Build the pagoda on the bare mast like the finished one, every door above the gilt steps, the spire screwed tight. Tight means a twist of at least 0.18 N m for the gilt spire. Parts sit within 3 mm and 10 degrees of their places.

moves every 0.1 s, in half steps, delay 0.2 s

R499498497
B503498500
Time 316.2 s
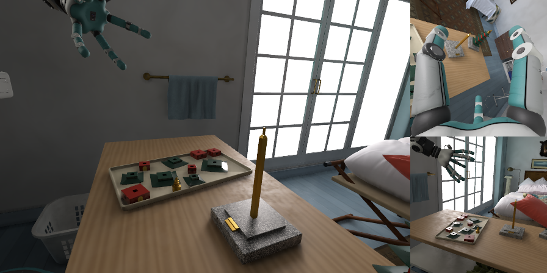C517 R448477381579543455447508415158t500410647i585472647m553573647r447573647l415472647e329388369

B511492500
B523483501
B534475501
B542469502
B547465502
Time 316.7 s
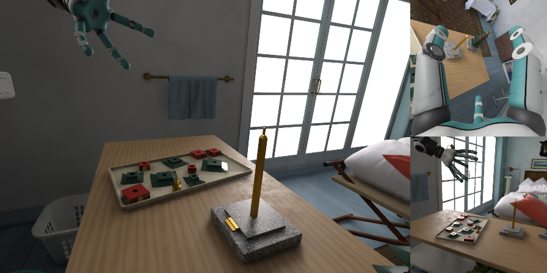C517 R456476376579542455448508415158t500410647i585472647m553573647r447573647l415472647e337388363

B549464502
B548464501
B545467501
B539471502
B531478501
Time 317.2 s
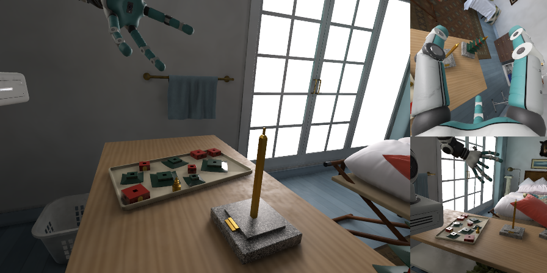C517 R483477358579543456448508415158t500410647i585472647m553573647r447573647l415472647e363388345

B520485501
B509494500
hold
hold
hold
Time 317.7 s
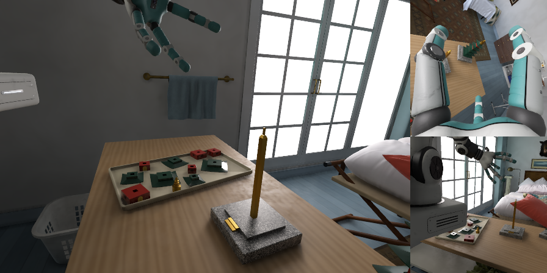C517 R492477352579543456448508415158t500410647i585472647m553573647r447573647l415472647e372388339

hold
hold
hold
hold
hold
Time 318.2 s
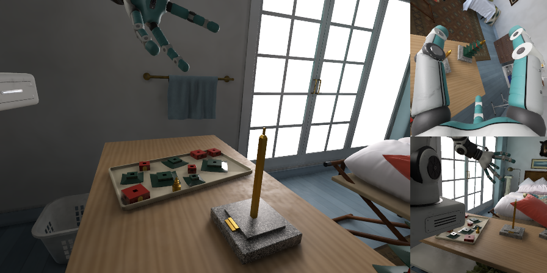C517 R492477352579543456448508415158t500410647i585472647m553573647r447573647l415472647e373388339

R496510500501502503500t500501500i499500500m500499500r500499500l501500500
R493524502504504506500t500502500m499499500r501499500l502501500
R489544507509508512500t500504501i495502502m497496502r503496502l505502502
R484560509513512517500t500513504i482506505m489485505r511485505l518506505
R479580511515516523500t500502500i498501500m499498500r501498500l502501500
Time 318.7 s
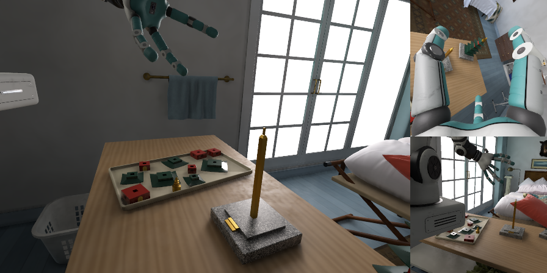C517 R491482353575547455445508417158t500412647i584473647m552571647r448571647l417473647e375389341

R476590513519518524500t500501499i500500498m500500498r500500498l500500498
R474596514521518525500i504499497m503504497r497504497l496499497
R471598515521518525500t500501499i500500498m500500498r500500498l500500498
R472598513521518523500t500504499i498501499m498498499r502498499l502501499
R470600512524518522500t500505499i497501499m498497499r502497499l503501499
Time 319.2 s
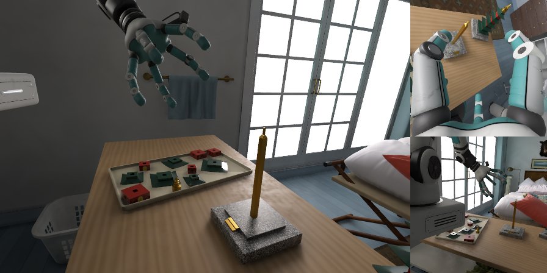C517 R484507357556569454431507428149t500417647i578475647m549567647r451567647l422475647e388392348

R470600512524518522500t500505500i496501500m497497500r503497500l504501500
R467600514524518522500t500503500i495501500m497496500r503496500l505501500
R467600514527516520500t500502500i495502500m497496500r503496500l505501500
R465602513527518519500t500503500i495502500m497496500r503496500l505502500
R464602512527518519500i495502500m497496500r503496500l505502500
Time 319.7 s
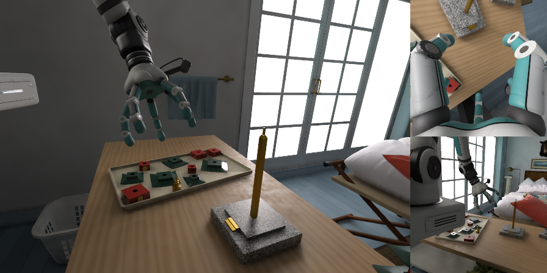C517 R476535362533587463419507442136t500424647i572476647m544561647r456561647l429477647e402398355

R463600514528518517500t500504500i495502500m497496500r503496500l505502500
R467592514527516514500i495501500m497496500r503496500l504501500
R471580510523514513500t500503500i496501500m497496500r503496500l504501500
R476560506516510508500t500503500m498497500r502497500
R482540504511506504500t500504500
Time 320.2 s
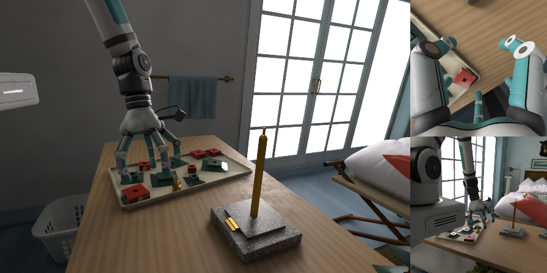C517 R467561366515597481410506457123t500428647i565479646m540556646r460556646l435479646e417408359

R489518502508502503500t500504500
Rt500507500i488504500m493490500r507490500l512504500
R499498497t500501500i499500500m500499500r500499500l501500500
Rm501502500r499501500l498499500
Rt500498500l494498500
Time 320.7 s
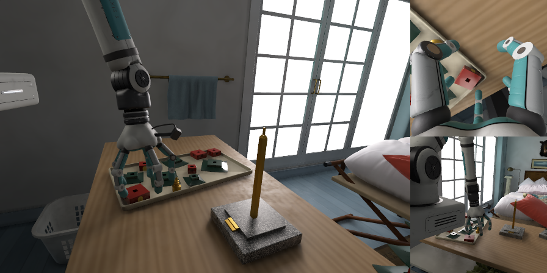C517 R464566367512598486409506460108t500435647i558481647m536549647r464549647l442481647e420411359

hold
Rm501501500l499500500
Ri501500500
hold
hold
R497498497
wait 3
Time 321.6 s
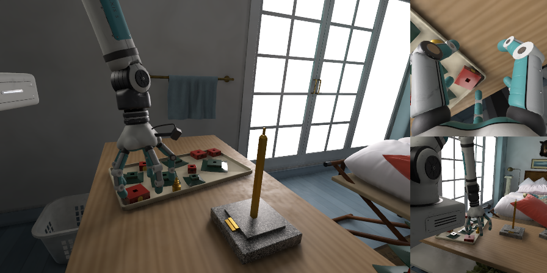C517 R464566367512598486409506460117t500433647i563479647m539554647r461553647l437479647e420411359

R496504499
R492514499
R489526500
R491534501500498500500
R494536500
R494534500
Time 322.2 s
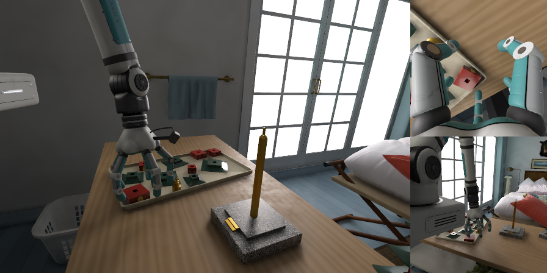C517 R463571367512598486409506460117t500433647i563479647m539554647r461553647l437479647e423414361

R496524499
R498514499t500502500i498501500m499499500r501499500l501501500
R499510497t500506500i495502500m497496500r503496501l505502500
Rt500509500m495493500r504494501l508503500
Rt500504500i495502500m497496500r503494502l505501500
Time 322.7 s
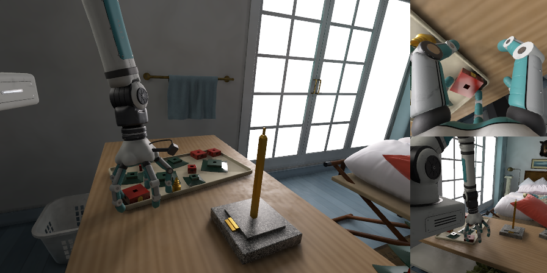C517 R462577368511598486409505459114t500434647i562480647m539554647r463552645l437480647e426418363

Ri495502500m497496500r503495502l505501500
Ri495501500m498497500r501499502l499500500
Rt500502500m498497500r500499502
Rt500501500i499500500m499499500r501497502l501501500
Rt500504500i495502500m497495500r505492502l507503500
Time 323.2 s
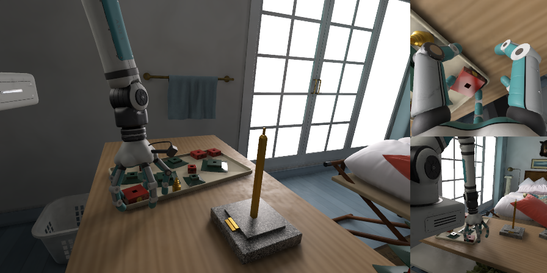C517 R461577368510599487408504460103t500439647i555482647m534547647r465550645l442481647e427418363

Rt500507499i489504499m493491499r508487501l514505499
Rt500511499i485505498m491487498r511483500l517506498
Rt500500501i503499500m502503500r502496502l500502500
R508500496496498492500t500496501
Ri510497501r497499502l495503500
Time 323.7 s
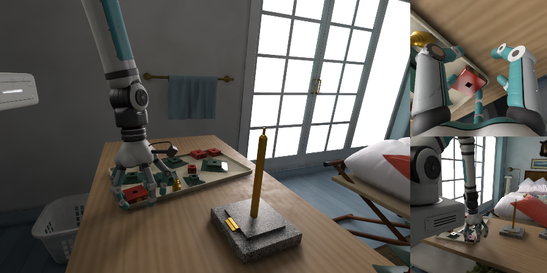C517 R461577368510599487409504459085t500449646i543486645m527537646r469546645l451479646e427419363

Rl497505500
Rr498499502l498506500
R501490498e501492503
R501480498r498499501l499507500e501480503
R501472498l501507500e501476503
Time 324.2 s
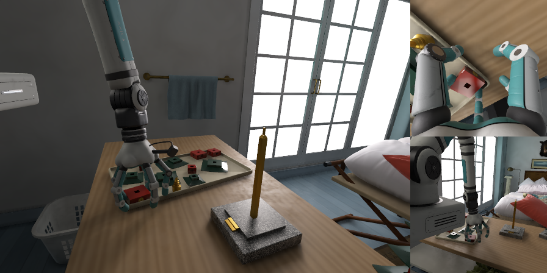C517 R462577367512598486409505459096t500444647i553483646m533545646r468546647l445479646e427418363

R500478500r499496500l502506500e499482502
Rl503506500
Rr499494499l504505500
Rl505505500
Rr500493499l506505500
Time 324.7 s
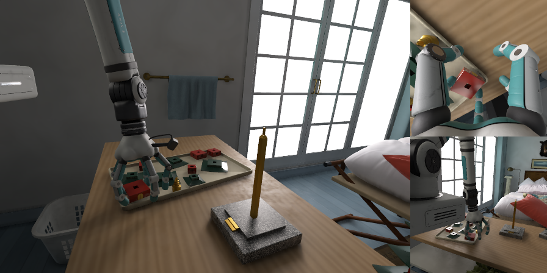C517 R462573367513598485409506459098t500443647i553483646m533545646r466549648l443482647e427415364

Rr500493499
Rr500492499l506506499
Rr500492499l506506499
Rr499491499
Rr499491499
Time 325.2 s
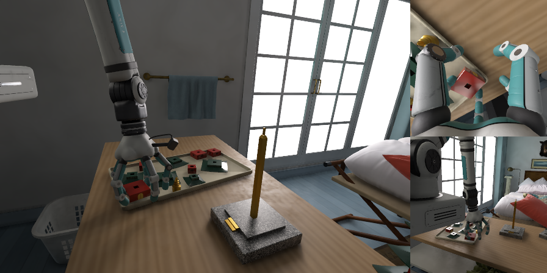C517 R463573367513598485409506459098t500443647i553483646m533545646r467548647l445482647e427414364

Rr499491499l505507499
R497492497502500501500r499491499
R497484497r498490499l505508499
R498470499
R499458497
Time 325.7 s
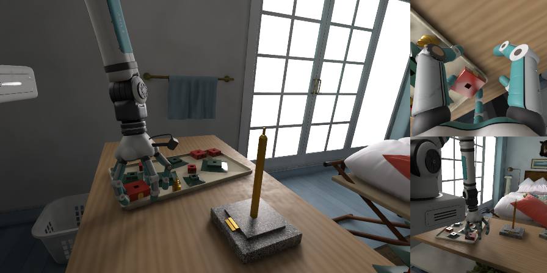C517 R462572367513598486409506459097t500443647i553483646m533545646r468547646l446481646e426413363

R504448495500504500500l506509499
R510446491500510500500r498489499
R520448486500520500500
R528452481500526500500
R534454476502534501500r498488499l506510499
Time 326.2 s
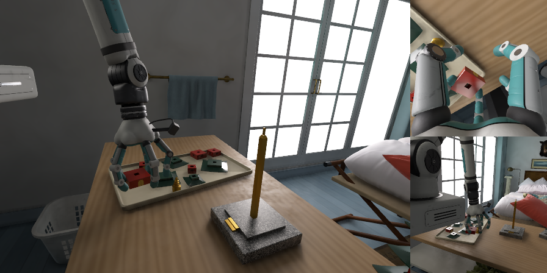C517 R464561366512598485407506463097t500443647i553483646m533545646r467547646l446481646e419405358

R537456475502538501500
R539456476499540502500
R541456477499540502500r498487499
R541458477500540500500l506511499
R539458476500538500500r497487499
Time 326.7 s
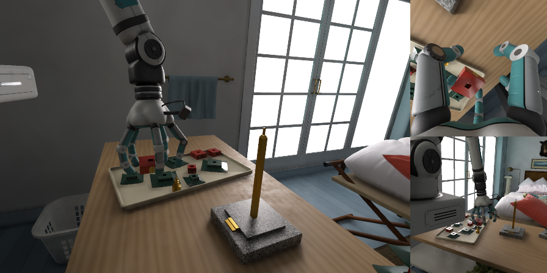C517 R474549361506598483400505496097t500443647i553483646m533545646r467547646l446481646e417402352

R537458480500538500500l506511500
R537456480500540500500r497486500l506512500
R537456480500540500500
R537458480500540500500r498486499l507512499
R539458482500538500500l508513498
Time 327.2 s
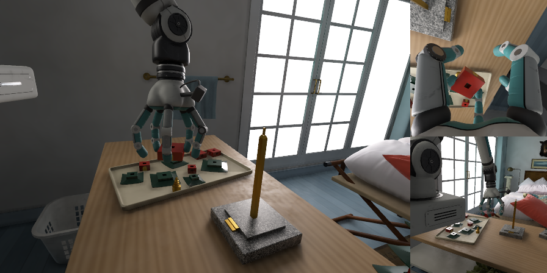C517 R484538355499598482405505532097t500443647i553483646m533545646r466547647l445481647e418402348

R539458482500538500500r499485498
R538458484503540499500
R538458484503540499500
R540456485500540500500l508514498
R539456487500538500500
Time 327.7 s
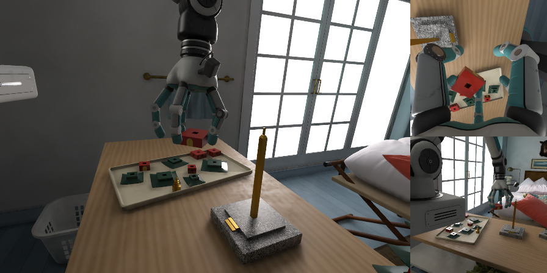C517 R495527351493599485423505564097t500443647i553483646m533545646r467547647l446481647e420403345

R538458489500538500500r499485498
R541460487500540500500l508515498
R543464488501540498500r498484498
R545472487501540498500
R550480486501538498500r498484497
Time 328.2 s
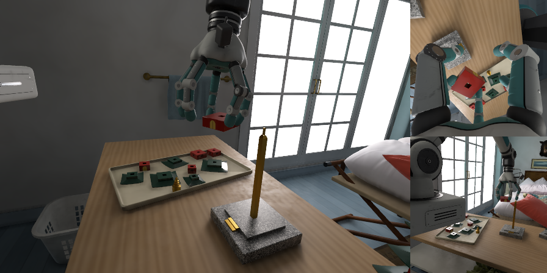C517 R506516348488599488451504587097t500443647i553483646m533545646r467547647l446481647e425407343

R551490489502538501500l508515497
R547496489502534501500l508516497
R540498489501530498500r498483498
R529498491501520498500
R517498495501512498500
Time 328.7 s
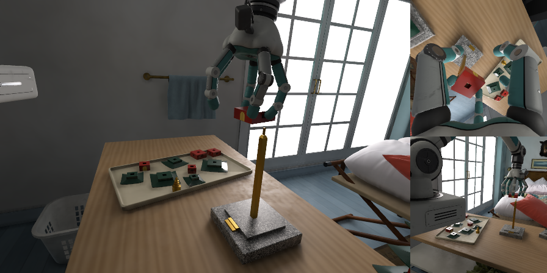C517 R519513346484599493483504598097t500443647i553483646m533545646r467547646l446481646e434416341

R508498496500506500500l508517498
hold
Rr498482498l509517498
R498496499501500498500
hold
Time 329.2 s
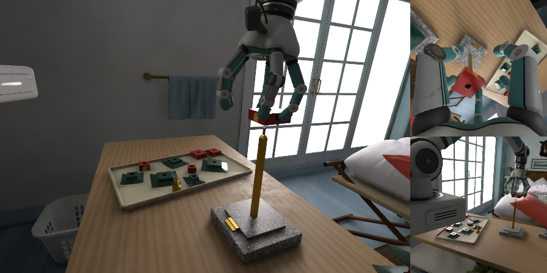C517 R523513345484599495492504600097t500443647i553483646m533545646r467547646l446482646e436419341

hold
R497498497r498481498l509518497
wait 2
R497502497499496504500l510518497
R495506496498492506500r498480498
R495514496497490508500
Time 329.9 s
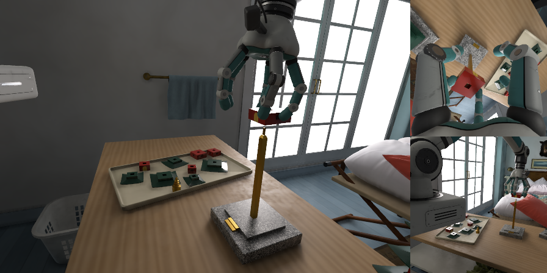C517 R523513345485599495491504600097t500443647i553483646m533545646r467547646l446482646e436419341

R495520496497490508500
R497528497498494506500r498479498
R499528497
R496530499l511519497
R496528499
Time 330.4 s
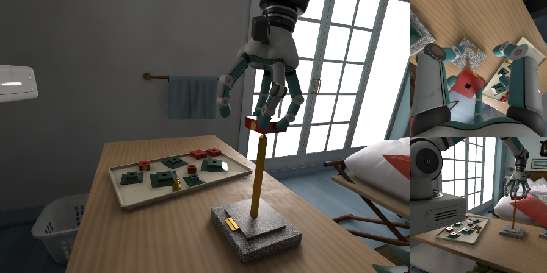C517 R522519345479597491484505599097t500443647i553483646m533545646r467547647l446482646e440424341

R497530497501500498500
R497532497502500494500r498478497
R495536496507500486500
R493538495512500479500
R491542495515500471500l511520497
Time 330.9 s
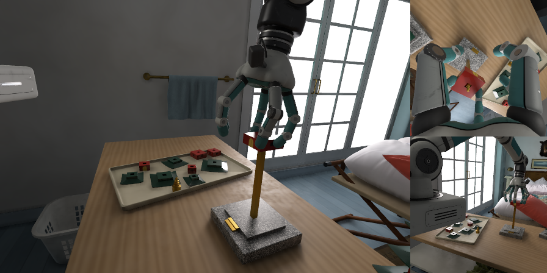C517 R522528345482598492484505599097t500443647i553483646m533545646r467547647l446482646e440424341

R493546495517500466500r497478496
R492548497517500466500
R495550496516502468500l511520497
R495560496512502474500
R497568497509500482500r497477496
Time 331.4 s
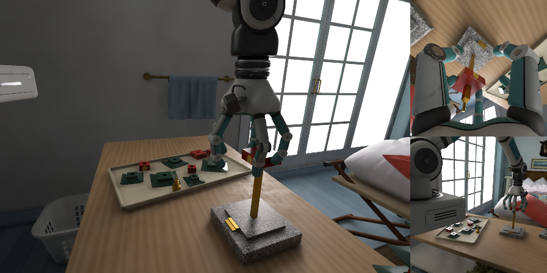C517 R521540345508599506484495599097t500443647i553483646m533545646r467546647l446482646e434416337

R497580497l511521497
R497586497
R498586499501500498500
R498580499
R497566497r498476496
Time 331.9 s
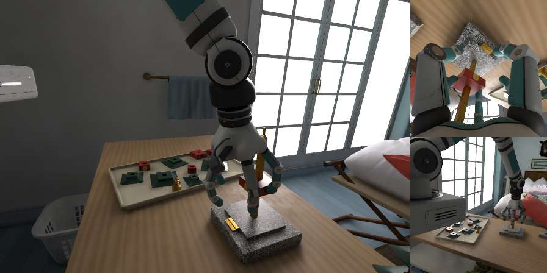C517 R521561345519598511484492598097t500443647i553483646m533545646r467547646l446482647e441426336

R499550497
R498530499
R498512499r498475496
R499502497
Rl512521496
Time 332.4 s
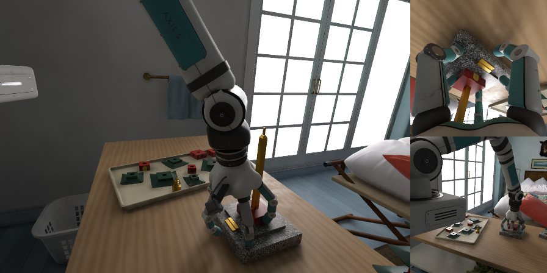C517 R521575345520597511484492598097t500444647i553483646m533545646r467547646l446482647e446434336

Rr497474496
hold
Rr500499500l500501500
Rt500495501i508497501m503504501r497503501l492498501
Rt500484503i525492500m507509502r491511503l471491499
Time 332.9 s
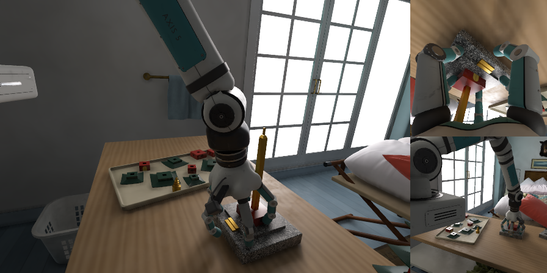C517 R521575344520597511484492598097t500444647i553483646m533545646r467547646l446482647e446434336

Rt500475502i541487495m515520502r487515502l452486490
Rt500468499i544486487m516521500r484521499l454486484
Rt500474498i531490486l474492488
Rt500482497i519494488m507510498r493510498l488496491
Rt500493498i512496491m506507498l492497494
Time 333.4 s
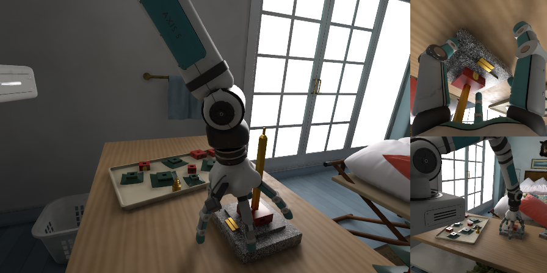C517 R522574344520597511484492598150t500417648i601467638m547566649r450569648l395466636e446434336

R493502502t500495499i506498495m507508497
R496496500t500497499i503499497m504504498
R498486499t500500499
R501474498t500501500m500499500
R498454499m499498501
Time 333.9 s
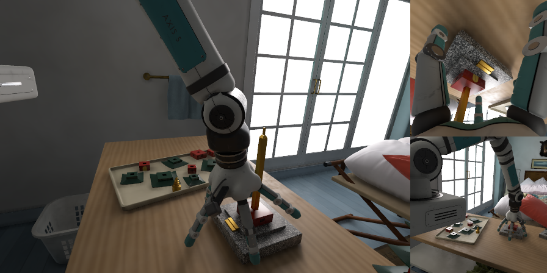C517 R521574344519597511484492598158t500409647i612464630m554574646r447573647l388463629e445433336

R498438499
R498420499
R499410497
R499406497
R499406497
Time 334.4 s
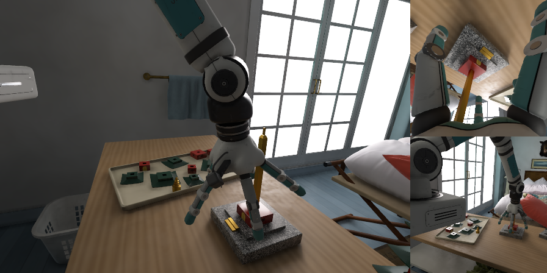C517 R521557345520597511484492598158t500410647i613464629m553573647r447573647l388463629e439422336

R498406499
R498408499
R500408500
R499412504t500502500m499499500r501498500
R498428518499502502500t500502501r501498501
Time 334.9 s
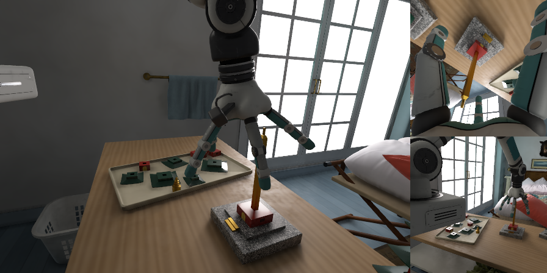C517 R521533345520597511484492598158t500410647i613464629m553573647r447573647l388463629e428409336

R495450537499504504500t500506502i497501503m497496502r503496502l502501502
R494478562498504506500t500502500i500499500m499499500r501498500l500500499
R491500582498506506500t500503499m498497499r502497499l499500499
R489518598498506506500i501500499
R489524605496508505500t500503499m498497499r501498499
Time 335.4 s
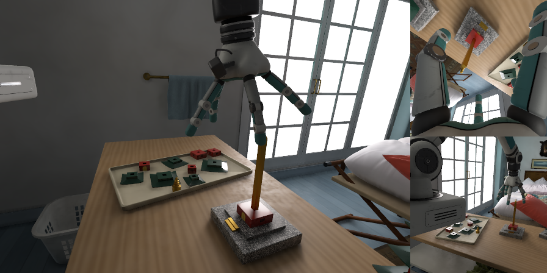C517 R520523357517598509488493599155t500415647i612463629m551569648r450569648l388464630e424406341

R489528607495508507500t500503500m497497500r502497500
R488528608497508508500t500505500m497496500r503496500
R489530607497508508500m497496500r503496500
R489530607497508508500t500504500m497496500r502497500
R489532605500508506500t500506500m497496500r502497500
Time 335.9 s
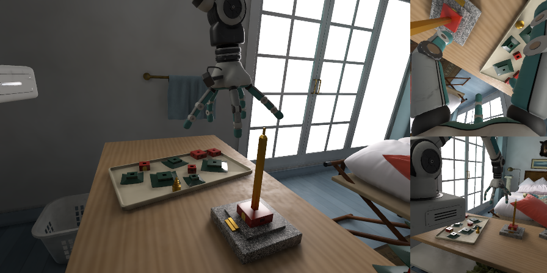C517 R518530386511599504496496600142t500421647i612464629m546564647r454564647l387463629e429413356

R491538601500508506500t500503500m497496500r502497500
R491546595498506506500t500505500m497496500r502497500
R490556592498506506500t500507500m497496500r503496500
R491564588500506506500t500508500m497496500
R491568582500506506500t500507500m497496500r503496500
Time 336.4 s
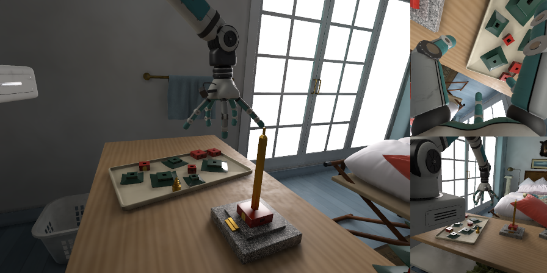C517 R515542413505600501503499600129t500428647i612464629m542558647r457560647l387463629e434428371

R493564572499506504500t500505500m497496500r503496500
R492554561499506502500t500505500m497496500r503495500
R495538543501504503500t500505500m497496500r503496500
R495524526t500499500m497496500r503496500
R497510509t500499500r503496500
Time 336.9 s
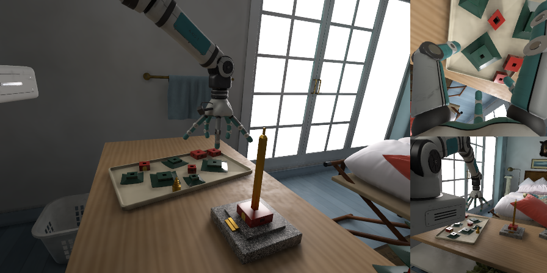C517 R514558431500600499508500600112t500438647i612464629m538552647r461554647l387463629e437448381

Rt500500499r503496500
R498496499t500502500m499499500
Rt500500499m499498500r501499500l501500501
Rt500504500i498500502m496495500r503496500l503501503
Rt500502500i500499500m498498500r502498500l501500500
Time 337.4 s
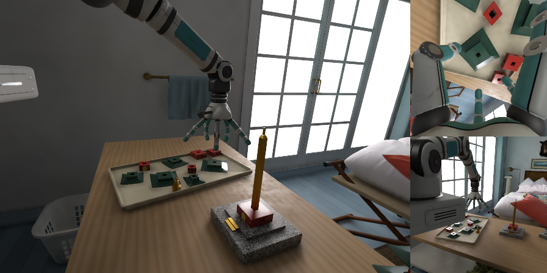C517 R514559433500600500508500600106t500438646i612464629m536549647r464549647l387463629e437450382

Rr500499500
Rt500505500i499501501m497497500r503497500l501500500
Rt500501500i501500500m499499500r501499500l498499499
Rt500504500m499498500r502497500
Rt500503500i500500499m498497500r502497500l499500500
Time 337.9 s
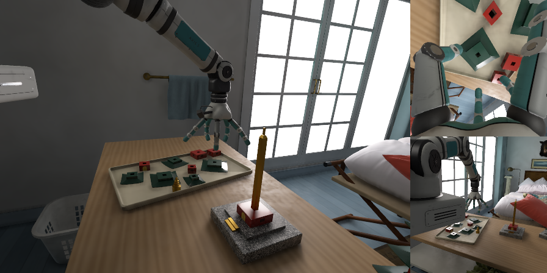C517 R514560433500600500508500600097t500443646i612464630m532545647r467546647l388464630e437450382

Rt500508499i497501502m496494499r504494499l505502504
Rt500501500i501500499m500499500r500499500l501500500
Rm501501500r499501500l499500499
Ri504499496
Ri504499496
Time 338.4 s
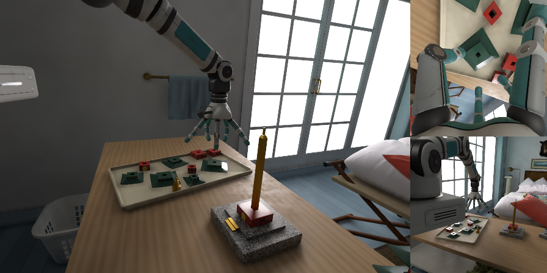C517 R514560433500600500508500600090t500446646i609465632m531543646r469543647l389464630e437450382

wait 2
R499502497
R499516497e502526501
R499532497e502542501
R497540497e499548502
R499534497e499544502
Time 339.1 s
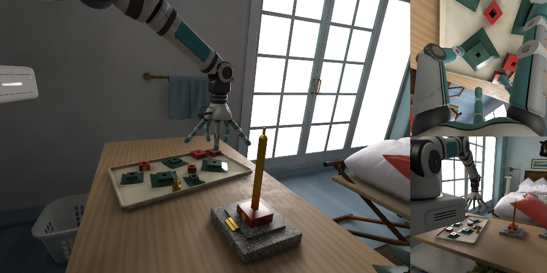C517 R514562433500600500508500600092t500445646i610465632m532543646r468544647l387464629e438455382

R497526497e499536502
Re501518503
hold
R498496499
hold
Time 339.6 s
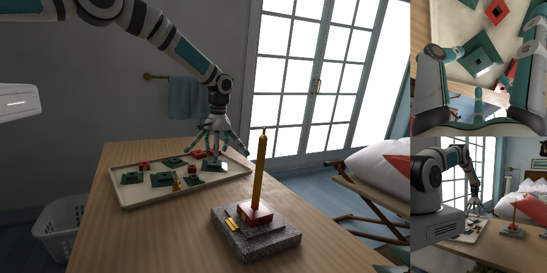C517 R514569433500600500508500600092t500445646i610465632m532543646r468544647l387464629e437460382

hold
R499500497t500501500i503499497r501500500
R497502497t500502500m499499500r501499500
R497506497t500501500
R496510499t500504500i502499498m497496500r502496500l502500502
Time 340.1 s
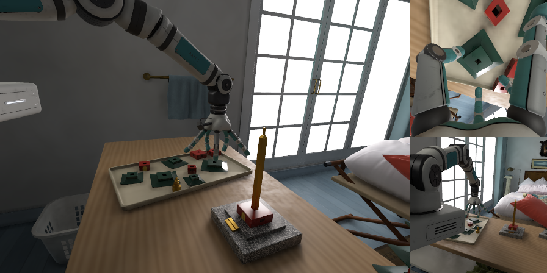C517 R514570433500600500508500600091t500446646i610465632m532543646r468544647l387464629e437461382

R496512499t500501500i503499497m499499500r501499500l501500500
R497512497t500504500m498497500r502497500
R499514497500502500500t500505500m497496500r503496500
R499518497l498499498
R497526497t500505500m497496500r503496500
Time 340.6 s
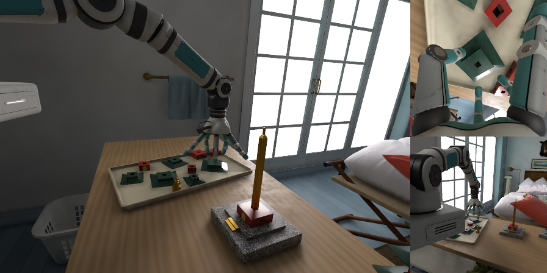C517 R513574433500600500508500600083t500451647i610465632m529540647r471540647l391465633e438463383

R497528497
R498524499t500508499i501499499m496494499r504494499l499500499
R498516499t500501500i503499497m500499500r501499500l497499497
R497510497i504499496
Rt500497501i503499497m500502501
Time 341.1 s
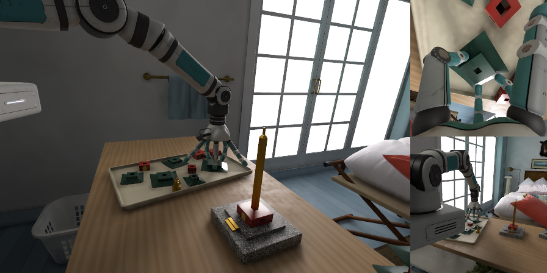C517 R514579433500600500509500600070t500458646i610464632m526535646r474535646l391464632e439467383

Ri503499497
Rl497499497
R495508496t500497501i503499497r500502501
R495502496t500496501m499503501
R495494496
R495478496
R497462497t500501500
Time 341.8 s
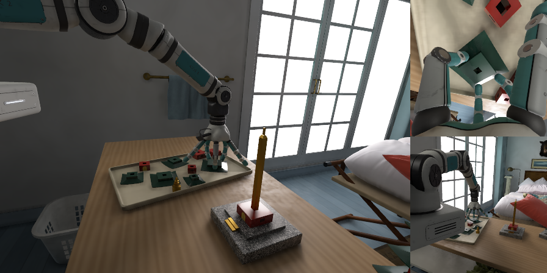C517 R513579433500600500509500600073t500455647i611464631m526536646r474536646l388464630e439467383

R499452497m501499500
R497454497r500499500
R497464497
R498476499
R498488499
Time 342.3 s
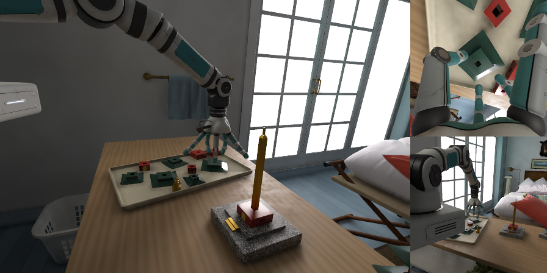C517 R513570433500600500509500600074t500455647i611464631m526536647r474537647l388464630e437460382

hold
hold
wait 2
R499504497
R499514497
R497526497
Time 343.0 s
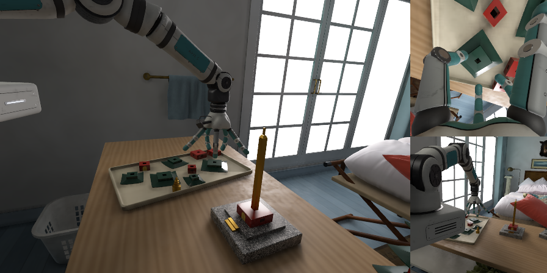C517 R513568433500600500509500600074t500455647i611464631m526536647r474536647l388464630e437459382

R497536497
R499540497
R499538497
R499528497500498500500
R497518497
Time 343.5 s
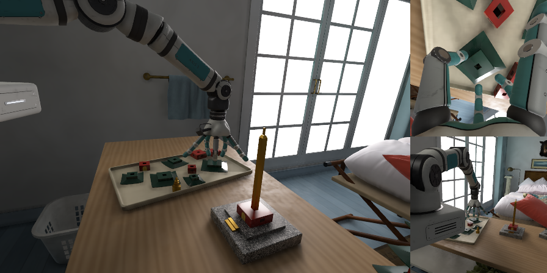C517 R513577433500600500509500600074t500455647i611464631m526536647r474536647l388464630e438466383

R495512496
R495510496
Rt500501499m499500500
Rr499501500
Rm499501500r499502500
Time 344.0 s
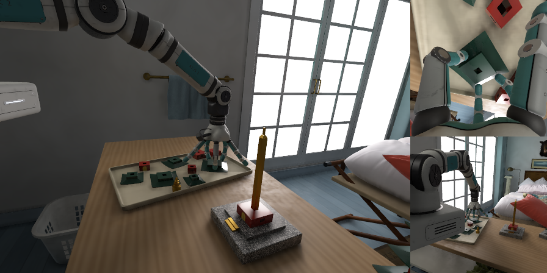C517 R514579433500600501508499600072t500455646i611464631m527535646r474535646l388464630e439468383

R495502496
R495494496m498501501r499502501
R497478497
R497460497r500502501
R497450497m500499500r501500500
R497454497r501499500
R499466497
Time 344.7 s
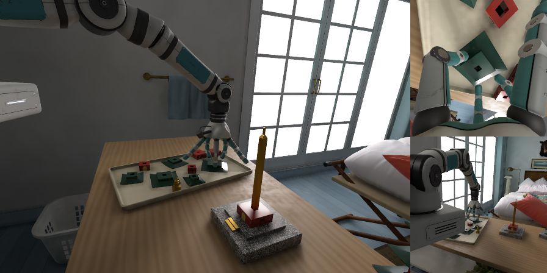C517 R513574433500600500508500600074t500456646i611464631m525537647r473537647l388464630e438462382

R498476499m501500500
hold
hold
R499496497
R499496497
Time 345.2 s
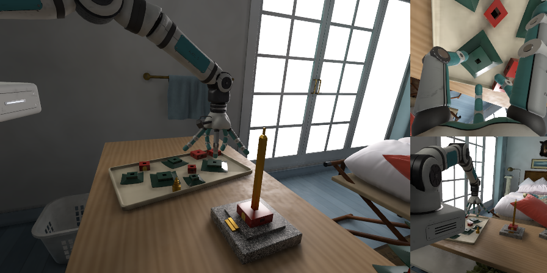C517 R513568433500600500508500600073t500456646i611464631m526536647r474536647l388464630e437459382

hold
hold
R499504497
R499514497
R496526499
R496536499
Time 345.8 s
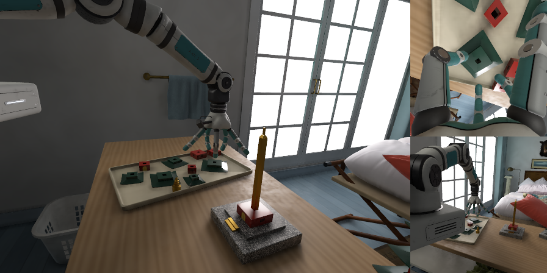C517 R513569432500600500508500600073t500456646i611464631m526536647r474536647l388464630e437460382

R496540499501502498500
R499538497
R499528497
R499518497
R497510497
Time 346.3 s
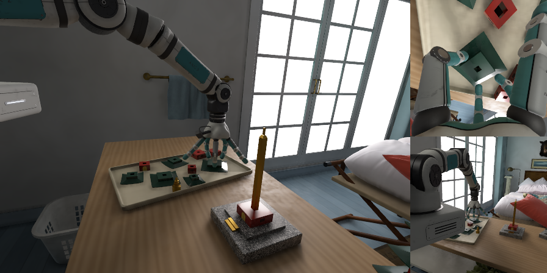C517 R513579433500600500509500600073t500456646i611464631m526536647r474536647l388464630e439467383

hold
hold
R495502496m499502500r499501500
R495494496t500500501m499502501
R497478497
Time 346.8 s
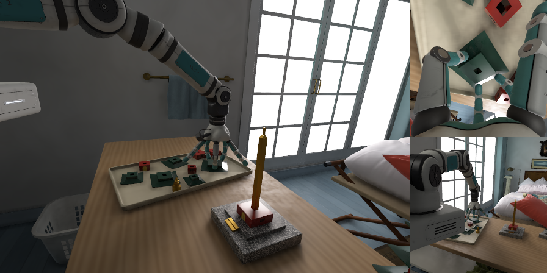C517 R513579433500600501509499600072t500456646i611464631m527535646r474535646l388464630e439467383

R497460497
R497450497
R497454497m500499499
R498466499
R498476499
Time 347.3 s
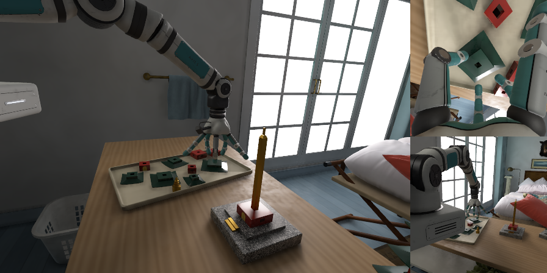C517 R513571432500600500509500600073t500456647i611464631m526537647r474536646l388463630e437460382

hold
R499494497
hold
hold
hold
R497504497
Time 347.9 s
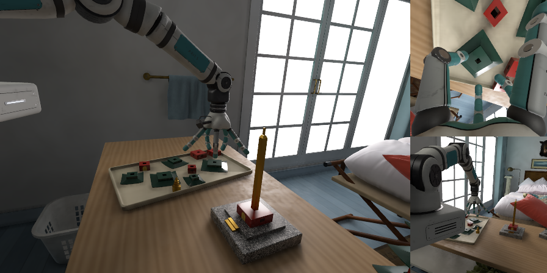C517 R513568433500600500509500600073t500456647i611464631m526536646r474536646l388463630e437459382

R497512497
R499526497
R498536499
R498540499
R498536499
R497528497
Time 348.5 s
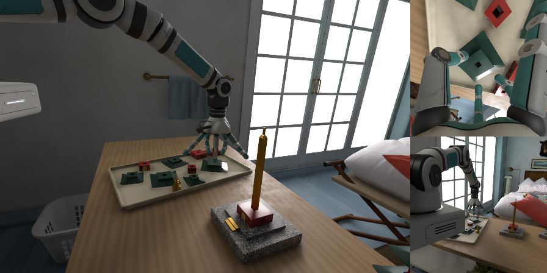C517 R513575433500600500509500600073t500456647i611464631m526536646r474536646l388463630e438464383

R497518497
R497508497m500500501
Rr500500501
Rt500500499
Rm500501501
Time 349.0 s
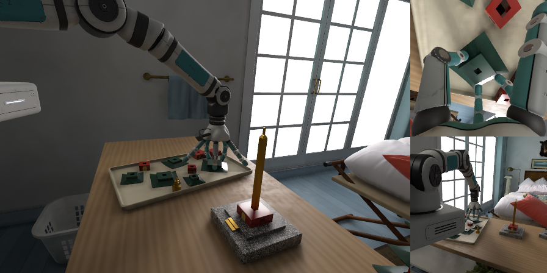C517 R513579433501600500509500600072t500456647i611464631m526536646r474536646l388463630e439467383

Rr500501501
R498502495
R498494495
R497478497m499502501r499502501
R496460499
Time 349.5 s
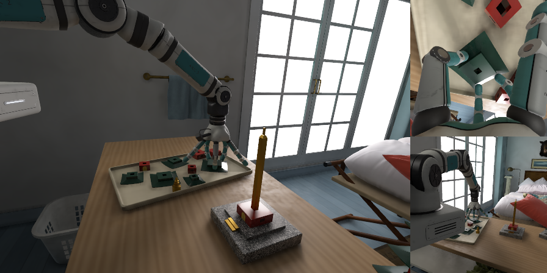C517 R513579433500600501509499600072t500456646i612464630m527536647r475536647l388463630e439467383

R496450499m500499500r499500500
R497454497r500499499
R497466497
R499476497t500500501
hold
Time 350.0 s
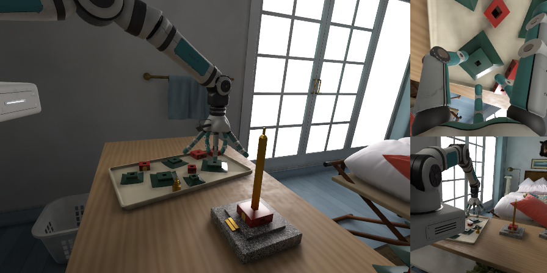C517 R513569433501600500509500600073t500456646i612464630m526536647r474536647l388463630e437459382

hold
hold
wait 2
R498504499
R498512499
R499524497
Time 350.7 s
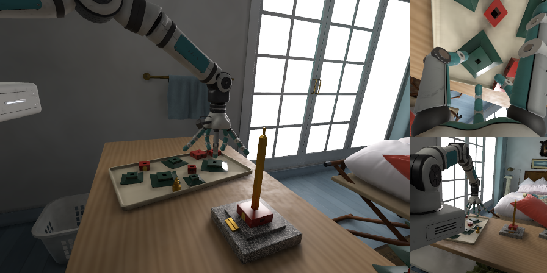C517 R513569433500600500509500600073t500456647i612464630m526536647r474536646l388463630e437459382

R499534497500498500500
R497540497
R496538499
R498528499502500501500
R498518499
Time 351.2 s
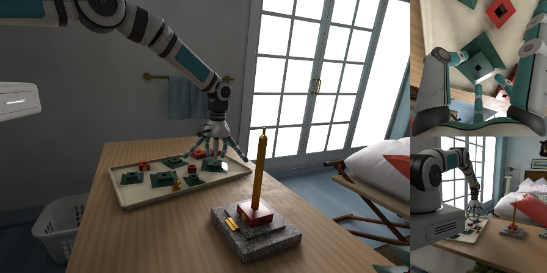C517 R513578432500600500508500600073t500456647i612464630m526536647r474536646l388463630e438466383

Rm500501500
R498508495m499501500
hold
R497508497m499501500
Rr499501501
R497502497t500500499m499502500
R497492497
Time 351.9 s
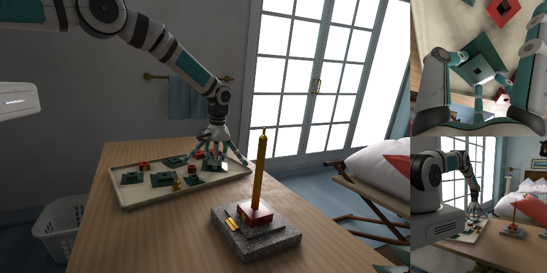C517 R513579433500600500508500600072t500456647i612464630m527535646r474536646l388463630e439468383

R497476497
R497460497m500500501
R497452497t500500501
R499454497m500499500r500499500
R499466497
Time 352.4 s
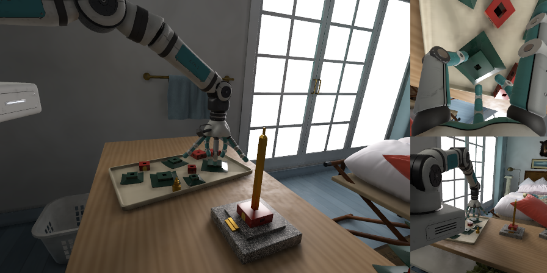C517 R513573433500600500508500600074t500456646i612464630m526537647r473537647l388463630e438462382

R499476497
hold
hold
hold
R498496499
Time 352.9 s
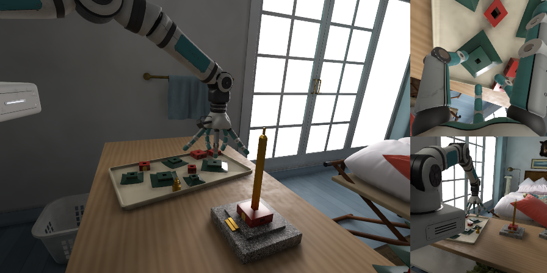C517 R513568433499600500508500600073t500456647i612464630m526536647r473536647l388463630e437459382

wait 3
R497504497
R497512497
R497524497
R499532497
R497536497
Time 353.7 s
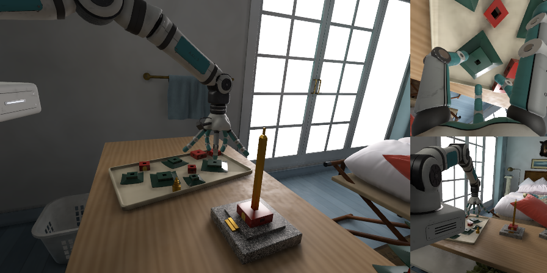C517 R513571433500600500508500600073t500456647i612464630m526536647r473536647l388463630e438461382

R496534499498502499500
R496528499
R498516499501500498500
R499506497
Rr500501500
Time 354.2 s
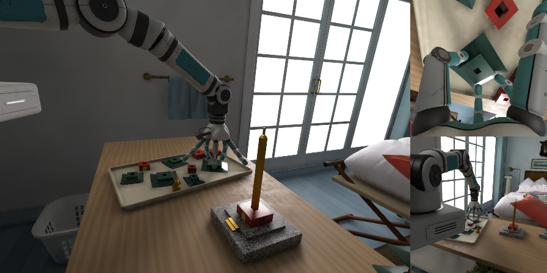C517 R513579433500600500509500600072t500456647i612464630m526536647r474535647l388463630e438467383

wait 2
Rt500504500i501499499m498497500r502497500l499500499
Rt500508500m496494500r504495500
Rt500510500m494492500r506492500
Rt500506500m494492500r506492500
Rt500501499m497496500r503496500
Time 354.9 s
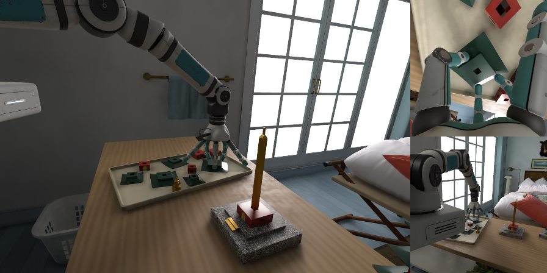C517 R513579433500600500509500600065t500460647i612463630m524533646r476533647l389464631e439467383

Rt500503499m500499500r500499500
Rt500509497i499501501m498497498r502497498l499500499
Rt500515495i496502503m495494497r505494497l502501502
Rt500518494i493502506m493491496r507490496l505502504
Ri494502505l507502505
Rt500515495i494502505m495490497l507502505
R496502499i494502505r505489497l506502504
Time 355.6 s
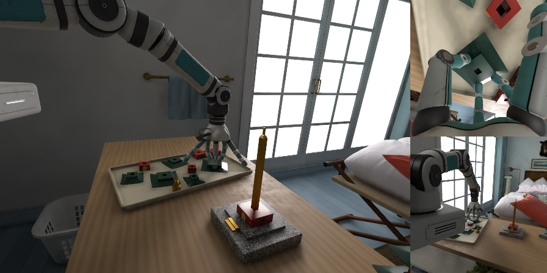C517 R513579432500600500509500600056t500464647i608465634m520530646r480530646l393466635e439467383

Ri494502504m496490497l506502504
Ri494502504l507502504
Rm497490497l507502504
R496496499i494502503l507502504
R496484499i495502503l507502504
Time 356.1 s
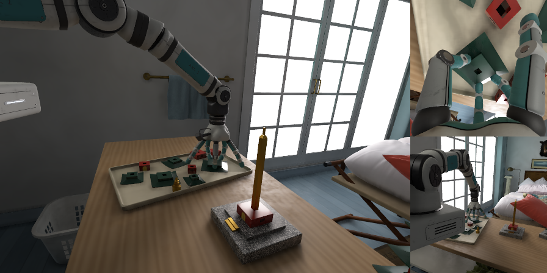C517 R513579432500600500509500600055t500463647i599468640m519529646r480529646l403469641e439467383

R496462499i495502503r504489496
R497436497i495502502
R499418491
R502408482500502500500
R506408466500504500500i499500501m497490497r503489496
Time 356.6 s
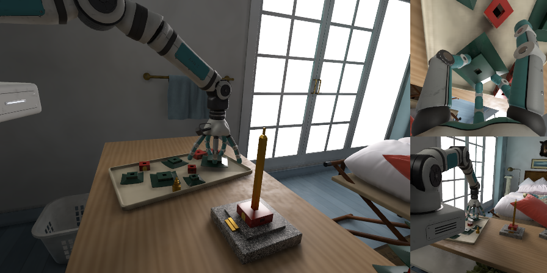C517 R513570432500600500509500600055t500463647i591471644m520529646r480529646l410471645e437458382

R509414448500506500500
R513422430499508502500
R516428416499510502500
R519432409500510500500
R519432407500510500500m498489497r502488496
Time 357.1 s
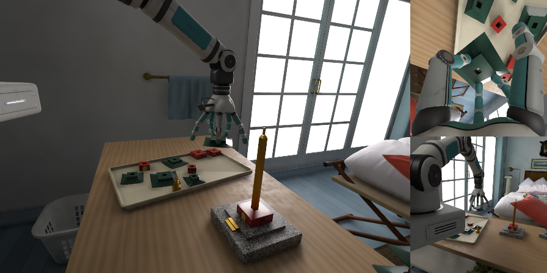C517 R516548420500600500514500599055t500463647i590471645m520529646r480529646l411471645e435441373

R517432406500510500500
R517432406500510500500
R518432404498510499500
R520434405498512499500
R519436407499512502500
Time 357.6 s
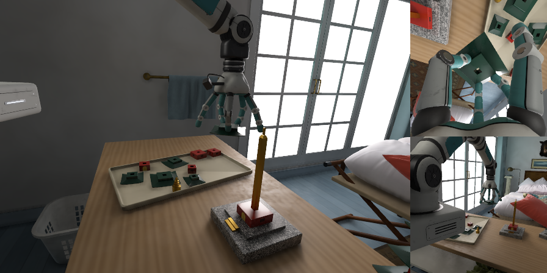C517 R521531395500600501523499597055t500463647i590471645m520529646r480529646l411471645e432429359

R520442405500510500500
R519452401500510500500
R519466396498510499500
R520478399498510499500
R519490409500508500500t500516494m499489497
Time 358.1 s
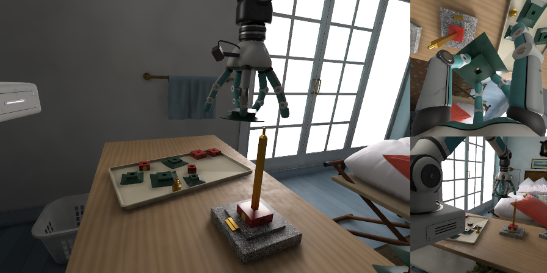C517 R527517370500600500533500595055t500463647i590471645m520529646r479529646l411471645e431424348

R514498426500508500500
R509498448
R504496472
R500496487
Rm499489497r501488497
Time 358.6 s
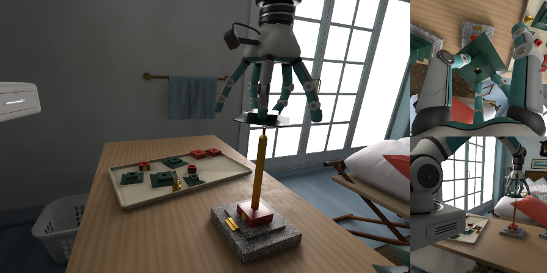C517 R531515351500600500538500592055t500463647i590471645m520529646r480529646l411471645e433425341

hold
R498498499500502500500
hold
hold
R496504499
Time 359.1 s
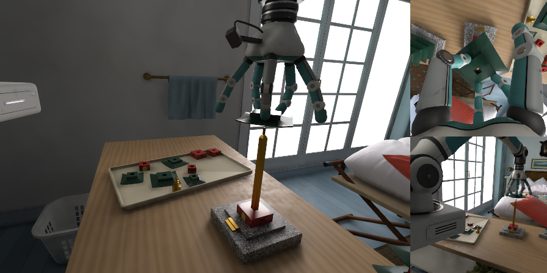C517 R532515350500600500539500592055t500463647i590471645m520529646r479529646l411471645e433425341

R496512499
R498520499
R497524501
R496526499
R496524499
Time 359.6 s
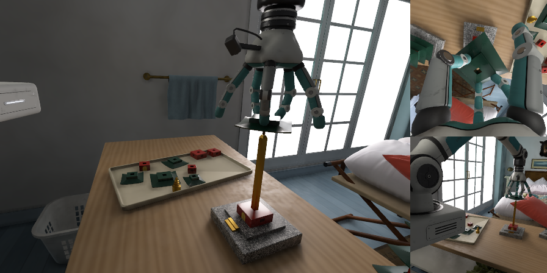C517 R532519351500600500539500592055t500463647i590471645m520529646r479529646l411471645e434426341

R497518497m500489497
R499512497
hold
hold
hold
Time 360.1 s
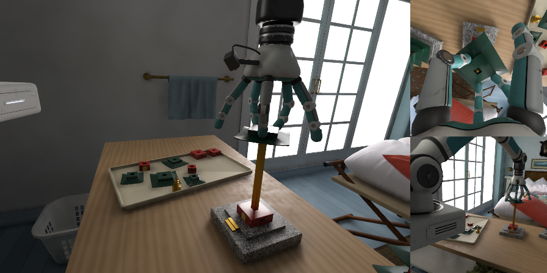C517 R532523351500600500539500592055t500463647i590471645m520529646r479529646l411471645e435427341

Rt500511497i501500499m500495499r501493498l499500499
Rt500488503i507498496m514513504r488511504l493498496
Rt500455500i515495490m533540500r471536501l484495490
R496502499t500429487i520493486m544560487r459557490l480493486
Rt500436480i517494487m532548485r466550485l483494487
Rt500466483m518528484r480531484l490497491
Rt500485489m510515488r488518486
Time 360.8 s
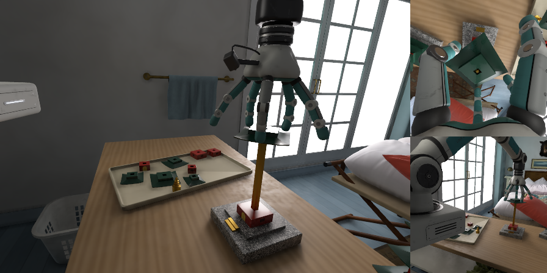C517 R531524351500600500539500592158t500408644i605466635m555573645r448570646l394466635e435427341

hold
Rt500494494i501500499m504506495
Rt500497497
Rt500499499
R496500494t500501500i498501501m499499501r501499501l502500502
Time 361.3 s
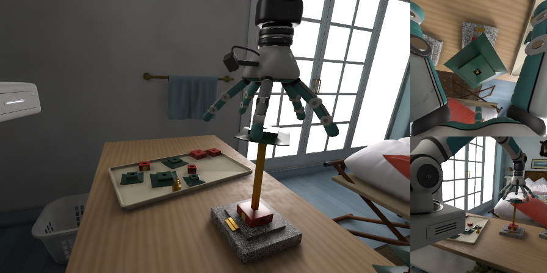C517 R531524351500600500539500592158t500383628i612463629m570596629r431595629l389464629e435427341

R493502485t500504502i495502504m497496504r503496504l505502504
R488506470i497501502m498497502r502498502l504501502
R480510454t500501500m499499500r500499500l501500500
R474516444501500503500t500503503i495501504m497497503r502497503l503501503
R471518438t500503503i498501501m500499500r500499500l502501501
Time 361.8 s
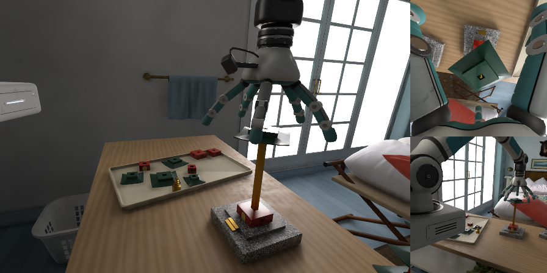C517 R529526345500600500539500592158t500386629i609465631m567592631r433593632l393465632e434426339

R475516442t500505505i496501503m497496503r502497502l505502503
R478512449t500505504i497501501l503501501
R483508464t500505504i494502503m496495504r504496503l504501502
R490504479t500505504i497501501m498497502r505494505l504501503
Rt500504503i496501503m496495504r506492507l504501503
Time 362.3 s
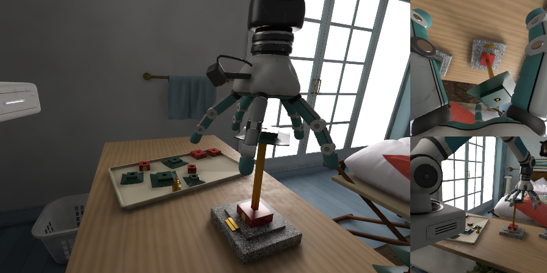C517 R524530332499600500539500592158t500392635i603467635m564588635r435589634l397467635e432423333

Rt500504504i496501504m496495505r505493506l505502504
Rt500504503i493502506r504494504l505502504
R497496501t500505503i494502504m497495503r503495503l505502503
Rt500506503i493502504m496494504r503495503l505502503
Rt500504503i494502504m496495504l505501504
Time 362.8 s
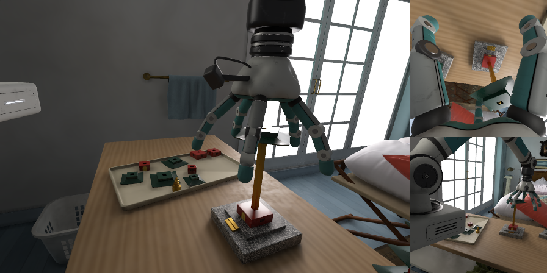C517 R523530331499600500539500592158t500399640i596469640m560582640r442580641l404469640e432423333

Rt500503502m500501500r499502499l503501503
Rt500503502l503501503
Rt500501500i497501501m497496502r503498502l503501501
Rt500502501i494502502m494493504r505494504l506502502
Rm494493504r505494504
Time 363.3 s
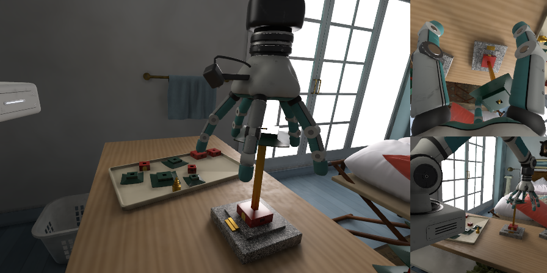C517 R523530331499600500539500592158t500404643i590471644m559580641r442579642l409471644e432423333

Rt500503501i495502502m494493504r506494503l505502502
Rt500500501i504499498m498500501r502500501l497499499
R496500499498502499500m498500501
R492500499498508499500t500499500i505498498m497501501r502501501
R488498504500516500500r503500501
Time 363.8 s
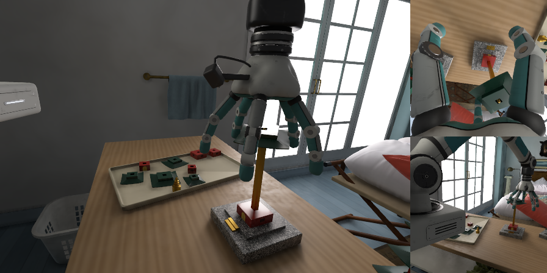C517 R523530331499600500540500592158t500405644i587472645m558577643r442577643l412471645e431423333

R482498508500528500500m496499502r504499502
R479498511500534500500m495499502r505498502
R478498513500538500500
R477498515500540500500m494498502r505498502
R479498518500540500500
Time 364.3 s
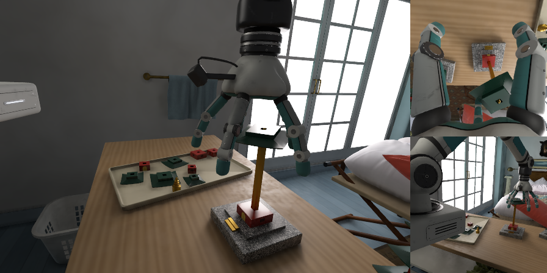C517 R519530334500600500561500579158t500405644i590470644m558577643r443577644l410471644e429420334

R480498518500538500500r505499501
R482496519500538500500m493499502
R484498520500538500500r506499502
R487500519500534500500m493499502
R487502517500528500500r507500502
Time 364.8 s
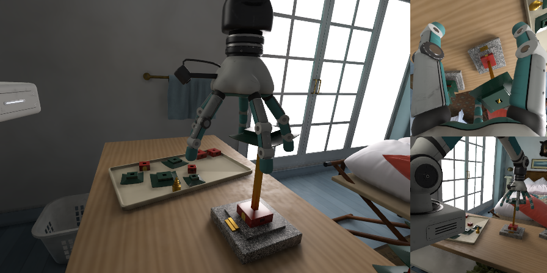C517 R514530339500600500585500552158t500405644i590470644m557577644r443576643l410471644e426417337

R491504514502524501500m492499503r507499502
R495508509503518499500
R494516504r508499502
R496526499
R498538495500496500500m492499502
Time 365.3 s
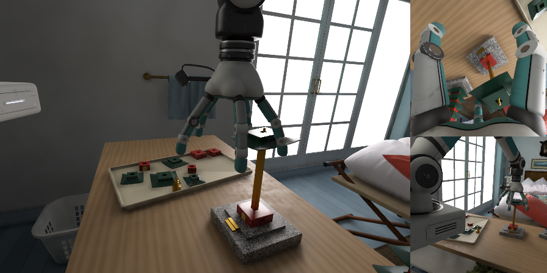C517 R513532343500600501594500535158t500405644i590470644m557577644r443577643l410471644e425417338

R500556496m492498502r509498503
R499576497499496502500r510498503
R499584497m491498502
R497588497
R496588499r511498503
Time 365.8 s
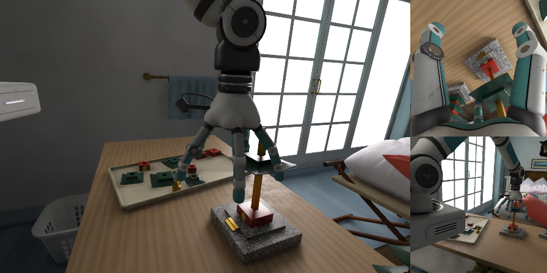C517 R513549342499600500593501537158t500405644i590470644m556577644r443577643l410471644e432424338

R496588499r511498504
R498578499m491498503
R498562499
R498542499r512497504
R498522499
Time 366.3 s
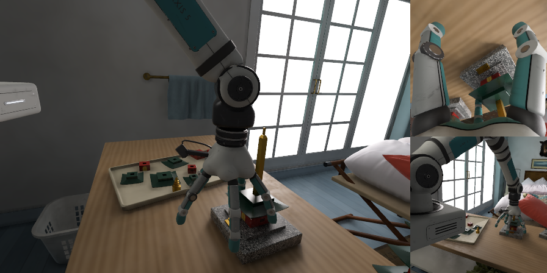C517 R513570342499600500593501537158t500405644i590470644m557577643r443577644l410471644e441436338

R496508499m490497503
Rm489497504
Rr513497503
Rm488496504
hold
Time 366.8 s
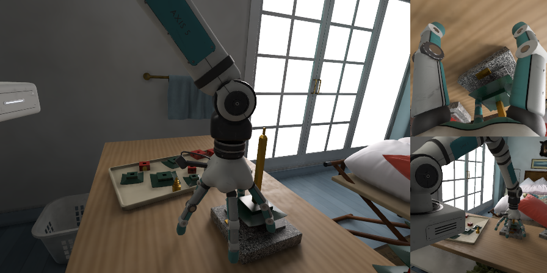C517 R513573342501600501593499537158t500405644i590470644m557578643r444576644l410471644e442437338

Rt500497498i503499498m500502499r499503498l496499498
Rt500493495i507498495m503505496r496507495l493498495
Rt500490493i510497493m503506495r496508494l490497493
Rt500488492i511497492m504507493r495510492l490497492
Rt500488491i512496492m507511491r492512490l488496492
Rt500489491i512496492m508511492r492510492l488496492
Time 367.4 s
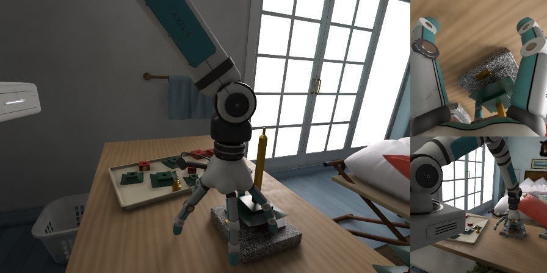C517 R513574342499600501593500537158t500395637i599468638m560583638r439584638l401468638e442437338

Rt500492492i510497493m505507495
Rm504505495r496505496l494498495
Rt500498498m502503498
R496494500500502500500t500501501i499500501m500499501r501499501l501500501
R489488502500506500500m500499500
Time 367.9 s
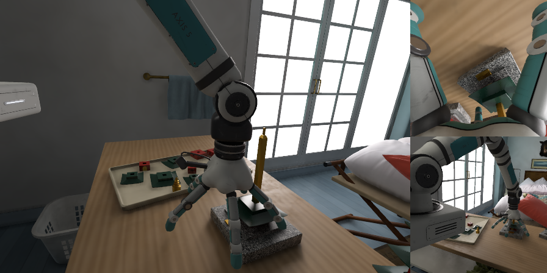C517 R513574342499600500593501538158t500384628i611464630m568594630r430596629l390464630e442437339

R478476509500514500500t500504504i496501503m497496503r502497503l504501503
R467464515500522500500t500501501i499500501m500501500r500500501l501500501
R457458529499528502500t500503502i496502503m498498502r503496503l504501503
R452460544499534504500t500502502i500500499m499499501r500500499l500500499
R449466558500536504500t500505505i496501502m496495503r502497502l504501502
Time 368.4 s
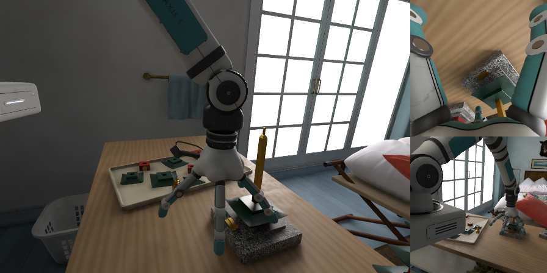C517 R506567346499600500597501523158t500387630i608465632m567593631r432593631l392465632e437430340

R451474569500538504500t500505504i496501501m495493504r503496502l506502503
R454480579500538504500t500507506i493502505m494492507r506492506l509503506
R456484584500538504500t500506504i491503506m498496503r507491507l510503507
R461488588500538504500t500508506i490503508m497496504r507491508l510503508
R467490590502538505500i493502505m497495504r503496504l505502504
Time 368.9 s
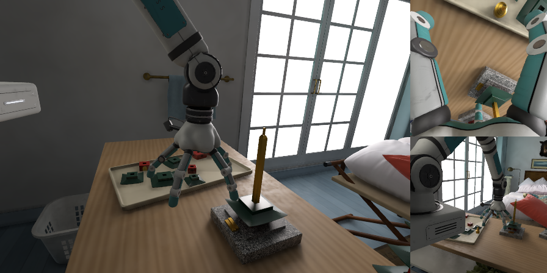C517 R494561366496600501599504488158t500395637i601467636m561584638r438585637l401468638e430423350

R474490593502536505500t500507505i495502504m495493506r503496504l505502504
R481492593503536503500t500505503i495502503m497495503r503496503l506502503
R486496595503538503500t500506504i492503505m496494504r505493505l507502504
R490496597503538503500t500507504i495502503m496495503l507502503
R496498597503538503500t500509503i494502503m495494503r504494503
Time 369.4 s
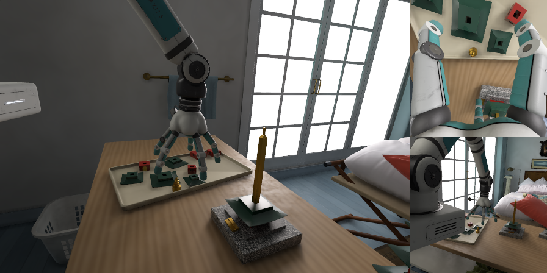C517 R488559391493600504589508455158t500404644i591471644m556577643r444577644l411471644e427423361

R503502595505538504500t500509501i495501501m494493502r503495501l504502501
R510506593505538504500t500507500i493502501m495494501r504494501l506502501
R519508594503538503500t500504500i494502500m496495500l506502500
R523510594504538501500t500504500i495502500m497496500r503496500l507502500
R526510591506538502500t500504500i495502500m497496500r503496500
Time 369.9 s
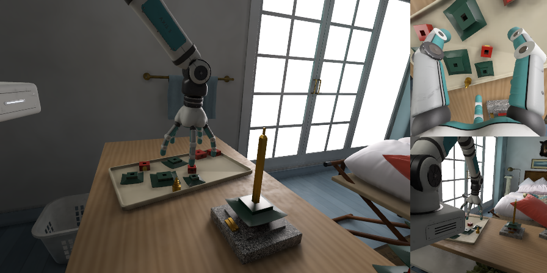C517 R490560417491599509568512427152t500416646i581474646m549568647r450569647l420474647e428432372

R525510588506538502500t500504500i495502500m497495500r504495500l505501500
R528510587506538500500t500506500i495502500m497496500l505502500
R527510582504536500500t500508500i493502500m497496500r504495500l507502500
R528510581504536500500t500508500m497495500r505494500l504502500
R527510572504536500500t500507500i493502500m497495500r506492500l506502500
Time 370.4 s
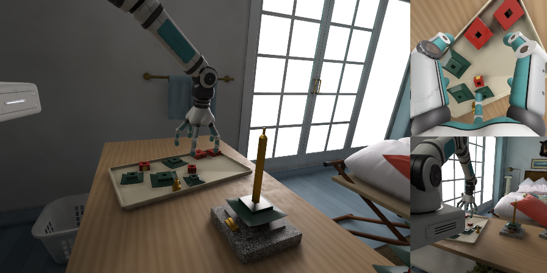C517 R497564441494599515538516409135t500425647i573477646m544561646r455562647l428477647e432446382

R524508562504532500500t500506500m497495500r502496500
R519504547504524500500t500506500i495502500m497496500r502496500l505501500
R512502532504516500500i495502500m497496500r502496500l505502500
R505500517503510499500t500499500i495502500m497496500r503497500l505502500
R500498504t500499500r502497500
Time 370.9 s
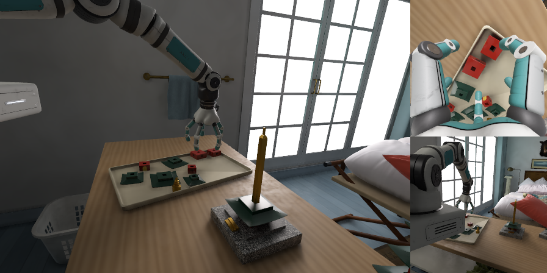C517 R503566457497598519514519403117t500435647i565479646m540555646r460554647l435479647e433459388

Rt500501500
Rt500501500i496501500m498497500r502498500l503501500
Rt500503500i492502500m495494500r505494500l508502500
Rt500501500i500500501m500500501r501500500l501500500
Ri502499500m501502500r499501500l498499500
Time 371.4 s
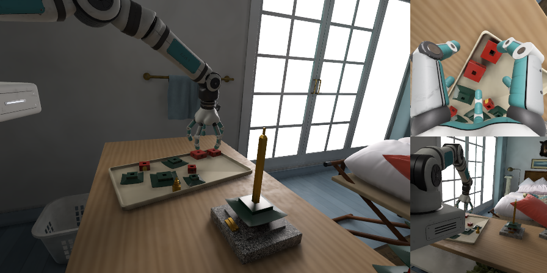C517 R504566458498598519512519403110t500435647i559481646m536550646r463550647l441481647e433460388

hold
hold
R496492500500496500500
R490486503500492500500
R483478506500484500500
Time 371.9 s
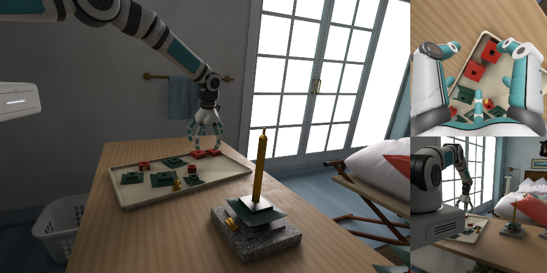C517 R504566458498598519513519403111t500436647i560480646m537552646r463551647l439480647e433460388

R476472508500476500500t500501500i499501500m499499500r501499500l501500500
R471472510500470500500m500499500r500500499
R468478512500468500500r500500499
R468494512500466500500r500501500
R469508510500466500500
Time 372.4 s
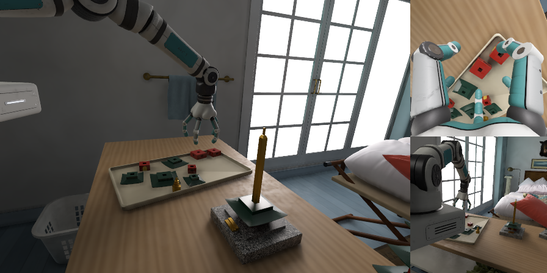C517 R498561461494598518534519408110t500436647i560481646m537551646r463551646l440480647e430456389

R471520509499468502500
R475522506499472502500i500499500
R482520504500480500500
R487512501500488500500
hold
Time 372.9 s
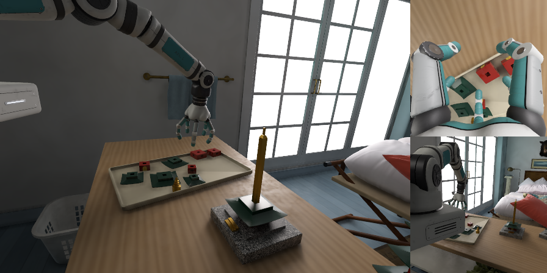C517 R491566463489598515557519420111t500437647i560480646m537551646r463552647l440480647e429459392

R496500499
hold
hold
hold
R499502497
R499510497
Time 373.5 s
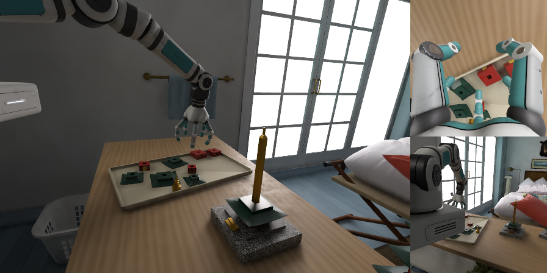C517 R490566464488598515559519421111t500437647i560480646m537551646r463552647l440480647e429460392

R497522497
R497530497503500499500
R497534497
R497534497
R499526497
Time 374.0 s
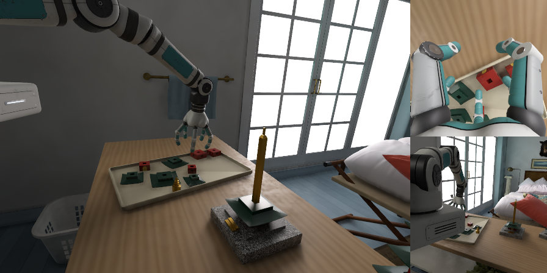C517 R490573463489598516559519422111t500437647i560480646m537551646r463552647l440480647e430463393

R499516497t500501500i498501500m498498500r501498500l502501500
Rt500505500i495502500m496496500r503495500l505502500
Rt500508500i492503500m495493500r505493500l508503500
Rt500510500i490504500m494492500r506491500l510503500
Rt500504500i495502500m497496500r503496500l505502500
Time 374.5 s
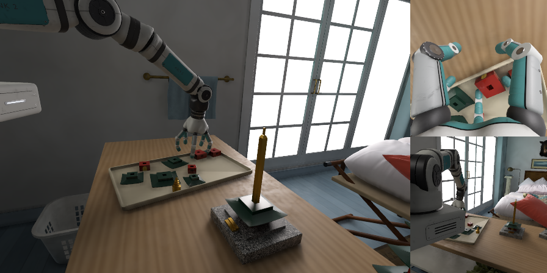C517 R490578463489598516559519422102t500441647i556482646m534548646r465548647l444482647e431467393

Rt500505500i495502500m499500500r500499500l505502500
Rt500501500i498501500m498498500r502498500l502501500
Rt500505499i493502499m494493499r506493499l507502499
Rt500508499i488504498m491488498r510488498l512504498
Rt500510498i486504497m490487497r511487497l514504497
Rt500499501i504499501m498501501r503501501l497499501
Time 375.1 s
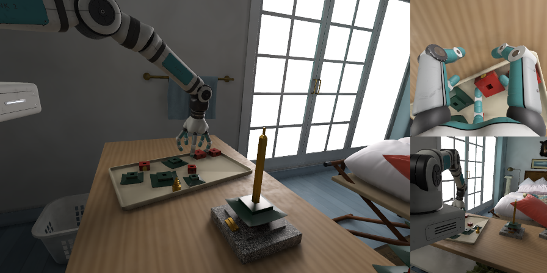C517 R490578463489598516559519422087t500449646i546485646m531542646r468541646l453485646e431466393

Rt500495501r502504501
Rm498505501r502506501
Rm497503500r504504500
Rm496502499r504503499
Rr505502499
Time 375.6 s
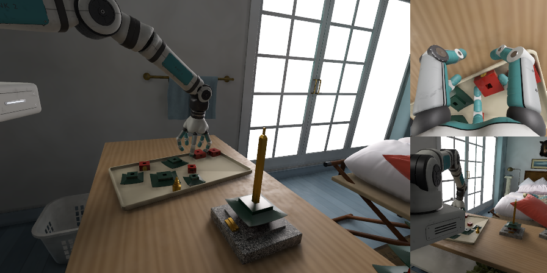C517 R490578463489598516559519422086t500450647i547485647m532541647r468541647l453485647e431466393

R498496499
R498484499m495499500e502496501
R499466497r506499500e502478501
R499454497m494498500r506498500e500464500
R497456497r506497499e502464501
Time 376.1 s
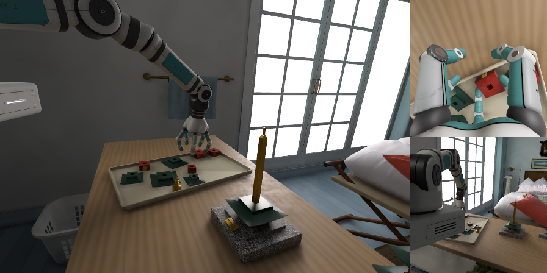C517 R490576463489598516559519422089t500450647i548485647m532543647r468544647l453485647e431464393

R497464497m493497499e501472503
Rr507496499
hold
Rm492497499
R498494499r508497499
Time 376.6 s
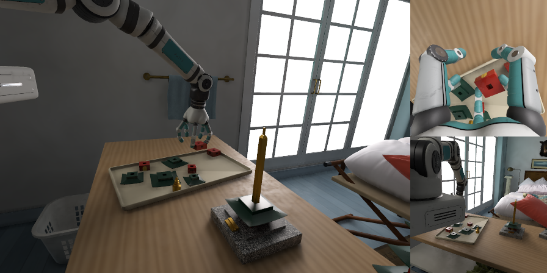C517 R490568463489598516559519422087t500450647i548485647m531542647r469542647l453485647e431457393

hold
Rm492497499
Rm491497499r509497499
R497490497
R497480497502498501500
R498468499m490497499r510497499
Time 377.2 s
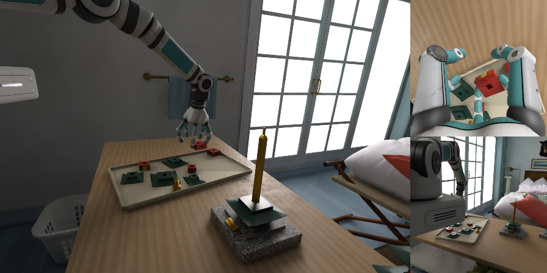C517 R490567463489598516559519422086t500450647i548485647m531541647r469541647l453485647e430456393

R499458497
R500450489500498500500
R502446477500494500500r511497499
R507446458500486500500m489498499
R512448438500480500500
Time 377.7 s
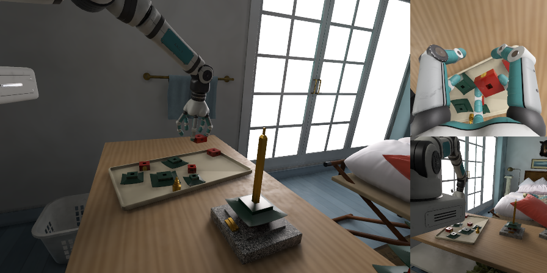C517 R490557461488598516561520423086t500450647i548485647m531540647r469541647l453485647e430448391

R517452419498474499500m489498498r511497499
R519454409498470499500m488498498
R521456401500468500500r512497498
R522458399499468502500
R522458399499468502500m488498498
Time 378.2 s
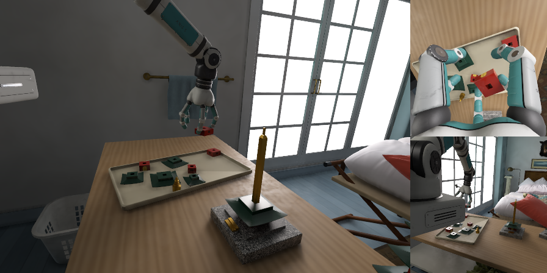C517 R495545441485598513578520440085t500450647i548485647m531540647r469541647l453485647e431434381

R521458401500468500500
R522456399498468499500m487498498r513497498
R524456400498468499500
R524456400500468500500
R525458398500468500500m486499498
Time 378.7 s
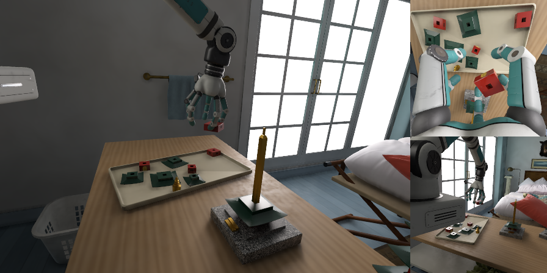C517 R502534414482598508592520466085t500450647i548485647m531540647r469541647l453485647e432425368

R526458399498468499500
R526458399497468501500r514497498
R526456399500468500500
R526458399500468500500m485499498
R526458399498468499500
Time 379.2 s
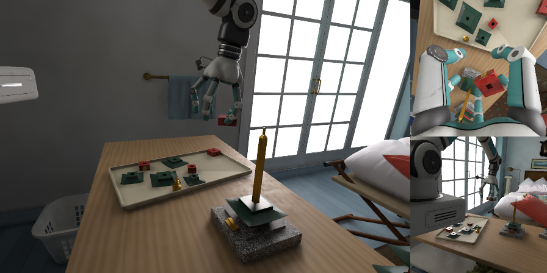C517 R509523387480598502598520494085t500450647i548485647m531541647r469541647l453485647e433419357

R529460398498468499500r515497498
R530466396498468499500
R529474398500468500500
R528484406500472500500m484498498r515498497
R524492417500476500500
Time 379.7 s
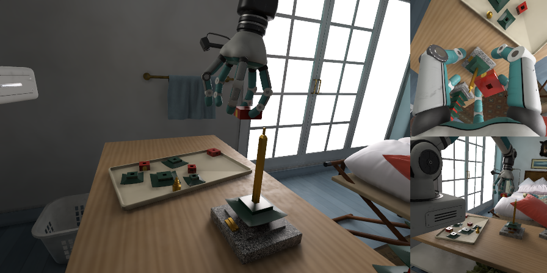C517 R517514360481598496595520523086t500450647i548485647m531541647r469541647l453485647e435418346

R516496438498482499500r516498497
R510496461498488499500
R503496480
R500498494500498500500m483498497
Rr517497497
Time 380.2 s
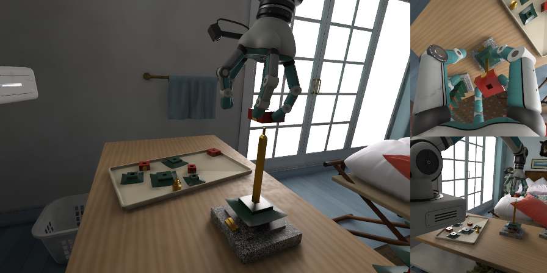C517 R522513346481598493591520537086t500450647i548485647m531541647r469541646l453485647e437420341

R498498499m483497497
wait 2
R497502497500498500500m482497497
R498510495499494502500r518497497
R496518494499494502500
R498524495499494502500
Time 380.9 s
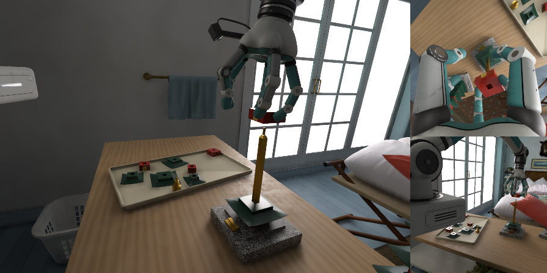C517 R522514346481598493590520538086t500450647i548485647m531541647r469541646l453485647e437421341

R497526497
R497528497m481497497
R497528497r519497497
R497530497m481496497
R497530497501500498500
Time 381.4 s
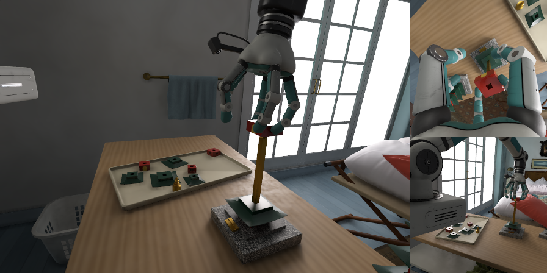C517 R522521345480598491588522541086t500450647i548485647m531541647r469541646l453485647e439424342

R496532499504500495500
R494534498507500486500
R493538495511500476500r520496497
R491540495513500471500m480496496
R491544495516500468500
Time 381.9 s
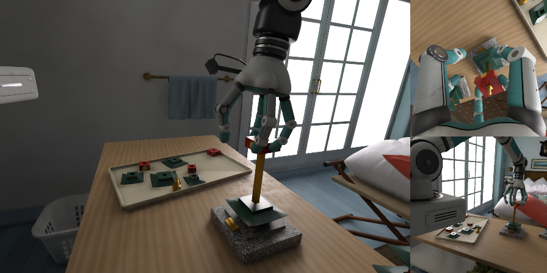C517 R522531345487599495590514542086t500450647i548485647m530541647r469541647l453485647e438422341

R493546495516500468500
R493550495514500469500r521496497
R495558496512500474500
R495568496509500482500r521496496
R496578499
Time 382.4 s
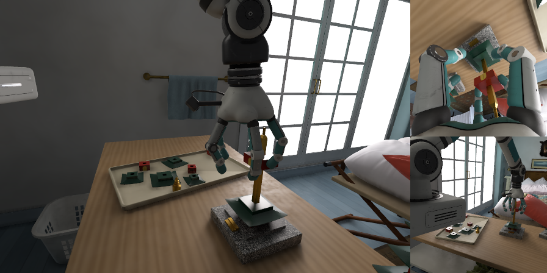C517 R521543345515599507589484542086t500450647i548485647m530541647r469541647l453485647e434416337

R496578499
R496566499r522496496
R496548499m479496496
R496528499501500498500
R496514499r522496495
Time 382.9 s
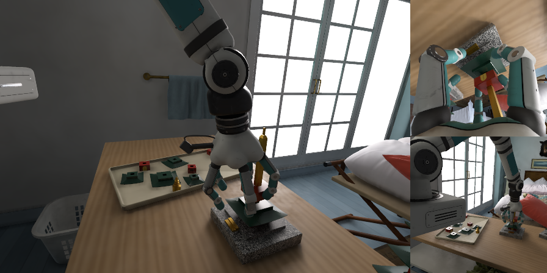C517 R521562345520598510588478541086t500450647i548485647m531541647r469541647l453485647e441425337

hold
hold
hold
Rt500498501i504498501m500501501r500501501l496499501
Rt500489503i515495501m504507502r496506502l484495501
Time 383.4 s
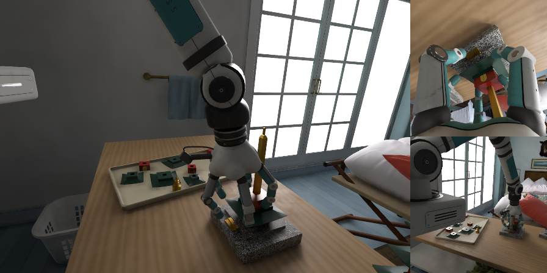C517 R521565345521597510588477541086t500450647i548485647m531541647r469541647l453485647e441427337

Rt500476503i543486496m512518503r488518503l460487498
Rt500469500i548484491m519527500r481527500l452484491
Rt500473497i547485482r485522498l453485482
Rt500484497i525492487l475492487
Rt500493498i512496491m505507498r495507498l487496491
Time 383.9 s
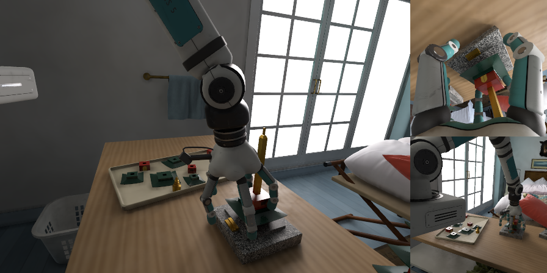C517 R521565345520597510588477541139t500422649i591470643m545562650r454562649l410471644e441427337

Rt500499500i507498494l493498494
Rt500498500l494498495
Rt500499500
R499492497
R495482496
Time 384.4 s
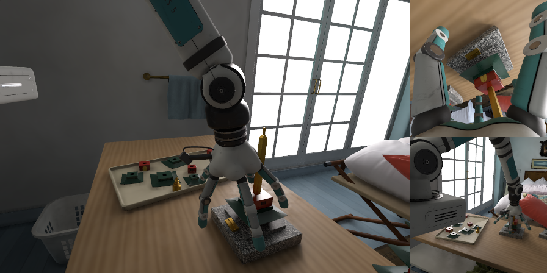C517 R521565345520597510588477541158t500410647i612464630m553573647r447573647l388464630e441427337

R491466495
R488448493
R481434493t500501500m499499500r501499500
R475424493t500505502i498500502m497496502r503496502l502501502
R464430500499500502500t500503500i500499500m498498500r502498500l500500501
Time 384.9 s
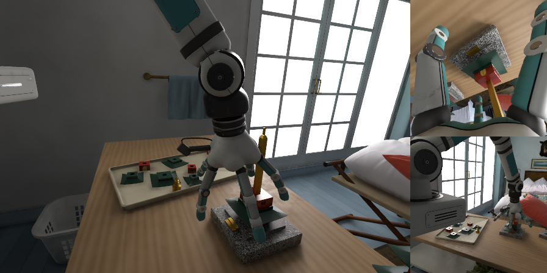C517 R519557344521597510588477541158t500410647i613464629m553573647r447573647l387463629e436419336

R448446509499502504500t500501500m499500500r500499500
R430468521498504506500t500503501i498501502m499498501r502498501l502500502
R414486532497504508500t500500499i500501500m500500499r500499499l500499500
R403500539497504508500t500503499i501500500m499498499r502498499l499500499
R399506542497504508500r501498499
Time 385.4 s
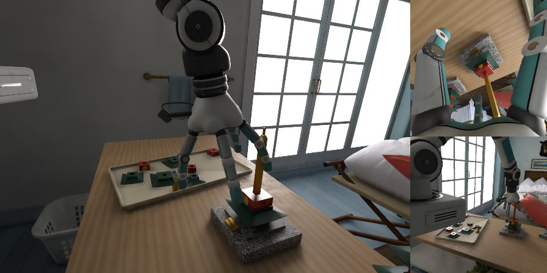C517 R506543347519598509590480540156t500415648i612463630m551570648r450570648l389464631e424406338

R406510548497504509500t500503499m497496499r502497499
R419518558497504509500t500503500r503496500
R437528568497504508500t500506500m496495500r503496500
R451536580497504508500t500508500m497496500r503496500l498499498
R465542589497502508500t500509500m497496500r503496500
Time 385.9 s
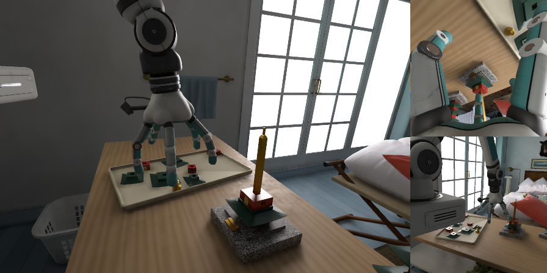C517 R482547360512599505592487537145t500419647i612464630m547565647r453565647l389464631e417402347

R474546595497502508500t500506500m497496500r503496500
R477548596499504508500t500506500m497496500r503496500
R479548599499504508500m497496500r503496500
R479546592500504506500t500506500m497496500r503496500
R481540580498504506500t500499500m497496500r503496500
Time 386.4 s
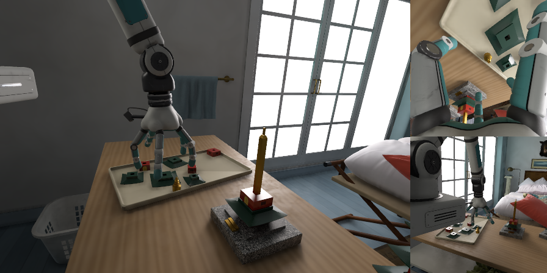C517 R474559385505600501594495534127t500430647i612464630m543559647r457559647l387463629e423411363

R486530561t500502500m497496500r503496500
R491520541501500503500t500501500m497496500r503496500
R494510523501500503500m497496500r503496500
Rt500502500m497496500r503496500
Rt500503500
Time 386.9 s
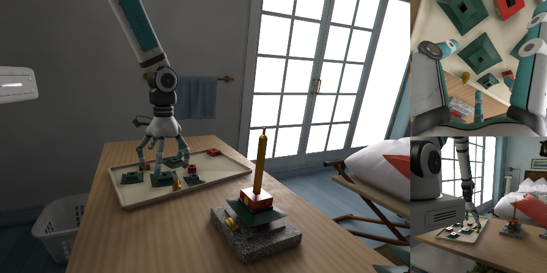C517 R471568403501600500595500532116t500434647i612464630m539553647r461553647l387463629e425419373

Rt500503500r501499500
Rt500503500m498497500r502497500
Rt500503500
Rt500503500
Rt500503500
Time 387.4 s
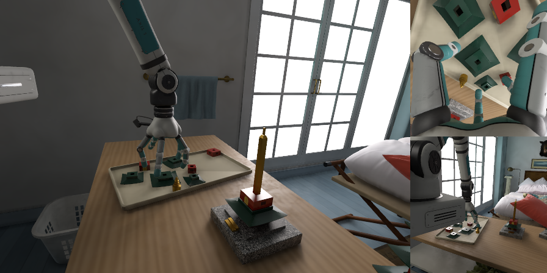C517 R470568403500600500595500532106t500437647i612464630m536549647r464549646l387463629e425419374

Rm498497500r502497500l501500500
Rt500501500m500499500r501500500l500500499
Rt500503500m498498500r502498500
Rt500503500m498498500r502498500l498499498
Rt500507500i498501501m496495500r504494500l499500499
Rt500502500i501500499m500499500r500499500l496499496
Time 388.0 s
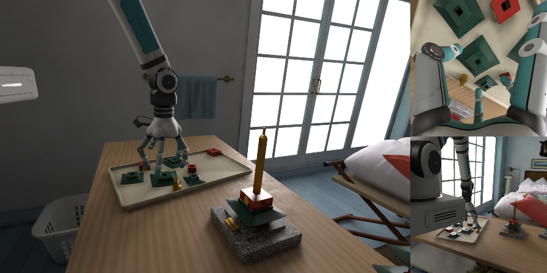C517 R470568403500600500595500532099t500442647i612464630m534546647r467546647l391465633e425419374

Ri502499498
Rt500498500l497499498
hold
Rl496499496
Rl497499497
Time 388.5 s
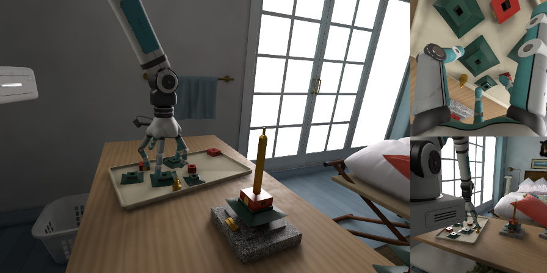C517 R470568403500600500595500532095t500444647i612463630m533545647r467545647l390464632e425419374

Rt500501500m499500500
R498500499
R498502499t500503500m498498500r502498500
R499504497t500504500i499500500m498497500r502497500l501500501
R499506497t500501500i500501500m500499500r501499500l500499500
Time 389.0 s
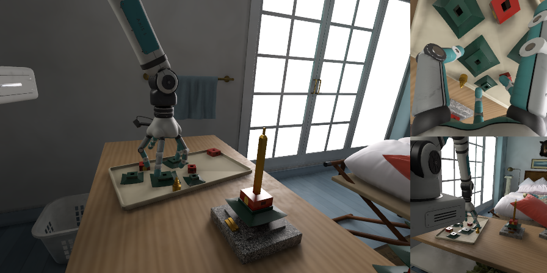C517 R470569404500600500595500532094t500445647i613463629m532545647r467545647l387464629e425419374

R499508497t500503500i500500499m498497500r502497500l500499500
R499508497t500505500m497496500r503496500l500500499
R499508497
R499508497t500505500m497496500r503496500
R498508499t500505500m497496500r503496500l498500498
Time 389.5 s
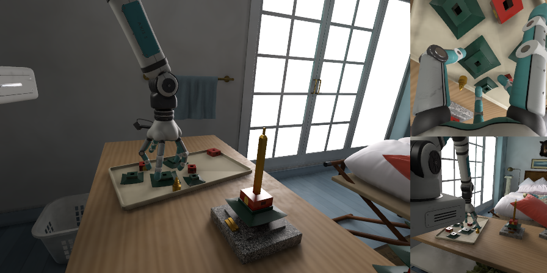C517 R470571403500600500595500532082t500451647i609464633m529540647r471540647l389464631e426421374

R498508499t500506500m497496500r503496500
R499510497m497496500r503496500
R499518497t500504500m497496500r503496500
R499526497t500504499i504499497m498497499r502497499l497499497
R498526499t500501500i504499496m500499500r501499500
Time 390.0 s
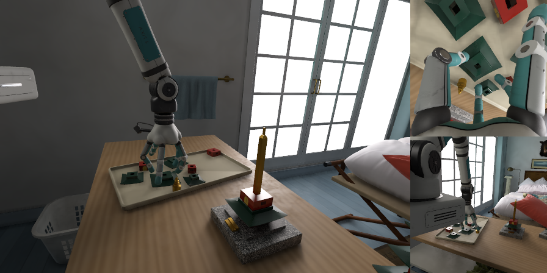C517 R471575403500600500595500532069t500458647i609465633m525535647r475535647l391465632e428424375

R498520499m500499500r501499500l498499498
R499512497
hold
Rm499500500l496499496
hold
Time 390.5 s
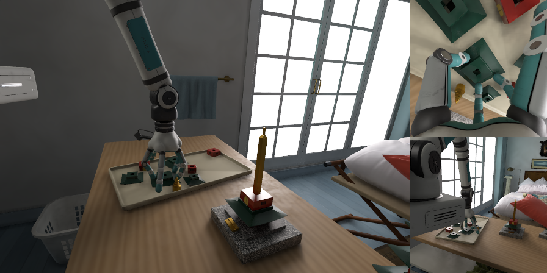C517 R471579403500600500595500532065t500460647i612463629m525533646r476532646l391465633e429427376

R496500499
Rt500504500m498498501r502498501
Rt500507500m496495501r504495501
Rt500510500m494493500r506492500
Rt500505500m493491500r505494500
Rt500500499m496495499r504495499
Rm497495500r504495500
Rt500508497i499500501m498497498r502497498l497499497
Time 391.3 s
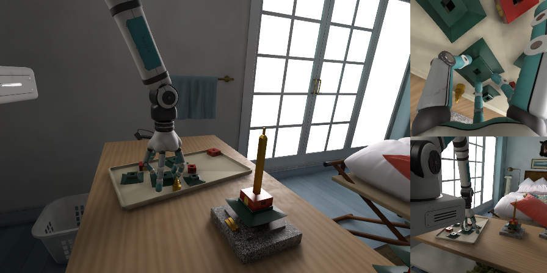C517 R471579404501600500595499532052t500465648i612463629m519527647r480527647l391465633e429427376

Rt500515496i496501503m496495497r505494497l500500499
Rt500518494i494502505m493492496r506492496l503501503
Ri494502505m494491496r505491496l505501504
Ri494502505m495490496r505490496l505501504
Ri494502505
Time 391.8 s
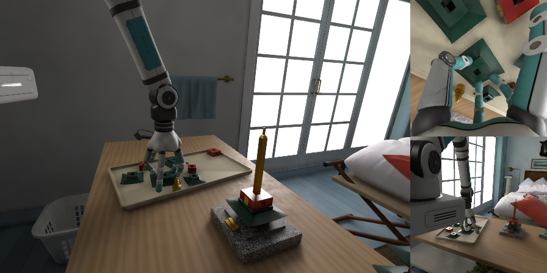C517 R471579404501600500595500532048t500467647i608465633m517526646r482526646l395466636e429427376

Ri494502504m496490496r504490496l504501503
Ri494502504l503501502
Ri494502504
R499494497i493502504r503489496
R499484497i493502504m497489496l502501501
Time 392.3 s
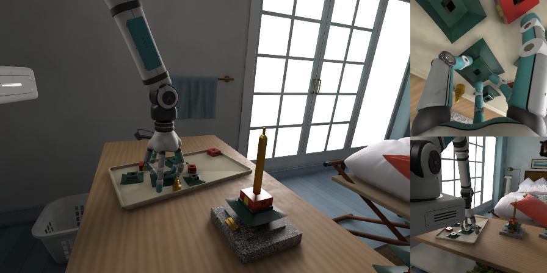C517 R471579404500600500595500532047t500467647i599468640m517526646r482526646l400467640e429427376

R499462497i493502504l503501502
R497438497
R502418494502498501500i496502502l503501502
R509406488500496500500
R520404480500490500500m498489496l501500500
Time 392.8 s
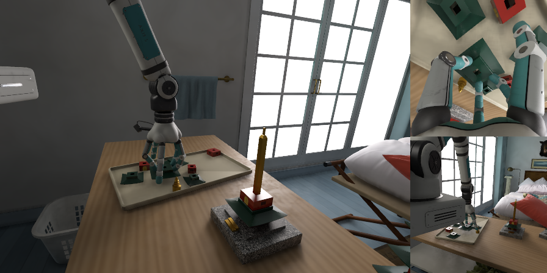C517 R471568403500600500595500532047t500467647i590470645m517526646r482526646l403468642e425419373

R533408469500484500500
R545412459500478500500r502489496l501500500
R554416452500474500500l503501501
R560418447500472500500
R561418444500472500500l504502502
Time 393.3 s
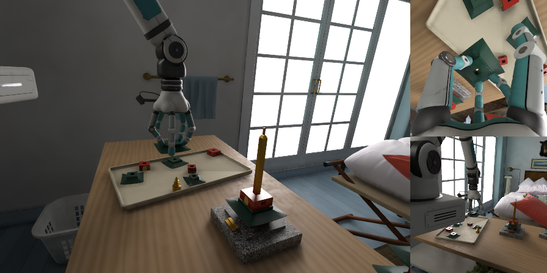C517 R481544395500600501588499547047t500467647i589471645m518526646r482526646l406469643e418407362

R561418444498472499500
R560418446498472499500
R561424444500472500500
R564434441500472500500m499489496r501488496l502500501
R568450436500472500500
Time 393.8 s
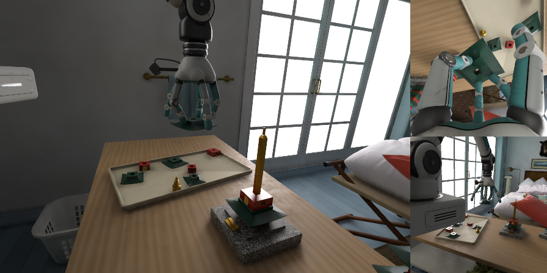C517 R497523380500600501573499568047t500467647i589471645m518526646r482526646l410471645e417403352

R574466431498472499500
R577480428499472497500
R581492425501472498500
R577498428500472500500
R568500436500476500500
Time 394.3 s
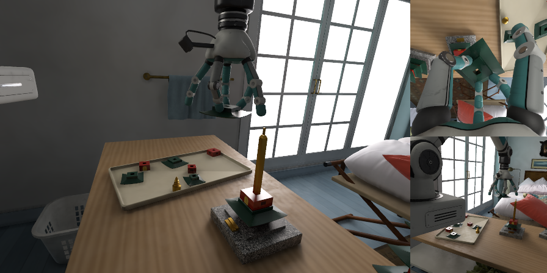C517 R518515362500600501553499585047t500467647i589471645m518525646r482525646l411471645e426409346

R552498451499482497500m500488497
R534496466499488497500
R520496480501492498500
hold
hold
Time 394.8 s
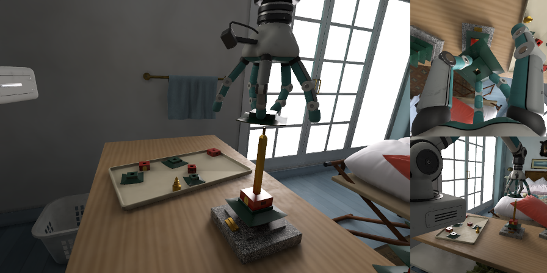C517 R531515351500600501539499592047t500467647i589471645m518525646r482525646l411471645e435418341

R496498499
hold
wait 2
R499502497
R497510497499502502500r500488497
R497520497
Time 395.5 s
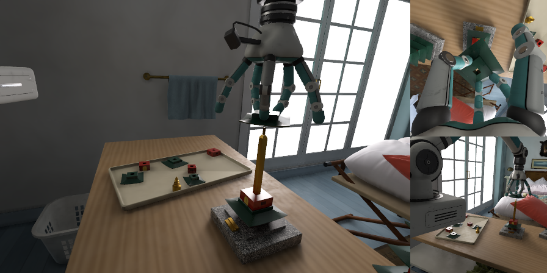C517 R531515351501600501539499592047t500467647i589471645m518525646r482525646l411471645e435418341

R496526499499500502500
R496526499
R499522497
R499516497
R497510497
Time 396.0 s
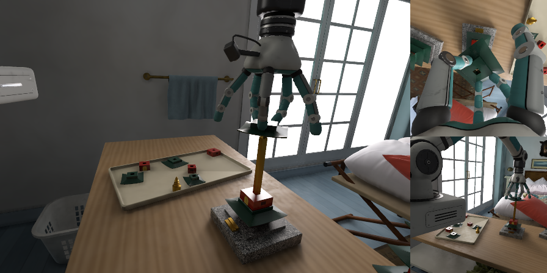C517 R531521351499600500539500592047t500467647i589471645m518525646r482525646l411471645e437421341

R496504499
hold
hold
Rt500510497i502499500m500495499r500494499l498500499
Rt500487503i508497496m514513504r486513504l492498495
Rt500451500i515495490m531537502r470537503l484495490
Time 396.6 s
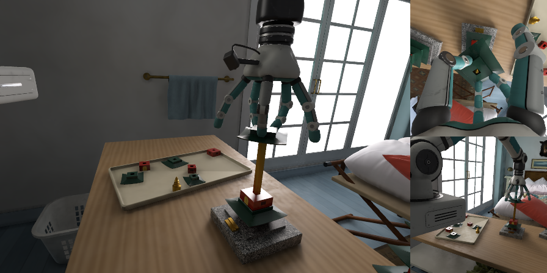C517 R531523351499600500539500592048t500467647i589471645m518525646r481525646l411471645e438421341

Rt500428489i519494486m542556492r454564486l480494486
Rt500433478i517494486m536554483r462557479l483495487
R499498497t500465482i511496491m524538479r477536479
Rt500483488m513520485r489516487
Rl498499498
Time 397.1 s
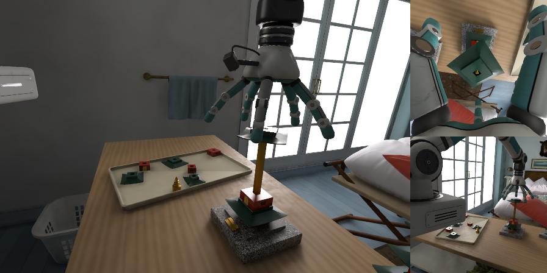C517 R531524351499600500539500592158t500394636i611464630m563586637r435589634l389464630e438421342

Rt500489492m503504496
hold
Rt500499498
Rt500500499
R498498495t500501500i498501501m499499501r501499501l501500501
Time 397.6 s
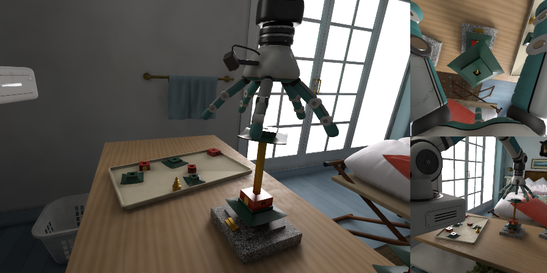C517 R531524351499600500539500592158t500383627i613463628m569596629r430596629l388464629e438421341

R493500489t500503502i495502504m497496504r503496504l505501504
R489504479t500501501i499501501m499499501r501499501l502500501
R486508467t500504503i497501502m498496502r503496502l504502502
R483510460t500505504i495501502m497496502l504502502
R480510456t500505504i495501503m497496503r502497502l505502503
R480508456t500504504i495502503m497496503r503496503l505502503
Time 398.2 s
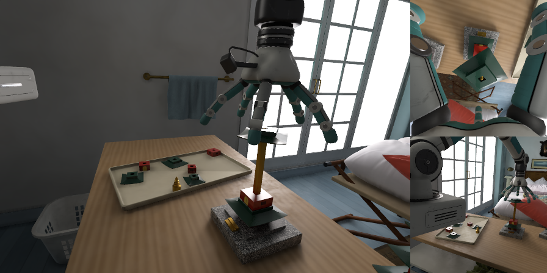C517 R529526345499600500539500592158t500387630i608465632m566590633r434591632l394466633e437420339

R480510454t500504504i495502504m497496504r503496504l505501504
R483510460t500506505i492503506m495493506r505493506l505501504
R485508465i496501503m498497503r506492507l505501504
R489504477t500507505i495502503m497496503l506502504
R494500487i494502504m496495504r504494504l506502504
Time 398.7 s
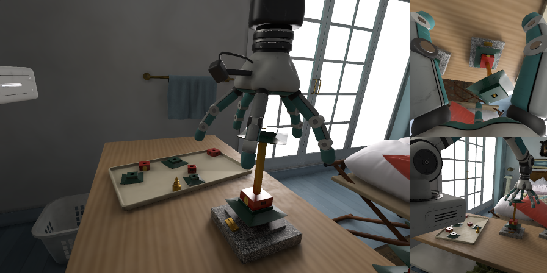C517 R524529334499600500539500592158t500395637i599468638m561584638r439584638l400467637e435417334

R498498495498500499500t500507505i491503506m495492506r504495504l508503506
Rt500508505i491503506m497496503r503496503l505502503
Rt500510506i490503506m497495504r504494505l506502504
R497498501t500509504i496501503m497496503r503496503l506502504
Rt500508502i496501502m497496503r504495502l505502503
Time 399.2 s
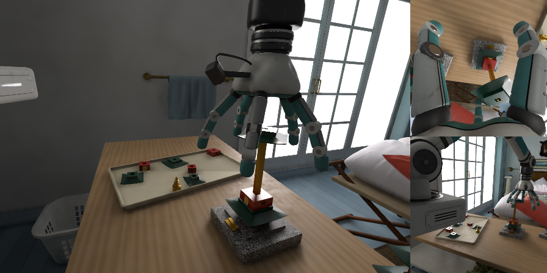C517 R524529333499600500539501592158t500406645i589471645m556577643r444576644l409470643e435417334

Rt500499500i495501501m496495502r504495501l506502502
Rt500498500m496495501r501499500l506502501
Rt500499500i497501500r499501500
Rt500503500m501502500r499502500
Rt500501500i499501500m498498501r503496501l502501500
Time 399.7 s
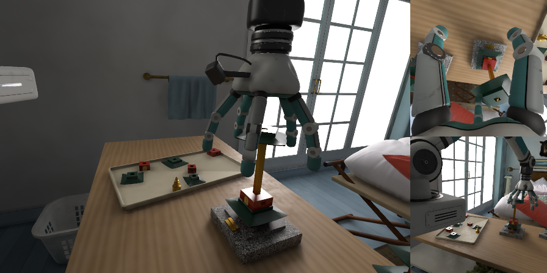C517 R524529333499600500539501592158t500410647i582473647m552570646r447572646l418473647e435417334

Rt500503501i494502502m494493503r507492503l506502502
hold
Rt500504502i493502502m494493502r506493502l506502502
hold
R500498496501496498500
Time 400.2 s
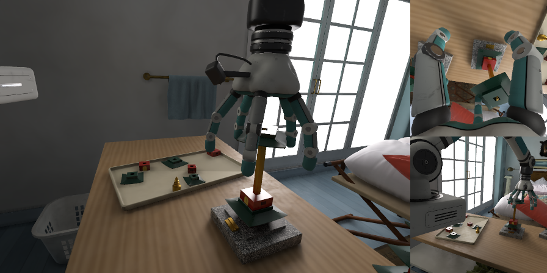C517 R524529333499600500539501592154t500414648i576475649m551567647r448568647l424475649e435417334

R502498494501492498500
R507498492502482501500t500498498i508498497m500504499r501504499l493497497
R514498492502472501500m499505499r501505499
R520498492500466500500i507498498m499505499r502505499l493498498
R521498495500462500500m498504499r502504499
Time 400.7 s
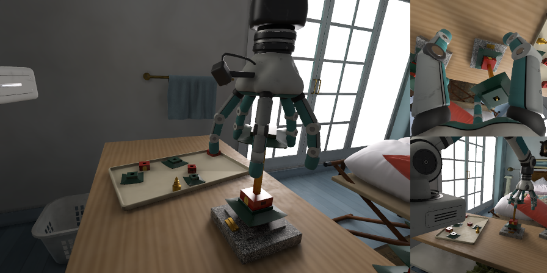C517 R526529332500600500527500596156t500415647i579475647m552569647r448569646l421474647e436418333

R522498498500460500500r502502500
R524496498501460498500
R523496500501462498500m497500501r503500501
R523498502500462500500m497499501
R520500503500462500500r504499501
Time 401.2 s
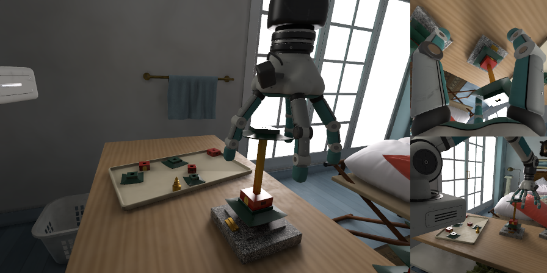C517 R533528332500600500492500600158t500414647i582474647m552572645r448572646l418473647e440424333

R519500505500464500500m497498501r504498501
R516502504501470498500m496498502
R511504504501474498500m496498502
R508508503500482500500m496498502r504498502
R504514501500490500500
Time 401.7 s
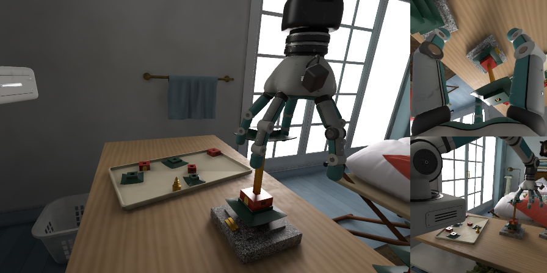C517 R538530333500600500462500592158t500414647i582474647m552571646r449571646l418473647e443429334

R500526500m495498501
R494538498500504500500
R494554498500506500500
R496570499
R496582499m495499501
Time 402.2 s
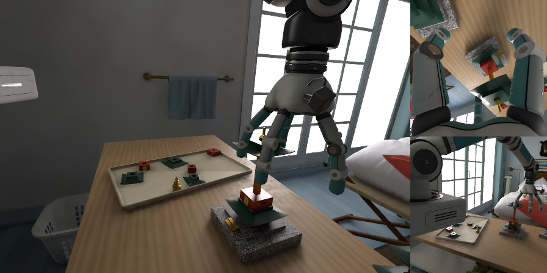C517 R538538333499600500460500591157t500414647i582474647m551569647r448570647l418473647e445434334

R496586499r505499501
R498578499501502498500m495500501
R498564499
R498542499r506499500
R499522497r506500500
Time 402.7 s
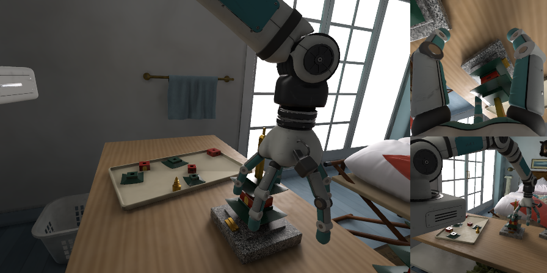C517 R538560333500600500461500592156t500414647i582474647m551569647r449569647l418473647e450445334

R498508499m494500501
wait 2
R496500499m493499501
hold
Rt500497500i503499500m500501501r500500502l497499500
Rt500496499i507498498m502505499r498503500l494498498
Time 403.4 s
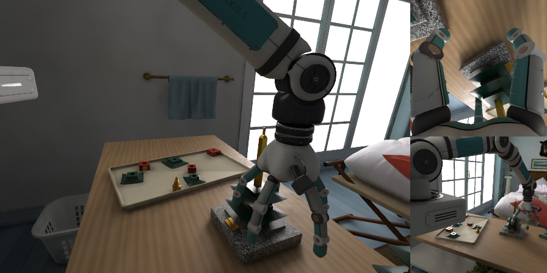C517 R538563333500600500461500592156t500414647i582474647m551570646r449570646l418473647e451447334

Rt500492497i509497496m506510496r494509497l491497496
Rt500489494i510496494m507511494r493512494l490497494
Rt500488494i511496493m509512491r491514491l489496493
Rt500490493i511496492m506508493r495508493l489496492
Rt500491493i512496492m506508492r494507493l488496492
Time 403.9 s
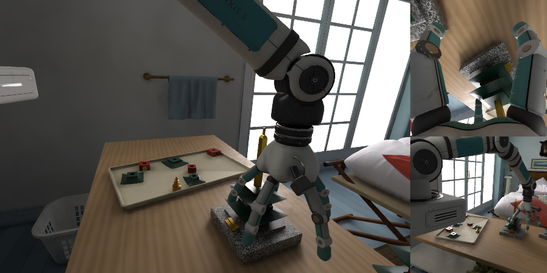C517 R538563333500600500461500592158t500401641i594469641m559582641r441582641l406470641e451447334

Rt500488491i512496492m506509493r493509492l488496492
Rt500489491i510497493m507509492r492510491l490497493
Rt500491492i508498494m505507494l492497494
hold
Rl497499498
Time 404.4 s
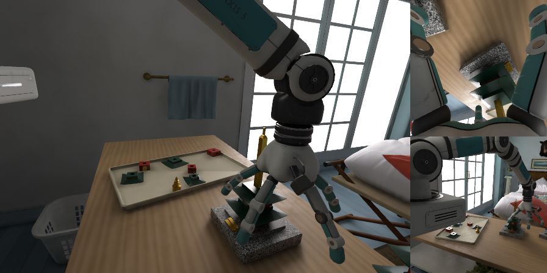C517 R538563333500600500461500592158t500385629i609464631m568594630r431594630l390464631e451447334

R499492497t500504503i495501503m497496503r503497503l505502503
R499482497t500506505r504495504
R498464499i494502503m497495503
R498446499t500504504i495502503m497495503r503496503l505502503
R497432501t500504504i496501503m497496503r503496503l505501503
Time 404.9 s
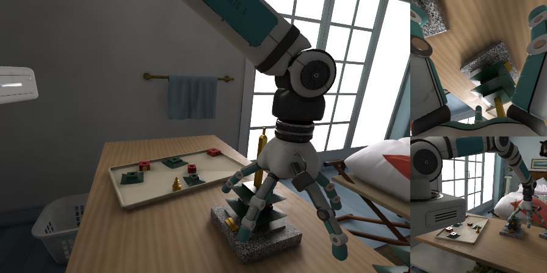C517 R538559333500600500461500592158t500389632i605466633m566590633r434591633l394466633e450445334

R497422501499502502500t500499500i499500501m499499501r500499500l501500501
R495424509499508502500t500503501i494502504m496495503r503496503l505502503
R493436519499514502500t500502501i498501501m499499501r500499500l502501501
R489454530499522504500t500505505i495502504m497497504r502497503l504501503
R486472539499530504500t500503503i496501503m499498502r503496504l504501503
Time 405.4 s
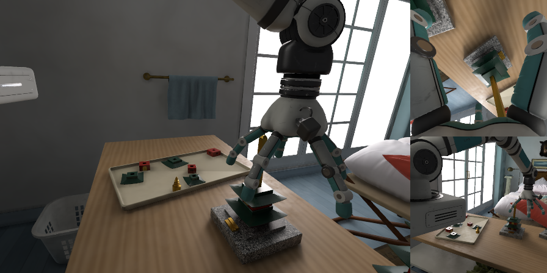C517 R538541335499600499466500594158t500393635i599468637m562585636r437586636l399467636e446434335

R485482546497536503500t500505504i496501503m497496503r505493506l507502505
R483488551498538506500t500507504i495501503m497495504r504495504l504501503
R484488554498538506500t500509506i496501503m495494506r504496504l506502504
R484488554498538506500t500505503i496501503m495493506r503496503l503501503
R482488555499538504500t500505503i494502504m494491505r504494504l506502504
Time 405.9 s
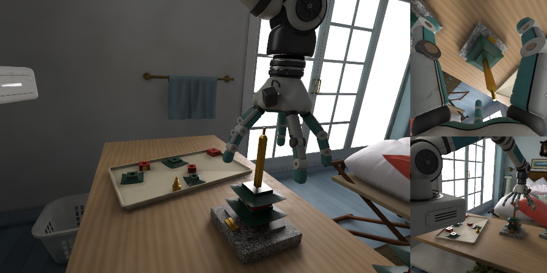C517 R534536348495600498497502600158t500401641i594469641m559581641r442580641l405469641e444432341

R481488557500538504500t500507504m496495503
R481488557500538504500t500509504i494502504m497496502r504494504l506502504
R485488558500538506500t500509502m498497501r505493502l508503502
R485488558502538507500t500507501i494502502m496495501r506492502l510503502
R485488558502538505500t500505500i494502501r504495501l510503501
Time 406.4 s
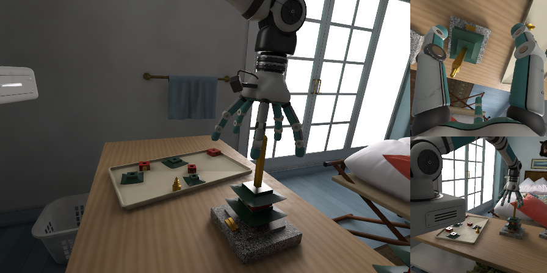C517 R530534364490599500532504595158t500413647i587471646m553572646r447572646l413472646e443432348

R484488560502538505500t500503500i492503500m496494500r503496500l505502500
R485486563500538504500t500504500i491503500m498496500r503496500l504502500
R485486563502538505500t500507500i490503500m497495500r504494500l504502500
R487486564502538505500t500508500i496501500m497497500r503497500l504501500
R488488562503538503500t500508500i496501500m496495500r503495500l507502500
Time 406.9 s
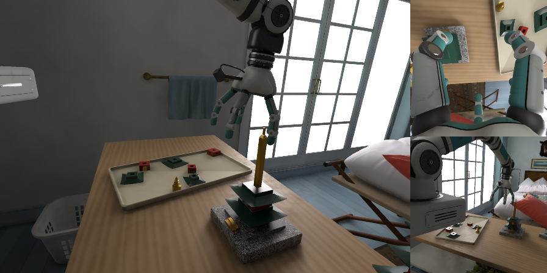C517 R526531381486599505563505578142t500421647i574476647m547564647r454564647l424476647e442432354

R489488564503538503500t500506500i497501500l504501500
R489486564505540504500t500506500i494502500m497495500r504494500l506502500
R491486565505540504500t500506500i492503500m496494500r503497500
R492486563505538504500t500506500i490504500m494492500r504495500l507502500
R494486564505538504500t500505500i491503500m494492500l509503500
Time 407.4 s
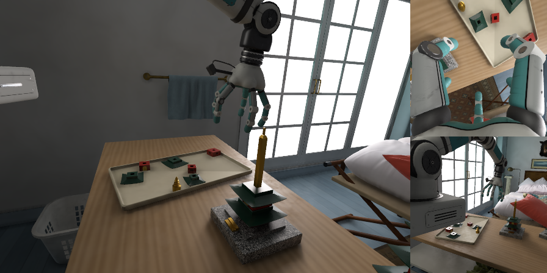C517 R524528399486598513586506550124t500432647i567478647m542558647r458557647l432478647e441433360

R496490564505538504500t500505500i491503500m494492500r504494500l510503500
R496496563506538502500t500505500i496501500m497496500r505493500l505501500
R496506558506538502500t500505500i496501500m497496500r506492500l505501500
R495516556506538502500t500506500i496501500m497496500r503496500l505502500
R495524554506538502500r503496500
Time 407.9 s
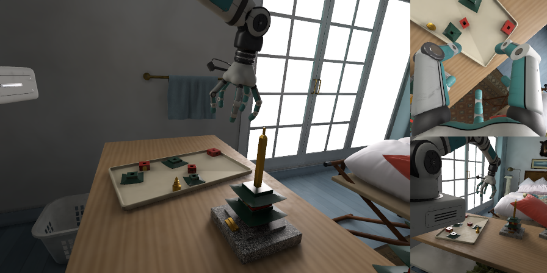C517 R523527417489597521598508517104t500440647i557481647m535548647r464549647l442481647e440435366

R496528552506538500500t500500499i497501500r502497500l504502500
R497532550506538500500t500500499i500500499r501500500l501500500
R495534547506538500500t500504499i494502499m496495499r503496499l505502499
R495534547506538500500t500501500i499501500m499499500r501499500l501500500
R495532547504538500500t500502500i496501500m498497500r502496500l504501500
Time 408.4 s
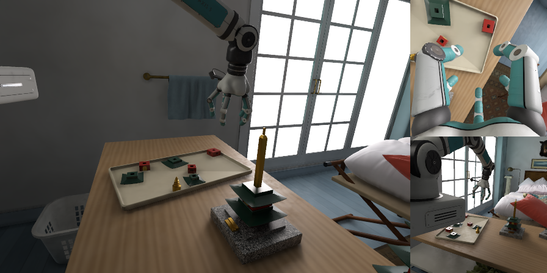C517 R523535431496596529598509483095t500444646i552483646m532544647r467545647l447483646e439439371

R495532547504538500500t500500501i502500500m501502500r499500500l499500500
R496532545505540498500
R497532544507540498500
R494532545507538498500r500501500
R493534542505538498500
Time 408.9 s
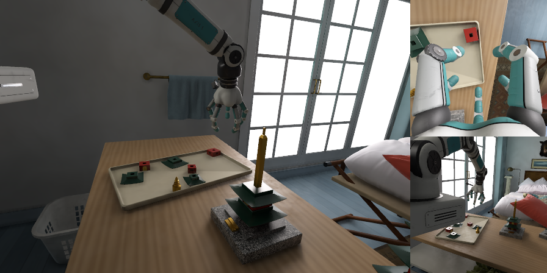C517 R523545444507594532586511449093t500446647i552483646m532544646r468544646l448483646e438443377

R493532542506538496500
R493532542506538496500
R493532542503538497500
R495526532503530497500
R496510516
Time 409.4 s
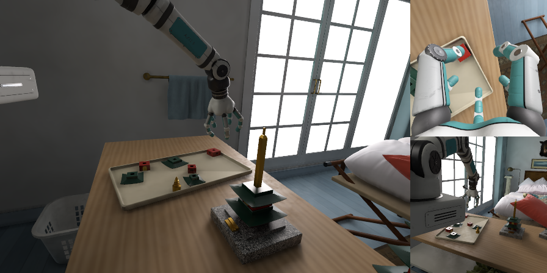C517 R522554456521593531563512423093t500446647i552483646m532544646r468544646l448483646e435448384

R497500501503504499500
hold
R497496497500500500500
hold
hold
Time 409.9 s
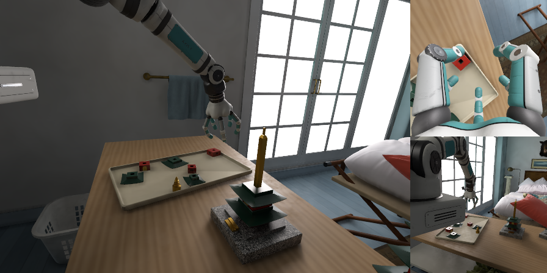C517 R522556458524592531558512419093t500446647i552483646m532544646r468544646l448483646e435449385

hold
R495512513501516498500
R493526531503532497500
R491530537503534497500
R493524531503528497500
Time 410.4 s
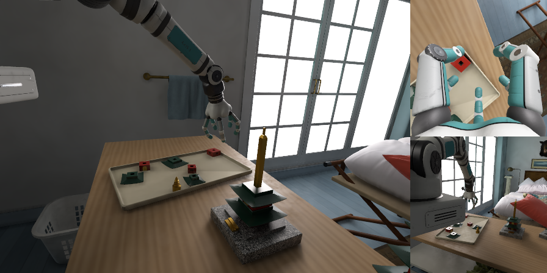C517 R521559462528592529549512413093t500446647i552483646m532545646r468544646l448483646e433452388

R495516519503522497500
R496510511501514496500
R496502505
R496500500500502500500
hold
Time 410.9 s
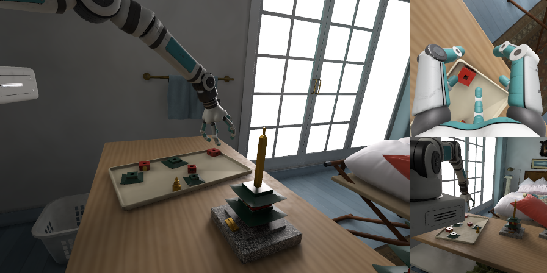C517 R521564467534591525533513407093t500446647i552483646m532545646r468544646l448483646e432457392

hold
R499496497
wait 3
R497502497
R497510497
R497522497
R498532499
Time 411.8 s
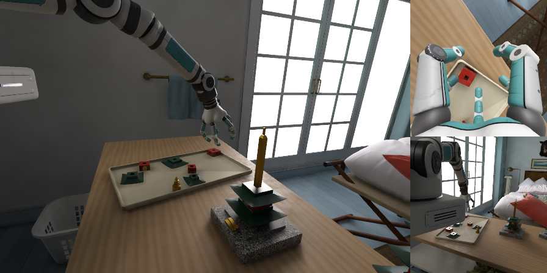C517 R520564467534591525533513407093t500446647i552483646m532545646r468544646l448483646e432458392

R498536499501498498500
R496534499
R497524497
R497514497t500502499i498500500m499498500r501499500l502500500
R497506497t500505499i495501500m497496500r503496500l505501500
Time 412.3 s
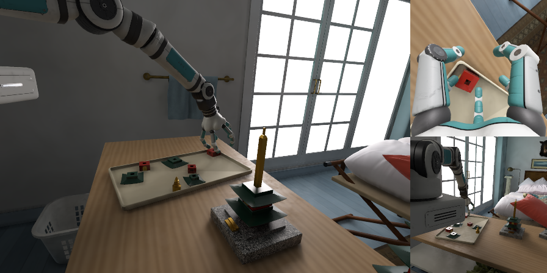C517 R520573467534590525534513407093t500446647i552483646m532545646r468544646l448483646e432465393

Ri492502500m495493500r505493500l508502500
Rt500505500i495501500m497496500r503496500l505501500
Rt500504500i495501500m497496500r503496500l504502500
Rt500504500i496501500m498497500r499500500l499500500
Rt500501500i498501500m499498500r501498500l502501500
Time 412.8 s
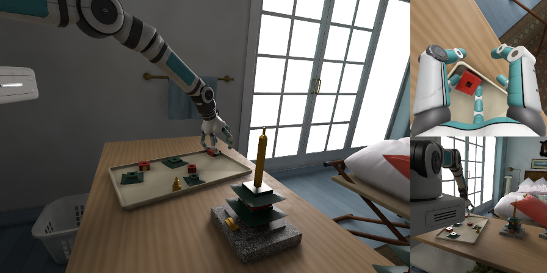C517 R520575467534590525534513407081t500451646i546485646m528539647r472540647l454484646e432466393

Rt500503500i494502499m496495499r504493499l507503499
Rt500507498i489504497m493490497r508488497l513505497
Rt500509498i487505496m492488496r509486496l515506496
hold
Rt500496502i507498503m505507503r496500502l497503502
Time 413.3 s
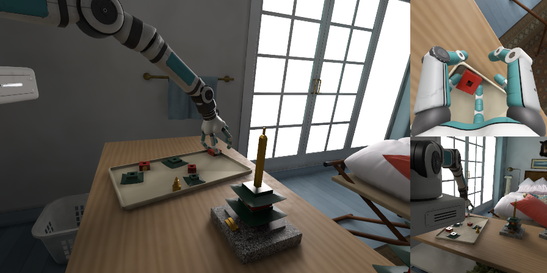C517 R520575467534590525534513407066t500458645i537488645m523531645r477536646l459483646e432466393

R501494498r494501501l494503502
Rm506509503r493501502l494503502
Rr495499501l496505501
R496498499i502499500r496498500l498506500
Rr498497500
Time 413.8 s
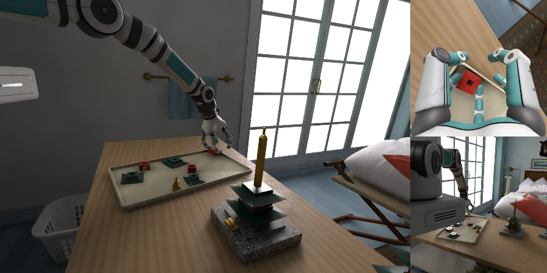C517 R521575467534590525534513407073t500456647i541487647m526535647r474538647l456483647e432466393

Rr499496499l501505500
Rr500495499l503504499
Rr500494499l504504499
Rr500494499l505504499
R497492497r500493499e499500502
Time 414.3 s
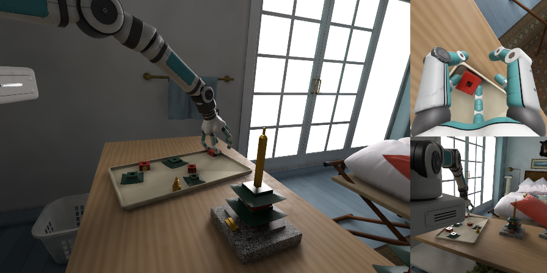C517 R520575467534590525534513407075t500456647i542486647m526536647r472539647l454486647e432466393

R497478497r501493499l505505499e499486502
R499464497r501492498l505505498e500474500
R499462497r501492498l505506498e499474502
R497472497r501492498l505506498e502482501
hold
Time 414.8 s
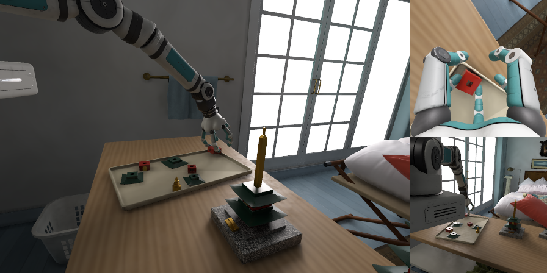C517 R520570467535590525534513407074t500456647i542486647m526536647r473538647l456485647e432460393

R498494499r500492499l505507499
Rr500491499
hold
Rr499491499
R497492497r499490499l505508499
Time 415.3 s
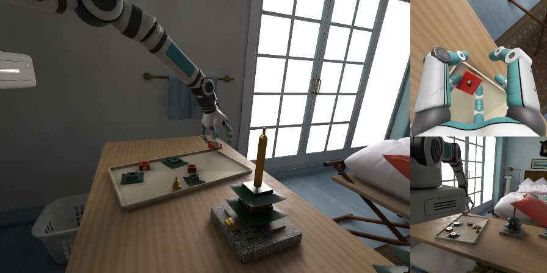C517 R520568467534590525534513407073t500456647i542486647m526536647r475537647l457485647e432459393

R499482497
R499466497r499490498
R497444497l505509498
R498426495r498490498l506509498
R499412485500496500500r498490498
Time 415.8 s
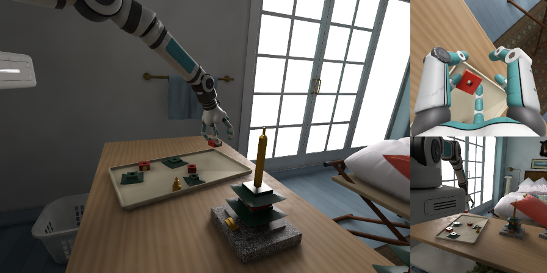C517 R520562467535590525534513407073t500456647i542486647m526536647r475537647l457485647e432453393

R501412468500490500500r498489498l506510498
R504420448500482500500
R506432432499474502500
R508442415499470502500
R507448405500466500500r497488498l506511497
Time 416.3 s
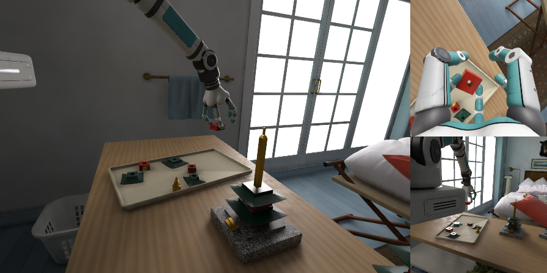C517 R521541457531590529545513412073t500456647i542486647m526536647r475537647l457485647e431433385

R507450400500464500500
R506450398500462500500
R506450398500462500500
R508452398499464502500l506512498
R508450398499464502500r497487498
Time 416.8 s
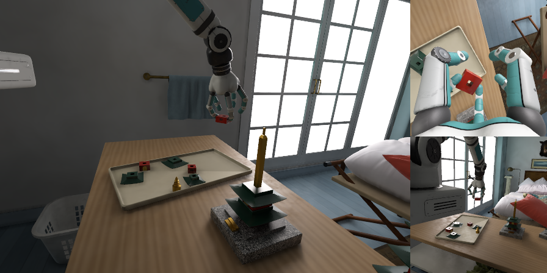C517 R523528432521590538571513431073t500456647i542486647m526536647r475537647l458485646e433417368

R506450398500464500500
R506452398500464500500
R506454398500464500500r497487497
R506460396498462499500l507513497
R506466391498464499500r497486497
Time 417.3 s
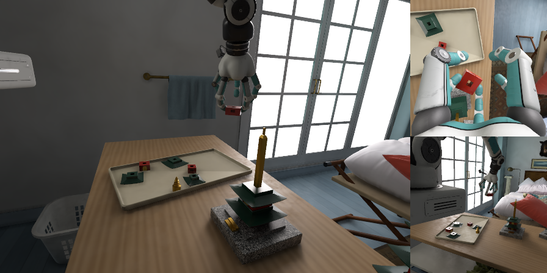C517 R525516405507590543590513457073t500456647i542486647m526536647r474537647l457485647e434411354

R507476389499464502500
R507486389499464502500
R507494388500464500500l507514497
R507496389500466500500r497485497
R505498400500470500500
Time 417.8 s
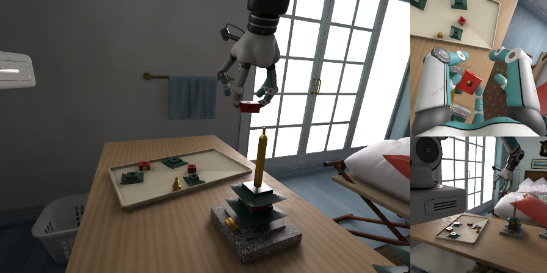C517 R527510376493590543599513489073t500456647i542486647m526536647r474537646l457485647e438414341

R502498418500476500500
R502498443498482499500l507515497
R500500464498488499500r497484497
R499498485
R498498493l508515497
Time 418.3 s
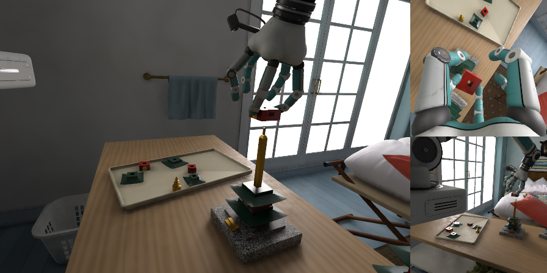C517 R528511357484590540599513510073t500456647i542486647m526536647r474537646l457485647e442419334

hold
hold
Rr497483497
Rl508516496
hold
hold
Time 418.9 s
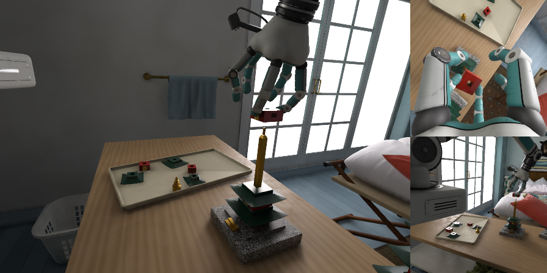C517 R528511357484590540599513510073t500456647i542486647m526536647r474537647l457485647e442419333

R496504499498498499500r498482497
R496512500l509516496
R496522500496498500500
R496528500496496500500r498481496
R496530499
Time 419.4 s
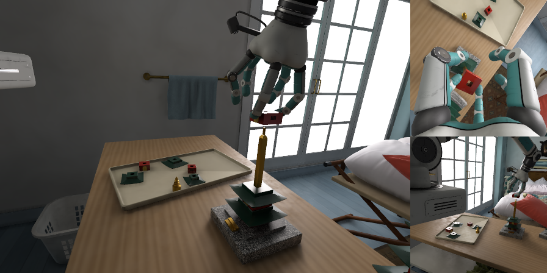C517 R528513357484591538599513511073t500456647i542486647m526536647r474537647l457486647e442420334

R496530499l509517496
R497530497
R496530499498500499500
R498530499494500498500r498480495
R496532500491500495500
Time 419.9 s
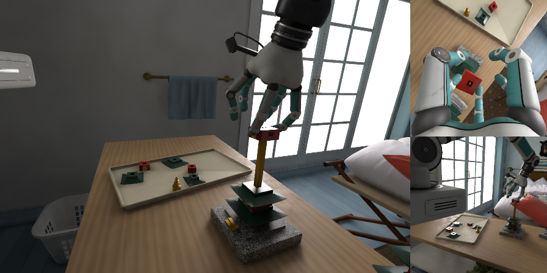C517 R528522357483592536598513512073t500456647i542486647m526536647r474537647l457486647e444424334

R494532504482500491500
R493530506474500488500
R493530508467500486500
R493532508463500484500r497480495l510518496
R493534506463500484500
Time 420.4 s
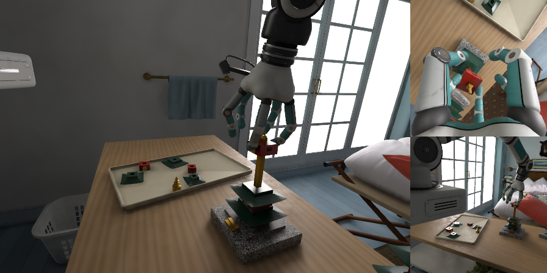C517 R527531357491598519599507510073t500456647i542486647m526536647r474537647l457486647e443421340

R493536506463500484500r497479495
R494536504463500484500
R494538504463500484500l510518495
R497546503469500485500
R497554501477500487500
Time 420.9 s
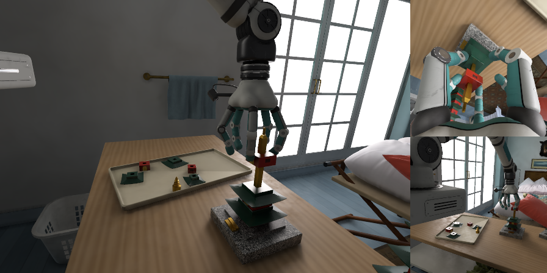C517 R527541358505599485599496510073t500456647i542486647m526536647r474537646l457486647e441421350

R496554499486500493500r498478495
R496550499l510519495
R498536499498500499500
R498520499
hold
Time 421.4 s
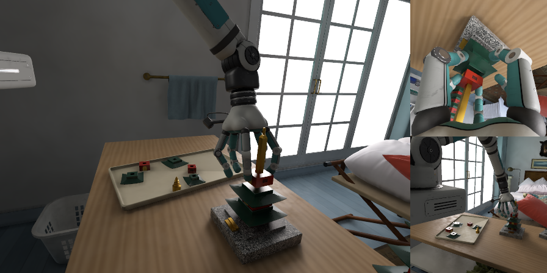C517 R527554358511596474599492511073t500456647i542486647m526536647r474537646l457486647e444428355

R496500499r498477495l511519495
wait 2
Rt500497501i504499501m501502501r499501501l497499501
Rt500487503i516495502m508510503r495507502l485496504
Rt500473503i540487500m514520503r485520503l458487499
Rt500464500i559481487m522530500r478529501l445483489
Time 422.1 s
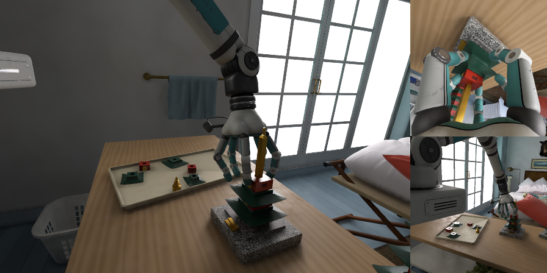C517 R527555358511596474599492511076t500454647i544486647m527537647r473538647l456485647e444429355

Rt500468497i553483481m520528497r481525498l452484484
Rl471491486
Rm506508497r493509497l487496491
Ri505498495l492497493
Rt500498499l496499496
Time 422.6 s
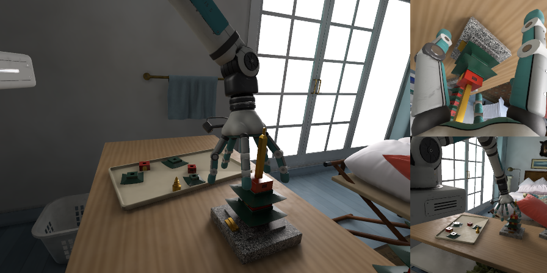C517 R527555358511596474599492511158t500412647i609465632m552572647r450569648l394466635e444429355

Rt500499500i502499498l493498493
R497494501l496499496
R496488505l494498494
R491480512t500501500r501499500l496499496
R486470520
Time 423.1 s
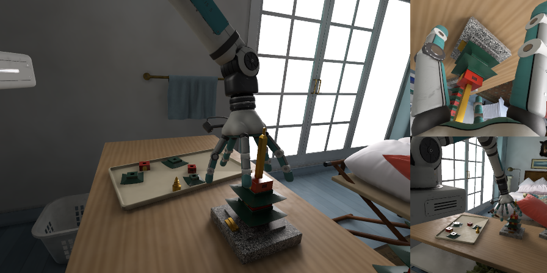C517 R527554359511596474599492511158t500410647i612464630m553573646r447573646l391465633e444428355

R479470533502496501500t500504500m498497500r502497500
R471476545504492501500t500503501i499500500m498497501r502498501
R461490554506488502500t500501500m499499500r501499500l496498496
R456502561506486502500t500502500m499498500r502497500
R452514566507484505500t500503499i502499498m498497499
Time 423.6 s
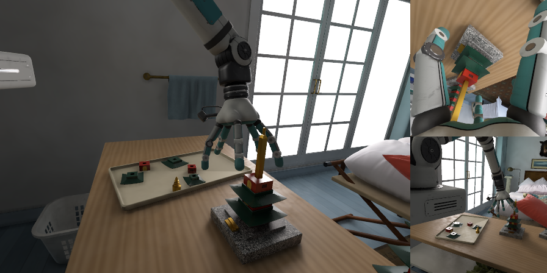C517 R522548368511596476599492515158t500413647i612464630m551570647r449571647l391465633e439422359

R450518567507484505500t500504500m498496500r502497500
R450518567507482505500t500504500i504499496m497496500r502497500
R449518569507482505500t500503500m497496500r502497500
R449520569509482505500t500506500m497496500r502497500
R448520566509482505500t500502500m497496500r502497500
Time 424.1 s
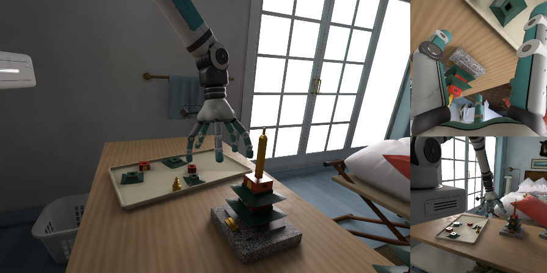C517 R509553386511598483595494529147t500418647i610464632m548566647r452566647l390464632e435420367

R450520567507482505500t500504500m497496500r502497500
R450520567506482507500m497496500r502497500
R449520569506482507500t500505500m497496500r503495500
R450518567507482505500t500507500m497496500r502497500
R450518567507482505500t500509500m497496500r503496500
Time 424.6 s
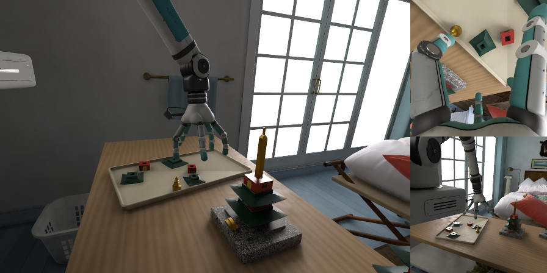C517 R496559405508599490590497544134t500424647i609465633m543559647r455562647l390464632e431421376

R450520567508482507500m497496500
R449520569506482507500t500507500m497496500r504495500
R449520569506482507500m497496500r502497500
R453518564506484507500t500506500m497496500r504495500
R458516555504486506500m497496500r502497500
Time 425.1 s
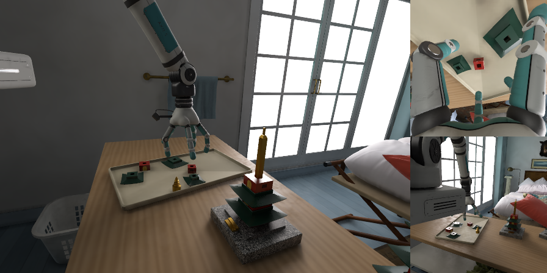C517 R483564423504600496581499559117t500435647i609465633m539554647r460556647l390464631e427425385

R467510543504488506500t500506500m497496500r504495500
R477506528503492503500m497496500
R486502514502496501500t500499500m497496500r502497500
Rt500499500r502496500
Rt500501500m499499500r502496500
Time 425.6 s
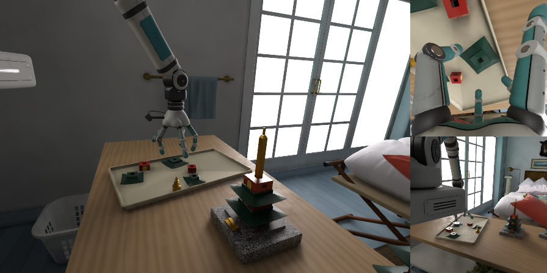C517 R474568436500600500574500567103t500442647i609465633m535548647r464550647l390464631e425429390

R499498497t500503500m499499500r501499500
Rt500508499i502500498m496495500r503497500l500501500
Rt500502500i504499496m498498500r502498500l498499498
Rt500501500
Rt500506499i503499497m497496499r504495499l498499498
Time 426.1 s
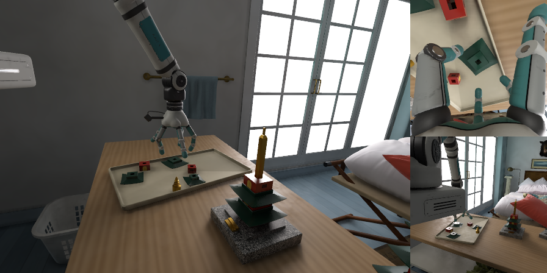C517 R474568436500600500574500567094t500446647i608465634m532544647r466546647l391465632e425429390

Rt500503500i505498496m499498500r502498500l497499497
Rt500501500r501499500
Rt500499500i504499496r501499500
Ri502499498r501498500
hold
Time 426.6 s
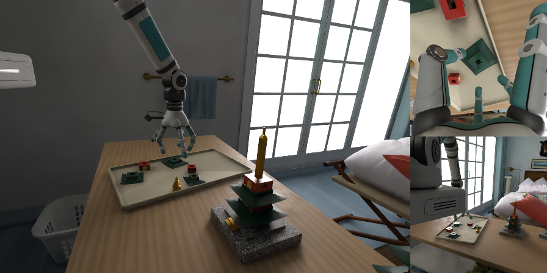C517 R474568436500600500574500567088t500449647i611464631m530542646r469543647l389464631e425429390

hold
R498500499t500501500m499499500
Rt500505500i498501502m497497500r502497500l499500499
R498504499t500501500i500501500m499499500r501499500l498500498
R499506497t500503500m498497500r503496500
R499508497t500504500i501500499m497496500r503496500
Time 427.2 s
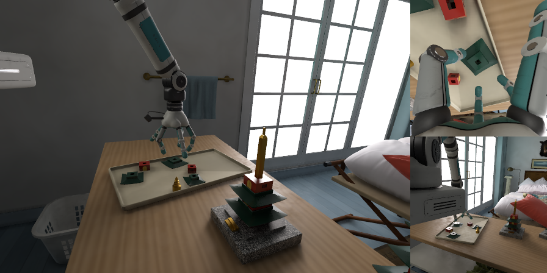C517 R474569436500600500574500567082t500452646i612464630m529540647r471540647l390464632e425429390

R499508497r503496500l497499497
R498510499t500505500m497496500r503496500
R498510499t500505500m497496500r503496500
R500510500502498501500t500505500m497496500r503496500
R500514500t500505500m497496500r503496500
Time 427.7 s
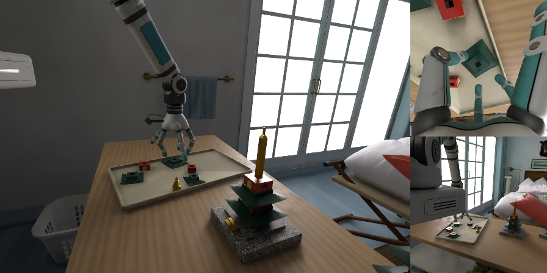C517 R474572436500600500574500567070t500457646i613464629m525535647r475535647l390464632e426431391

R499522497500500500500t500504500m497496500r503496500
R497528497t500503499i499500501m498497499r502497499l498499498
R498524499t500501500i500499500m500499500r501499500
R498518499t500502500m499498500r501498500
R499508497t500506498i497501503m497495498r504495498l500500499
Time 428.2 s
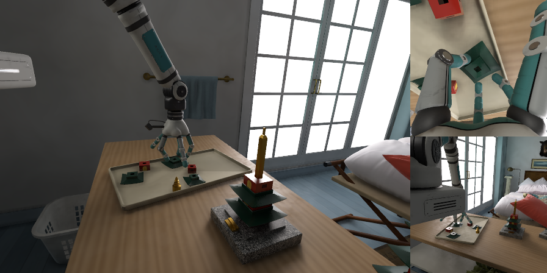C517 R474578437500600500574500567058t500463646i613464629m522530646r478530646l390464631e427436392

Rt500501500i500501500m499499500r501499500l498499498
R497500497t500498501r499501501l497499497
Ri502499498m501502501
Rt500500501i502499498m500500501r499500501
Rt500505500m498497501r502497501
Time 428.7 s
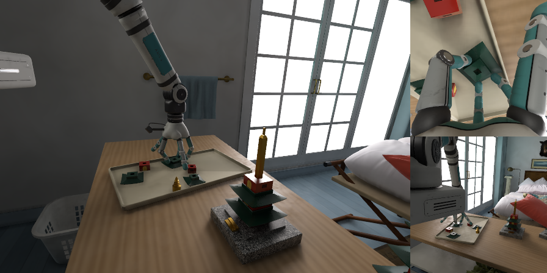C517 R474579437500600500574500567055t500464646i611465631m521529646r480528646l389464631e427437392

Rt500508500m496494501r504494501
Rt500508500m494492500r506492500
Rt500500499m496495500r504495500
Rt500499499m496495499r504495499
Rt500508497i499500501m498497498r502497498l499500499
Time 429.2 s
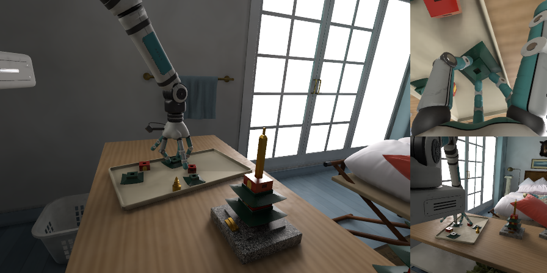C517 R474579437500600500574500567043t500468648i613464629m517523647r483523647l389464631e427437392

Rt500514496i496501503m496494497r505495497l502501501
Rt500518493i494502505m495492495r506492495l505502504
Rt500516494i494502505l506502505
Ri494502505m496491496r504491496l504501503
Rt500514494i494502505l502501502
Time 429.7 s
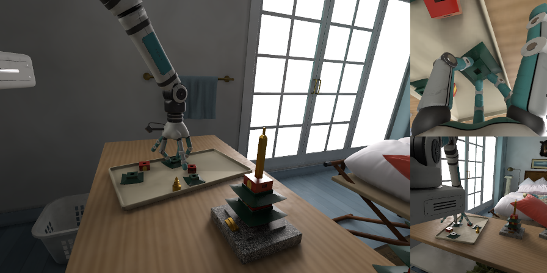C517 R474579436500600500574500567039t500470647i607465634m515522646r486522646l397467637e427437392

Ri494502504r503491496l501500501
Ri494502504
R497490497i494502504m497490496l501500500
R497474497i493502504r502490497
R498448499
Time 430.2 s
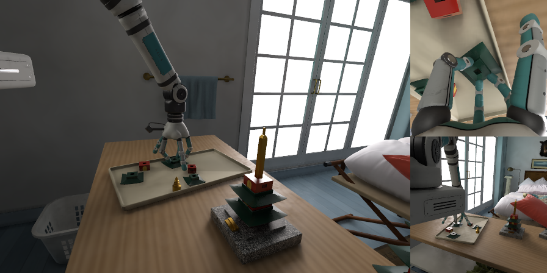C517 R474579436500600500574500567039t500470647i599468640m515522646r486522645l401468640e427437392

R501428498
R508414490500496500500i496502502
R518410481500492500500
R532418465500486500500i496501502m498490496r502490496
R546430451499478502500
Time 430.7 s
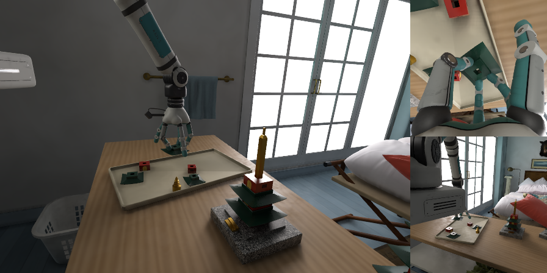C517 R476561435500600500572500570039t500470647i592471644m515522646r485522646l405469643e424424387

R559440439499472502500
R568444431500470500500
R569448427500468500500
R569448427500466500500
R569448427498466499500
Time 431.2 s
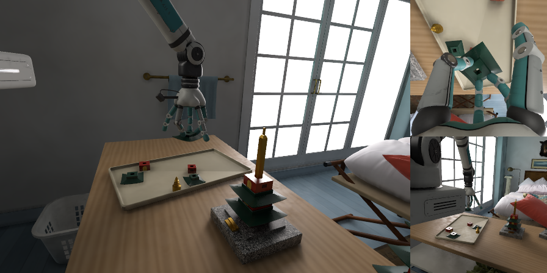C517 R492545419499600500552500585039t500470647i589471645m515522646r485522646l405469643e427416376

R570448426498468499500
R570450426500468500500m499489496r501489496
R572448426501468498500
R570448426501468498500
R570448426500466500500
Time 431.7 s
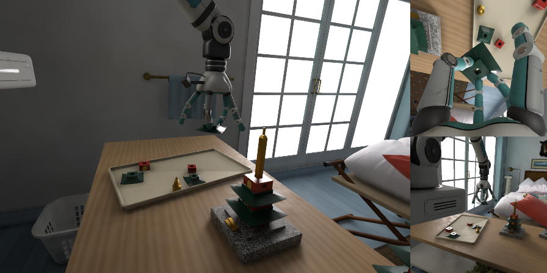C517 R511532400499600500524500597039t500470647i589471645m515522646r485522646l405469643e432415364

R570450426500466500500
R568452425498468499500
R557454421498468499500
R544462416500468500500
R526470407501468498500
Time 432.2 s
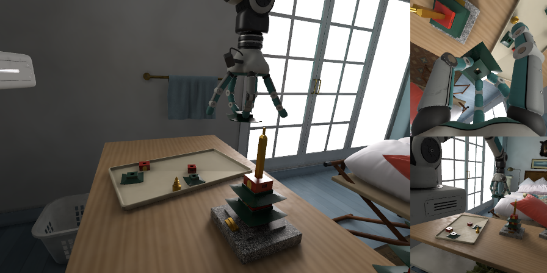C517 R530519380499600499494501600039t500470647i589471645m515522646r485522646l405469643e438418355

R506480402501468498500
R490488405500470500500
R484496417500476500500
R486498439498482499500
R489498460498488499500
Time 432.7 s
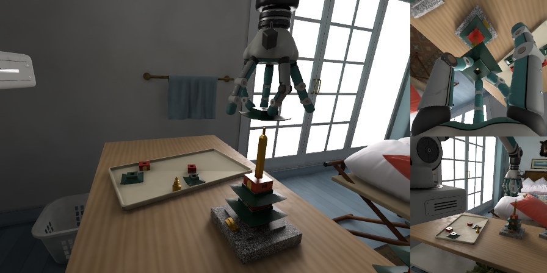C517 R532515356499600500467500594039t500470647i589471645m515522646r485522646l405469643e438414344

R495498479t500515494m500489497r500489496
hold
hold
hold
hold
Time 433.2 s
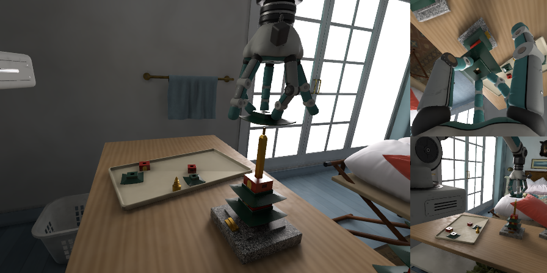C517 R531515351500600499462501593039t500470647i589471645m515521646r485521646l405469643e437413342

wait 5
R497504497
R497512497
R497520497499498502500
R499524497
R499528497t500515493m501489496r499489496
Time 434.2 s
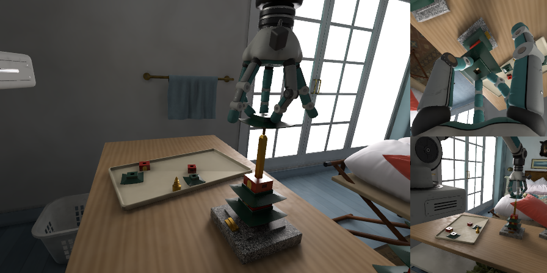C517 R530518351499600499462501592039t500470647i589471645m515521646r485521646l405469643e438414342

R497528497
R497530497
R499530497
R498538499
R496548499
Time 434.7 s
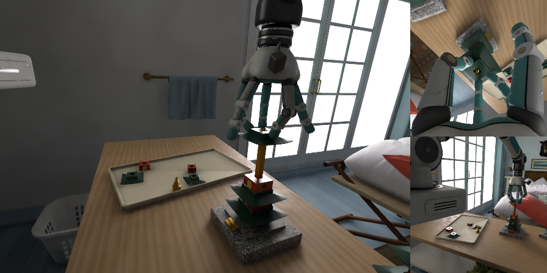C517 R531526351499600499461501592039t500470647i589471645m516521646r485521646l405469643e440418342

R497562497
R497570497
R499562497
R498548499
R496528499
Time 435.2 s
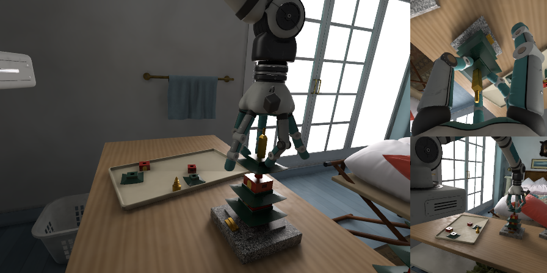C517 R531542351498600499461501592039t500470647i589471645m516521646r485521646l405469643e445426343

R499512497t500516493r498490497
R499502497
hold
hold
Rt500508497m500495499r499495499l498499499
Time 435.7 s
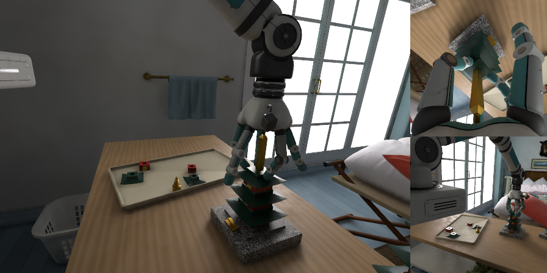C517 R531546351499600499461501592039t500469647i589471645m516521646r485521646l405469643e446428343

R497498497t500499500m500499500r500499500l499500500
R497494497m500501500r500501500
R499490497m501501500r499501500
R499480497t500500499
R496472499t500499500i502500499m502501500r498501500l498499499
R489464502500498500500t500496500i511497494m504505500r496505500l493497495
R479458505498492499500t500499500i513496492m502503500r498503500l488496492
R462462510494486498500t500497499i515495490m503505500r496505500l486495489
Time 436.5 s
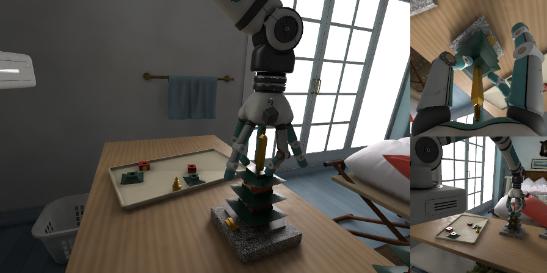C517 R530542351499600499461501592044t500467647i590471645m517523646r483523646l405469643e444424343

R446472514491478495500t500499500i512496491m502502501r498502501l490497492
R429486521488472493500t500495500i510497493m503505500r497505501l493498494
R416498525486468491500t500498500i507498494m502502500r498502500l493498494
R412506530486466491500t500495500m503505500r497505500
R412506530486464491500t500499500i502499498m501502500r499502500
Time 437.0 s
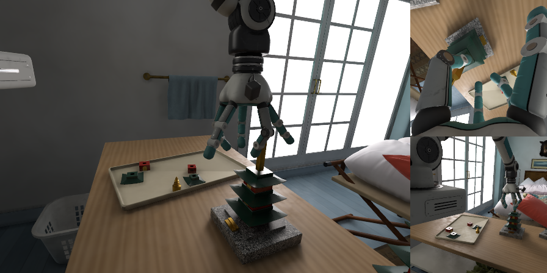C517 R517536355504600491445510583056t500463647i610464632m521529647r479529647l392465634e433409347

R414504532489464490500t500496500m503504500r497504500
R415504533490464488500t500498500m501501500r499502500
R417506540490464488500t500495500m503504500r497504500
R421510548490464486500t500498500m501501500r499501500
R430518557492464486500t500496500m503504500r497504500
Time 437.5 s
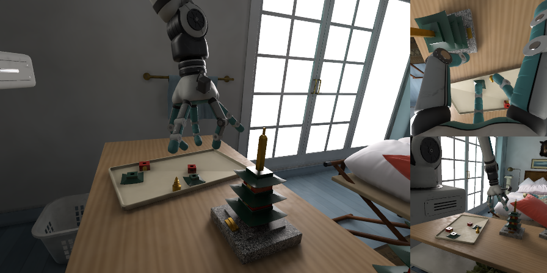C517 R495537363519597484423525559066t500458647i613463629m524533647r476533647l387463629e420398354

R437524566494464487500t500494500m504505500r496505500
R446528572495466485500t500495500
R449530575495468485500
R451532576497468486500
R454532573497468484500
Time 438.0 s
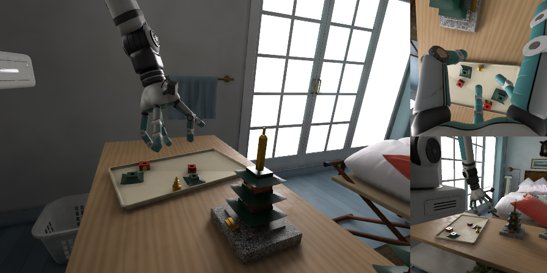C517 R479543381537592486413539530080t500451647i612463629m528539647r472539647l387463629e413397365

R452534574499468485500
R450534579502466484500
R447536581502464484500
R446536583502464484500
R448534579502466484500
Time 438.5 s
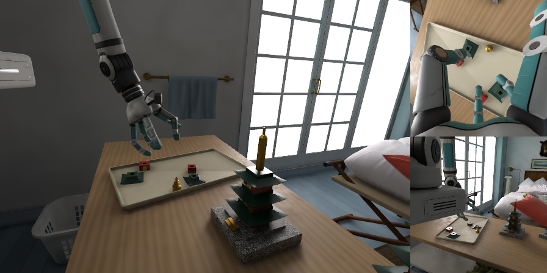C517 R467553402552585498415552503081t500451647i612463629m528539647r471539647l387463629e410404381

R450532571504468484500
R460526558505472487500
R470518540505480491500
R483510524504488495500
R490504509
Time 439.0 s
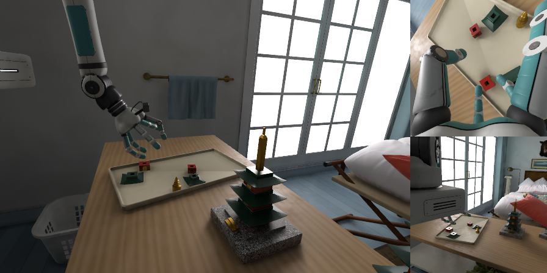C517 R455561422561578515425563480081t500451647i612463629m528539647r471539647l387463629e405413395

hold
hold
hold
hold
R499504497
R499512497
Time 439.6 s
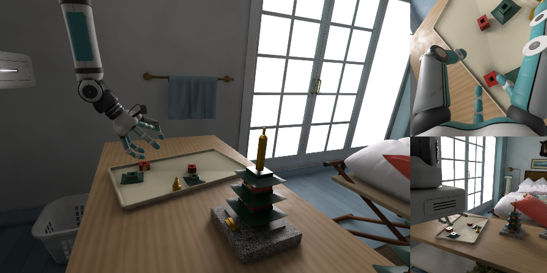C517 R453562424561577518426564479081t500451647i612463629m528539647r471539647l387463629e404414396

R501522498
R501532498
R501536498
R499534497
R498526499500498500500
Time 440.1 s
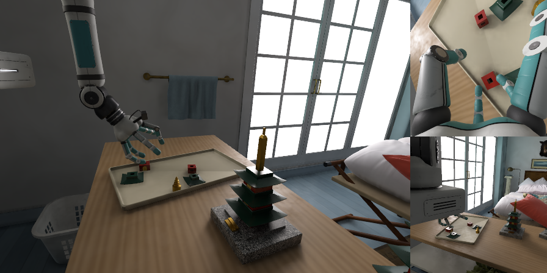C517 R453569424561577518426564479081t500451647i612463629m528539647r471539647l387463629e407420400

R498516499t500502500m499498500r501499500
Rt500505500m497496500r503496500
R499500497501500498500t500509500m497496500
Rt500505500m497496500r503496500
Rt500505500m497496500r503496500
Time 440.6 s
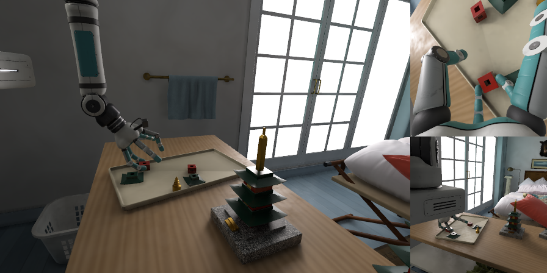C517 R453573424562577518427564478073t500456647i612463629m527536647r473537647l387463629e408424401

Rt500503500m497496500r503496500
Rm499499499r501499499
Rt500504499i497501502m497497499r503497499l501501501
Rt500508497i494502505m495495498r505495498l505502504
Rt500509497i494502505m494493498r506493498l507502506
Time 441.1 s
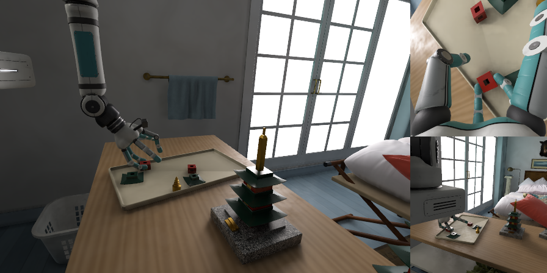C517 R453574424562576518427564478065t500462646i612464630m525533646r475533646l388464630e408424402

Rt500509497i494502505m492492497r507492497l506502505
Rt500494502i505499496m498502501r502501501l496498496
Ri506498495m498504501r503503501
R499496497r503504502
R499486497m496503500r504503500
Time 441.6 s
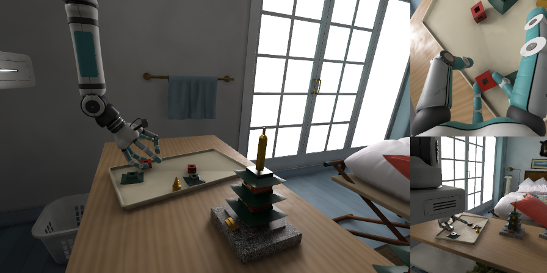C517 R453574424562576518427564478060t500465646i610464632m525530647r475530647l390464632e408424402

R498472499r504502500
R498450499i501500499r505500500
R499430497m495500499r505499499
R508416490500506500500m495499499r506499499
R518414479500510500500r506498498
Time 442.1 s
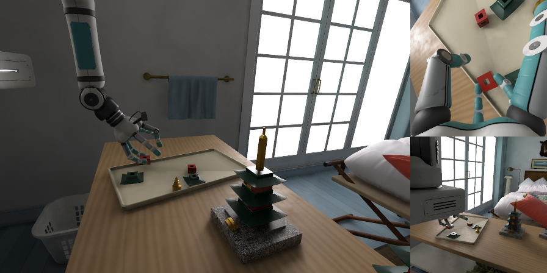C517 R453564424562576519427564478065t500462646i612464629m525533647r475533648l388463629e405416397

R534422466500518500500m494498499
R550434452500526500500
R563446440500534500500m493497499r506498499
R570452430498538499500r507498499
R576454428498538499500
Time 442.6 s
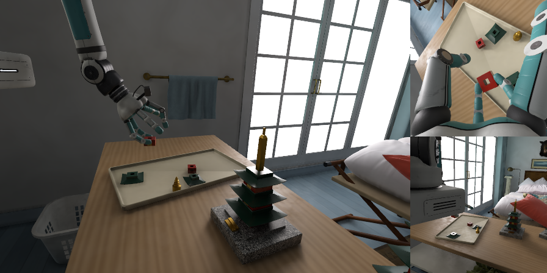C517 R464545414564577507424564493064t500462646i613464629m525533647r476532647l388463629e403401383

R576456426500540500500m492497498r508497498
R574456425500540500500m492497498
R574454427498540499500
R574456427498540499500
R572456426499540497500m491497498r508497498
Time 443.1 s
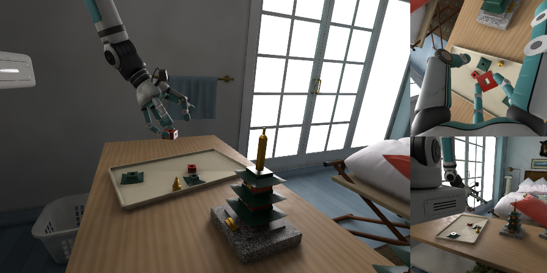C517 R484534394562577483426564520062t500462646i613464629m524532647r476532647l388463629e408396372

R571454428501540498500r509497498
R571454428500540500500
R572454426500540500500m491497498
R572456426498540499500m490497498r510498498
R571456428498540499500
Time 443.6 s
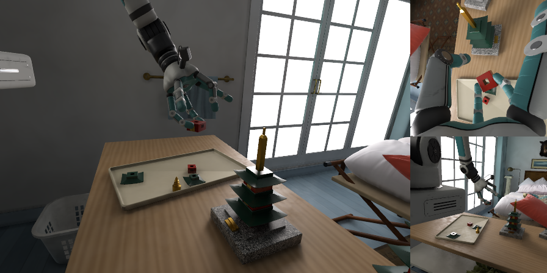C517 R504522374552577463438564545062t500462646i613464629m524531647r476531647l388463629e414396364

R570456430498538499500m490497497
R571460428501538498500
R569466427501538498500m489498497r511498497
R565476432498536499500
R558484440498532499500
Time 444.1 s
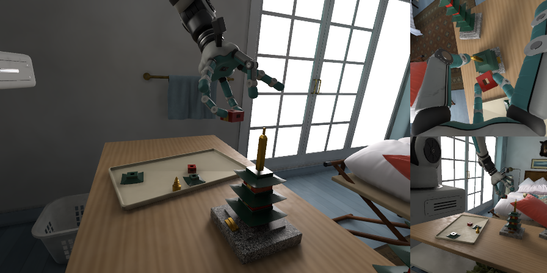C517 R523512355535577447457564564061t500462646i613464629m524530646r476531647l388463629e424403358

R542492456501522498500
R526496469501514498500m488499498r512498498
R513496483
R505498493498502499500
Rm488499497
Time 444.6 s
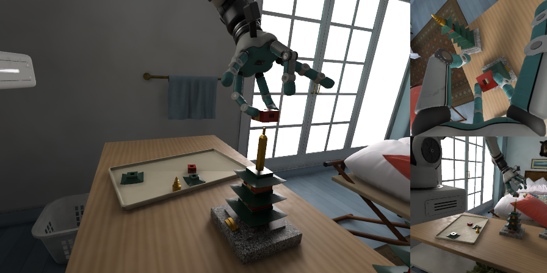C517 R533510345525577441470564571061t500462646i613464629m524531647r476531647l388463629e433411356

R496498499r513498497
Rm487499497
hold
hold
R499504497503500499500r514498497
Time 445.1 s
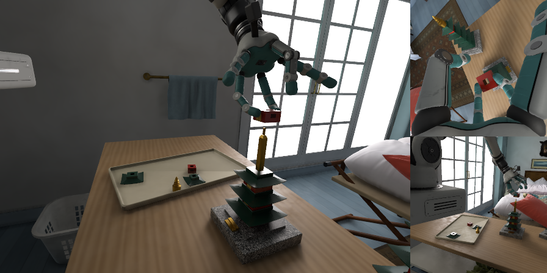C517 R533510345525576440470565570062t500462646i613464629m524531647r476531647l388463629e433411356

R496512499503500497500
R494520498503500497500m486499497
R496526499
R497530497503500499500
R499530497r515498497
R497530497
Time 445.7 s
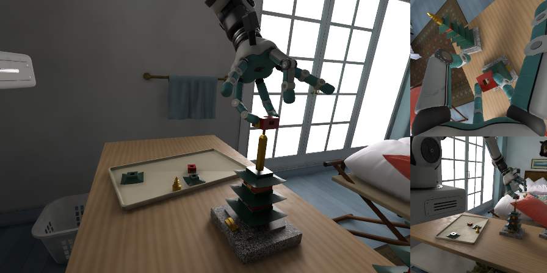C517 R533515345526577442471564572062t500462646i613464629m524531647r476531647l388463629e434413356

R499532497m485498497
R498534499
R498538499r516497496
R497544497
R497550497
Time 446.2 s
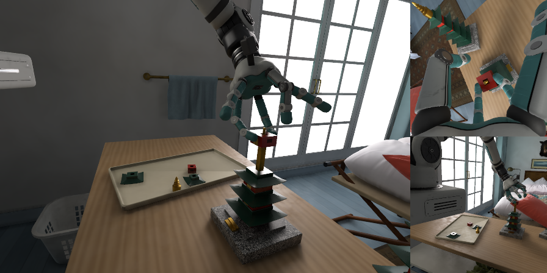C517 R533525345526578442471563572062t500462646i613464629m524532647r476532647l388463629e437417357

R499546497
R498538499m484498496
R496522499
R496512499
R499502497m483497496r516497495
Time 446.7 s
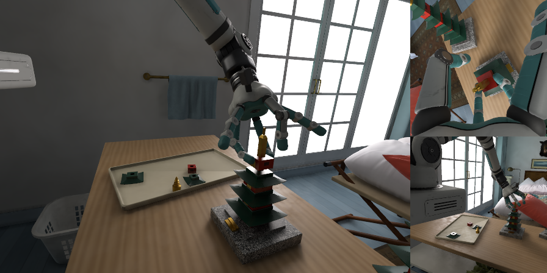C517 R533536345526577442471563572062t500462646i613464629m524532647r476532647l388463629e441424358

Rr517497495
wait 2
Rt500496500m501504500r499503500
Rt500493500m504507500r496507500
Rt500490500m506512500r494511500
Rt500489500m508514499r492514499
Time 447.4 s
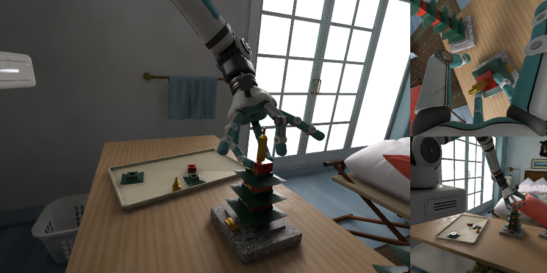C517 R533537345526578442471563572064t500460646i613464629m525532646r475532646l388463629e441424358

Rt500489500m507510500r493510500
Rt500489500m506508500r494508500
Rt500489500m505507500r495507500
Rt500489500m506508500r494507500
Rt500488500m506508500r493508500
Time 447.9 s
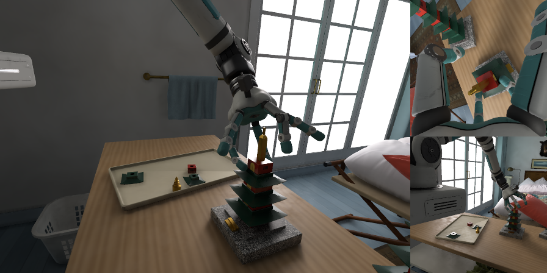C517 R533537345526578442471563572099t500443646i613464629m534547646r466547646l388463629e441424358

Rt500489500m507509500r493509500
Rt500488500m507509500r493510500
Rt500490500m507509500r493510500
Rt500488500m506508500r493509500
Rm504506501r494509500
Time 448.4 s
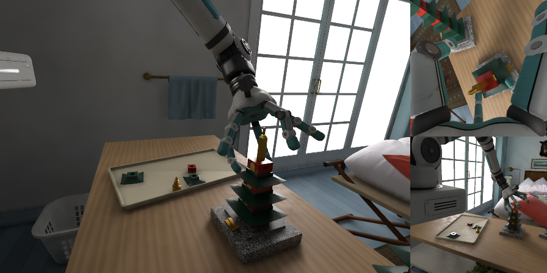C517 R533537345526577442471563572133t500425647i613464629m544560647r456560647l388463629e441424358

Rt500492501m504505501r495507500
Rm503505500r497505500
Rm504505499
Rt500497499r499501500
Rt500501499m500500499r501499500
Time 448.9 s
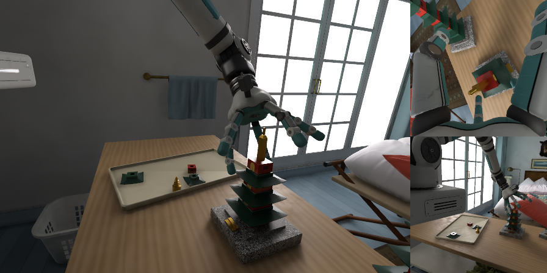C517 R533537345526577442471563572158t500412647i613464629m551570647r448572647l388463629e441424358

R495492502t500506499m497496500r503496500
R492482510t500510500m495493500r505493500
R482474519502500501500t500511500m494492500r506492500
R470474529504500501500t500509500m493491500r506492500
R451482540508500503500t500507500m493491500r506492500
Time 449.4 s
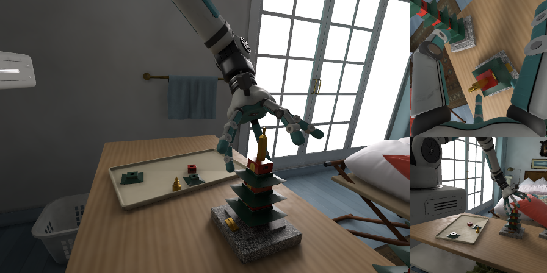C517 R532535347526578443472563572148t500419647i613464629m548567647r451567647l388463629e439421359

R436494547511502504500t500505500m493491500r506491500
R424512549514504507500t500504500m494491500r506491500
R415530552518504509500t500505500m494491500r506491500
R409538552520504509500t500507500m493491500r507491500
R407538551520504509500t500508500m493491500r507491500
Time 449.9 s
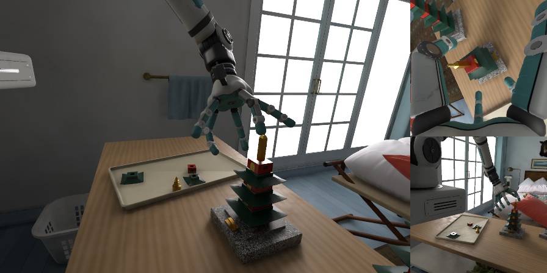C517 R517535359522583450470555578119t500430647i613464629m538553647r461554647l388463629e432413362

R407538551520504509500t500508500m493490500r507491500
R409540552520504509500t500508500m494492500r507491500
R409540552521504508500t500508500m497496500r506491500
R409538552521504508500t500508500m497496500r503496500
R407538551521504508500t500509500m497496500r503495500
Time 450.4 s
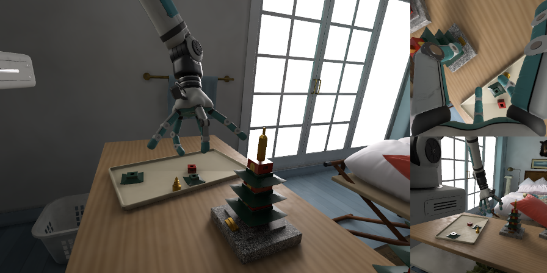C517 R492546374514592465470538587089t500441647i613464629m529540647r470541647l388463629e426408367

R409538552521504508500t500510500m497496500r503495500
R409540552521504508500t500511500m497496500r503495500
R409540552521504508500t500511500m497496500r504495500
R407538549520504509500t500506500m497496500r504495500
R409538550521502508500t500506500m497496500r504495500
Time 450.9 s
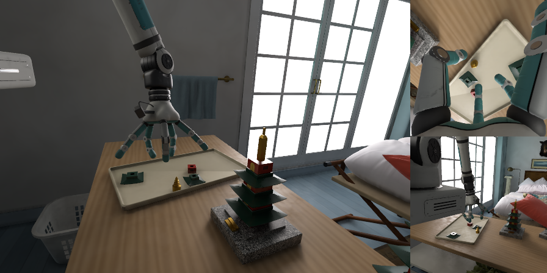C517 R468557389507598481471520594069t500456647i613464629m525535647r475534647l388463629e421407373

R417536546519502507500t500505500m497496500
R428532540517502506500t500506500m497496500r502497500
R445522529513502505500t500501500m499498500r501499500
R461514518509502503500t500504499i499500501m498497499r503496499l501501501
R480506508t500501500i500499500m499498500r501499500l499500500
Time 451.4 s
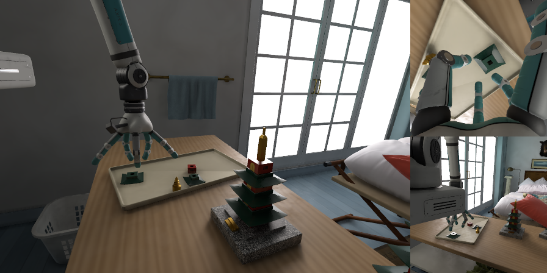C517 R446567401501600497473503596053t500466647i613464629m521529647r480528647l388463629e418409380

R493502502i500499500
R498498499502500501500i501500500m499499500
hold
hold
R498504499
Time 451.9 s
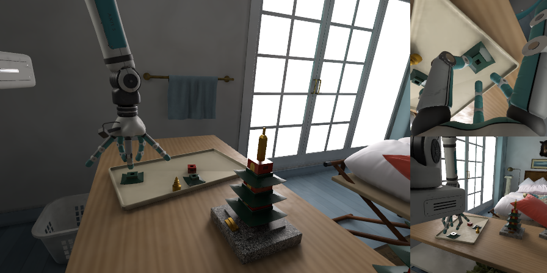C517 R443568403500600500474500597050t500467647i614463628m520527647r481526647l387463629e418409381

R498512499
R498524499
R499532497
R499536497
R498534499
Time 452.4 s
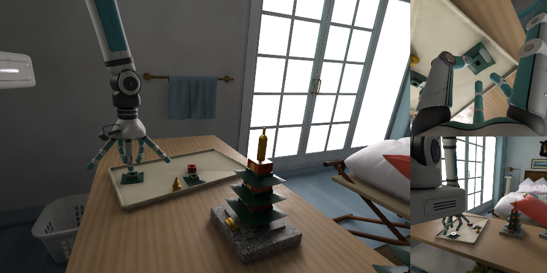C517 R443572403500600500474500596050t500467647i612464630m519527646r481526647l387463629e420413383

R498526499
R499516497500498500500
R499506497
hold
hold
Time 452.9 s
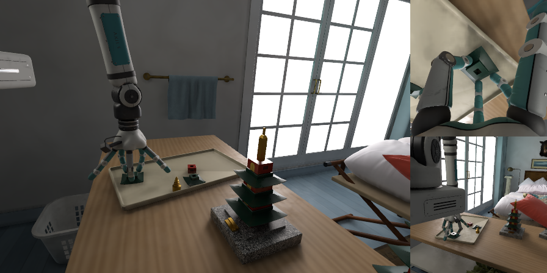C517 R443579404500600500473500596049t500467647i612464630m519527646r481526646l387463629e422419385

Rt500504500m498498500r502497500
Rt500508500m496495500r504495500
Rt500511500m495492500r506492500
Rt500506499m494491500r504494500
Rt500502499m497496500r503495500
Rt500504499m500499500r500499500
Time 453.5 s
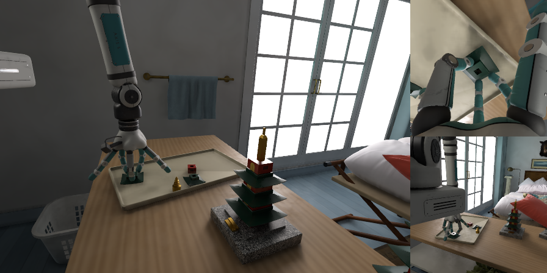C517 R443579403500600500473500596037t500473648i612464630m516522647r485522647l387463629e422418385

Rt500510496i500500499m498497498r502497498l502501502
Rt500515494i497501503m495494496r505494496l505502505
Rt500517492i494502505m493490495r507490495l506502505
Ri494502505m494490495r506491495l506502505
Ri494502505m495490495l506502505
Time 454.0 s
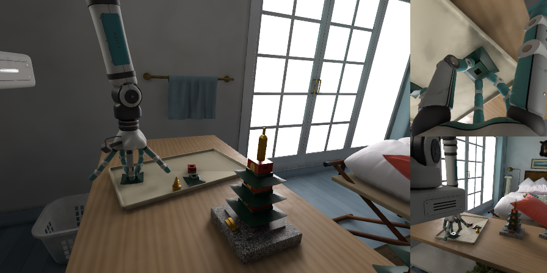C517 R443579403500600500473500596033t500475647i609465633m514520646r487520646l389464631e422418385

Ri494502505m496490495r504491496l506502505
Rr503491496l506502505
Rl506502504
hold
R498496499
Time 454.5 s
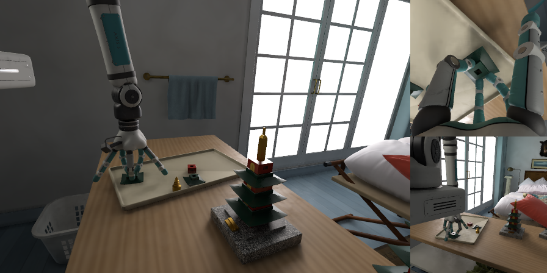C517 R443579403500600500473500596032t500475647i601468640m513520646r488520646l398467639e422418385

R498484499m497490495r502490496l503501502
R498462499l504501503
R497438497
R504422495m498489496l501500500
R513412488l496499498
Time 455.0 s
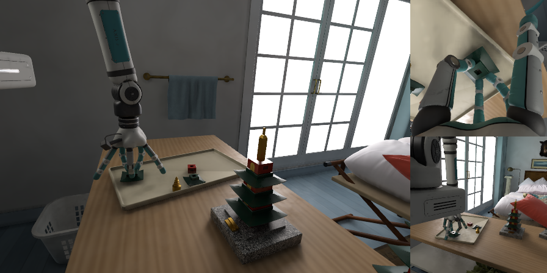C517 R443574404500600500473500596032t500475647i600468640m513520646r487520646l403469642e419412382

R529414479
R548422469500498500500r501490496l501500500
R564434460
R577442452500496500500
R586446446m498488495l503501502
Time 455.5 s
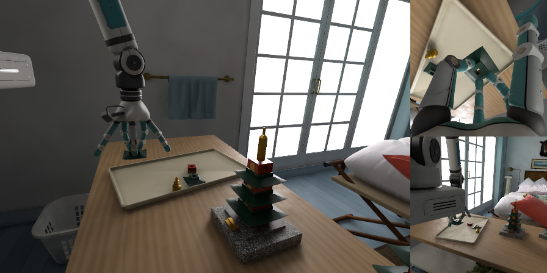C517 R451553399500600500472500596032t500475647i600468640m513520646r487520646l403469642e414399369

R588448445498496499500l504501502
R586448446498496499500
R586448446
R586448444500498500500
R586448444500496500500m499488495r501489496l501501500
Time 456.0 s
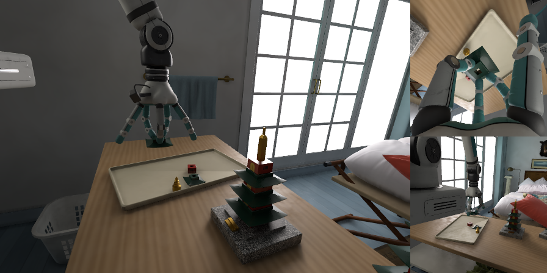C517 R474539385499600500469500595032t500475647i600468640m513520646r487520646l409470645e417396357

R586448446
R586446446499496497500
R584448446499496497500
R586448444500496500500
R588454445500496500500r500489496l501500500
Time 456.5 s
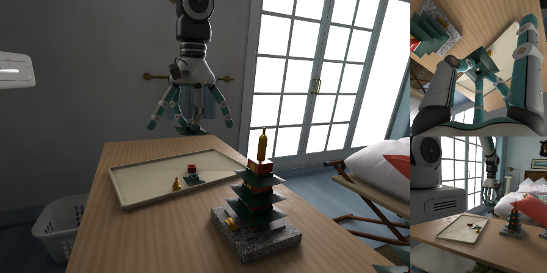C517 R497525371500600500466500594032t500475647i600468640m514519646r487519646l410471645e422398349

R589462443
R585472444498498499500
R581482449500496500500
R567492456
R548496467
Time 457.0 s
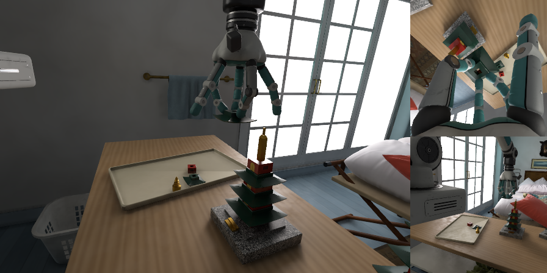C517 R521516356499600500463500593032t500475647i600468640m514519646r487519646l411471645e433408343

R528496481
R512498491499500497500m500488496r499490497
R501498496
hold
hold
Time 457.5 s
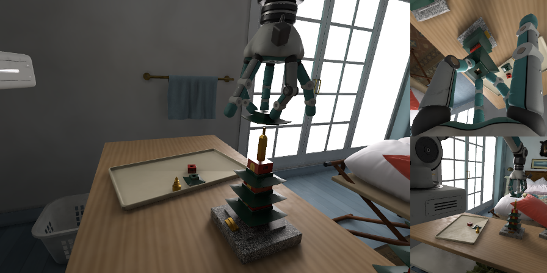C517 R531515351499600500462500592032t500475647i600468640m514519646r487519646l411471645e437413342

hold
R497504497
R497510497
R499520497
R499526497499500502500
R499528497
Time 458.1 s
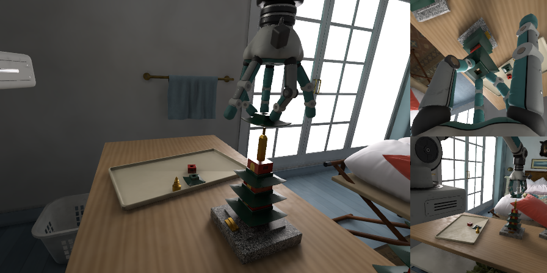C517 R531517350499600499462500593032t500475647i600468640m514519646r487519646l411471645e438414342

R499528497
R497528497
R497530497
R499536497r498489497
R498542499
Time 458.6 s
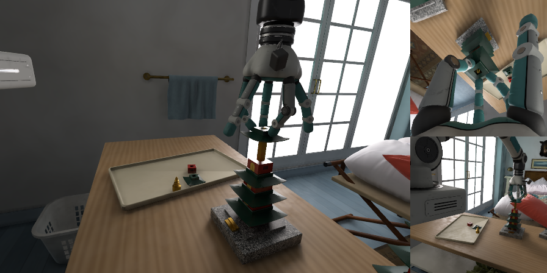C517 R531525350498600499462500593032t500475647i600468640m514519646r487519646l411471645e440418342

R498540499
R497536497
R499524497
R499512497
hold
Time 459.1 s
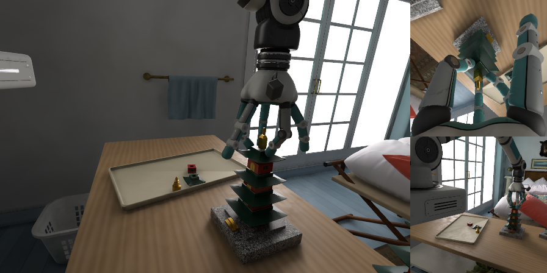C517 R531536350498600499462500593032t500475647i600468640m514519646r487519646l411471645e443423342

hold
Rt500508497m500494498r500495499
R497498497t500499500m500499500r500499500
R497494497m500501500r499500500
R498490499m501501500r499501500
R498482499t500500499
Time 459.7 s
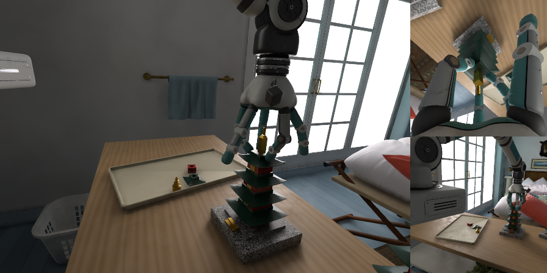C517 R531536350499600499462500593034t500473648i600468640m514520647r487520646l411471645e443423342

R499472504t500499500i501500499m502501500r498501500l498499499
R499456508t500495500i505498496m503504500r496504500l491497496
R501440513t500493500i508497494m505507500r494507500l485495491
R502430518498502499500t500491499i509497493m506509500r493509500l487496492
R502432524498506499500t500501499i508497493m501501500r499501500l488496491
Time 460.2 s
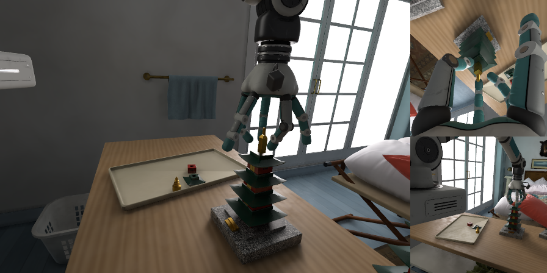C517 R531527352499600499462500593043t500469647i604466637m517524646r483524646l404469641e441419343

R501450532496514499500t500500499m501501500r499501500l492497494
R498474540494522498500t500498500i504499497m501502500r499502500l494498495
R497498548494530498500t500493500i504499496m504505500r496505500l496499497
R495512554492536497500t500498500i503499497m501502500r499502500l496499497
R493520555492538499500t500497500m502503500r498503500
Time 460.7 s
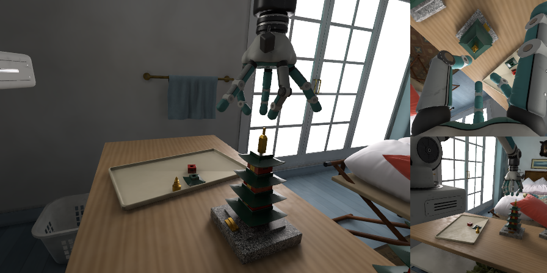C517 R532517362500600495477505597056t500464646i611464631m521529646r479529646l391464632e439416348

R490522556492538499500l498499498
R488522555492538499500t500495500m503504500r497504500
R486520557492538499500t500498500m501501500r499501500
R485520558491538501500t500496500m503503500r497503500
R482520560490538503500t500498500m501502500r498502500
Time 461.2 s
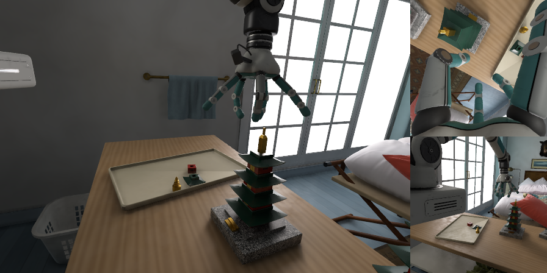C517 R530523377497599487512513598065t500459646i613463629m524533646r476533646l388463629e440423357

R477522556490538503500t500496500m502503500r497503500
R472526552491538501500t500499500r499502500
R464530546493538502500t500498500m502502500r499502500
R457536542492538504500
R451540535493538506500
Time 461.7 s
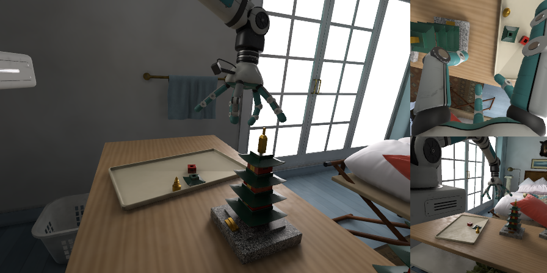C517 R523530392490598481545522587072t500456646i613463629m526536647r474536647l388463629e442432367

R445546533493538506500
R444546531493540506500
R444546531493538506500
R446544531495538507500
R446546531495538507500
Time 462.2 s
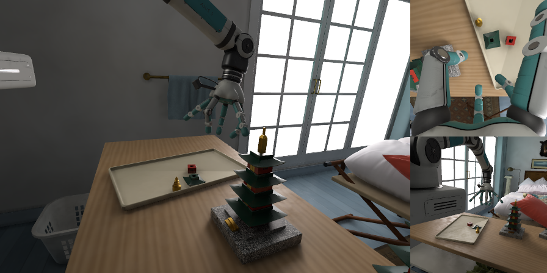C517 R509542402478595480571530564074t500455646i613463629m527537647r474537647l388463629e441438373

R446546531495538507500
R446548531495538507500
R448546532497538509500
R450546533498538510500
R454542528499536508500
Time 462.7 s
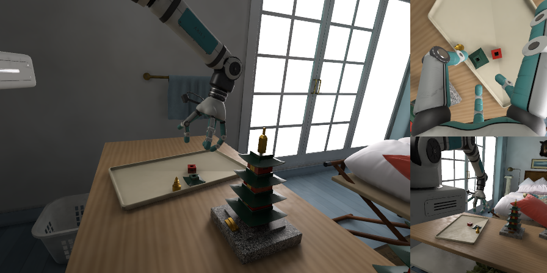C517 R495555411465593486586538534074t500455646i613463629m527537647r474537647l388463629e441444377

R457538525498532506500
R467528520500526504500
R478520513500518504500
R488510504
hold
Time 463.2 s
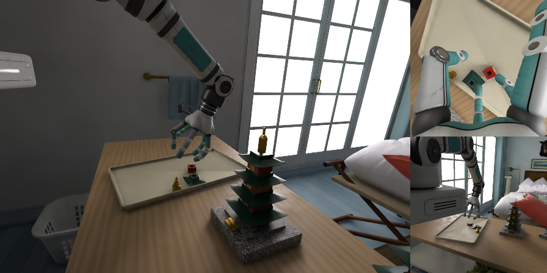C517 R486565418457590495590543510074t500455646i613463629m527537647r474537647l388463629e441449379

R498496499500502500500
R498496499
hold
hold
hold
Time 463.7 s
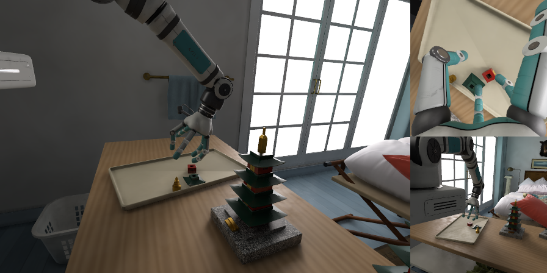C517 R485565418456590495590544508074t500455646i613463629m527537647r474537647l388463629e441449379

R499504497
R499512497
R498522499
R498530499
R498536499503498499500
R499534497
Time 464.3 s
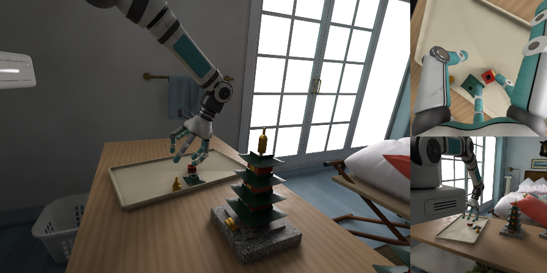C517 R485570418456590495589544508074t500455646i613463629m527537647r474537647l388463629e442453379

R499524497
R499516497t500501500m499499500r501499500
Rt500505500m497496500r503496500
R498500499500500500500t500508500m495493500r505493500
R498496499t500510500m493491500r506491500
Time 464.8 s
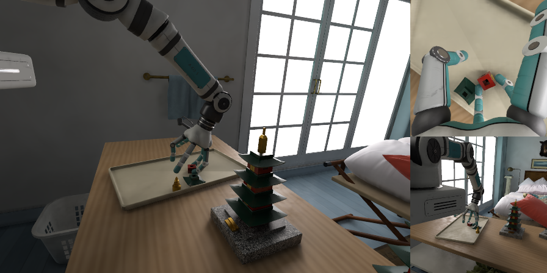C517 R485577418457590496590544509072t500456646i613463629m526536647r474536647l388463629e442458379

Rt500502500i499500501m499498500r501498500
Rt500505499i497501503m497496499r503496499l501501502
Rt500507497i494502505m495495497r505495497l504502504
Rt500510497i494502505m494493497r506493497l506502505
Rt500509497i494502505m494493497r506493497l506502505
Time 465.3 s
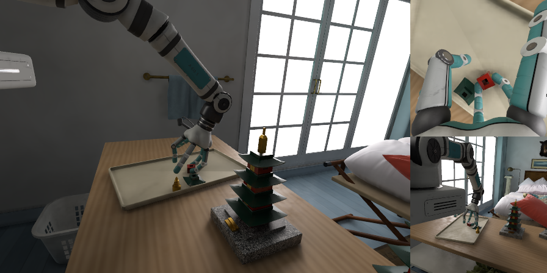C517 R485577418456590496589544509053t500466645i611464631m522528646r478528646l388464630e442459379

Ri494502505l506502505
Ri494502505m493495498r507495498l506502505
Rt500502500i494502504l506502504
Rt500501500i494502504l506502504
Ri495502503l506502504
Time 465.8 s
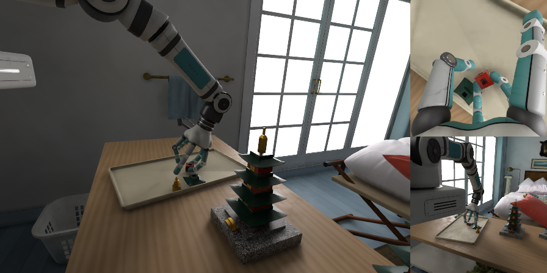C517 R485577418456590496589544509040t500475642i601467639m521522645r479522645l398467638e442458379

R499496497t500491504i512497491m499505502r501505502l489496491
R499486497i512496491m499506503r501506503l488496491
R497472497t500493503m498507502r502507502l488496490
R498448499i506498494m497505501r503505501l494498495
R497430497m496503500r504503500
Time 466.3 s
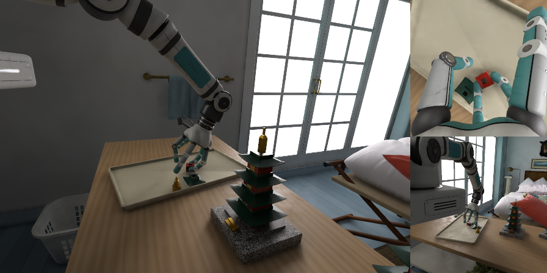C517 R485574418457590496590544509051t500468646i609465633m522527647r478527647l390464632e442456379

R501418492500496500500i503499497m496501500
R502416482499492502500m495499499r504500499
R505422470499484502500r505499499
R508434456500476500500m495498498r505498498
R512446445500468500500m494497498r506497498
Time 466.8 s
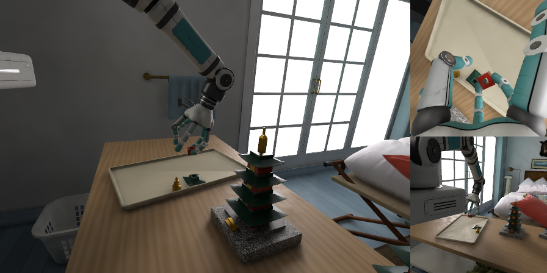C517 R486554415457590493589544515054t500467646i613463629m521530648r479530648l387463629e440441377

R515454435500462500500m494497498
R516458433500460500500m494497498r506497498
R516460433500462500500m493497498
R516458433498462499500m493497498r507497498
R516458433498460499500m493497498r507497498
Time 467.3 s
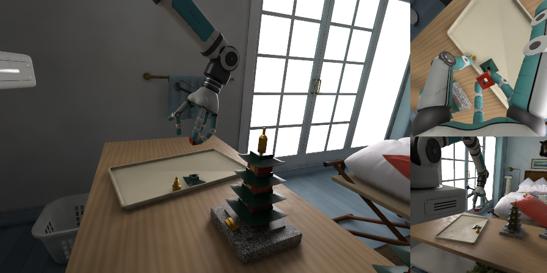C517 R491543399461590480579543543052t500467646i613463629m521528647r479528647l387463629e438430372

R518458434500460500500m493497498
R518460434499462502500r508497498
R518458434498462499500m492497498r508497498
R517458436498462499500
R517458436500460500500r508497498
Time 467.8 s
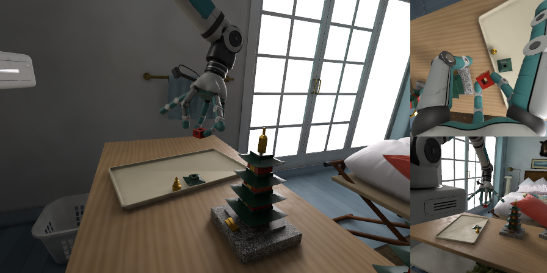C517 R496532381471590468559544568051t500467646i613463629m521527647r479527647l387463629e436420366

R517460436500460500500m491497498r509498498
R520458435500462500500m491498498r509498498
R519458437498462499500
R519458437498462499500r510498498
R520460439500462500500m490498497
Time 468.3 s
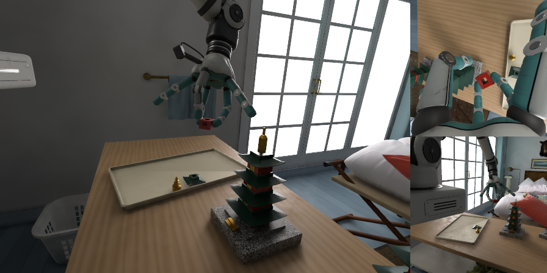C517 R502521364484590459531544585050t500467646i613463629m521526647r479526647l387463629e431410359

R527464444500462500500
R536472449500460500500
R549480460501460498500m490499497r511498497
R559488468501462498500
R567494475498462499500m489499497
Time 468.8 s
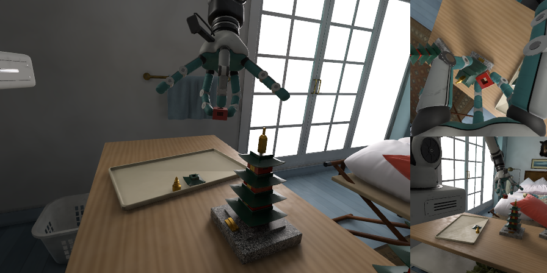C517 R511513350500590457499543590050t500467646i613463629m520526647r479526647l387463629e428404353

R571496479498462499500r512499497
R566496482501466498500
R555498484501470498500m489499498
R538498489501478498500m488499498
R524498494501486498500
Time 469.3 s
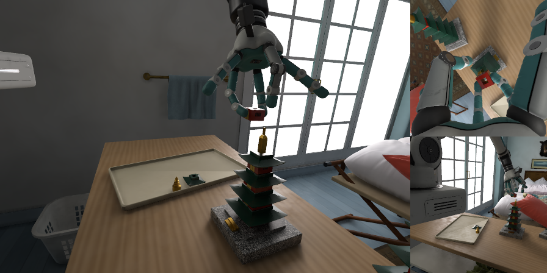C517 R530513346513590459470543585050t500467646i613463629m521526647r480526647l387463629e433409351

R510496497m487499497r512499497
hold
R499498497500500500500r513499496
hold
Rm487499496
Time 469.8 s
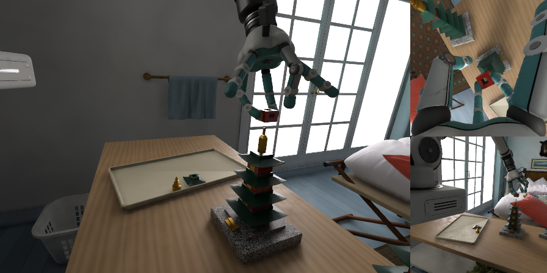C517 R533513345516590460465544583050t500467646i613463629m521527647r480526647l387463629e434410350

Rm486498496
hold
hold
R496504499r514498496
R494510498498502499500m486498496
R494520498m485498496
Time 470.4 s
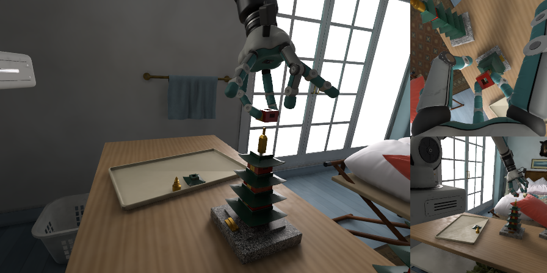C517 R533513345516590460465543583050t500467646i613463629m520527647r480527647l387463629e434410350

R496526499
R499530497r515498496
R499530497501502498500
R497532497m485498495
R496532499
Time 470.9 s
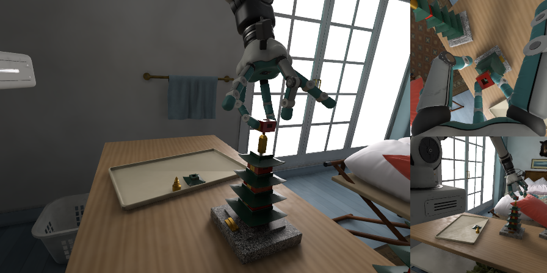C517 R533520345516590459466544583050t500467646i613463629m520527647r480527647l387463629e436414351

R498530499m484498495
R498530499r516498496
R497522497
R497514497
Rm484498496
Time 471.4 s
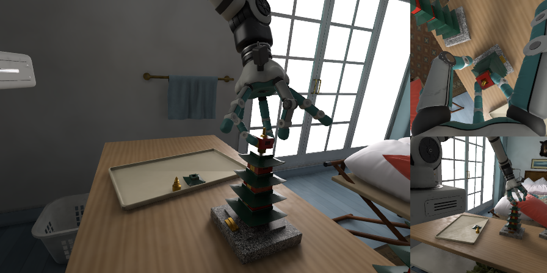C517 R533528345516590459467544583050t500467646i613463629m520526646r480527647l387463629e439417352

hold
Rr517498496
Rm483498496
Rt500498500m500501500r500501500
Rt500495500m503504500r498504499
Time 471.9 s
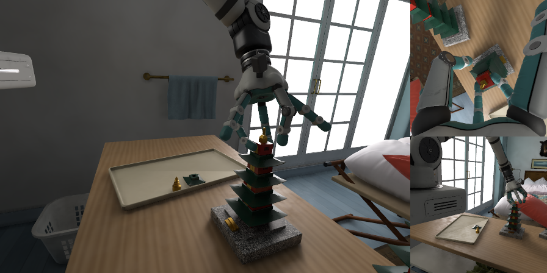C517 R533530345516590459467544583050t500467646i613463629m520527647r480527647l387463629e439418352

Rt500492500m505508499r496508499
Rt500490500m507512499r494512499
Rt500489500m507511499r492513499
Rt500489500m506509500r493509500
Rt500489500m506508501r494507501
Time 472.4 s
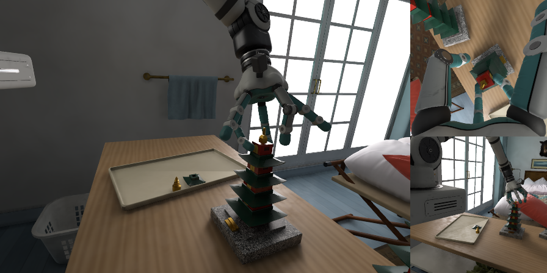C517 R533530345516590459467544583071t500458647i613463629m526536646r474536646l387463629e439418351

Rt500489500m506508501r495507501
Rt500488500m506509500r494508500
Rt500488500m506509500r493509500
Rt500489500m507509500r493509500
Rt500489500m507509500r493510500
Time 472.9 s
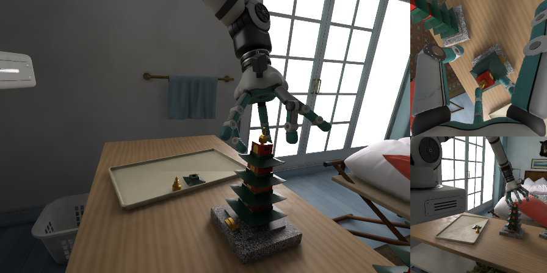C517 R533530345516590459467544583103t500440647i613463629m535548647r465548647l387463629e439418352

Rt500490500m507509500r493510500
Rt500490500m507510500r493510500
Rt500488500m507509500r494509500
Rt500490500m505507500r494509500
Rt500489500m506508500r496505501
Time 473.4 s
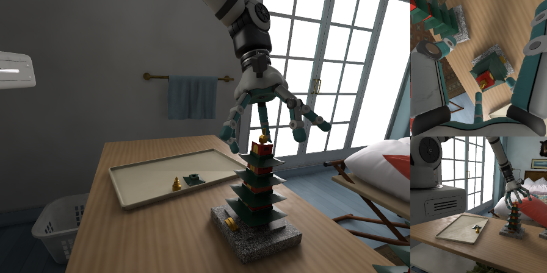C517 R533530345516590459467544583138t500423647i613463629m545562647r454563647l387463629e439418351

Rm505506500r496505500
Rr497503500
hold
R497494501t500508500m497497500r502497500
R495486507t500512500m495494500r505494500
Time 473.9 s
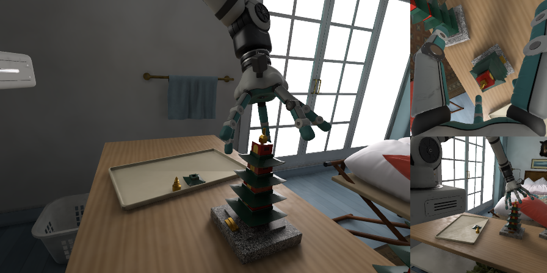C517 R533530345516590459467544583158t500410647i613463629m553573647r447572647l387463629e439418351

R489476517t500511499m494492499r506492499
R481468529504498501500t500509499m494492499r506492499
R470464547508498503500t500506499m494492499r506492499
R458466561511500504500t500505500m494492500r506492500
R450472573514500507500t500504500m494492500r506492500
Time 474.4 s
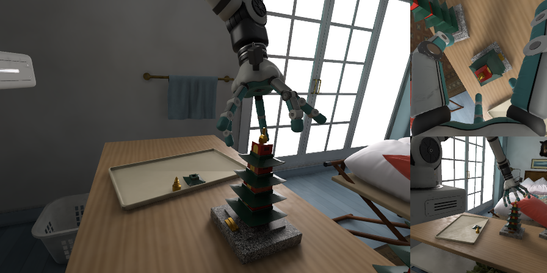C517 R530525350516590460466543584137t500425646i613463629m545562647r455562647l387463629e435413353

R443482579518500509500t500505500m493491500r507491500
R441496580521500508500t500507500m493491500r507491500
R441506579521498508500t500508500m493490500r507490500
R444522571518498509500t500508500m493490500r507490500
R451542563516500508500t500508500m493490500r507490500
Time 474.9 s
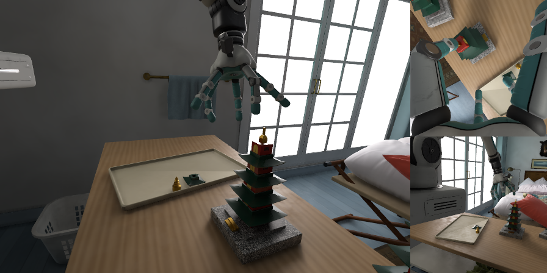C517 R516521371511596474464528589110t500433646i613463629m536550646r464549647l387463629e427406358

R458562555515500506500t500508500m493490500r507490500
R463578548513500505500t500508500m493491500r507491500
R465588543513498505500t500509500m493490500r507491500
R466590541513498505500t500510500m493491500r506491500
R466590541511500504500t500511500m494491500r506491500
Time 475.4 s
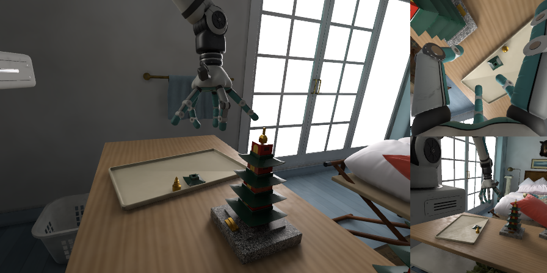C517 R505536388505599487462514591078t500446646i613463629m526535647r474535647l387463629e430411364

R465592543511500504500t500511500m497496500r503496500
R468586540511500504500t500511500m497496500r503496500
R473576533509500503500t500511500m498497500r503497500
R480558527508500501500t500505500m499499500r501499500
R485538518506500500500t500503499i498501502m497496499r503496499l501501501
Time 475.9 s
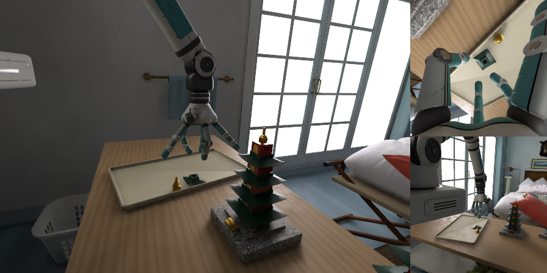C517 R496561399501600496461504592052t500463646i613463629m519526647r481526647l387463629e435423371

R490520509t500501500i500500501m499499500r501499500l500500499
R495506502502500501500t500504500l500500499
Rt500503499i499500501m499498499r501498499l500499500
Rt500500501i499500500m501500500r499500500l499500499
Rt500499500i501500499m501500500r499500500
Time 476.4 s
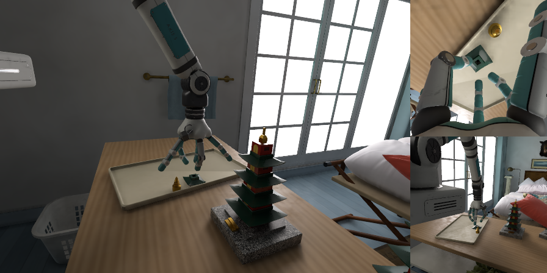C517 R494568403500600500461500592043t500469646i613463629m517524646r483524647l388464629e436427372

R499498497t500503499i501500499m498498499r502497499l501501501
Rt500501500i503499497m500501500r500501500l499500500
Rt500501500m499499500r501499500
Rt500504499i501500499m497497499r503497499l503501503
R497502497t500509496i497501502m495493497r505493497l506502505
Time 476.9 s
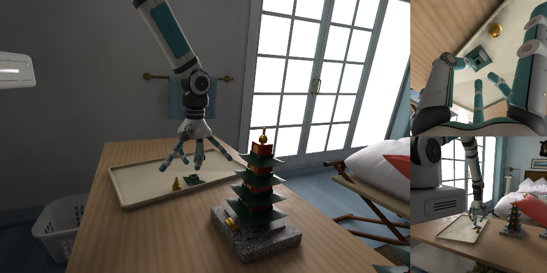C517 R494568403500600500461500592041t500470646i610464632m517523646r484523646l387463629e436427372

R499506497t500500501i504499496m501502501r499502501l500500499
R499516497t500496502i504499496l498499498
R498526499i504498496
R498534499i504499496
R498536499501498498500r499501500
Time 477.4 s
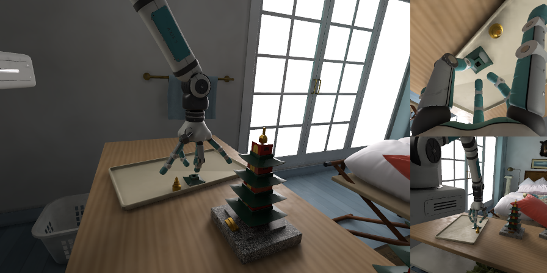C517 R494572403500600500461500592040t500471646i608465633m516523646r484523647l388464629e438430373

R499530497i506498494
R499520497i506498494
R499510497
R498504499i504499496
Ri504499496
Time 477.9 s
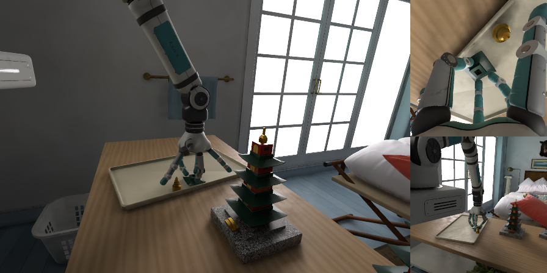C517 R494579403500600500460500592042t500471646i610465632m517523647r483524646l388463629e439435374

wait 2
Rt500503500i503499497m498498500r502498500
Rt500507500m496495500r504495500
Rt500510500m494492500r506492500
R497502497500500500500t500506500m496495500r503495500
Rt500503498i502499498m498498499r501498499l501500501
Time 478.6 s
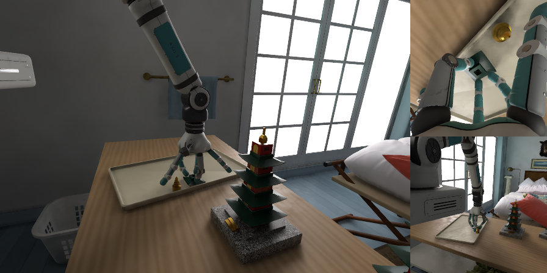C517 R494579403500600500460500592035t500475647i610465632m515521647r485521646l388463629e439435374

R497502497t500507495i499500501m497496496r503496496l506502505
Rt500511493i496501503m495493495r505493495
Ri494502505m496494496r504494496l506502505
Rt500511495i493502505m496493497r503493497l506502505
Ri494502505m497493497l506502505
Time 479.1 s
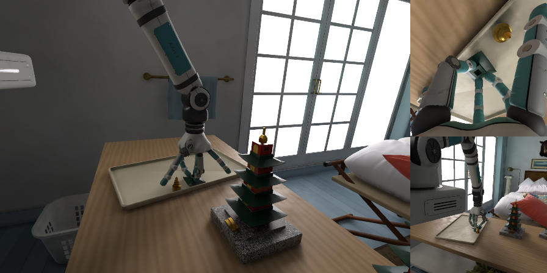C517 R494580403500600500460500592024t500479645i607465634m511517644r489517644l392465634e440435374

Ri494502504l506502504
Ri494502504l506502504
Ri497501502l506502504
R499494497i496501502m498493497l507502504
R499482497
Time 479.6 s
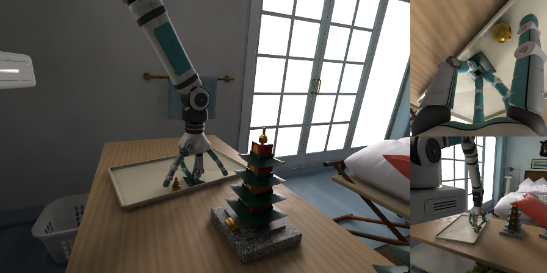C517 R494579403500600500460500592024t500479645i598468641m510517644r489517645l401468640e439435374

R498462499
R498440499i497501502r502492497l504501502
R501422496i496501502m498492497l504502502
R505412487
R513408477
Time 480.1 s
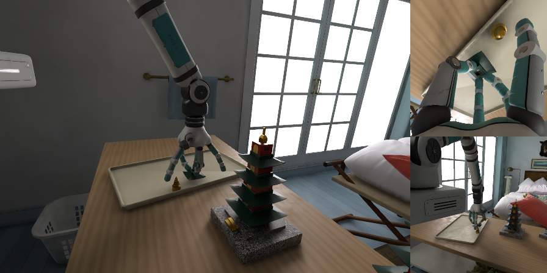C517 R494570403500600500460500592024t500479645i594469643m511517645r489516645l408470644e436426372

R522412463
R532418452i499501500
R539422440
R544424433
R544426431500502500500
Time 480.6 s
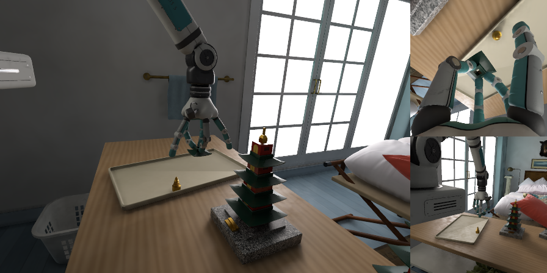C517 R500548394500600500460500592024t500479646i590471645m511516645r489516645l410471645e432413363

R544426431
R544426431
R544426431
R546430432
R548438428
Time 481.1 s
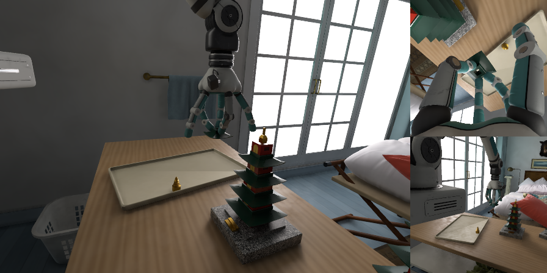C517 R512529376500600500461500592024t500479646i590471645m511516645r489516645l410471645e431407352

R550450422500502500500i499500500m499492497r501492497
R549464424
R545480429
R536492443
R525496460
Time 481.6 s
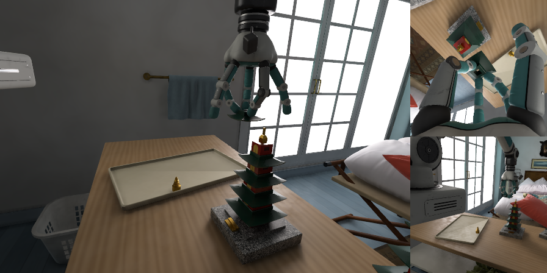C517 R526515357500600501462499592024t500479646i589471645m511516645r489516645l410471645e434410343

R513498477
hold
R500498496
hold
hold
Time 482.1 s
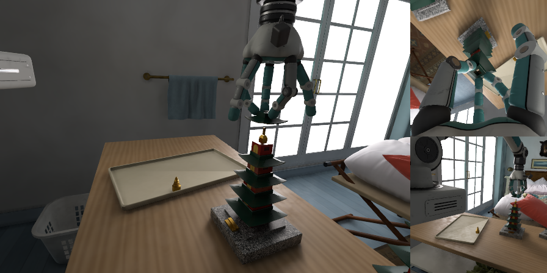C517 R531515350500600500462500592024t500479646i589471645m511516645r489516645l410471645e437412341

R496498499
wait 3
R498502499m500492496r501492496
R498508499
R498516499499500502500
R496522499
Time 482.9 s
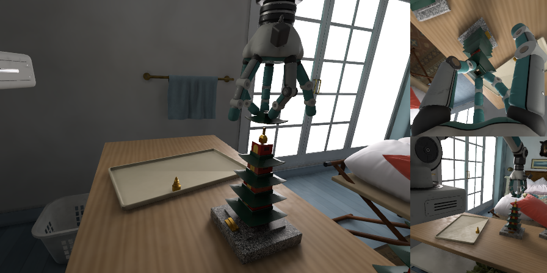C517 R531516350500600500462500592024t500479646i589471645m511516645r489516645l410471645e437413341

R496526499
R497524497
R499522497
R499520497t500512494m500492498r500492497
R498518499
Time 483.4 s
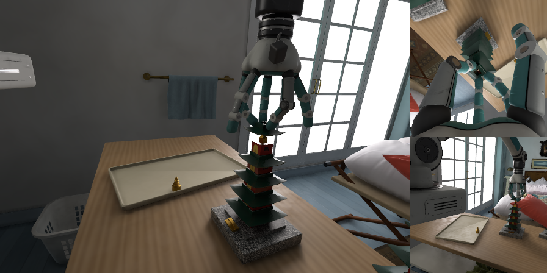C517 R530522350499600500462500592024t500479646i589471645m511516644r489516644l410471645e439416342

R498514499
R497508497
R497504497
hold
hold
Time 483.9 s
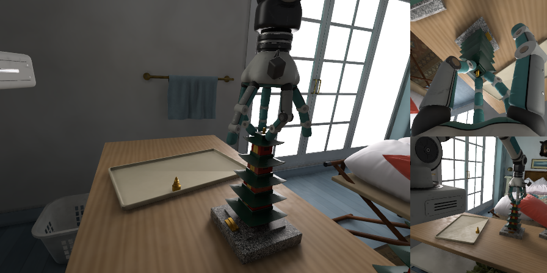C517 R531526350499600500462500592024t500479646i589471645m511516645r489516645l410471645e440417342

hold
Rt500508496m501496498r499496499l501500500
Rt500490504i499500501m511510505r488510506l502500501
Rt500464508i498500501m523528508r479525508l503500501
R498500499t500443504i497501502m535548504r463550503l503501501
Rt500445497m531547498r470544500
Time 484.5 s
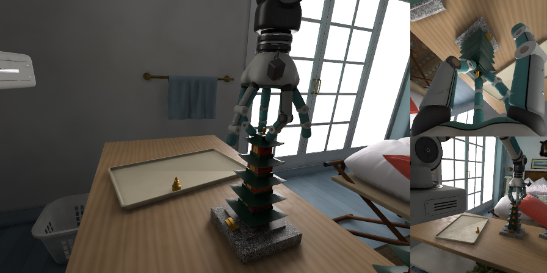C517 R530526350499600500462500592034t500474648i589471645m516519647r485519647l412471645e440417342

Rt500470495m522533493r480531495
Rt500484495r489517494
hold
Rt500495498
Rt500496499
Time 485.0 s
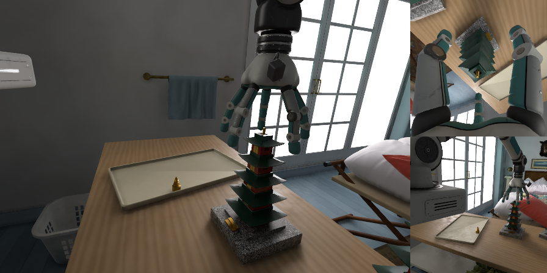C517 R531527350499600500462500592158t500413648i586472647m552571647r449570648l414472646e440417342

Rt500499500r500501500
R496494499
R496488499
R497478503
R498466506
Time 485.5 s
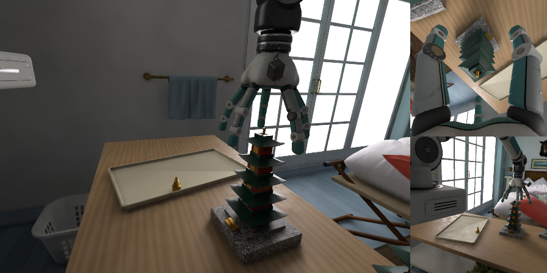C517 R530526350499600500462500592158t500410647i586472647m553573646r447573646l414472646e440417342

R497454508
R495446509
R494444511t500501500i499500500m499499500r500499500l501500500
R495446513500498500500
R493456519500496500500t500503500i497501500m498497500r502497500l504501500
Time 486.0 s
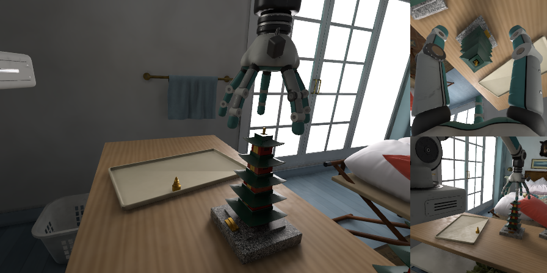C517 R530516353500600500462500592158t500410647i586472647m553573646r447573646l414472646e436412343

R490472526500494500500t500503501i496501502m497497502r503496502l505502502
R485494535500490500500t500507502i490503503m494492503r506491503l510503503
R482512544500486500500t500501500i499500500m499498500r501499500l502501500
R481522551500484500500t500502499i499500499m499499499r501499499l502501499
R478530554500484500500t500501498i501500497m500500498r500500498l500500498
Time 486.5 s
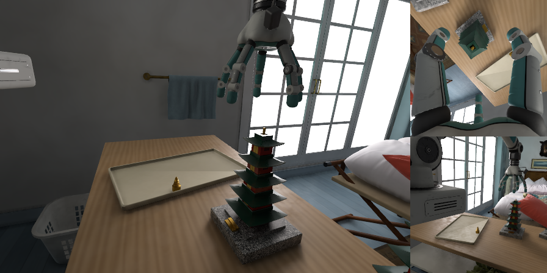C517 R528509360500600500456500590150t500416648i579474649m548567649r452567649l422475648e434409346

R478534554500482500500t500503499i496501499m499499499l502501499
R477534556500482500500t500504499i498501499m498498499r502498499l503501499
R477534556502482501500t500505500i496501500m498497500r502497500l504501500
R479534552503482499500t500504500i496501500m498496500r503496500l505501500
R475534546501482498500t500506500i496502500m497496500r503496500l505501500
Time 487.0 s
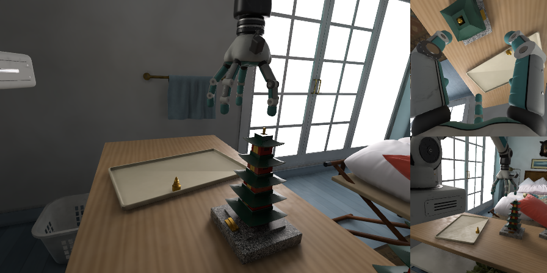C517 R523518375499600499442500582144t500419646i576475647m547565647r453565647l425476647e434411353

R469538538500484500500t500503500i496502500r503496500l505502500
R463542525500484500500t500505500i496502500m497497500r503496500l505502500
R457546512500484500500t500502500i496501500m497496500r503496500l505502500
R454548504502486501500t500505500i496501500m497496500r503496500l505502500
R452550502502486501500t500507500i496501500m497496500r503496500l505502500
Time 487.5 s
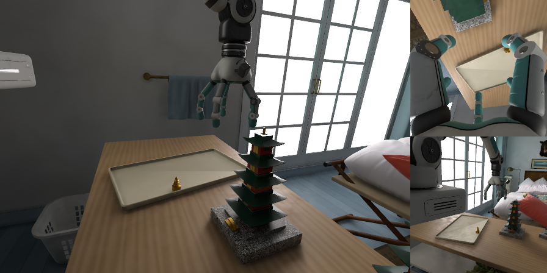C517 R515529386500600499430500572131t500427646i570477647m543560647r457559647l432478647e433412358

R451550499501484498500t500509500i494502500m497496500r503496500l505502500
R451550499501484498500t500507500i496501500m497496500r503496500l505501500
R451550499500486500500t500507500i494502500m497496500r503496500l505501500
R451552499500486500500m497496500r503496500l505501500
R451552499500486500500t500506500i493502500m497496500r503496500l505502500
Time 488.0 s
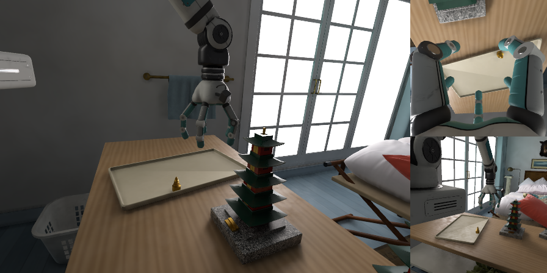C517 R503543387500600500421500561114t500437646i564479647m539554647r461553647l439480646e432412360

R449552498500486500500i496501500m497496500r503496500l505502500
R449550498502484501500t500506500i495501500m497496500r503496500l505502500
R451550499502484501500t500504500i495502500m497496500r503496500l505502500
R456548499500486500500t500504500i493503500m497496500r503496500l505502500
R460542500500488500500t500504500i495502500m497496500r503496500l505501500
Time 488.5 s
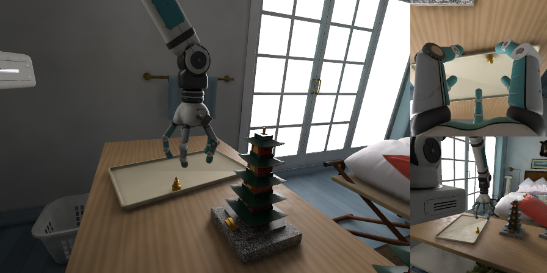C517 R490557387500600500413500550099t500445647i557481647m535548647r465548647l446483646e433414363

R467532498500492500500t500505500i495501500m497496500r503496500l505501500
R477522498500494500500t500505500i495501500m497496500r503496500l505501500
R485512499t500503500i495502500m497496500r503496500
Ri496502500m497496500r503496500l502501500
Rt500503499i496502499m497496499r503496499l505502499
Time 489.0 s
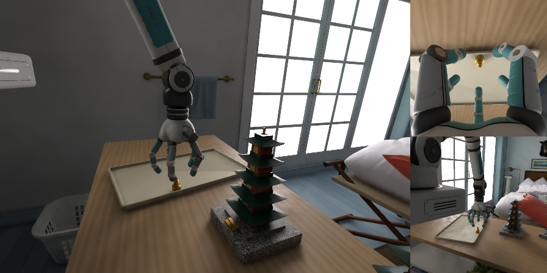C517 R482567387500600499409500542086t500451647i549484647m531543647r470542647l453485647e434417365

Rt500508498i491503498m494492498r506492498l510504498
Rt500502500i497501500m499498500r501498500l502501500
R499498497i498500500m499499500r501499500l501500500
Rt500498501i501499501m501501501r499501501l497499501
Rt500500501i499500501m500499501r500500501l501500501
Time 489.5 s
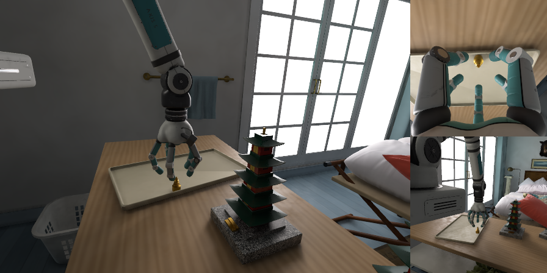C517 R482567387500600500409500542072t500456646i542487646m526536646r474536646l460487646e434417365

Ri500500501m500500501l500500501
Rt500504499i494502499m496495499r504495499l506502499
Rt500502500i498501500m499499500r501499500l501500500
Rt500502499i497501499m498498499r502498499l503501499
Rt500507499i491503498m495493498r505493498l508503498
Rt500500501i501500500m500500501r500500501l499500500
Rt500499501m501501501r499501501l497499501
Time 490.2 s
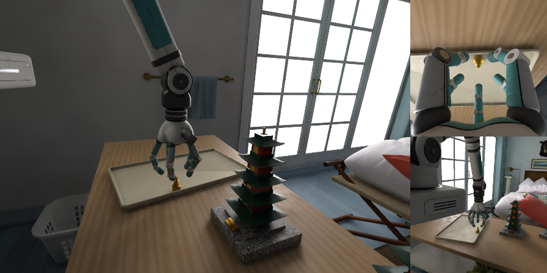C517 R482567387500600500409500542065t500459646i537488646m524533646r477533646l463488646e434417365

hold
Rt500499500i501500501m501501500r499501500l498499501
hold
R499500497t500502500m499498500r501498500l502500500
R499502497i498500500m499499500r501499500
R498504499t500505498i493502498m496495498r504495498l507502498
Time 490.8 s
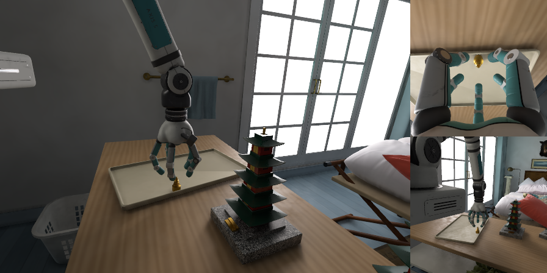C517 R482567387500600500409500542066t500459647i539488647m524533647r476533647l461487647e434417365

R498506499t500501500i498500500m499499500r501499500l501501500
R498506499501500498500t500504500i496501500m498497500r502497500l503501500
R497506497i497501501m499498501r501498501l503501501
R497506497t500504500i496502500m498497500r502497500
R499506497t500504500i495502500m498496500r502496500l504502500
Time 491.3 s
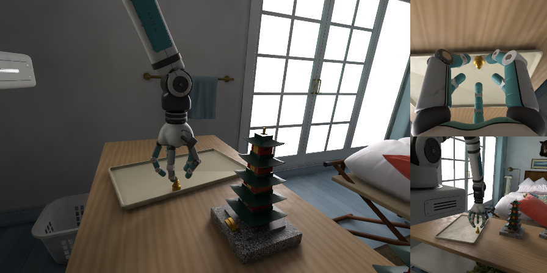C517 R482569387500600500409500542057t500464646i534489647m521530646r479530646l465489646e434418366

R499504497t500504500i495502500m497496500r503496500l505502500
R499504497t500504500i495501500l505502500
R498506499t500504500i495501500m497496500r503496500l505501500
R498510499502498501500t500504500i495502500m497496500r503496500l505501500
R498512499t500504500i495502500l505502500
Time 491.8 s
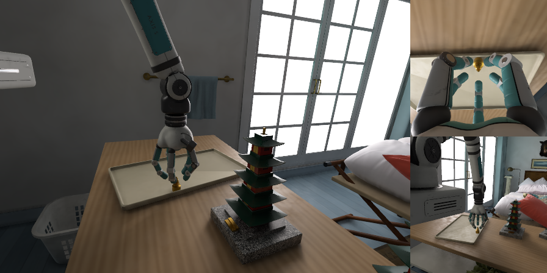C517 R482571387500600500409500542045t500470646i527491647m518525646r482525646l472491647e435420366

R499520497t500504500i495502500m497496500r503496500l505502500
R499526497t500504500i497501500m497496500r503496500
R497524497t500502500m499498500r501498500l501500499
R498518499t500503499i494502498m497496498r503496498l506502498
R498508499t500501500i499500500m499499500r501499500l501500500
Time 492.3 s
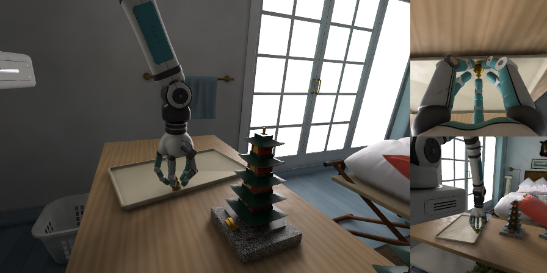C517 R482577387500600500409500541032t500476646i522493647m514520647r486519646l478493647e438424367

Rt500501499i497501498m498498499r502498499l502501499
Rt500505498i493502496m495494497r504494497l506502497
Rt500500501i502499501m500500501r500500501l499499501
Rt500500501i500500501m500499500r500499500l501500500
Rt500502499i496501498m498497498r502497498l504501498
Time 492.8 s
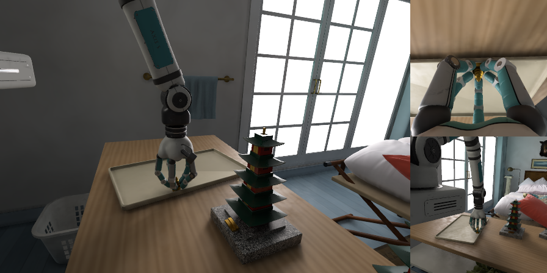C517 R482578387500600500409500541022t500479645i516495644m511515645r489515644l483494645e438425367

Rt500509496i487504494m493490494r507490494l512504494
Rt500500501i501500502m501502502r499502502l498500502
Rt500500502i505499502m503505503r497505503l495499502
Rt500497501i501500500m501501501r500501501l499500500
Rt500505497i492503495m495493496r505493496l508503496
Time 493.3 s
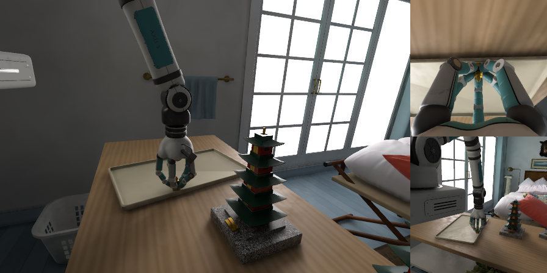C517 R482578387500600500409500541022t500481646i517495646m511515646r489515646l482494646e438425367

Rt500509496i485505493m491488493r509488493l515505493
Rt500508496i487504493r508489493
hold
hold
hold
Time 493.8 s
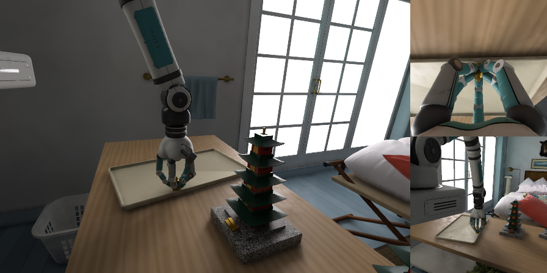C517 R482578387500600500409500541015t500484644i514495645m509512644r491513644l485495645e438425367

R499488497
R499472497l512503493
R499448497
R499428497r506492494
R507412492l512504493
R516406485500498500500
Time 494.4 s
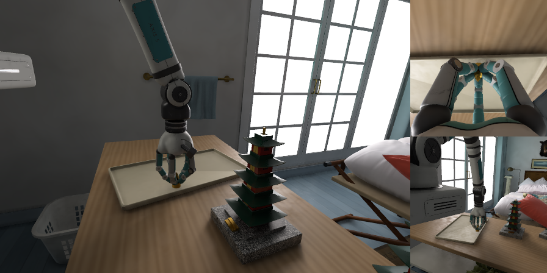C517 R482571387500600501409500541015t500484644i514495645m509512644r491512644l485495645e434418365

R531408473500496500500i488504493
R545414463500496500500
R560420454500494500500
R566424448500492500500
R569426445500492500500
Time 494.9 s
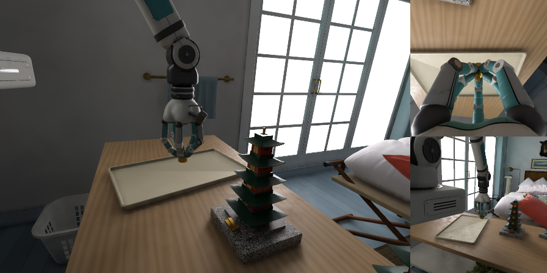C517 R490548381500600501408500539015t500484644i514495645m509512644r491512644l485495645e428406357

R569424445500494500500
R568426444500492500500
R569428445500492500500r506492495
R570432443500492500500
R570438443500494500500t500505498
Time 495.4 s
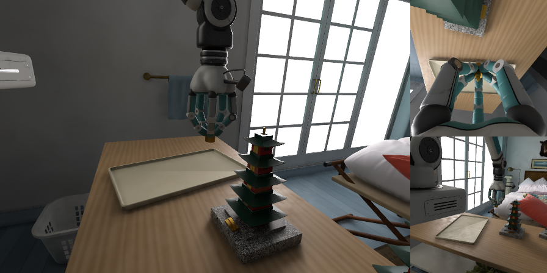C517 R508528367500600501405500532015t500484644i514495645m509512644r491512644l485495645e429404348

R569450445500494500500
R566464448498494499500i488505493
R552480457498494499500t500505497
R535492468501496498500
R517496483
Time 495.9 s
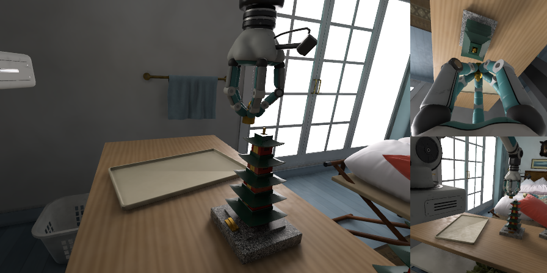C517 R527515353500600501403499526015t500484645i514496645m509512644r491513644l485495645e435411342

R505496491r507492494
R501496498
hold
hold
hold
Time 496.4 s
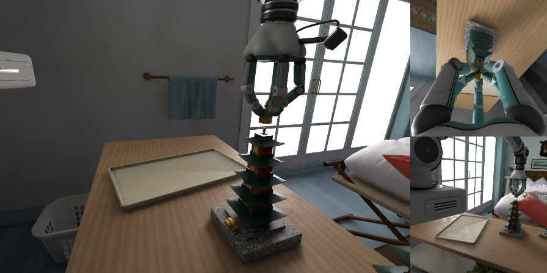C517 R531515350500600501403500525015t500484644i514496645m509512644r491513644l485495645e437412341

R497502497
R497504497
R497508497498500499500l513504493
R497510497
R496510499
R496506499
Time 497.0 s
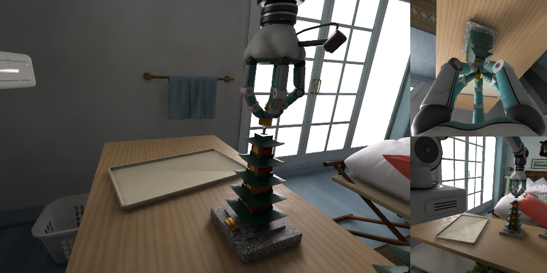C517 R531517349500600500403500525015t500484644i514496645m509512644r491513644l485495645e437413341

R498504499500500500500
R499502497
Rl513504492
R499498497500500500500
hold
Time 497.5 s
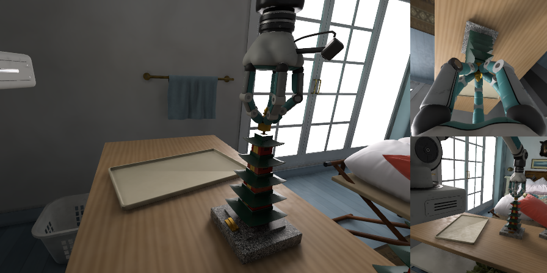C517 R531519349500600500403500525015t500484644i514496645m509512644r491513644l485495645e438414341

hold
R496500499500506500500r506492495
R496502499500514500500
R497504497500524500500
R499504497500536500500
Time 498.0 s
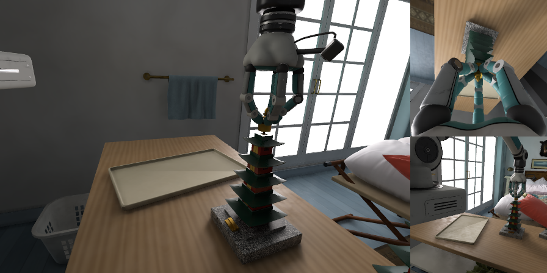C517 R531519350500600500404500528015t500484644i514496645m509512644r491513645l485495645e438414341

R499502497500564500500
R497500497500590500500l513503492
R497500497500602500500t500504498
R497500497500604500500
R497500497500606500500
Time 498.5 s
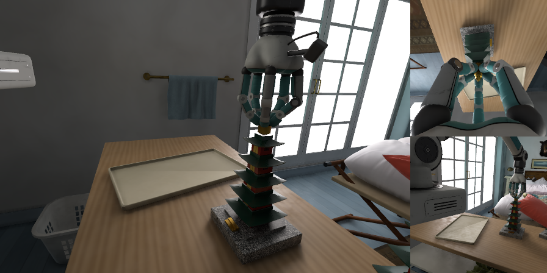C517 R531520349500600500433500574015t500484644i514496645m509512644r491513645l485496645e438415341

R497500497500606500500
R497500497500606500500
R497500497500606500500
R497500497500606500500
R497500497500606500500
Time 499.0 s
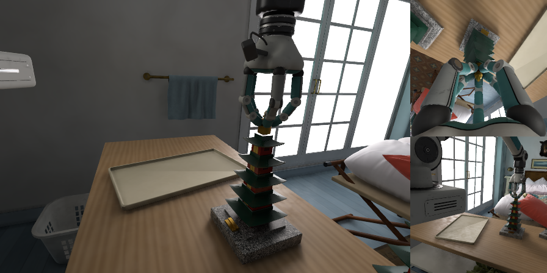C517 R531520350500600500523500597015t500484644i514496645m509512644r491513645l485496645e438414341

R497500497500604500500
R497500497500604500500
R497500497500606500500
R497500497500606500500i487505492
R497500497500606500500
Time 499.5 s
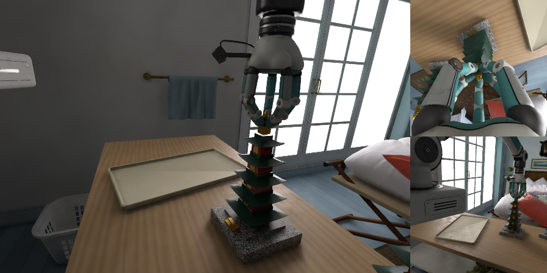C517 R531520350500600500593500537015t500484644i514496645m509512644r491513645l485496645e438414341

R497500497500606500500
R497500497500606500500
R497500497500604500500
R497500497500604500500
R497500497500606500500
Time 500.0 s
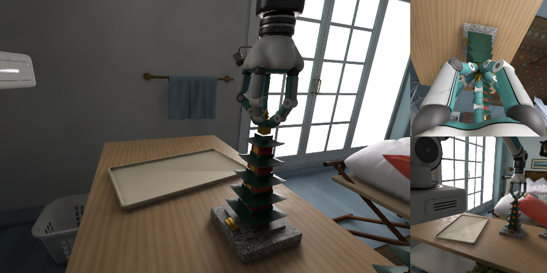C517 R531520350500600500583500444015t500484644i514496645m509512644r491513645l485496645e438415341

R497500497500606500500
R495500496500606500500i487506492
R497500497500606500500
R497500497500606500500l513503492
R496500499500604500500
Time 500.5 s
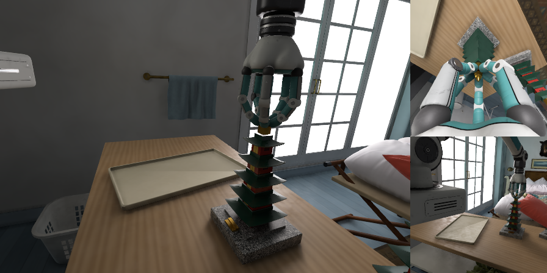C517 R531520349500600500501500400015t500484644i514495645m509512644r491513644l485495645e438415341

R496500499500604500500m494493495
R496500499500606500500
R496498499500592500500
R496498499500572500500
R497498497500544500500
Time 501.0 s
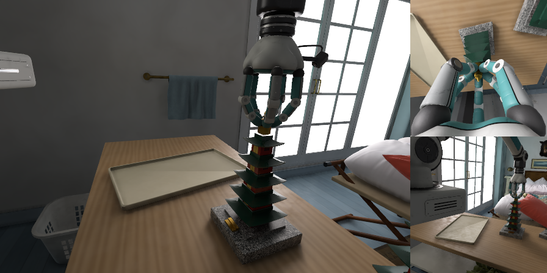C517 R531520349500600500419500441015t500484644i514495645m509512644r491513644l485495645e438415341

hold
hold
R496498499501504498500i488505493m494494496r505493496l512503493
R496500499t500502499i495503497m497497498r502497498l506501497
R496500499500498500500t500499500i500500501m501500500r499500500l499500500
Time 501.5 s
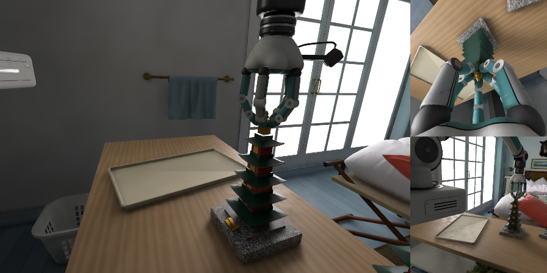C517 R531520349500600500406500465015t500484644i514495645m509512644r491512645l485495645e438414341

R498500499500482500500i501500500
R498500499500446500500t500499500m501501500r500501500
R496500499500412500500i501500500r500501500l499500500
R499500497500396500500t500498500i501499500m501502500r500502500l498500500
R499498497500392500500t500497500i502498500m501502500r499503500l497499500
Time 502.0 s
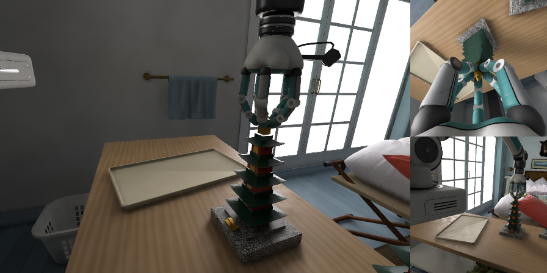C517 R531520349500600500418500443018t500482645i516496645m510513645r490513645l483495645e438414341

R498498499500392500500i502498499m501502500
R496496499500392500500t500499500i502498499r499501500
R497498497500392500500m501501500r499501500
R499498497500392500500t500499501i503499501m502503501r498502501l498499501
R499498497502392501500t500498501r498503501l497499501
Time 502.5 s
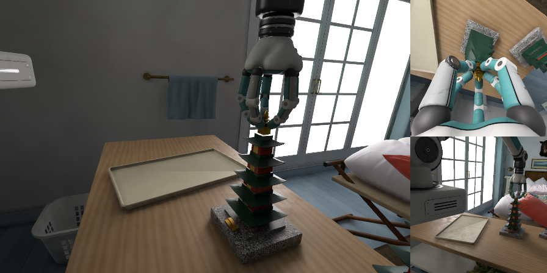C517 R531520350500600500502500400023t500479645i519494645m511515645r489516645l480494645e438414341

R499498497502392501500t500497501i503499501m502503501r498503501
R499498497500392500500i502499501m502502501r498502501
R498498499500392500500t500498501
R496498499500392500500i501500501m501501501
R497498497500392500500
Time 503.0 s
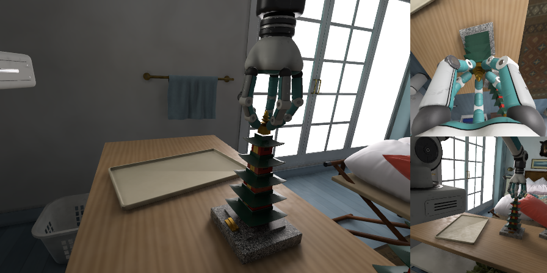C517 R531520349500600500585500447031t500476646i522492646m514519646r486519646l478493646e438415341

R499498497500392500500
R499498497500392500500
R498498499500392500500
R496498499500392500500
R496498499500392500500
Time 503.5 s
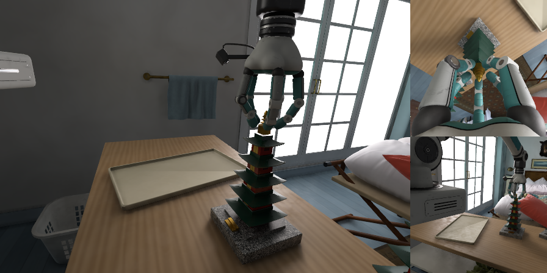C517 R531520349500600500591500542032t500475647i523492647m515519647r486519646l478493646e438415341

R499498497500392500500
R499496497500392500500
R497498497500392500500
R497498497502392501500
R499498497502392501500
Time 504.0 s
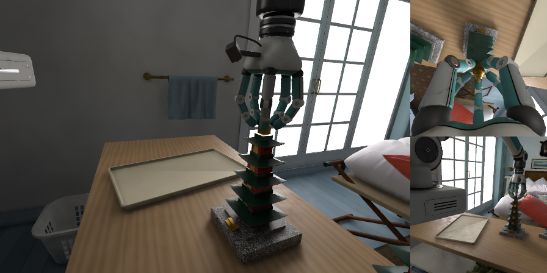C517 R531520349500600499515501599032t500475647i523492647m515519647r486519646l478493646e438415341

R498498499500392500500
R496498499500392500500
R496498499500392500500
R499500497501398498500t500502500i499500500m499499500r501499500l500500501
R499510497501422498500t500503499i496501499m498497499r502497499l502501499
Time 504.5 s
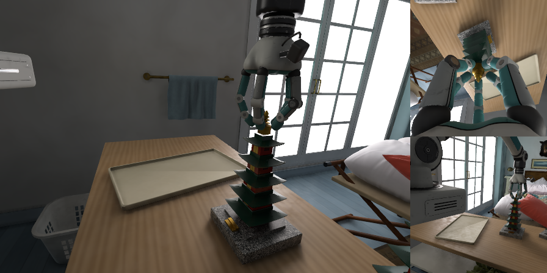C517 R531520349499600500425500567032t500475647i523492647m515519647r486519646l478493646e438415341

R499518497500450500500t500506497i492503496m495493496r505493496l508502496
R499514497500474500500t500502500i498501500m498498500r501499500l502501500
R499504497500486500500t500503501i498501501m498498501r501498501l502501501
Ri503499502m502503502r498503502l496499502
Rt500504501
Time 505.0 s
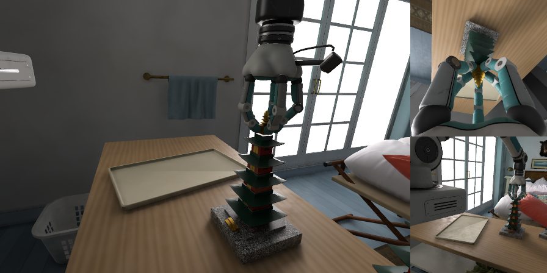C517 R531523349500600500402500520024t500480646i519494645m512516646r488516645l480494645e439416341

Rt500502499i497501499m498497499r502498499l503501499
R496498499t500505497i490503496m494491496r506492496l510503496
Rt500509494i485505492m490487492r509487492l515505492
R496498499500502500500t500510494i487504493l513504493
R498496499500516500500t500508496i490503495m493492495r506491495l510503495
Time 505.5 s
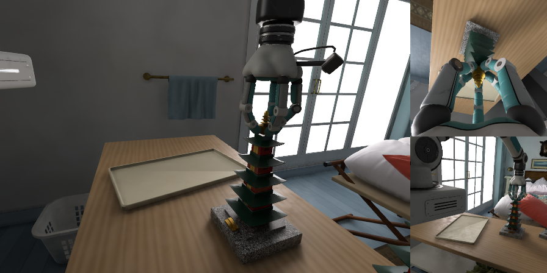C517 R531523349500600500402500519021t500482646i517494646m511515646r489516646l481494646e439416341

R498496499500534500500t500506497i493503496m495494496r505494496l508502496
R498496499501564498500
R498496499501592498500m494494496
R499496497500606500500i491503495m493493495r505492496l509502496
R499496497500608500500t500508496i489504494m492491494r506490495l511503495
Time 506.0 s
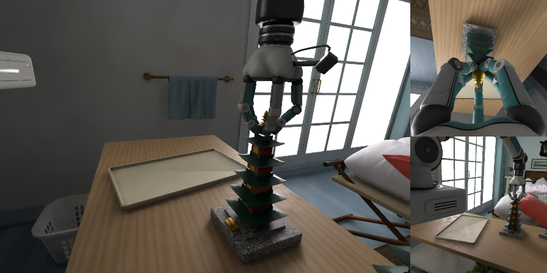C517 R531524349500600500414500551021t500482646i517494646m512514646r489516645l482494645e439416341

R499496497500608500500t500509495i488504493m491490493r507489494l513503494
R499496497501608498500r507489493
R499496497501608498500
R499496497500608500500
R499496497500608500500
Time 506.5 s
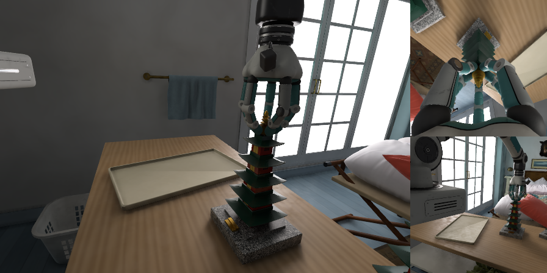C517 R531524349500600500495500600020t500482646i517494645m511514646r489515646l482494646e439416341

R499496497500608500500
R499496497500608500500
R499496497500608500500
R497496497500608500500
R497496497500608500500
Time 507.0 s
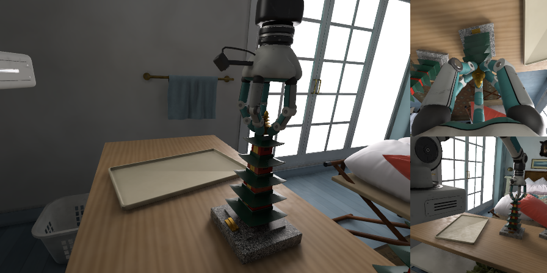C517 R531524350500600500581500559020t500482646i517494645m512514646r490515646l482494646e439416341

R497496497500608500500
R497496497500606500500
R497496497500606500500i488505493r506489494l513502493
R497496497500608500500
R497496497500608500500
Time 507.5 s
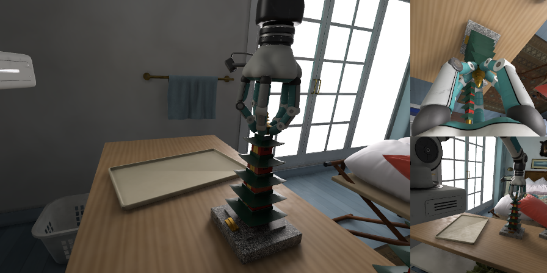C517 R531524350500600500594500466020t500482646i517494645m512514646r490515646l482494646e439416341

R497496497500608500500
R497496497500608500500
R497496497500608500500
R497496497500608500500
R497496497500608500500
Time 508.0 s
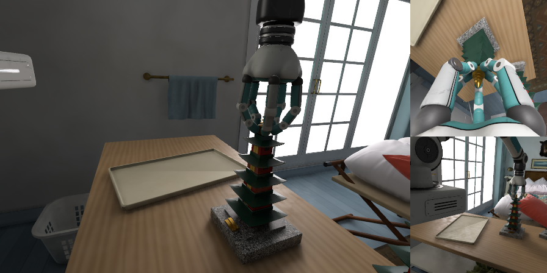C517 R531524350500600500523500403020t500482646i517494645m511514646r489515646l482493646e439416341

R497496497498608499500
R497496497498608499500
R496496499500606500500
R496496499501592498500
R496496499500574500500
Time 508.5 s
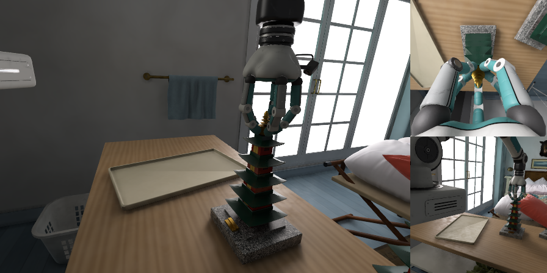C517 R531524349500600500432500427020t500482646i517494645m511514646r489515646l482493646e439416341

R496494499500546500500
hold
Rt500507496i489503494m492492494r505491494l511503493
Rt500508496i488504494m491491494r506490494l513504493
Ri489504494m492492494l512503494
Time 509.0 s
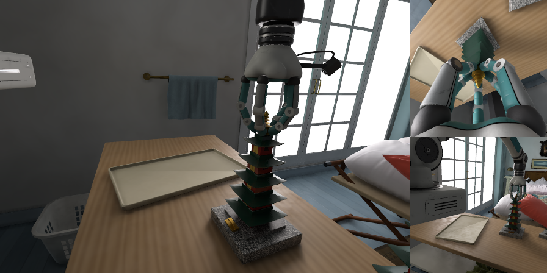C517 R531524349500600500406500465020t500481646i517494645m511514646r489514646l482493645e439416341

R498496499500502500500t500504499i495502498m497496498r503496498l506502498
R498496499500504500500t500501500i500501500m501500500r500501500l501500500
R498496499500500500500t500499500i501500500m500501500l499500500
R499496497500490500500m500501499r499500499
R497498497500458500500t500499499i501500499m500501499r499500499
R497498497500420500500t500498499i502499499m501501499r499501499l498499499
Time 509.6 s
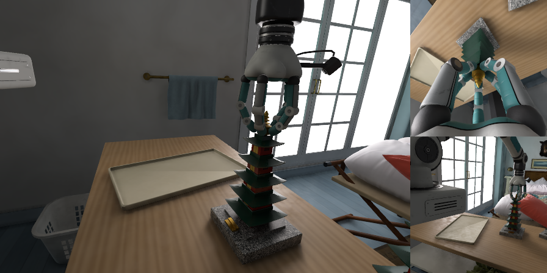C517 R531523349500600500406500465024t500480647i518494646m512516646r488516646l481493646e439416341

R496498499500398500500t500497499i503499499m502502500r499502500
R498498499502394501500t500498500i502499500l498499500
R499498497502392501500r499502501
R499498497500392500500t500499501i502500501m501502501l499500501
R497498497501392498500r499502501l499500501
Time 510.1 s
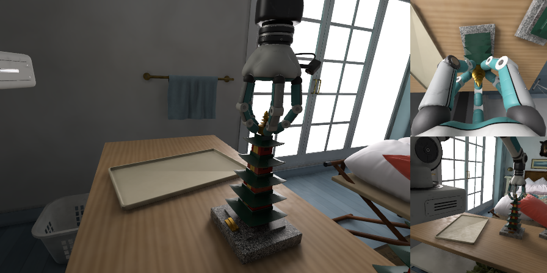C517 R531523350500600500458500409029t500477646i521493645m514517646r487517645l479492645e439416341

R496498499500392500500
R497498497500392500500i501500501l499501500
R499498497500390500500m500501500
R499498497502392501500
R499498497502392501500
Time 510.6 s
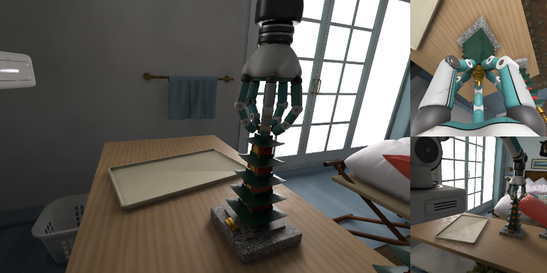C517 R531524349500600500553500415032t500476647i523493646m514519646r486519646l477492646e439416341

R499498497500392500500
R496496499500392500500
R496496499500392500500
R498498499500392500500
R499498497500390500500
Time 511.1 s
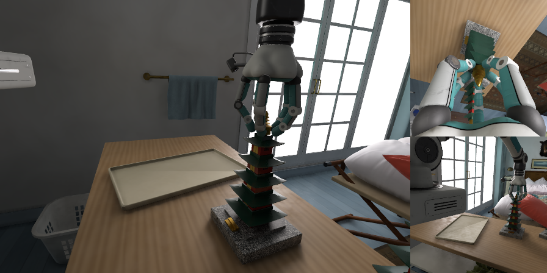C517 R531523349500600500600500498032t500476647i523493647m514520646r486519646l477493646e439416341

R499498497500390500500
R497498497500392500500
R496498499500392500500
R498498499500392500500
R499498497500392500500
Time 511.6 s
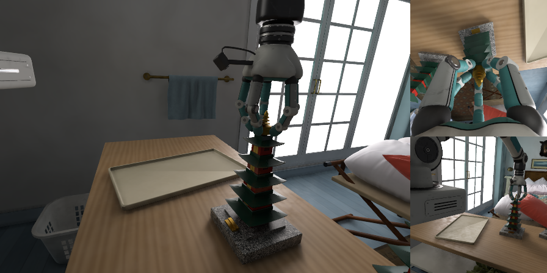C517 R531523349500600500556500583032t500476647i523493647m514520646r486519646l477493646e439416341

R499498497500392500500
R497498497502392501500
R496498499502392501500
R496498499500392500500t500501500i499500500
R498498499501392498500t500502499i497501499m499499499r501499499l502500499
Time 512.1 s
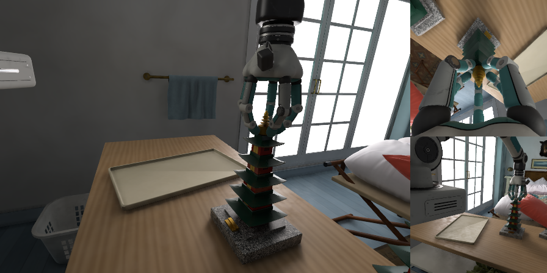C517 R531523349500600500461500592032t500476647i523493647m514520646r486519646l477493646e439416341

R499496497501392498500t500505498i493502497m496494497r504494497l507502497
R497498497500412500500t500502500i498501500m499499500r501499500l501500500
R497498497500440500500t500503501i497501501m498497501r502498501l502501501
R499498497500468500500t500502501i502499501m499499502r498503502l497499502
R499498497500488500500t500504500m498498501
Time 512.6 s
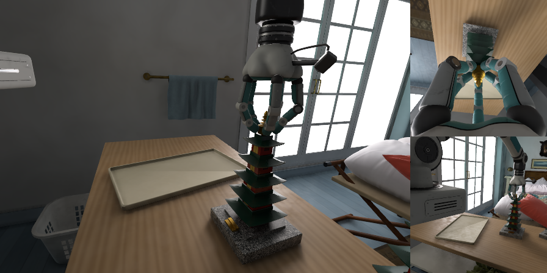C517 R531523349500600500404500527025t500479646i519494646m512517645r487517645l480493645e439416341

Rt500499500m497496500
Rt500502499i497501499m498498499r502497499l503501499
Rt500505497i492503497m496494496r506493496l508503496
R498498499500512500500t500508496i489504495m495492494r507490495l511504495
R498498499500528500500t500507497i493502497m495493496r505494497l507502497
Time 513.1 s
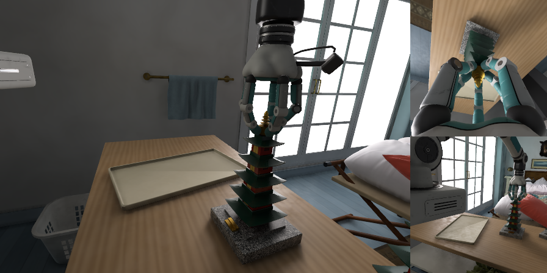C517 R531523349500600500402500518024t500481647i519494646m511515647r487518646l479493646e439416341

R498496499501556498500t500507497i493502496m494493495r504493496l508502496
R496496499501584498500i492503496
R499496497500602500500m493492495
R499496497500608500500t500508495i491504495m493491494r505492495l510502495
R499496497500608500500t500510495i489504494m491489493r506490494l512502494
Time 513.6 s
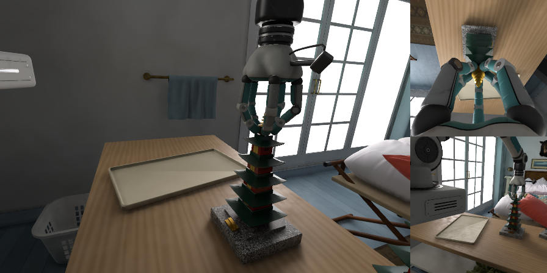C517 R531524349500600500421500562021t500482646i517494645m511514646r489516645l481494646e439416341

R499496497500608500500i488504493m491489492r506489493
R499496497500608500500
R499496497500608500500r506489494
R499496497500608500500l512503494
R499496497501608498500
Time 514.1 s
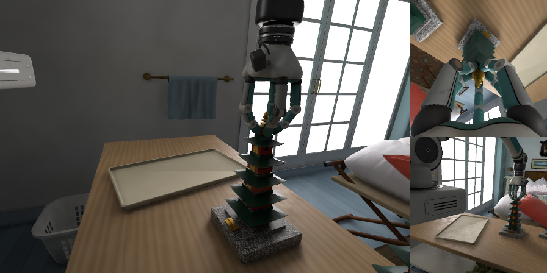C517 R531524350500600500509500600020t500482646i516494645m511514646r489515645l482494645e439416341

R499496497501608498500
R500496496500608500500
R500496496500608500500
R500496496500608500500
R498496495500608500500
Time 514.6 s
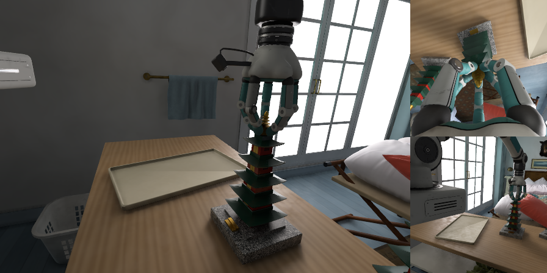C517 R531524350500600500588500548020t500482646i516494645m511514646r489515645l482494645e439416341

R498496495500608500500
R498496495500608500500
R498496495500608500500
R498496495500608500500
R498496495500608500500
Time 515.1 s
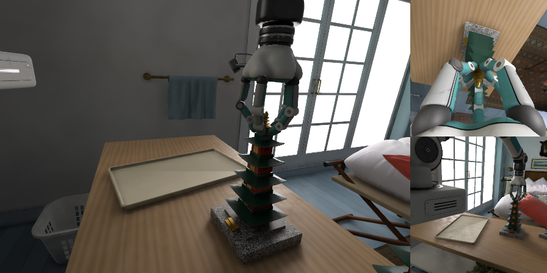C517 R531524350500600500588500453020t500482646i516494645m511514646r489515645l482494645e439416341

R497496497500608500500
R495494496500608500500
R495494496498608499500
R495496496498608499500
R497496497500608500500i488506493l512502494
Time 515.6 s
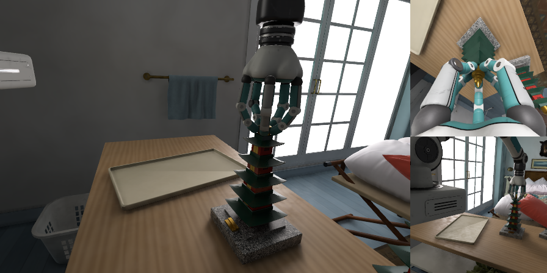C517 R531524350500600500509500400020t500482646i516494645m511514646r489515645l482494645e439416341

R497494497500608500500
R497494497500608500500
R496496499500598500500
R496494499500578500500
R496494499500552500500
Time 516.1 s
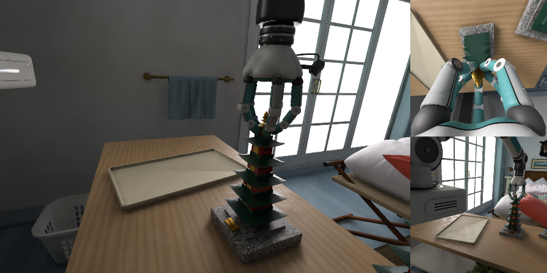C517 R531524349500600500422500437020t500482646i516495645m511514646r489515645l482493646e439416341

R496494499500526500500
hold
hold
R496494499500502500500t500509496i490503495m494491495r505491495l510502495
Rt500503498i496501498m498497498r502497498l504501498
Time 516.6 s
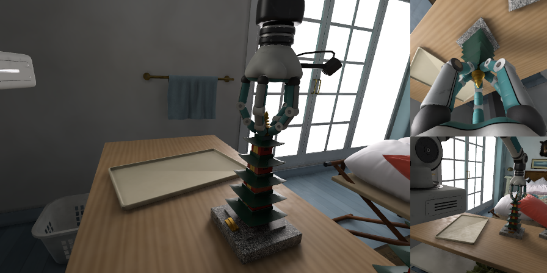C517 R531524349500600500406500465020t500482646i516495645m511514646r489515645l482493646e439416341

R496496499500496500500t500499500i501500500m500501500r500501500l499500500
R496496499500482500500
R498496499500446500500m500501500r499501500l499500500
R499496497500412500500t500500499i500500499
R497498497500396500500t500498500i502499500m502502500r498502500l497499500
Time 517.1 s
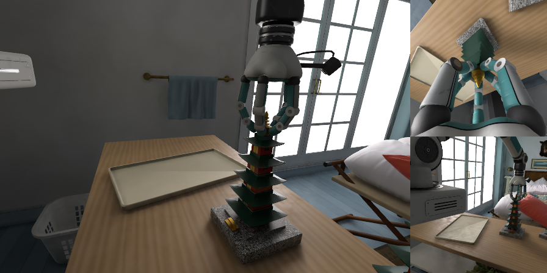C517 R531523349500600500410500457024t500480647i518494646m511516646r488516646l480493646e439416341

R497500497500392500500t500497500l498499500
R496500499500392500500t500497500i502499500r499501500
R498498499502392501500
R499496497502392501500m501501500
R499498497500390500500i501500500m501501500r500501500
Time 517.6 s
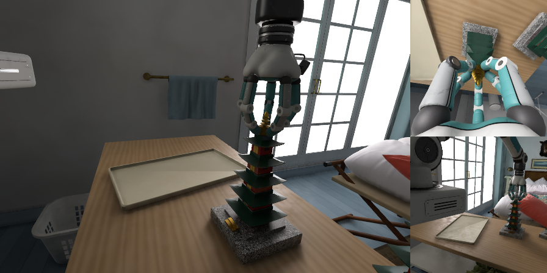C517 R531523349500600500483500402029t500477647i521493645m513518646r486518646l478492646e439416341

R497498497500390500500i502499501m501501500l499500501
R496498499500392500500t500499500r499501501
R499498497500392500500m500501500r499501501
R499498497500392500500
R499498497502392501500
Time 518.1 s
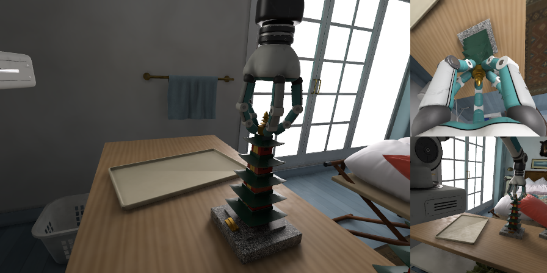C517 R531523349500600500573500432031t500476646i522493646m514519646r486519646l477492647e439416341

R496498499502392501500
R496498499500392500500
R499498497500392500500
R499496497500390500500
R499498497500390500500
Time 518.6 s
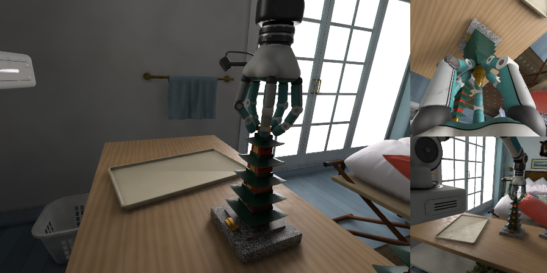C517 R531523349500600500597500524032t500476646i523492646m514519646r486519647l477492647e439416341

R496498499500392500500
R496498499500392500500
R498498499500392500500
R499498497500392500500
R499498497502392501500
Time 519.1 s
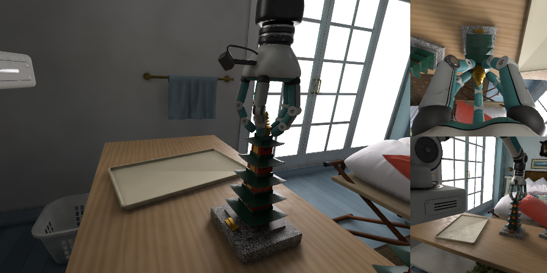C517 R531523349500600500532500595032t500476646i523492646m514519646r486519647l477492647e439416341

R497496497502392501500
R497498497500392500500
R496498499501392498500t500501500i499500500m500499500r501499500l501501500
R498498499501390498500t500502499i497501499m498497499r503497498l504502498
R499496497500396500500t500506498i492503497m495493497r505493496l509503496
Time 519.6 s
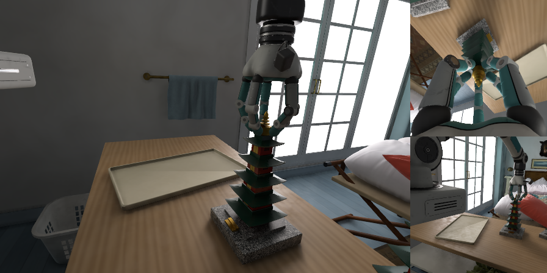C517 R531523349500600500439500579032t500476646i523492646m514519646r486519647l477492647e439416341

R499498497500420500500t500502500i498501500m499499500r501498500l503501500
R499498497500448500500t500503501i498501501m498498501r498502501l500500501
R497498497500476500500t500502501i503499501m502502501l497500501
R497498497500492500500t500504501r499502501
Rt500504500m502502500l498500500
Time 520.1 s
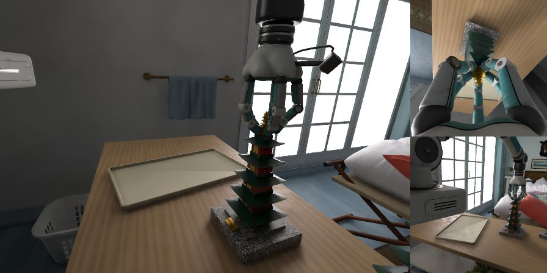C517 R531523349500600500402500519025t500480646i519494646m512517646r487517646l481493646e439416341

Rt500503498i495501498m497495498r503496498l505502498
Rt500506496i488504495m493490495r507491495l511504495
Rt500509494i484505492m490486492r509488492l516505492
R496498499500504500500t500508496i490503496m493491495r506492496l511504495
R496498499500516500500r505493496
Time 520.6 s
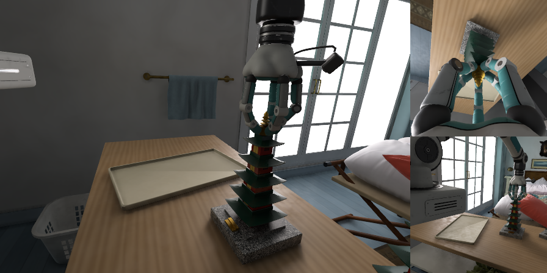C517 R531523349500600500402500518021t500482646i517495645m511515645r488516645l481494646e439416341

R496498499500534500500t500508496l511504494
R496498499500564500500t500509495i490504494m492490494r506491494l513505493
R498498499500592500500i489504494
R498498499501606498500
R498498499501608498500l513504493
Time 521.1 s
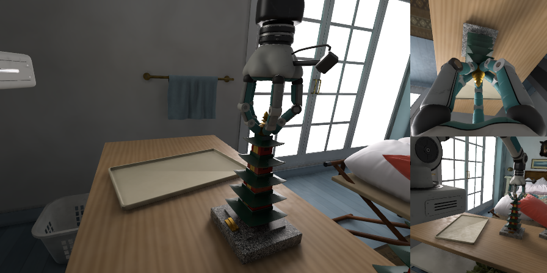C517 R531523349500600500414500551020t500482646i516494645m511514645r489516645l482494646e439416341

R498498499500608500500
R499498497500608500500
R499498497500608500500
R499496497500608500500m491490493r505491495
R499498497500608500500
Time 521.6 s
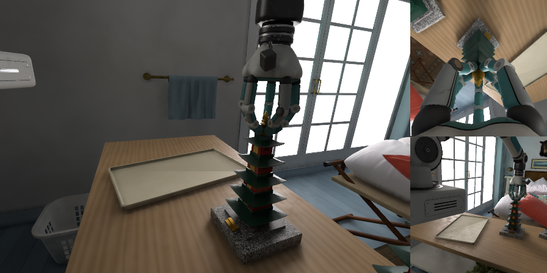C517 R531523349500600500495500600020t500483646i516494645m511514646r489516645l482494646e439416341

R499498497501608498500
R499496497501608498500
R499496497500608500500
R500498496500608500500
R500498496500608500500r504490495
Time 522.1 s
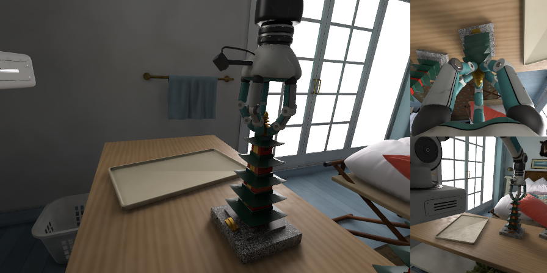C517 R531523350500600500580500559020t500482646i516494645m511514646r489516645l482494646e439416341

R500496496500608500500
R500496496500608500500
R498496495500608500500
R498496495500608500500
R498496495500608500500
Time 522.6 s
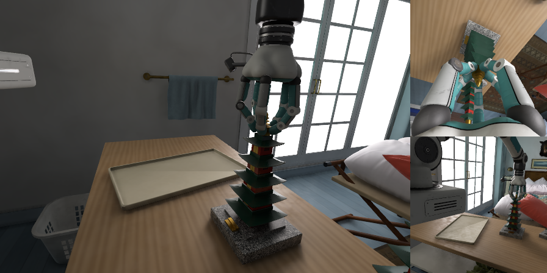C517 R531524350500600500594500466020t500482646i516494645m511514645r488515645l482493646e439416341

R498496495498608499500
R498496495498608499500
R495496496500608500500t500508496i488505493m490491493r504491495
R495496496500608500500
R495496496500608500500
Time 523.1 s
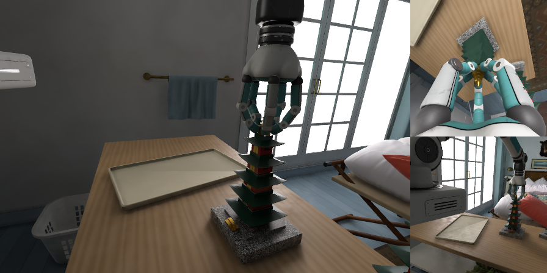C517 R531524350500600500523500403020t500482646i516494645m511514645r488515645l482493646e439416341

R495496496500608500500
R495496496500608500500
R495496496500608500500
R497496497500594500500
R496496499500572500500
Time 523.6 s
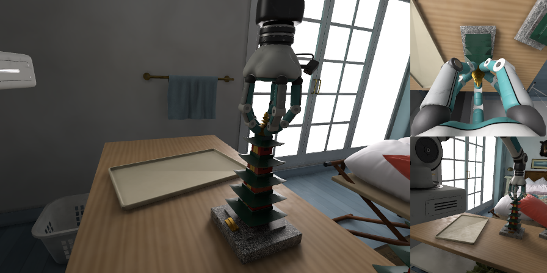C517 R531524349500600500431500427020t500482646i516494645m511515645r488515645l482493646e439416341

R496496499500544500500
R496496499500518500500i488504493m492490493
hold
hold
R496496499500502500500t500505497i492503495m494493495r503494497l509503495
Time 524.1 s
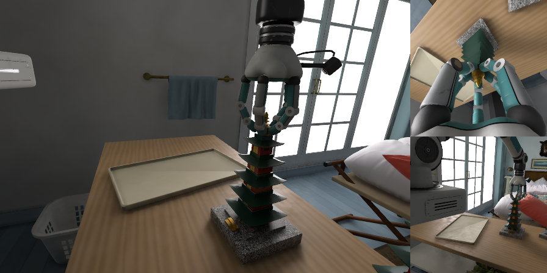C517 R531524349500600500406500465020t500482646i516494645m511514645r488515645l482493646e439416341

R496496499500504500500t500501499i498501499m499499499r501499499l502501499
R496496499500498500500t500499500i501500500m500501500r500501500l499500500
R496496499500482500500m500501500r499501500
R496498499500446500500m500501500
R496498499502412501500t500499500i500500499r499501500l499500500
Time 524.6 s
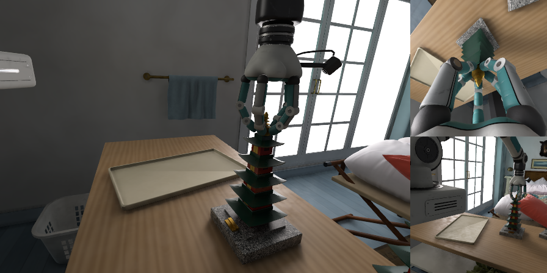C517 R531523349500600500408500462024t500480646i518493646m512516646r488516645l480493646e439416341

R499498497502396501500t500498500i502499500m501502500r498502500l498499500
R499498497500392500500t500498499i501499499r499501500
R498498499500392500500l499500500
R496498499500392500500t500498500i502499500m501502500l499500500
R497498497500392500500i502499501r500501500
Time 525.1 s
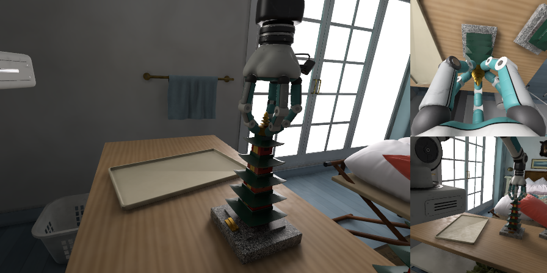C517 R531523350500600500473500404028t500478646i520493645m513517646r486517645l479492646e439416341

R499498497502390501500r500501501
R499498497502390501500i502500501m501501500r500502501l499500500
R499498497500392500500m501501501
R497498497500392500500
R496498499500392500500i501500501
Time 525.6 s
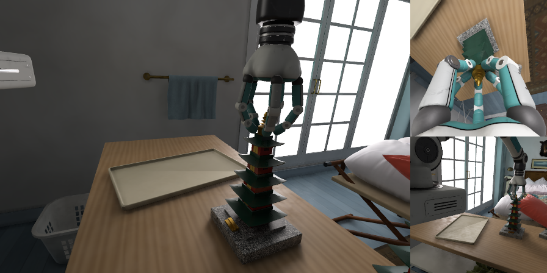C517 R531523349500600500566500425031t500476646i522493646m514519646r486519646l478492646e439416341

R499498497500392500500t500499500
R499496497500392500500l499500501
R499498497502392501500
R496498499502392501500
R496498499500390500500
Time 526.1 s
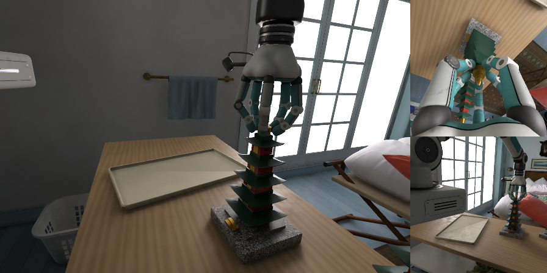C517 R531523349500600500599500514032t500476646i523492647m514520647r486519646l477492647e439416341

R498496499500390500500
R499498497500392500500
R499498497500392500500
R497498497500392500500
R496498499500392500500
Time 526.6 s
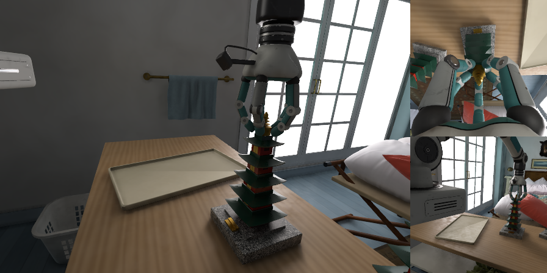C517 R531523349500600500542501591032t500476646i523492647m514520647r486519646l477492647e439416341

R496498499500392500500
R499498497502392501500
R499498497502390501500
R499498497500390500500t500501501i499500500m499499500r500499501l502501500
R496498499501392498500t500501499i496501498m498497498r501498499l504502498
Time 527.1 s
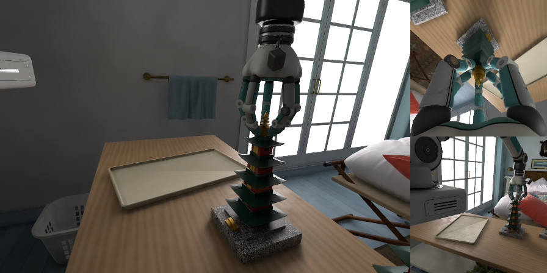C517 R531523349499600500447500585032t500476646i523492647m514520647r486519646l477492647e439416341

R496498499501398498500t500505498i491503496m495493496r504494497l509503496
R499496497500420500500t500503500i497501500m499498500r501498500l503501500
R499498497500448500500t500504501i498501501m499499501r501498501l500500501
R499498497500474500500i503499501m503503502r498503501l497500501
Rt500504500
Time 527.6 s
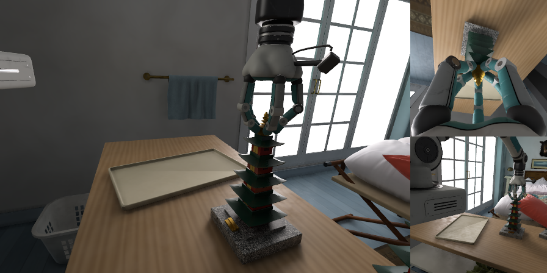C517 R531523349500600500402500522025t500480646i519494646m512517646r488517646l481493646e439416341

Rt500501500i499500500m500499500r501499500l501501500
R496498499t500504498i492502497m495494497r505493497l508503497
Rt500508496i487504494m492489494r509488494l514504494
R496498499500504500500t500509495i487504493m492489493r508489493l513504493
R497498497500516500500t500509495
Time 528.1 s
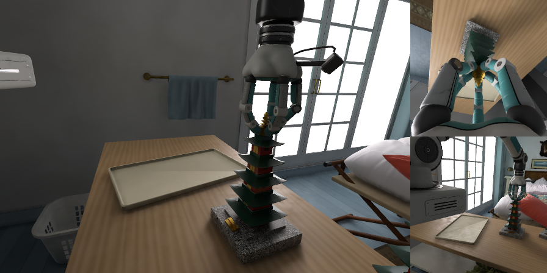C517 R531523349500600500402500518021t500482646i517494645m511515645r489515646l482494646e439416341

R497496497500534500500l512505493
R497496497500564500500t500509495i488505493r507489493l513505493
R497496497501592498500t500510494i487506492m491490493r507488492l514504492
R497496497501606498500
R498496499500608500500
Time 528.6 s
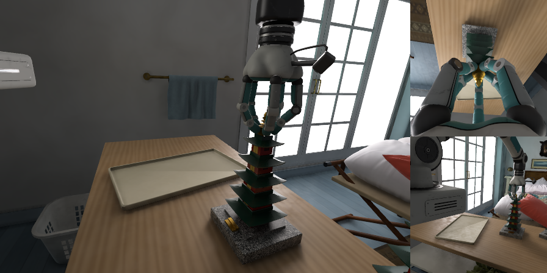C517 R531524349500600500419500559020t500482646i516494645m511514645r490515645l482494646e439416341

R498496499500608500500
R499496497500608500500
R499496497500608500500i487507493r506487493
R499496497500608500500
R499496497500608500500t500506497i492506496m494494496r502490496l509501496
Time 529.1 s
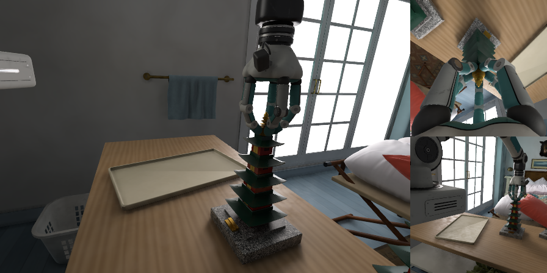C517 R531524349500600500504500600020t500483645i517494645m512514645r490516645l482495645e439416341

R499496497501610498500
R499496497501610498500i491506494m493493495r503489495l510501495
R499496497500608500500t500508496i489507493m492492494r504488494l512501494
R499496497500608500500m492493495r503488494l511501494
R499496497500608500500i488508493m491491494r504487494l513502494
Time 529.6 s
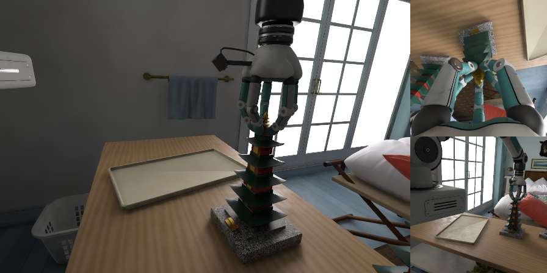C517 R531524350500600500586500551021t500482646i517493645m512514645r490516646l482494646e439416341

R497496497500608500500t500510495i486508492m490490493r505486493l514502493
R497496497500610500500
R497496497500610500500r504486492
R497496497500608500500i486509491m490491493r504485492
R497496497500608500500
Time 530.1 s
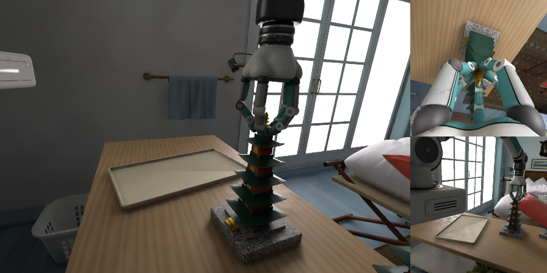C517 R531524350500600500590500457020t500482646i517493646m512514645r490515646l483494646e439416341

R497496497500610500500
R497496497500610500500
R497496497500610500500i486510491r503485492l514500492
R497496497498610499500
R497496497498610499500
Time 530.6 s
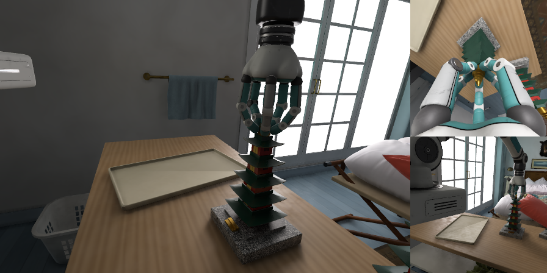C517 R531524350500600500514500401020t500482646i517493646m512513645r490515646l483495646e439416341

R497496497500608500500
R497496497500608500500m488493493r502484492l514500493
R497496497500610500500
R497496497500596500500t501511494i488513491m485497494r503486493l516494493
R497496497500574500500t501511494i490516492r501484493
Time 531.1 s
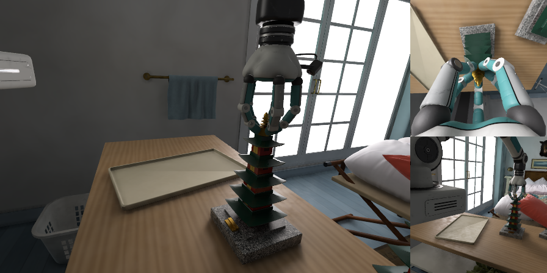C517 R531524350500600500425500434020t500482646i515490645m514511645r491516645l482496645e439416341

R497496497500546500500
hold
R494498498500506500500t501509495m485497494r504483491l514504493
hold
Rt501509495i490512492m484497494l513506493
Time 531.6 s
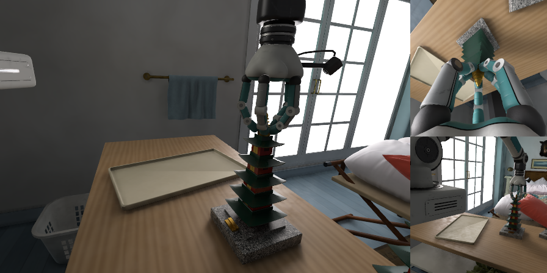C517 R531523349500600500407500464020t500483646i515494645m513512645r488516646l484490646e439416341

R494498498500500500500
R494498498500498500500t501508496i490507493m488495494r506486492l512505493
R494498498500496500500t500504498i496505497m494498497r502493496l506502497
R494496498500494500500t500499500i501500500m501500500r500499500l500499500
R494488498500490500500m500501500r499500500l499500500
R496476499500486500500m499500500l500501500
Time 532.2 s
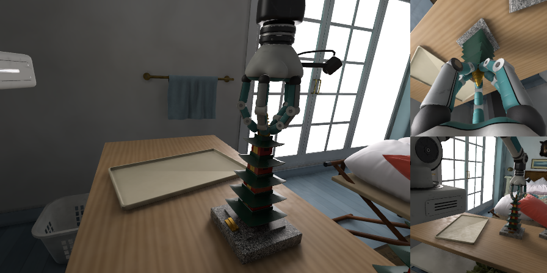C517 R531523349500600500407500462021t500482646i516493645m514512645r488516646l483490646e439416341

R494462498499482497500m499500500l500501500
R492452499500480496500t500500499i501500500m500501500r500501500
R484448498500482489500t500495500i505499501m502506501r498504500l495500500
R475452497498484482500t500496501i503500501m500505501r499502500l497502500
R463460495499486474500t500495501i505499501m501506501r498503500l495502500
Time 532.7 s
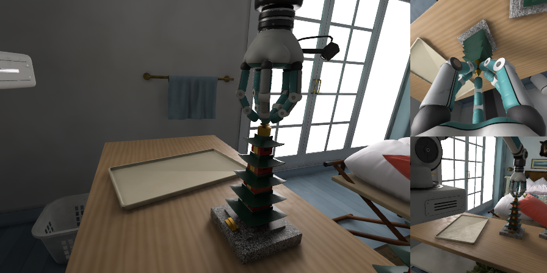C517 R530515349503600500414502449023t500481645i517493645m514513645r488516646l482490646e434409341

R455468494499488468500t500498501i503500501
R451472493500490464500t500495500i506499500m503505500r497504500l495500500
R451476495501490462500t500498500i502500500m501502500r499501500l498500500
R455478494502492467500t500496500i504499500m502504500r498503500l496499500
R462482494502492471500t500499500m501502500l498500500
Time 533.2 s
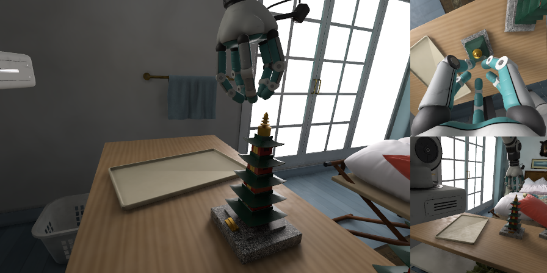C517 R521506349530595501424524440035t500474646i523492646m516520646r485521646l476492646e414391339

R472486494502494477500t500496500i505498500m503504500r497504500l495499500
R479490494501496485500t500493500i507498500m504506500r495506500l493498500
R489494496501498492500t500490500i510497500m506508500r494508500l490497500
Rt500489500i511496500m507509500r493509500l489496500
Rt500489500i511496500m507510500r493510500l489496500
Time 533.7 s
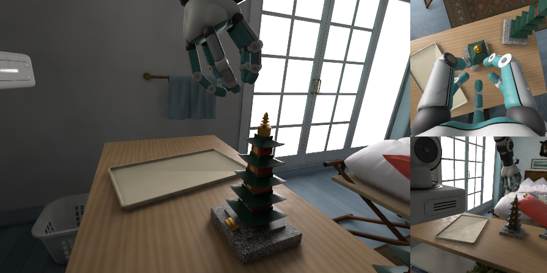C517 R514502348549587504434540436048t500468646i530490646m519526646r481526646l470490646e403384338

R496498499t500489500i511496500m507510500r493510500l489496500
Rm504506500
Rr498503500
hold
hold
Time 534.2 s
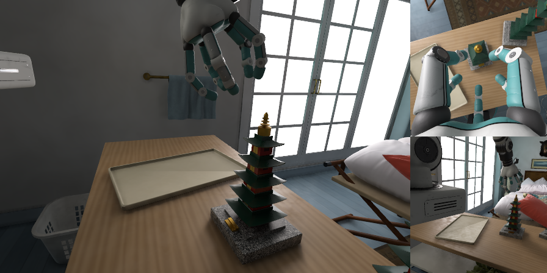C517 R514502348550586504435541436079t500452647i545485646m528538646r472539646l455485646e403384338

hold
hold
hold
hold
hold
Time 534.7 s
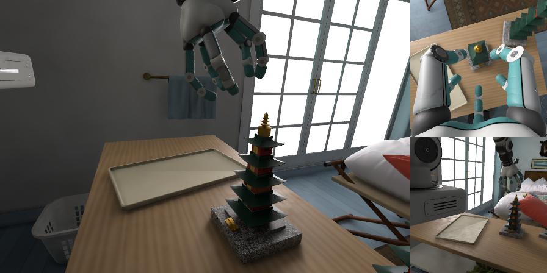C517 R514502348550587504435541436080t500452647i546485646m528538646r472539646l454485646e403384338

hold
hold
hold
hold
hold
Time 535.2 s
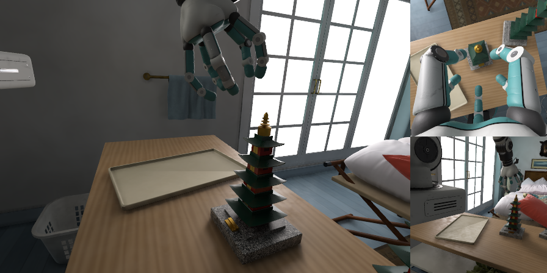C517 R514502348550587504435541436080t500452647i546485646m528538646r472539646l454485646e403384338

done
